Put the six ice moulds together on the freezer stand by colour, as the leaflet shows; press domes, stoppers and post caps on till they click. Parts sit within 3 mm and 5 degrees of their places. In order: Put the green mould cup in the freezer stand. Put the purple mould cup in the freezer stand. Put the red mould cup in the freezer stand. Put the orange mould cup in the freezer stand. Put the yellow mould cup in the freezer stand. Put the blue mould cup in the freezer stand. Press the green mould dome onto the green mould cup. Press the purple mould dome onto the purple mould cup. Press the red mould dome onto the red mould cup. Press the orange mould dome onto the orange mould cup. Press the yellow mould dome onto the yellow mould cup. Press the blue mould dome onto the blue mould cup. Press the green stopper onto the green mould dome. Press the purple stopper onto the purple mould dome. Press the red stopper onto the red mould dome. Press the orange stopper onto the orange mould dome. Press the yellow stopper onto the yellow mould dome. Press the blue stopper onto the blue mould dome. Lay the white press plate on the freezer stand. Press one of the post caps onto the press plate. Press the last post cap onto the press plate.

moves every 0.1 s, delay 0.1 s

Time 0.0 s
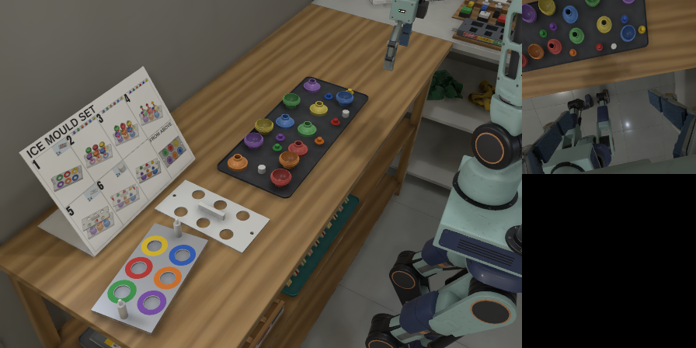C542 R594682573500600501545499589138e628591495

hold
B501502500
B503506498
B507513496
B510519495
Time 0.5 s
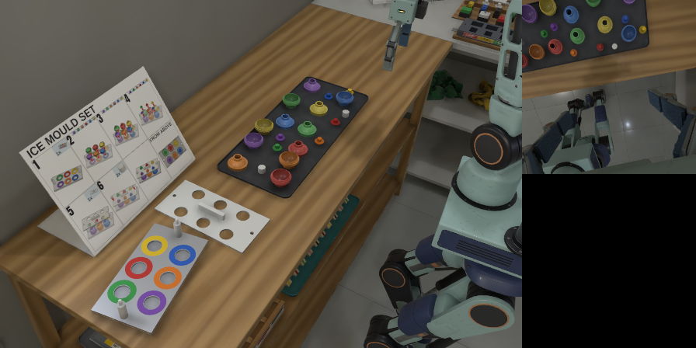C542 R593682571500600501545499589138e626591493

B513525494
B515529492
B517532491
B518534490
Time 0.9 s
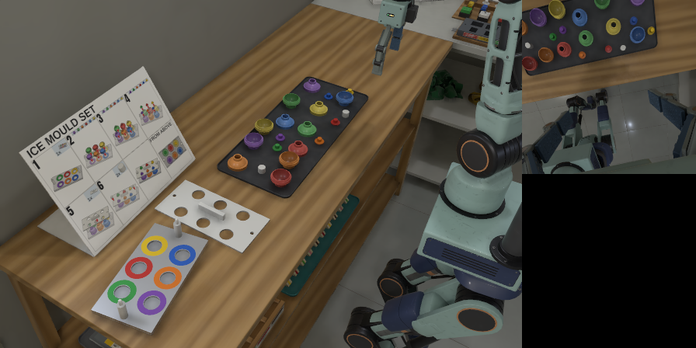C542 R584682565500600501547499588138e615591486

B518535490
B518534491
B517532492
B515530492
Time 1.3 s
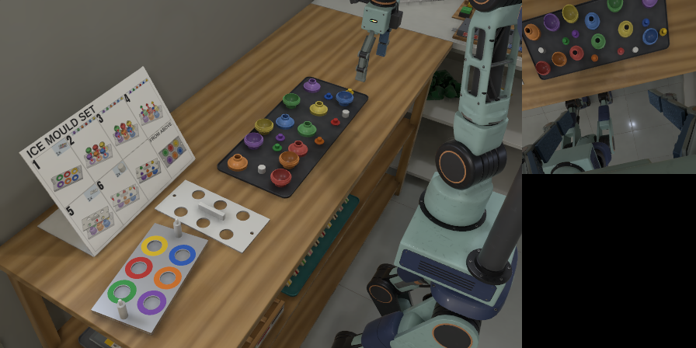C542 R572682557500600501550499587138e602591477

B513526492
B511521494
B508515496
B504508498
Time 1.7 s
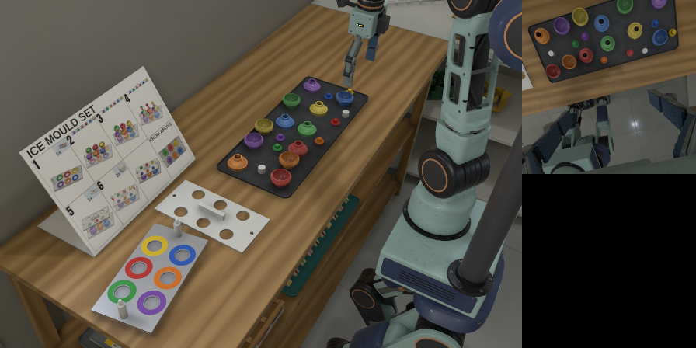C542 R565682551501600501551499586138e593591471

hold
hold
hold
hold
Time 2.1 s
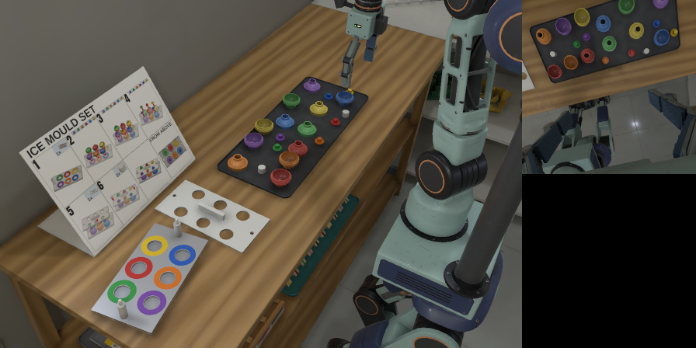C542 R565682551500600501551499586138e593591471

R495500508500500500460
R490501518500500500460
R481503534501500502460
R473505546502500504460
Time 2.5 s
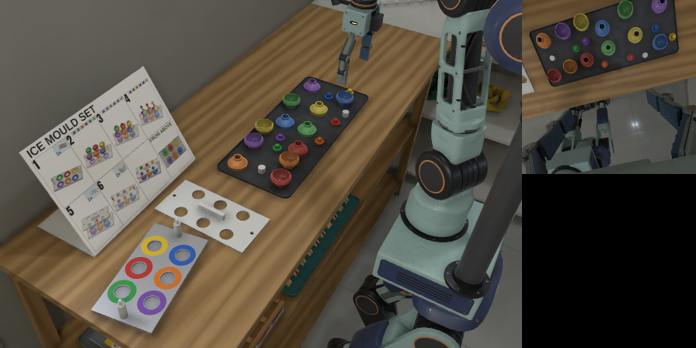C542 R560682559499600501551499586122e589593478

R469509554503500506460
R467514556505500507463
R467520556506500508500
R469525554506500509500
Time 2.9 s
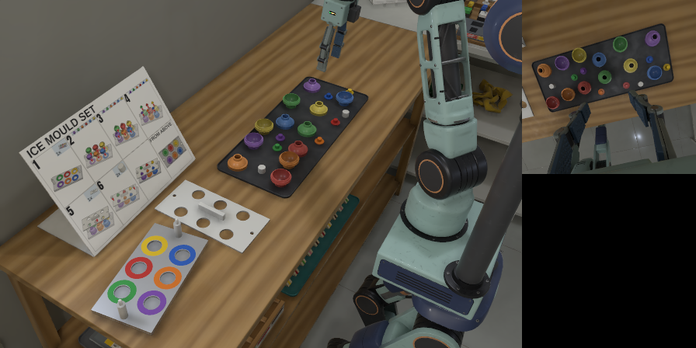C542 R546688583490599506551500586071e580602497

R470531553506500509500
R472536550505500507500
R475543544504500505500
R477549538
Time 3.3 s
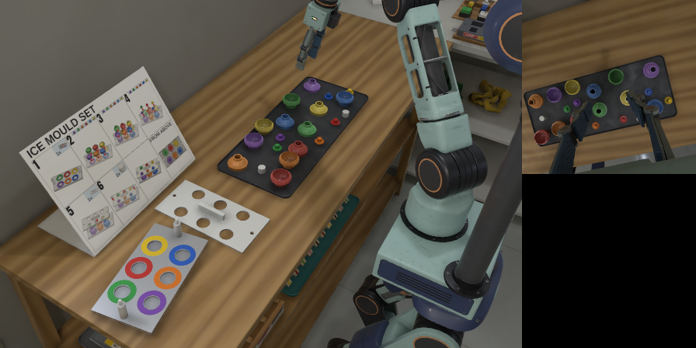C542 R534703604481598511551501586071e574617515

R483553529502501502500
R488552520
R494541511
R498527505
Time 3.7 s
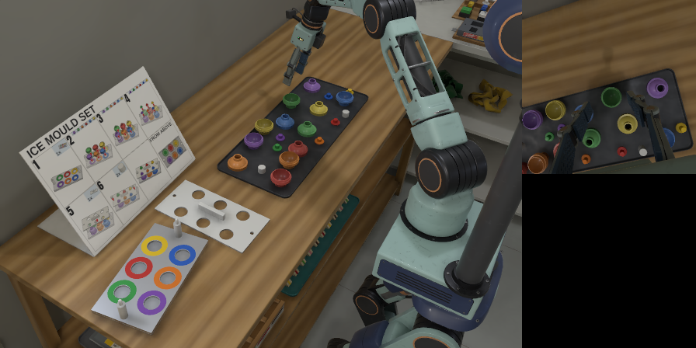C542 R528724613480597511551501586071e570631526

R500512501
hold
hold
hold
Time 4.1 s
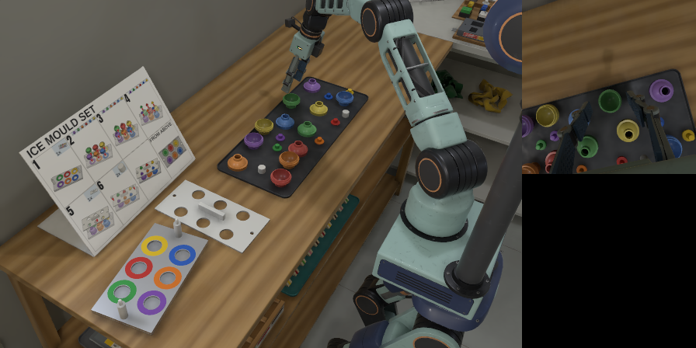C542 R528727613479597512552500586071e570632526

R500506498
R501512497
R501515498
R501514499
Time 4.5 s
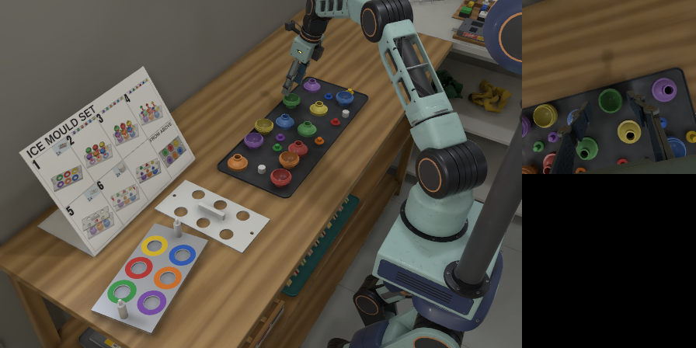C542 R529731612479597512552500586071e570633526

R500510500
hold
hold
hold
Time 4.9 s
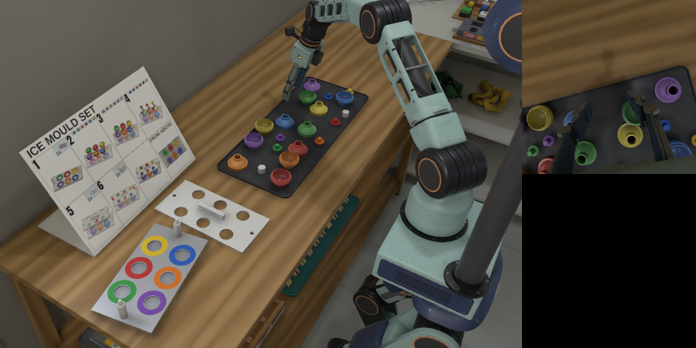C542 R529734612479597512552500586071e570634527

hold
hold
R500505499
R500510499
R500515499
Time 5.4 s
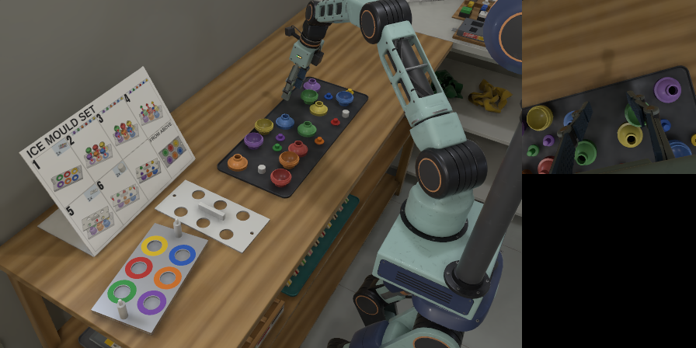C542 R529735612479597512552500586071e570634527

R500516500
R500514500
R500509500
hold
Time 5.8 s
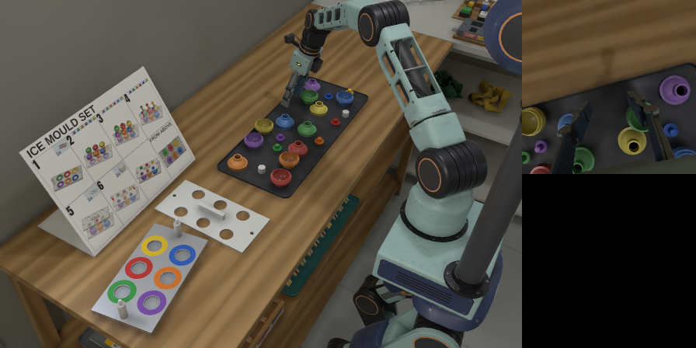C542 R528741612479597512551500586071e569637529

hold
R500500500
hold
R500500500500500500477
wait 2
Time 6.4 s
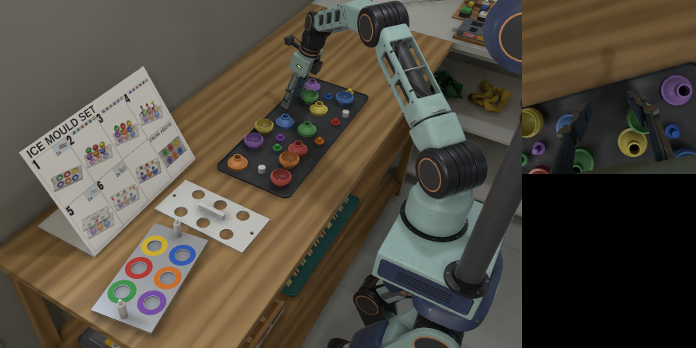C542 R529742612479597512551500586065e569637529

hold
hold
hold
R500499500
R500492499
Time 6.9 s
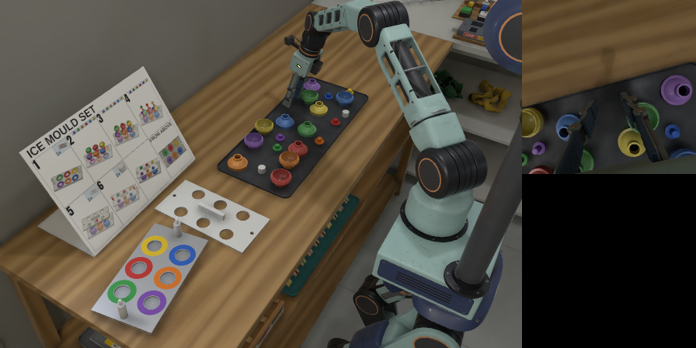C542 R529741612479597512551500586048e569637529

R499481498
R496466492
R491455483
R484455472
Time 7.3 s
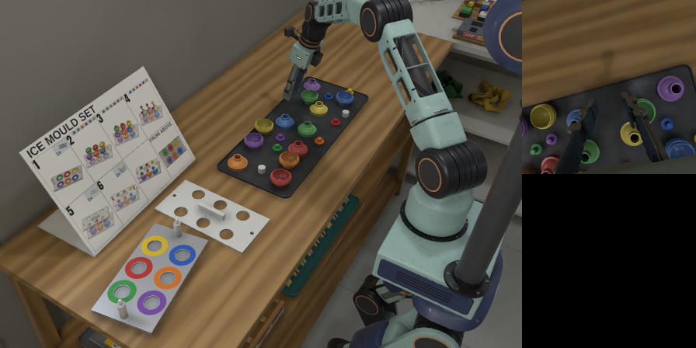C542 R527728609479597513552500586048e570628523

R477463460
R472479451
R470491446
R469498444
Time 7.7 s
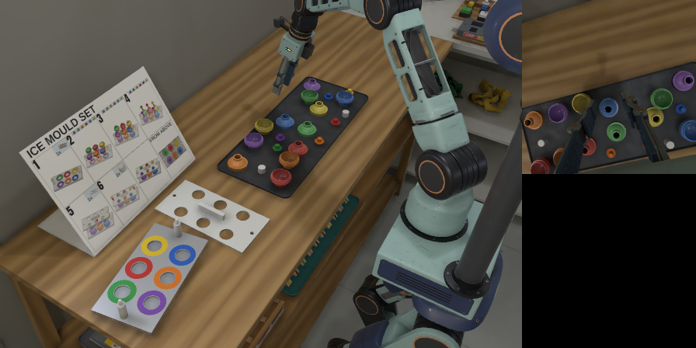C542 R516718588479597513552500586048e567614508

R469500444
R468500443
R468500443
R468500444
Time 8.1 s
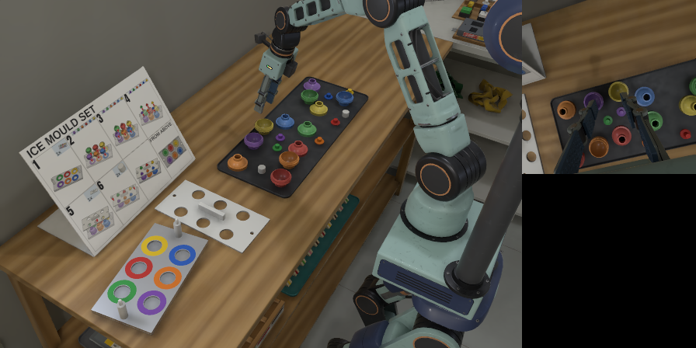C542 R502718564479597513552500586048e564607494

R469500444
R469500444
R468500443
R469500443
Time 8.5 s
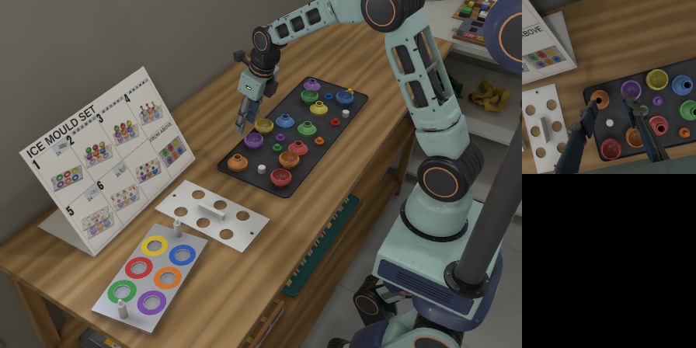C542 R488718539479597513552500586048e560603482

R469500445
R469500444
R468501442
R469500443
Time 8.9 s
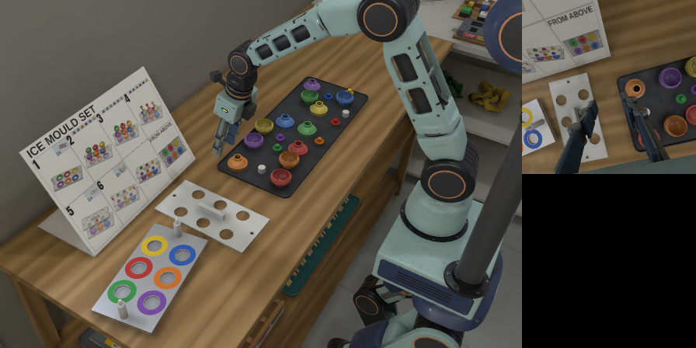C542 R475718514479597513552500586048e555603472

R469500444
R468500443
R468500444500500499500
R469500445
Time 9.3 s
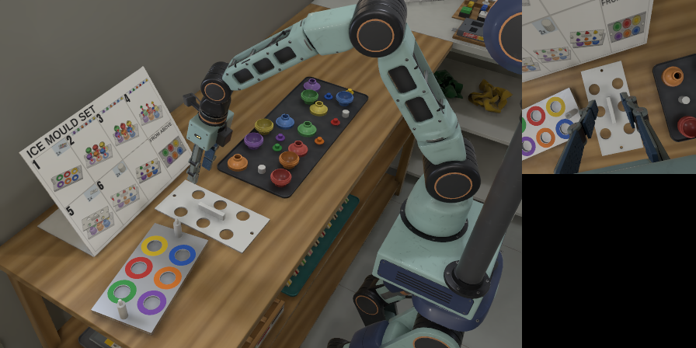C542 R462718490480597513552499586048e549605461

R468501444
R469501443
R469500443
R469500444
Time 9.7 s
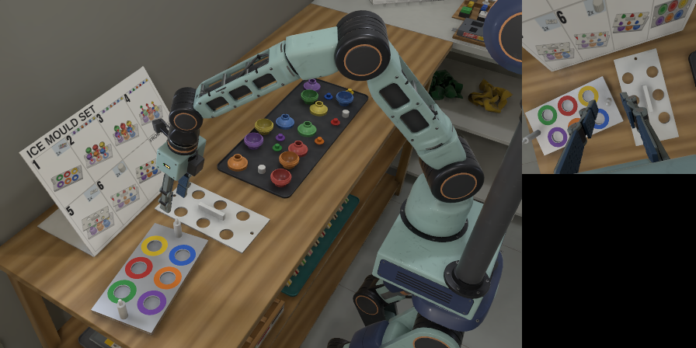C542 R448718465480597513552499586048e541611451

R468501444
R468501443
R469502445
R471503447
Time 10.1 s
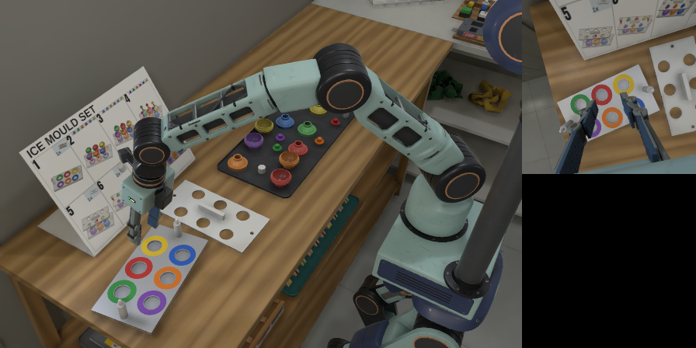C542 R435718441480597513552499585048e531623440

R473505451
R480507466
R488507480
R494504491
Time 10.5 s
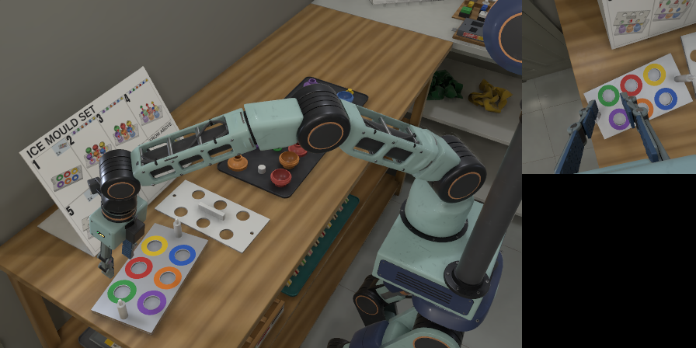C542 R426720425480597513552499585048e524635433

R498501497499499501500
hold
hold
R500500500500500500523
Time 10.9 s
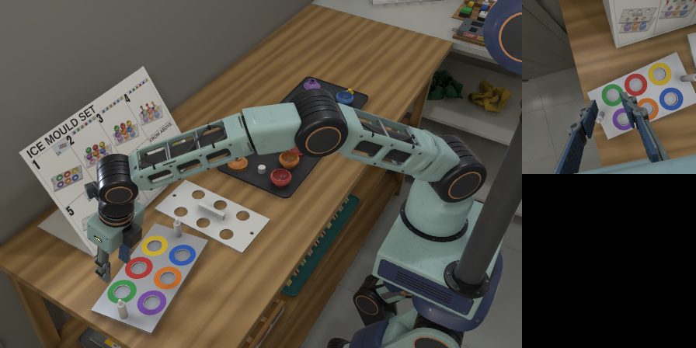C542 R426721424479597512551500586048e524635433

hold
hold
hold
hold
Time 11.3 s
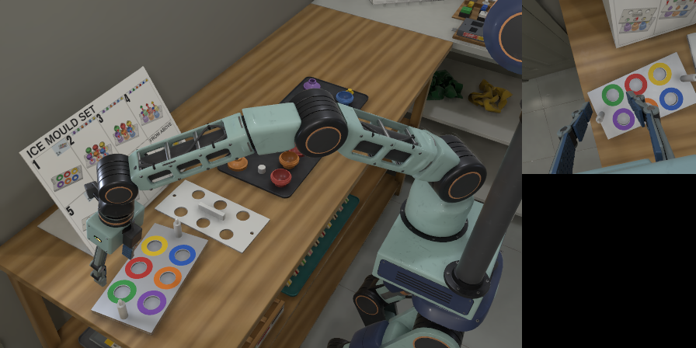C542 R426721424479597512551500586071e524635433

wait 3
R505500507
R511500517
R519499532
R526499544e520467516
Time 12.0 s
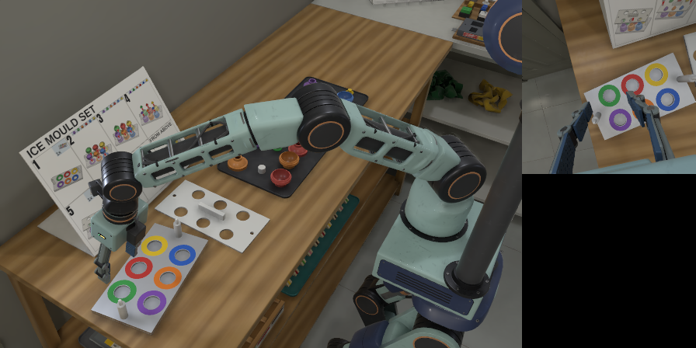C542 R429721429479597512551500586071e528629436

R532499553
R534499554
R534499555
R534500555
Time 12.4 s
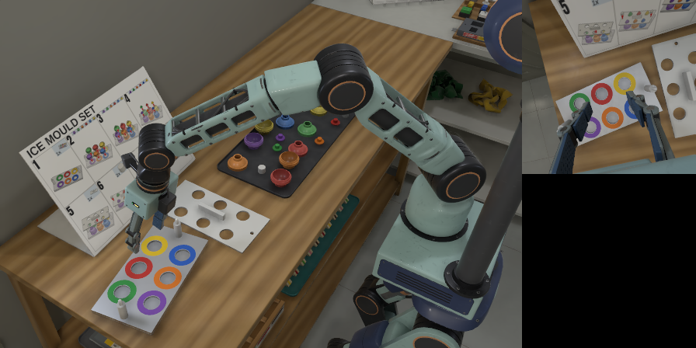C542 R443721452479597512551500586071e538614446

R534500555
R535500555
R535499556
R535500556
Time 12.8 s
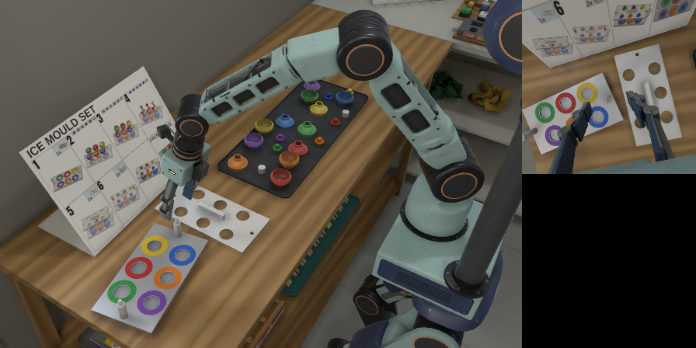C542 R457721476479597512551500586071e547606457

R534500554
R533500554
R533500555
R534500556
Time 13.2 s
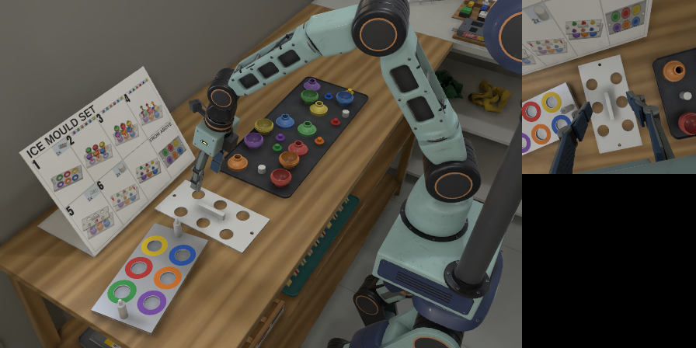C542 R472721500479597512551500586071e554602467

R535500555500501500500
R534499556
R534500556
R534500555
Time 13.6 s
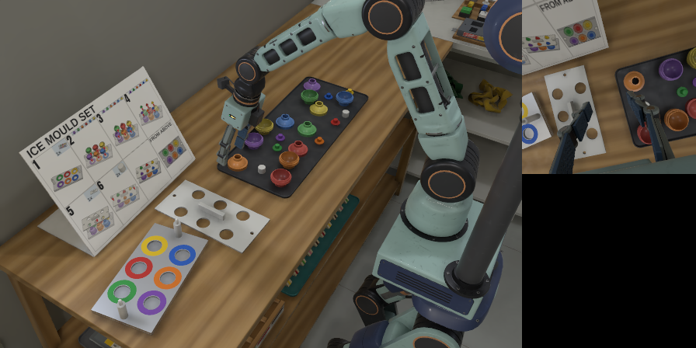C542 R487721525479597512551501586071e561601478

R534500555
R535500556
R535501556
R534500556
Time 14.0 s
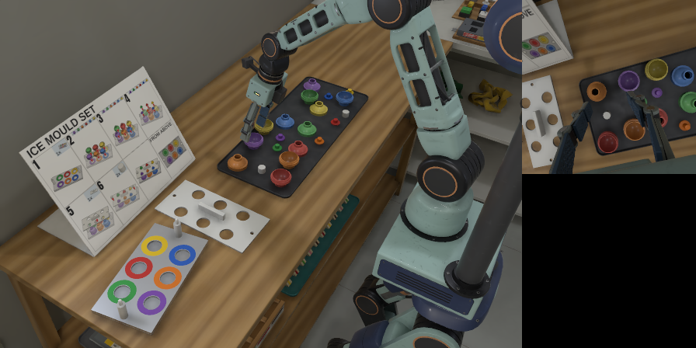C542 R502721549479597512551500586071e565603489

R534500555
R534500555
R534500555
R534500555
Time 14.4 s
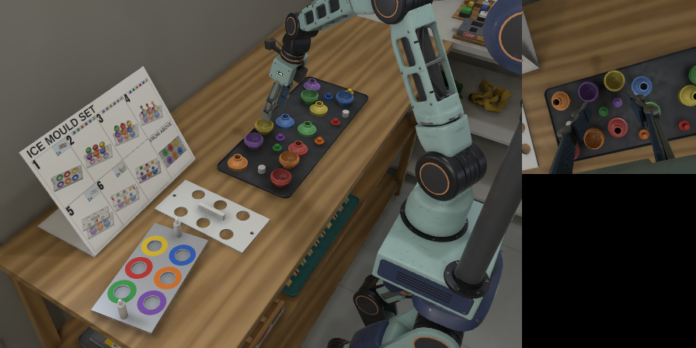C542 R516721573480597512552500586071e570609502

R534500555501500501500
R534501556
R534505555
R533510553
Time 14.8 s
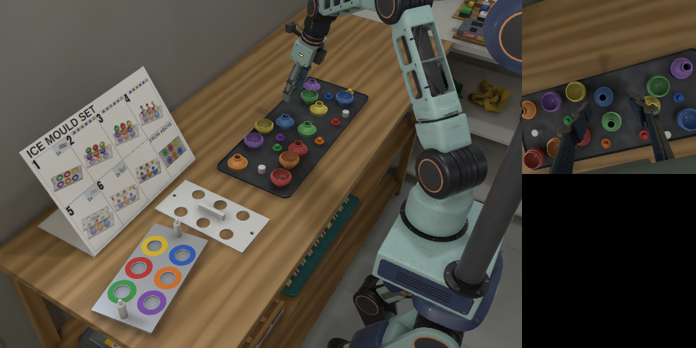C542 R531721597479597512551501586071e575618517

R530519548
R526526542
R515526526
R506520511
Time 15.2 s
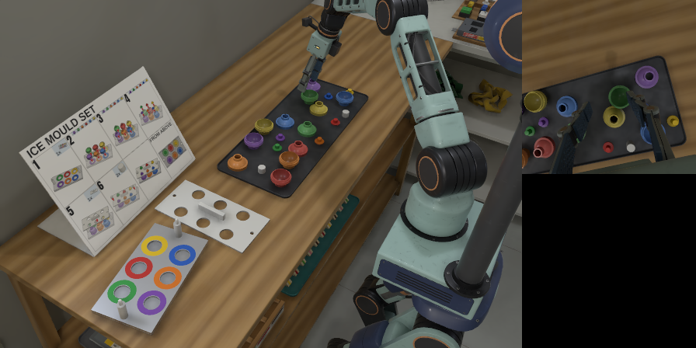C542 R543730617479597511551501586071e578633530

R501510502
R500503500
hold
hold
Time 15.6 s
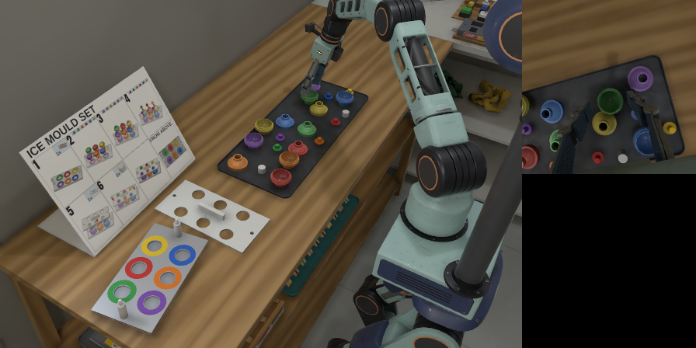C542 R544734618479597512552500586071e579634531

R499505500
R500511500
R500516500
R500516500e495508503
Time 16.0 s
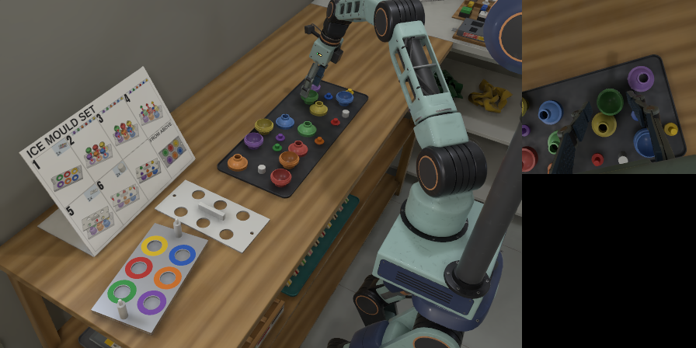C542 R544737618479597512552500586071e578636531

R500513500e495506502
R500508500e499503502
hold
hold
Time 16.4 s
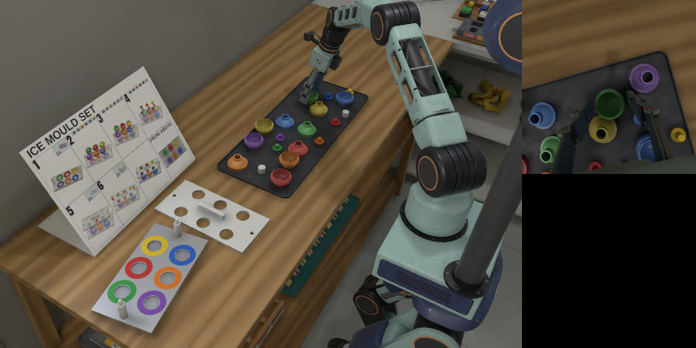C542 R544742619479597512551500586071e577638532

hold
R500500500500500500477
hold
hold
hold
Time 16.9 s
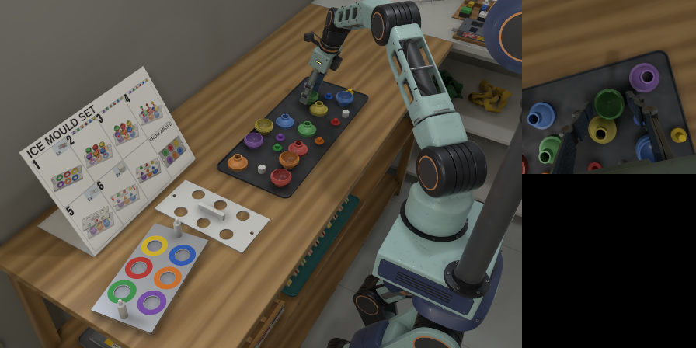C542 R544742619479597512551500586057e577638532

hold
hold
R500499500
R500492500
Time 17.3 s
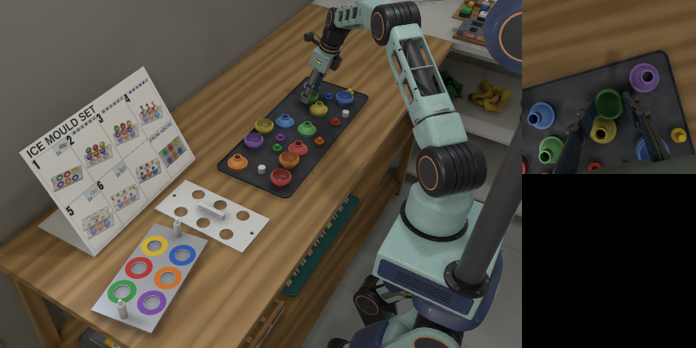C542 R544742619479597512551500586053e577638532

R499482499500500500490
R496467493
R490456485
R482456472
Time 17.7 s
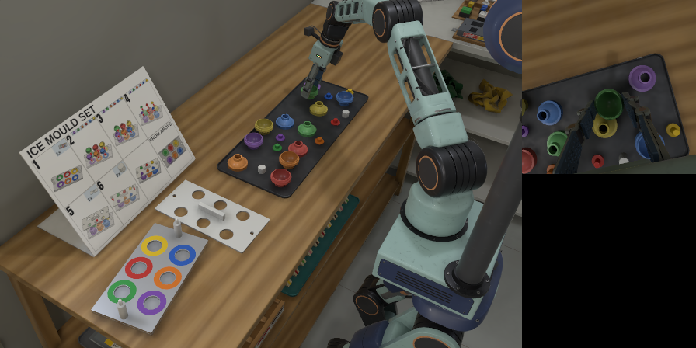C542 R543731617479597513552500586053e577629527

R475467460499500499504
R470481452
R467491448
R466498446
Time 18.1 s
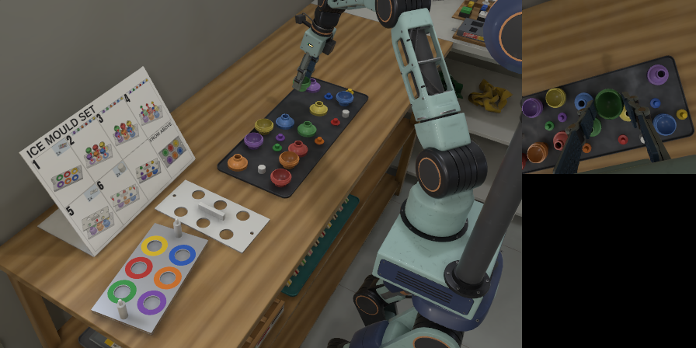C542 R532719599479597513552499586053e573615512

R466500446
R466500446
R466500445
R466500445
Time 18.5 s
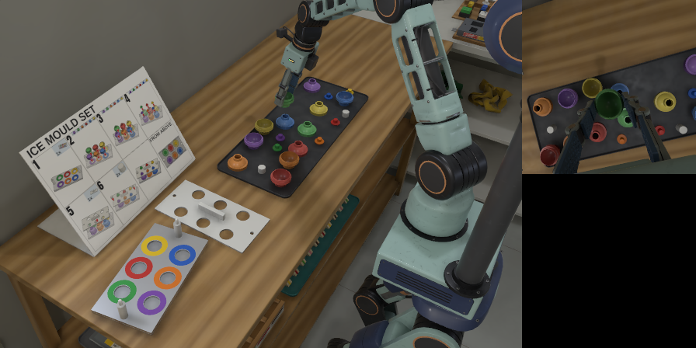C542 R517719575479597513552500586053e569607499

R466500446
R466500446
R466500446
R466500446
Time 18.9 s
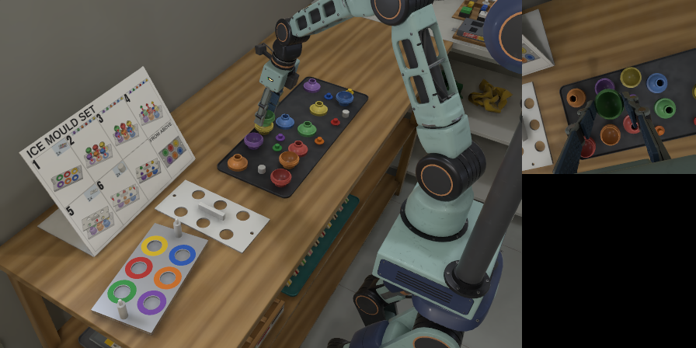C542 R502719551479597513552500586053e565602487

R466500446
R465500445
R465500445
R466500445
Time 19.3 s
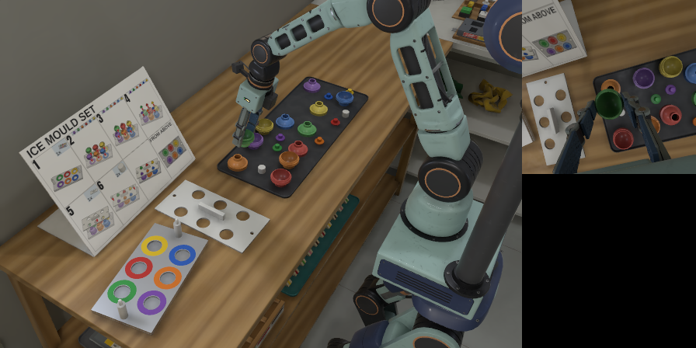C542 R488719528479597513552500586053e560601476

R467500447
R467500446
R466500445
R465500446500499500500
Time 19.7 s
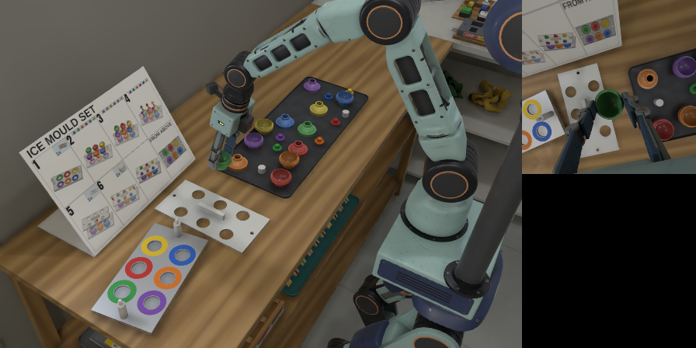C542 R473719504479597513552500586053e554602467

R465500446
R466501445
R467500446
R467500447
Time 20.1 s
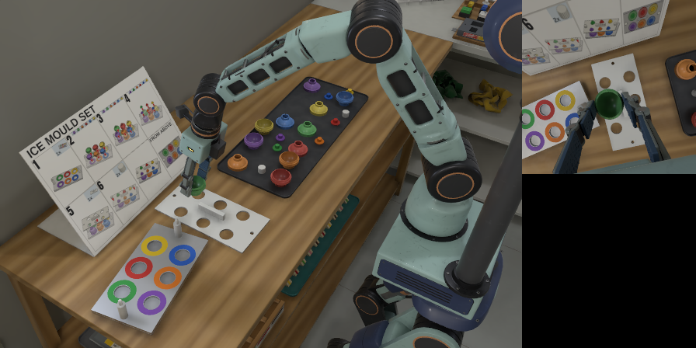C542 R459719480480597513551500586053e546607457

R466500446
R466501446
R466500446
R466501447
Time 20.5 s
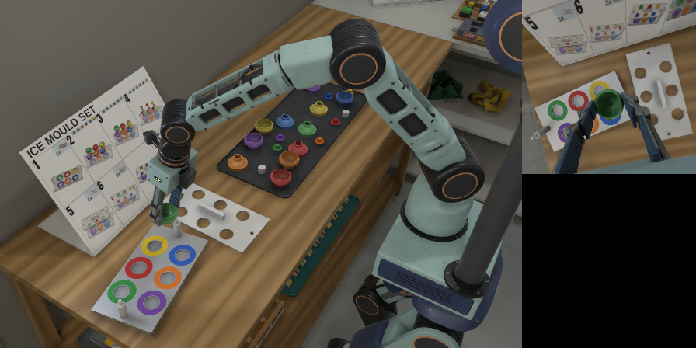C542 R444719456480597513551500586053e537616446

R467502447
R468504449
R471505454
R479506467
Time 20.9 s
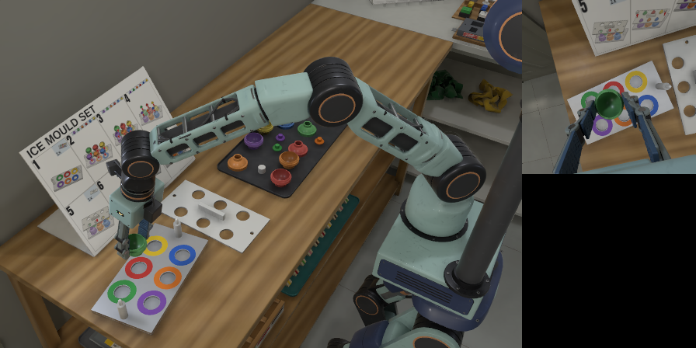C542 R430720434480597513551499586053e526630436

R487506481
R494504491
hold
hold
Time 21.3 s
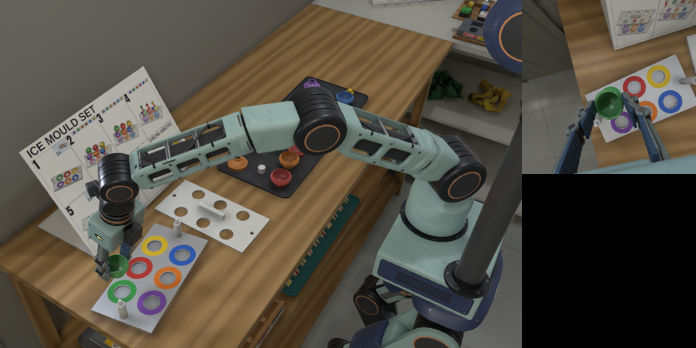C542 R425722426479597513551500586053e524635434

hold
hold
hold
R500508500
R500517500
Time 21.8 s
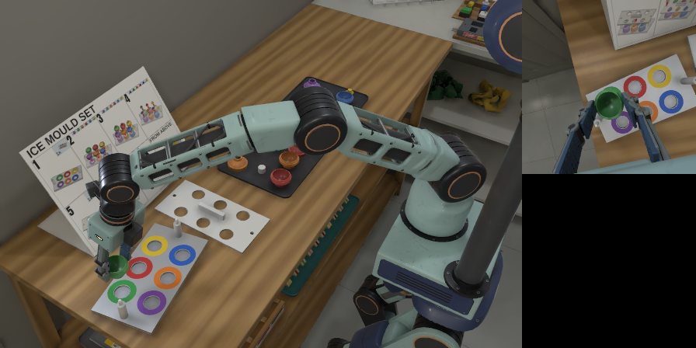C542 R425722426479597512551500586053e524635434

R500526500
R499529500500500500500
R500528501
R500523501
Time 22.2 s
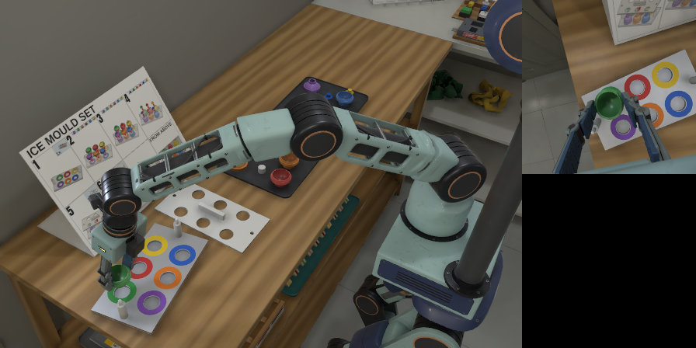C542 R425734426479597512551500586053e522640433

R500515500
R500509500
R500505500
R500504500
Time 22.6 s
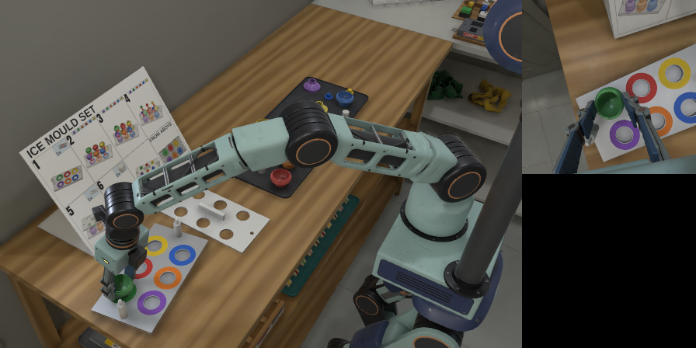C542 R425740426479597512551500586053e521642433

R500503500
hold
hold
R500501500500500500518
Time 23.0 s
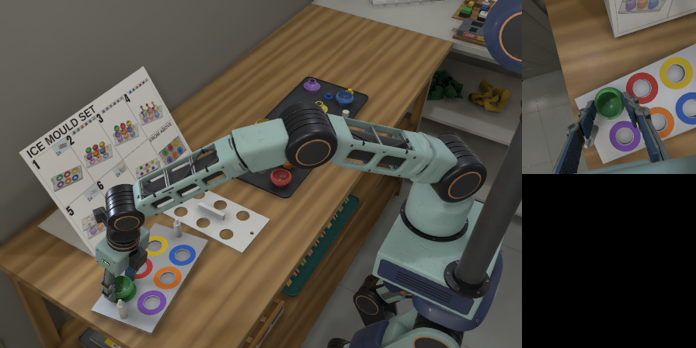C542 R425740426479597512551500586053e521642433

hold
hold
hold
hold
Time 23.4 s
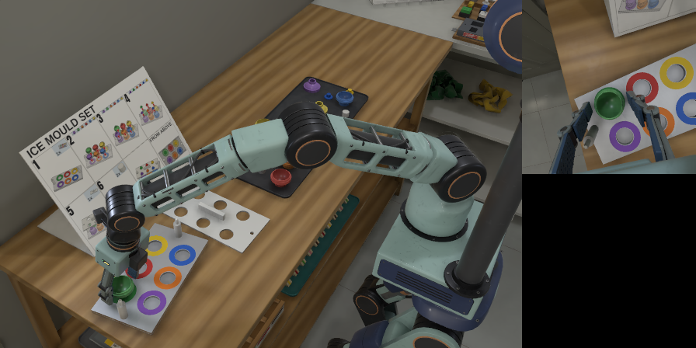C542 R425741426479597512551500586071e521642433

hold
R500495500
R500488500
R503476505
R508464514
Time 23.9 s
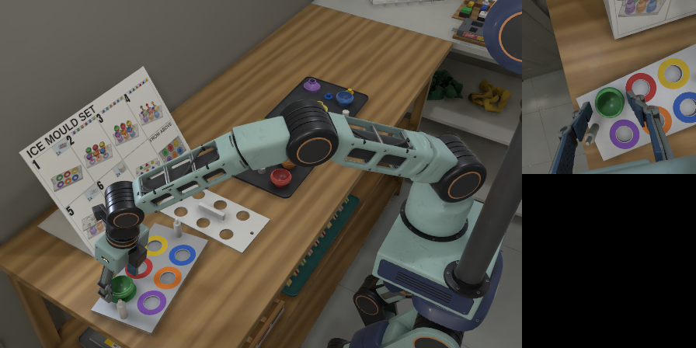C542 R426736427479597512551500586071e522639433

R515461527
R522470541500501499500
R527482550499503498500
R530492555499505497500
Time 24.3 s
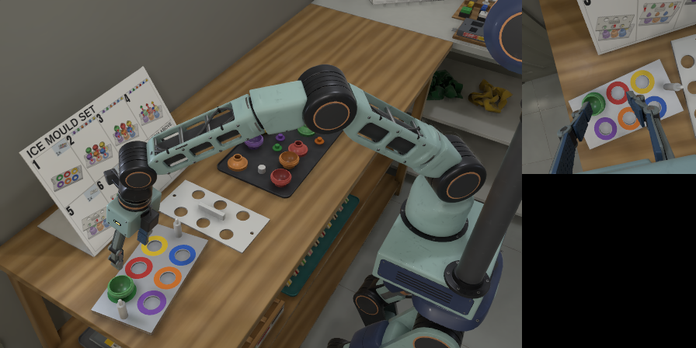C542 R434722443479597512553501585071e530623442

R531498554499506497500
R531500554499507497500
R530500554498508497500
R530500556498509496500e511490521
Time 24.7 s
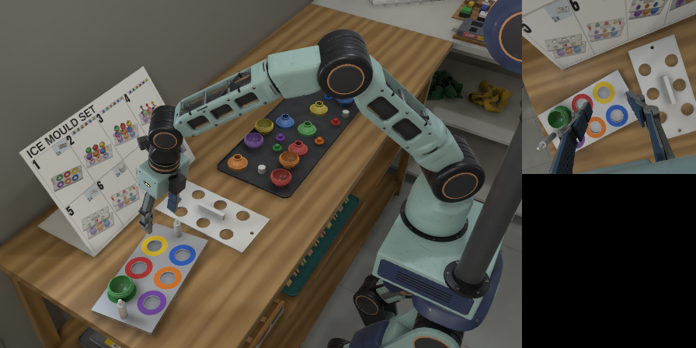C542 R448722467484598512561501579071e537615453

R530500555497510496500e509492520
R530500554497511496500
R531500555497511496500
R531500555497511496500
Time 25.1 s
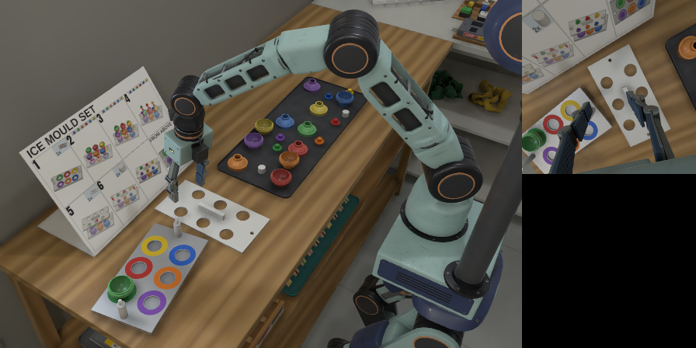C542 R461722491491599509573500569071e541612462

R530500554497510497500
R530500554497510497500
R531500555497510497500
R530500555497509497500
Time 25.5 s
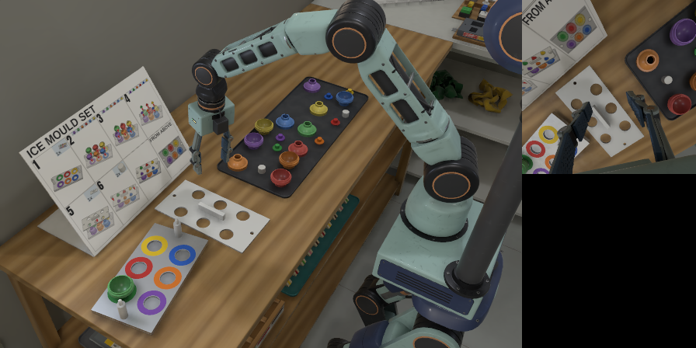C542 R474722515496600505582500557071e544611473

R530500555497508498500
R531500556497507498500
R530502555498506499500
R530507554499504499500
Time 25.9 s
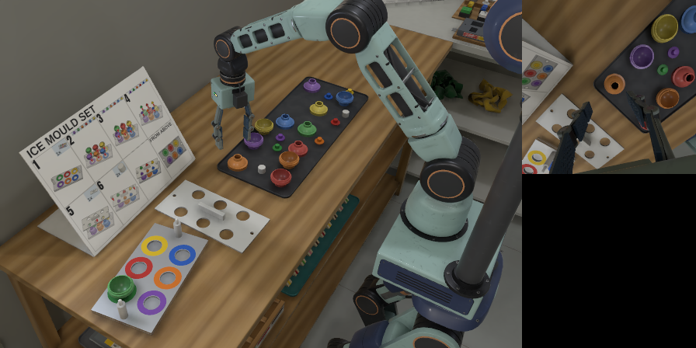C542 R487722539499600500588500547071e546614486

R529514551500503499500
R525522545500501500500
R518525533
R510522518
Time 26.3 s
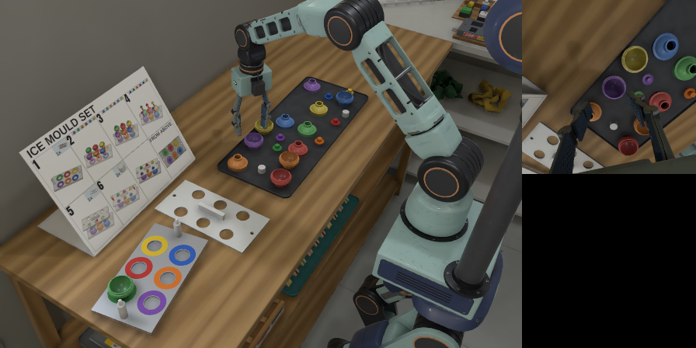C542 R498731558500600499589500545071e546621498

R503514506
hold
R500501501
hold
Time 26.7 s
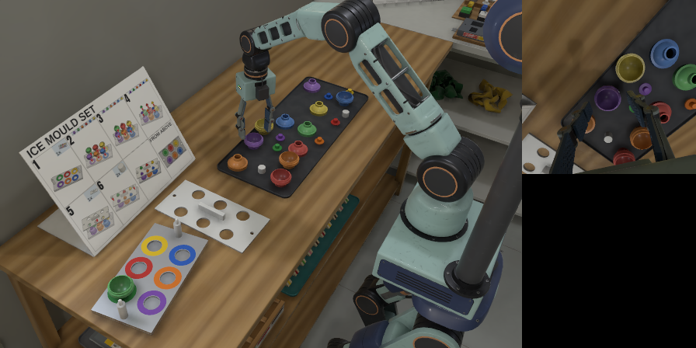C542 R498734560500600500589500546071e546622500

hold
R499504499
R498509498
R498514498
R499515499
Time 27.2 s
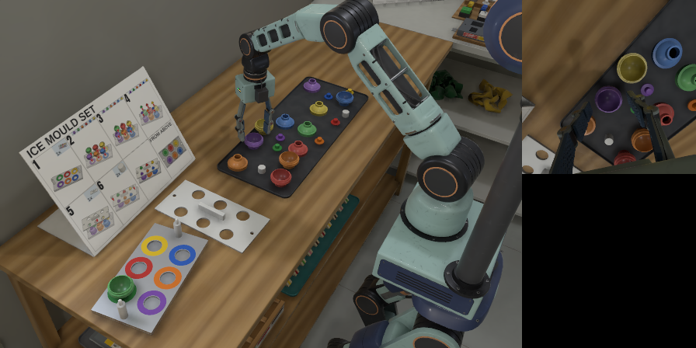C542 R498738559500600500589500546071e544624500

R500512500
R500507500
R500503500
R500501500
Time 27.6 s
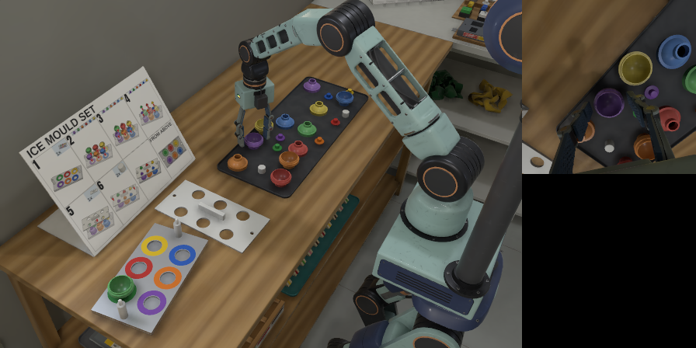C542 R498741560500600500589500546071e544626501

hold
hold
R500500500500500500477
hold
hold
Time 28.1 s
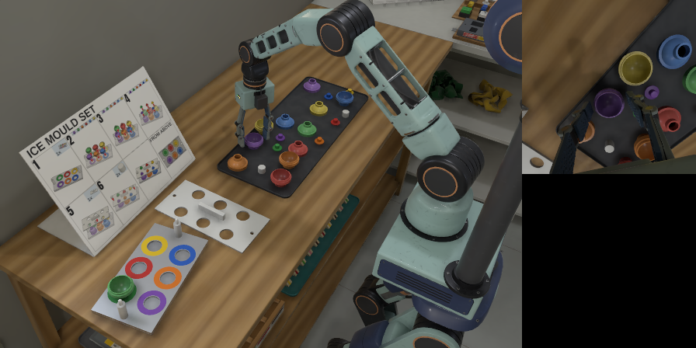C542 R498741560500600500589500546059e544626501

hold
hold
hold
R500496500
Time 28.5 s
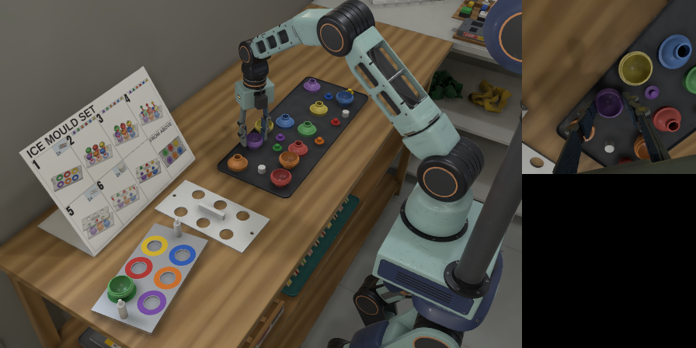C542 R498741560500600500589500546053e544626501

R500487499500500500491
R497473494
R493458485
R489454472
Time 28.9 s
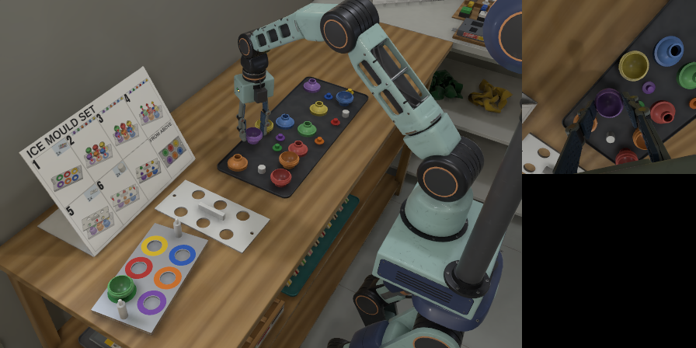C542 R496731557500600500589500546052e546620497

R483461458500499499504
R479475448500497499500
R476490442499495499500
R476498440499493500500
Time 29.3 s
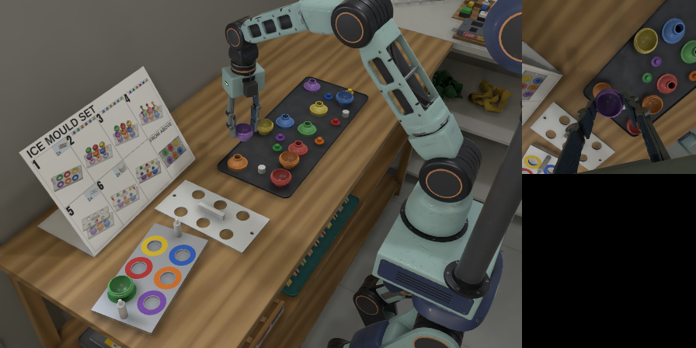C542 R488719535500600501587500549053e548611483

R475500439499491500500
R474500437499490500500
R475500439500489500500
R476500438500488500500
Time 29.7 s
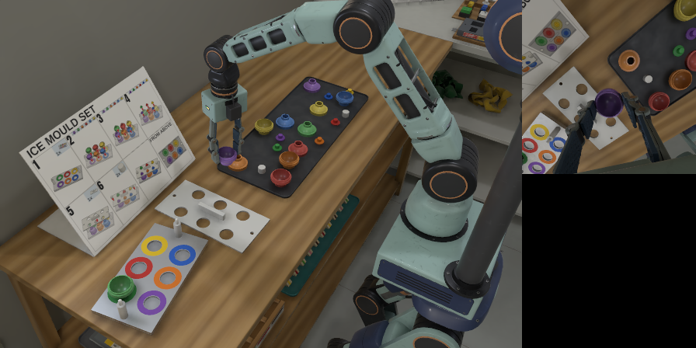C542 R477719509500600500579500561053e546609473

R475500437499487500500
R475500439499487500500
R475501440499488500500
R475500438500488500500
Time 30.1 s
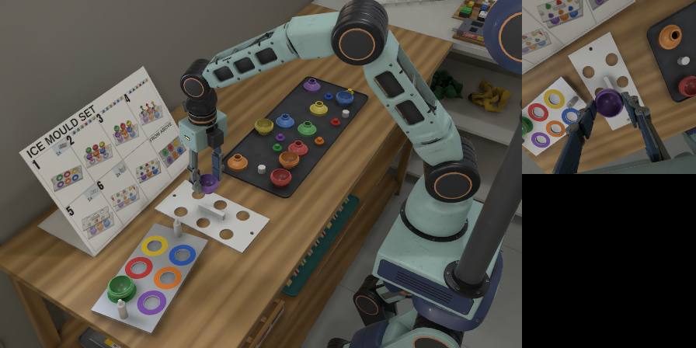C542 R467719481500600500566500575053e543610463

R476500439500488500500
R475500438499489501500
R475500439499490501500
R475500438500491500500
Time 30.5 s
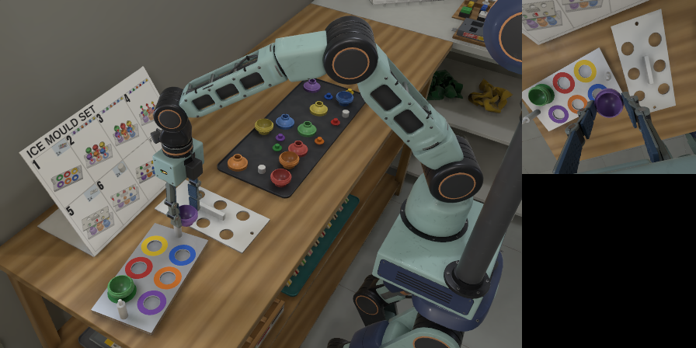C542 R456719455500600500552500585053e537615454

R475501438500493500500
R476503441499496501500
R477504443499497501500
R481506454
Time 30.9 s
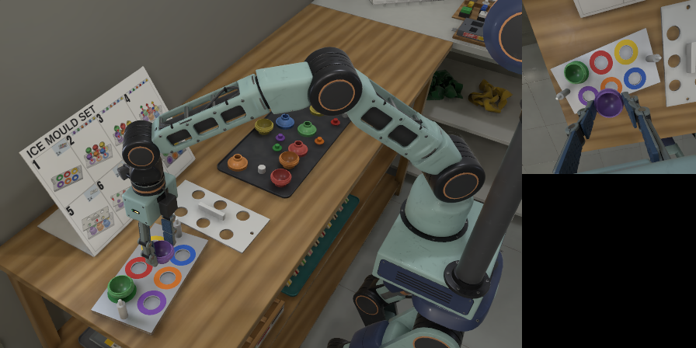C542 R446720428500600500546500589053e528626443

R487507469
R493506484
R497503494
hold
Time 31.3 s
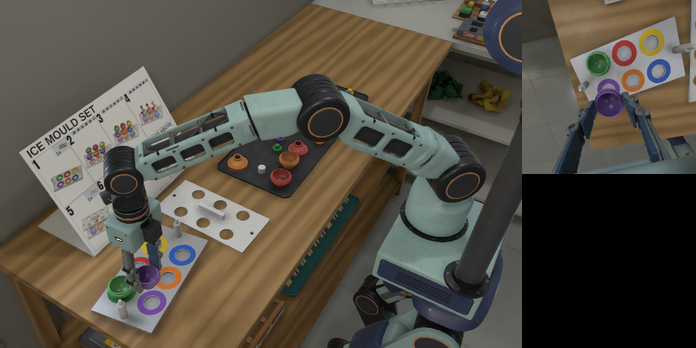C542 R442722419500600500545500589053e525632438

hold
hold
hold
R501507500
R501516500
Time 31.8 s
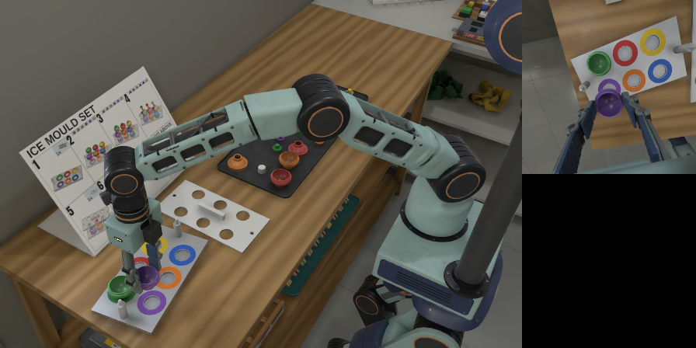C542 R442722419500600500545500589053e525631439

R501526501
R500530501
R500529500
R500522500
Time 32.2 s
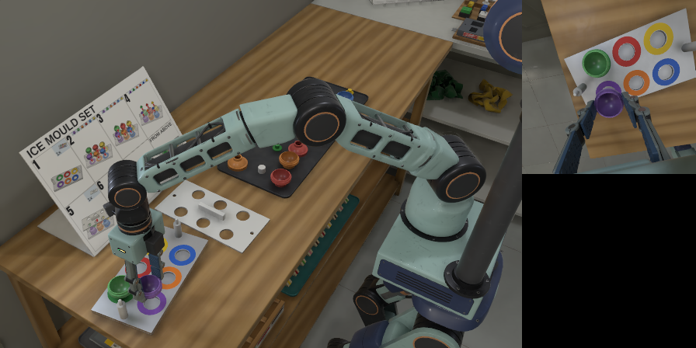C542 R443733420500600500545500589053e523636438

R500515500
R500508500
R500505500
R500505500
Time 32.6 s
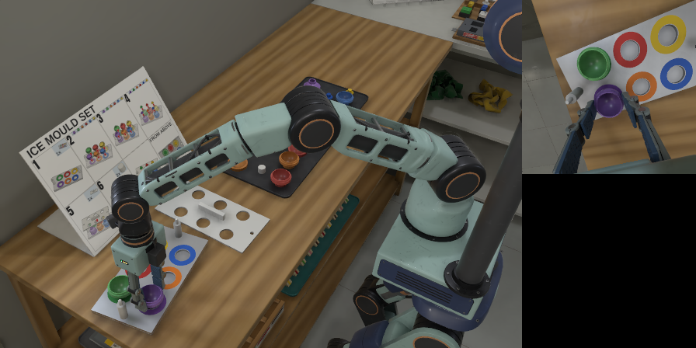C542 R442739420500600500545500589053e522637438

hold
hold
hold
R500500500500500500518
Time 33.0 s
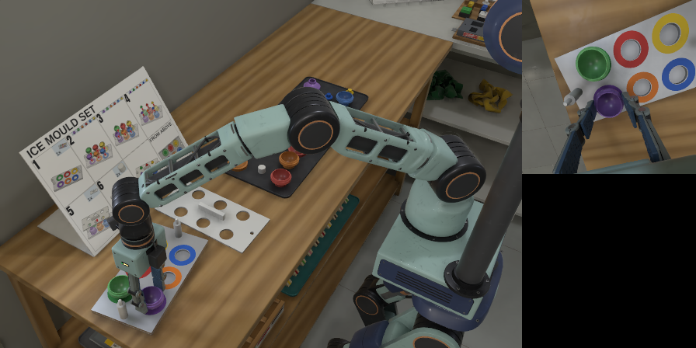C542 R442740420500600500545500589053e522638438

hold
hold
hold
hold
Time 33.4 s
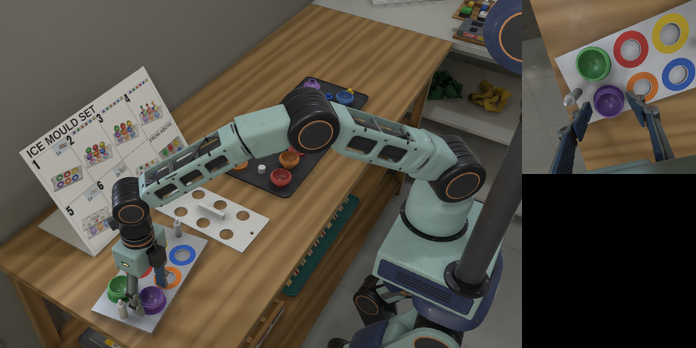C542 R442740420500600500545500589071e522638438

hold
R500496500
R500488500
R504477504
R510465512
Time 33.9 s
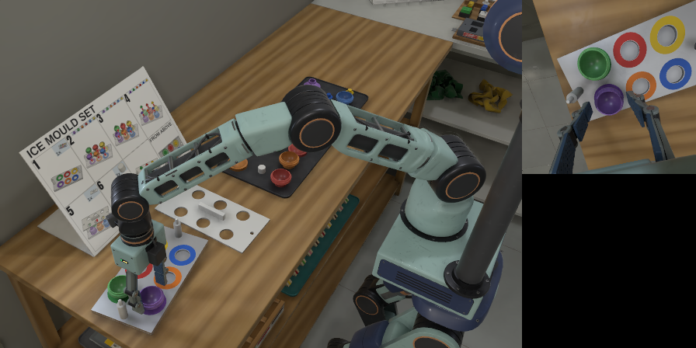C542 R443735420500600500545500589071e523635438

R518462524
R527469537500502500500
R534482546501503499500
R537492548501504499500e528468517
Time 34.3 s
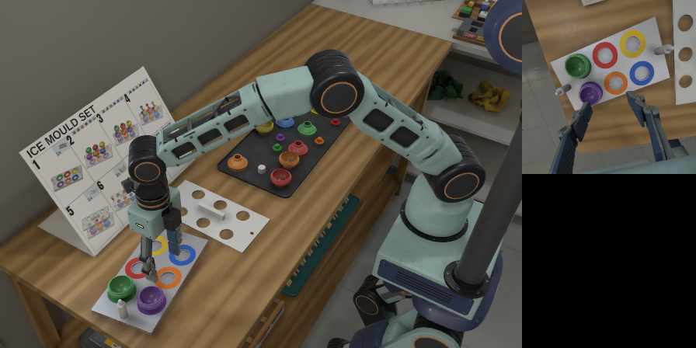C542 R454723435499600500547501588071e534619446

R538498549500506499500e527473516
R538500550500507499500
R538500550500508499500
R538499549500508499500
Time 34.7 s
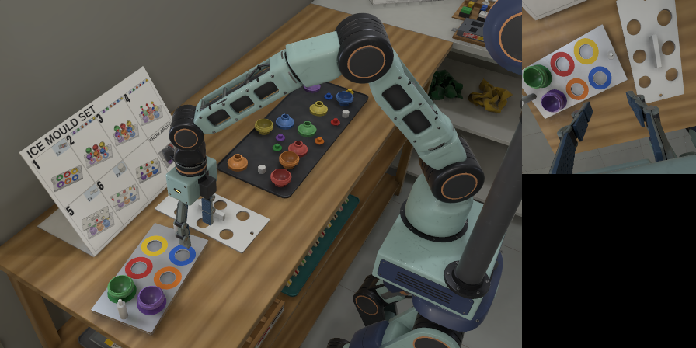C542 R470722456499600499556501583071e546608454

R538499550501509499500
R537500549501509499500
R537500549500509499500
R538500551500509499500
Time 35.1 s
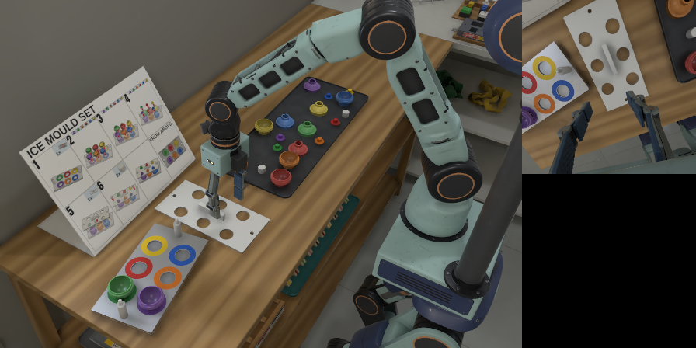C542 R486722478499600500567501575071e556601461

R537500549500507499500
R537500548501506499500
R538502550501506500500
R538506550501505500500
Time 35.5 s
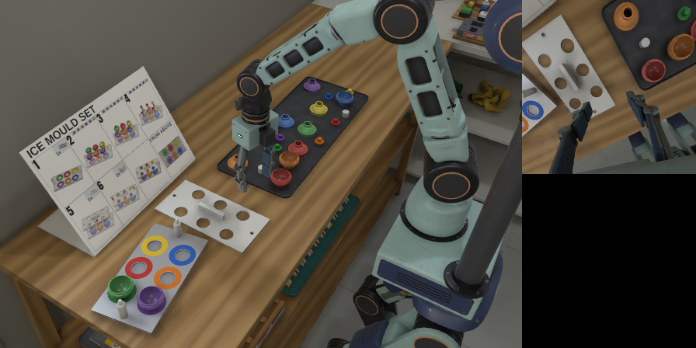C542 R503722500499600500574501568071e563598467

R534513546
R531522540500501499500
R523525530
R513522516
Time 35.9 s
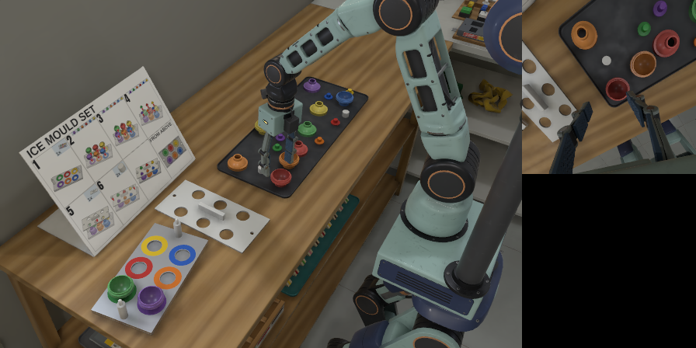C542 R516731517500600499575501566071e563600476

R504514505
R501506501
R500501500
hold
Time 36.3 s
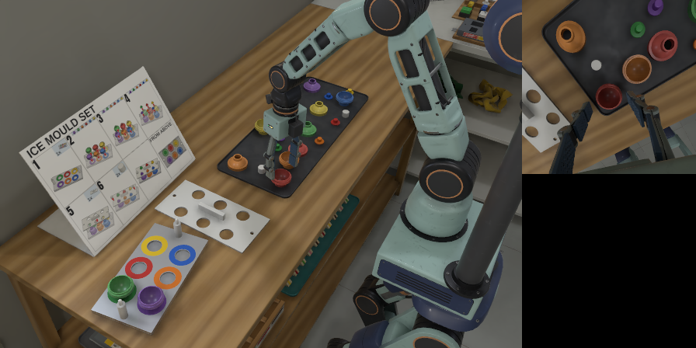C542 R517734519500600499575500566071e561601477

hold
R499505501
R499510502
R499514502
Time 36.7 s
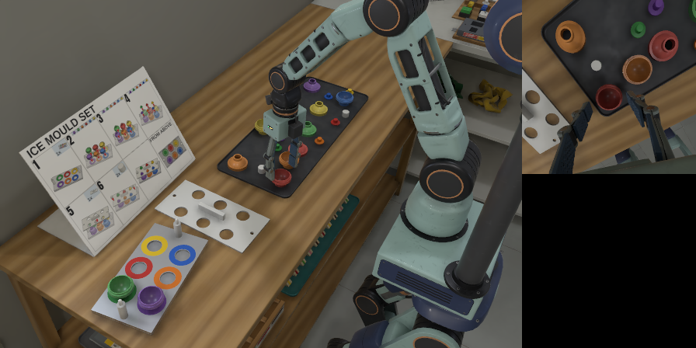C542 R517737519500600500575500566071e559602478

R500515501
R500512500
R500507500
R500503500
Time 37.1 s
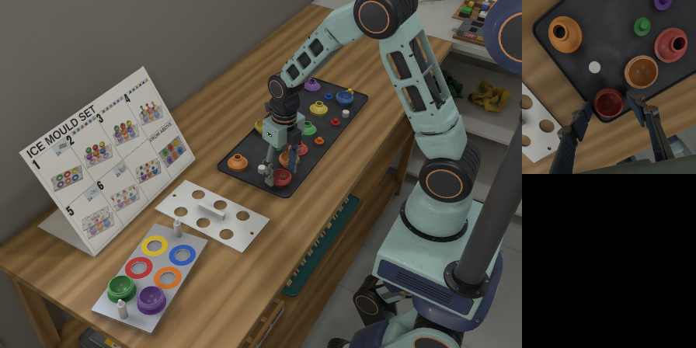C542 R517741519500600500575500566071e557605480

hold
hold
R500500500500500500477
hold
hold
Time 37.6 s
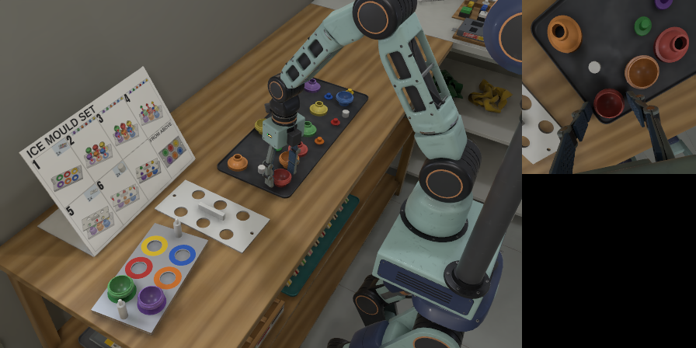C542 R517742519500600500575500566065e556605480

hold
hold
hold
R500499500
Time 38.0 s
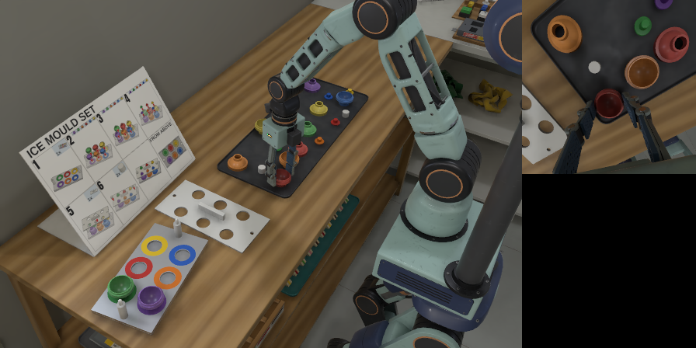C542 R517742519500600500575500566053e556605480

R500492500
R499482499500500500492
R493467494
R485456487
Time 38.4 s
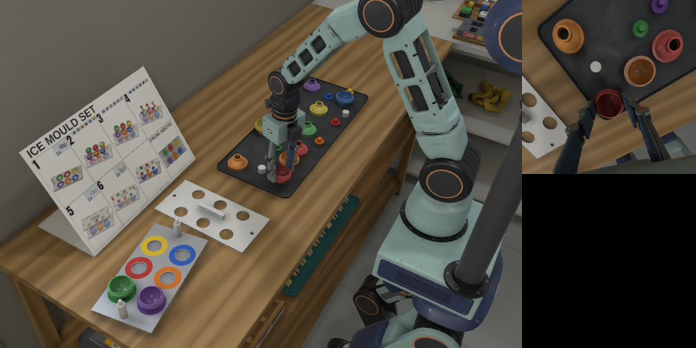C542 R515734518500600500575500566053e561601477

R474457477500501500500
R465466469500502499504
R458480463500502499500
R454492460500503500500
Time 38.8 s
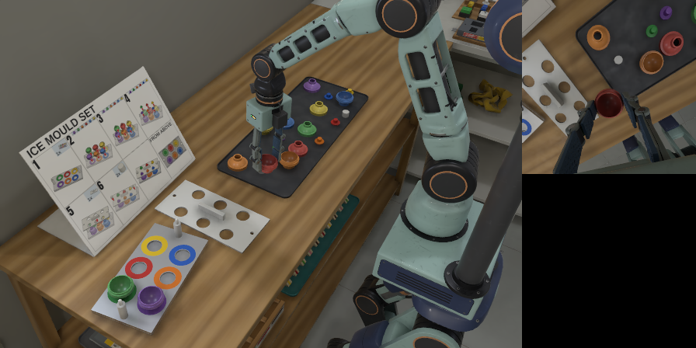C542 R502719506500600500577499564052e562599469

R452499458499505500500
R452501457499506500500
R452501458500506501500
R452500458500507501500
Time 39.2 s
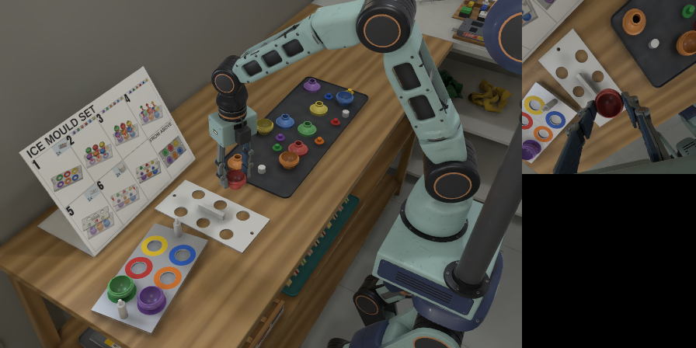C542 R481719488501600500582499557052e551604463

R452500457500507501500
R452501458500507501500
R453501459500506501500
R452500459499506501500
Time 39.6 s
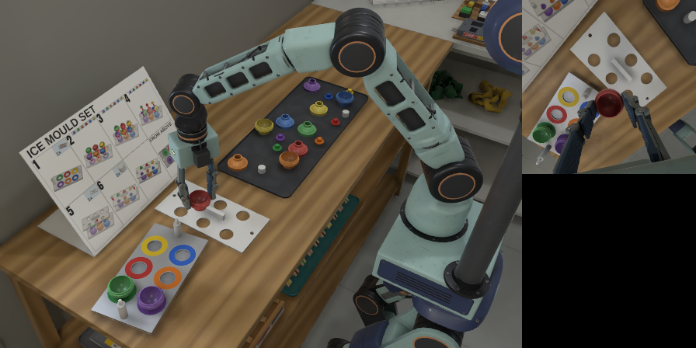C542 R460719469501600501588499548052e539613456

R452501459499505501500
R453502458500504501500
R455504459
R459505465500501501500
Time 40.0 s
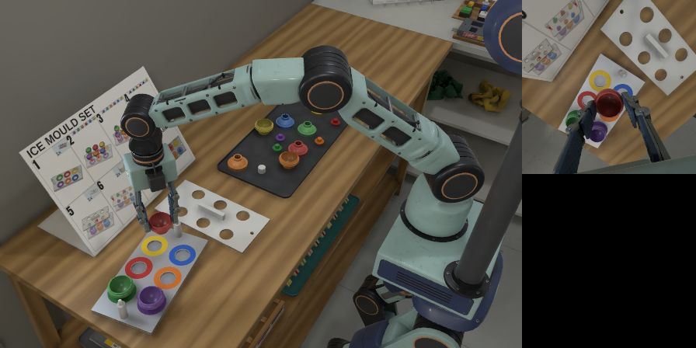C542 R441719451501600501590499543052e525629449

R469506475
R482507484
R492504493
hold
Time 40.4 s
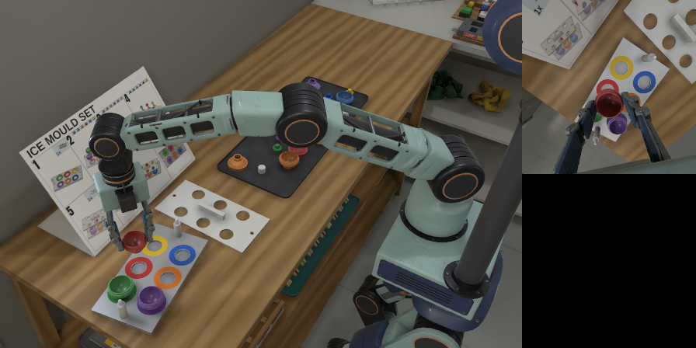C542 R432722443500600501591499542052e518642446

hold
hold
hold
hold
R500508500
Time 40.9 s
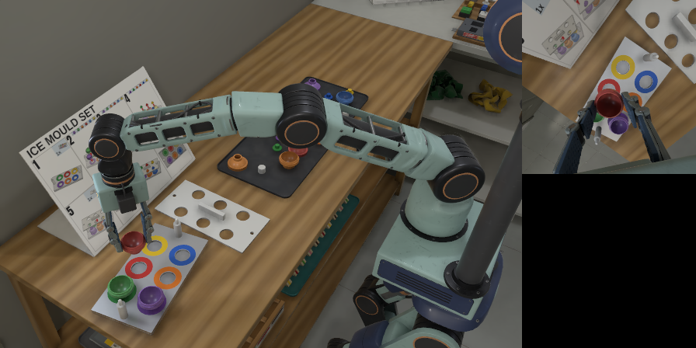C542 R431722443500600500591500542052e518641446

R500517501
R500526501
R500530500
R500529500
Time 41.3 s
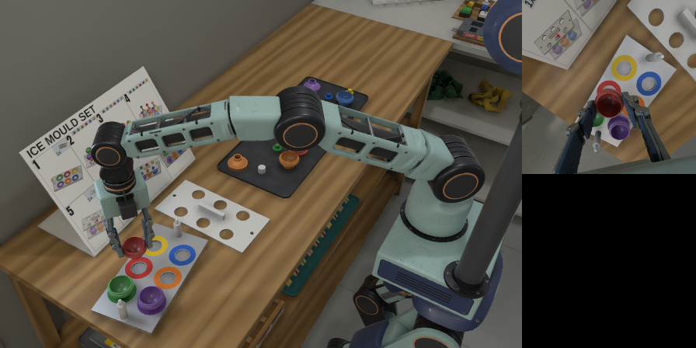C542 R431730444500600500591500543052e517645446

R500523500
R500516500
R500509500
R500505500
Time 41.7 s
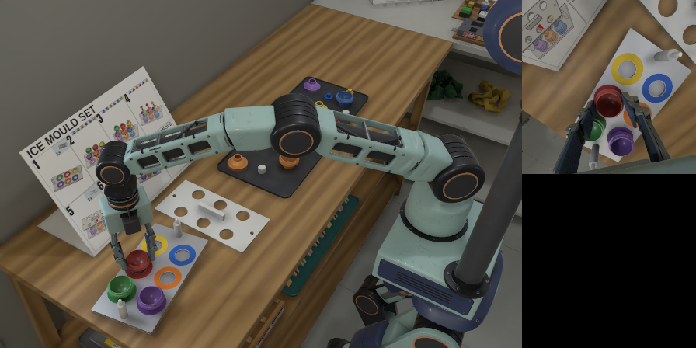C542 R431739443500600500590500543053e516647446

R500504500
R500503500
hold
hold
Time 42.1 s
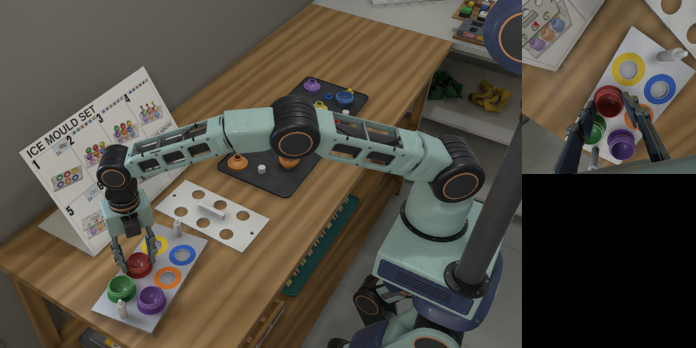C542 R431740443500600500590500543053e516647446

R500501500500500500518
hold
hold
hold
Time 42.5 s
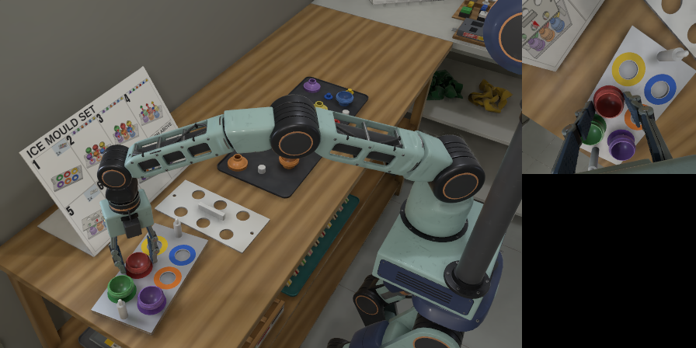C542 R431741443500600500590500543071e516647446

hold
hold
R500495500
R500487500
R504474505
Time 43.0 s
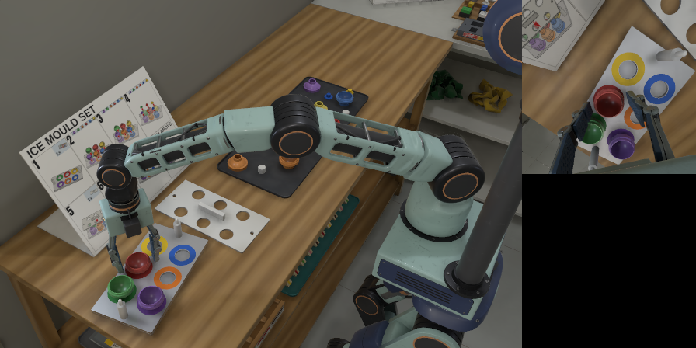C542 R431738443500600500590500543071e516646446

R512462514
R524462525
R535471536e527453511
R543484543
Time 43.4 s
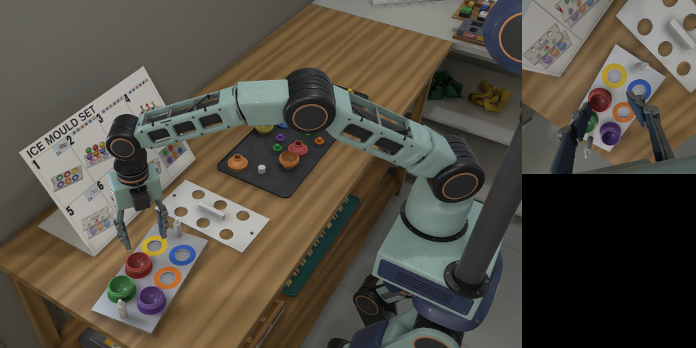C542 R441724454499600500590501543071e525629449

R545494546
R546498547
R547499547
R546500546
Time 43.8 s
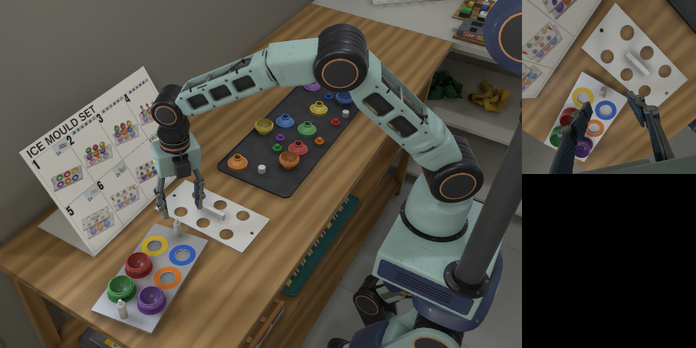C542 R461722474499600500590501543071e538614457

R545500547
R546500548
R546500547
R545500546
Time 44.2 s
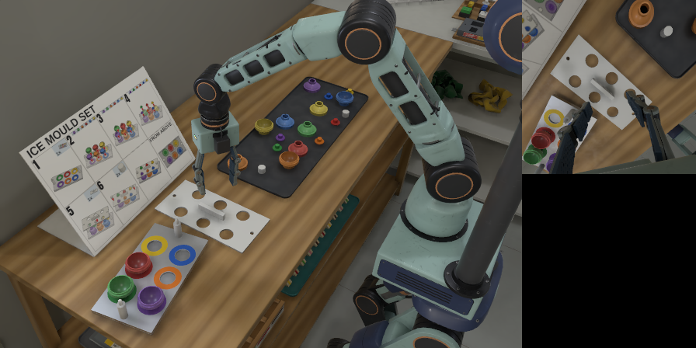C542 R481722495499600500590501543071e549606465

R545499546
R545499547
R546500547
R546502547
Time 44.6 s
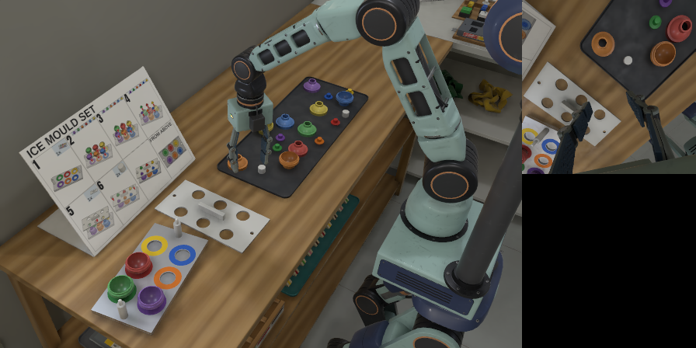C542 R500722515500600500590500543071e558602473

R545505546
R543512544
R539521540
R529525530
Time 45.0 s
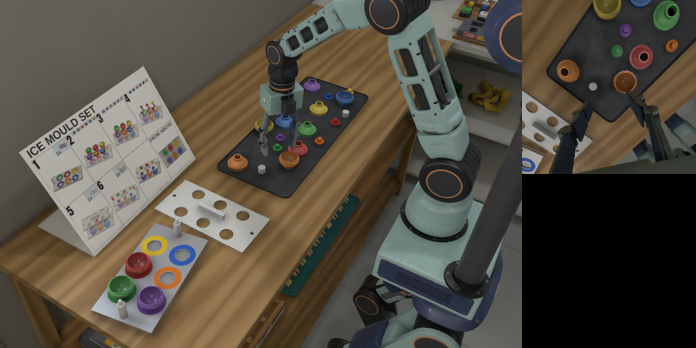C542 R519727534500600499590500543071e561602482

R516523516
R506515505
R501507501
hold
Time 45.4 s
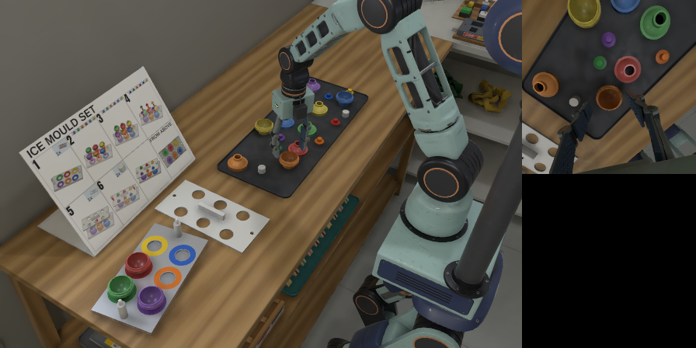C542 R523735538500600500590500543071e560605486

hold
hold
R500504500
R501509500
R501514500
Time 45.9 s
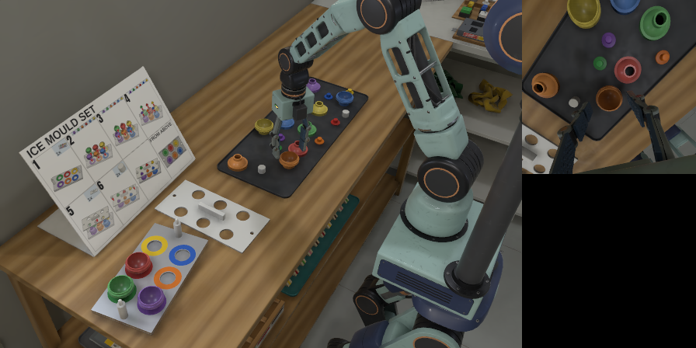C542 R523736539500600500590500543071e559606487

R500515499
R500512499
R500507500
hold
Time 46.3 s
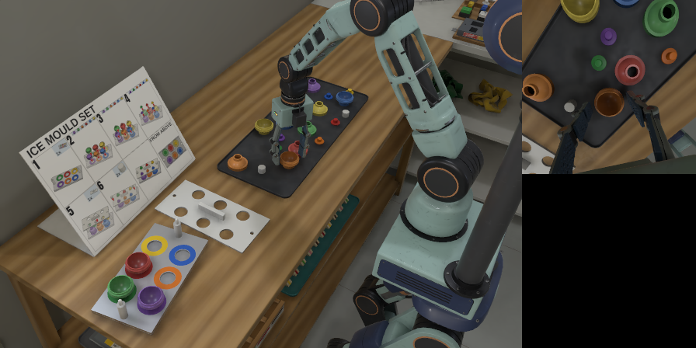C542 R523741538500600500590500543071e557608489

R500501500
hold
hold
R500500500500501500477
hold
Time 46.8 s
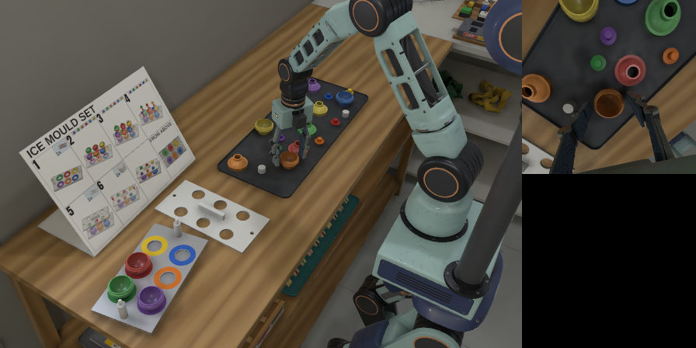C542 R523742538500600500590500543071e556608489

R500500500500500500500
hold
hold
hold
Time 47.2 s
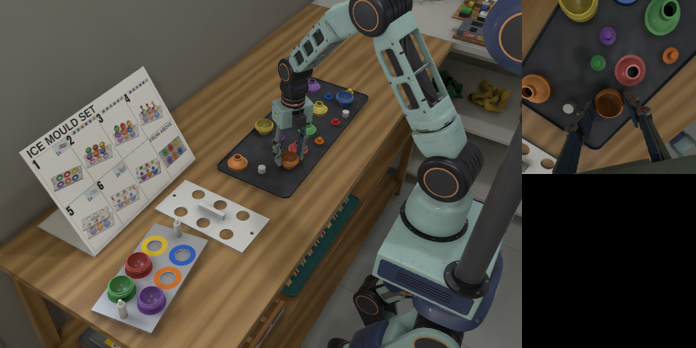C542 R523742538500600500591500542054e556608489

R500499500
R500492500
R499482498500500500492
R494468492
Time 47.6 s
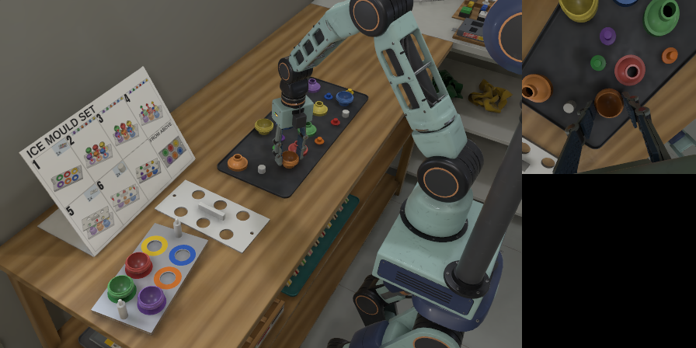C542 R523739538500600500591500542053e558606487

R488457485
R480458474
R473466464
R467480456
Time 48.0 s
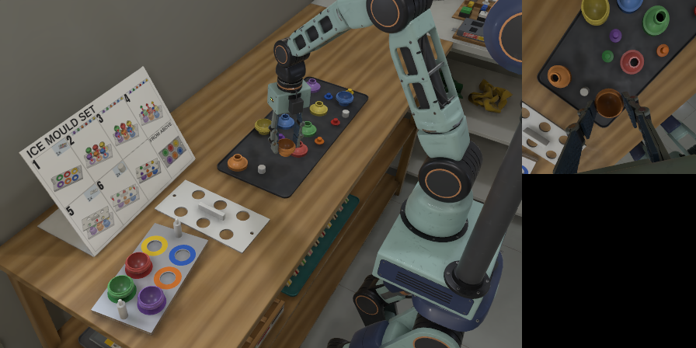C542 R517723530500600501591500542052e564600476

R464492451
R463499450
R462500449
R464501450
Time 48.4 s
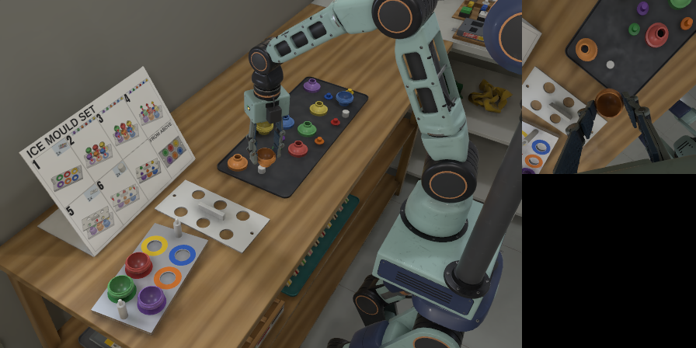C542 R501719509501600501591499542052e561599468

R463500450
R463500449
R462500450
R463501450
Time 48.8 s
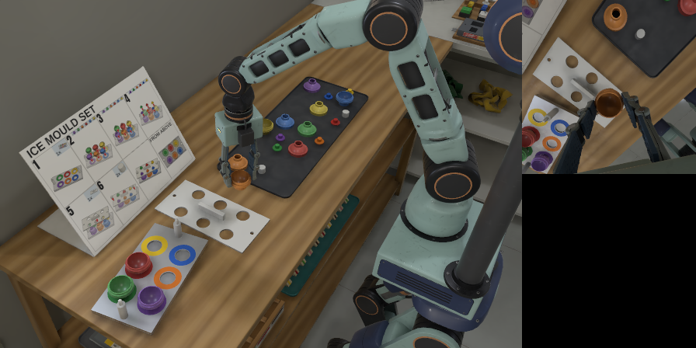C542 R485719487501600501591499542052e554602461

R463501450
R464500450e479514479
R463500451
R463501450
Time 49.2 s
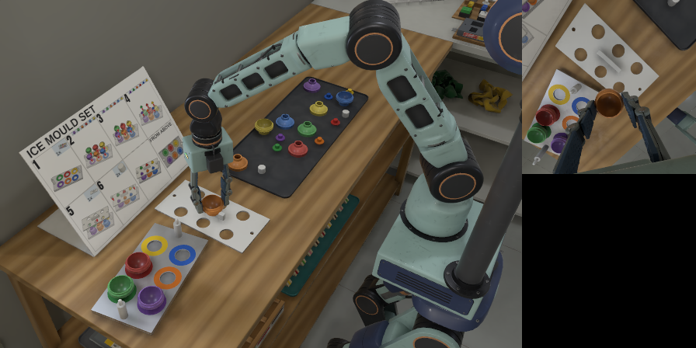C542 R470719465501600500591499542052e544609452

R463502450
R465503453
R468505457
R477507470
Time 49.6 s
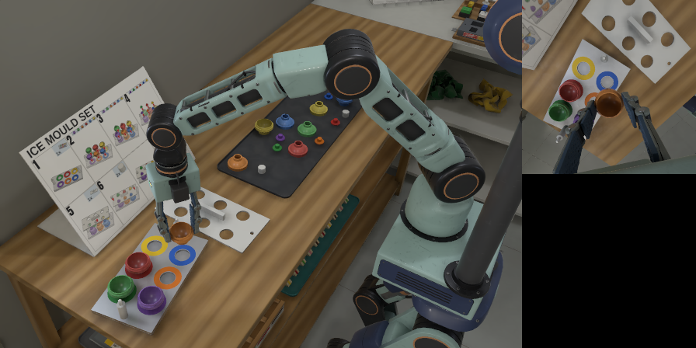C542 R454720444501600501591499542052e534619444

R487507482
R495504493
R498501498
R500499500
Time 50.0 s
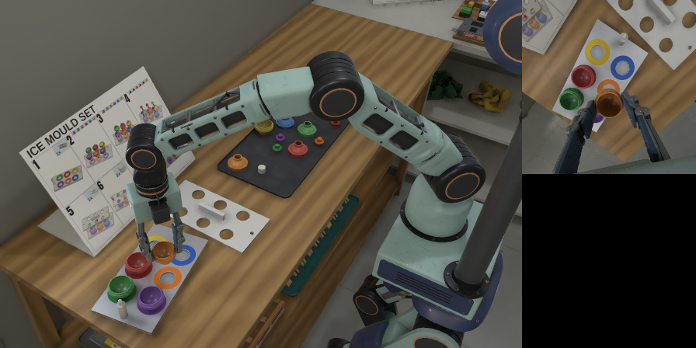C542 R449722436500600500591500542052e531623442

hold
hold
hold
R500508500
R500517500
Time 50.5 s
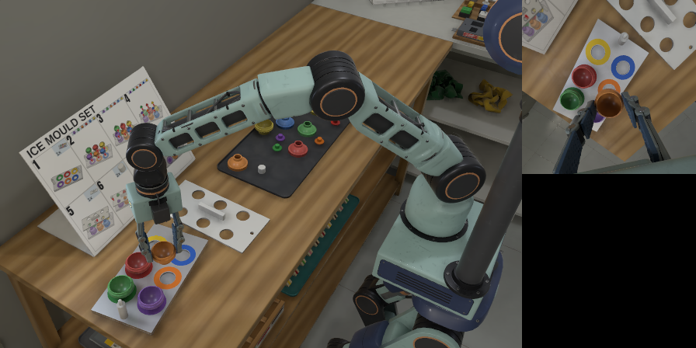C542 R449722436500600500591500542052e531623442

R500526500
R501530500
R501529500
R500524500
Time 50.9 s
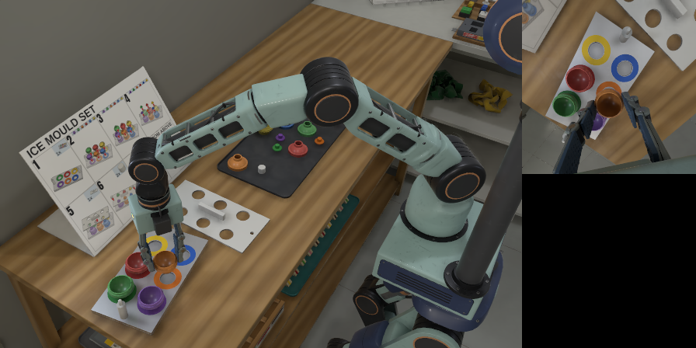C542 R449734436500600500591500542052e528627441

R500515500
R500509500
R500505500
R500504500
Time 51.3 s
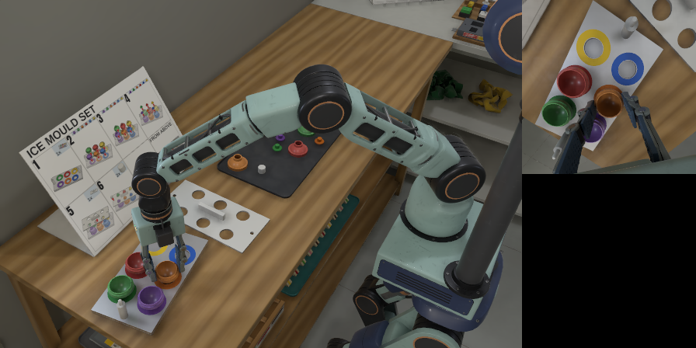C542 R449740436500600500591500542052e526629441

hold
R500501500
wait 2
R500501500500500500518
hold
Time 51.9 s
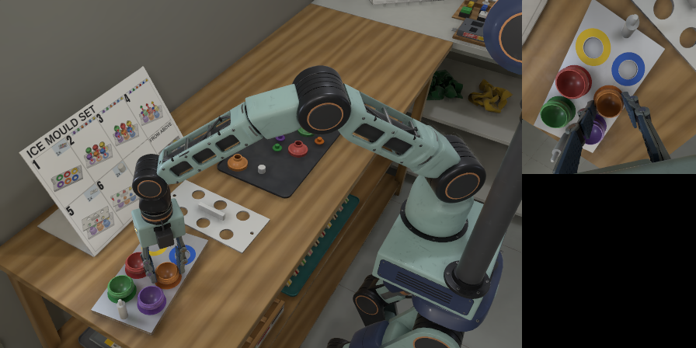C542 R449740436500600500591500542052e526629441

hold
hold
hold
hold
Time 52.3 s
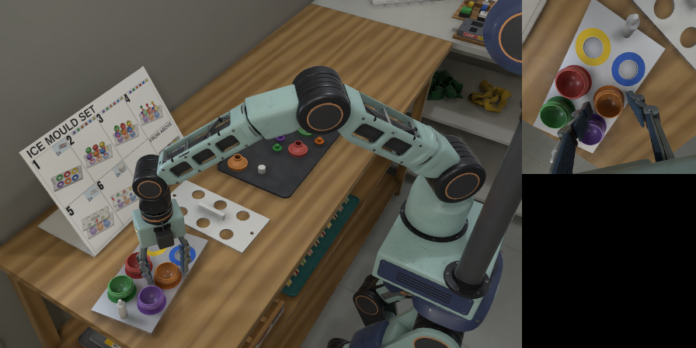C542 R449741436500600500591500542071e526629441

R500495500
R500488500
R502477505
R506465515
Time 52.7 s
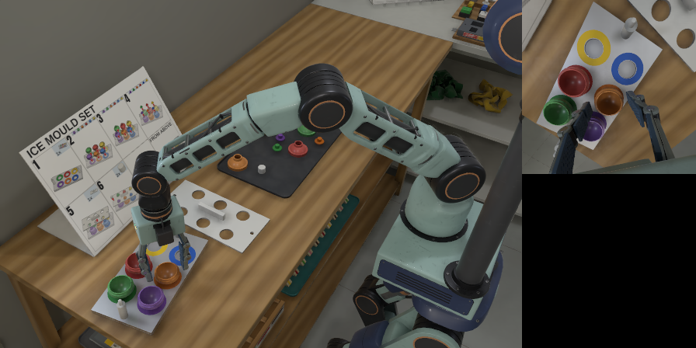C542 R449736437500600500591500542071e528627442

R512462529
R517469543500501499500
R521482552500502499500
R523493557500503500500
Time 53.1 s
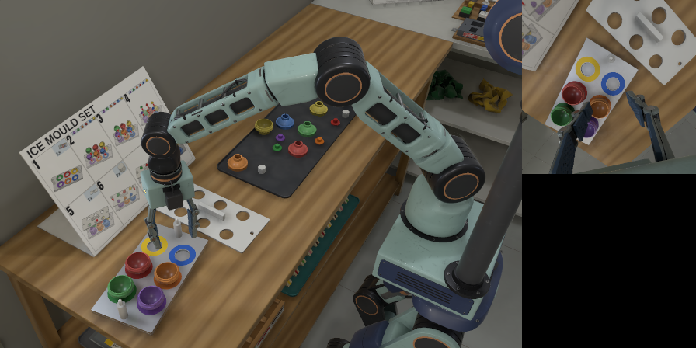C542 R456723454500600500591500541071e536616450

R524499558500504500500
R523500558500504499500
R523500558500505499500
R523500557500506500500
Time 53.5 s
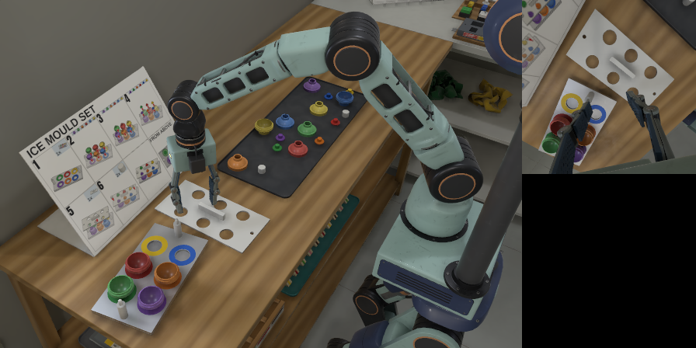C542 R466722479500600500594500535071e541611460

R524500558501506500500
R524500558501506499500
R524500559500506499500
R524500558500507500500
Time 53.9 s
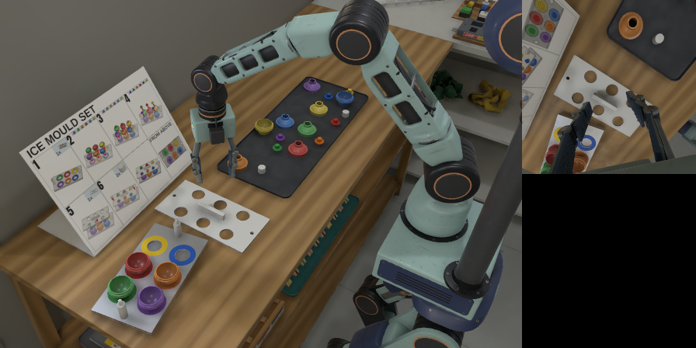C542 R476722505500600500596500526071e544610470

R523500557500507500500
R523500557501506500500
R523500559501506500500
R524500559500506500500
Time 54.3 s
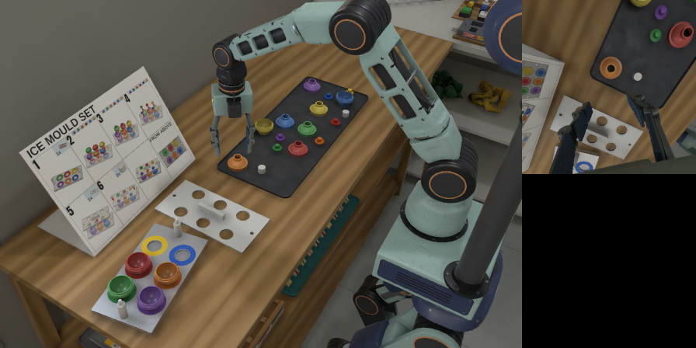C542 R486722530500600500599500517071e546612481

R524500558500505500500
R524500558501504500500
R523502557501503500500
R523507557501502500500
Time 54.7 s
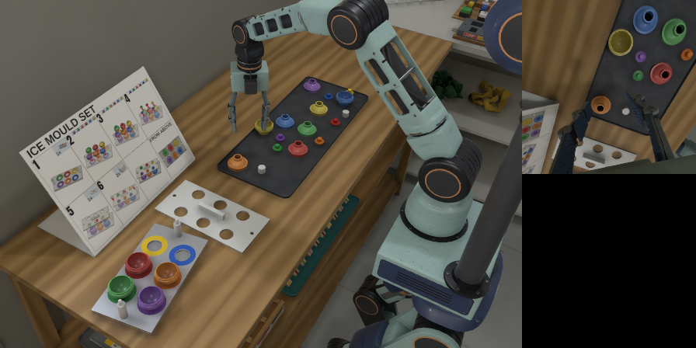C542 R497722555500600500599500510071e547617493

R522514555500502500500
R519522547
R514525535
R507522519
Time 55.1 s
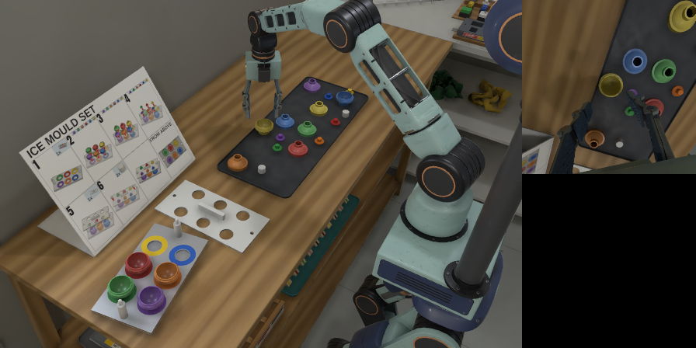C542 R505731576500600499600500508071e547628507

R502514507
R500506501
hold
hold
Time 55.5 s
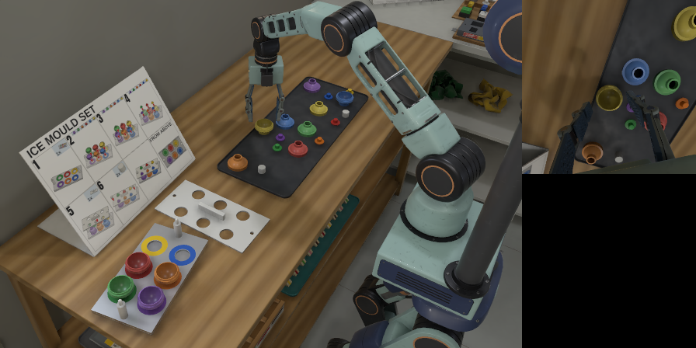C542 R505735577500600499600500509071e547630509

hold
R500504500
R501509500
R501514499
R501515500
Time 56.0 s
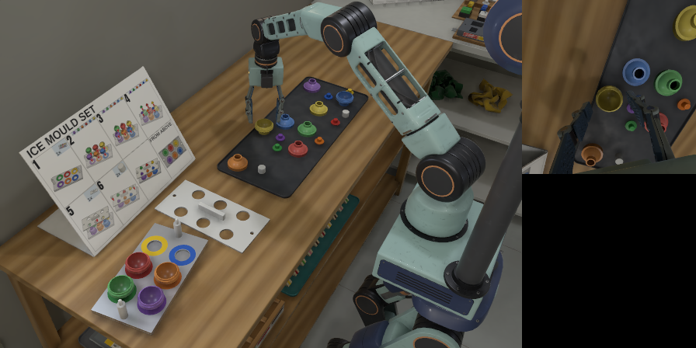C542 R506737577500600500600500509071e546631510

R500511500
R500507500
hold
hold
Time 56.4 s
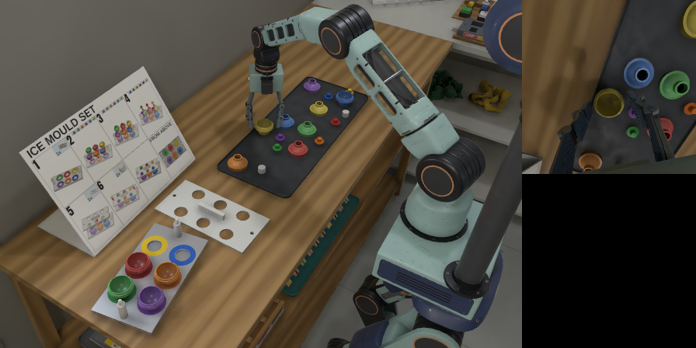C542 R506741577500600500600500509071e546633510

hold
R500500500501500500477
hold
R500500500500500500500
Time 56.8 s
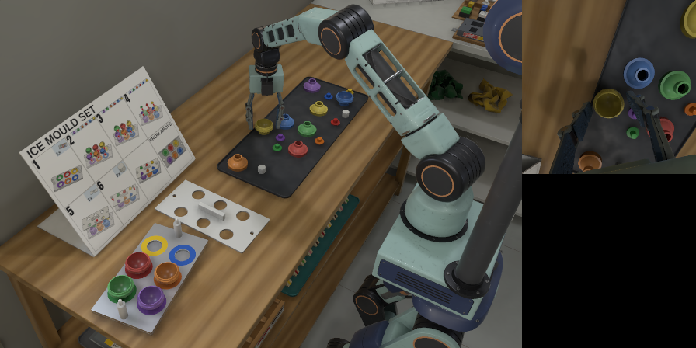C542 R506742577500600500600500509063e546632510

hold
hold
hold
R500498500
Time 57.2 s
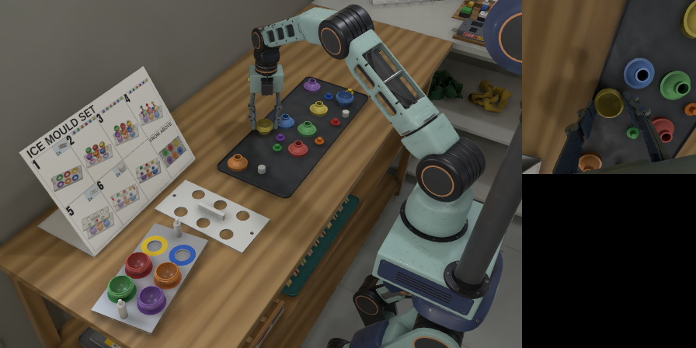C542 R506741577500600500600500509053e546632510

R499491499
R498481498500500500492
R494465490
R489455481
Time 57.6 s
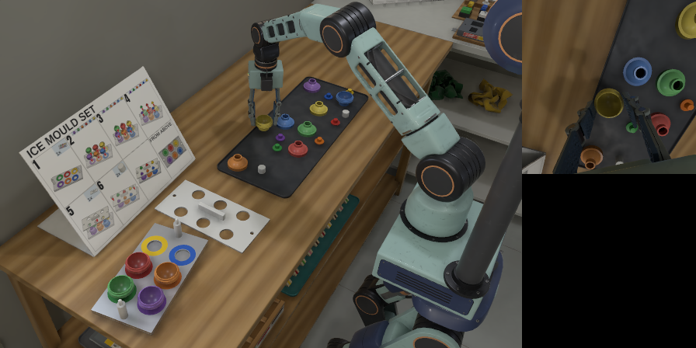C542 R504733576500600500600500508053e547628507

R481458468
R474469457
R469483448
R468494444499501499500
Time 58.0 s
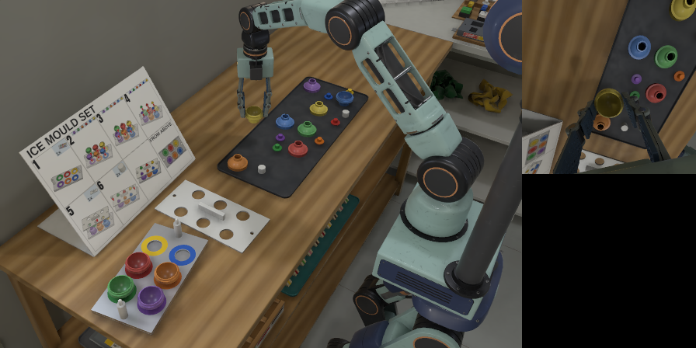C542 R494719558500600501600500508052e546618494

R467500443
R467500443499501500500
R467500443500501500500
R467500443500502500500
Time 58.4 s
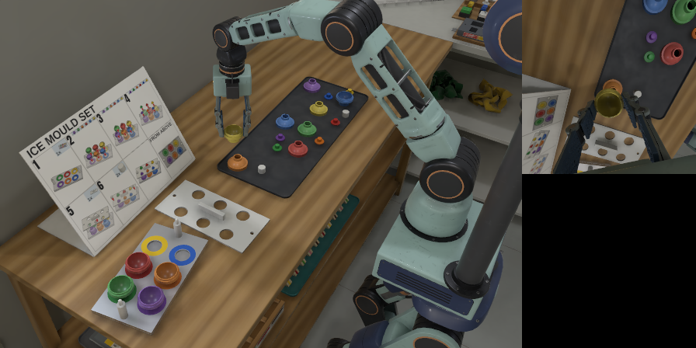C542 R480719533500600500600500507052e542615482

R466500442
R466501443499501500500
R467501444499502500504
R466500443
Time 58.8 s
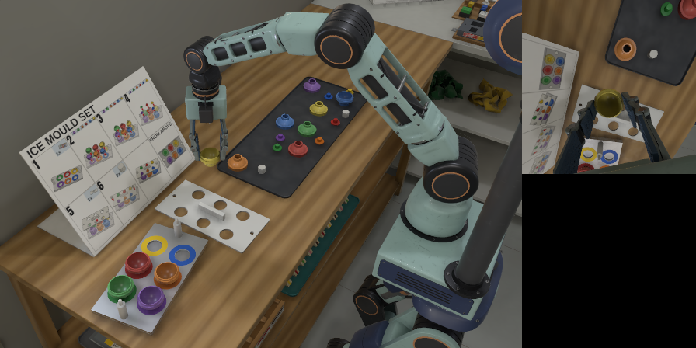C542 R466719508501600500600499504052e537617471

R467500443500501501500
R467500444500501501500
R467500444
R467501444499501500500
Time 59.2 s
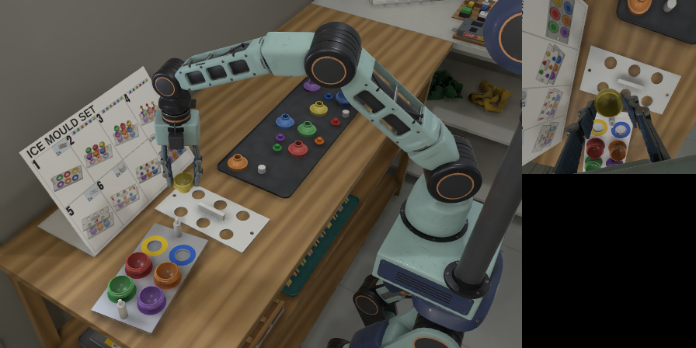C542 R451719483500600500600500502053e531621460

R468504446
R471506451
R479507463
R487506478
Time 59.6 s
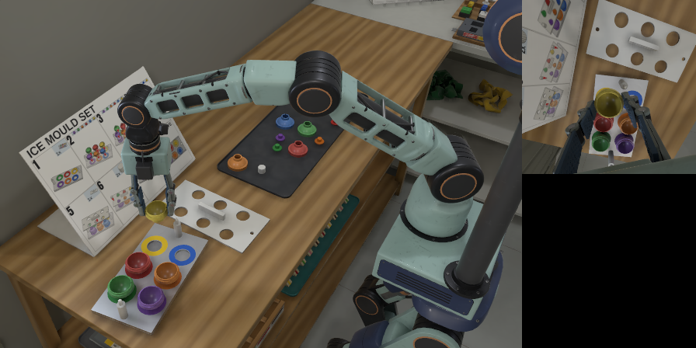C542 R440721462501600500600499502053e524631452

R494504491
hold
hold
hold
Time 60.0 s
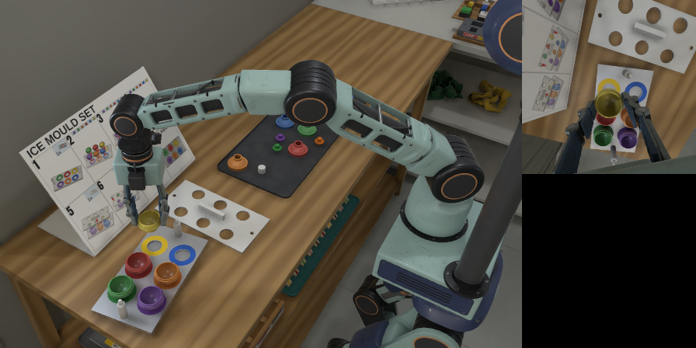C542 R438722460500600500600500502053e523632451

hold
R500508501
R501516501
R501525501
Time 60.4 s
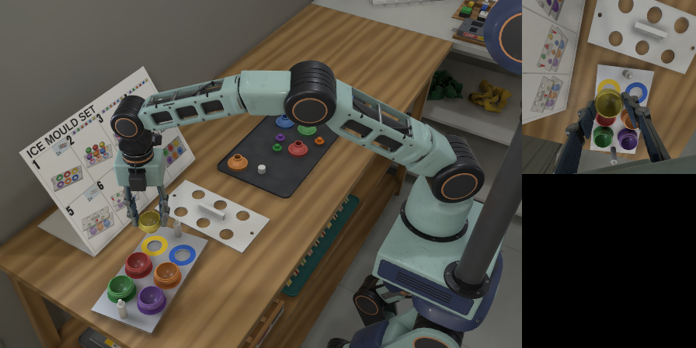C542 R438726460500600500600500502053e522633451

R501530501
R500529500
R500524500
R500515500
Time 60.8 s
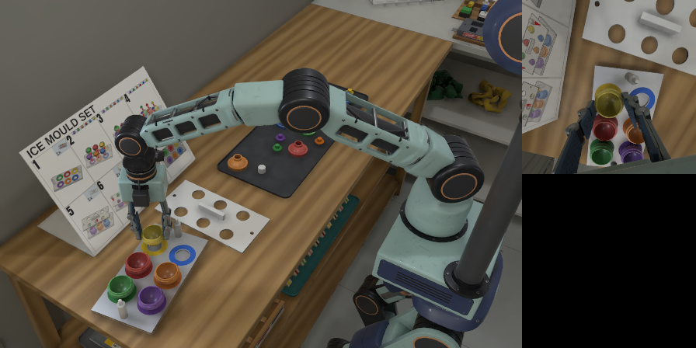C542 R438737460500600500600500502053e520638451

R500509500
R500505500
R500505500
hold
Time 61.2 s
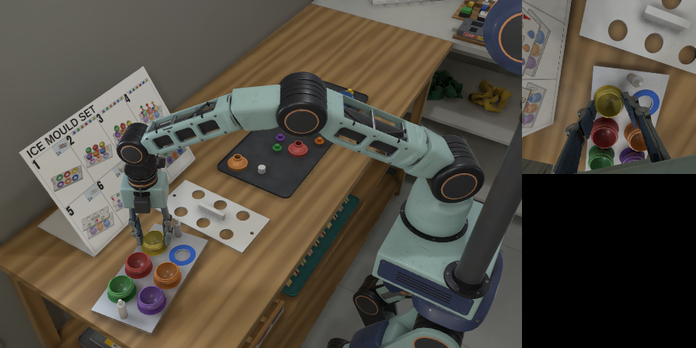C542 R438740460500600500600500502053e519639451

hold
R500501500500500500518
hold
hold
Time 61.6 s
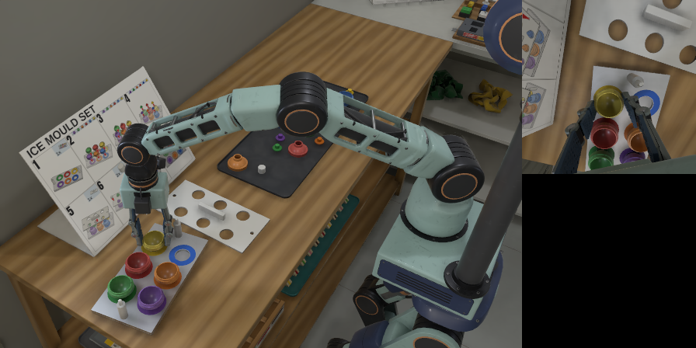C542 R438741460500600500600500502062e519639451

R500500500
R500499500
R500492500
R500482501
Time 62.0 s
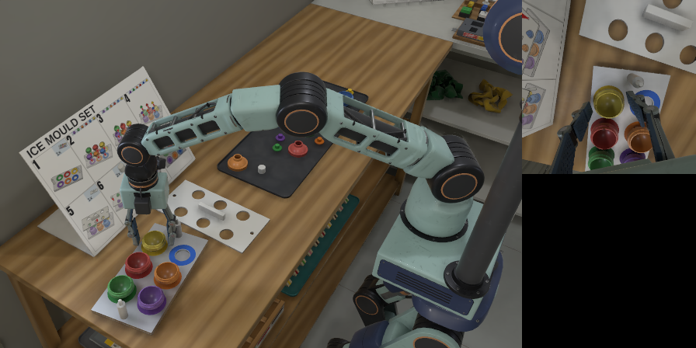C542 R438740460500600500600500502071e520638451

R504470505e508485497
R510464512e513478500
R522466525e519469508
R533475539e523466514
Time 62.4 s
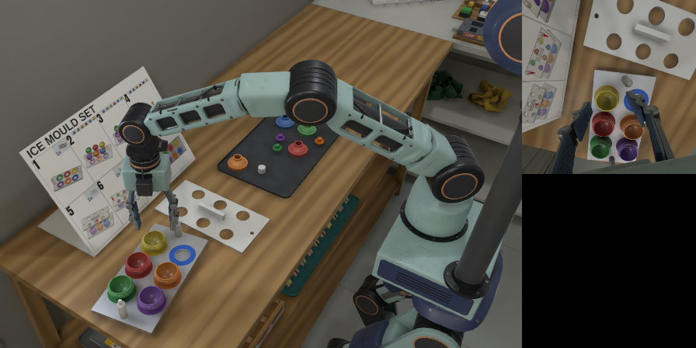C542 R443726466499600500600501502071e526628452

R539487545500499499500e524469517
R541496547500498499500
R542499548500498499500
R541499548500497500500
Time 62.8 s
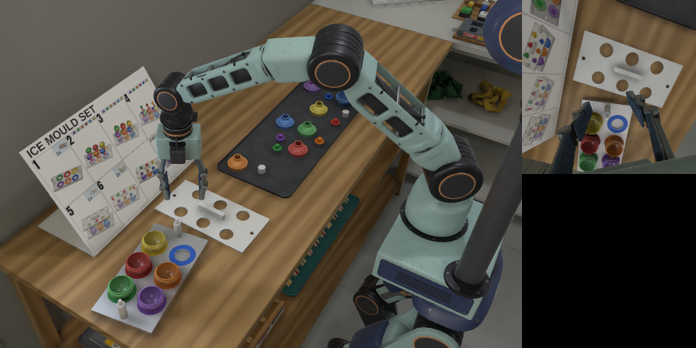C542 R461722486500600499600500504071e536616460

R541500548501496500500
R541500547501496499500
R542500548500496499500
R542500548500495499500
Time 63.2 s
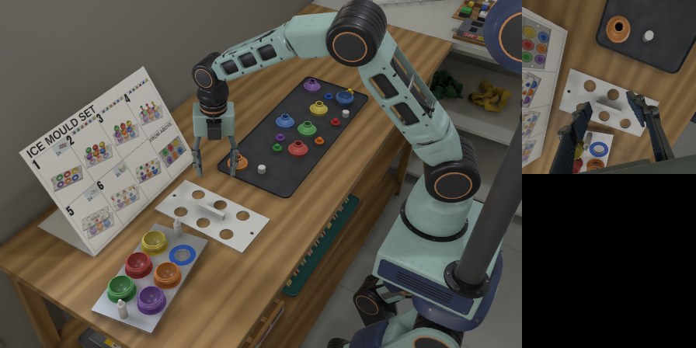C542 R479722507499600500599501510071e545609469

R541500548500495499500
R542500548500495499500
R542500548501494500500
R542500547501494500500
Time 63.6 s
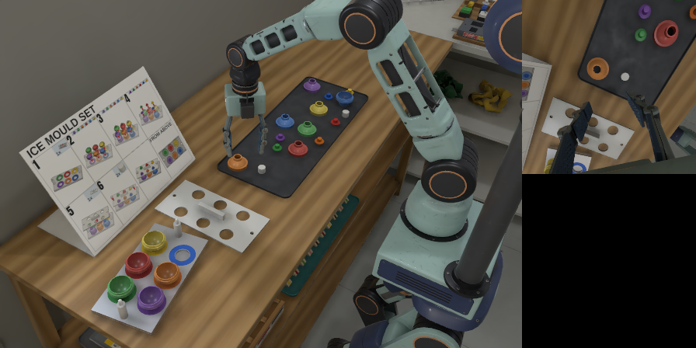C542 R497723529500600500598500519071e552607479

R541499547500494500500
R541499548500494500500
R541500548501495500500
R541500548501495499500
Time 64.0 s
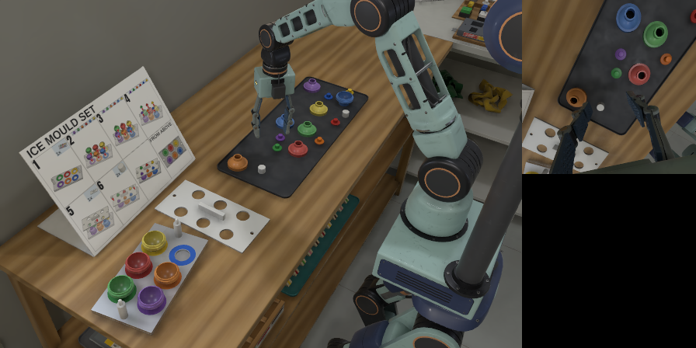C542 R515722550499600500596501527071e558607489

R541500547500494499500
R541501548500495500500
R542501548501495500500
R542500547501495500500
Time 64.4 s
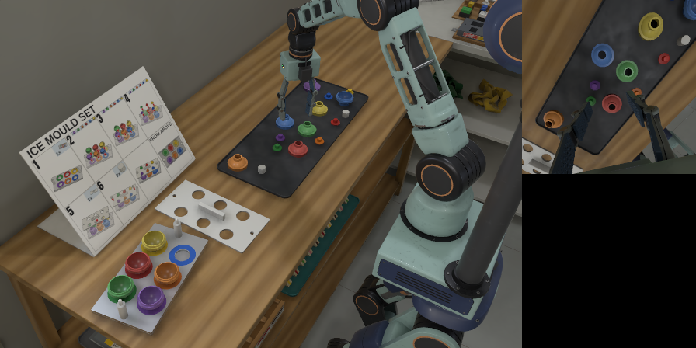C542 R533722570500600500594500535071e563610500

R542500548501496500500
R542500549500497500500
R541501548500497500500
R542501548501497500500
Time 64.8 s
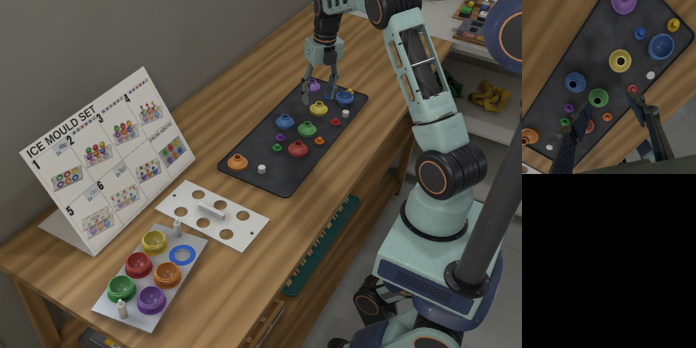C542 R550722591500600499591501540071e569618514

R542504548
R540508546501499500500
R537517543
R531524536
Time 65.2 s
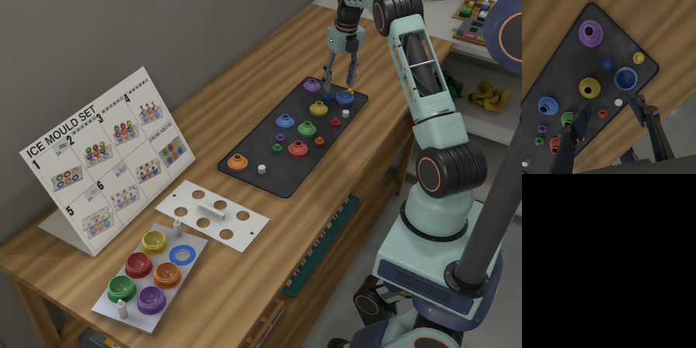C542 R568726611500600499591501542071e577632528

R520525523
R509519511
R501510503
hold
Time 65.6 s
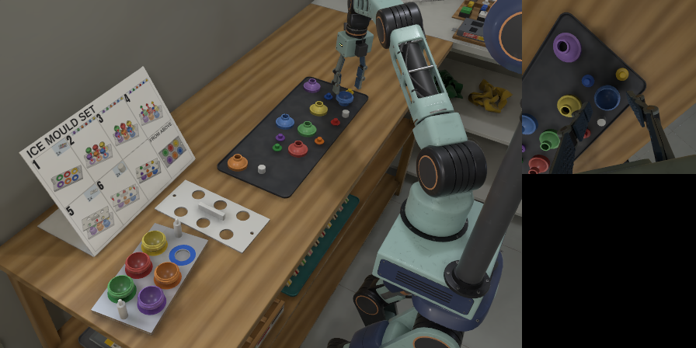C542 R573734618500600499591500542071e580640534

hold
hold
R499505499
R498510498
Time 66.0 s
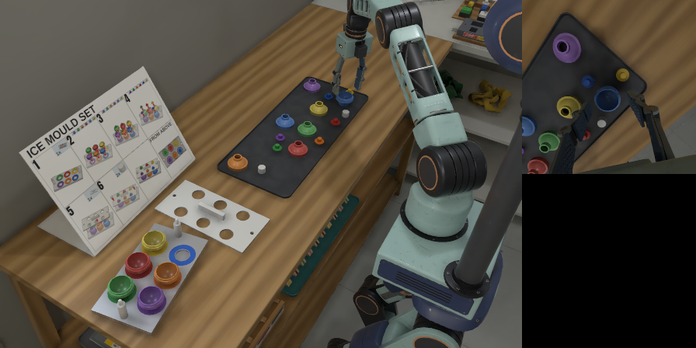C542 R573735618500600500591500542071e580640534

R498514498
R499515499
R500512499
R500507500
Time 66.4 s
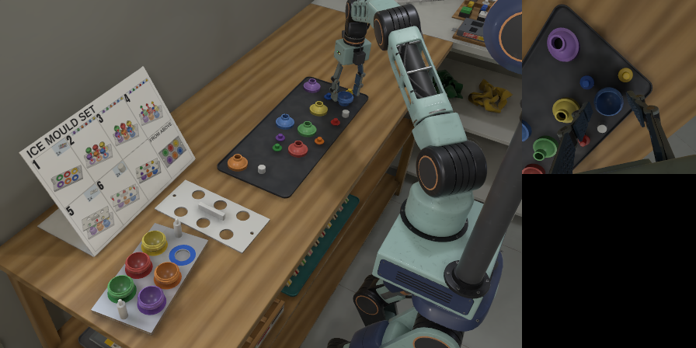C542 R573741617500600500591500542071e579642535

R500503500
hold
R500500500
hold
R500500500500500500477
hold
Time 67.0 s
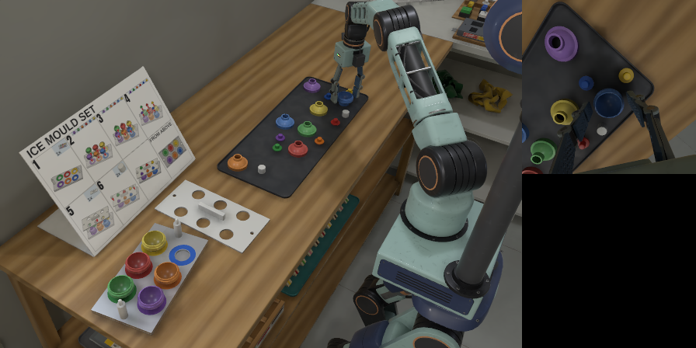C542 R572741617500600500591500542071e579642535

hold
hold
hold
hold
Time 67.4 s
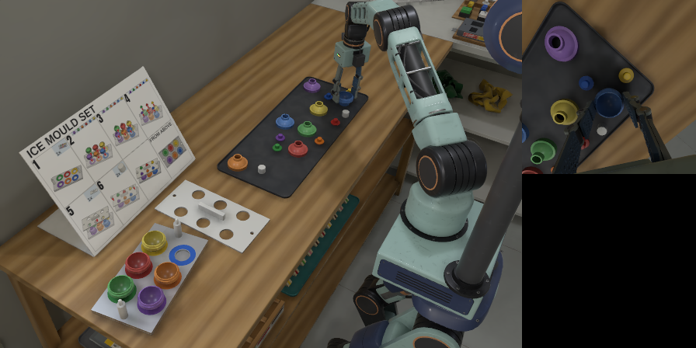C542 R572741617500600500591500542054e579642535

R500499500
R500492500
R499482498
R494466492500500500492
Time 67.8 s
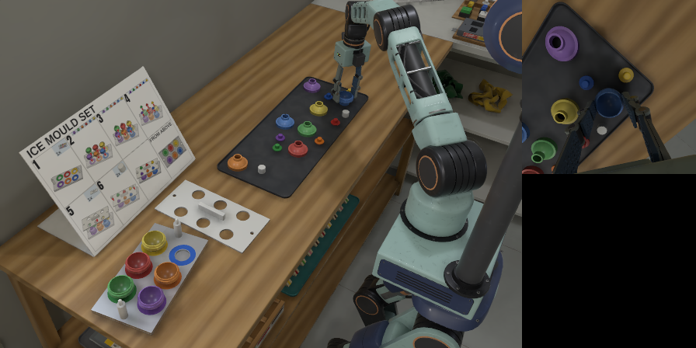C542 R572739617500600500591500542053e579640534

R487456483
R479458471
R471468461
R466482454
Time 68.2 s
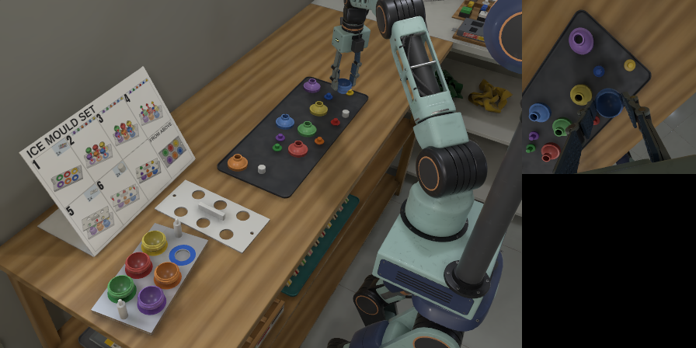C542 R566722608500600501591500542053e576624522

R463492449
R463499448
R462500447
R462500448
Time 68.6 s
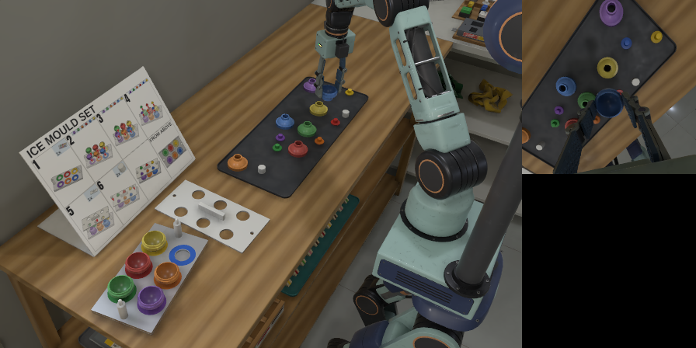C542 R550719586500600501591500542053e570611506

R462499448e487484467
R462499448
R463500449499500499500
R463500448
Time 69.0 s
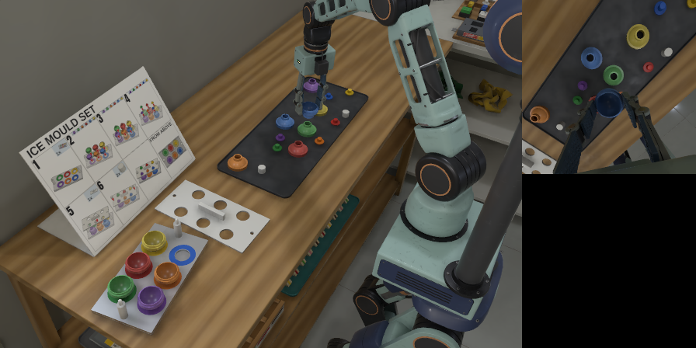C542 R534719563500600501591500542053e565605492

R463500448
R462500447
R462500447
R462499447
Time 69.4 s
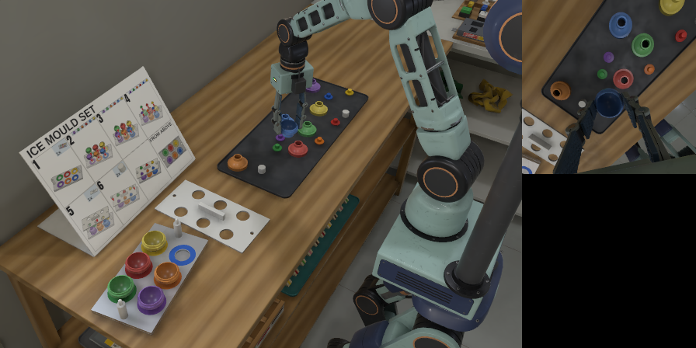C542 R518719540500600500591500542053e563601481

R462499448
R462500448
R462501448
R462500448
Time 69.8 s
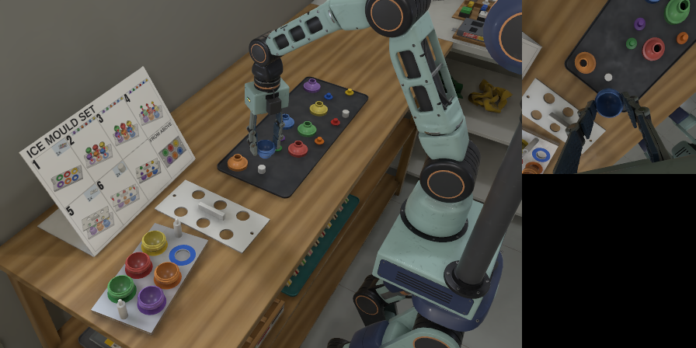C542 R501719517500600500591500542053e559601472

R462500448
R463500448
R462500447
R462500448
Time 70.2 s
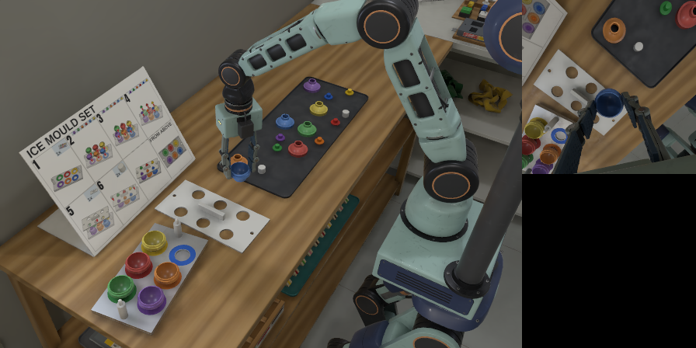C542 R485719494500600500591500542053e552603465

R463501449
R463501448
R463501448
R464503451
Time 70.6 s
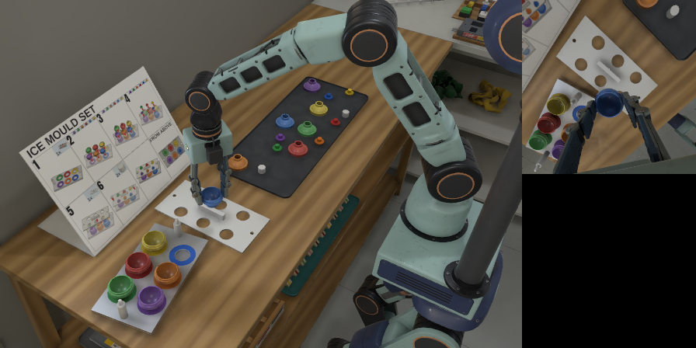C542 R469719471500600500591500542053e543609457

R468505456
R476506468
R486507481
R494504492
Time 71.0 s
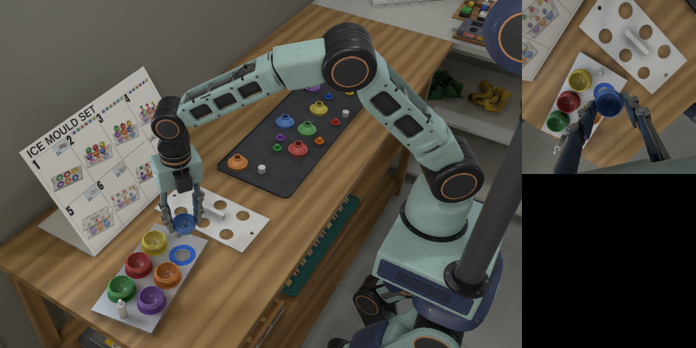C542 R457721454500600500591500542053e536616451

hold
R500499500
hold
R500502500
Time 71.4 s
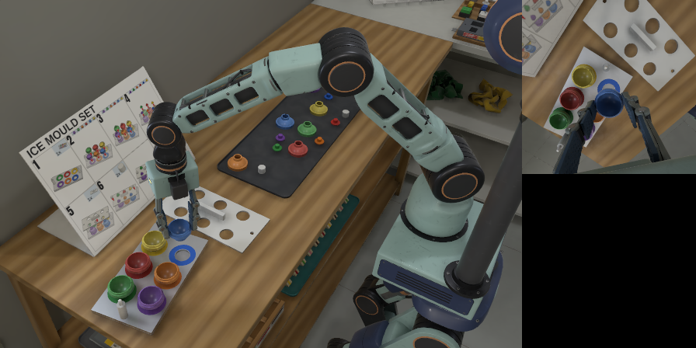C542 R456722453499600500591501542053e536616451

R500508500
R500516500
R500525500
R500531500
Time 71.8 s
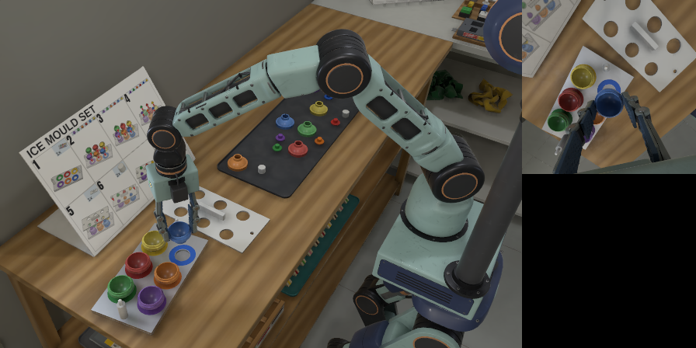C542 R456727453500600500591500542053e534618451

R500529500
R500523500
R500515500
R500509500
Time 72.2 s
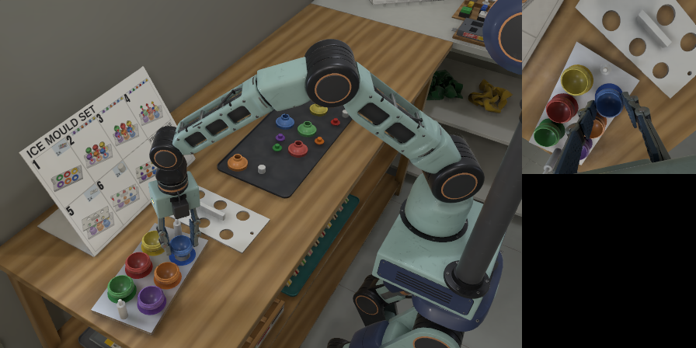C542 R456738453500600500591500542053e530623451

R500505500
R501504500
R501503500
hold
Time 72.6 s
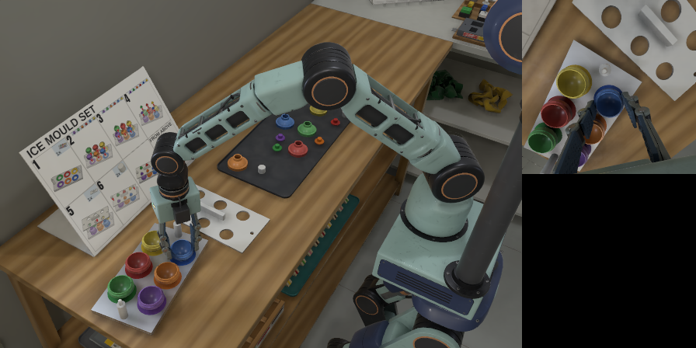C542 R456740453499600500591501542053e530623451

hold
R500502500500500499518
hold
hold
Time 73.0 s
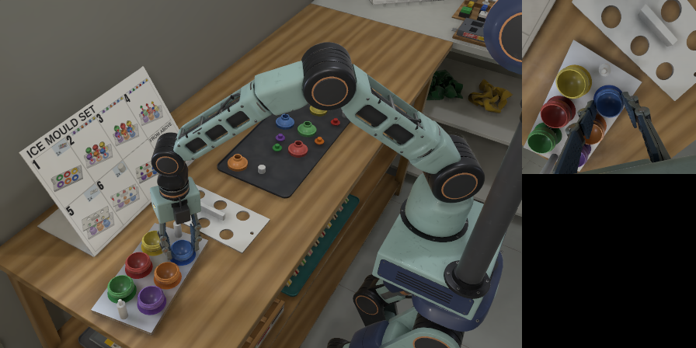C542 R456741453500600500591500542059e529623451

hold
hold
hold
R500495500
R500488500
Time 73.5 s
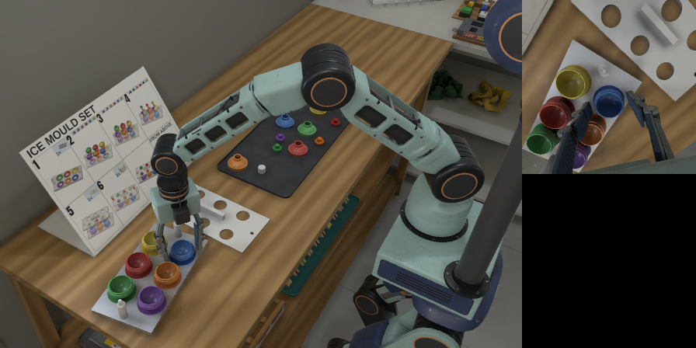C542 R456741453500600500591500542071e529623451

R503476505
R508465513
R517462525
R525470538500499500500
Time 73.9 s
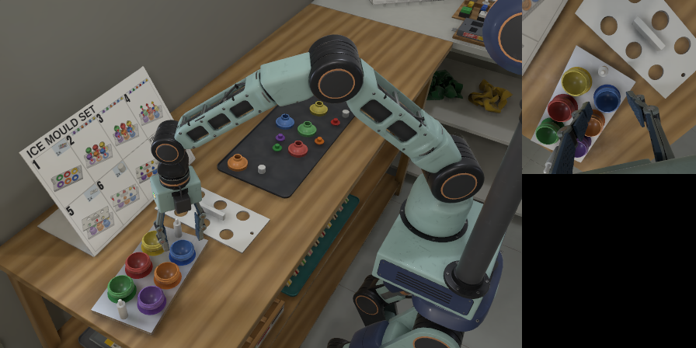C542 R458729457500600500591500542071e536615453

R531482547501497500500
R534493550501496500500
R535498551501494500500
R535500552502492500500
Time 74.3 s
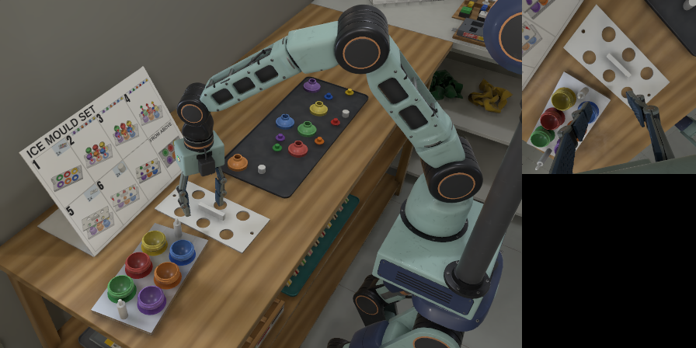C542 R472723477499600501589501547071e547607462

R534500552502492500500
R534500550502491501500
R535500551502490501500
R535500551503489501500
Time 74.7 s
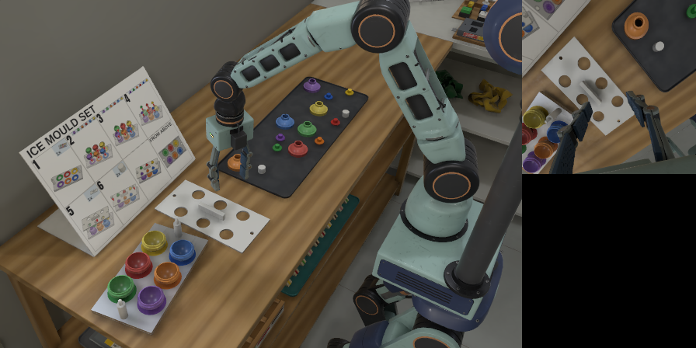C542 R487723500497600503581501558071e556602470

R535500552503489501500
R534500551502489501500
R535500551502489501500
R535500552502489502500
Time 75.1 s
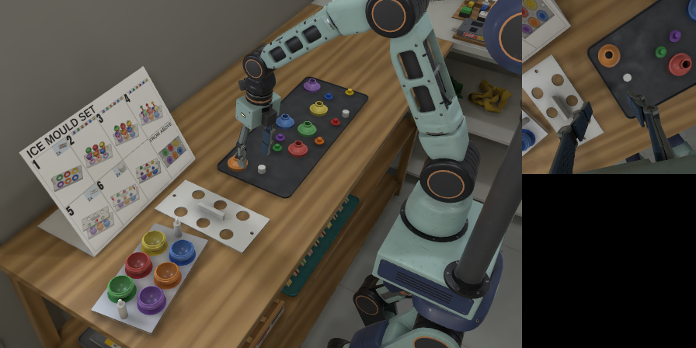C542 R502723522494600505570500571071e563600478

R534499551502490502500
R534500552502491502500
R535500552502491501500
R535500552502492501500
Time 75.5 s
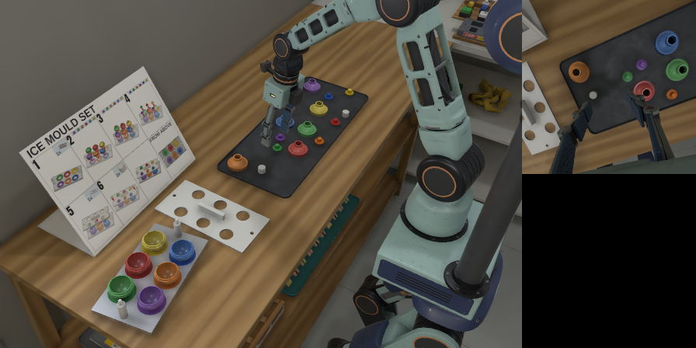C542 R517723545490599506559501581071e569601488

R535502552502494501500
R534506551501496501500
R533513548
R529521542501499500500
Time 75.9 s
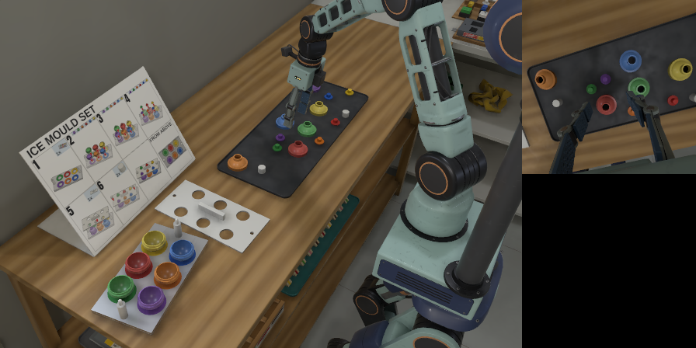C542 R532724568488599506552501585071e573606501

R520524530
R511521517
R504514506
R501506501
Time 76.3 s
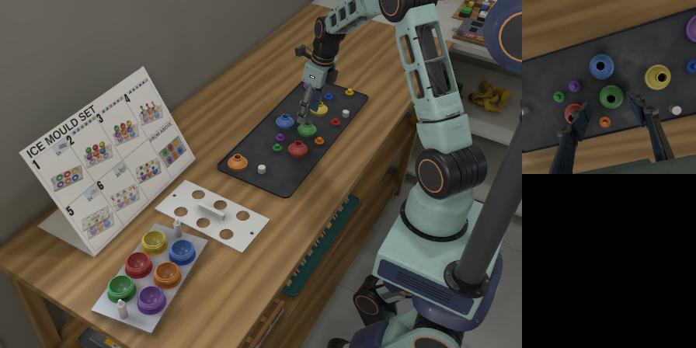C542 R539733579488599506551501586071e574612509

hold
hold
hold
R499503500500500500468
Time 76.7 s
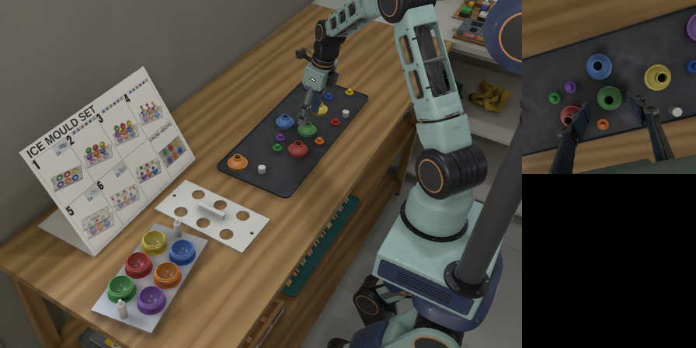C542 R539734579488599507551500586071e574612509

R499507499
R499511499
R500512500
R500510500
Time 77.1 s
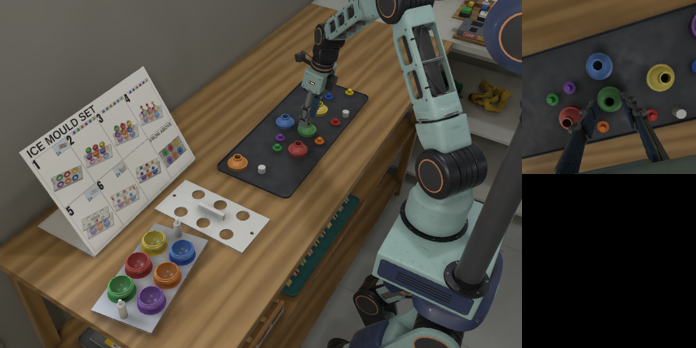C542 R539738579488599507551500586039e573614511

R500505500
R500502500
hold
hold
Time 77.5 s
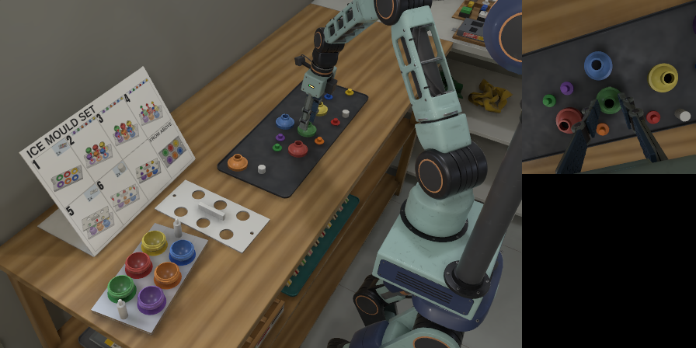C542 R539740579488599507551500586039e573615512

hold
R500500500500500500461
hold
hold
hold
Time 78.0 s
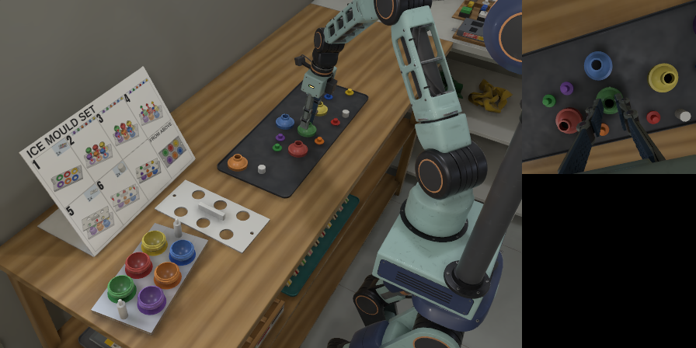C542 R539740579488599507551500586024e573615512

hold
hold
R500495500
R500487499
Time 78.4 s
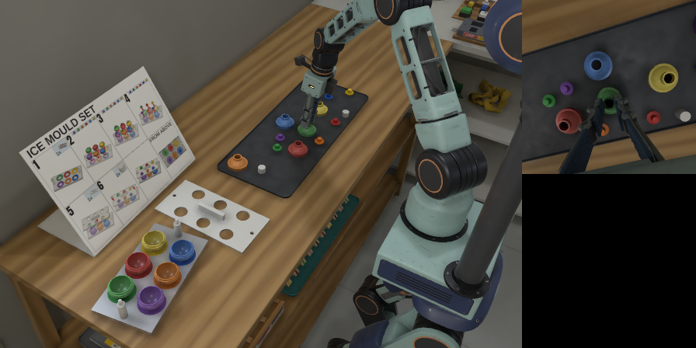C542 R539739579488599507551500586021e573614511

R496473494
R490460487
R482456477
R474462466
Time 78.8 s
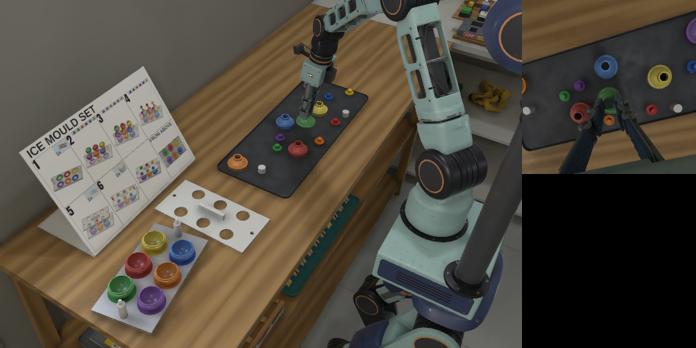C542 R535724573488599508551500586021e574607502

R467475457
R463489452
R460497449
R460500449
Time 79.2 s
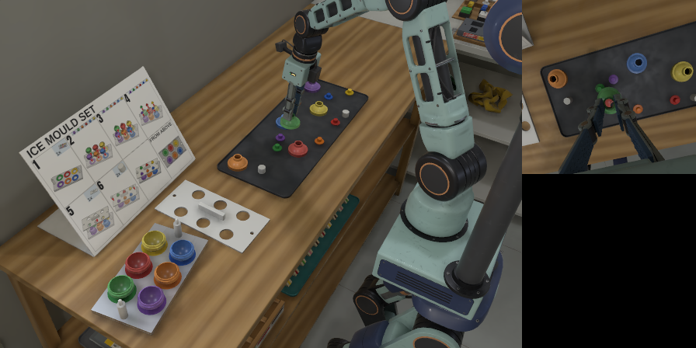C542 R520717553488599508552499586021e572601488

R461500448
R461501448
R460500448
R460500448
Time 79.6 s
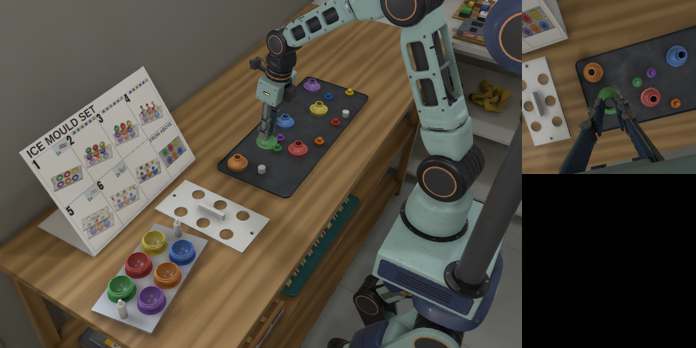C542 R503717530488599508552500586021e567599479

R460500448
R461500448
R461500448
R460500448
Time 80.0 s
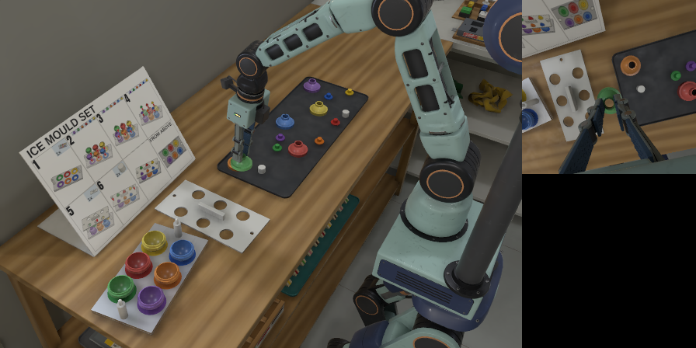C542 R485717507488599508552500586021e561600472

R461501449
R460500448
R461500449500500500500
R461500449
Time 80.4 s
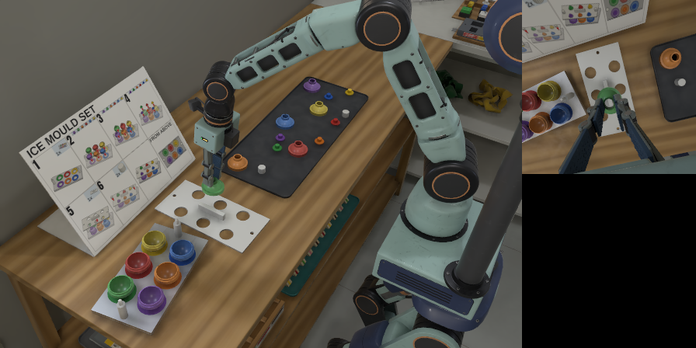C542 R469717485488599508552499586021e551604465

R460501448
R461501448
R461500449
R461500449
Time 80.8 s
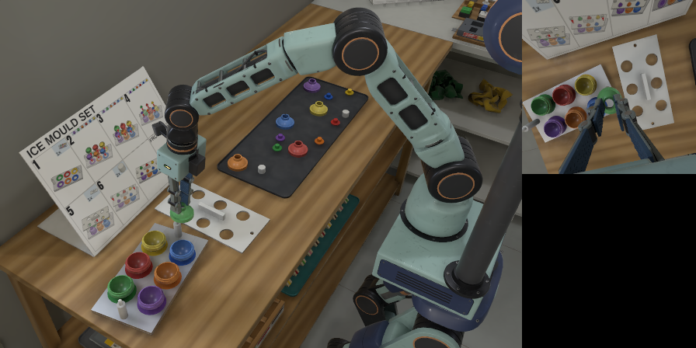C542 R451717462489599508552499586021e539613456

R461501449
R460501448
R462502450
R463504452
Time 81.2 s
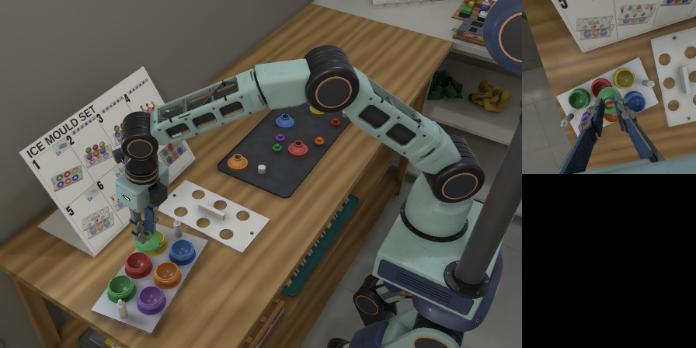C542 R435718439489599508552499586021e527627446

R470507461
R479508473
R489505487
R495502496
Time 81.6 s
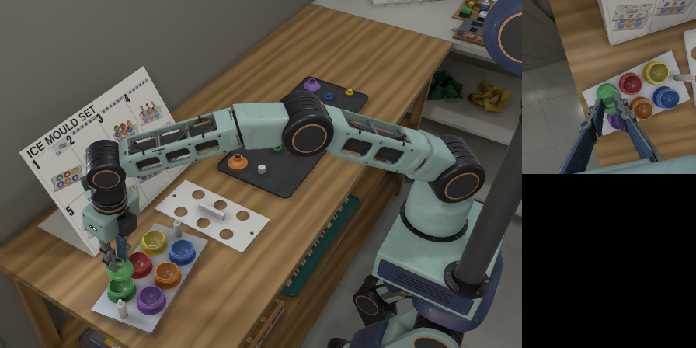C542 R426721427488599508552499586021e519642439

hold
hold
hold
R500507500
R499516500
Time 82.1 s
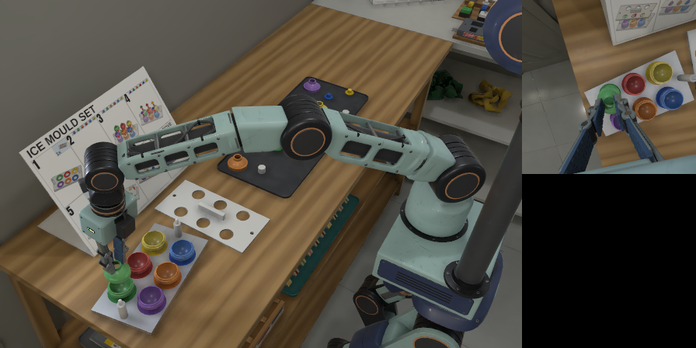C542 R425721427488599507552500586021e519643439

R499522500
R500521500
R500515500
R500511500
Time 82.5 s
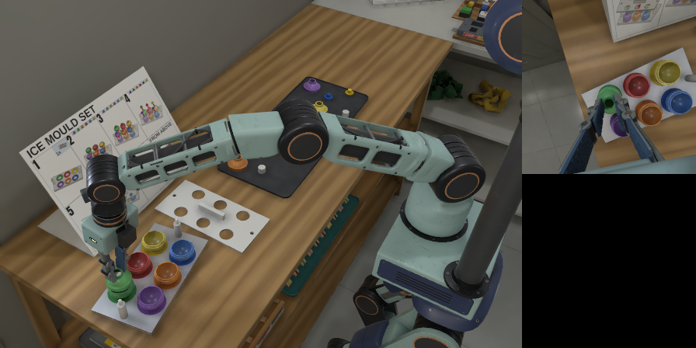C542 R425729427488599508552500586022e518645439

R500510500
R500512500
R500515500
R500518500
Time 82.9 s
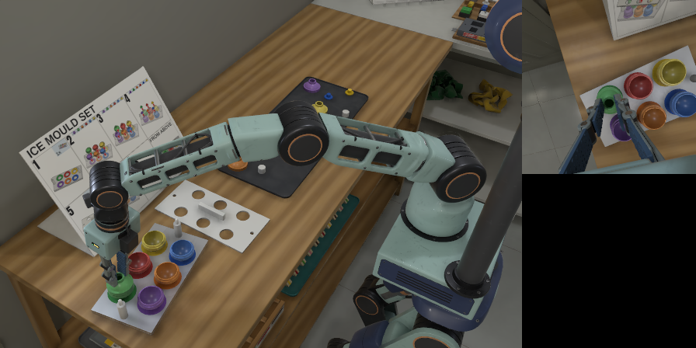C542 R425731427487599507552500586023e518646439

R501519500
R501517500
R500509500
R500502500
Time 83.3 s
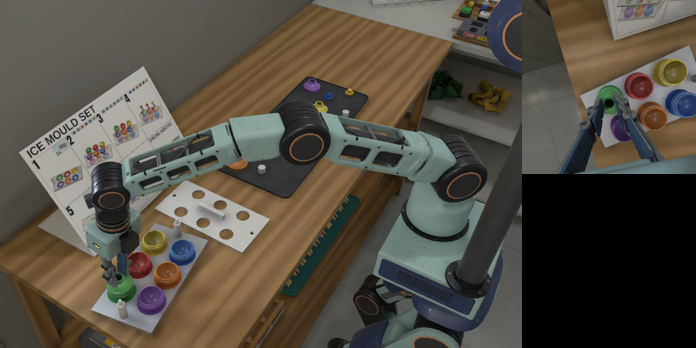C542 R425732426486599507552501586023e518646439

R501500500
hold
hold
hold
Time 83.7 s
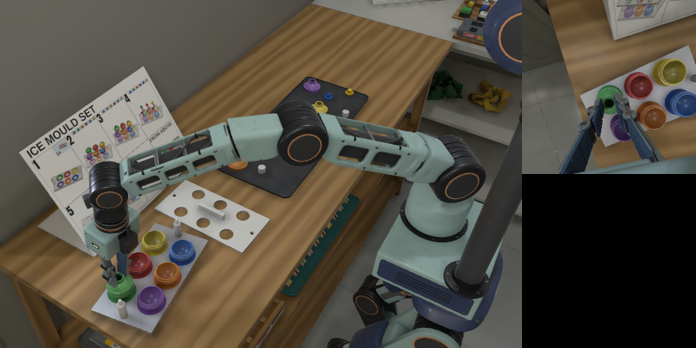C542 R425731426487599507552500586023e518645439

hold
R500501500500500499516
hold
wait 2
R500498500
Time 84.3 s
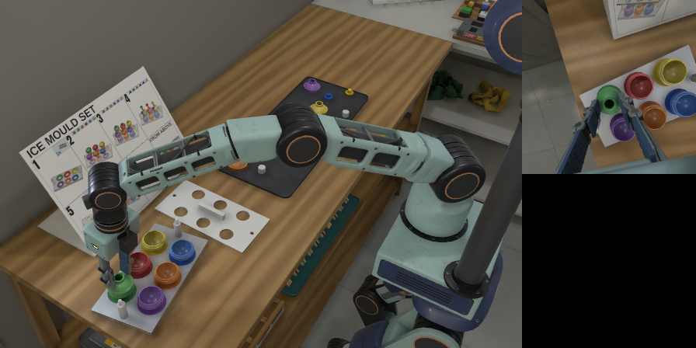C542 R425732426488599507552500586040e517646439

R500491500
R501484503
R508480514
R516482527
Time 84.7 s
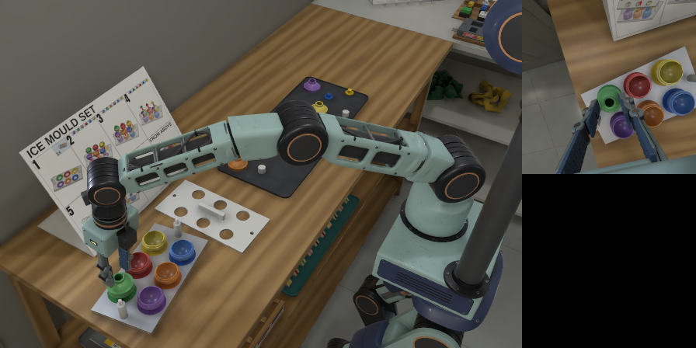C542 R425727427488599507552500586040e519642440

R524486542
R530492551
R533496556500501500500
R533499556500501501500
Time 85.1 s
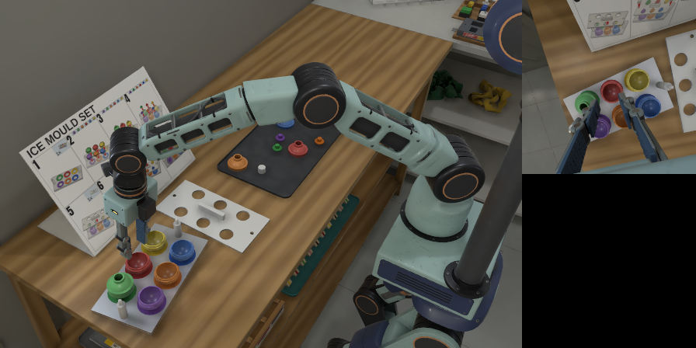C542 R436722447488599507552500586040e529624451

R533500555501501501500
R534500556501502500500
R533499555501502500500
R532500555501502501500
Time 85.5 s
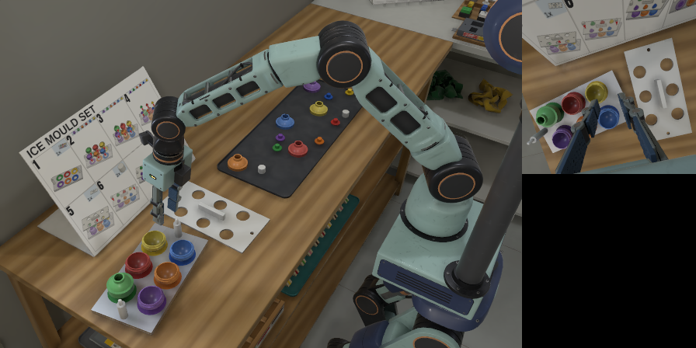C542 R451722471486599508554501584040e539613461

R532500556501502501500
R533500557502502501500
R533500556502502501500
R533500556502503501500
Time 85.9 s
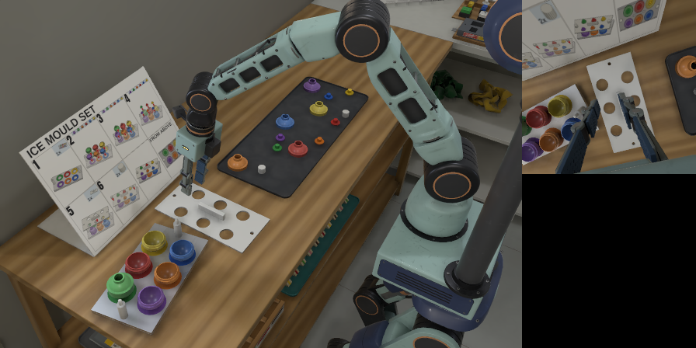C542 R464722495484598510556500583040e548607470

R533500557502503501500
R533500557502503502500
R533499556
R533499556501502502500
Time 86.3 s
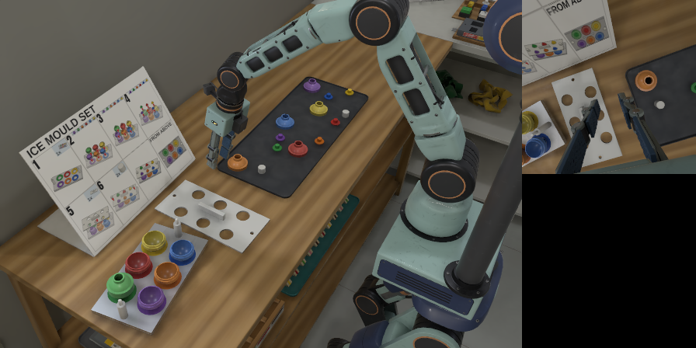C542 R479722520481597513559500581040e556604479

R532501555502503502500
R533501556502503502500
R533500557502503502500
R533499557502503502500
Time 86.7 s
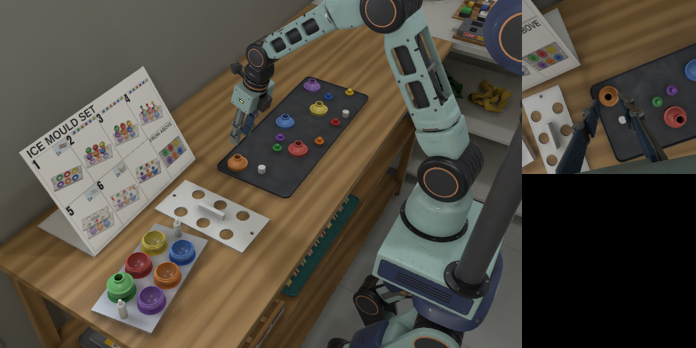C542 R493722544479596516562501579040e563604488

R533500556502503501500
R532500555502502501500
R532500555502502502500
R533500556502502502500
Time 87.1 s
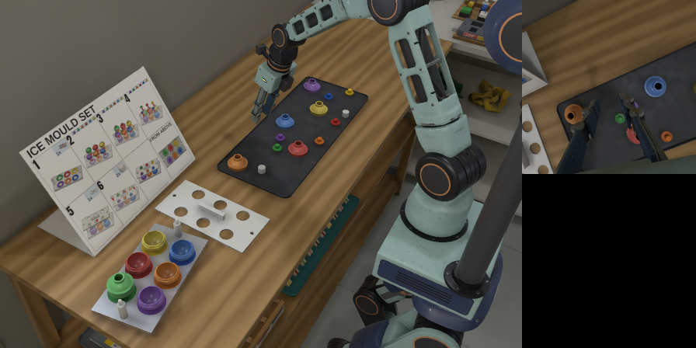C542 R507722569478596518564500576040e568608500

R534500557502502501500
R533500556502502501500
R532500555502502502500
R532500555
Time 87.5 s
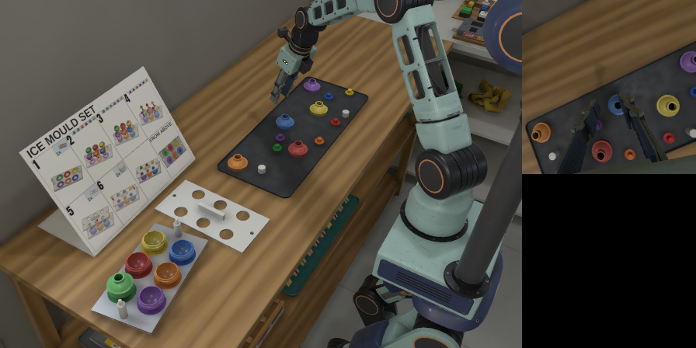C542 R521722593476595521567500575040e574615513

R532500556501502501500
R533501557
R533504556502501501500
R532508554
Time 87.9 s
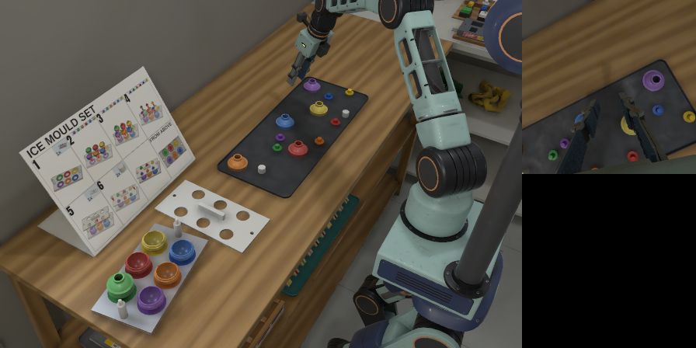C542 R535722618475594522568501573040e580628527

R529516549
R525524543
R515524528
R507519513
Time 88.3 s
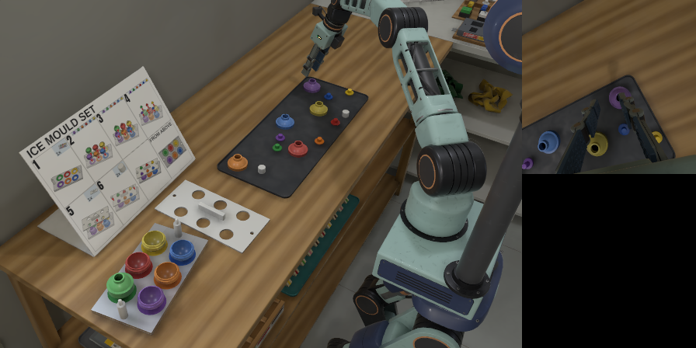C542 R547730638475594522568501573040e584649539

R501509504
hold
hold
hold
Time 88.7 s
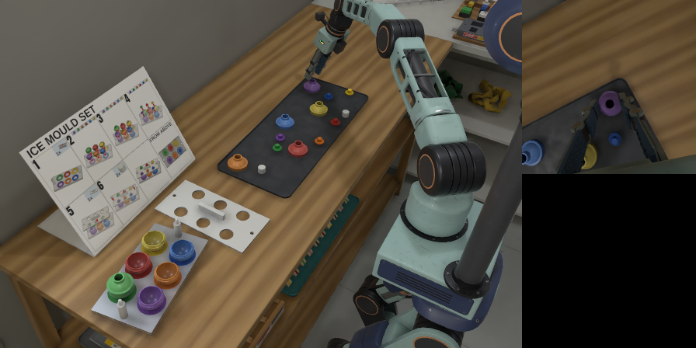C542 R548734640475594523568500573040e584651539

R500504499
R500508499
R500510499
R500511499
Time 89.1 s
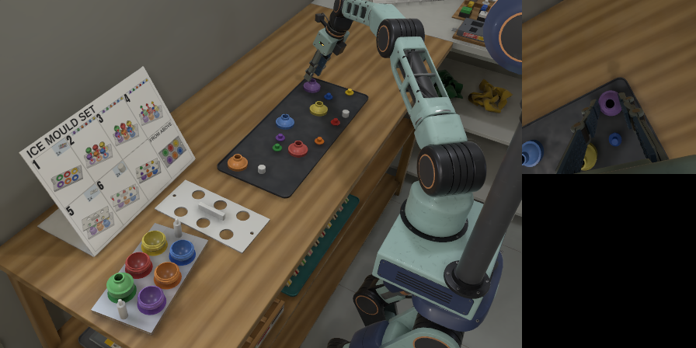C542 R548736639475594523568500573040e584651540

R500509500
R500506500
hold
hold
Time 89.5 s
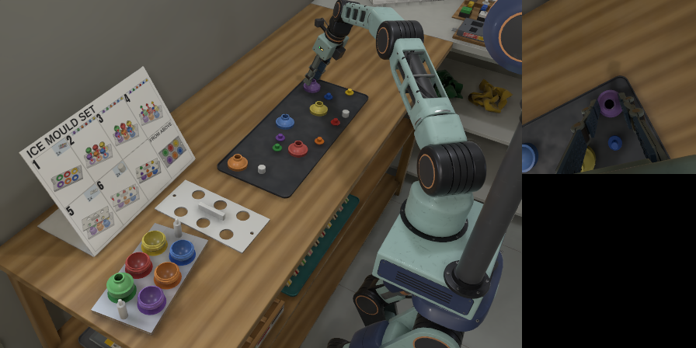C542 R548739639475594523568500573040e584652540

hold
hold
R500500500500500500460
hold
hold
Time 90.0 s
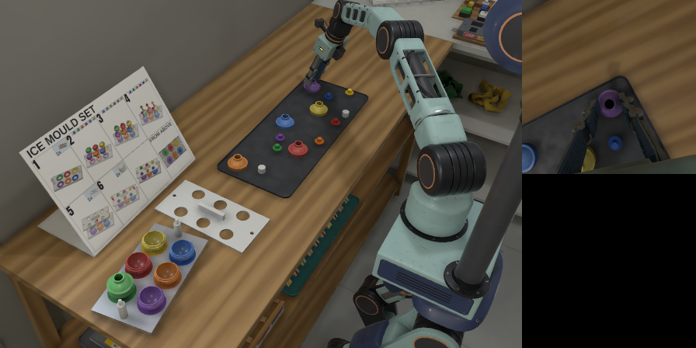C542 R548739639475594523568500573028e584652540

hold
hold
hold
R500496500
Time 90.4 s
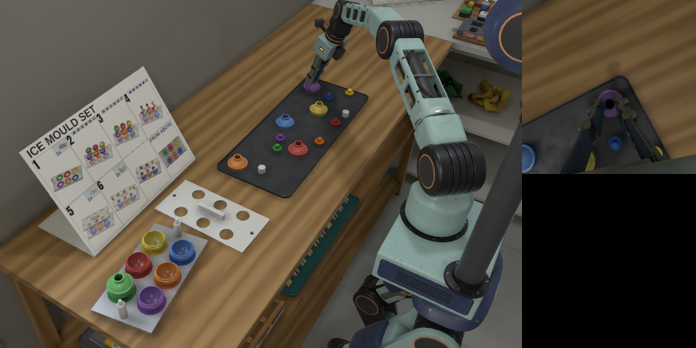C542 R548739639475594523568500573022e584652540

R500488499
R497474494
R493459487
R487455475
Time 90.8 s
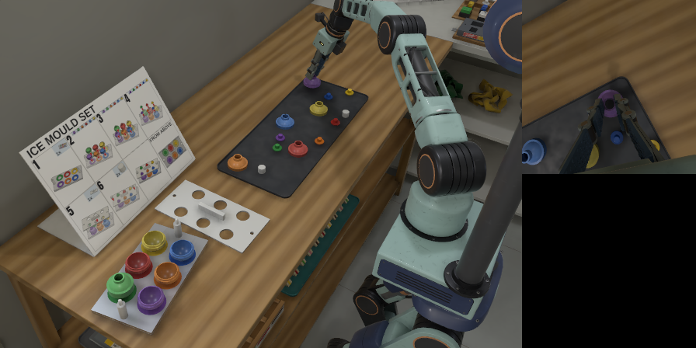C542 R546729637475594524568500573022e584644537

R482461462
R477474452
R474488446
R472497442
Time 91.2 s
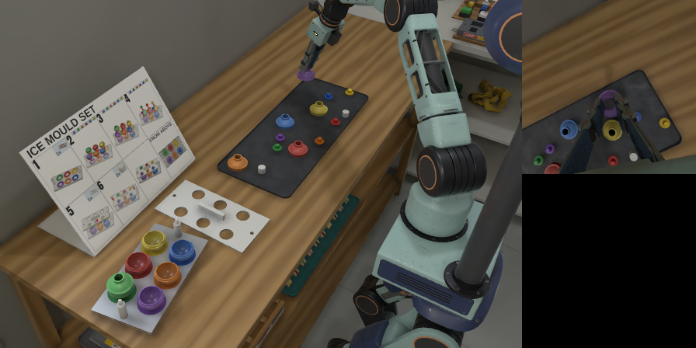C542 R537717617475594525568499573022e581622522

R472500441
R472500442
R471500442
R471500442
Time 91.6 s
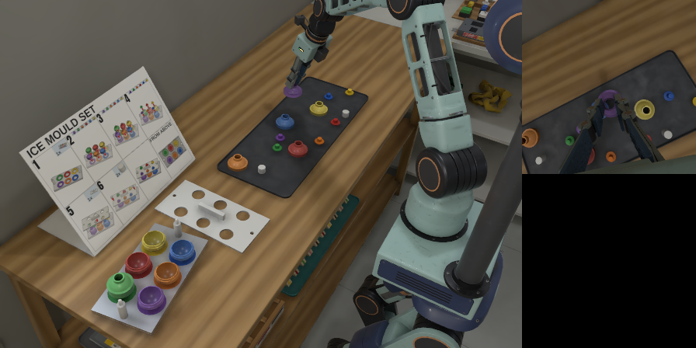C542 R525717591474594524568500573022e577609506

R472500442
R472500441499500499500
R472500442
R472500442
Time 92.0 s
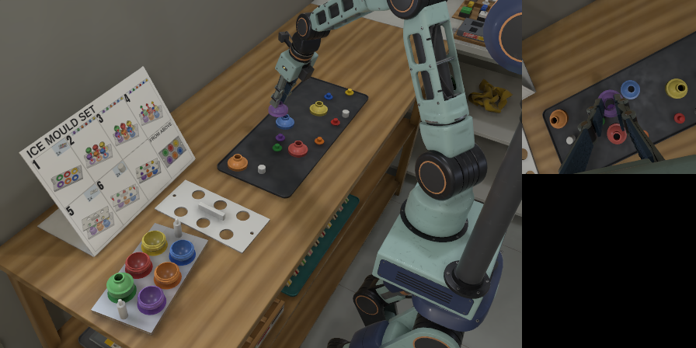C542 R513717566475594524568499573022e573602492

R472500442
R471500441
R472500443
R472500443
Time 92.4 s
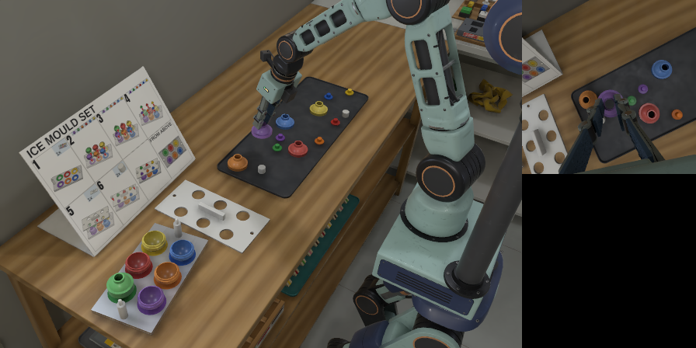C542 R501717541475594524568500573022e570598479

R472500443
R472500442
R472500442
R473500442
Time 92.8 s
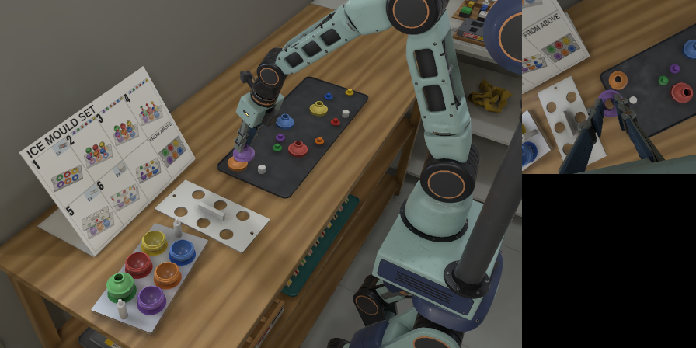C542 R489717515475594524568500573022e567597468

R472501442
R471500442
R472500443
R471500441
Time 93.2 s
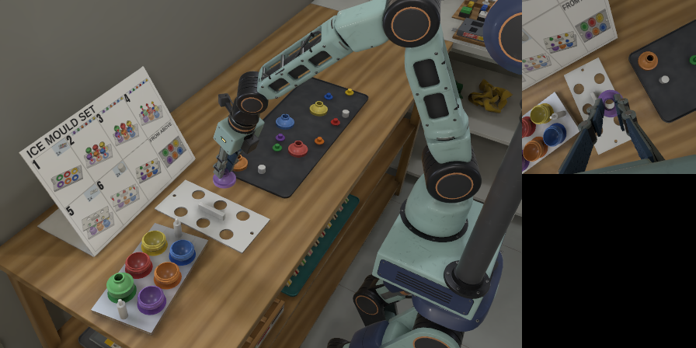C542 R477717490475594524568500573022e562598458

R472501442
R472501442
R472500442
R471500442
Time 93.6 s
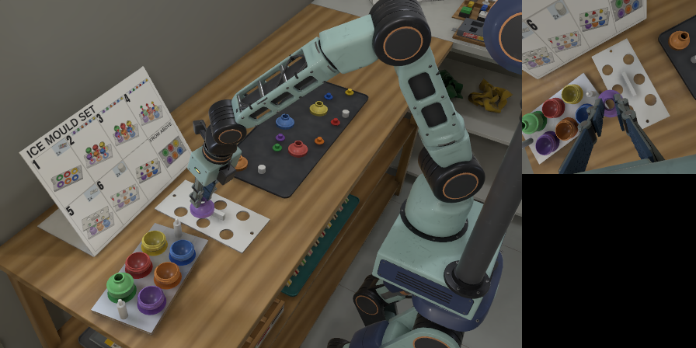C542 R465717465475594524569500573022e554602449

R472500443
R472501442
R472501441
R473502444
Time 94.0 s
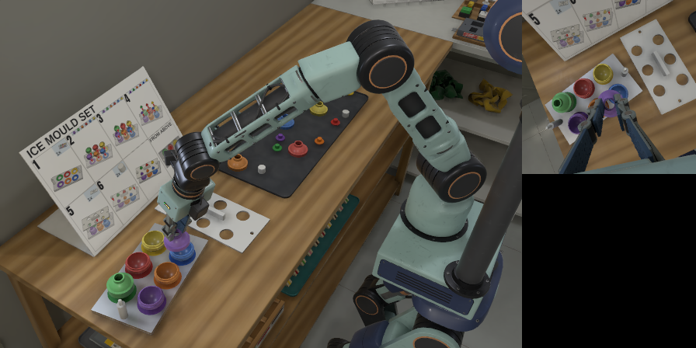C542 R452717439475594524569500573022e545610438

R474504447499499500500
R479506457
R485508470
R492506485500500501500
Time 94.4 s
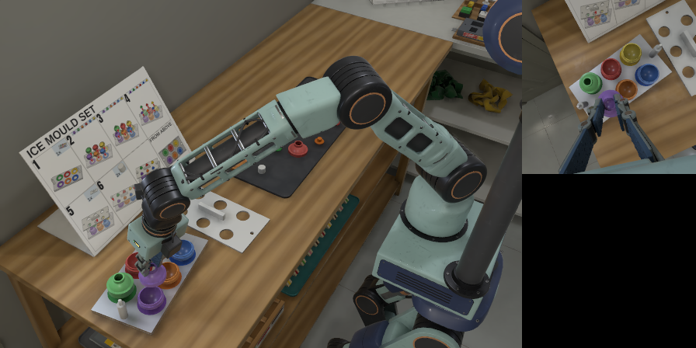C542 R444719420476594523568500573022e537620429

hold
hold
hold
R500500500
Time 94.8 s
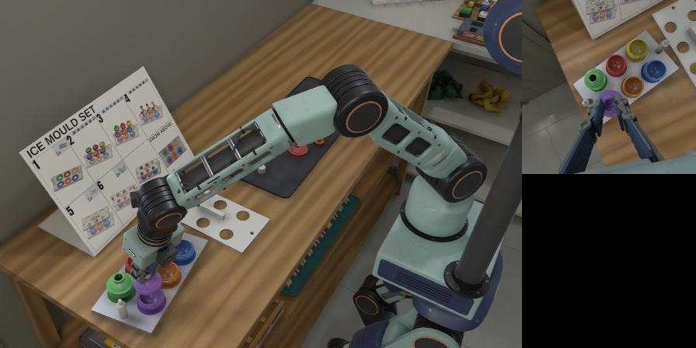C542 R443720419475594523568500573022e537621428

R500501500
R500508499
R500516499
R500522500
R500522500
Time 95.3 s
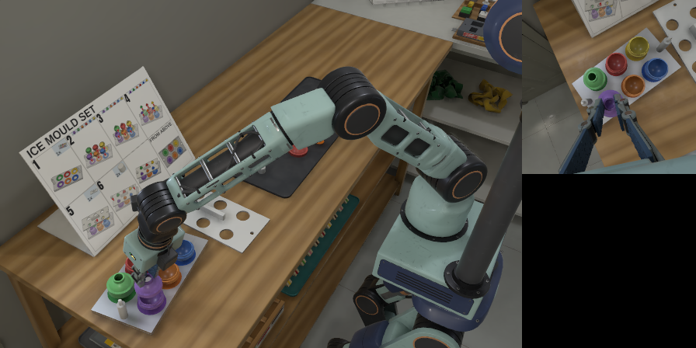C542 R443725419475594523568500573022e535623427

R500516500
R500511500
R500509500
R500510500
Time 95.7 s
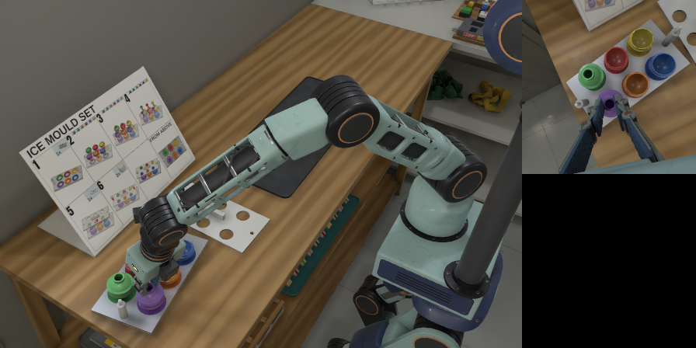C542 R443731419475594523568500573022e534625427

R501513500
R500516500
hold
R501514500
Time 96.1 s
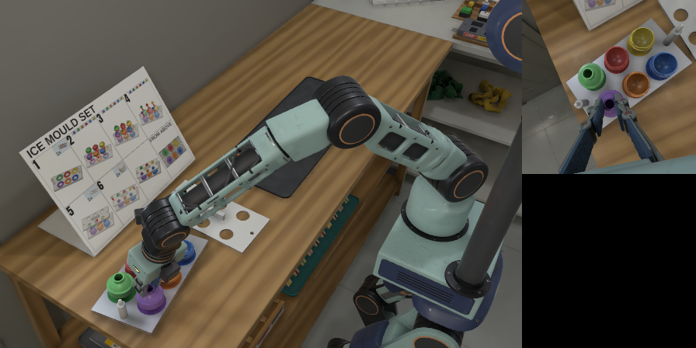C542 R443731419474594523568501573022e534625426

R501508500
R501501500
R501500500
hold
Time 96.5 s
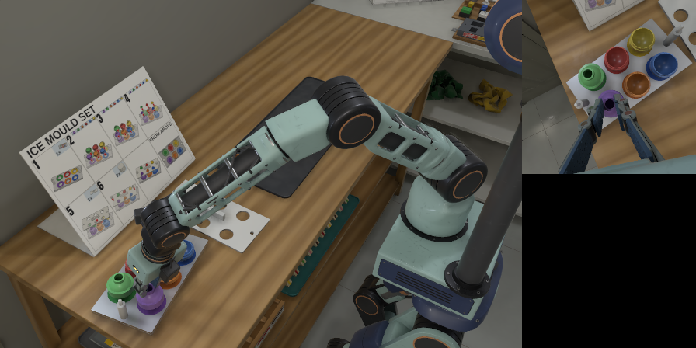C542 R443731419474594523568500573022e534625426

hold
hold
R500500500500500499517
hold
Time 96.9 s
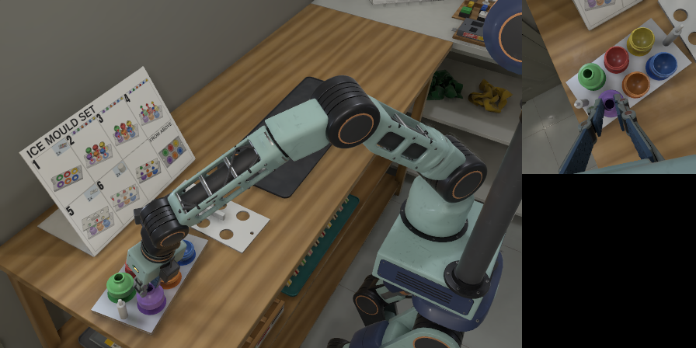C542 R443731419475594523568500573025e534625426

hold
R500501500
R500496500
R500488500
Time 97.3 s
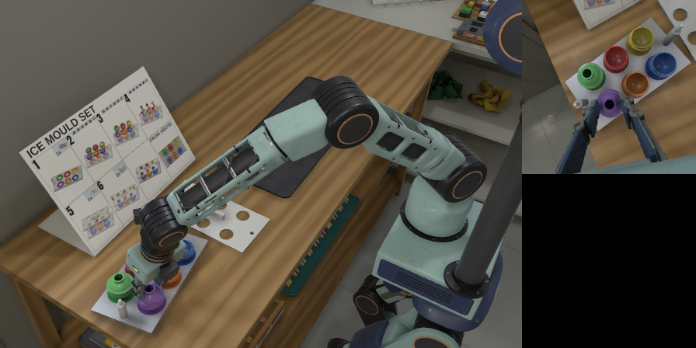C542 R443731419475594523568500573039e534625427

R504481507
R513480520
R523484535
R530490547
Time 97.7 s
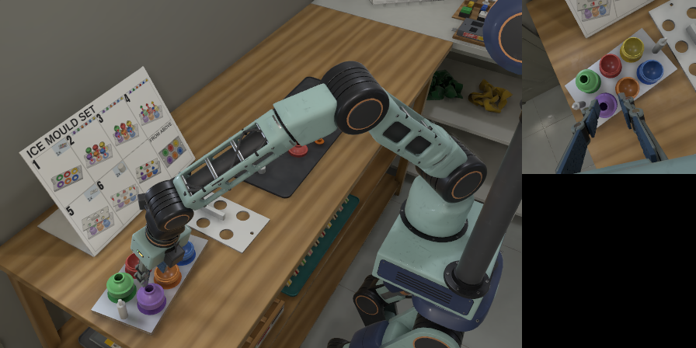C542 R448723427475594523568500573039e540616432

R534495552499499499500
R536498555499498498500
R536500554498498498500
R536500553498498497500
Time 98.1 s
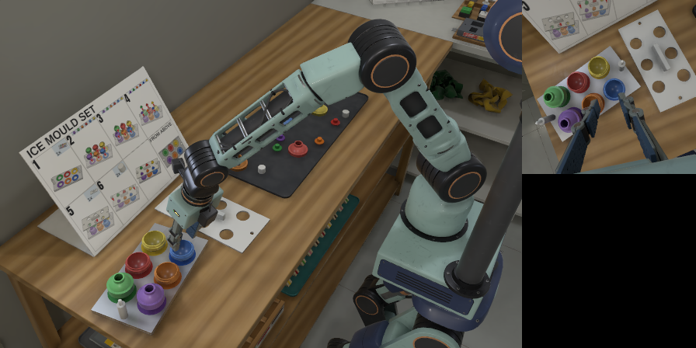C542 R463722450475595521566501575039e551605444

R536500554498497497500
R536500554498497497500
R536500554498497496500
R535500554498496496500
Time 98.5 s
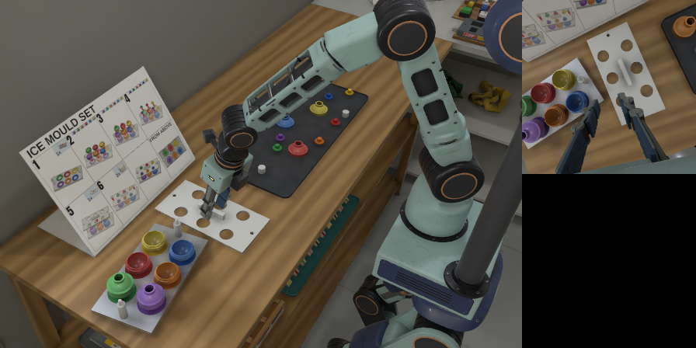C542 R479722474479596516562501578039e561598456

R535500553498496497500
R536500555498496497500
R536500555498496496500
R536500554498497496500
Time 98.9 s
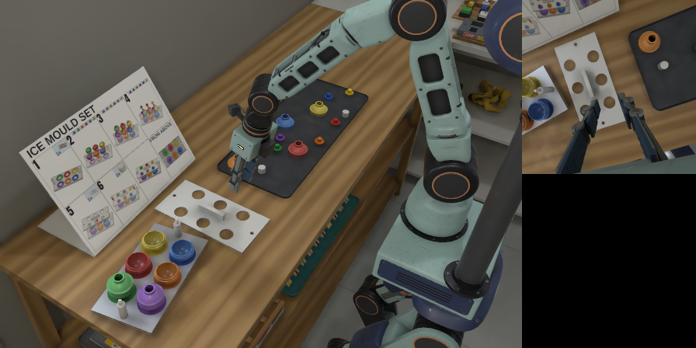C542 R494722498482598512558501582039e568596466

R535500553499497497500
R536500554499497497500
R536500554499497497500
R535500554499497497500
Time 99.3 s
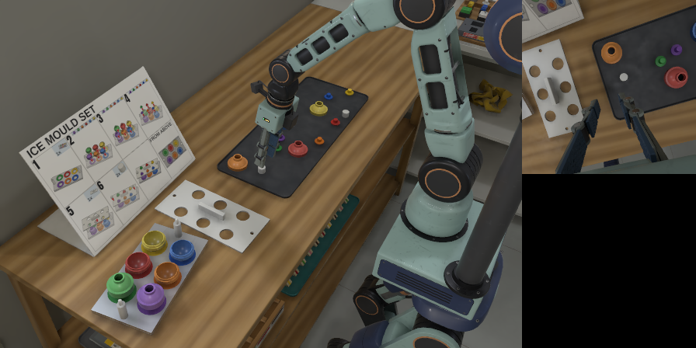C542 R510722522486599508554501584039e572596475

R535502554499498498500
R536506554
R534512551500499499500
R530520545
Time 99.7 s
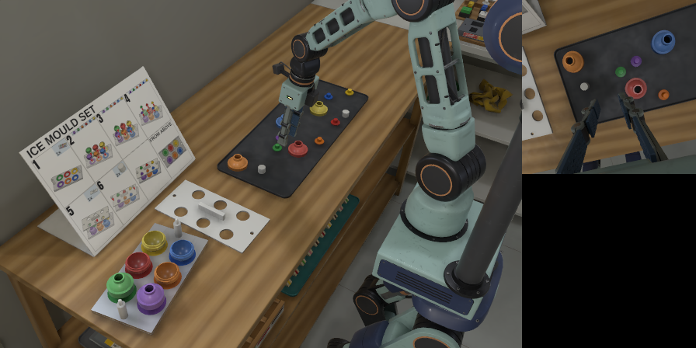C542 R525725544488599506552501586039e574599487

R523525535
R512523519
R504515507
R501506501
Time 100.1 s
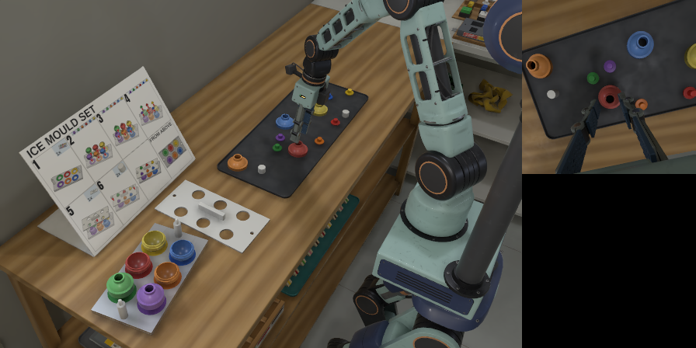C542 R531734555488599506551501586039e572604496

hold
R500500499501500500500
hold
hold
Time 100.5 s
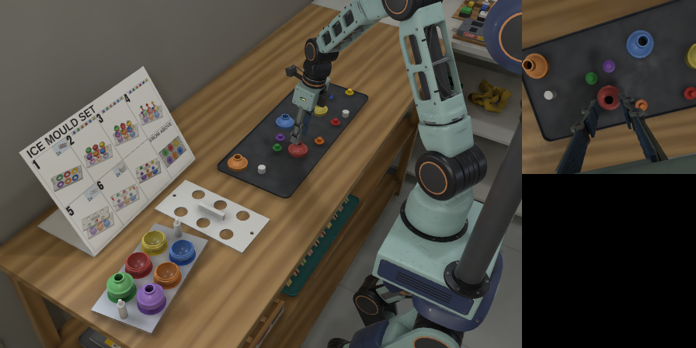C542 R531734554488599507551500586039e572604496

R499503500
R499507500
R499511500
R500512500
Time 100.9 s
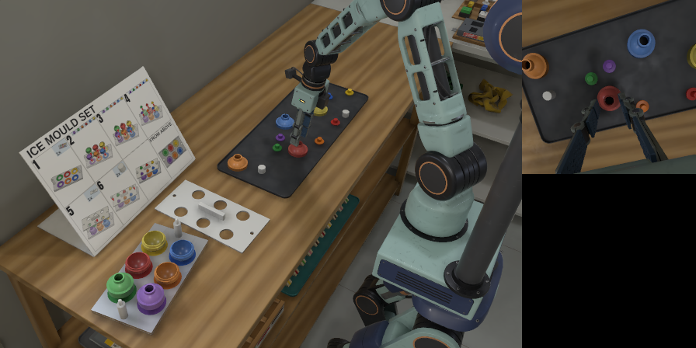C542 R531737554488599507552500586039e571605497

R500509500
R500505500
hold
R500501499
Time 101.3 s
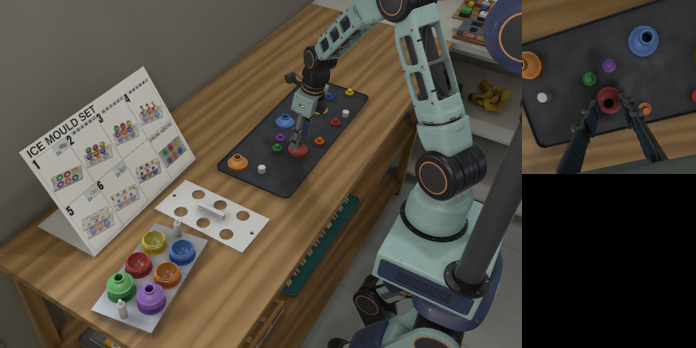C542 R531740554488599507552500586039e571606499

hold
R500500500
R500500500500500500461
hold
R500500500
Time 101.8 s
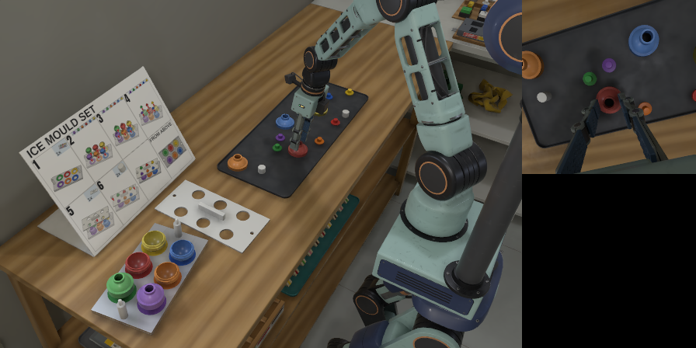C542 R531740554488599507552500586032e571606499

hold
hold
hold
R500499500
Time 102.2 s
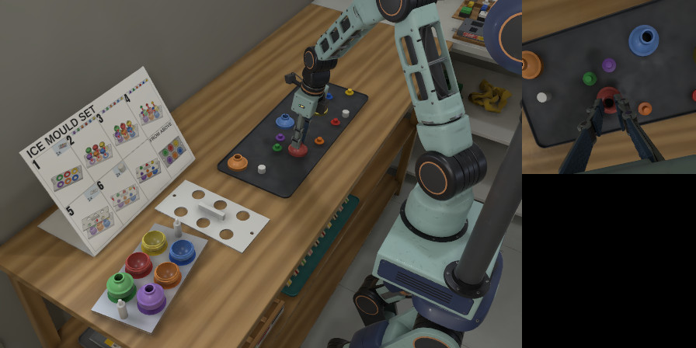C542 R531740554488599507552500586022e571606499

R500491500
R498481498
R492466492
R485455484
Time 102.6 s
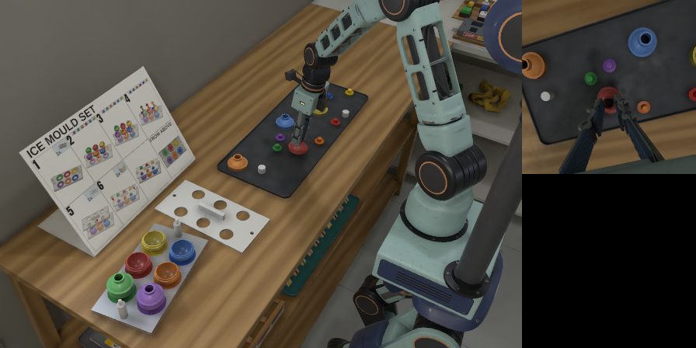C542 R530734553488599507552500586021e573603494

R475456473
R467467463
R461483457
R457494453
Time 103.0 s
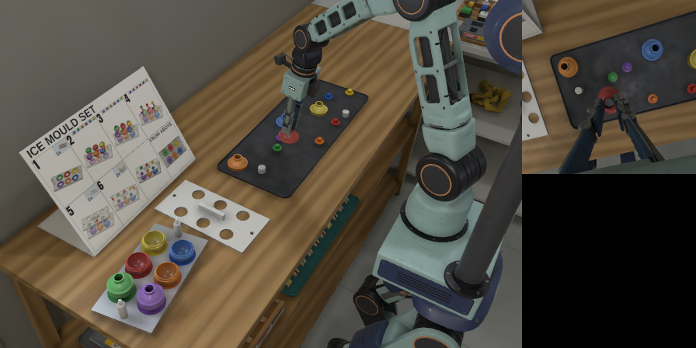C542 R519717541488599508552499586021e574597481

R455500451
R456501452
R456500451
R455500450
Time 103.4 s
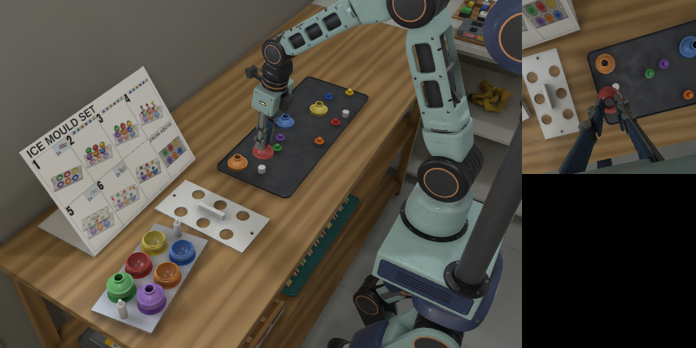C542 R500717519488599508552499586021e567598474

R456501451
R456500452
R455500450499500500500
R456500451
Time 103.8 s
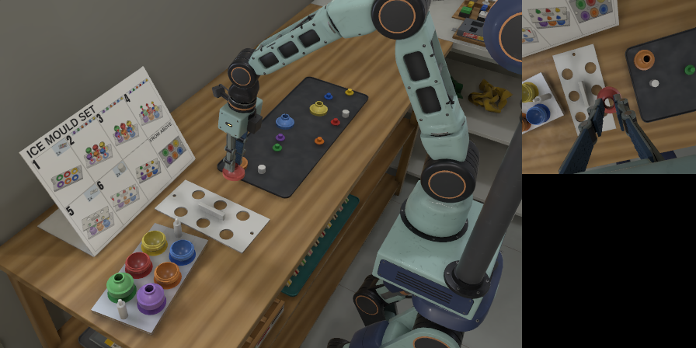C542 R480717498488599508552500586021e557601469

R456501451
R456500452
R455500451
R456501452
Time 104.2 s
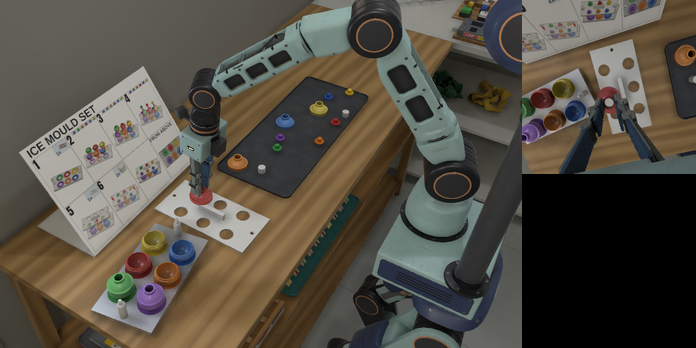C542 R461717476489599507552499585021e545609462

R456501451
R456501451
R457503453
R461505458
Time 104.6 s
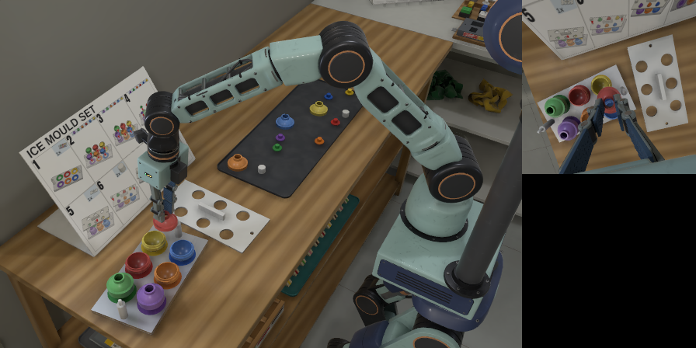C542 R442717455489599507552500585021e531621453

R472507469500499501500
R483507482
R492504493
hold
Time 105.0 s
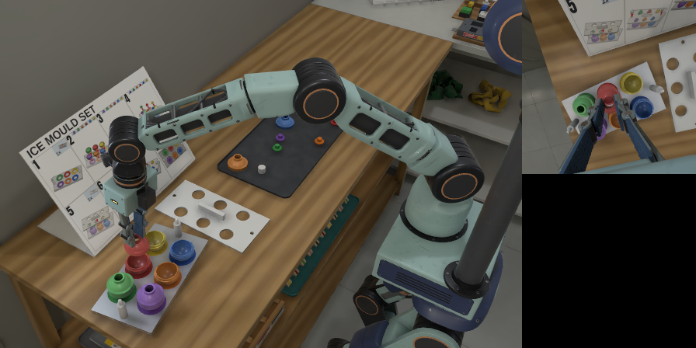C542 R432720443489599508551499586021e524630448

hold
hold
hold
R501508500
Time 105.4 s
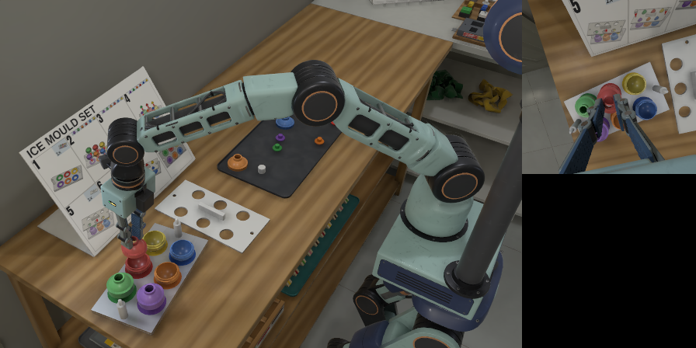C542 R432720443488599507551500586021e525630448

R501517500
R500523500
R500522500
R500517500
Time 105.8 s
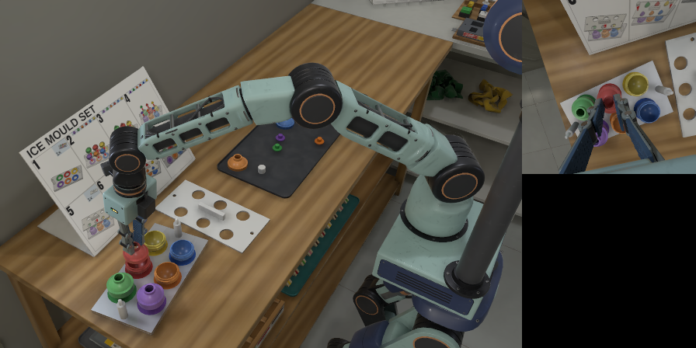C542 R432727443488599507551500586022e523633448

R500512500
R500509500
R500510500
R500514500
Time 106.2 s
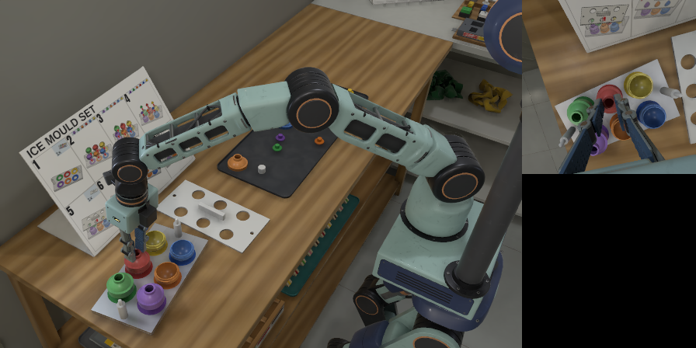C542 R432731443488599507551500586023e522634448

R500517500
R500517500
R501516500
R501509500
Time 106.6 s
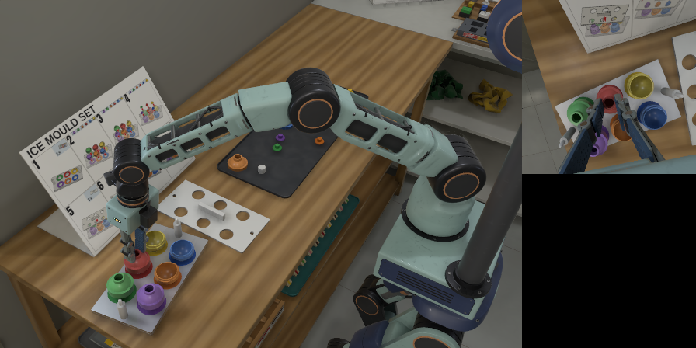C542 R432732443487599507551500586023e522634448

R501502500
R501500500
hold
hold
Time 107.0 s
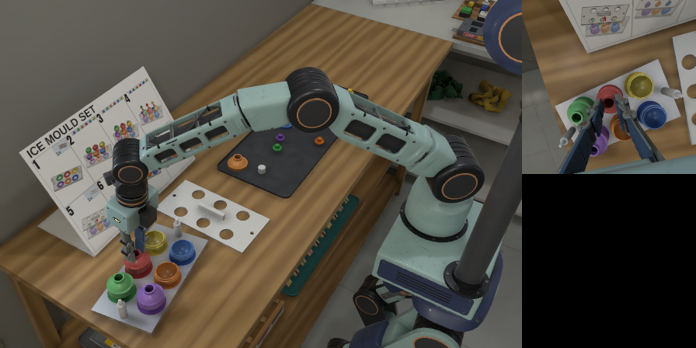C542 R432731443488599507551500586023e522634448

hold
R500501501500500499515
hold
hold
hold
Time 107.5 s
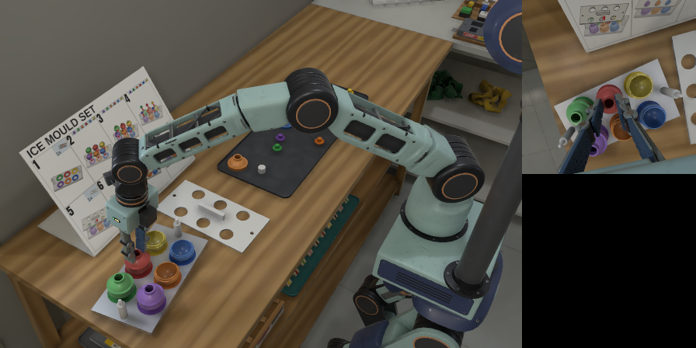C542 R432732443489599507551500586036e522634448

hold
hold
R500496499
R500489499
R503482506
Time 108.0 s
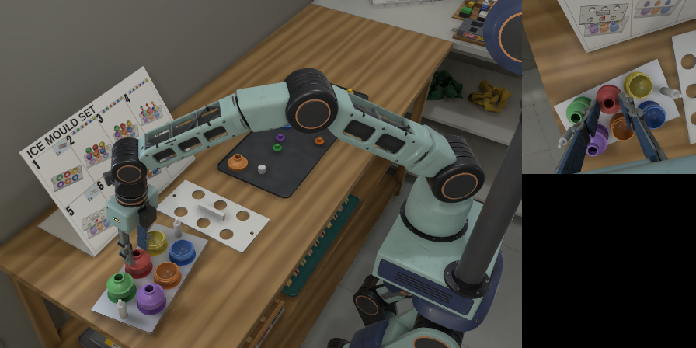C542 R432730443489599507551500586039e523633448

R510481517
R518484531
R525489543
R530494551499500499500
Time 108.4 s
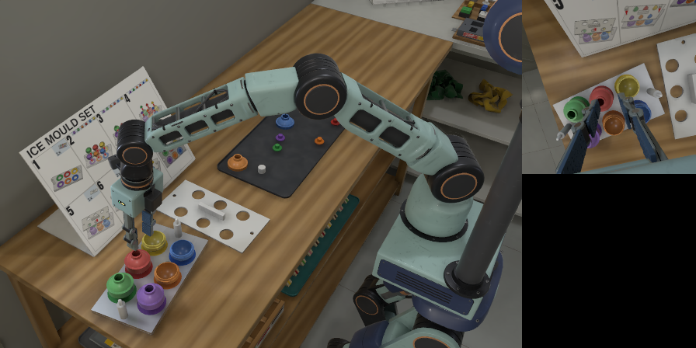C542 R437723453488599507551500586039e529623454

R531498552498500498500
R531500553498500497500
R531500553499500497500
R531500552499500497500
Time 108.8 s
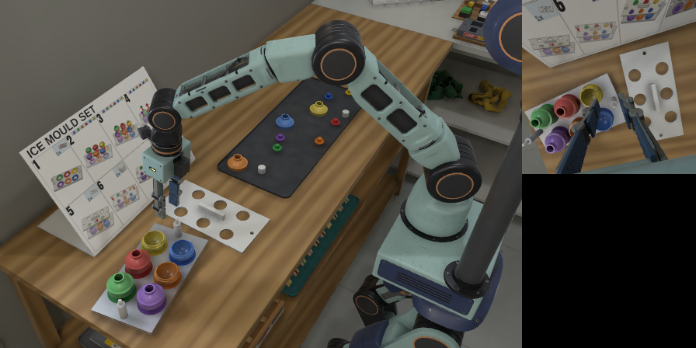C542 R450722476491599505551501586039e537616466

R531500552498501496500
R531500553498501496500
R531500552498500496500
R532500553
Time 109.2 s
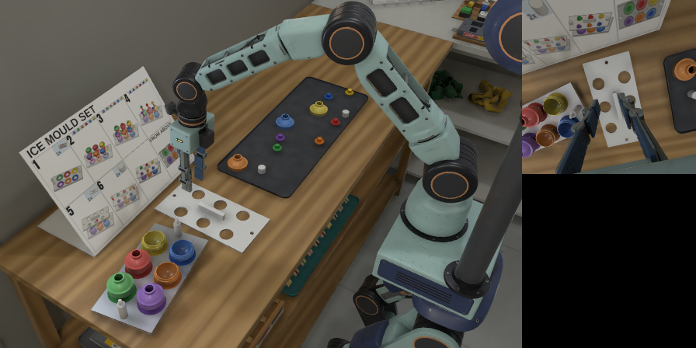C542 R464722498495600502552501586039e543613477

R531500553499500497500
R531503553499500497500
R530507553
R529514549500500499500
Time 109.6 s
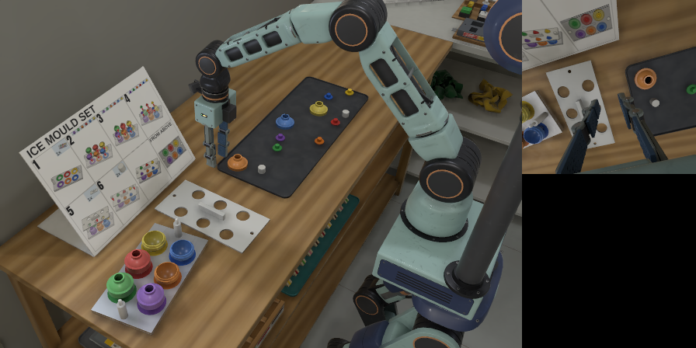C542 R477723521499600500551500586039e547613487

R525522542
R518525530
R509522516
R503514506
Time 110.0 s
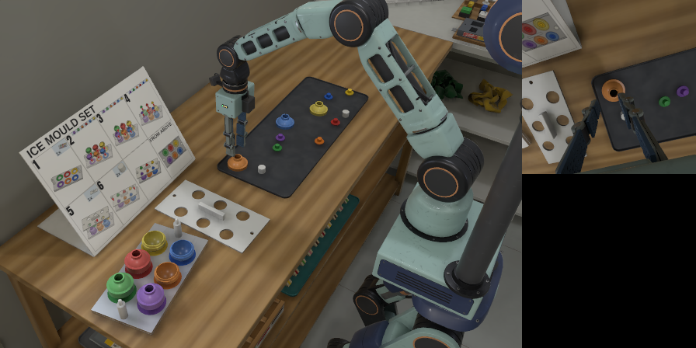C542 R486732538500600500551501586039e548618495

hold
hold
hold
hold
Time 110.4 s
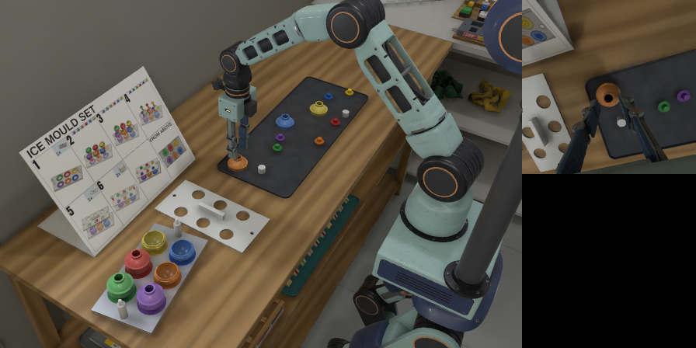C542 R487735538500600500551500586039e547618495

R499505500
R499510500
R499512500
R500511500
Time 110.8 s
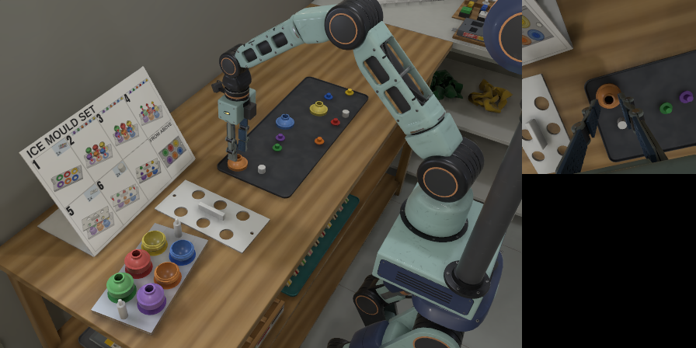C542 R486738538500600500551500586039e546620496

hold
R500502500
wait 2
R500500500500500500461
hold
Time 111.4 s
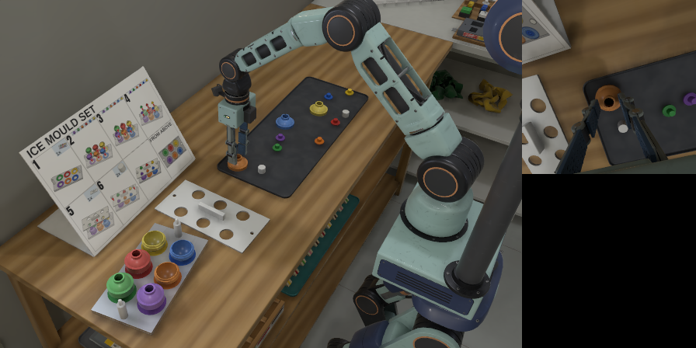C542 R486740538500600500551500586039e545620496

hold
hold
hold
hold
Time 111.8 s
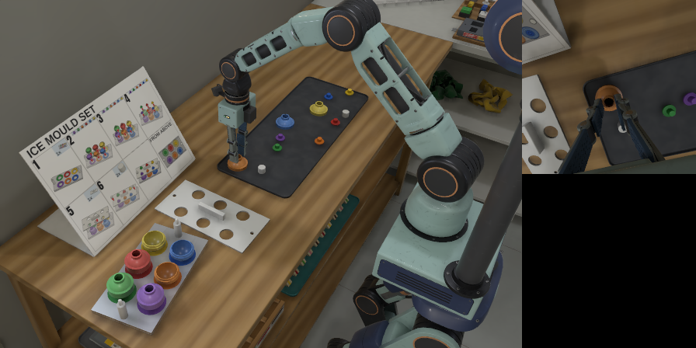C542 R486740538500600500551500586024e545620496

R500496500
R500489500
R498476496
R495463488
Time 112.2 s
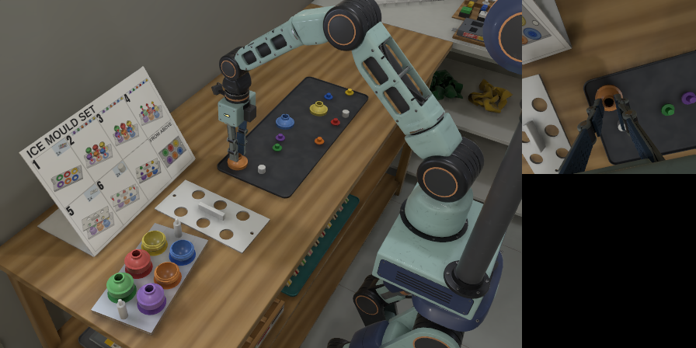C542 R486736538500600500551500586023e547618495

R491458477
R487461464
R483472454
R481486448499500499500
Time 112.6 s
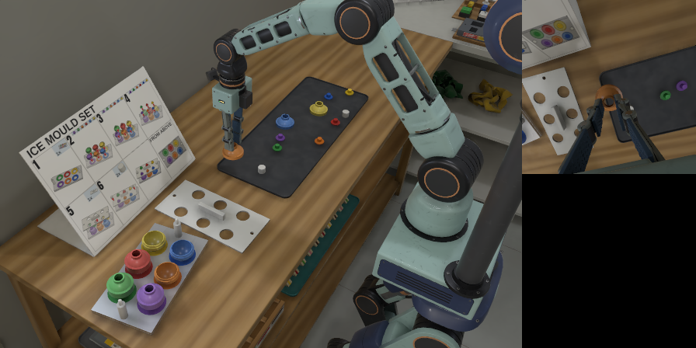C542 R482719526499600501552500586023e550610485

R479495445
R478499444
R478500442
R479501443
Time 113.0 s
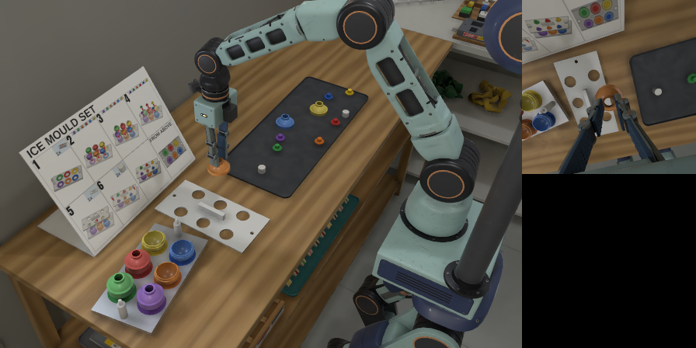C542 R473717502500600500552500586023e547609475

R480501444
R479500443
R479500444
R479500444
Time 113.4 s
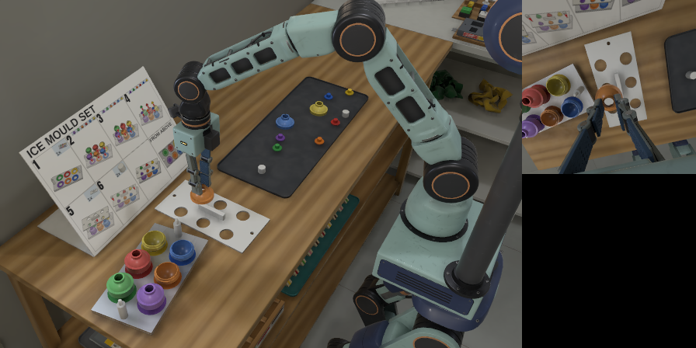C542 R464717477500600500552500586023e542611466

R478500444
R478501443
R480503445
R481504449
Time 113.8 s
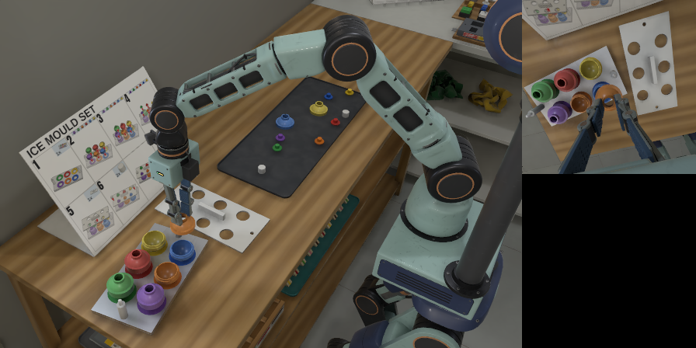C542 R455718452500600500552500586023e535617456

R485505460
R490507473
R495506486
R498502495
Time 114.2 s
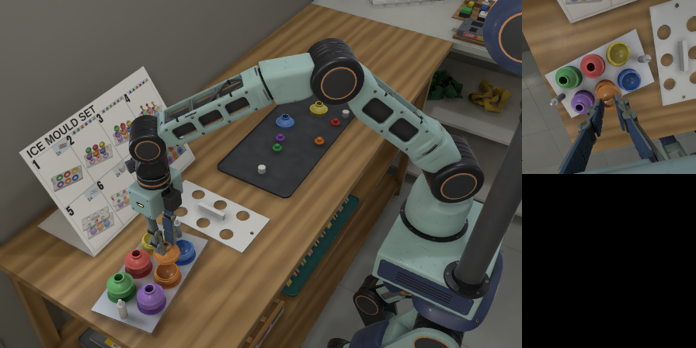C542 R449720437500600500552500586023e531621450

hold
hold
hold
R500509500
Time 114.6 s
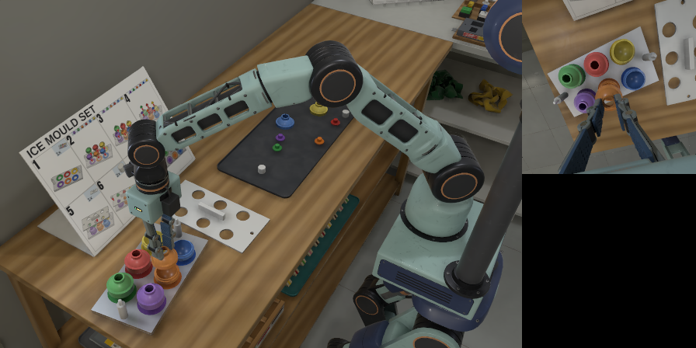C542 R449720436499600500552501586023e531621450

R500517500
R500523500
R500522500
R500517500
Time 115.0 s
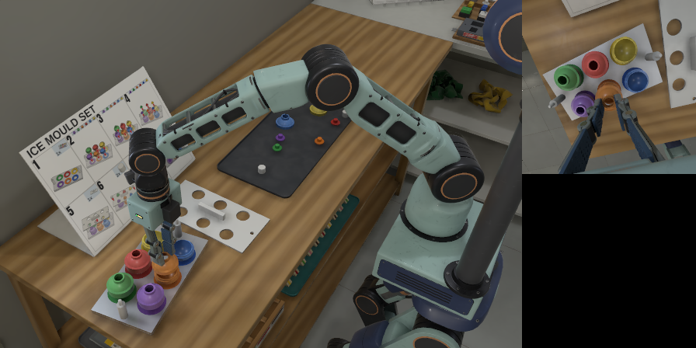C542 R449728436500600500552500586023e529624450

R500511500
R500508500
R500509500
R500513500
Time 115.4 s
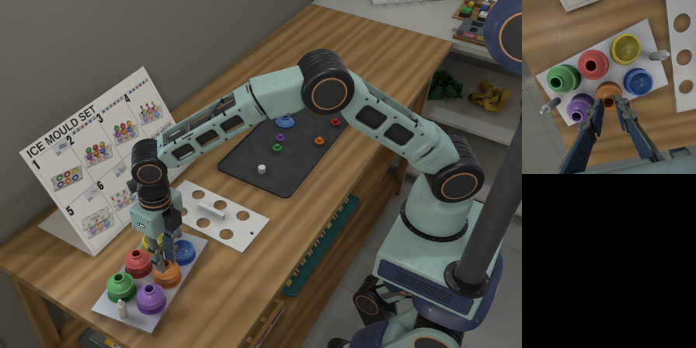C542 R449731436499600500552501586023e528625449

R500515500
R500515500
R500514500
R501508500
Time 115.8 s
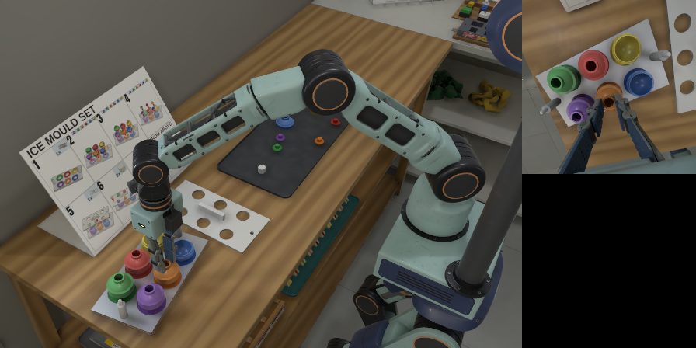C542 R449732436499600500552501586023e528626449

R501502500
R501501500
hold
hold
R501501500500500499515
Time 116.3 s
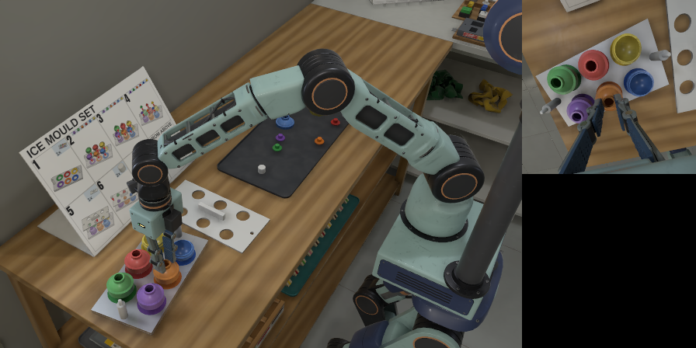C542 R449732436499600500552501586023e528625449

hold
hold
hold
hold
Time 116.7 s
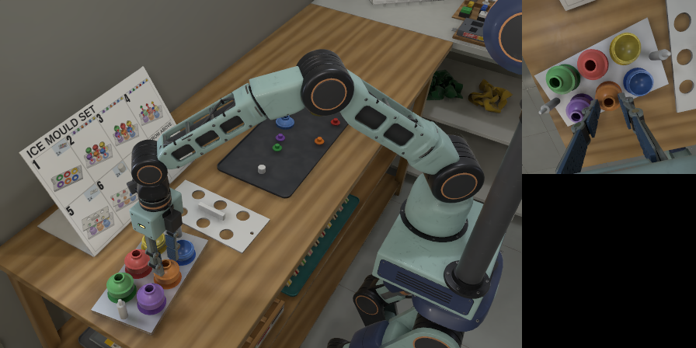C542 R449732436500600500552500586039e528625449

hold
R499496501
R500488501
R504482507
R511480518
R520484533
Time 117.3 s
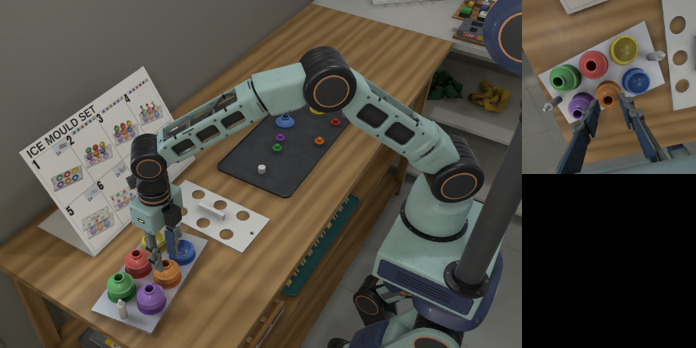C542 R450726438500600500552501586039e531621451

R527490545
R531495552
R533498555
R533499555
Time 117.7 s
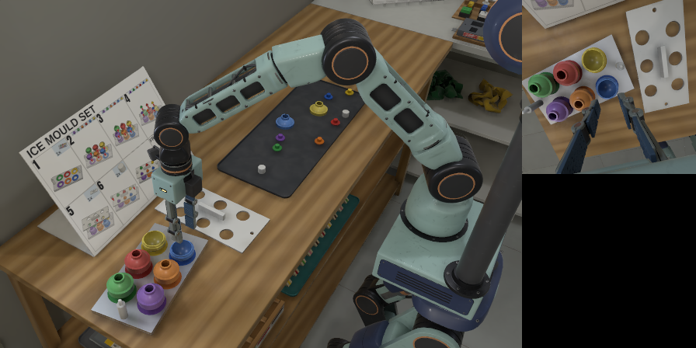C542 R462723458499600499552501586039e541611461

R533500555
R533500554
R533500554
R532500554
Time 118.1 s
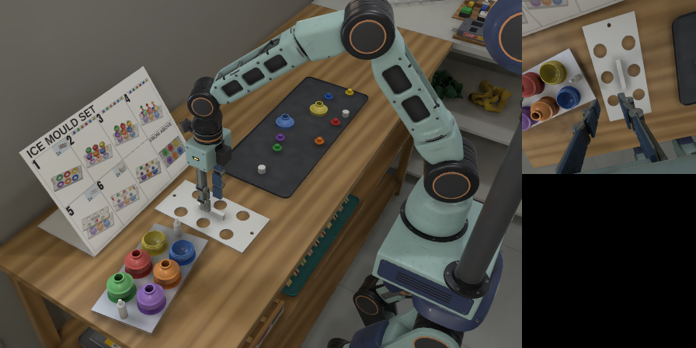C542 R476723482499600499551501586039e550606470

R532500554
R532500554
R533500554
R533500555
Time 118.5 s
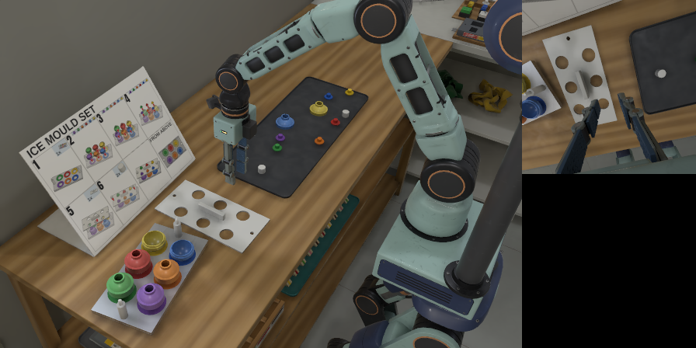C542 R490723506500600499551501586039e557603478

R532500554501500500500
R533500554
R533500555
R532500554
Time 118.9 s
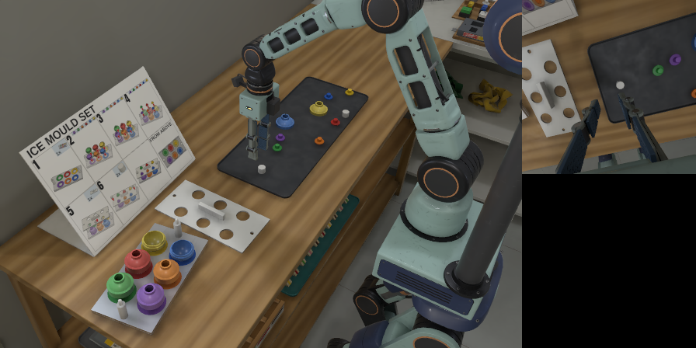C542 R504722530500600500551500586039e562604486

R532500554
R533500555
R533501554
R532501554
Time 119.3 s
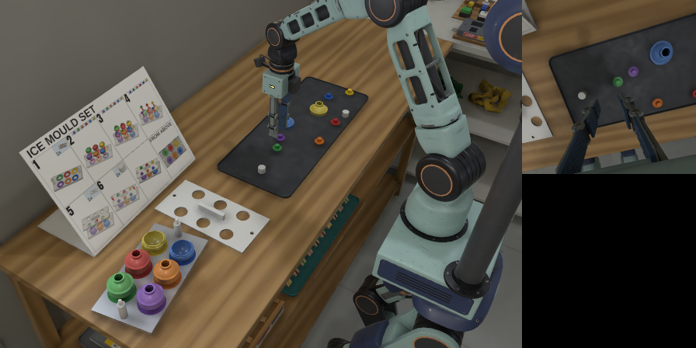C542 R518722553500600500551500586039e566607497

R532500554
R532500554
R532500553
R533502553
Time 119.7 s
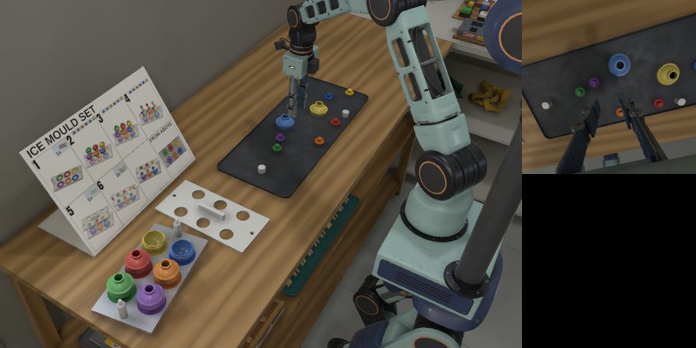C542 R532722577500600499551500586039e569615510

R533506554
R530514551501500501500
R526522544
R520525532
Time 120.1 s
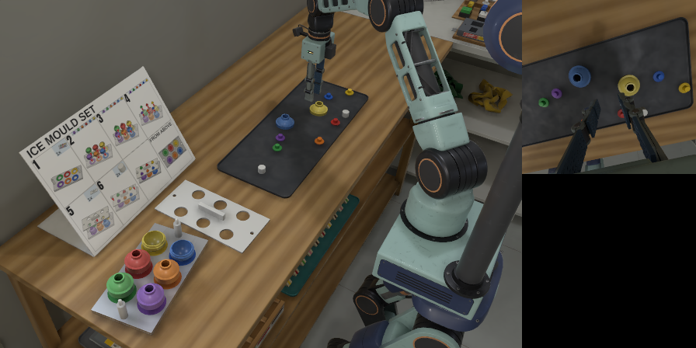C542 R546727600500600499551501586039e573628524

R511522518
R503515507
hold
hold
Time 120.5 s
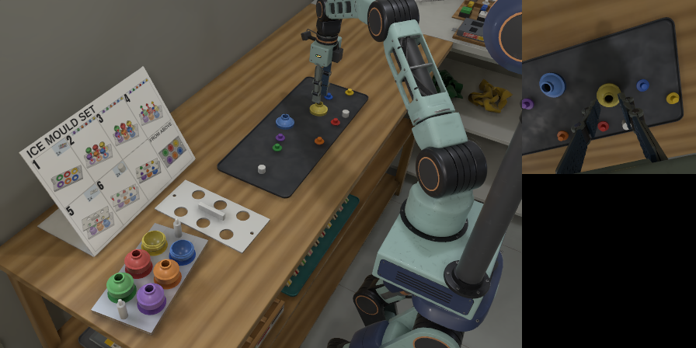C542 R550735607500600499551501586039e574634529

hold
hold
R500504499
R500507499
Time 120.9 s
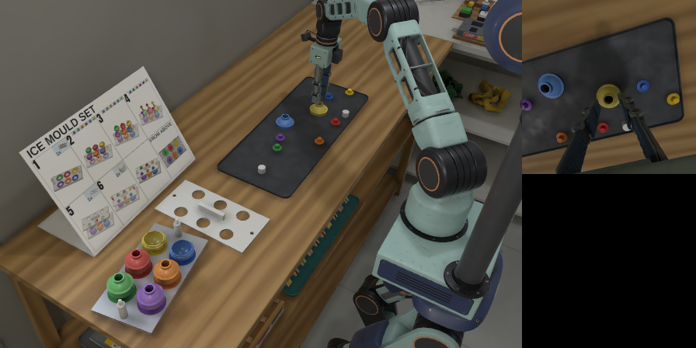C542 R550735607500600500551500586039e574633528

R500510499
R500511500
R500509500
R500506500
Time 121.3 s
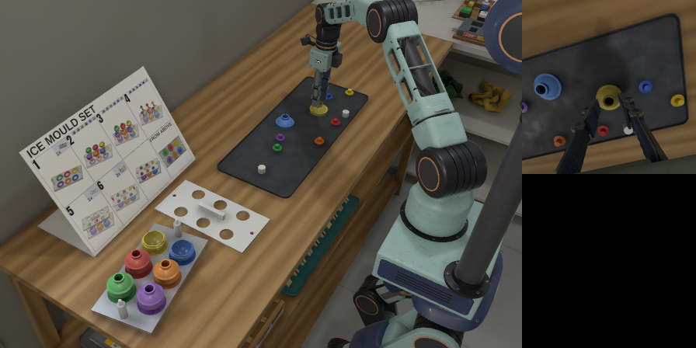C542 R550739606500600500551500586039e574635529

hold
hold
hold
R500500500500500500461
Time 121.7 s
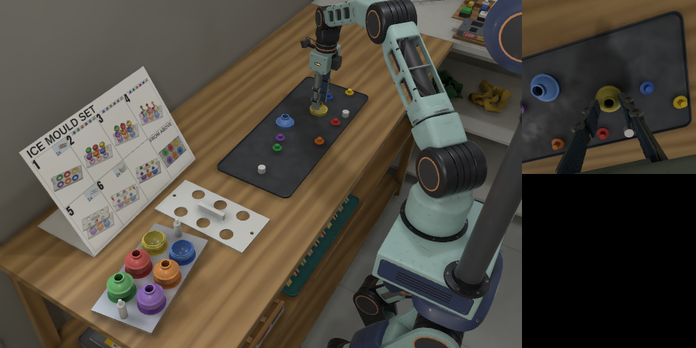C542 R550740606500600500551500586039e574635529

hold
hold
hold
hold
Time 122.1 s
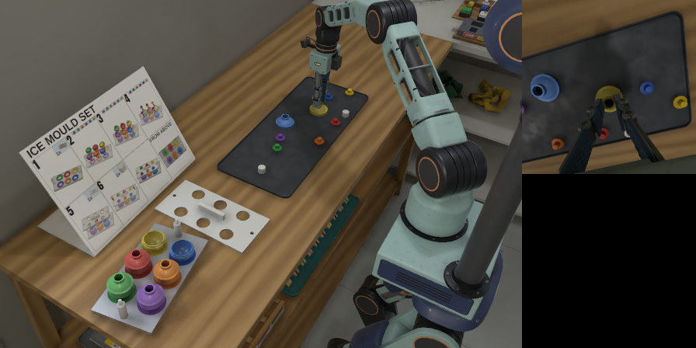C542 R550740606500600500551500586022e574635529

hold
R500495500
R500488500
R497475495
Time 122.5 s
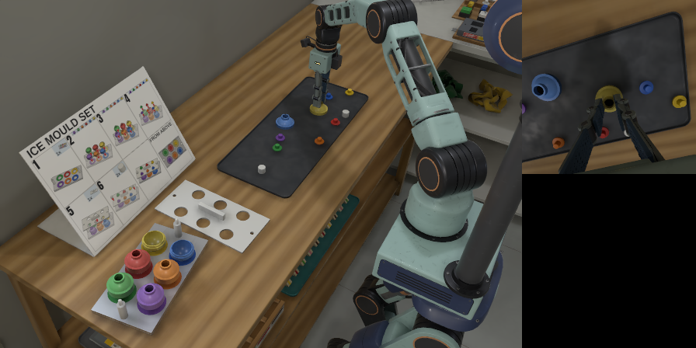C542 R550738606500600500551500586022e574634529

R491460489
R483455478
R474461468
R467474459
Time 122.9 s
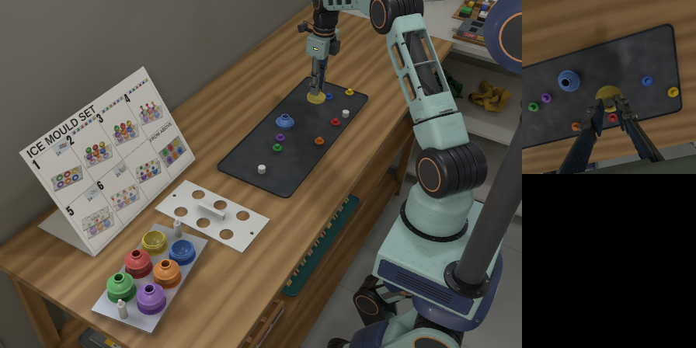C542 R543721597499600501552499586022e573622519

R464488454499500499500
R461496450
R461499450
R461500450
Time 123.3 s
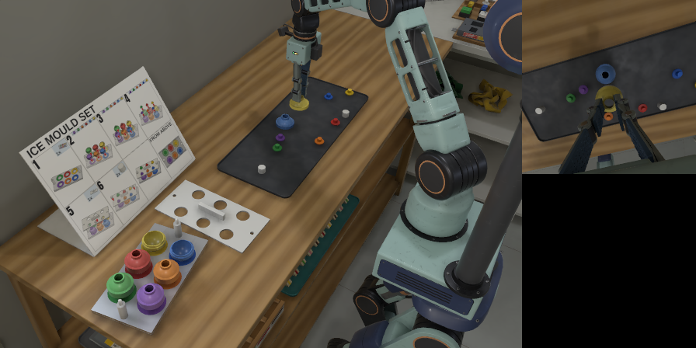C542 R527717577500600501552499586022e567613506

R461500449
R461500450
R460500449499500500500
R461500450
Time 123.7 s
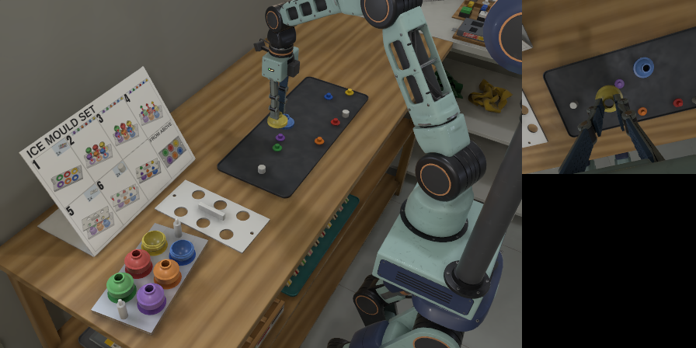C542 R510717554500600501552499586022e562608496

R461500450
R462500451
R462500451
R461500450
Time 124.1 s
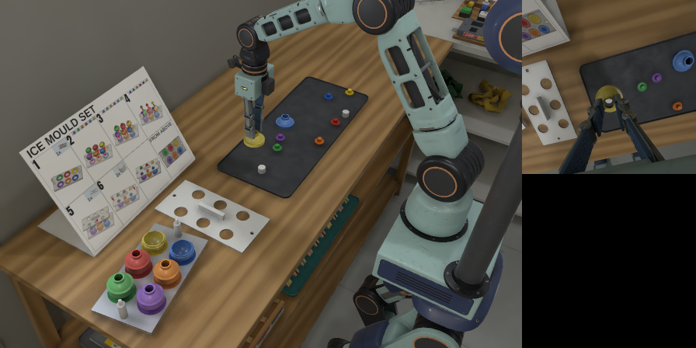C542 R493717532500600500552500586022e556607487

R461500451
R460500450
R460500449
R462500450
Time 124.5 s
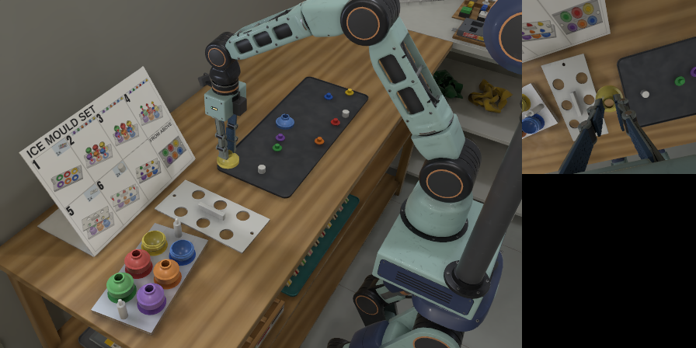C542 R476717510500600500552500586022e548609479

R462500451
R461500450
R461501450
R461501450
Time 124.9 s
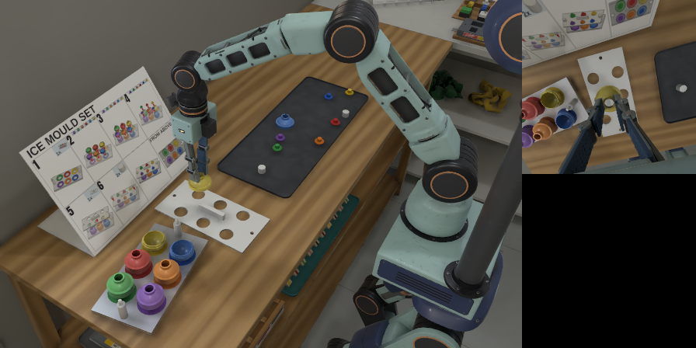C542 R460717489500600500552500586022e539615471

R460501449
R462502451
R464504454
R471506463
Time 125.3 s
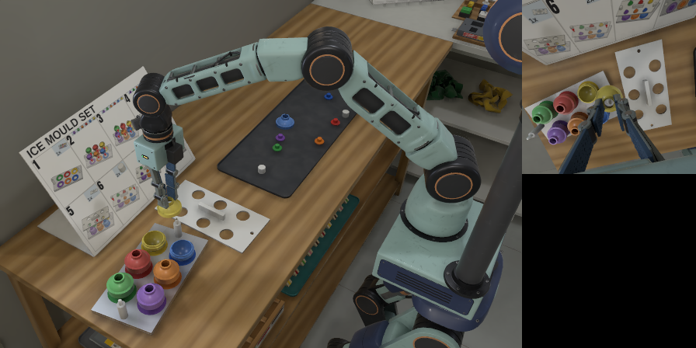C542 R444718467500600500552500586022e528625462

R480507476
R489505488
R496502496499500500500
R500501500
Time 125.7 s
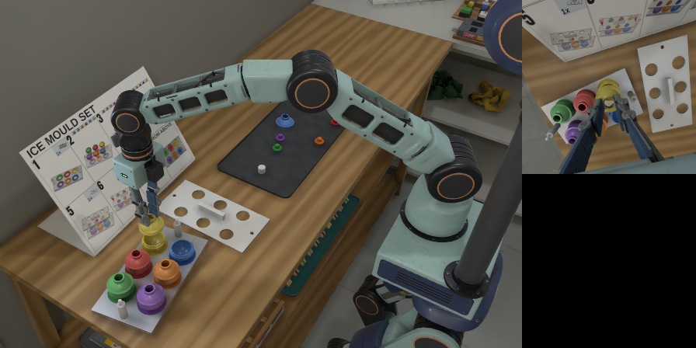C542 R438720460500600500552500586022e523631459

hold
hold
hold
R500508500
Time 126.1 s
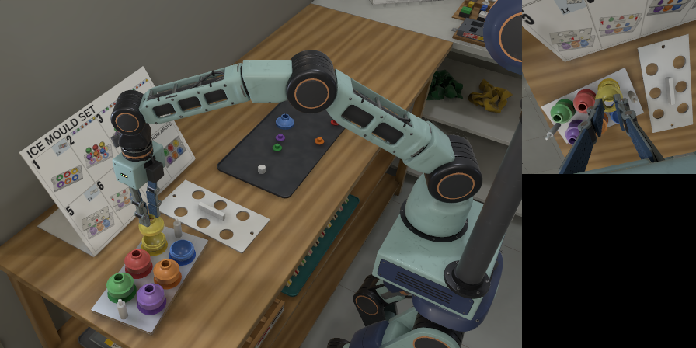C542 R438721460500600500552500586022e523631459

R500516500
R500522500
R500522500
R500517500
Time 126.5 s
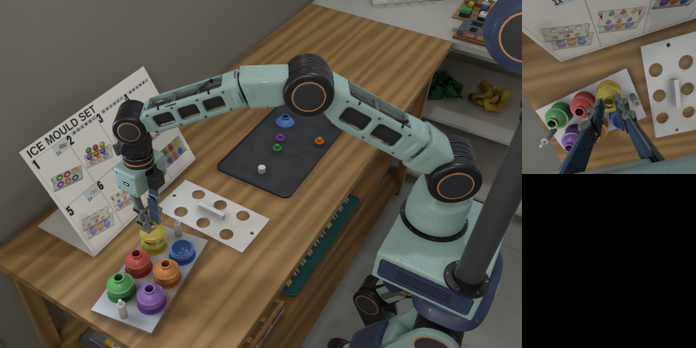C542 R438729460500600500552500586022e522634459

R500511500
R500509500
R500510500
R500513500
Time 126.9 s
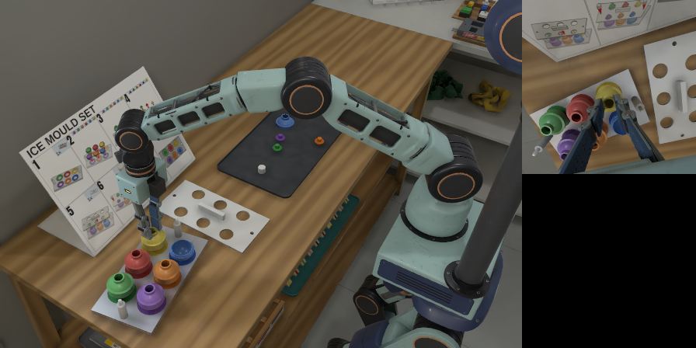C542 R438732460499600500552501586022e521635459

R500516500
hold
R501514500
R501507500
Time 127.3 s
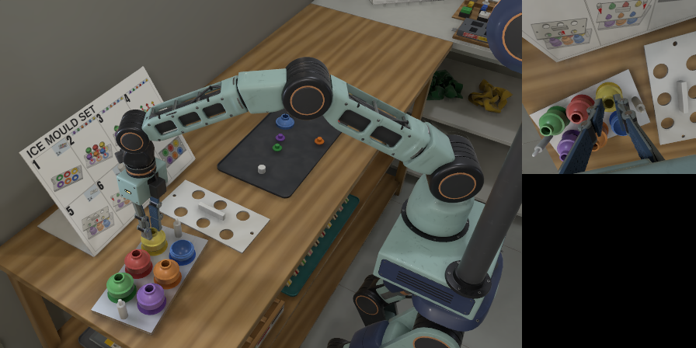C542 R438732460499600500552501586022e521635459

R501501500
R501500500
R501500500
hold
hold
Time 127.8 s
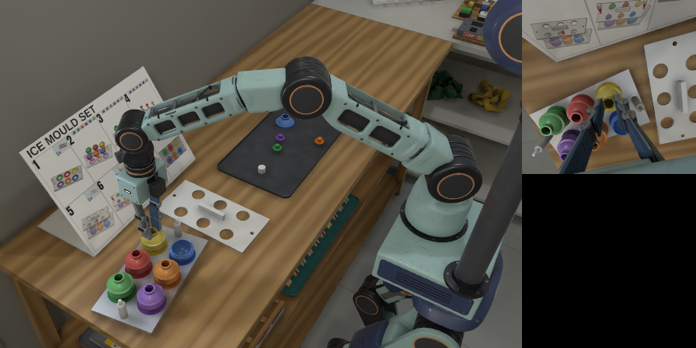C542 R438732460500600500552501586022e521635459

hold
hold
R501500500
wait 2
R501500500500500499517
hold
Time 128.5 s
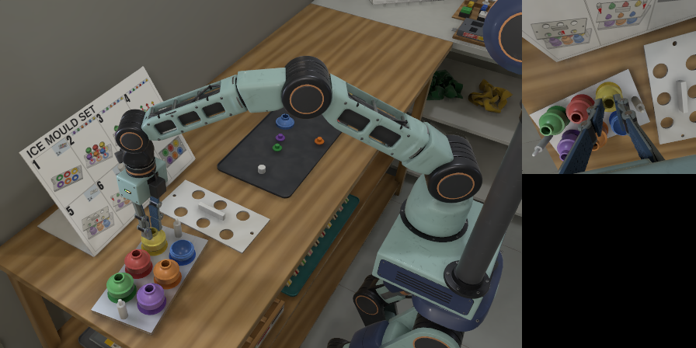C542 R438732460500600500552501586022e521635459

hold
hold
hold
hold
R500496500
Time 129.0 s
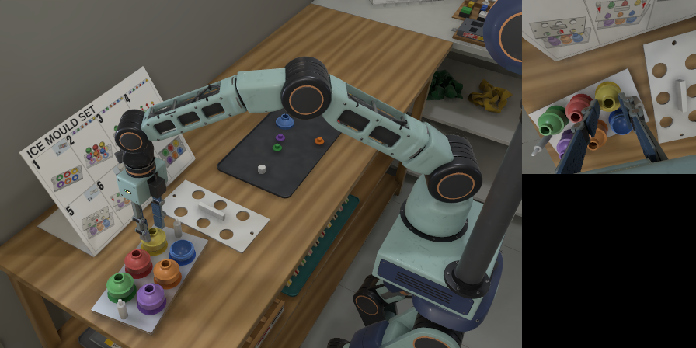C542 R438732460500600500552500586039e521635459

R500489500
R504483506
R511480517
R520483531
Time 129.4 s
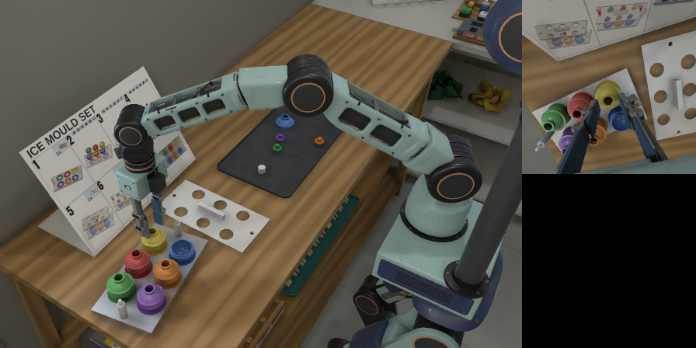C542 R440727462500600500552500586039e524631461

R528489542
R533494549500500500500
R535497552
R534499551e522483525
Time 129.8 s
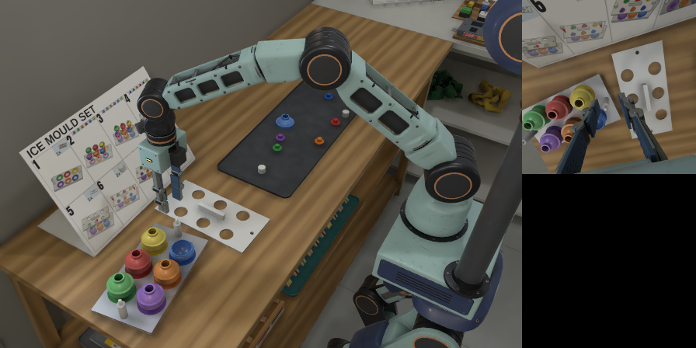C542 R452722481500600500552501586039e534620470

R534500551
R535500552
R536500552
R535500551
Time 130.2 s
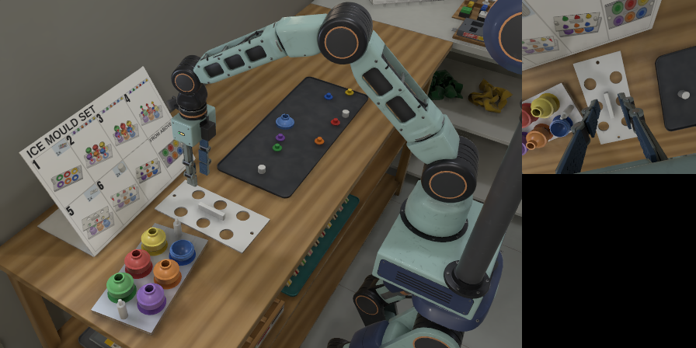C542 R467722504500600500551500586039e543614480

R534500551
R534500552
R534500552
R535500552501500500500
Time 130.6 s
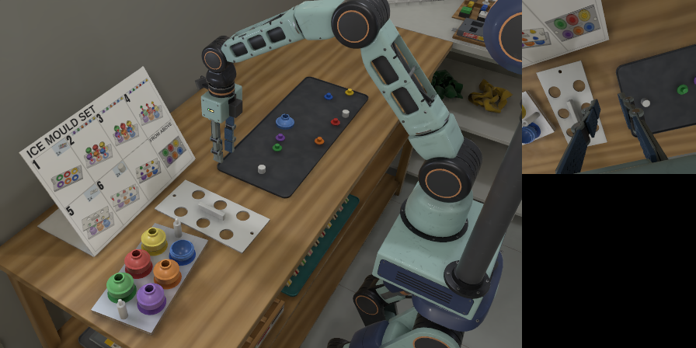C542 R482722526500600499551500586039e550612489

R535500551
R535500552
R535501552
R534501551500500500500
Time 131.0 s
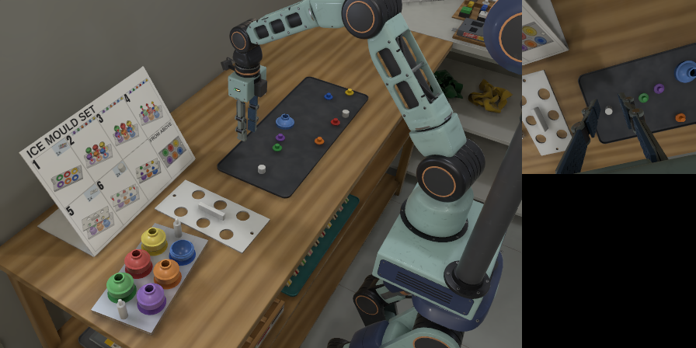C542 R497722549500600500551500586039e556614498

R534500552
R535502552
R534507550
R532514548
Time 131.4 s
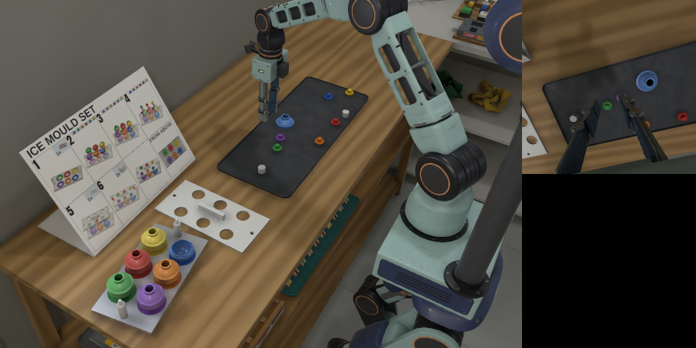C542 R512723571500600499551500586039e561619510

R528522543
R520525531
R511522517
R503514505
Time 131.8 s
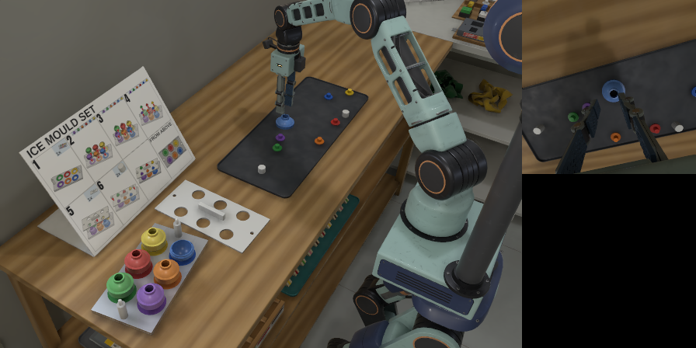C542 R522732588500600499551501586039e563628519

R500506500
R500502500
hold
hold
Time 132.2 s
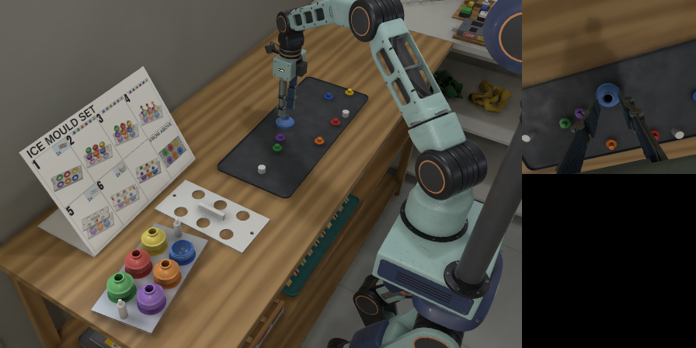C542 R523735588500600500551500586039e563628520

hold
hold
R499499499
hold
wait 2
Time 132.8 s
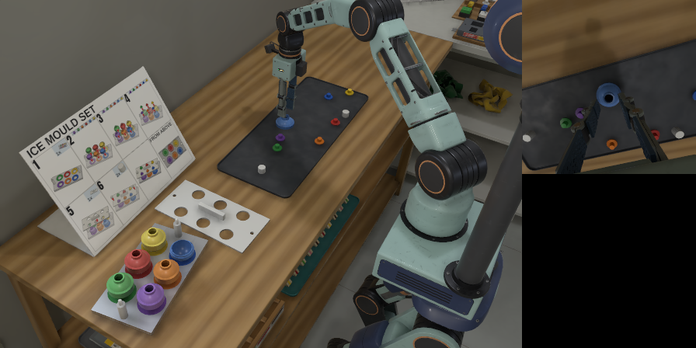C542 R522735588500600500551500586039e563628519

R500504501
R499507501
R499510500
R499510500
R500508500
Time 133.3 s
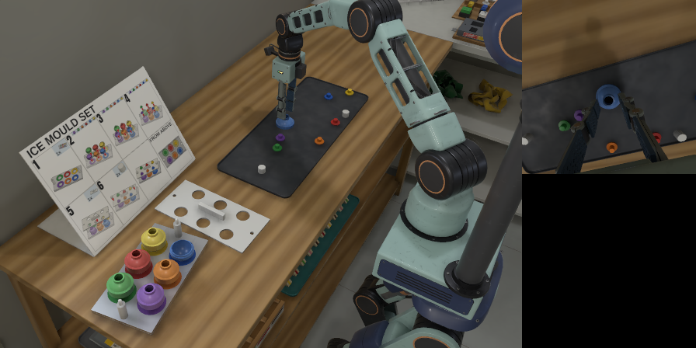C542 R522738588500600500551500586039e562630520

R500505500
R500503500
R500501500
hold
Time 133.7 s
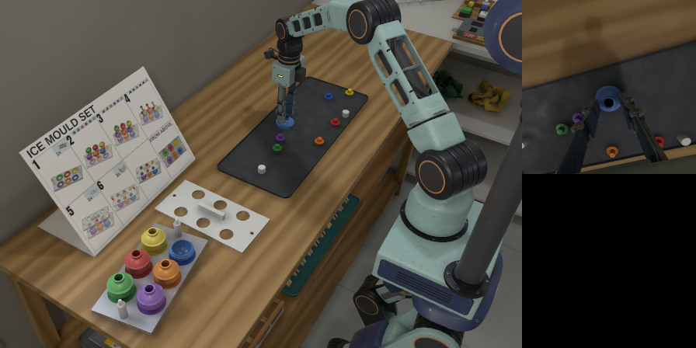C542 R522740588500600500551500586039e562631521

hold
R500500500500500500461
hold
hold
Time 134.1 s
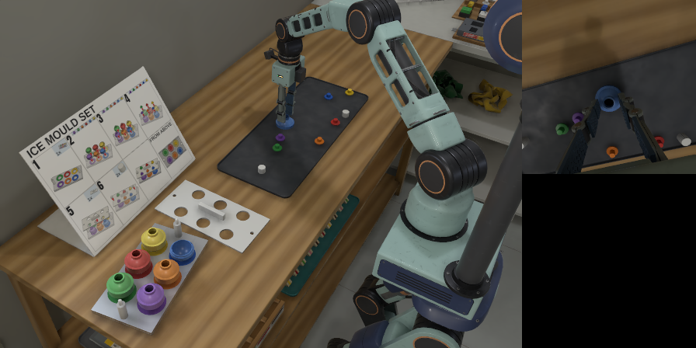C542 R522740588500600500551500586028e562631521

hold
hold
hold
R500495500
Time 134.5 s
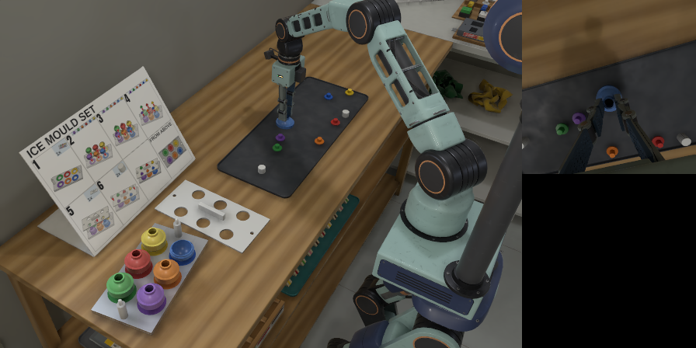C542 R522740588500600500551500586022e562631521

R500487499
R497473494
R492459485
R486454472
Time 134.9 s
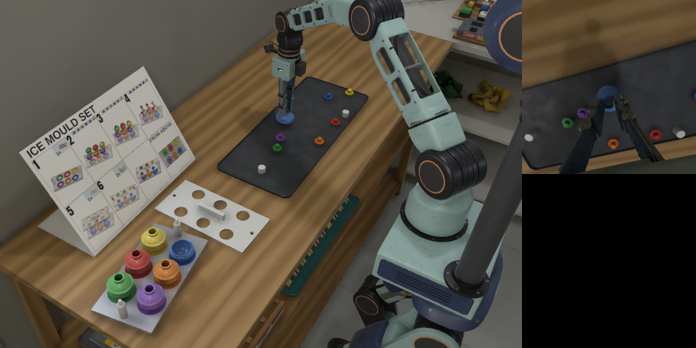C542 R521729585500600500551500586021e563624516

R480462459
R474476450
R472490445
R471498442
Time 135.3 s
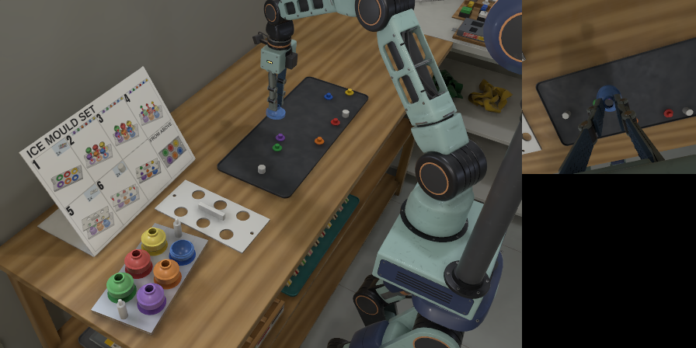C542 R511717565500600501551499586021e562613502

R470500440
R470500441
R471500442
R471500441
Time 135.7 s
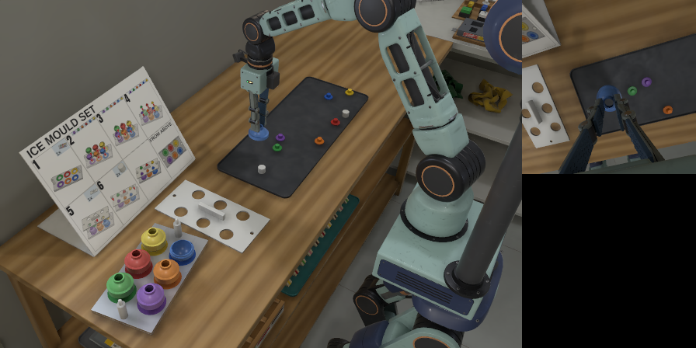C542 R498718539500600501551500586021e559607490

R470500440
R469499440
R470500441
R471500441
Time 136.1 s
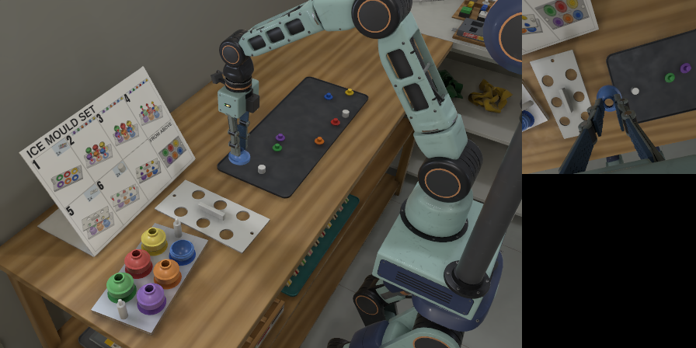C542 R485717513500600501551500586021e555606480

R471500441
R470500440
R470500441
R471500442
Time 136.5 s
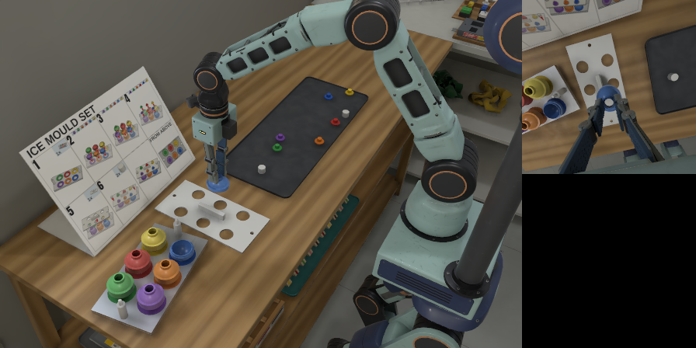C542 R472718487500600500551500586021e548607471

R470500441499500500500
R471502443
R472504445
R477506454
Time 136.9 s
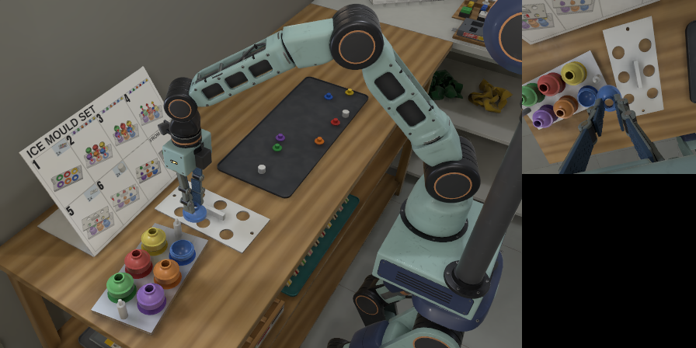C542 R460718462501600500552500586021e540613462

R485507470
R492506485
R497503495
hold
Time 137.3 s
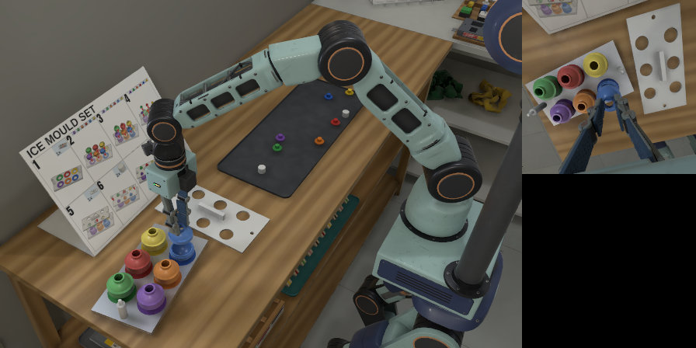C542 R456721453500600500551500586021e536616458

hold
hold
hold
R500508500
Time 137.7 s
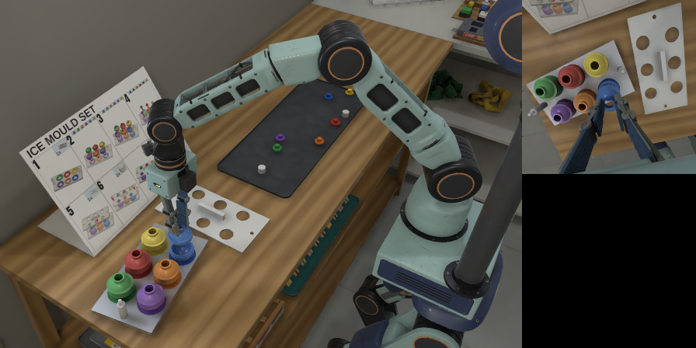C542 R456721453500600499551501586021e536616458

R500516500
R500522500
R500522500
R500517500
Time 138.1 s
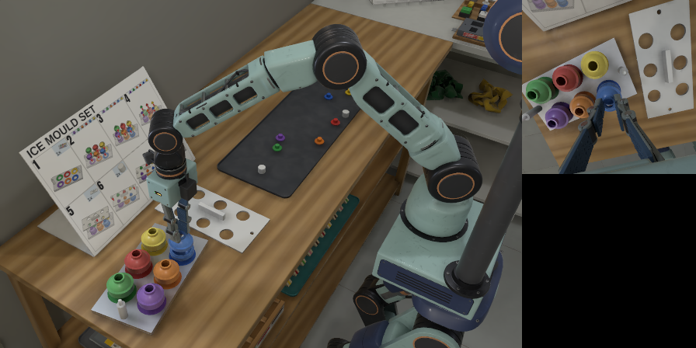C542 R456729453500600499551500586022e533619458

R500511500
R500509500
R500509500
R501511500
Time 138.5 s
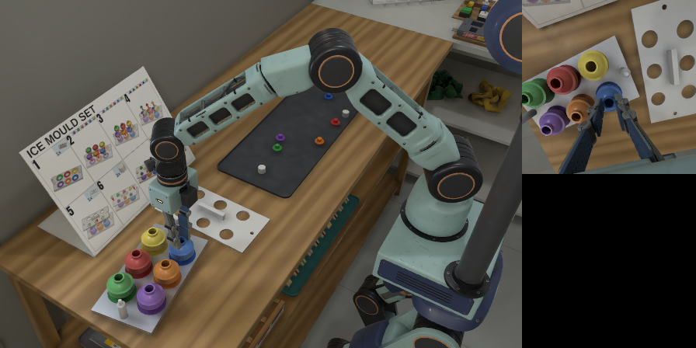C542 R456732453499600499551501586023e532620458

R501514500
hold
R500512500
R500507500
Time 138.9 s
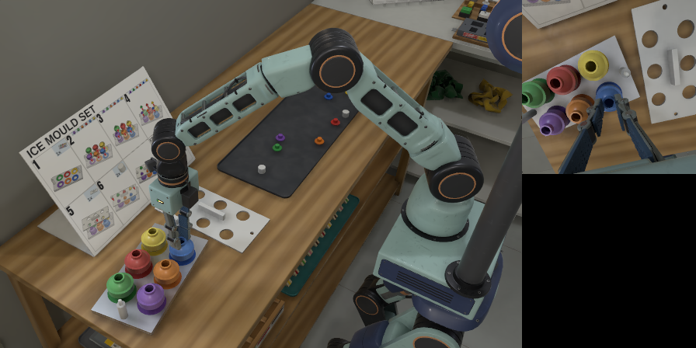C542 R456732453499600499551501586023e532620458

R500501500
R501500500
hold
hold
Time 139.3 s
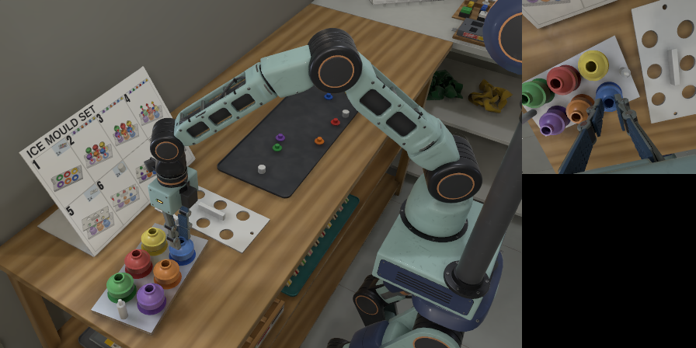C542 R456732453499600499551501586023e532620458

R500500500501500499516
hold
hold
hold
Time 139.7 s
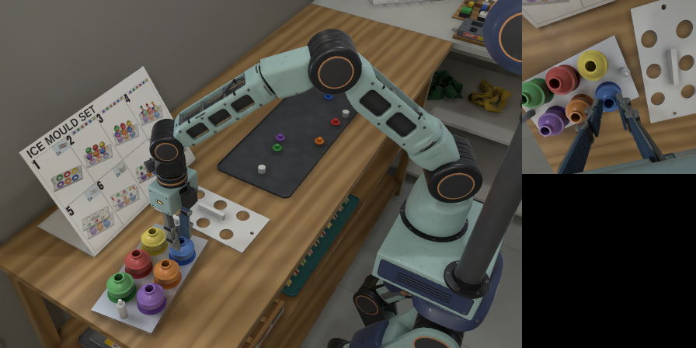C542 R456732453500600500551500586040e532620458

R500500500
hold
R500496500
R500488500
R504481508
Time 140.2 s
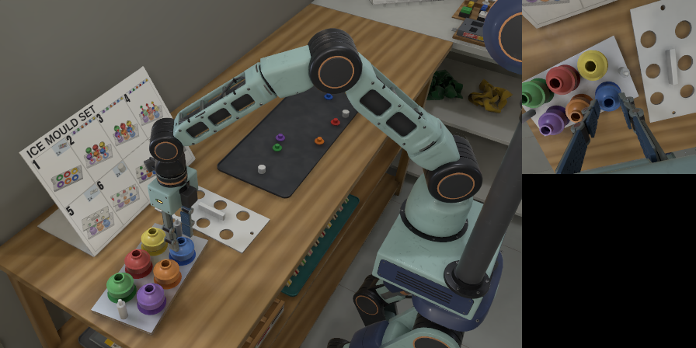C542 R456729453500600500551500586040e533619458

R512480521
R521484536500499501500
R529490547500498502500
R533495555501497502500
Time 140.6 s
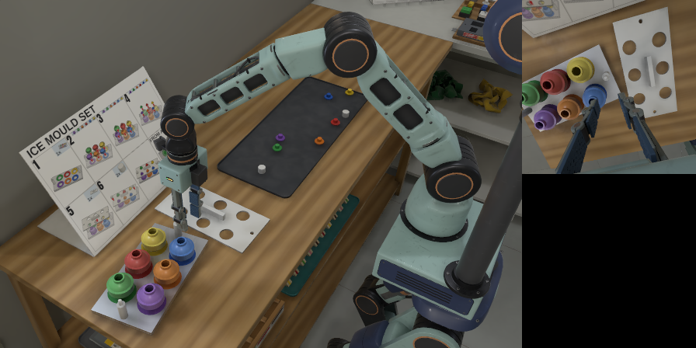C542 R464723467498600501550500587040e542611464

R534498557502496503500
R533500556502495503500
R534500555503494504500
R534500556503494505500
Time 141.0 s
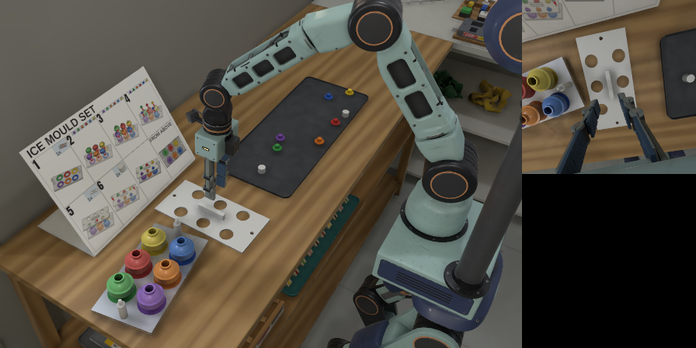C542 R478722492492600503543501590040e554604472

R534500556503493505500
R533500556503493505500
R532500556502494505500
R533499557502494505500
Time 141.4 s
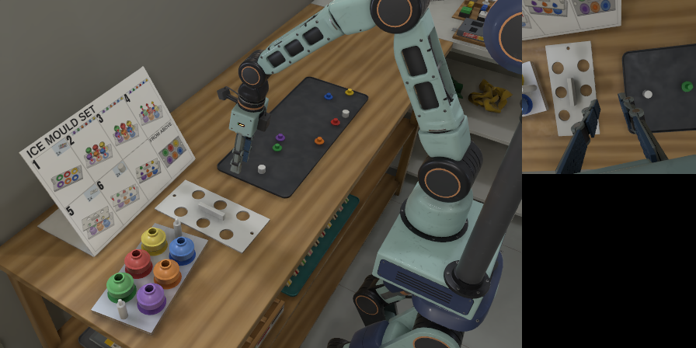C542 R493722517484599505534501594040e565600480

R534500557502494505500
R534503556502495504500
R533507555502496503500
R531515553
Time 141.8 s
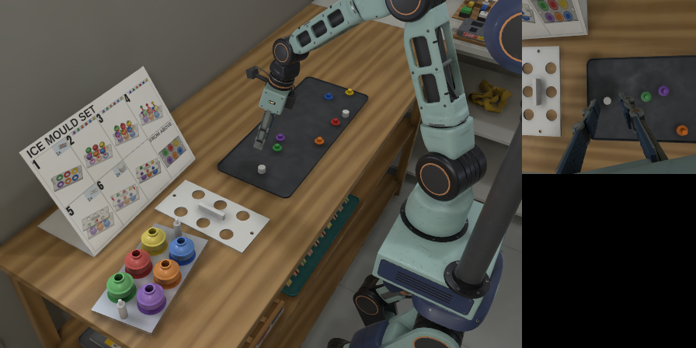C542 R507724541477597506527501596040e573601491

R527525546
R520529532
R511526517
R504516505
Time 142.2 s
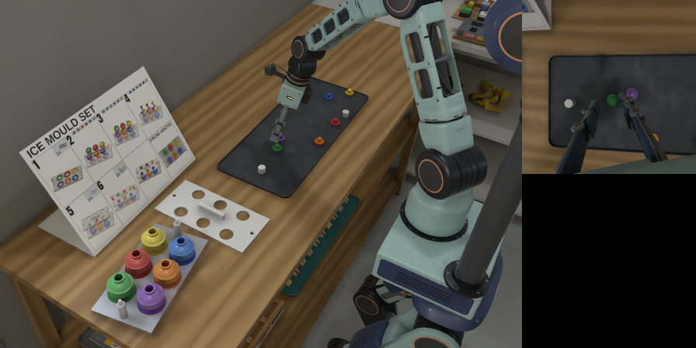C542 R516735556477597505526501597040e574608503

R500507501501500500500
hold
hold
hold
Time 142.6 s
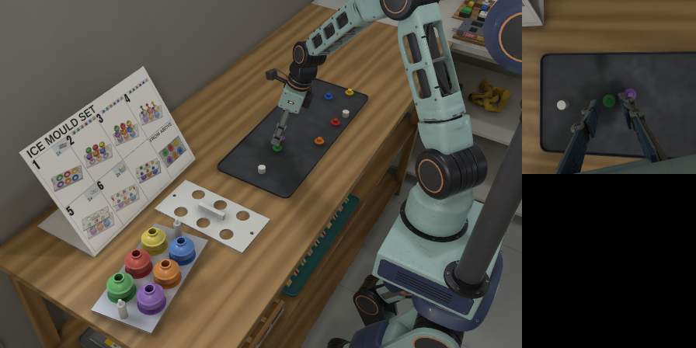C542 R516737556477597506526500597040e574608504

R500503499500500500489
R500508498
R499512498
R499513499
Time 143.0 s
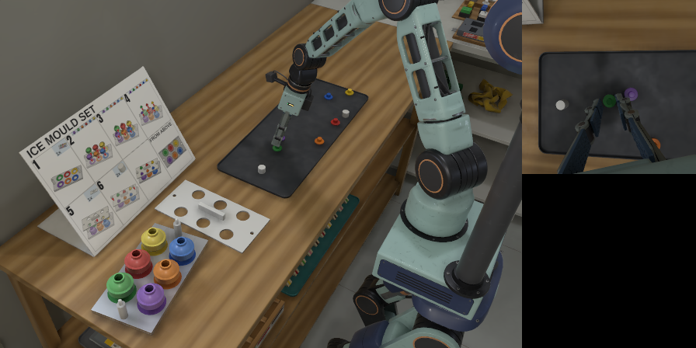C542 R516739556477597506526500597028e573609505

R500510499
R501506500
hold
R500501500
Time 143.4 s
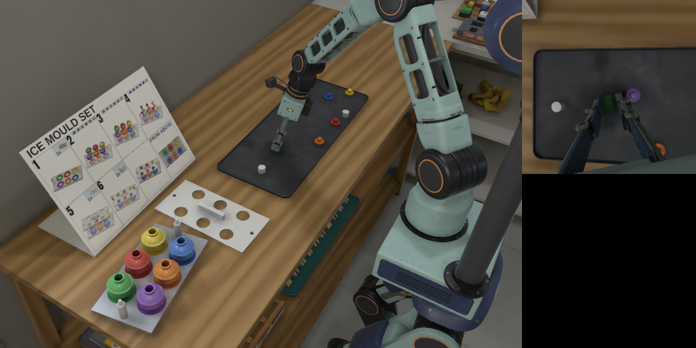C542 R516743555477597506526500597029e572611507

hold
hold
R500500500500500500472
hold
hold
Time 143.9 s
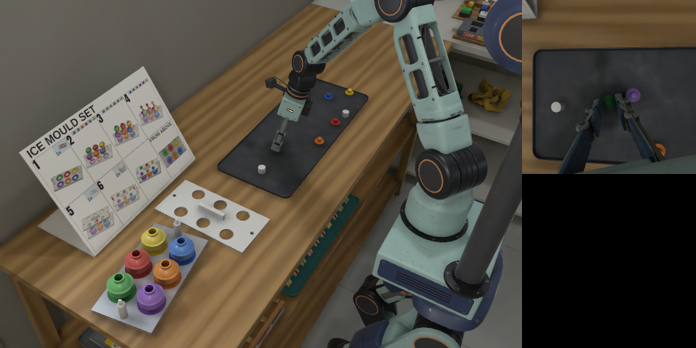C542 R516743555477597506526500597018e572611507

hold
hold
hold
R500499500
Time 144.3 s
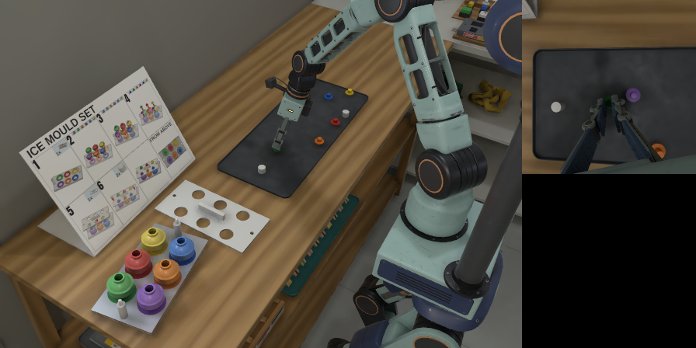C542 R516743555477597506526500597012e572611507

R500492500
R499481499
R494466493
R489455485
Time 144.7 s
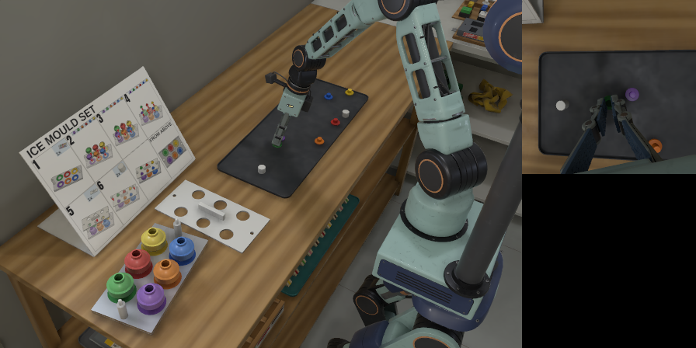C542 R515734554476597506526500597012e574607502

R481456473
R473464463
R467478454
R464491449
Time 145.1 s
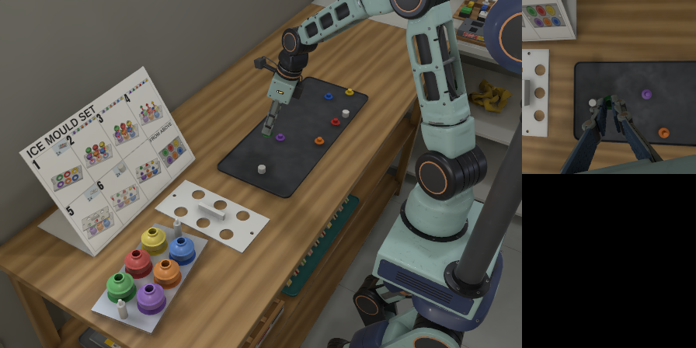C542 R504719539477597507526500597012e574600488

R463499448
R462500448
R462500447
R463500447
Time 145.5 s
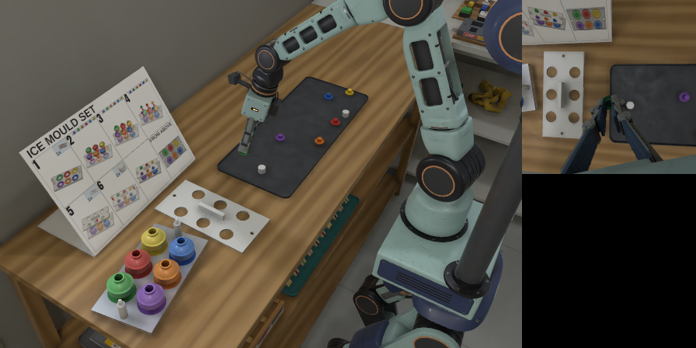C542 R488719516477597507526500597012e567599479

R463500448
R462500448
R463500448
R463500447
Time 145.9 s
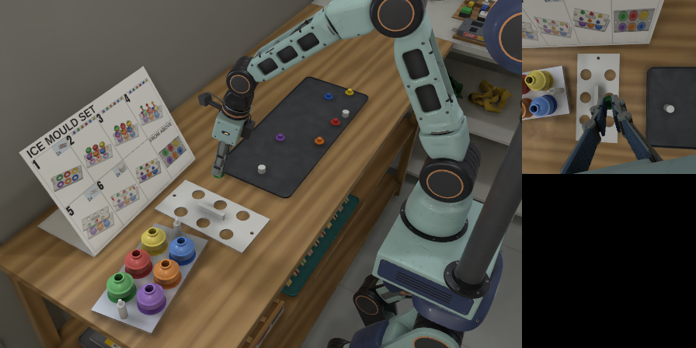C542 R472719494477597507526500597012e559601472

R463500447
R463501448
R463501449e474515485
R463500448
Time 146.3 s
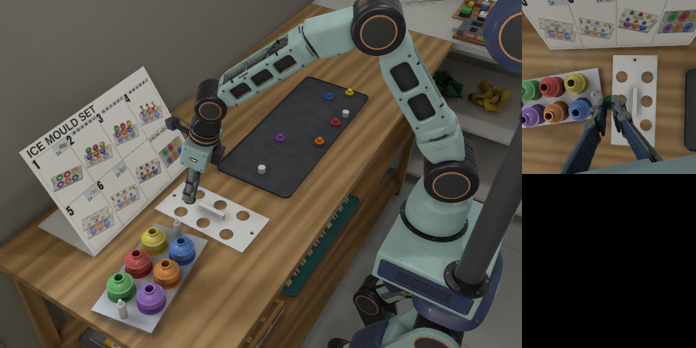C542 R456719470477597507526500597012e548606464

R463500448
R462500447
R463501448500500500500
R463501448
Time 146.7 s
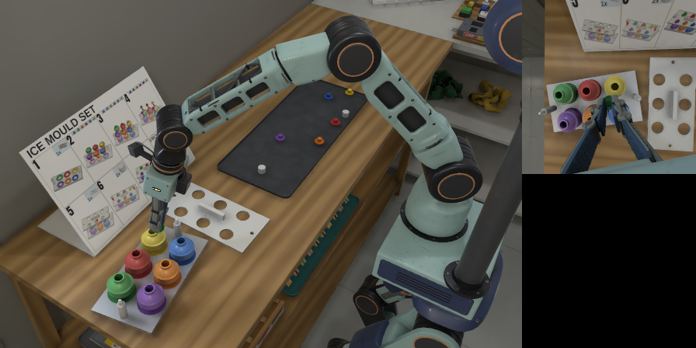C542 R440718448477597507526500596012e536616454

R465504451
R468505455
R477507468
R486507481
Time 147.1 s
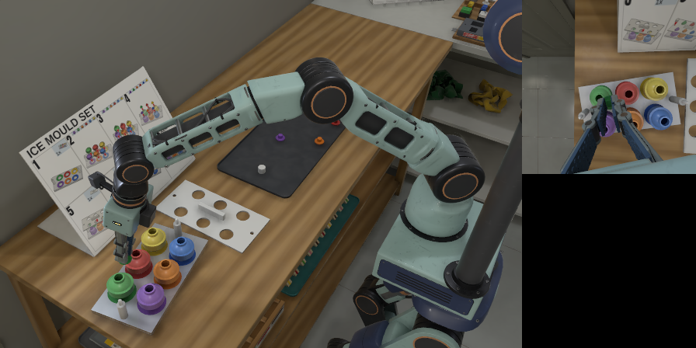C542 R427721429478597507527499596012e525630444

R493504492499499501500
hold
hold
hold
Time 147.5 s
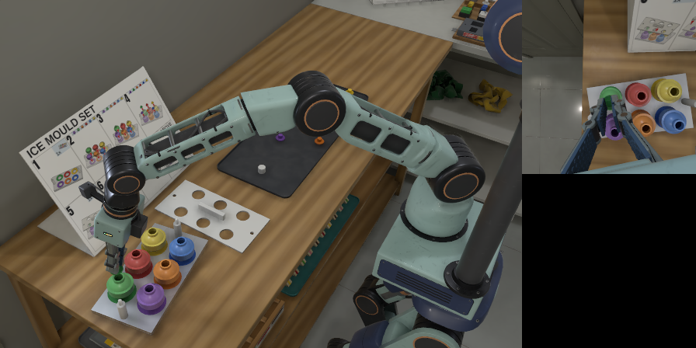C542 R426722426477597506526500597012e524632443

R500504500
R500508500
R500510500
R500510500
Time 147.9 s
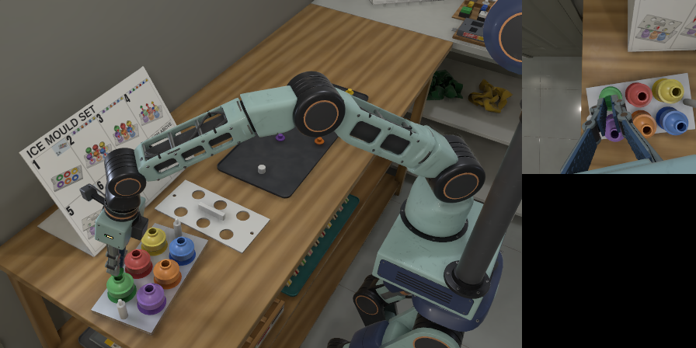C542 R426724426477597506526500597012e524633443

R500511500
R500510500
R500509500
R500510500
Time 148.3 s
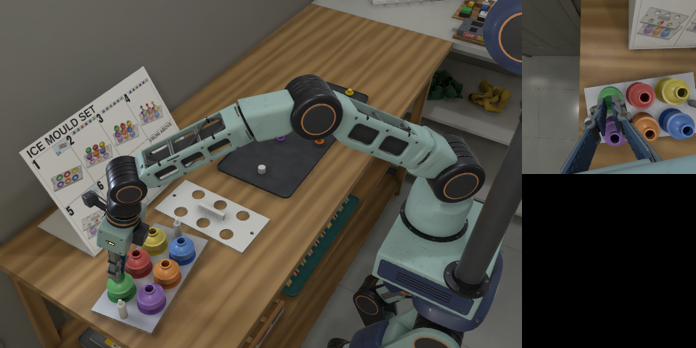C542 R425728426476597506526500597012e523634443

R500512500
R500515500
hold
R501513500
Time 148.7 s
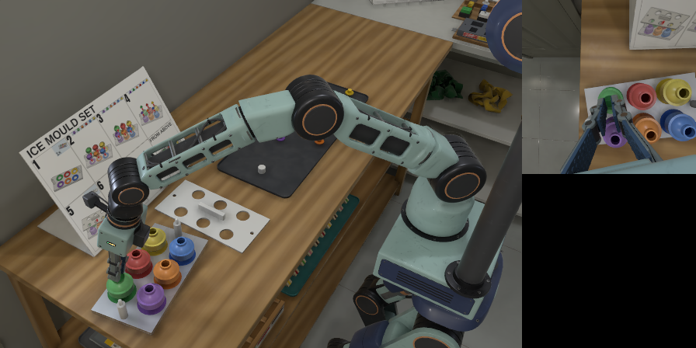C542 R425728426475597506526501597012e523634442

R501507500
R500501500
R500500500
hold
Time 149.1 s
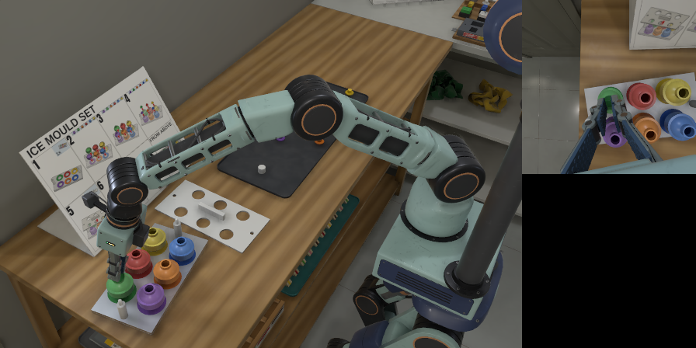C542 R425728426476597506526500597012e523634442

hold
hold
R501500500500500500516
hold
hold
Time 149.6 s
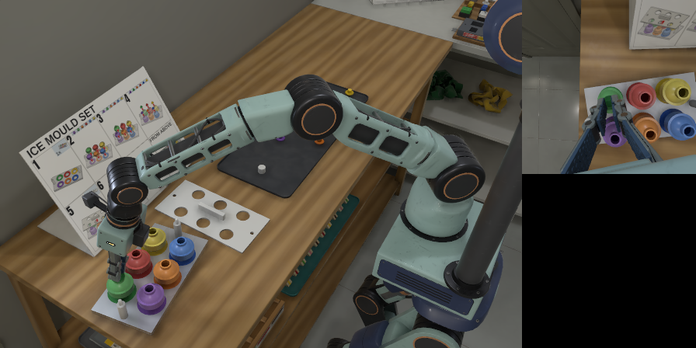C542 R426728426476597506526500597020e523634443

hold
R499499500
R500493501
R502486503
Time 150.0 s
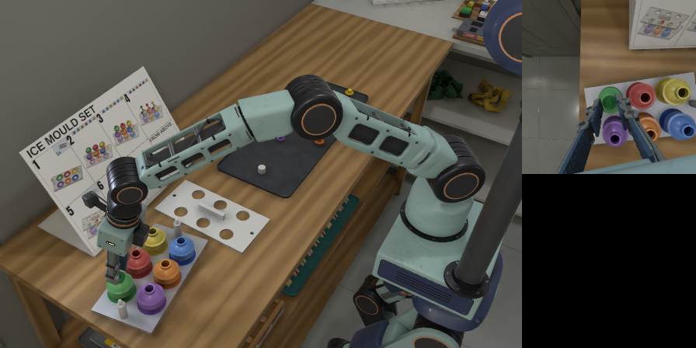C542 R425727426476597506526500597028e523634443

R509485514
R519490528
R527494541500501499500
R532496549
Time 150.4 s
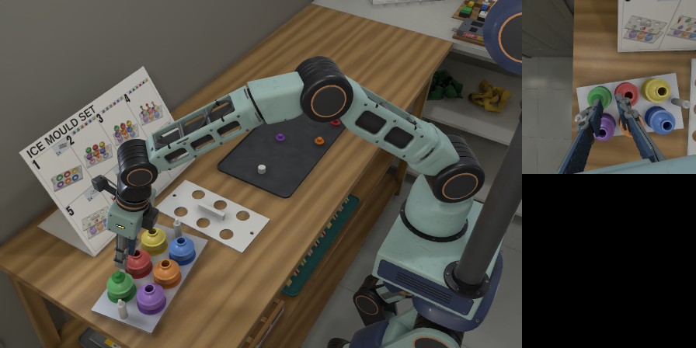C542 R433722437476597506526500597028e529624449

R535498553500502498500
R535499553499503497500
R534500551499503497500
R535501553499503496500
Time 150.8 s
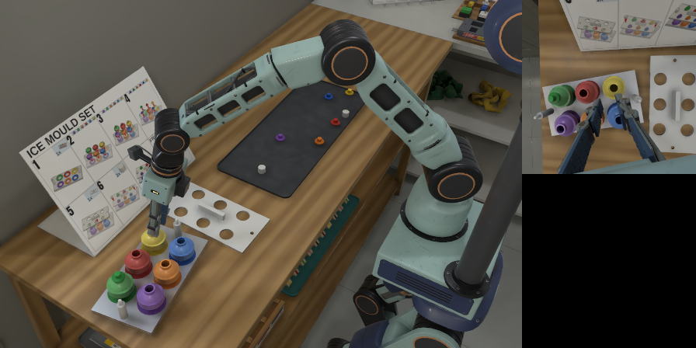C542 R447722460479598506529501596028e539613460

R535500552499504496500
R534500553499505496500
R535500552499505495500
R535500552499505495500
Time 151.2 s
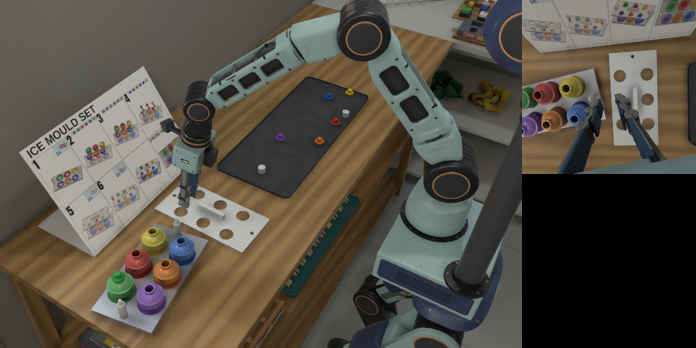C542 R462722483485599505535501594028e547608469

R535500553499505496500
R535500553499505496500
R535500552498505495500
R535500552498504495500
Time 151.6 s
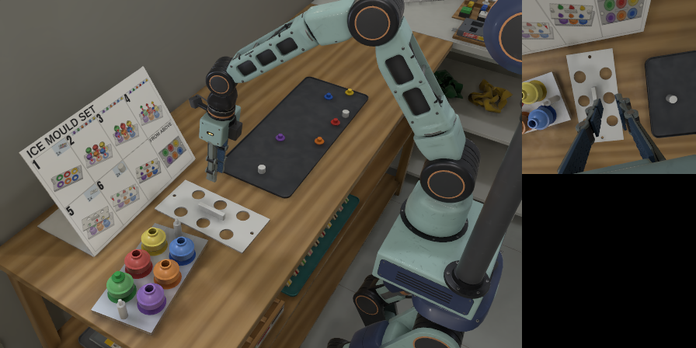C542 R478722506491600504542500591028e553606478

R534500552498504496500
R534500553499504497500
R535501553499504497500
R535501551499504497500
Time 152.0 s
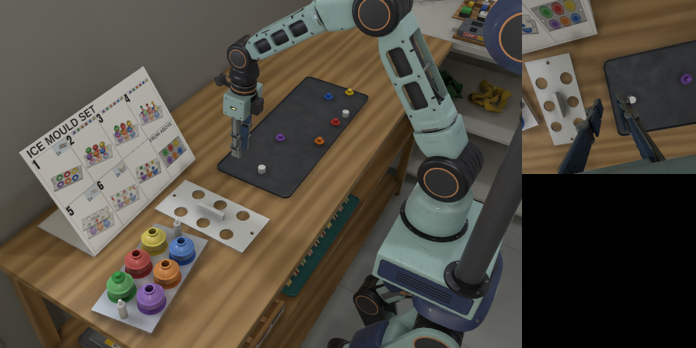C542 R493722529496600501548501588028e558607488

R534500551499503497500
R534501552499502498500
R534507553500502499500
R533513550
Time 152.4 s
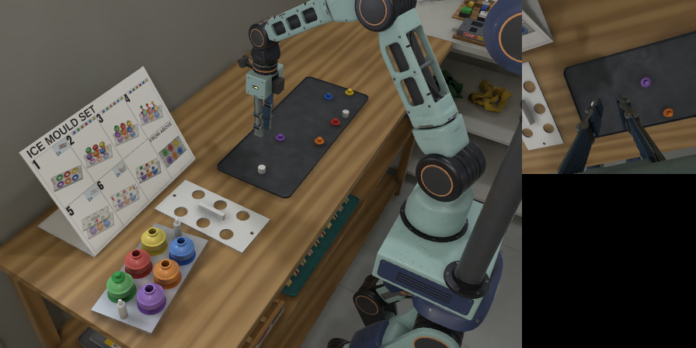C542 R507723552499600500551501586028e561610498

R529523543
R523531535
R513528521
R506521509
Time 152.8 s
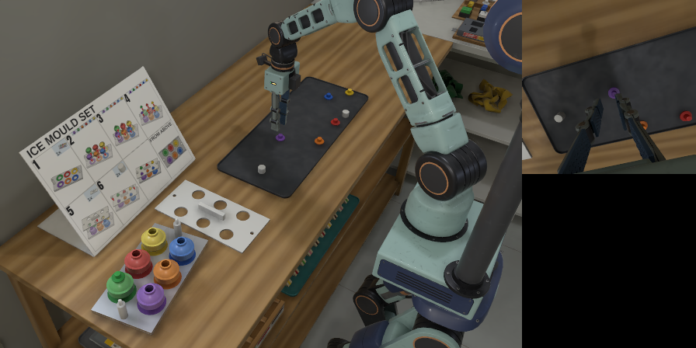C542 R517734567500600499551501586028e562617509

R501511502
R500503500
hold
hold
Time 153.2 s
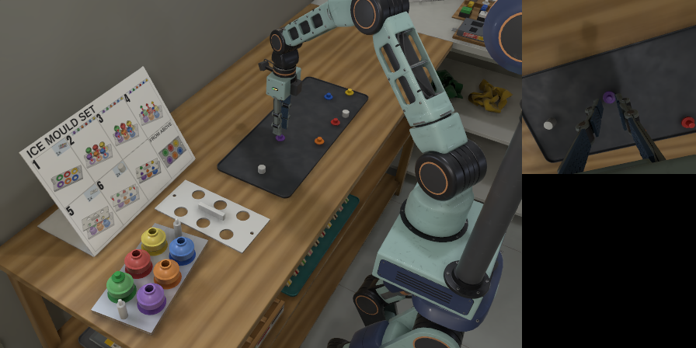C542 R518737568499600500551500586028e561619509

R500504500
R500508500
R501512500
R500513500
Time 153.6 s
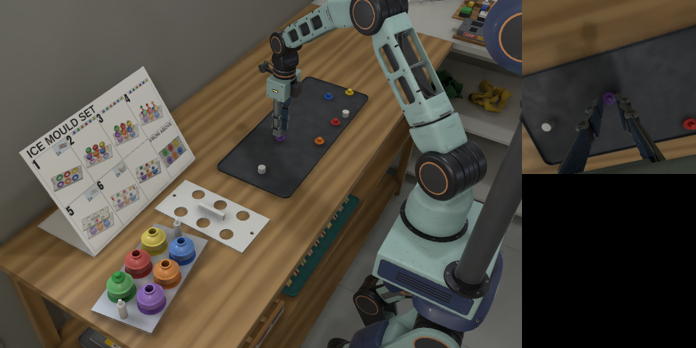C542 R518740568500600500551500586028e561620510

R500510500
R500506500
hold
hold
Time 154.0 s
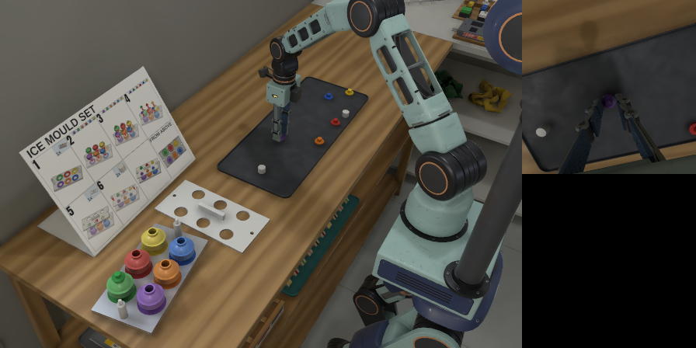C542 R518743568500600500551500586028e560621511

hold
R500500500500500499472
hold
hold
hold
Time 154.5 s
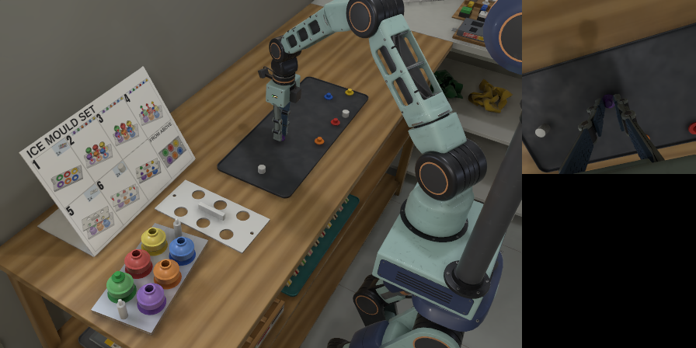C542 R518743568500600500551500586013e559621511

hold
hold
R500496500
R500488500
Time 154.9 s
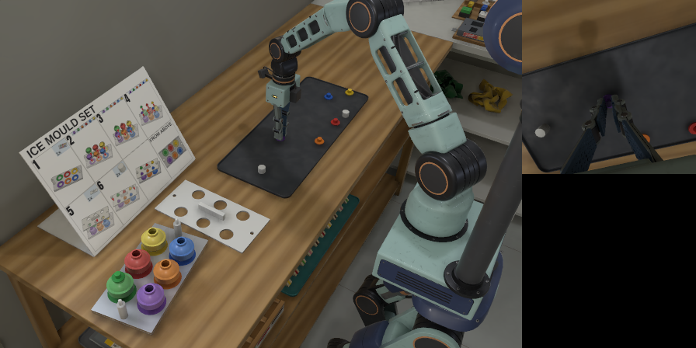C542 R518743568500600500551500586012e560621511

R498475496
R494460490
R488454479
R483457467499500500500
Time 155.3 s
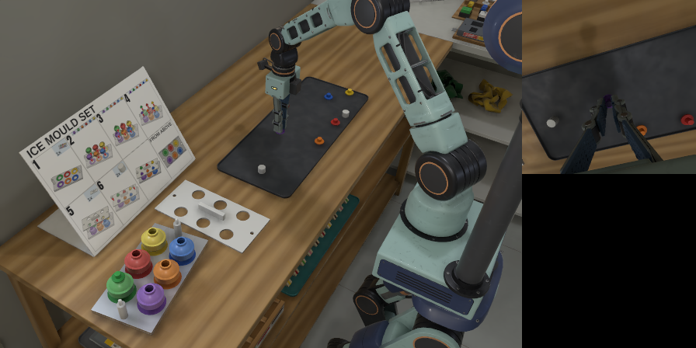C542 R516730565500600501551499586012e562613504

R478469457
R475484452
R473494447
R471499445
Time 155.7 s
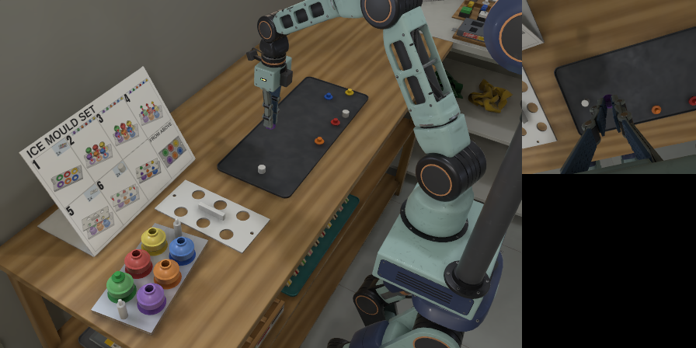C542 R507719546500600500551500586012e562606492

R471500444
R471500445
R471499445
R471500444
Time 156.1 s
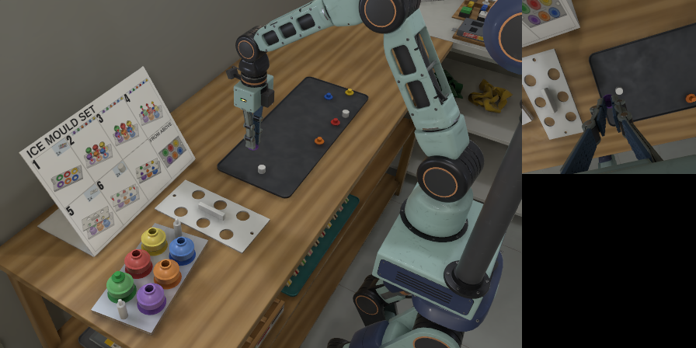C542 R494719521500600500551500586012e558604482

R472501444e490500484
R471500443e488502485
R471500445500500500500
R471500444
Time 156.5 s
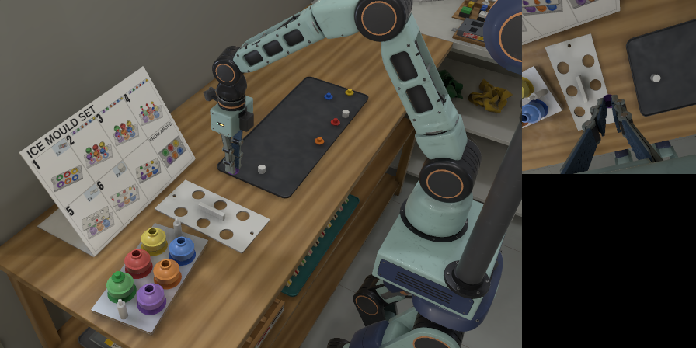C542 R482719497500600500551500586012e553605474

R471500444
R472500445
R471500444499500500500
R471500444
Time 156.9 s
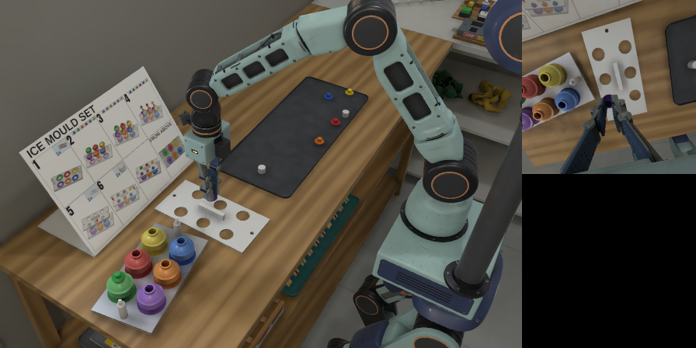C542 R469719472500600500551500586012e545609466

R471501445
R471501445
R471500443
R472501444
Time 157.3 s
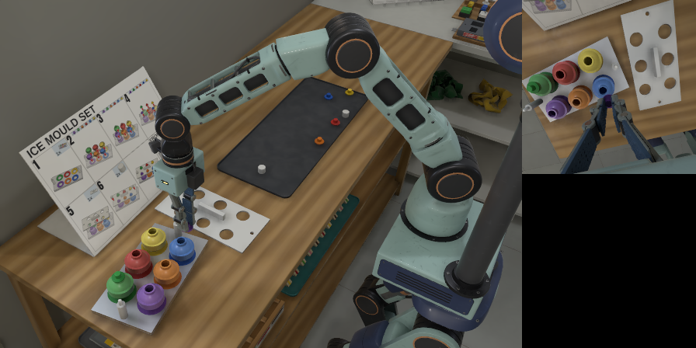C542 R457719448501600500552500586012e535616456

R472502446
R473505449
R478506458
R486507473
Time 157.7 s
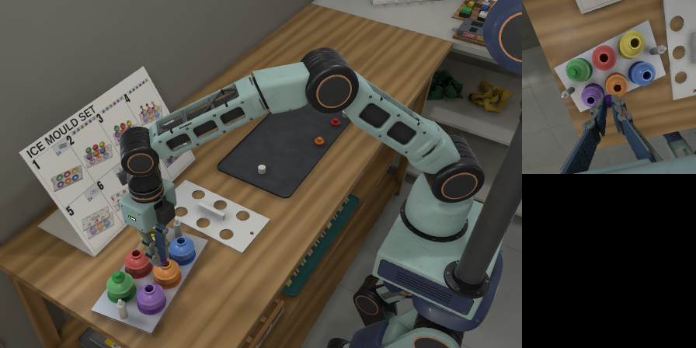C542 R445720425501600500552500586012e526628445

R493505487
R497503495
hold
hold
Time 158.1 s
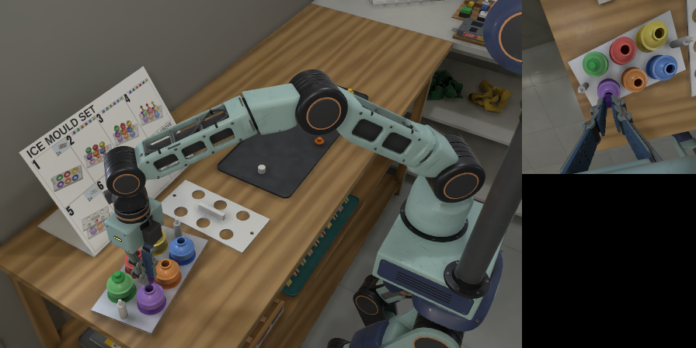C542 R442722419500600500552500586012e525631443

hold
hold
R500504501
R500508501
R500511501
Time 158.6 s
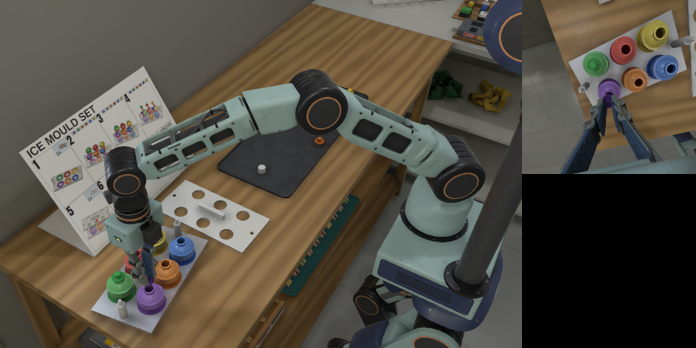C542 R443723419500600500552501586012e524632443

R500511501
R500511500
R501511500
R501510500
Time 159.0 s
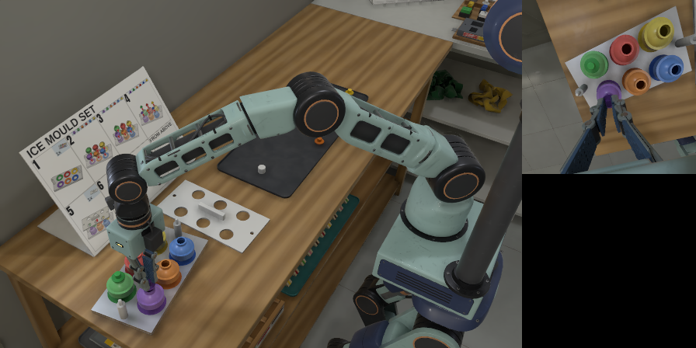C542 R443728420500600500552500586012e523633443

R500509500
R500509500
R500512500
hold
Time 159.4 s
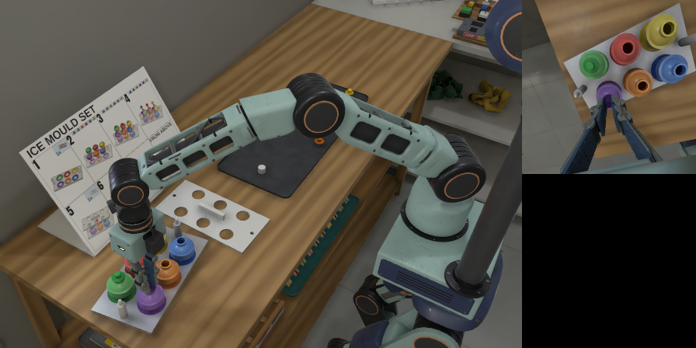C542 R442729420499600499552501586012e523633443

R501510500
R501505501
R501500501
R501499500
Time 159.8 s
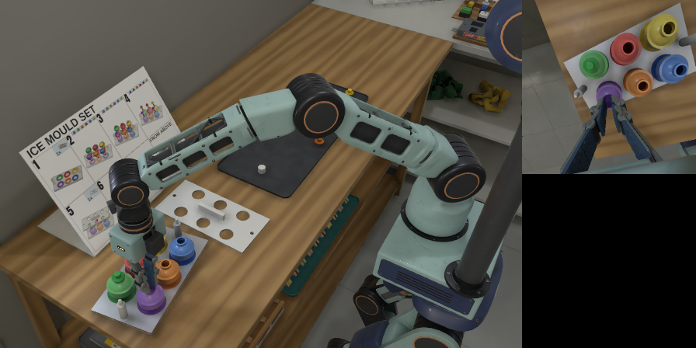C542 R442729420499600499552501586012e523633443

hold
R500499500
hold
R500499501501500499516
hold
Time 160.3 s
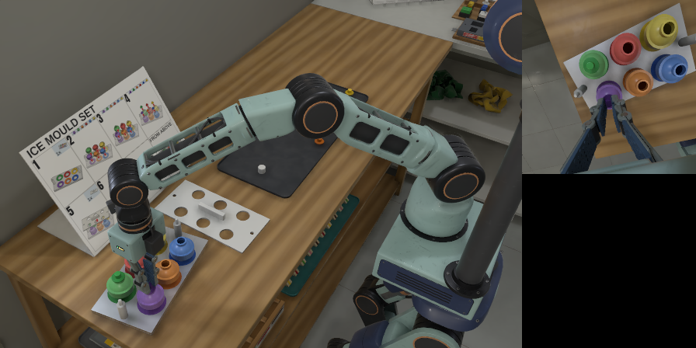C542 R442729420500600500552501586012e523633442

hold
hold
R500499499
R500492500
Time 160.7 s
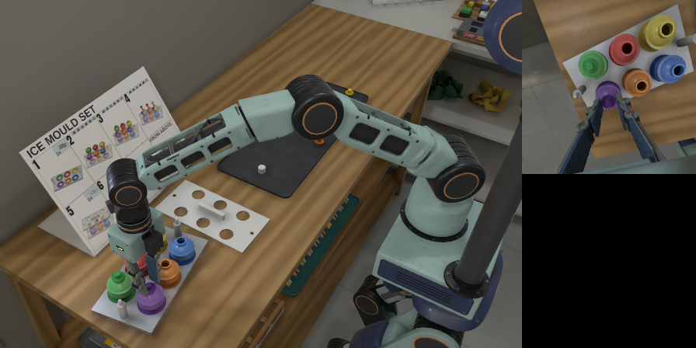C542 R443729420500600500552500586028e523634442

R502485503
R512484516
R522489530
R531493544
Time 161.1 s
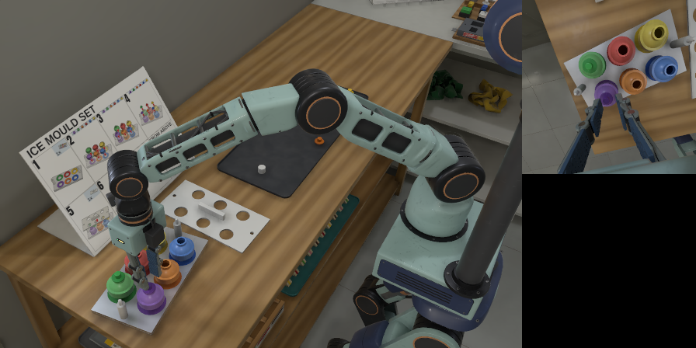C542 R446724424500600501552500586028e528626446

R536496551
R539498553500500500500
R539499552500500501500
R539500553
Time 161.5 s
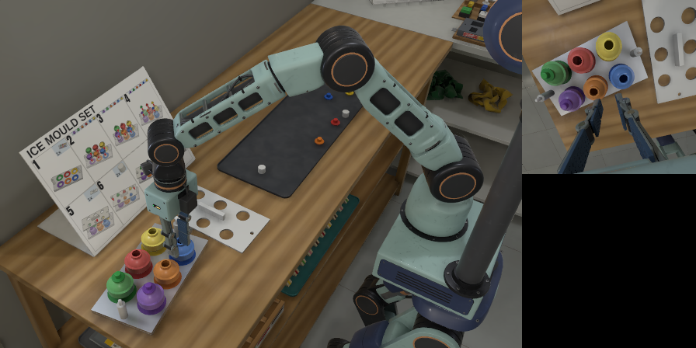C542 R461722446499600500551501586028e541611457

R538500554501500500500
R538500554502500500500
R538500552502500501500
R539500554
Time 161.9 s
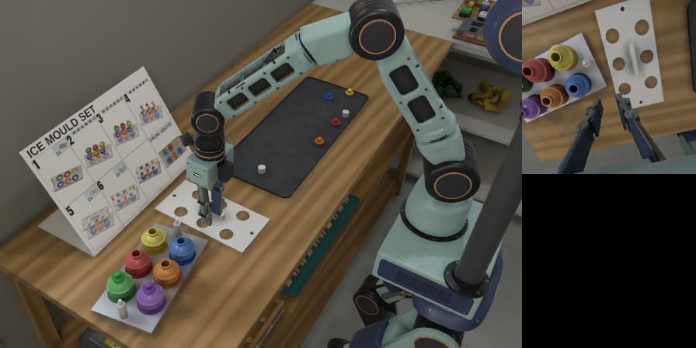C542 R478722469497600501551500586028e554603465

R539499555501500501500
R538500553501500501500
R538500552501501501500
R537500553502501501500
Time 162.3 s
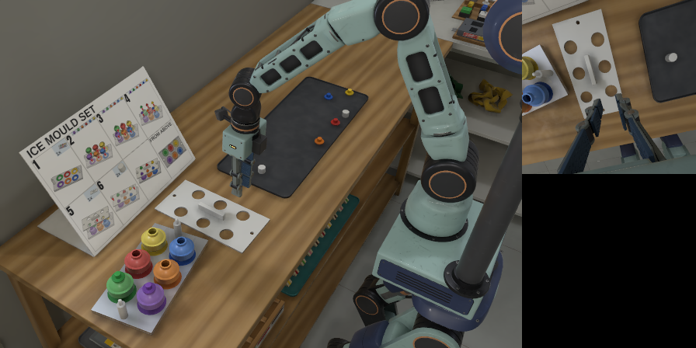C542 R495722493494600502551501586028e565598471

R538500554502500501500
R539500554502500501500
R539500554501500501500
R538500553501500501500
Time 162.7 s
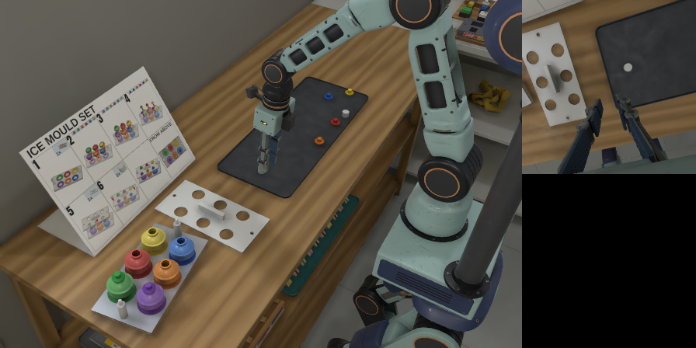C542 R511722517492600504552500586028e573596477

R538500554502500501500
R538500553502500501500
R539500554501500501500
R538500554501500501500
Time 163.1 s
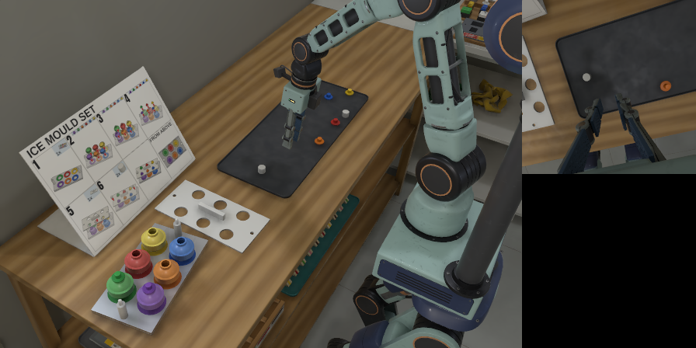C542 R528722540490599505551501586028e577597485

R538500553502500501500
R539500554
R539501553501500501500
R537506553
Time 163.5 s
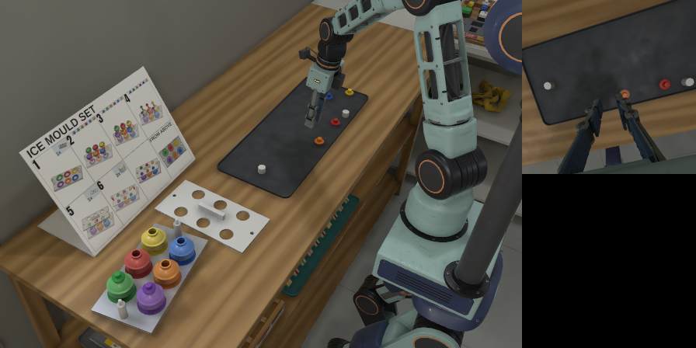C542 R544722564489599506551500586028e582602497

R536511551
R533522546
R528530537
R517530523
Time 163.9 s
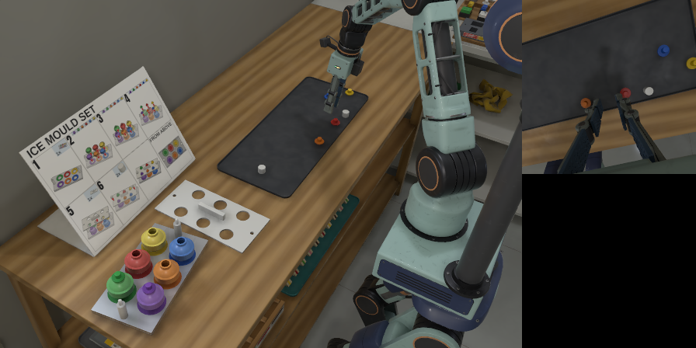C542 R559729584488599506551501586028e585611512

R506522510
R500511502
R499503500
hold
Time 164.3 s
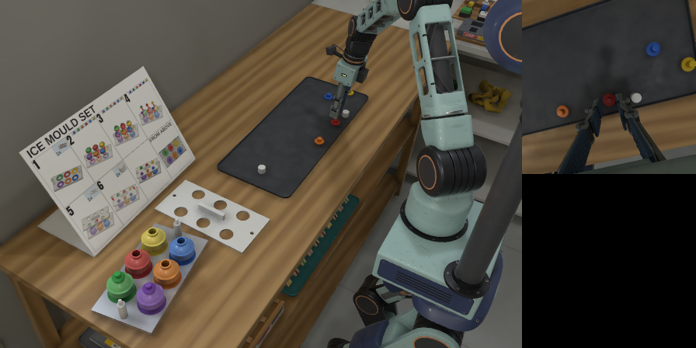C542 R562737589488599506551501586028e585615516

R500500500
hold
R500504499
R500508499
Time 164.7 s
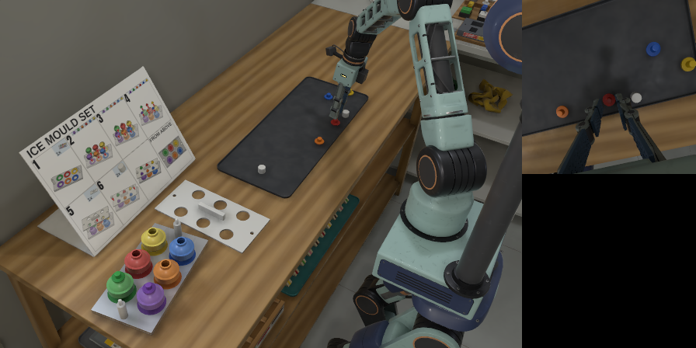C542 R562738589488599507551500586028e585615516

R499512499
R500513499
R500510499
R500506500
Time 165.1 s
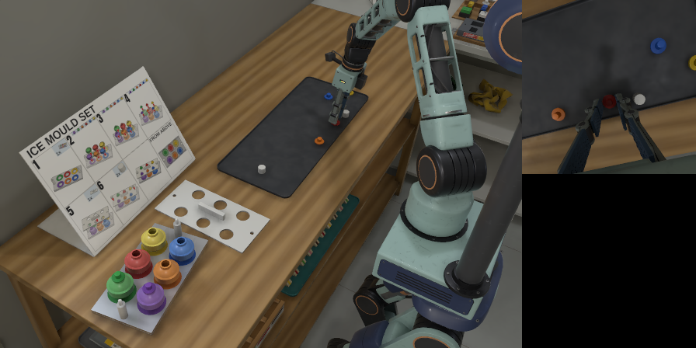C542 R562742588488599507551500586028e585617518

hold
R500501500
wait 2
R500500500500500500472
hold
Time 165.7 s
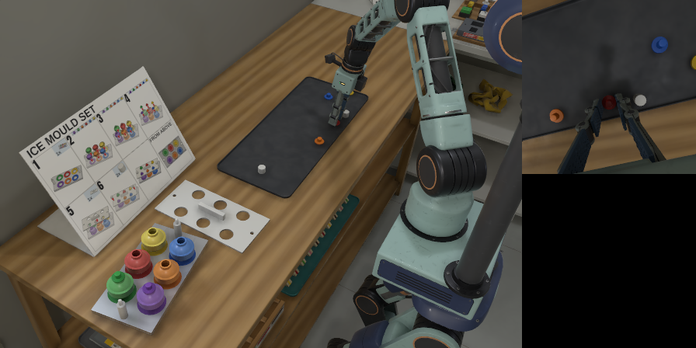C542 R562743588488599507551500586028e585617519

hold
hold
hold
hold
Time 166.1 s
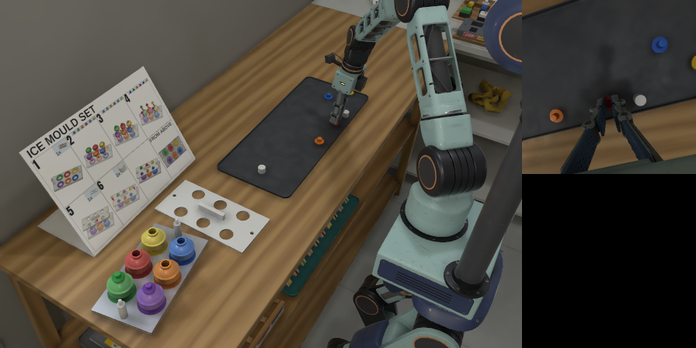C542 R562743588488599507551500586012e585617519

hold
hold
R500496500
R500488499
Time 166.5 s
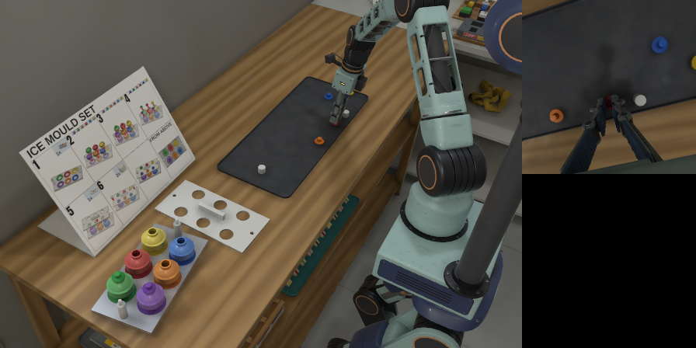C542 R562743589488599507551500586012e585617518

R497475496
R492460491
R483453483
R475457473
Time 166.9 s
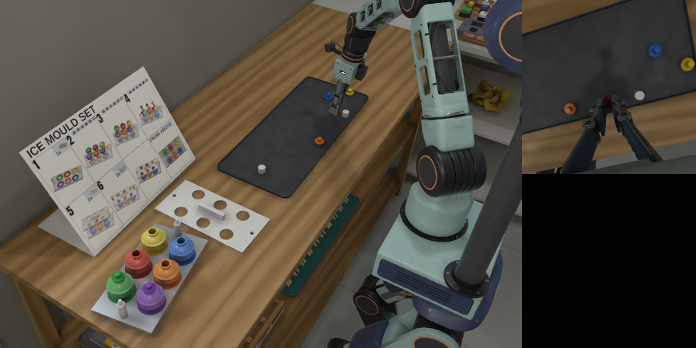C542 R559728584488599507551500586012e584609509

R467469465
R462484459
R459495456
R458499454
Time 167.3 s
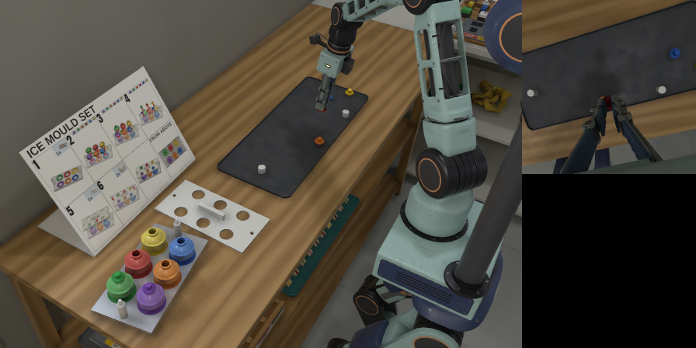C542 R543719567488599508551500586012e581601495

R458500454
R457500453
R457500453
R457500453
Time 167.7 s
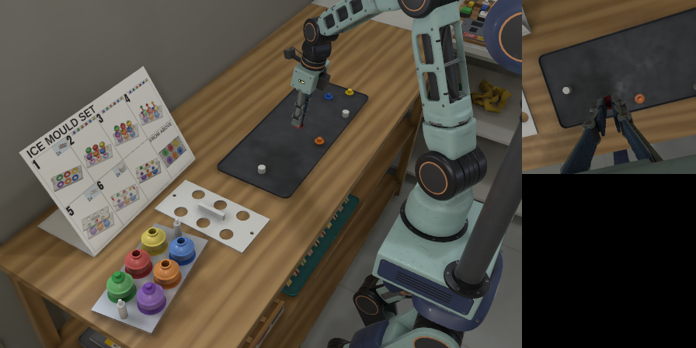C542 R525719547488599508551500586012e576598486

R457500453
R457500453
R457500452
R458500453
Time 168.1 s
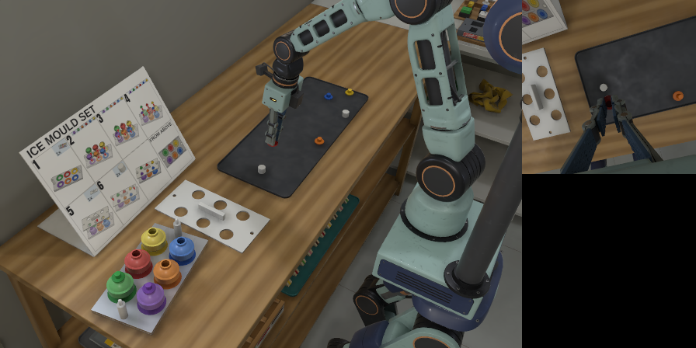C542 R506719526488599507551500586012e571598478

R457500454
R456500453
R458500454500500500500
R458500454
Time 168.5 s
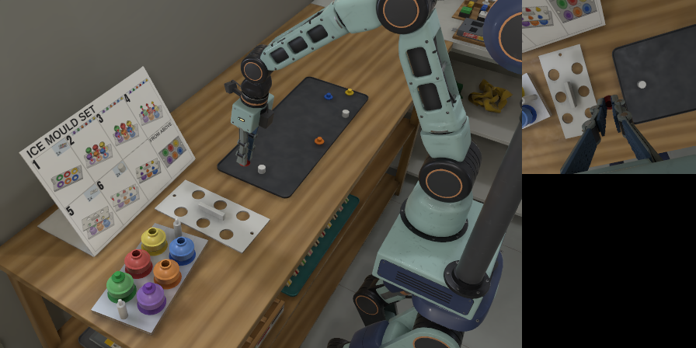C542 R488719505488599507552500586012e562600473

R458500454
R457500453
R458500454e475513490
R457500453
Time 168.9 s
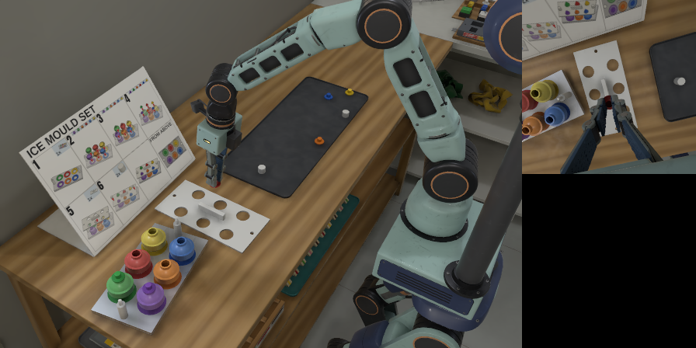C542 R469719485489599508552499586012e551604467

R457501453
R457501453
R457501454
R458501454
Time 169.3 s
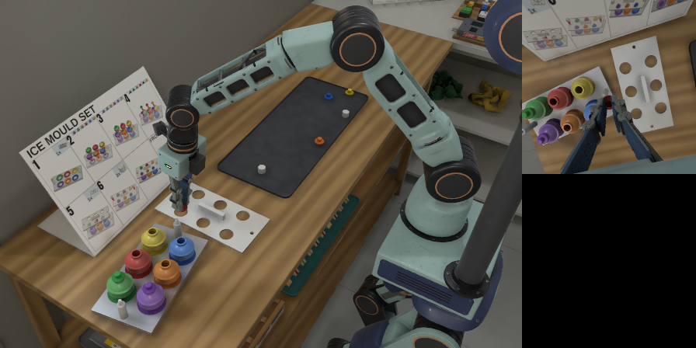C542 R451719465489599508552499586012e538614460

R459502455
R461504457
R469506466
R478507477
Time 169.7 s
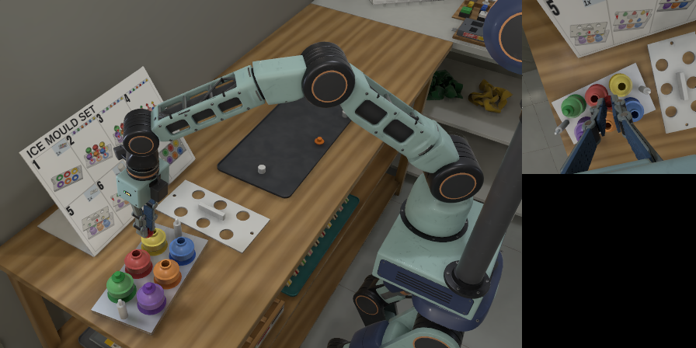C542 R435720446489599508552499586012e526627451

R489505489
R496502496
hold
hold
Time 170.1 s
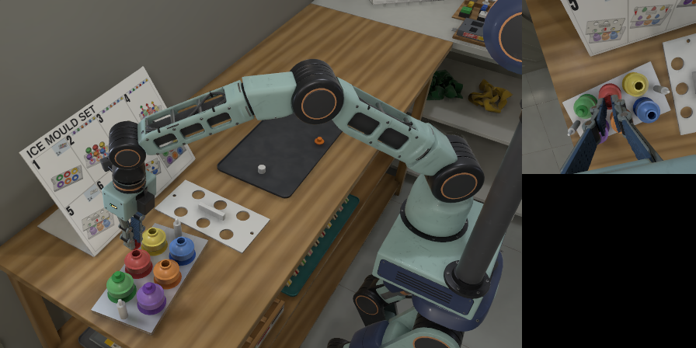C542 R432722443487599507552500586012e524630450

hold
R500501500
R500501501500500499500
hold
hold
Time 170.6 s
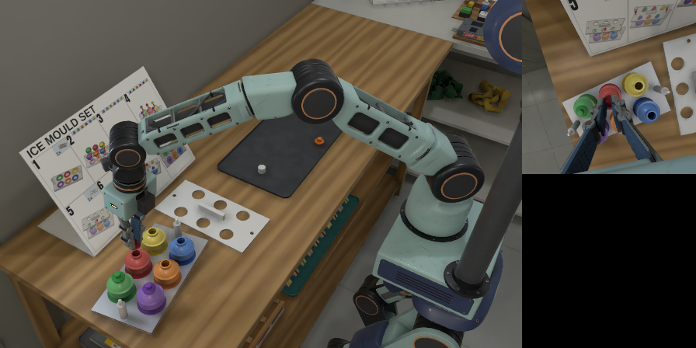C542 R432722444488599507552500586012e524631450

hold
R500503499
R500508498
R500511499
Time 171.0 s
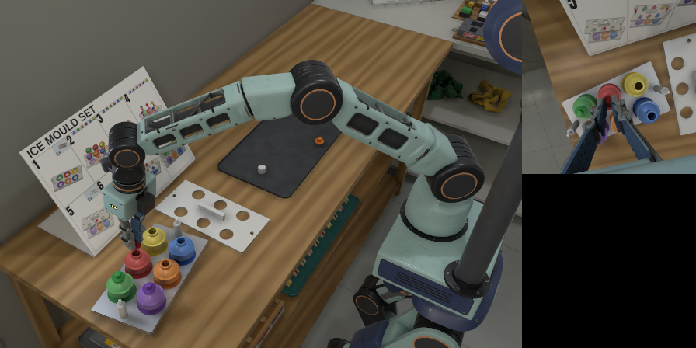C542 R432724443488599507552500586012e524631450

R500511500
R500510500
R500510500
R500509500
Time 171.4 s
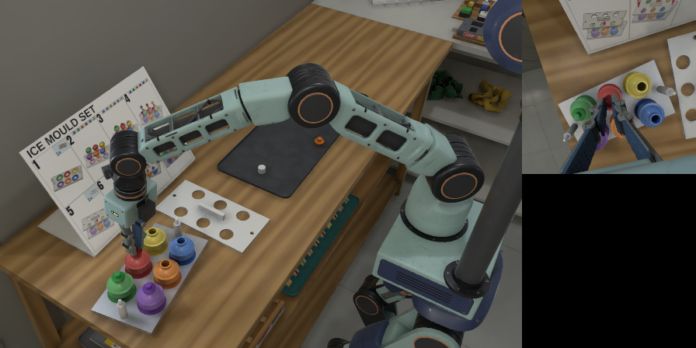C542 R432728443488599507552500586012e523633449

R500509500
R501510500
R501512500
R501513500
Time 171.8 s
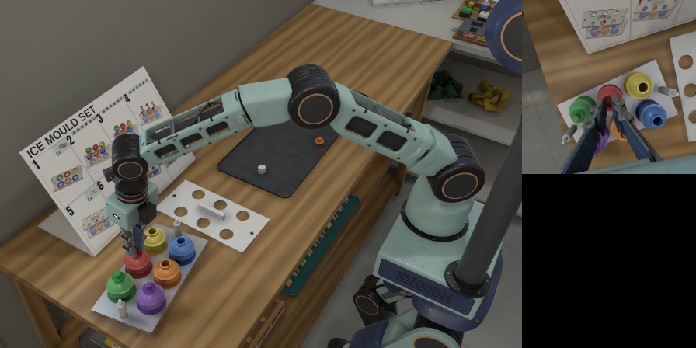C542 R432729443487599507552500586012e523633449

R501511500
R501505500
R501500500
R501499500
hold
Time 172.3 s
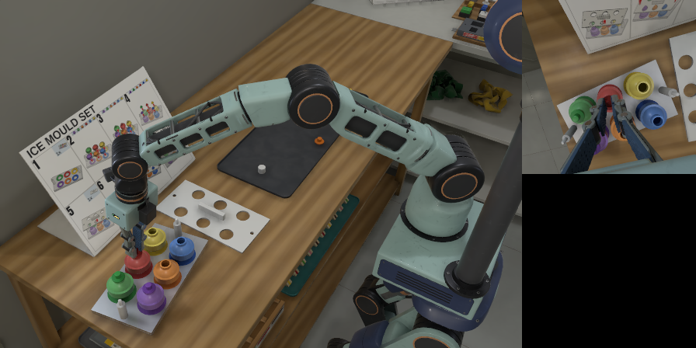C542 R432729443488599507552500586012e523633449

R500499500
R500499500500500500500
hold
hold
hold
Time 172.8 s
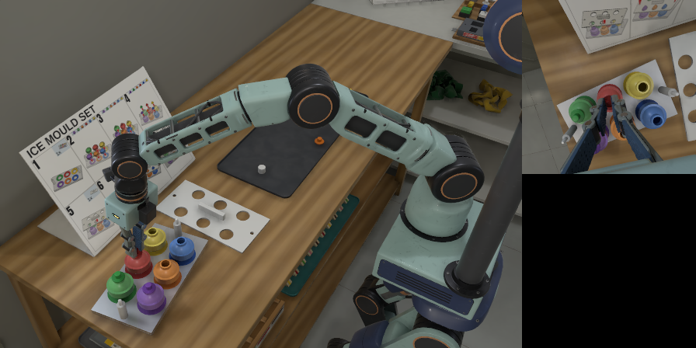C542 R432729443488599507552500586012e523633449

R500500500500500500516
hold
hold
hold
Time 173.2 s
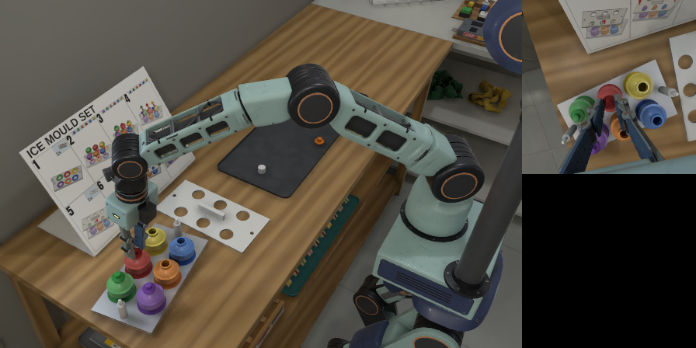C542 R432729443488599507552500586028e523633449

R500499500
R500492500
R502486502
R512485512
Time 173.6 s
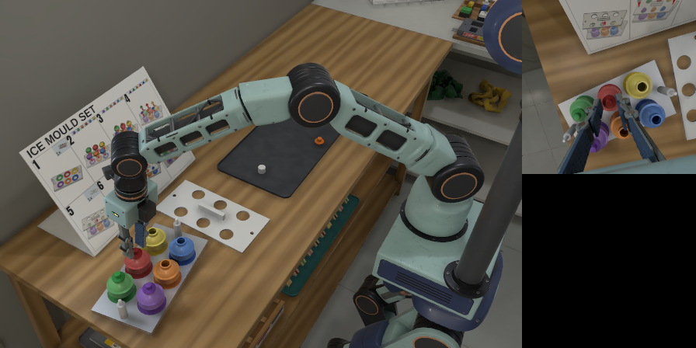C542 R432726443488599507552500586028e524631450

R523489524
R534492536
R541496542499500499500
R543498544
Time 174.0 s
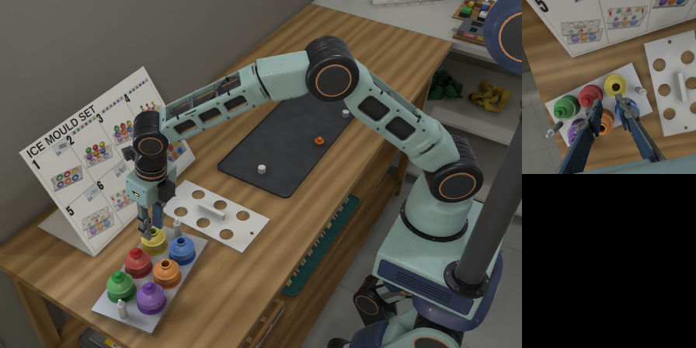C542 R445722457488599507551501586028e534618457

R544499545499500498500
R544500545
R544500546500500497500
R543500544499500497500
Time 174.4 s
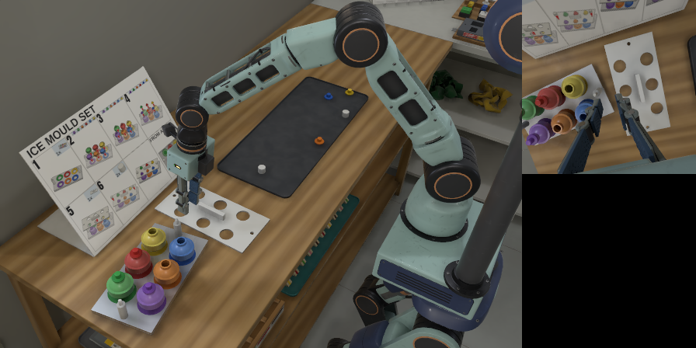C542 R464722477489599506551500586028e546608466

R543500544
R543500545499500497500
R543499545499500497500
R543500544499501497500
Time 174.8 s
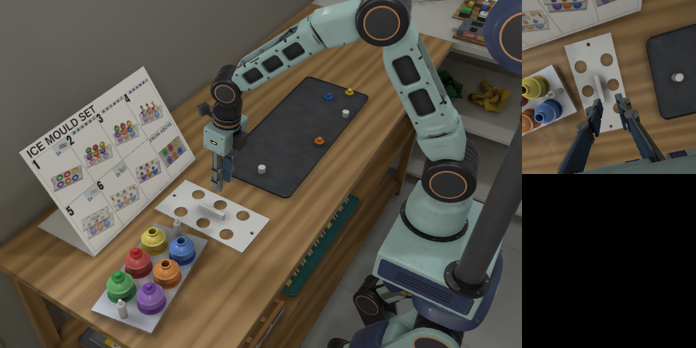C542 R483722497492600504551501586028e557602473

R544500544499501497500
R544500546499500497500
R543500546499500497500
R543500545499500498500
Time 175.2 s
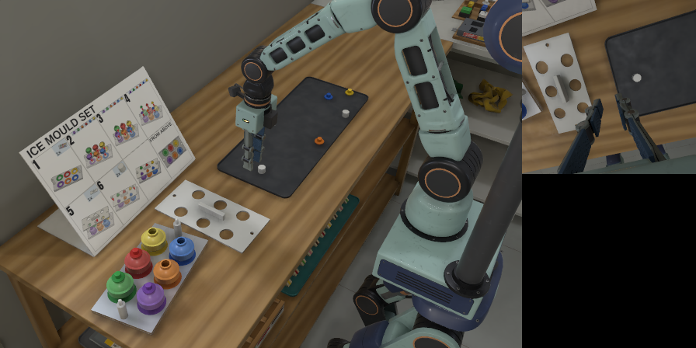C542 R502722517496600502552500586028e565600479

R543500544499500498500
R544500546499500498500
R543500545499500498500
R543501544
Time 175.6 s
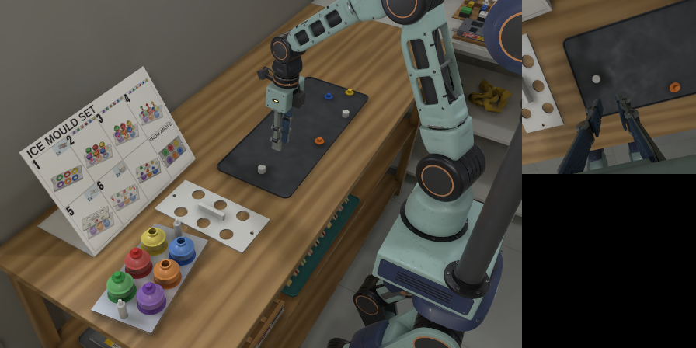C542 R521722536498600500552501586028e571600486

R543502545
R544507546500500499500
R541514542
R536524537501500499500
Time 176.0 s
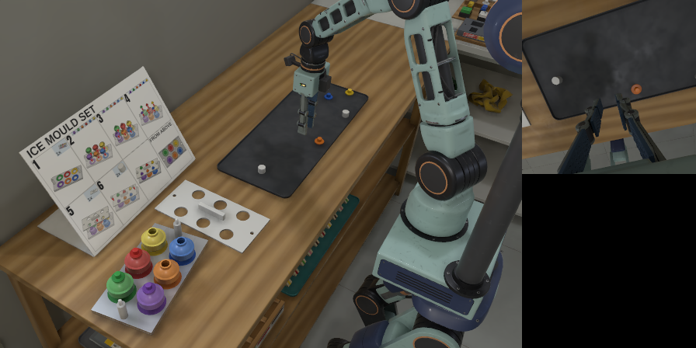C542 R539725556499600499551501586028e575603496

R528530529
R516528517
R507521507
R501511501
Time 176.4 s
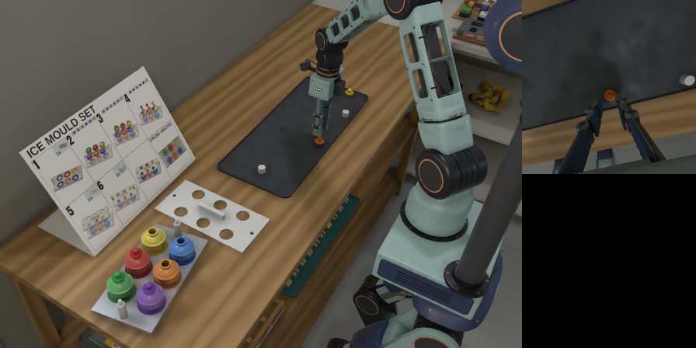C542 R547737564500600499551501586028e575609505

hold
hold
hold
hold
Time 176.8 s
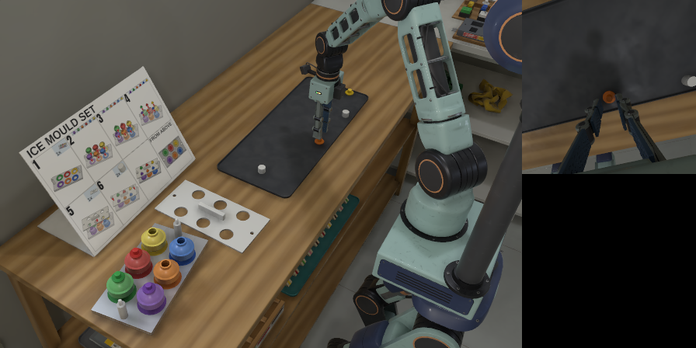C542 R547738564500600500551500586028e574609505

hold
R500504501
R500508501
R500512501
R500513500
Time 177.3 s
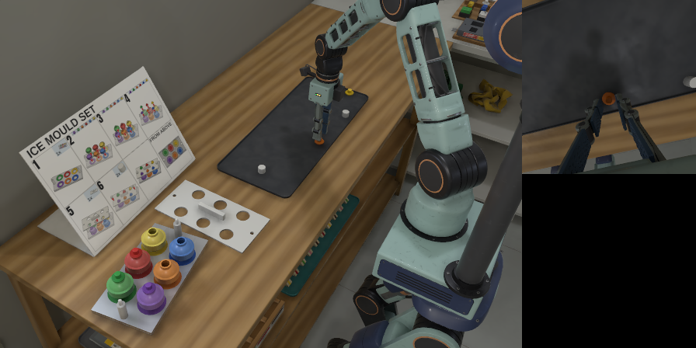C542 R547741565500600500551500586028e574610507

R500510500
R500506500
R500503500
hold
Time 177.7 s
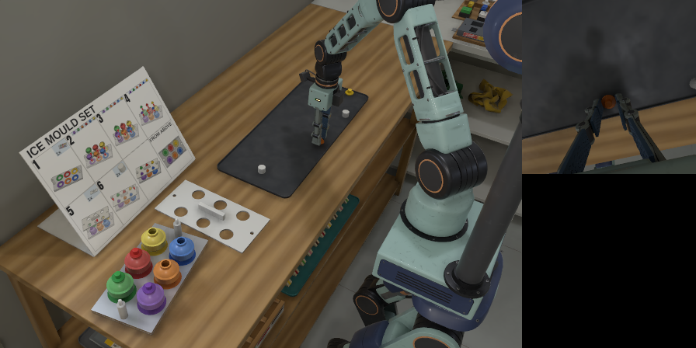C542 R547744565500600500551500586028e573612509

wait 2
R500499500500500500472
hold
R500500500
hold
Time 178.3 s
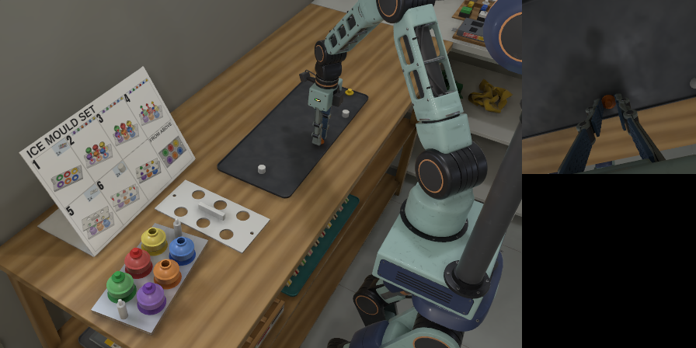C542 R547744565500600500551500586016e573612508

hold
hold
hold
hold
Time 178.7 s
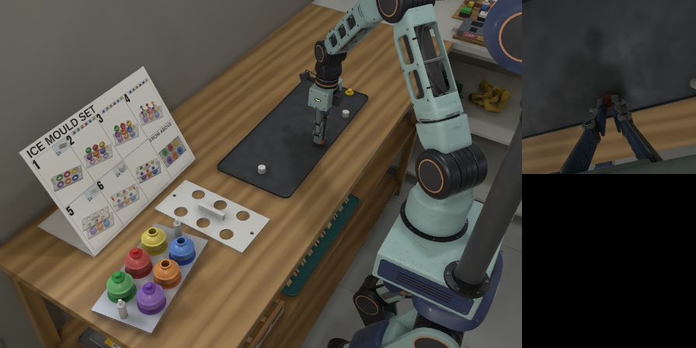C542 R547744565500600500551500586012e573612508

R500495500
R499487500
R496473496
R491459489
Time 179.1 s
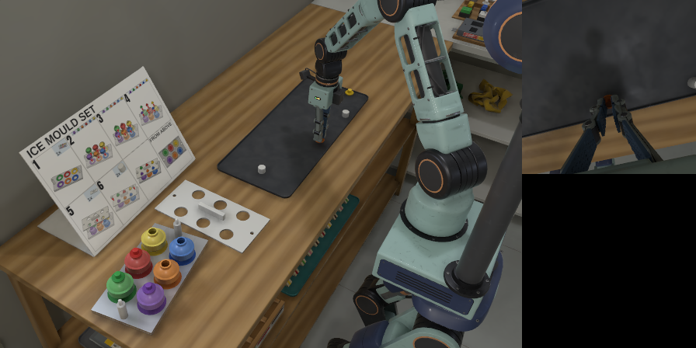C542 R547740564500600500551500586012e574609505

R484452479
R475457468
R468471459
R463486453
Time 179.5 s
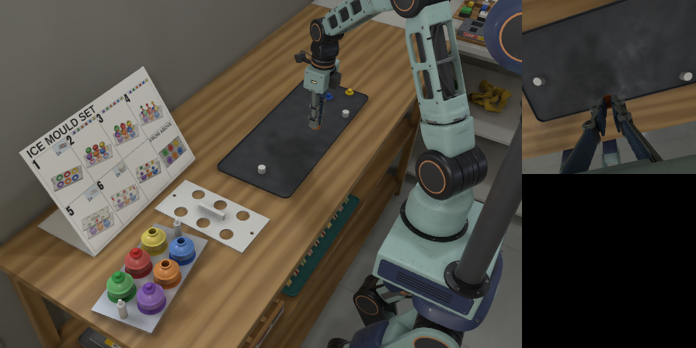C542 R539721554499600501552499586012e576600491

R461496449
R460500448
R460500449499500500500
R460500448
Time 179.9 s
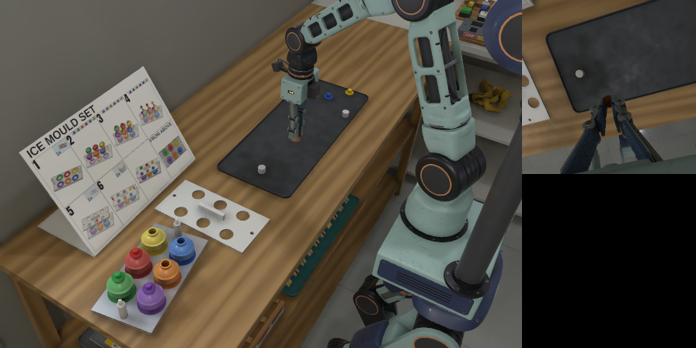C542 R522719532500600501551499586012e572598481

R459500447
R460500449
R459500448499500500500
R460500448
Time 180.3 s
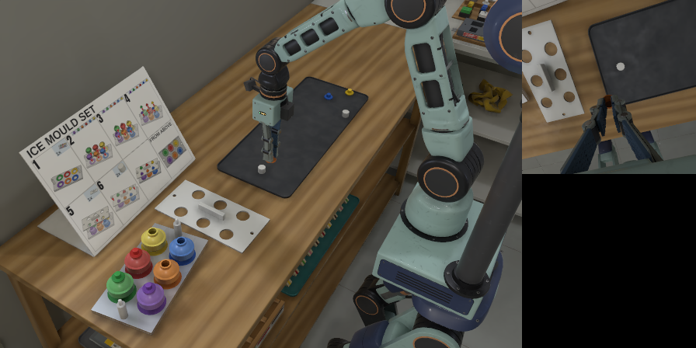C542 R505719509500600501552499586012e566598475

R460500448
R459501448
R460501449
R459500447
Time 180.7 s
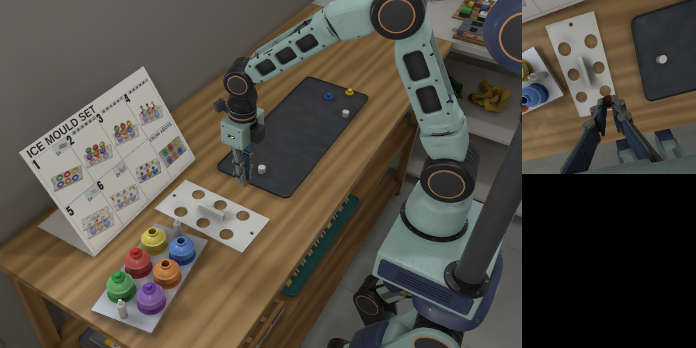C542 R487719486500600500552500586012e557602469

R459500447e474514489
R459500447
R459501449
R460501448
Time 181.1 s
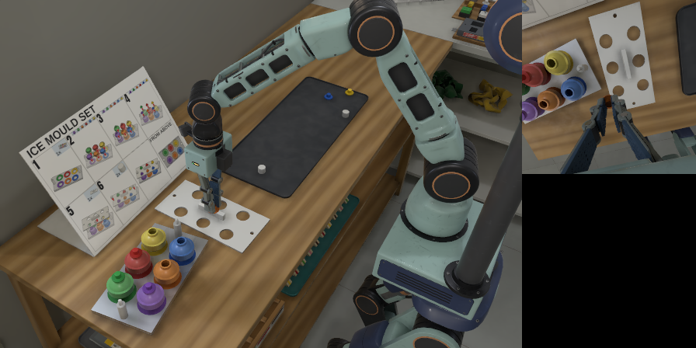C542 R470719463500600500552500586012e544609463

R461502450
R462504452
R469506461
R480507474
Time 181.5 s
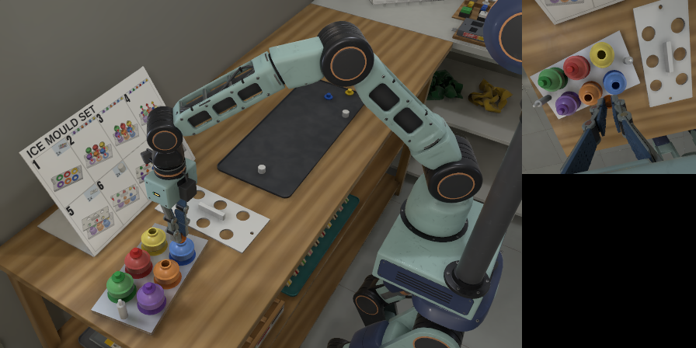C542 R453720441501600500552500586012e532620454

R490505486
R496503496
R499500500500500500500
hold
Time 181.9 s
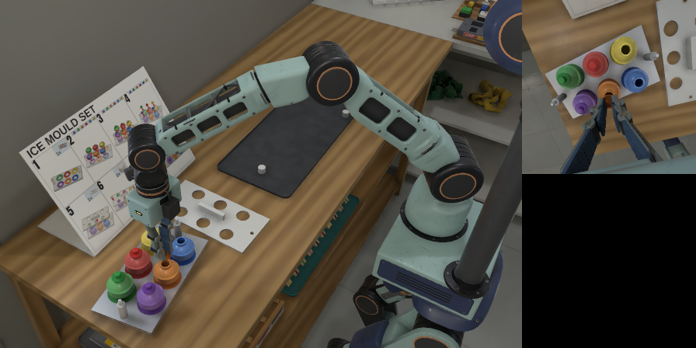C542 R449722436500600500552500586012e530623452

R500500500
R500503500
R500506500
R500510501
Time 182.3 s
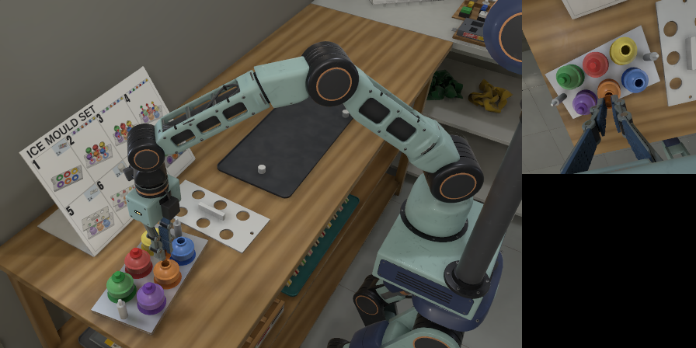C542 R449723436500600500552500586012e529623452

R500512501
R500512500
R500510500
R500509500
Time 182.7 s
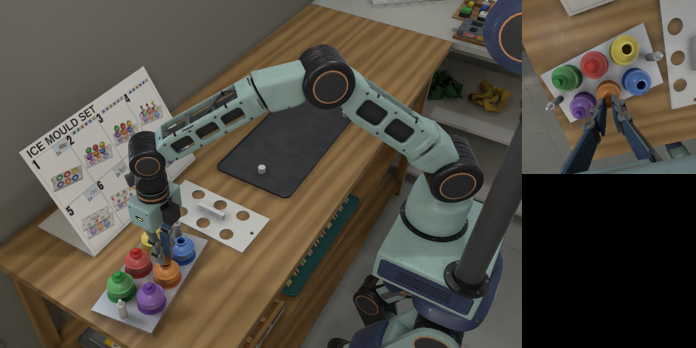C542 R449728436500600500552500586012e528625452

R500509500
R500508500
R501510500
R501511500
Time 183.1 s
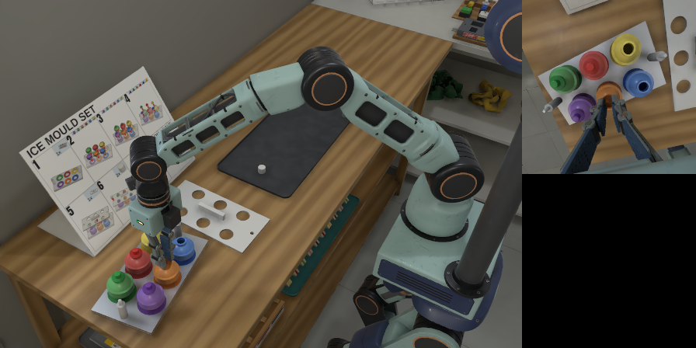C542 R449729436499600500552500586012e528625452

hold
R501507500
R501502500
R501499500
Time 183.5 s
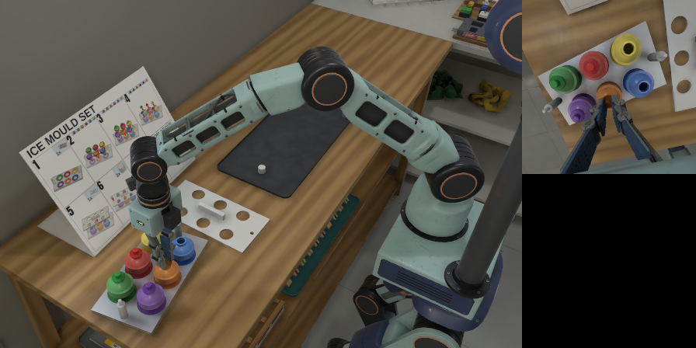C542 R449730436500600500552500586012e528625452

hold
hold
hold
R500499500500500500516
hold
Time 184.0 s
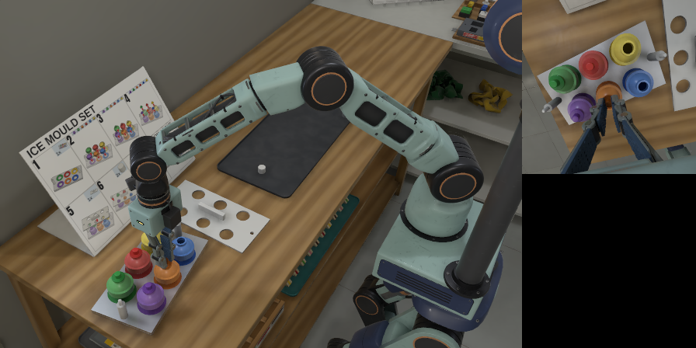C542 R449729436500600500552500586013e528625452

hold
hold
hold
hold
R500496500
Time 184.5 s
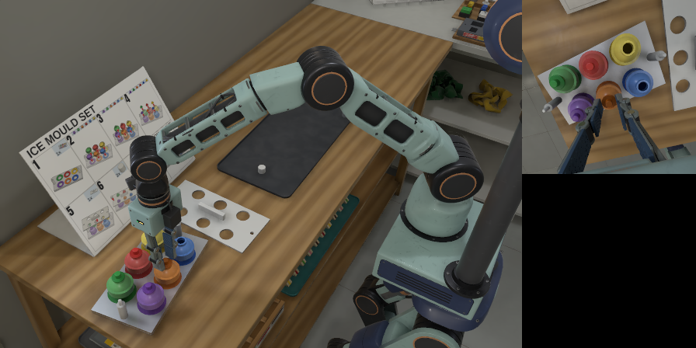C542 R449729436500600500552500586028e528625452

R500488500
R505484508
R515486523
R526490539
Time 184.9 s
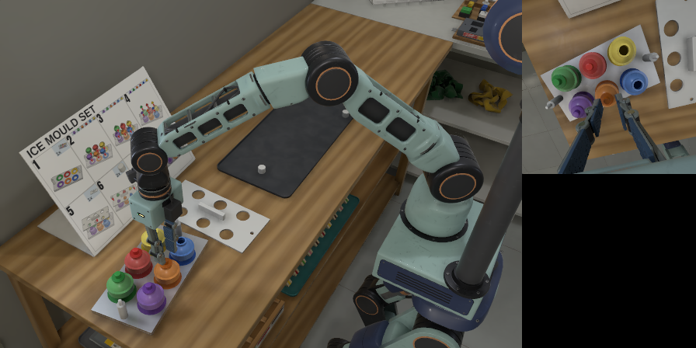C542 R452724441500600500552500586028e532620454

R533494549
R536497554
R537499555500500500500
R537500555
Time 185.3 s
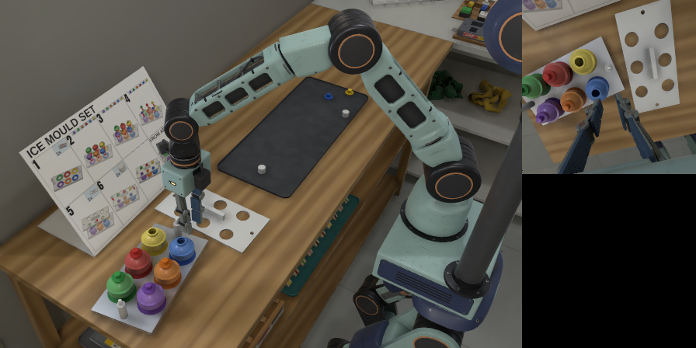C542 R467722464499600500552501586028e544609464

R536500553501500500500
R536500554501500501500
R537500556
R537499555501500500500
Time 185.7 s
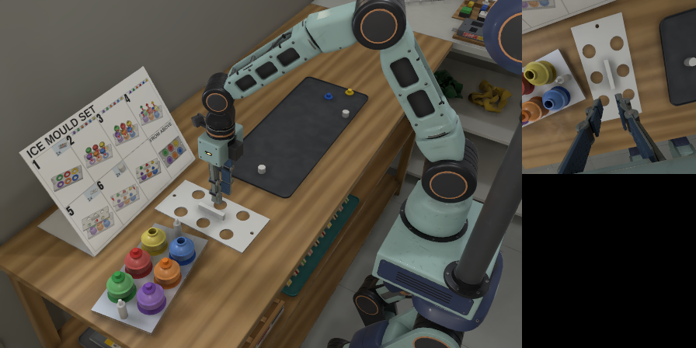C542 R483722487497600500551501586028e555603472

R536500554502500500500
R536500553501500501500
R537500555501501501500
R537500556501501501500
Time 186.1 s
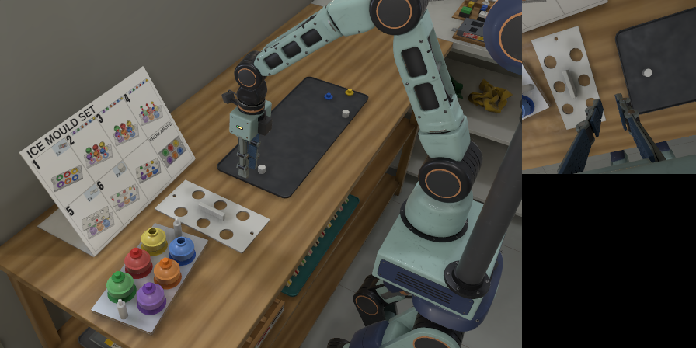C542 R498722511496600502552501585028e564600478

R536500554502500501500
R537500554502500501500
R537500555502500501500
R536500555501500502500
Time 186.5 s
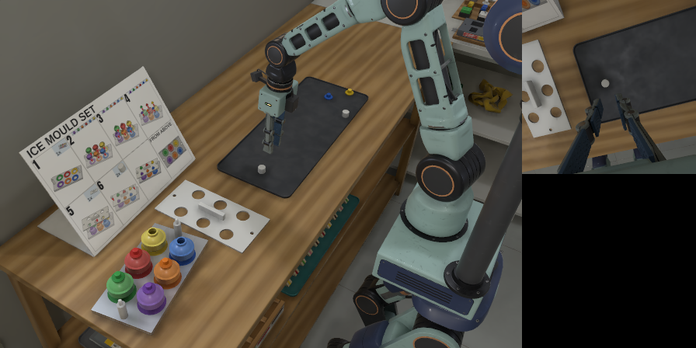C542 R514722535494600504552500586028e570600486

R536500555501500502500
R537500555
R537500555502500501500
R537501554502500501500
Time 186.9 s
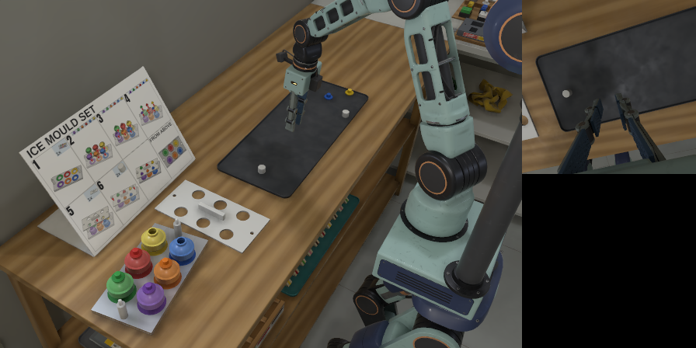C542 R530722559491600504552501586028e576603496

R537500555502500501500
R537500556
R536500555501500501500
R536501554501500502500
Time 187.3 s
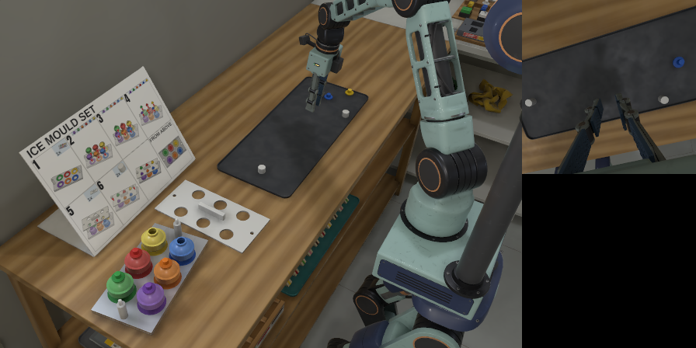C542 R546722583490599505551501586028e581609509

R537501554
R537500555502501501500
R536500554
R536503553
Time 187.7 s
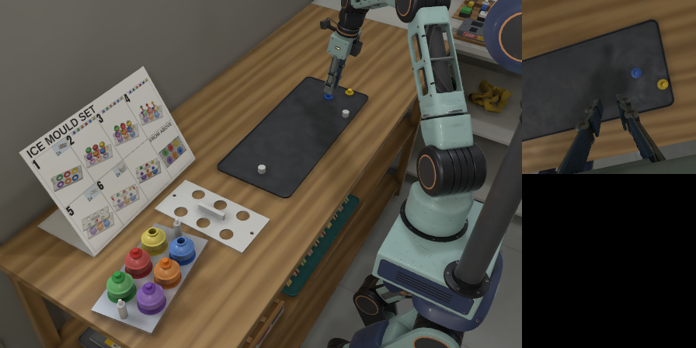C542 R562722607488599506552501585028e587621523

R536509554
R534518551501500501500
R529528543
R521531531502500500500
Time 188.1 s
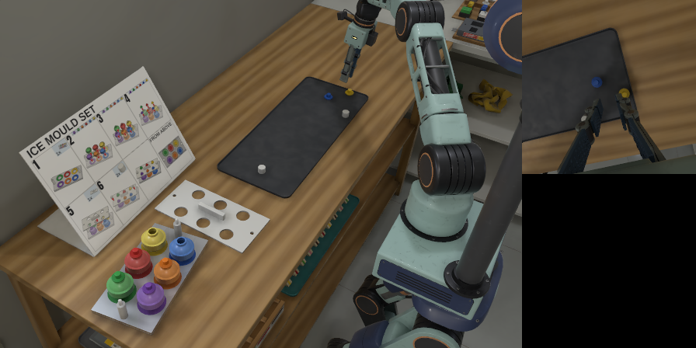C542 R576729628488599506552502586028e593645538

R510526516
R503516506
R500507502
hold
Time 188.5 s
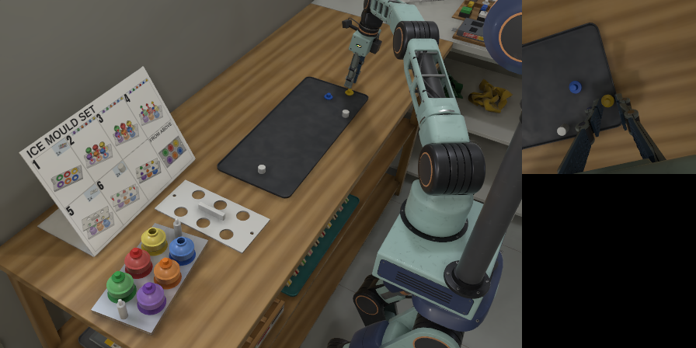C542 R579737633488599507552500586028e594653541

hold
hold
hold
R499504498
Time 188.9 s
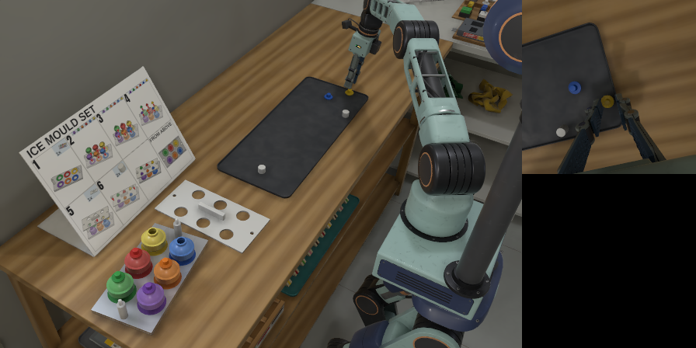C542 R579737633488599507552500586028e594653541

R499508496
R499511497
R500512498
R500511499
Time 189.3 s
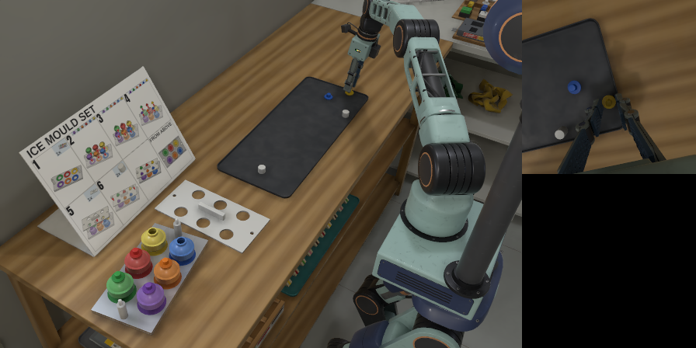C542 R579742631488599507552500586028e594652541

R500507500
hold
hold
hold
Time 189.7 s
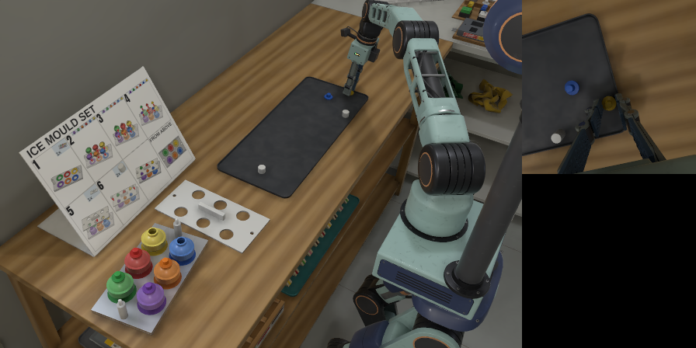C542 R579744631488599507552500586028e594653541

R500500500500500500472
hold
hold
hold
hold
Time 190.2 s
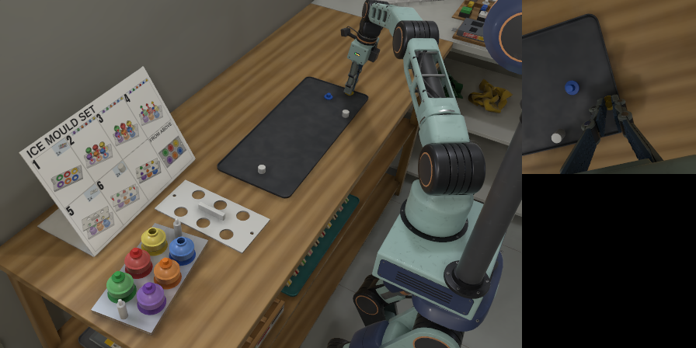C542 R579743631488599507552500586013e594653541

hold
R500496500
R500488500
R497475497
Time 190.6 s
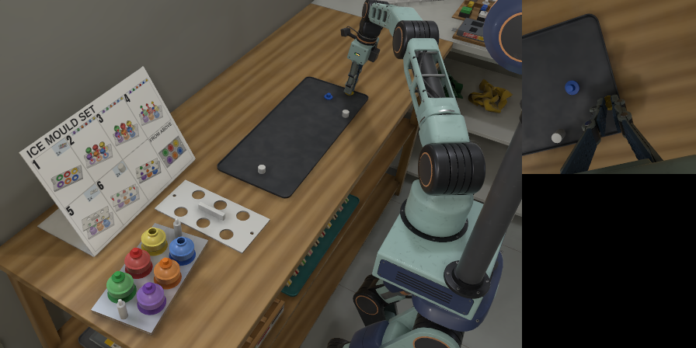C542 R579742631488599507552500586012e594652541

R492460491
R485454482
R477456472
R469468463
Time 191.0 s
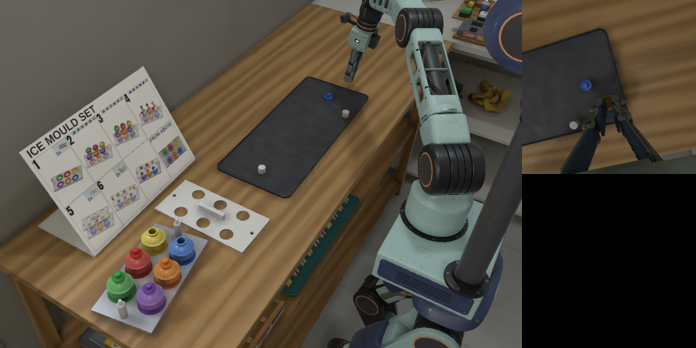C542 R574726626488599508552499585012e591635533

R464483457
R461494453
R460498452
R460499452
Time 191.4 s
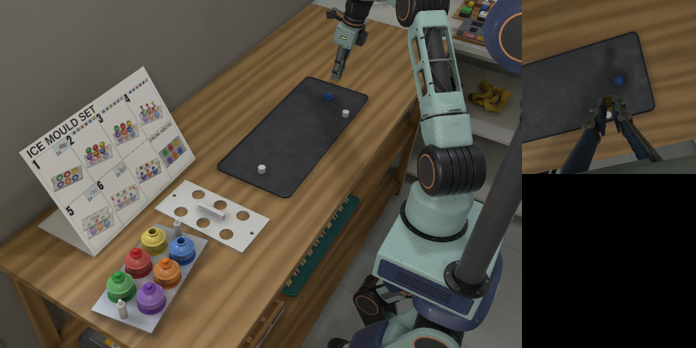C542 R558719607488599508552499585012e585618519

R460500451
R460500452
R459499452
R460499452
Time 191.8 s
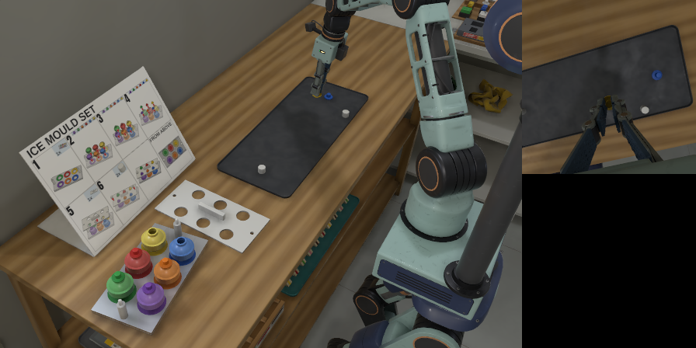C542 R541719585488599508552499585012e579608507

R460500452499500499500
R460500451
R459500451
R460500451
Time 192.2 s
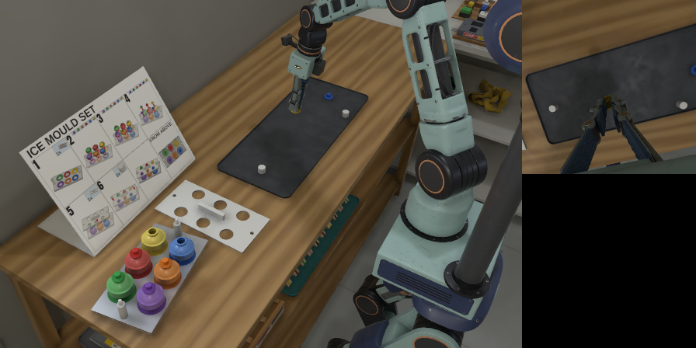C542 R524719564489599508552499585012e573604496

R459500451
R460500451
R461500453e489498486
R460500453
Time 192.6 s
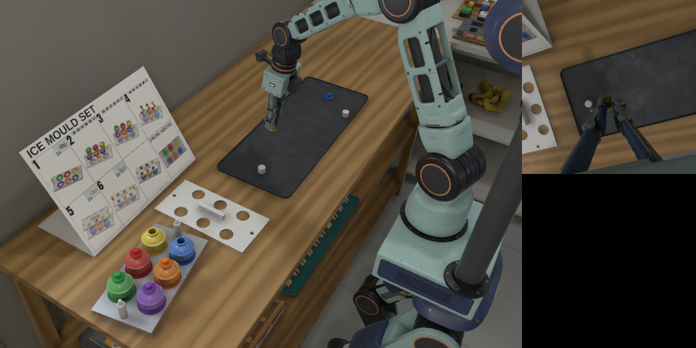C542 R506719543488599508552499585012e568602487

R459500451
R460500451
R460500451
R460500452
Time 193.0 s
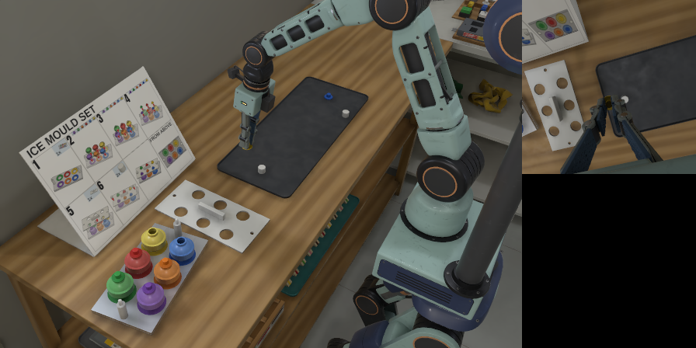C542 R489719522489599508552499585012e561602480

R460500452
R460501452
R460500452
R461500453
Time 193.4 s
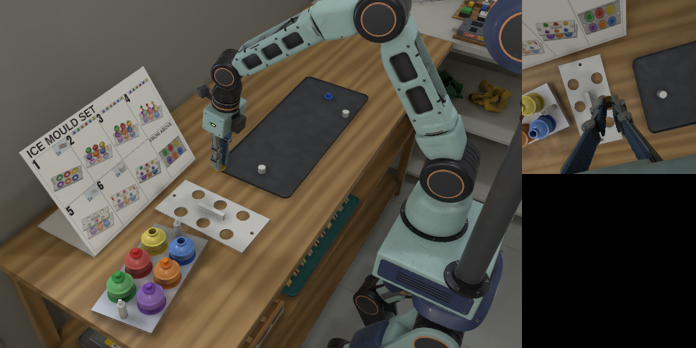C542 R472719500488599508552499585012e551606473

R460500452
R460501451
R460501452
R461502453
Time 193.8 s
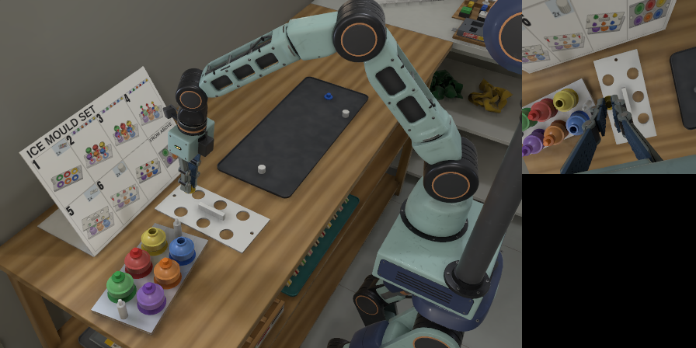C542 R455719479488599508552500585012e540613465

R463504455
R470506464
R480507477
R490506488
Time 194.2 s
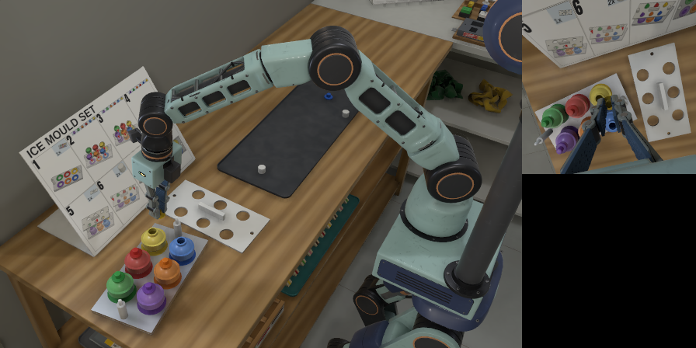C542 R440721462488599508552499585012e530622458

R496503496
hold
hold
hold
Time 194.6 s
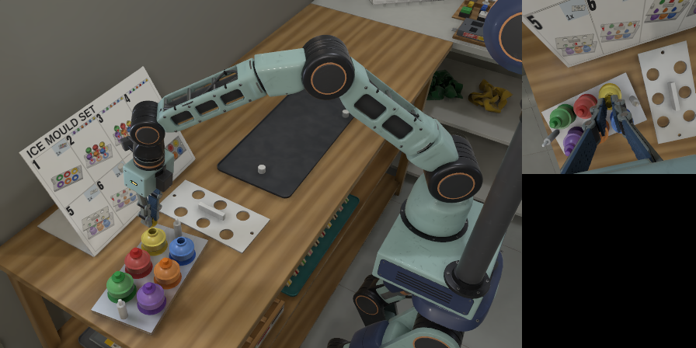C542 R439722460488599507552500585012e530623458

R500504500
R500508500
R500511500
R500512500
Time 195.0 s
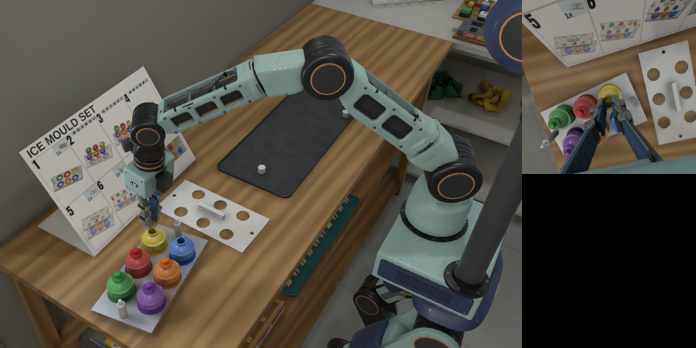C542 R439724460488599507552500585012e529624458

R500511500
R500510500
R500509500
R500509500
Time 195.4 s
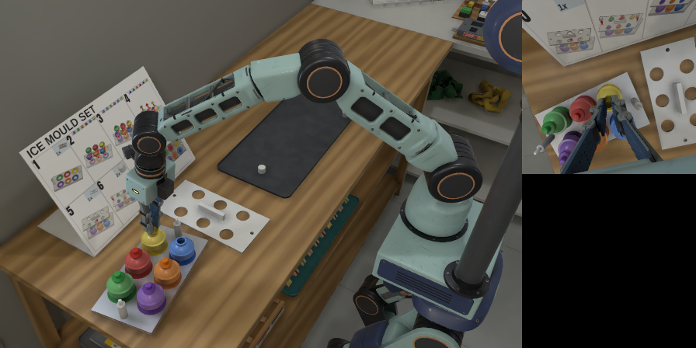C542 R439729460488599507552500585012e528625458

R501509500
R501511500
hold
hold
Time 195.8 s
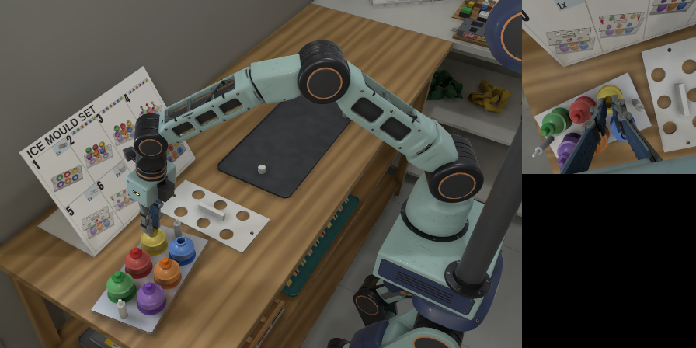C542 R438729460486599508552501585012e527625458

R501504500
R501499500
R501498500
hold
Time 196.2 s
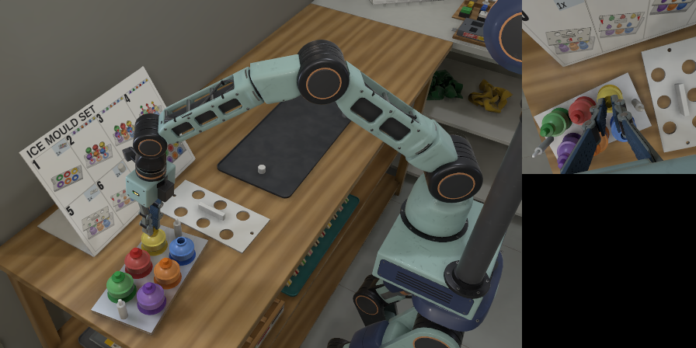C542 R438729460487599508552500586012e528625458

hold
R501499500500500499500
hold
hold
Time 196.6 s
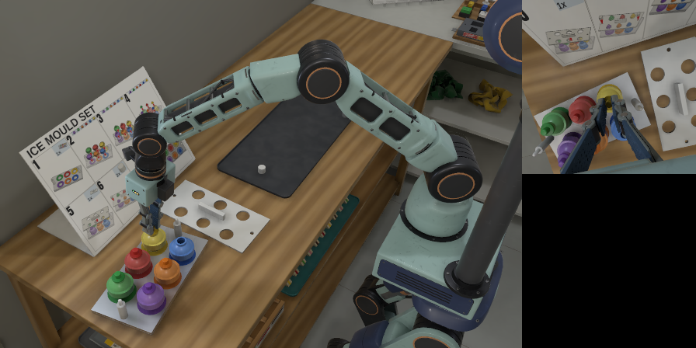C542 R439729460488599507552500586012e528625458

R500500500500500500516
hold
hold
R500500500
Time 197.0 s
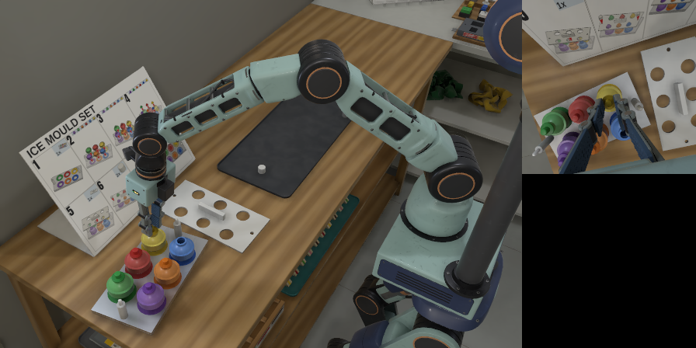C542 R439729460488599507552500586028e528625458

R500499500
R500492500
R502485503
R511485515
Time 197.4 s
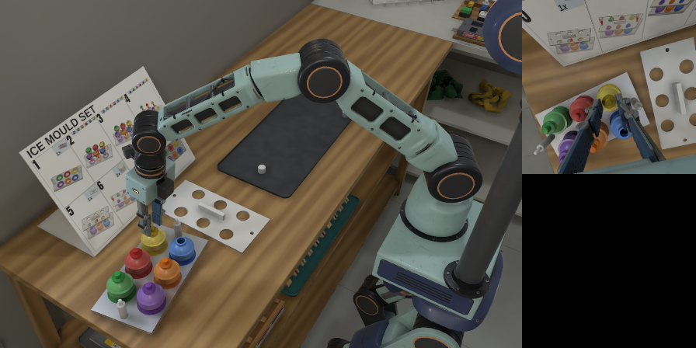C542 R439726460488599507552500586028e529624458

R522489530
R532494543
R537497549
R539499551
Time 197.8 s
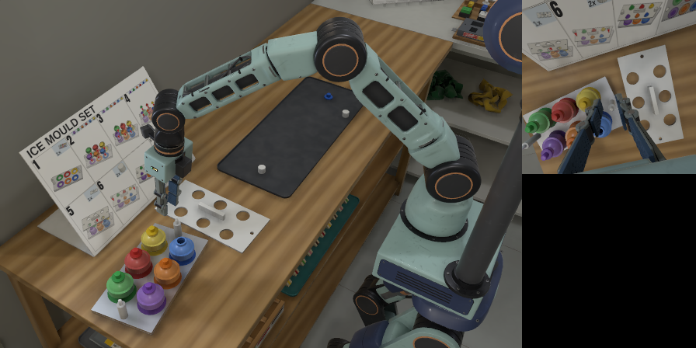C542 R451723477487599507552500586028e538614466

R539499552
R539499552
R539500552
R539500552
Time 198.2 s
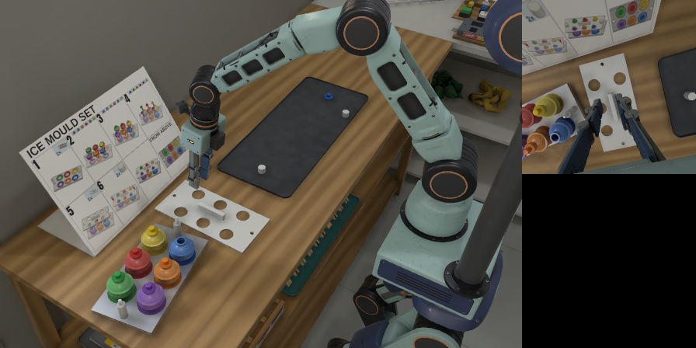C542 R468722500487599507552500586028e549608475

R539500552
R538500552
R539500553
R539500552
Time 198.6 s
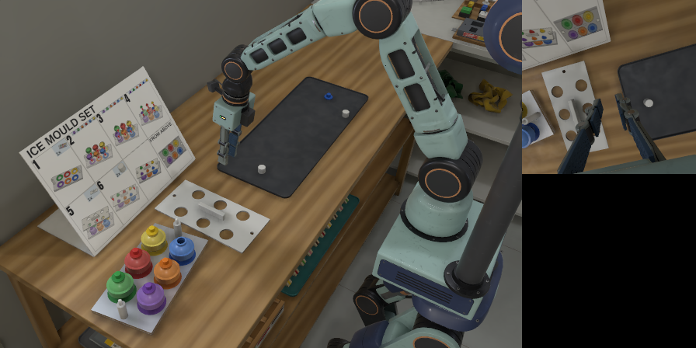C542 R485722523488599507552500586028e558605483

R539500552
R539500553
R539500552
R539500551
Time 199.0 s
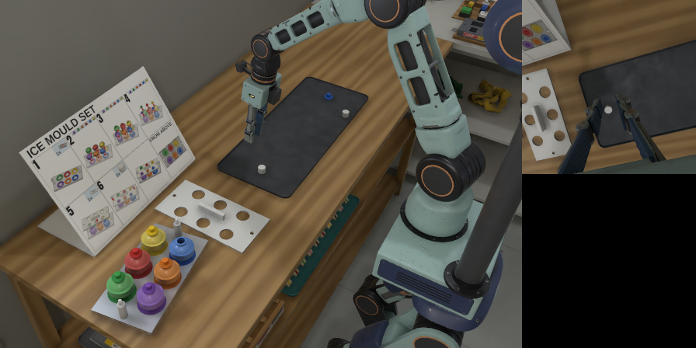C542 R502722546488599507552500586028e565605492

R539500552
R539500553
R539501553
R539500552
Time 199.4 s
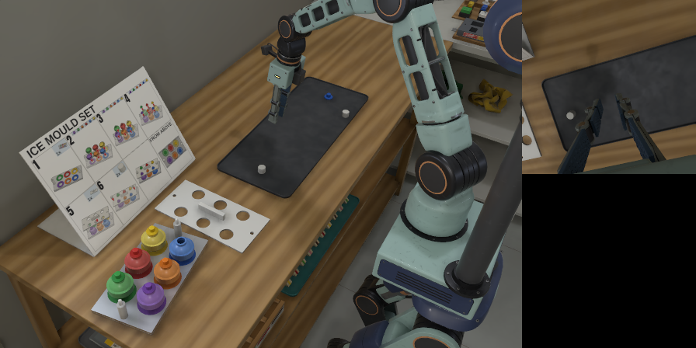C542 R519722569488599507552500586028e571609503

R539500551
R539500552
R539501553
R539501552
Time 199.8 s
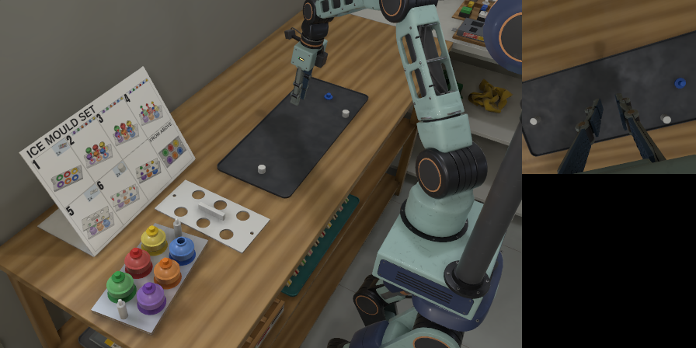C542 R535722591489599507552500586028e577616515

R540501553501500501500
R538506551
R538513550
R532524544
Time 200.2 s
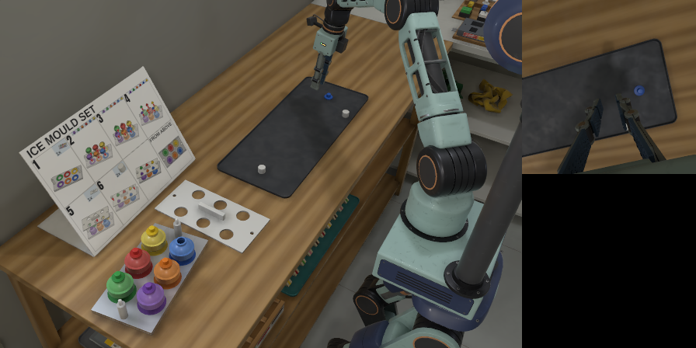C542 R552725613488599507552501586028e583630529

R526531535
R516530522
R506522510
R500511502
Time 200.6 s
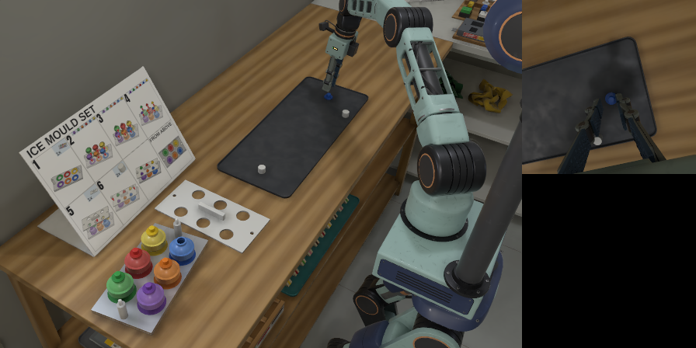C542 R560737624488599506552501586028e586643537

hold
hold
R500499500
hold
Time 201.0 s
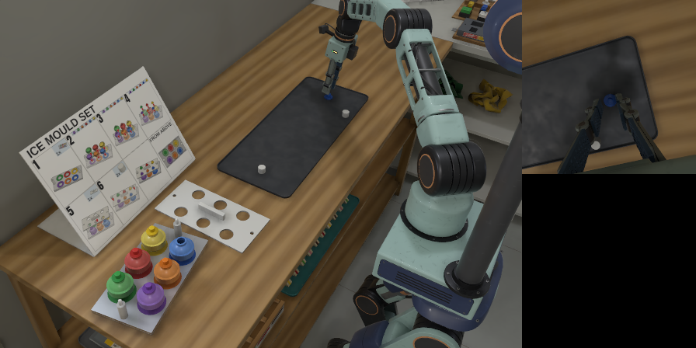C542 R560738624488599507552500586028e586643537

R500504501
R501508501
R501511500
R501511500
R500510500
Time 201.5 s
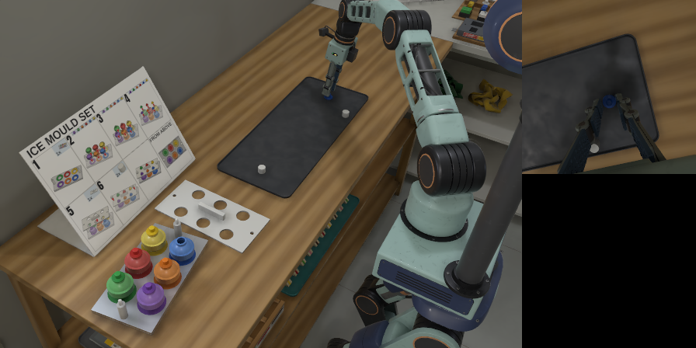C542 R560741624488599507552500586028e586645538

R500507500
hold
hold
hold
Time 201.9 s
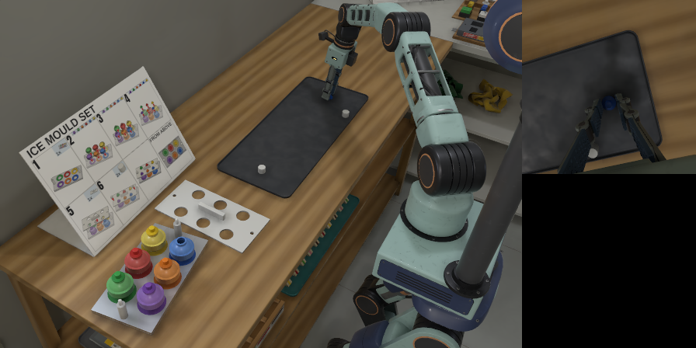C542 R560743624488599507552500586028e586646538

R499500500500500500472
hold
hold
hold
hold
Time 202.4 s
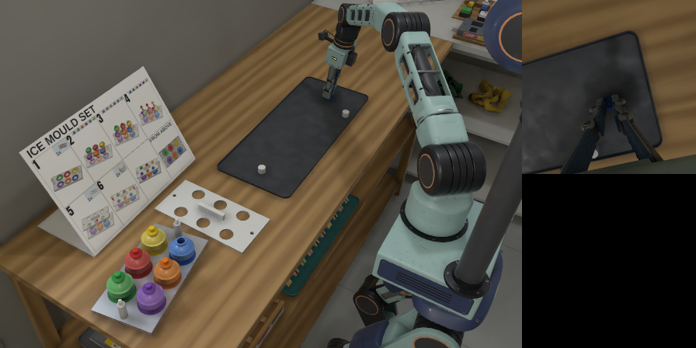C542 R560743624488599507552500586013e586646538

hold
R500496500
R500487499
R498474495
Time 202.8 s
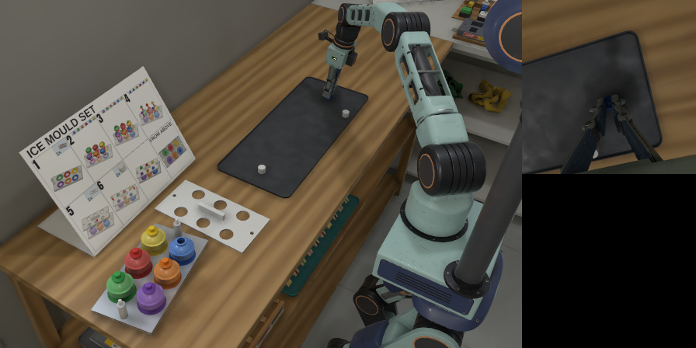C542 R560742624488599507552500586012e586645537

R494459489
R486453479
R479458467
R473470457
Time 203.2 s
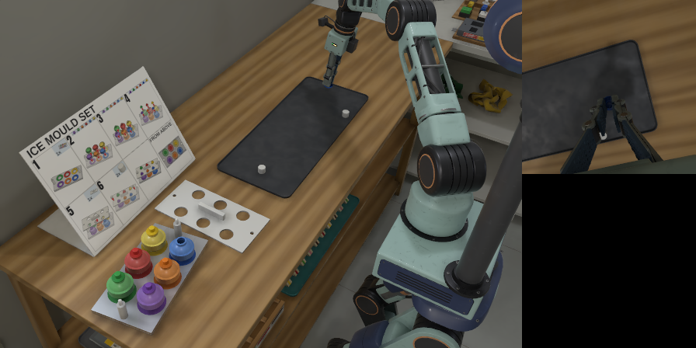C542 R556725617488599508552499585012e585629528

R470485451e493464469
R467495447e492469470
R466499446
R465499445
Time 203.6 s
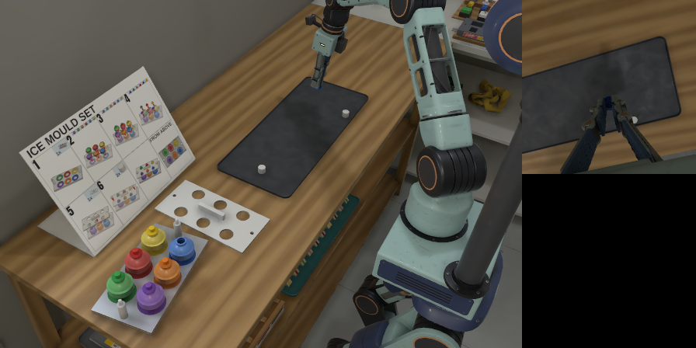C542 R543719596488599508552499585012e581614514

R466500444
R467500446499500499500
R466500445
R466500445
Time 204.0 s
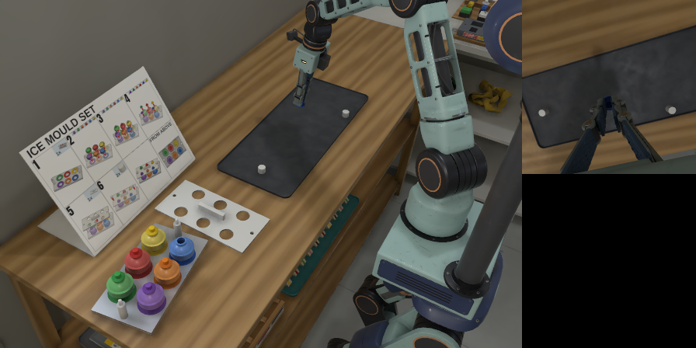C542 R528719571488599508552499585012e576605500

R466500445
R466500445
R466500445
R466500445499500500500
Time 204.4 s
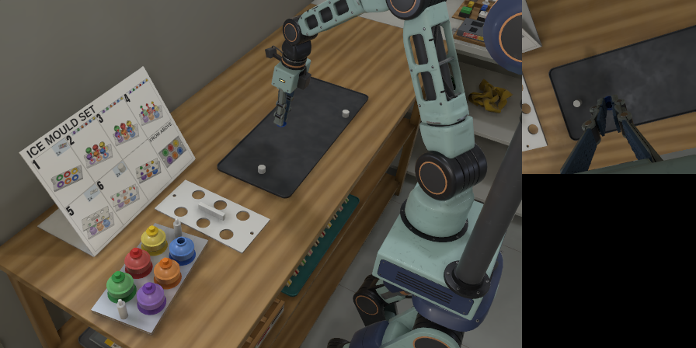C542 R513719548488599508552499585012e572601489

R466500445
R466500445
R467500446
R466500445
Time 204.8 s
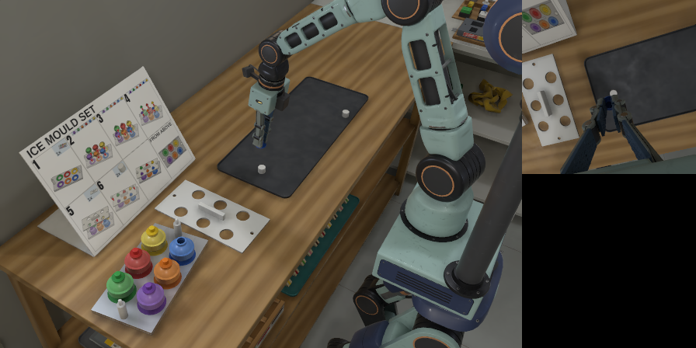C542 R499719523488599508552499585012e567599480

R466500444
R466500444
R466500445
R465500445
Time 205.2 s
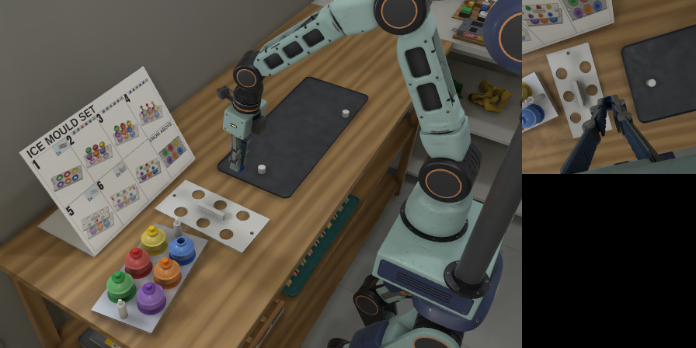C542 R484719499488599508552500585012e560600472

R466500445
R466500445
R466501445
R467503446
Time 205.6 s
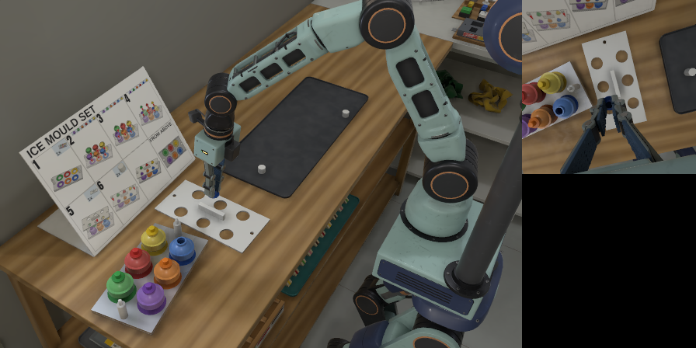C542 R470719475488599507552500585012e551605464

R469504450500500500500e476516486
R475506459e479515489
R483507472e485511491
R491506486e492506495
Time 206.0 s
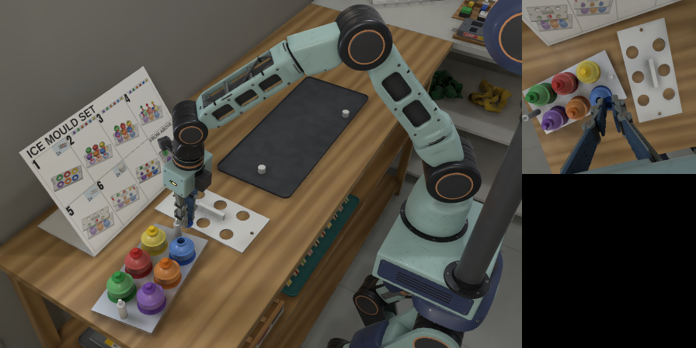C542 R458721455489599508552499585012e541611458

Re498502498
hold
hold
hold
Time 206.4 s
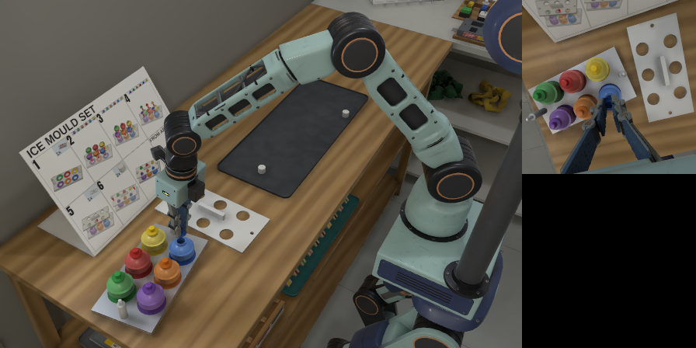C542 R456722453488599507552500585012e541612458

R500504500
R500508500
R500511500
R500511501
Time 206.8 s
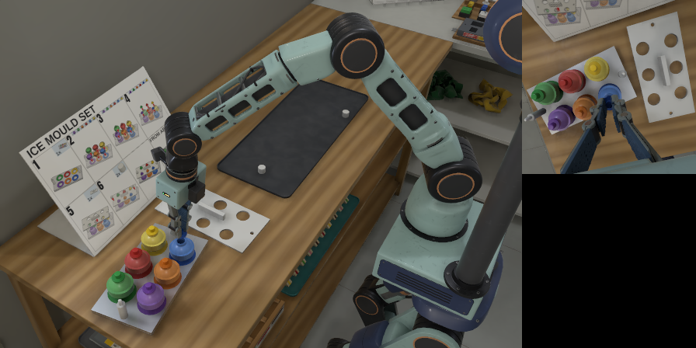C542 R456725453488599507552500585012e540613458

R500510501
R500509500
R500509499
R500509500
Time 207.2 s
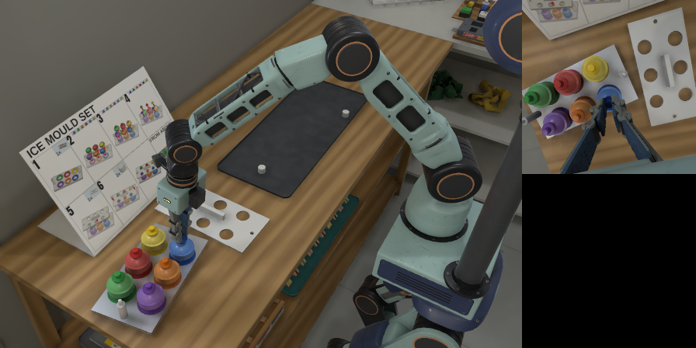C542 R456729453488599507552500585012e538614458

R501508500
R501509500
R501510500
R501508501
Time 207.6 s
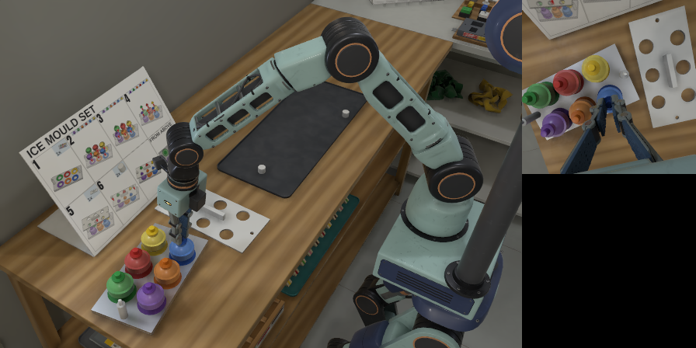C542 R456730453487599507552500585012e538614458

R501504501
R502499500
R502498500
hold
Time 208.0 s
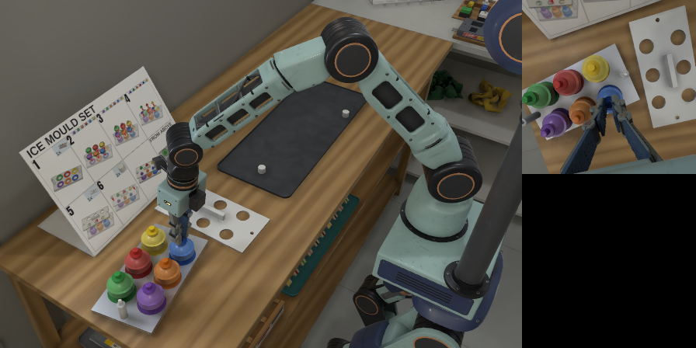C542 R456729453488599507552500585012e538614458

R500499501
hold
R500500501500500500516
hold
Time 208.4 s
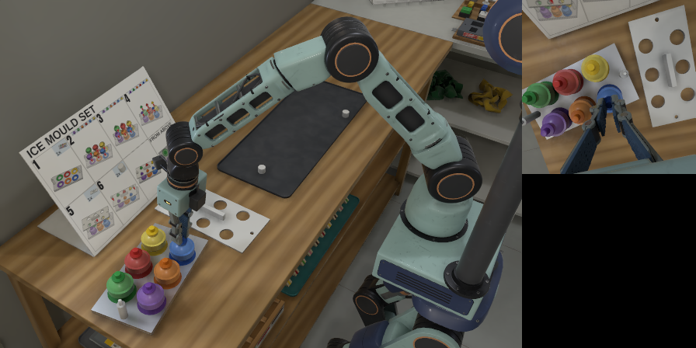C542 R456729453488599507552500585012e538614458

hold
R500499499
R500498499
R500493500
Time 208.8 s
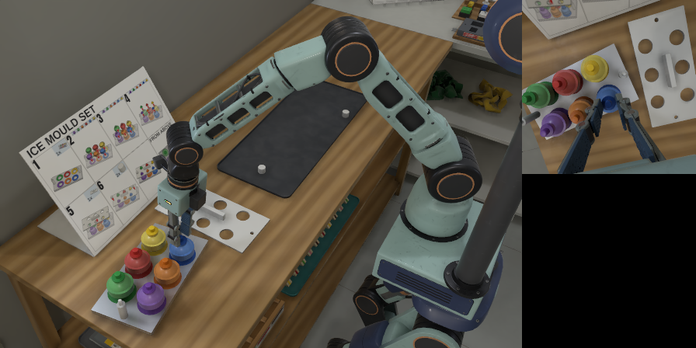C542 R456729453488599507552500585028e538614458

R501488502
R505486511500500499500
R510488524499500498500
R516492538497500496500
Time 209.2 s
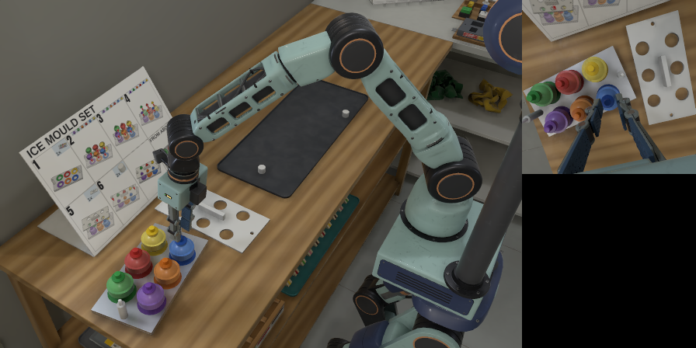C542 R458724456489599507552500585028e542611460

R521497548496500494500
R523504551496500493500
R523512550496500494500
R518524539497500496500
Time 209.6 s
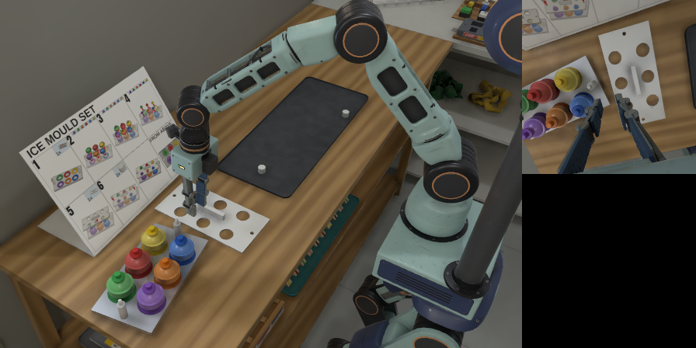C542 R466724477497600502552500585028e544611472

R513532529499500498500
R507529516
R503519507
R501509502
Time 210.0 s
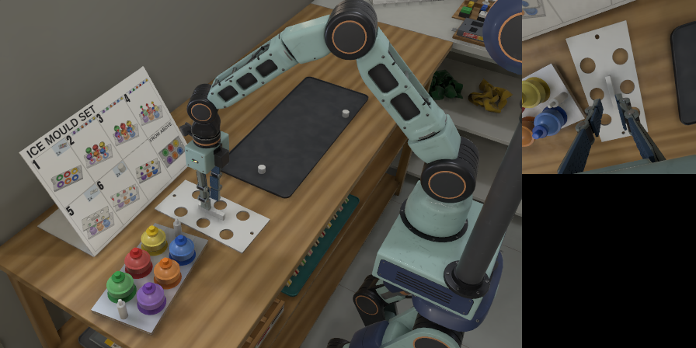C542 R471736488500600499552501585028e541615477

hold
hold
hold
R499500501
R499501503
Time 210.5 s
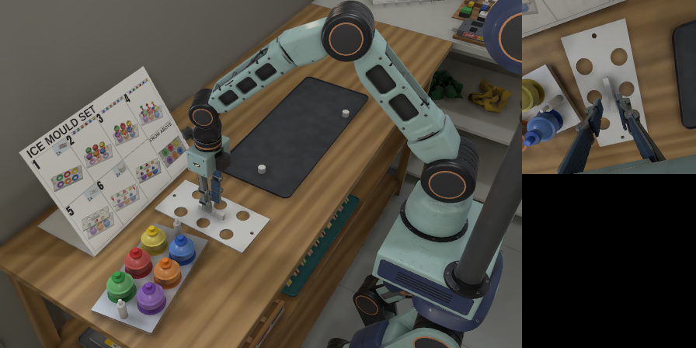C542 R471737488500600500552500585028e541615477

R499504504
R499509504500501500500
R499513503
R499514501
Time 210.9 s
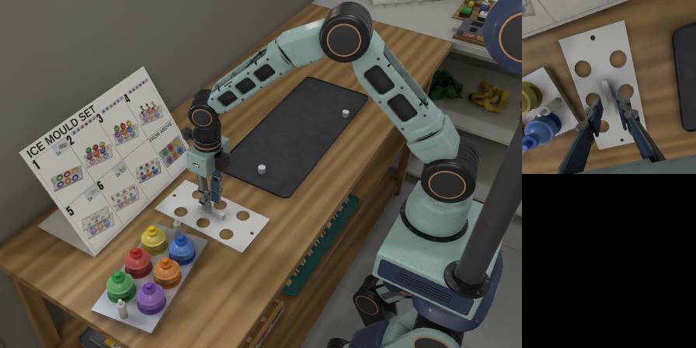C542 R471740490500600500553500585028e539617478

R500510500
R500507500
R500503500
hold
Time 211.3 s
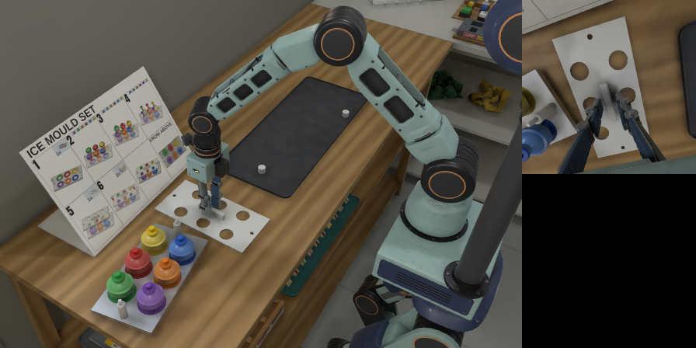C542 R471744490500600500553500585028e538619479

hold
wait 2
R500500500500500500472
hold
hold
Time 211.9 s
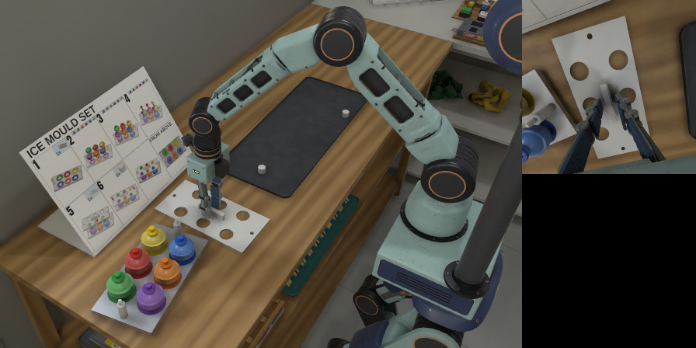C542 R471744490500600500553500585020e538618479

hold
hold
hold
hold
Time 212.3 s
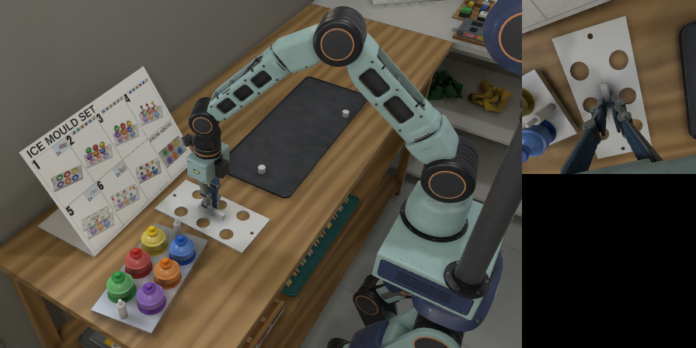C542 R471744490500600500553500585011e538618479

hold
R500496500
R500488499
R498474496
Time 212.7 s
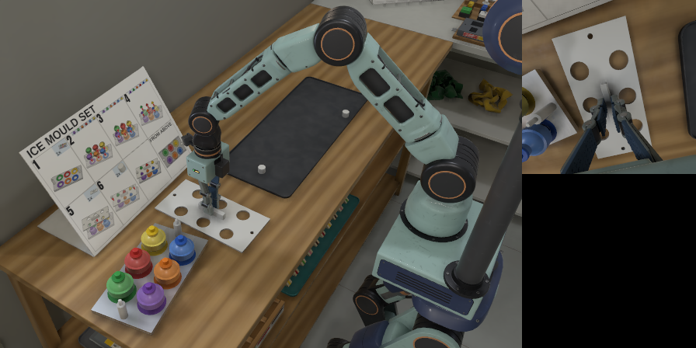C542 R471742490500600500553500585011e539617478

R494459491
R488452483500505499500
R482454473500512499500
R480466468500519499500
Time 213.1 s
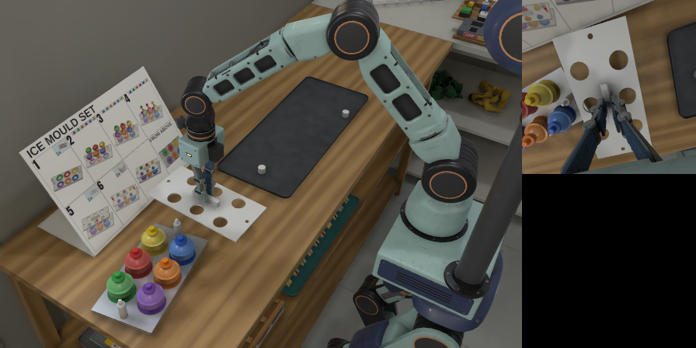C542 R466723482500600500560500580011e542612472

R481480469500525500500
R482491472500529500500
R484498475500529500500
R486500477500529500500
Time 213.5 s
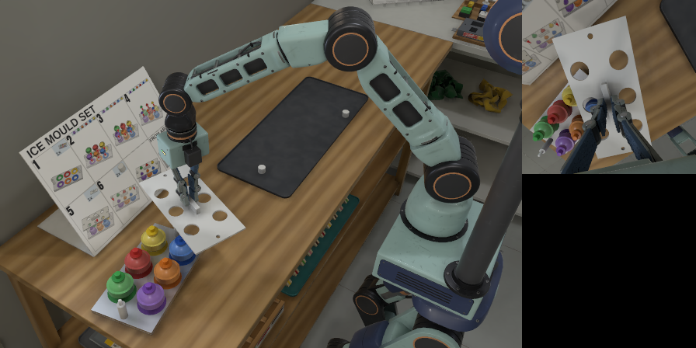C542 R458718470501600500587500550011e539614464

R486500478500529500500
R486500477500528500500
R486500477500528500500
R485500477501528501500
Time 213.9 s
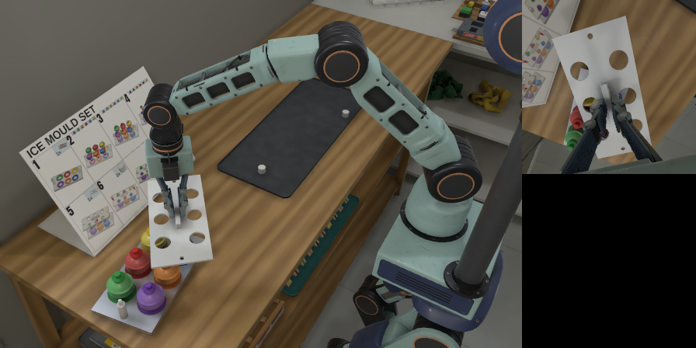C542 R452718460501600500600499509011e534618457

R484501475500528501500
R481502469500526500500
R478503465500523500500
R480505467500515500500
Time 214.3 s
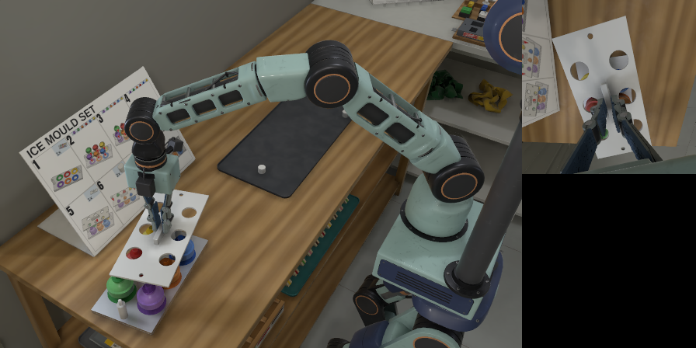C542 R444718447500600500595500470011e528625449

R486507476500507501500
R492505487
R497502495
hold
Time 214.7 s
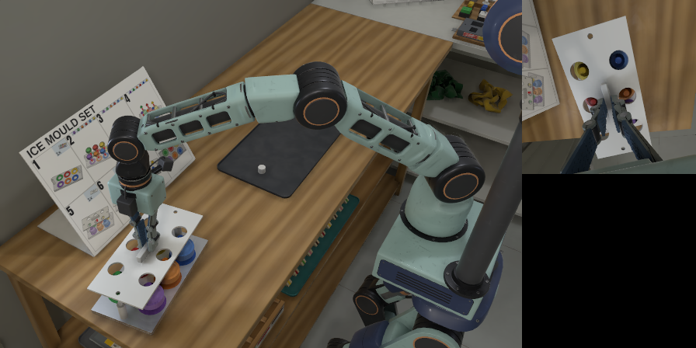C542 R440721440500600500593501464011e525630445

hold
hold
R500503501
R500506501500501499500
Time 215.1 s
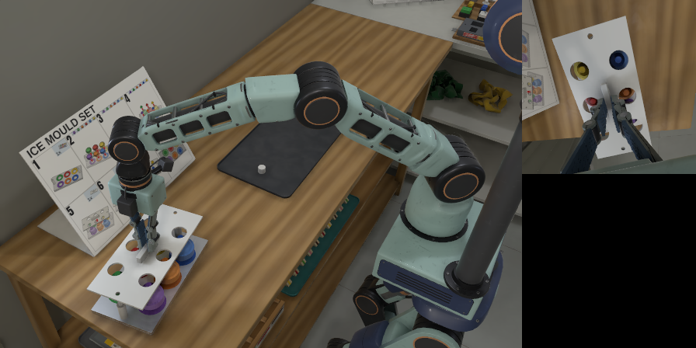C542 R440721440499600500593501464011e525629445

R500509501
R500509501
R501509500
R500508500
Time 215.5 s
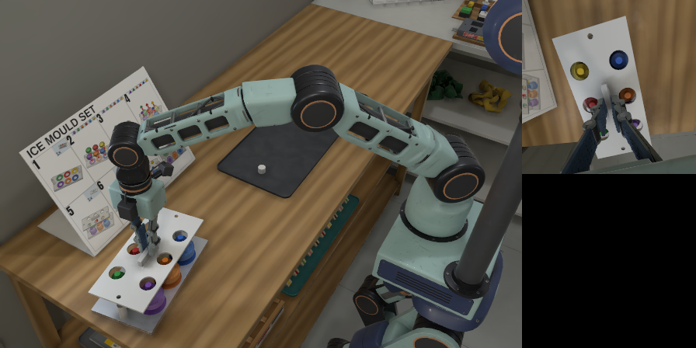C542 R440725440500600500593500463011e524631445

R500507500
R500507500
R500506500
R500505500
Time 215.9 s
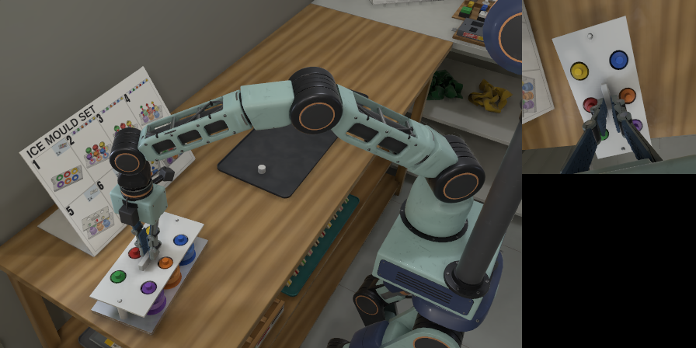C542 R440728440500600500593500463011e524632445

R500503500
R500501500
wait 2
R500501500500500500510
hold
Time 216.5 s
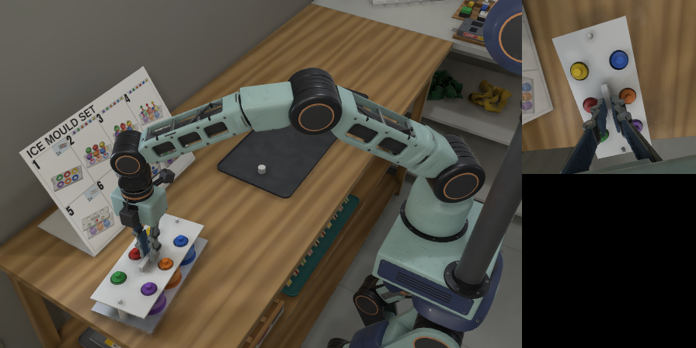C542 R440729440500600500593500463011e523633445

hold
hold
R500496500
R500488501e503495504
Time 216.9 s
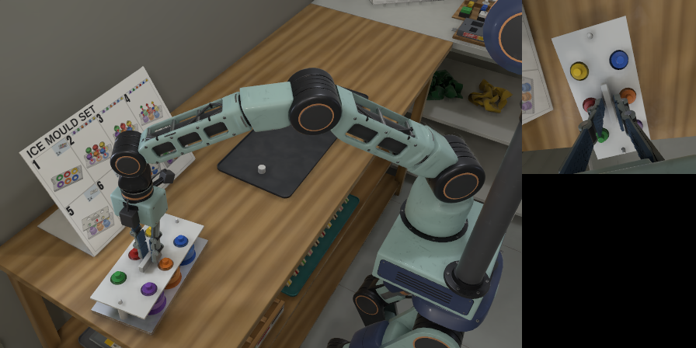C542 R440729440500600500593500463021e524632445

R506483509e508486508
R516485523500499500500
R527490538500494500500
R534495548501487500500
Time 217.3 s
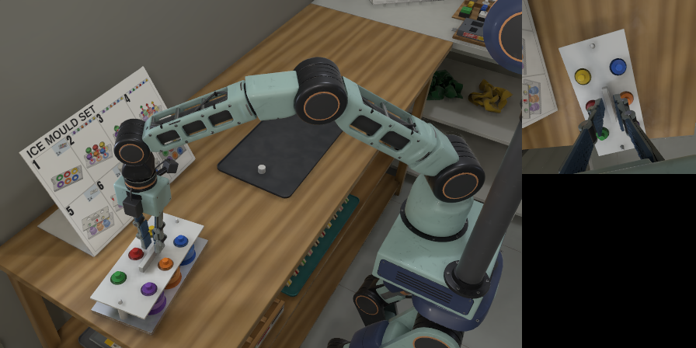C542 R445723447500600500594500465021e529623450

R537497552502481499500
R538499553503475499500
R536500549503472499500
R533500546503470500500
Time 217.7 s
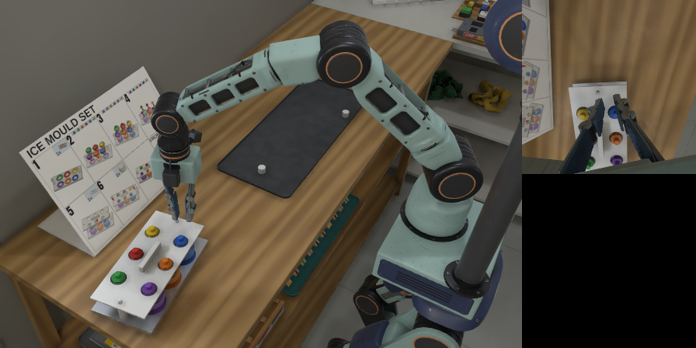C542 R461723469499600503600501496021e540612460

R531500545503469500500
R530499543503470500500
R530499542503470501500
R530500543503470501500
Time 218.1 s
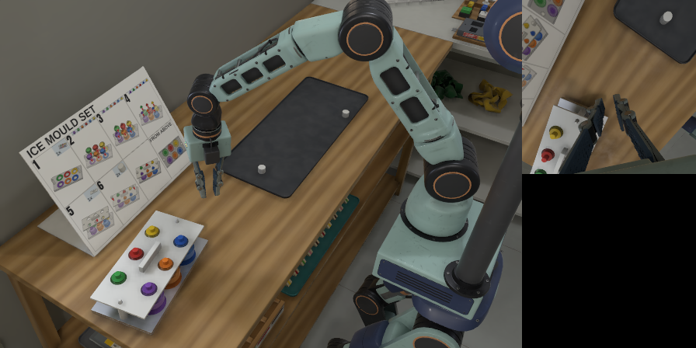C542 R474722489496600507592501540021e550605469

R532500546503470501500
R535500549502471502500
R537502551502474502500
R537508552502480501500
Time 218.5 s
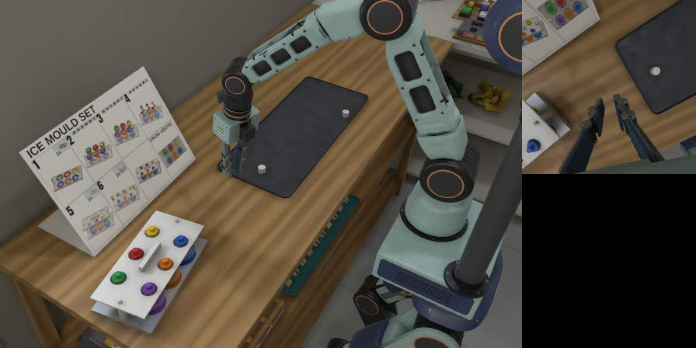C542 R489723509490599508566501575021e562601478

R535518549501486500500
R530529542500493500500
R522532531
R511526515
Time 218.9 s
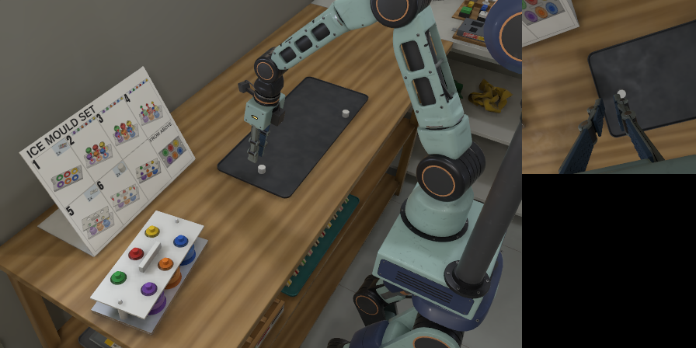C542 R502732529488599506552501586021e564604490

R504516505501500500500
R501507501
hold
hold
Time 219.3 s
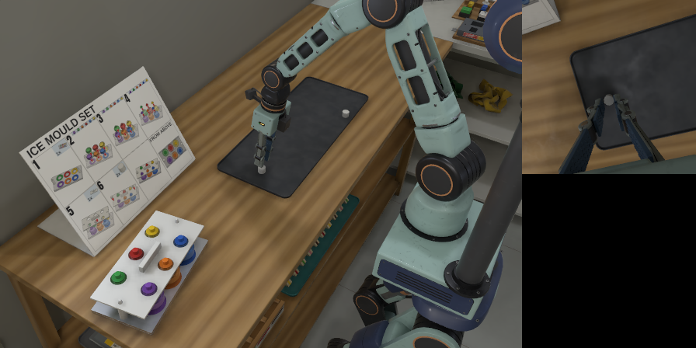C542 R504738532488599507551500586021e563606492

hold
hold
R499501500500500500513
R499503500
R499505500
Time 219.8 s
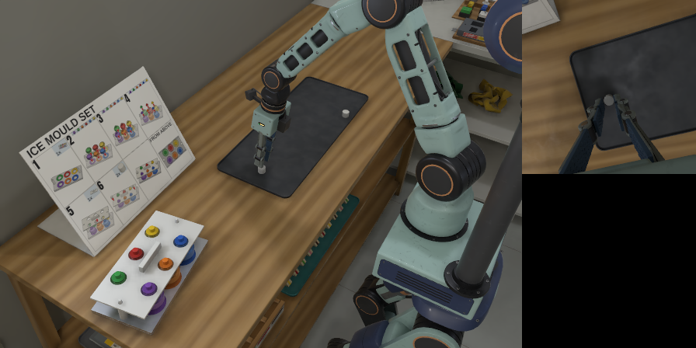C542 R504738532488599507551500586029e562606492

R499506500
R499510500
R500513500
R500511500
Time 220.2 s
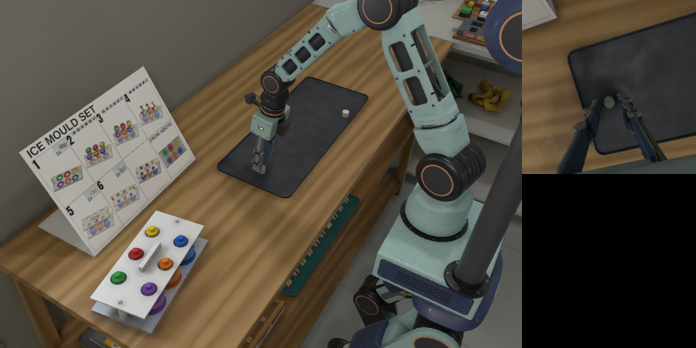C542 R504743532488599507551500586034e560608494

R500506500
R500502500
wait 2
R500500500500500500466
hold
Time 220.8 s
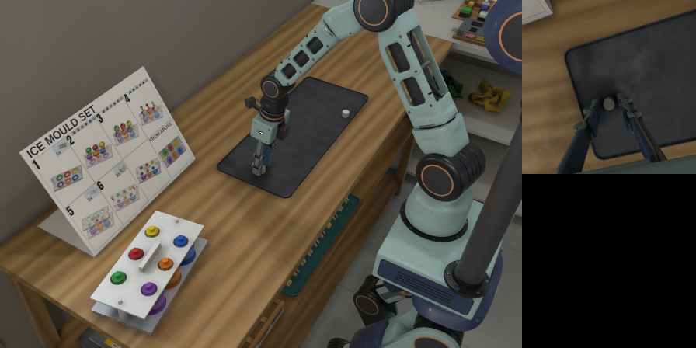C542 R504744531488599507551500586034e559609494

hold
hold
hold
hold
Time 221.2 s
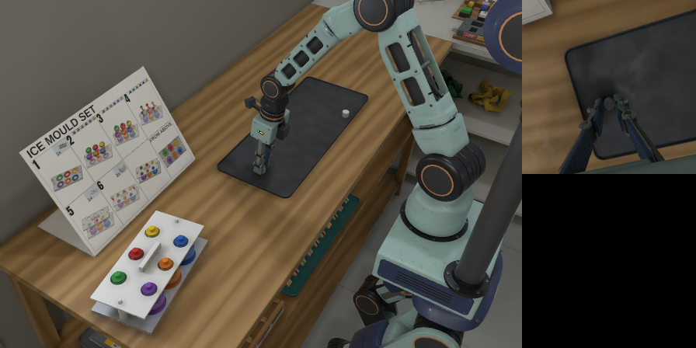C542 R504744531488599507551500586021e559609494

R500496500
R500488499
R497474496
R493459490
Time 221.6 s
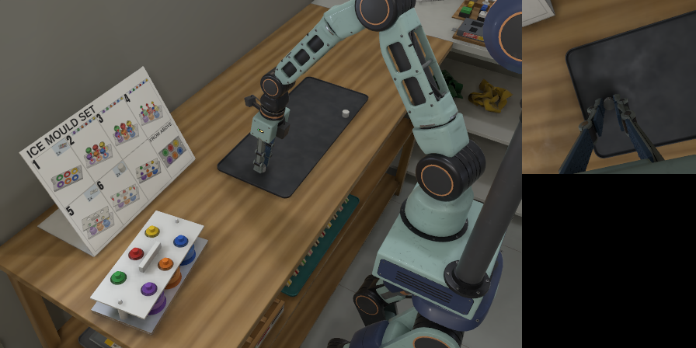C542 R504741531488599507551500586020e562606492

R487452480
R481457468
R473469458
R469484451
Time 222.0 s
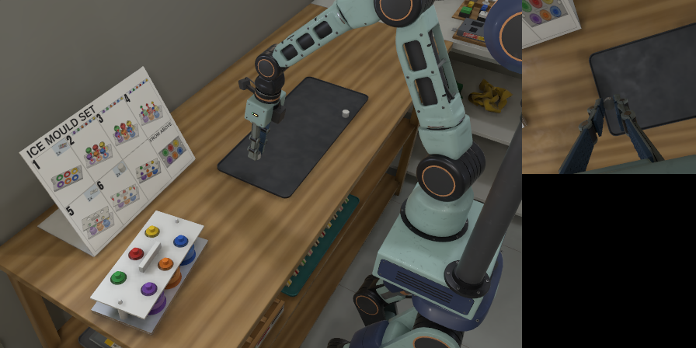C542 R497722520488599507552500586020e566600480

R467496448
R466500446
R466500446e483506488
R466500446
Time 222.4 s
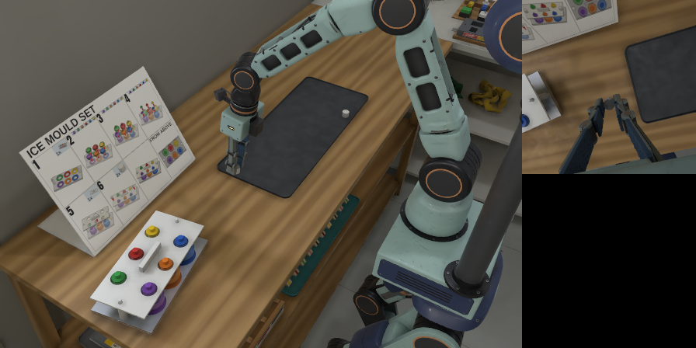C542 R483719498488599508552500586020e559601473

R466500446
R466500446
R465500445
R466501447500500500500
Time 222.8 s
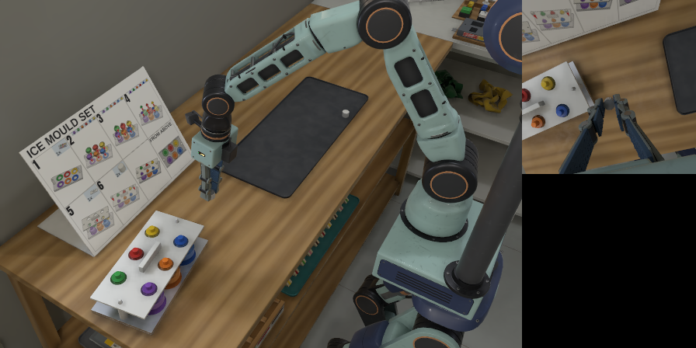C542 R468719474488599507552500586020e550605466

R466501446
R466500445
R466500446
R466500446
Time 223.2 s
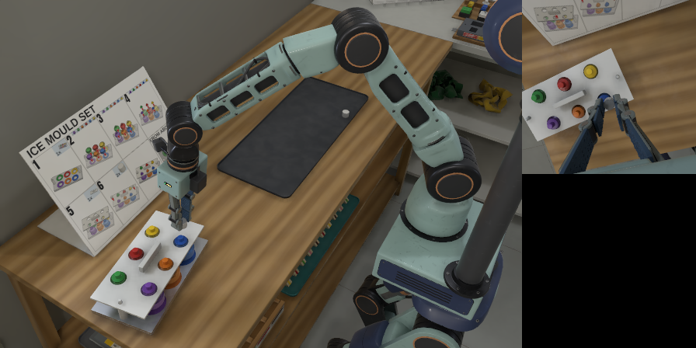C542 R454719450489599508552499586020e538614456

R466501446
R466501447
R467503448
R468505451
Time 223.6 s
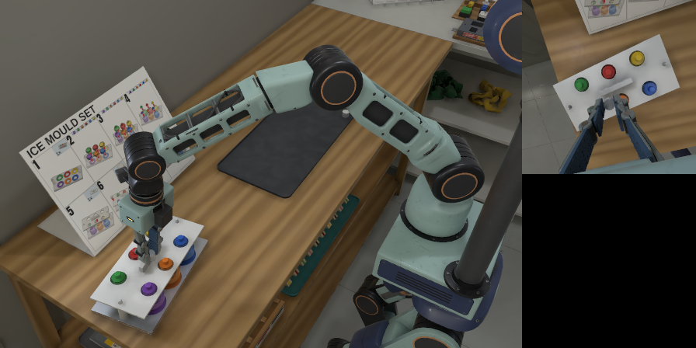C542 R439719427489599508552499585020e526629443

R474506460
R483507474
R490505487
R496502495
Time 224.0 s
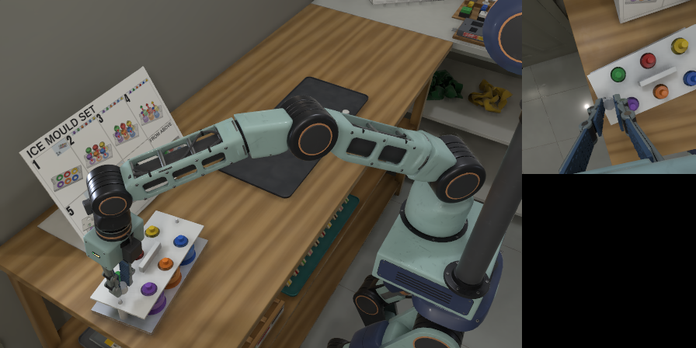C542 R430722412489599508552499585020e520643435

R499500499
hold
hold
hold
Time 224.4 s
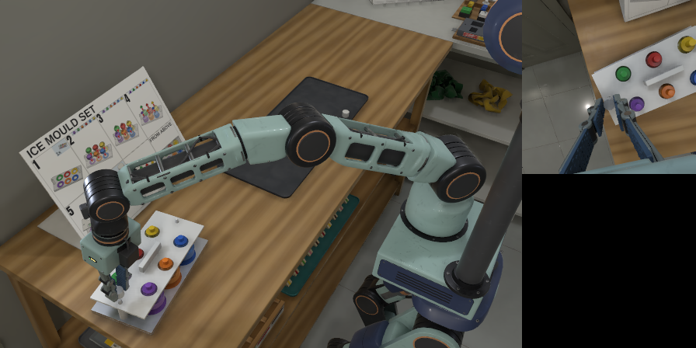C542 R429722411488599507552500586020e520643435

R499503499
R499505499
R499508499
R500508500
R500510500
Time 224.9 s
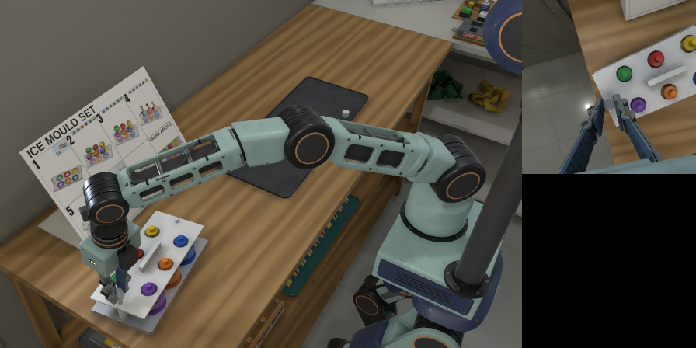C542 R429725411488599507552500586020e519644434

R500512500
R500512500
R500509500
R500508500
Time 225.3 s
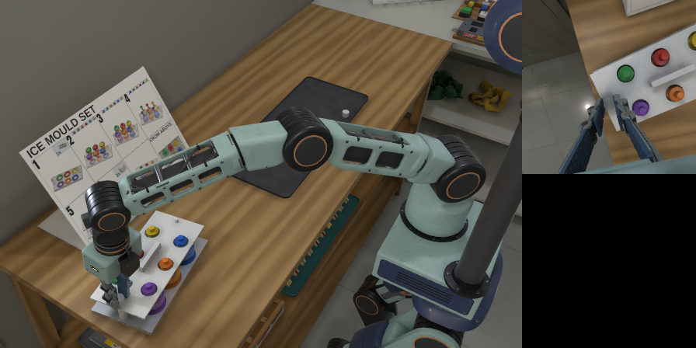C542 R429729411488599507552500586020e519645434

R500510500
hold
hold
R500504500
R500500500
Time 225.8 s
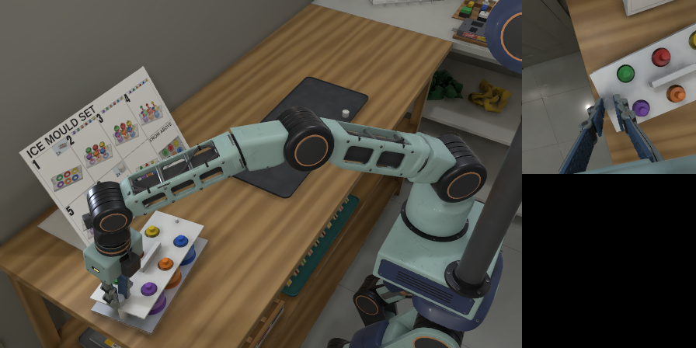C542 R429729411487599507552501586020e519645434

R500498500
hold
hold
R500498500500500500513
hold
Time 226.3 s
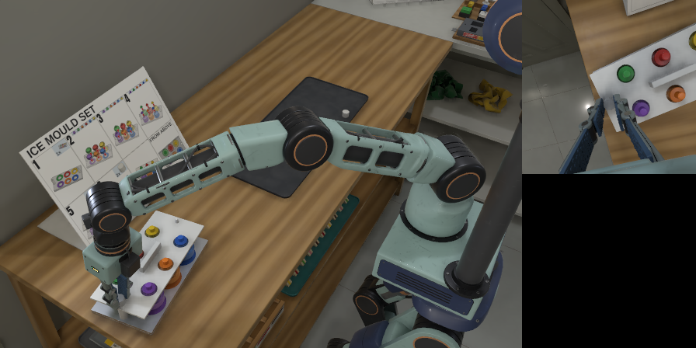C542 R429729411488599507552500586021e519645435

hold
hold
R500497500
R500489500
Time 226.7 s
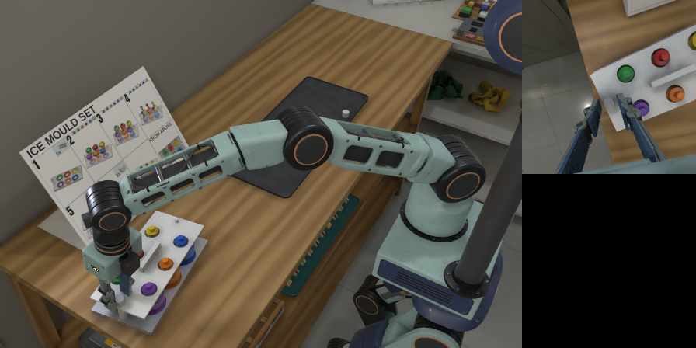C542 R429729411488599507552500586034e519645435

R506485507
R515486519
R525490534
R534494544
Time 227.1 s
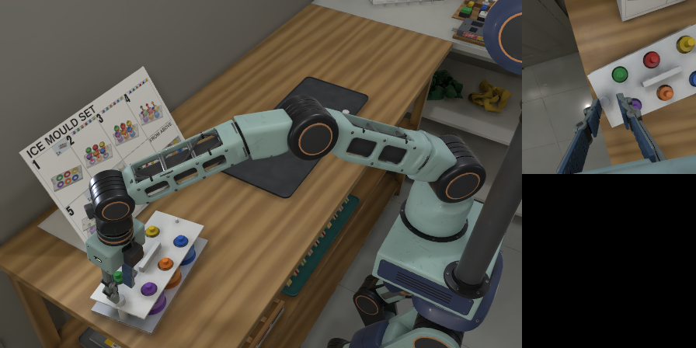C542 R433723416487599507552500586034e524633440

R539497549500500499500e527457533
R539498551e527464532
R538500551500500498500e527469527
R538500549
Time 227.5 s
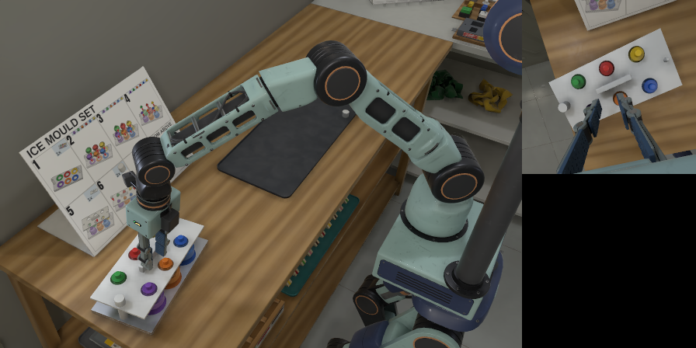C542 R449722438487599507551501586034e536615453

R540500551499501498500
R539500550499501498500
R538500550500500498500
R538500550500500498500
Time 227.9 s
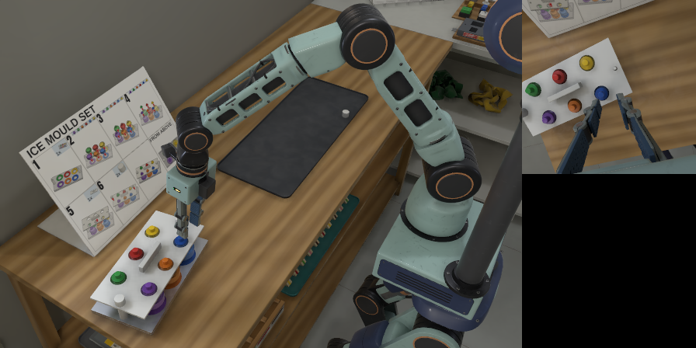C542 R466722460489599506552501585034e549606463

R538500550499500498500
R538500549499500497500
R537500549
R538500550500500498500
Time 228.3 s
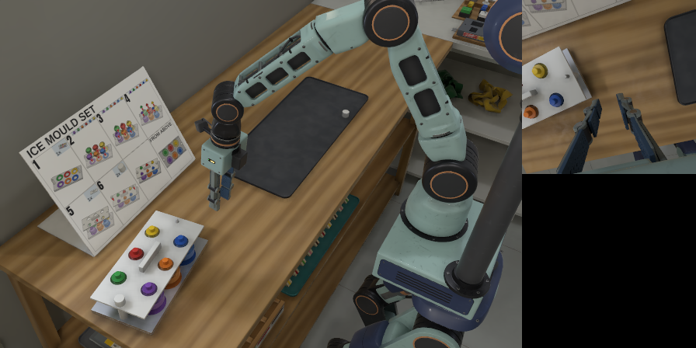C542 R482722482491600504552501586034e559600470

R538500550499500498500
R538500550499500498500
R538500551500500498500
R538500549500500498500
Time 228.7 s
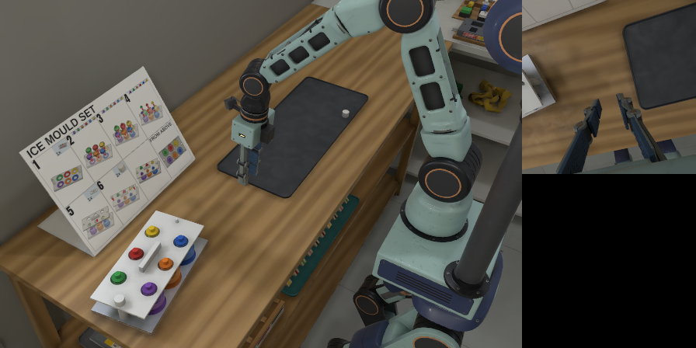C542 R499722503493600503552501586034e568598477

R538499550500500498500
R538500550499500498500
R539500551499500498500
R539501551
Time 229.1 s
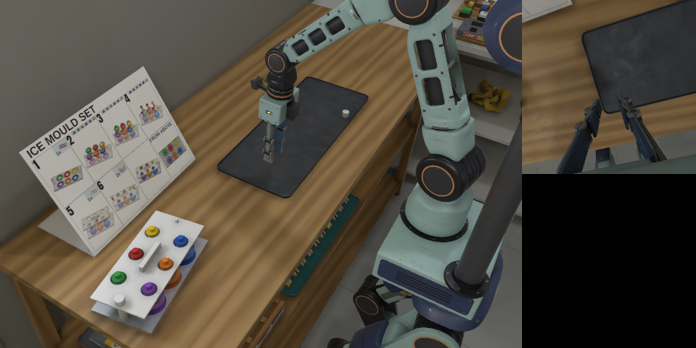C542 R515722525496600502551501586034e573598484

R537500550500500498500
R538500550
R538500550500500499500
R539500550500500499500
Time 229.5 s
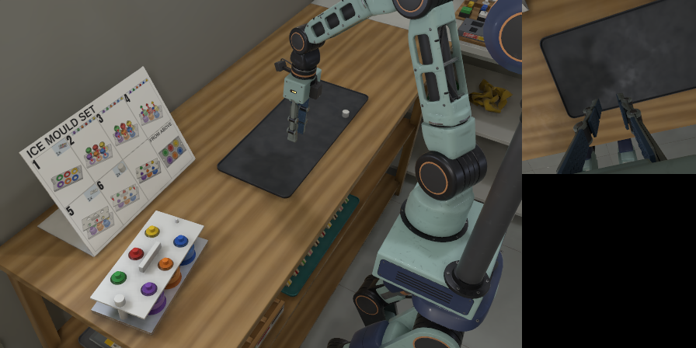C542 R531722547498600501551501586034e577601493

R538501550500500499500
R538501550
R538500550
R538500550501500499500
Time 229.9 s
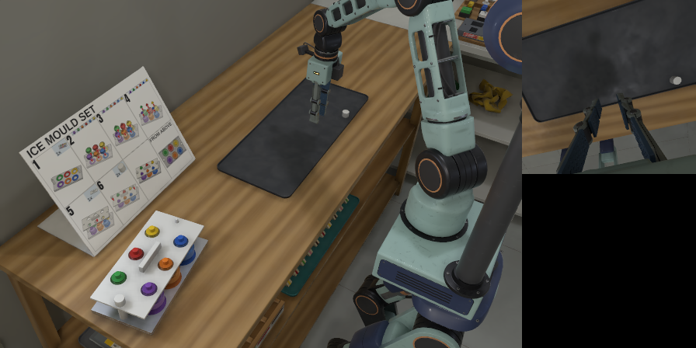C542 R548722569499600500551501586034e581606504

R537505550
R537512549
R534521543
R527530535
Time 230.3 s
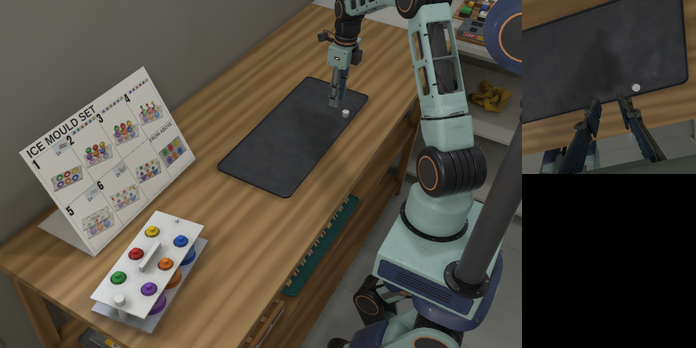C542 R564726591500600499551501586034e585617518

R518532524
R509527513
R502517504e503509508
hold
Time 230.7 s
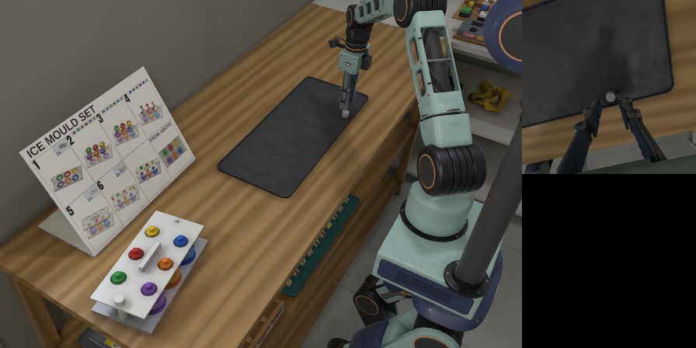C542 R571738600500600499551501586034e587625526

R500501500
hold
hold
R500503500
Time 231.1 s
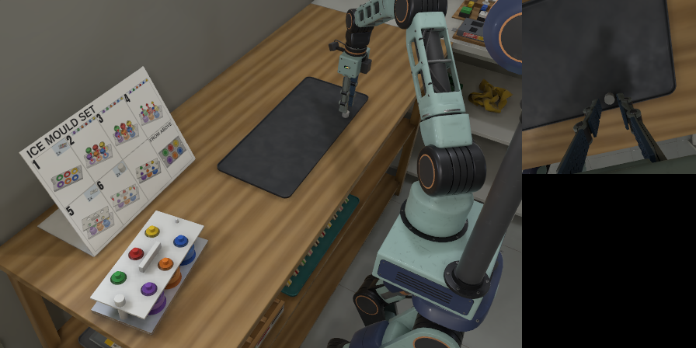C542 R571739600500600500551500586034e587625526

R500507500
R500512500
R500513500
R500510500
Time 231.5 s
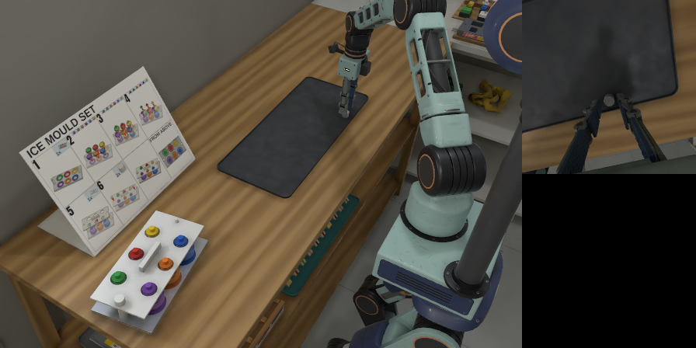C542 R571742600500600500551500586034e587627527

R500506500
hold
hold
hold
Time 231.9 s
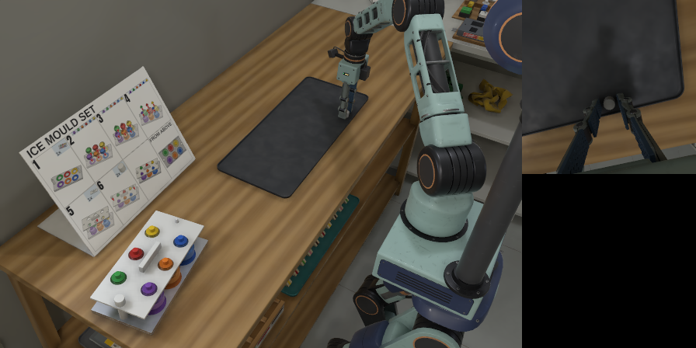C542 R571744600500600500551500586034e587627528

R500500500500500500466
hold
hold
hold
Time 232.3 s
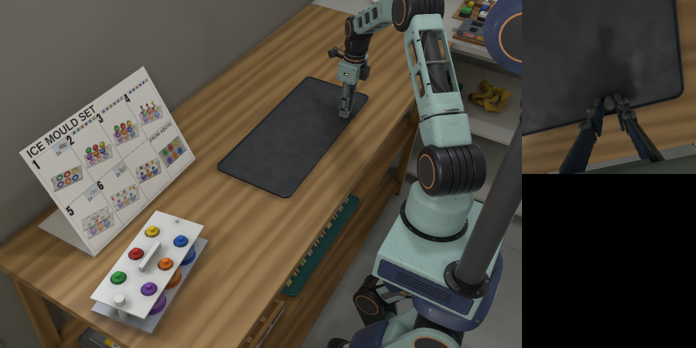C542 R571744600500600500551500586021e587627528

hold
hold
R500496500
R500488500
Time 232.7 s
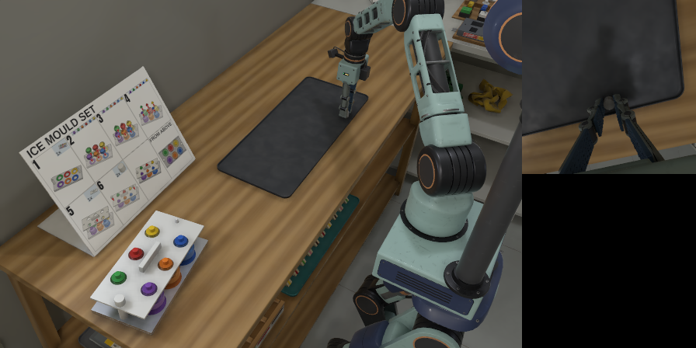C542 R571744600500600500551500586020e587627528

R497475497
R492460492
R484453483
R476455474
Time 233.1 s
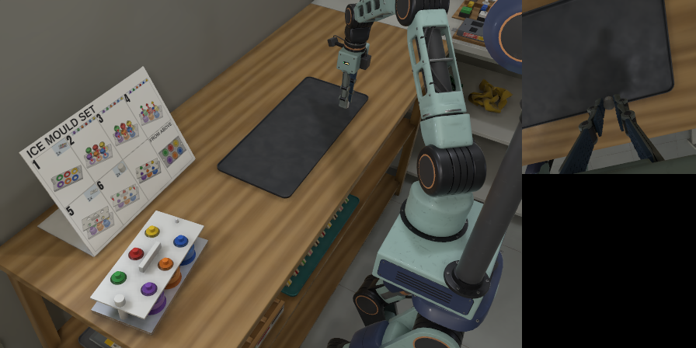C542 R568728596500600501551499586020e586618520

R469468466
R463483461
R460494457
R458498455
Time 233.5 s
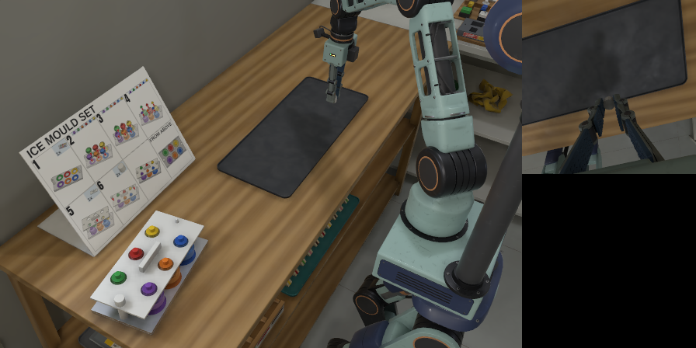C542 R553719580500600501551499586020e581608507

R458499454499500500500
R458500454
R458500455
R457500455499500500500
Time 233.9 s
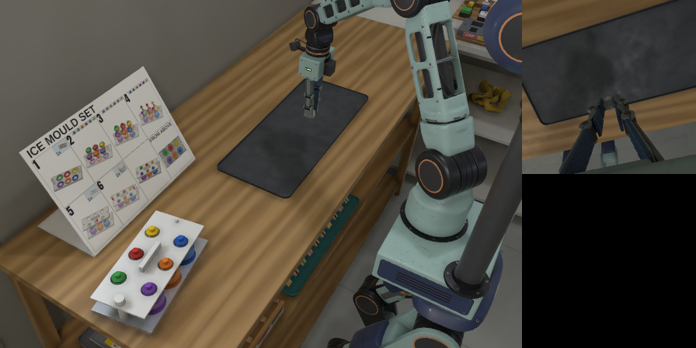C542 R534719560500600501551499586020e576603497

R457500454
R458500454
R459500455
R458500455
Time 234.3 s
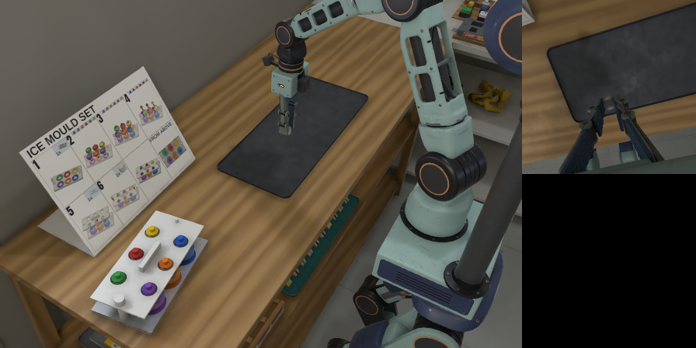C542 R516719539500600501551499586020e570602489

R458500454
R457500454
R458500454
R458500454499500500500
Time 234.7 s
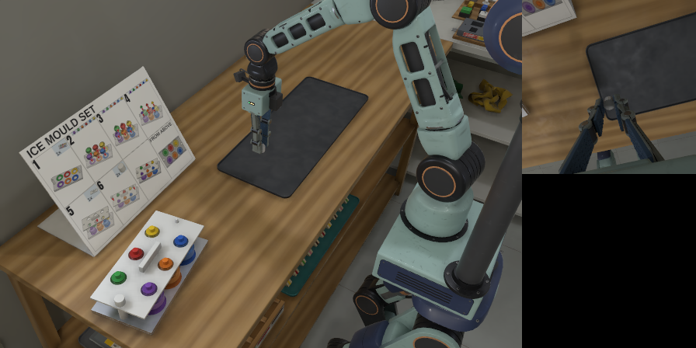C542 R498719520500600500551500586020e562603483

R457500454
R457500455
R457500454
R458500455
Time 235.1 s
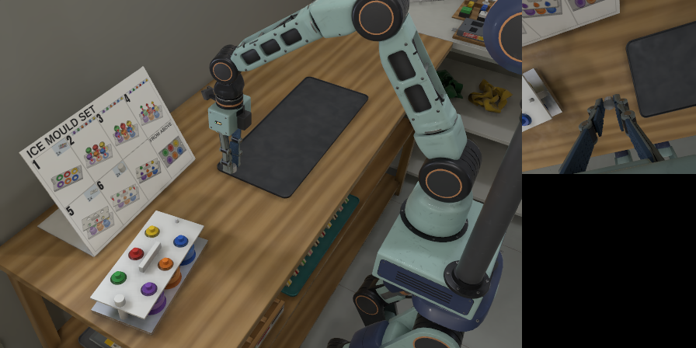C542 R479719499501600500552500586020e552606478

R458501454
R458501454
R459502455
R462504459e474520488
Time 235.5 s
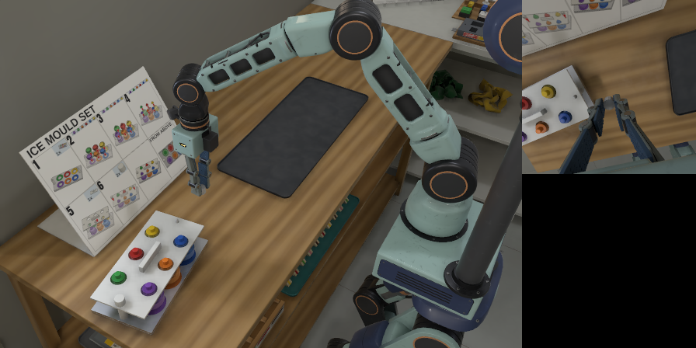C542 R461719479501600500552500586020e540614471

R469506467e478519491
R479507478
R489506488
hold
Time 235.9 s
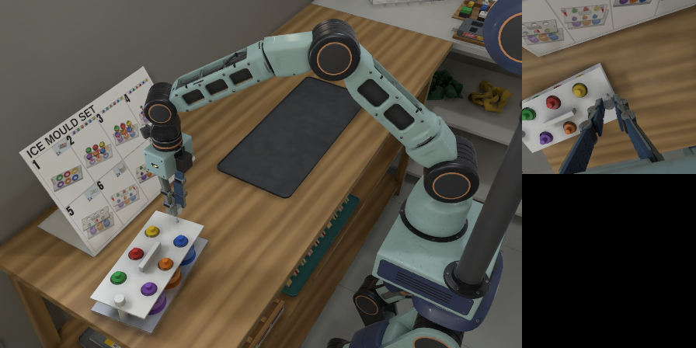C542 R452722468500600500552500586020e533620468

hold
hold
hold
R500503500
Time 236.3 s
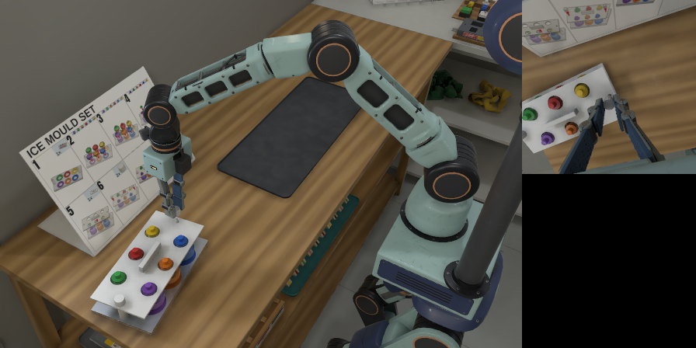C542 R451722469500600500552500586020e533620468

R500507501
R500509501
R500510500
R500512500
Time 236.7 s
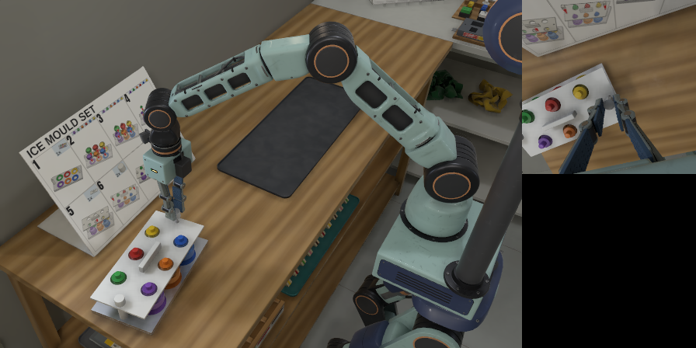C542 R451726469500600500551500586020e532621468

R501513500
R501511500
R500507500
R500506500
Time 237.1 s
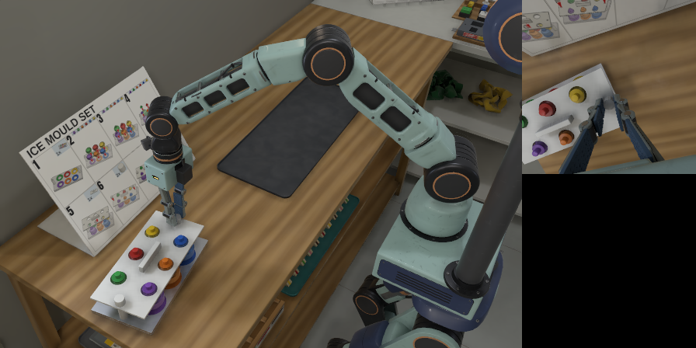C542 R452729469499600500551501586020e531623468

R500508500
hold
hold
R500503500500500499500
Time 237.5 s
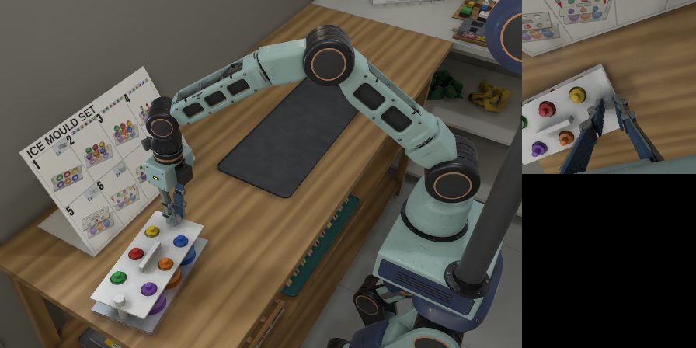C542 R451730469499600500551501586020e531623468

R500500500
R501499500
hold
hold
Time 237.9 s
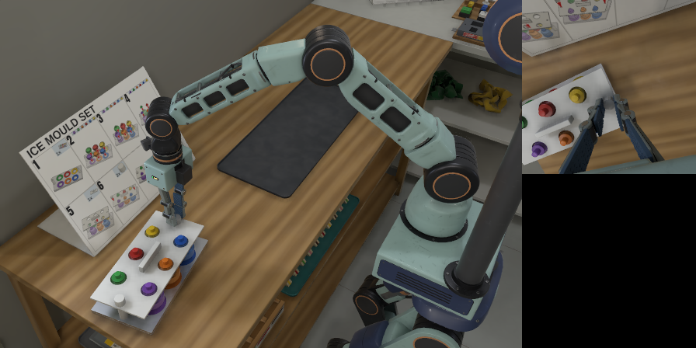C542 R451730469500600500551500586020e531623468

R500499500500500499530
hold
R500499500
hold
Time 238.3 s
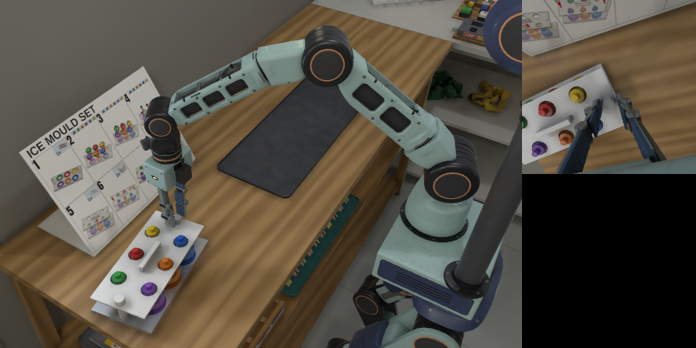C542 R452729469500600500551500586045e531623468

hold
hold
R500495500
R500486500
R502471500
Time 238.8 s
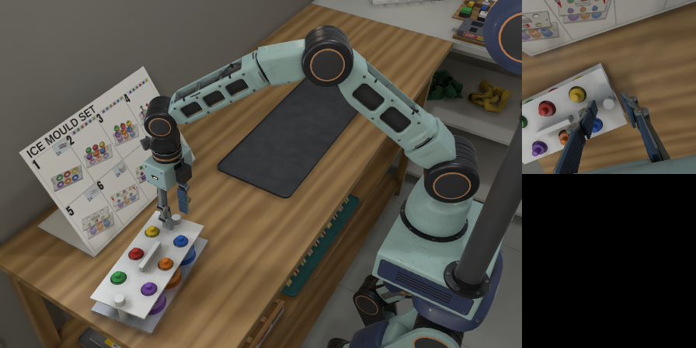C542 R452728469500600500551500586050e532622468

R505454499
R512444499
R520445498500500500500
R530457497
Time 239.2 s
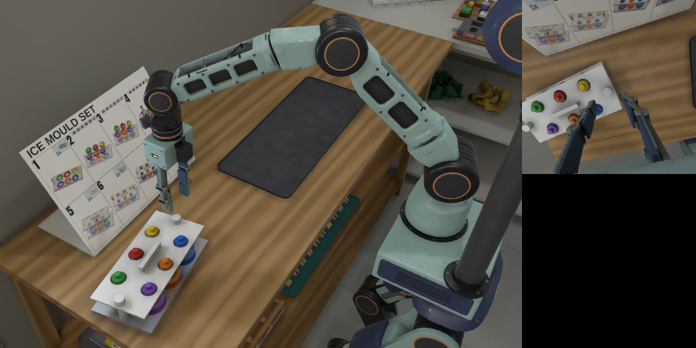C542 R455708468500600500552500586050e541612466

R539478496
R538494496
R530499497
R519500498
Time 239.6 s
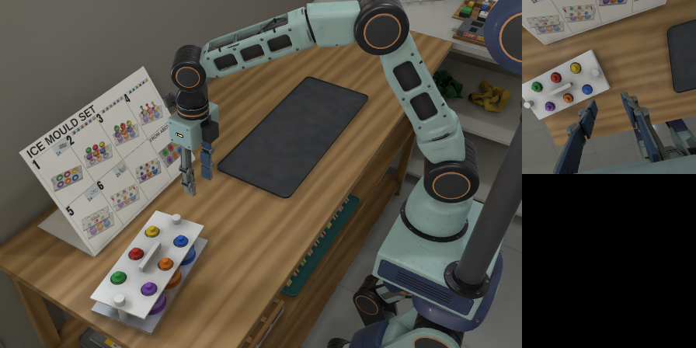C542 R470699467499600500551500586050e555602465

hold
hold
hold
R500500500
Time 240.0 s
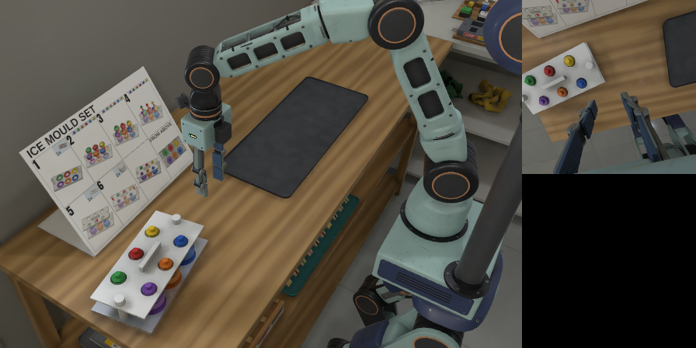C542 R474699467500600500552500586050e556601464

hold
hold
hold
hold
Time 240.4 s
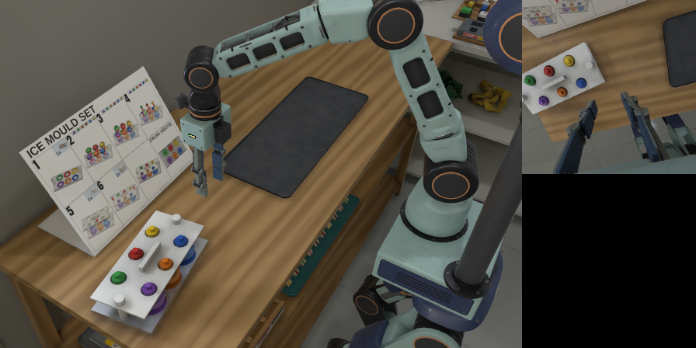C542 R474699467500600500552500586050e556601464

hold
hold
hold
hold
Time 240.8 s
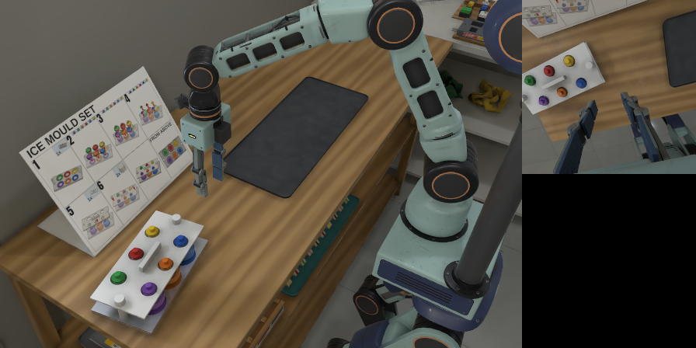C542 R474699467500600500552500586050e556601464

done
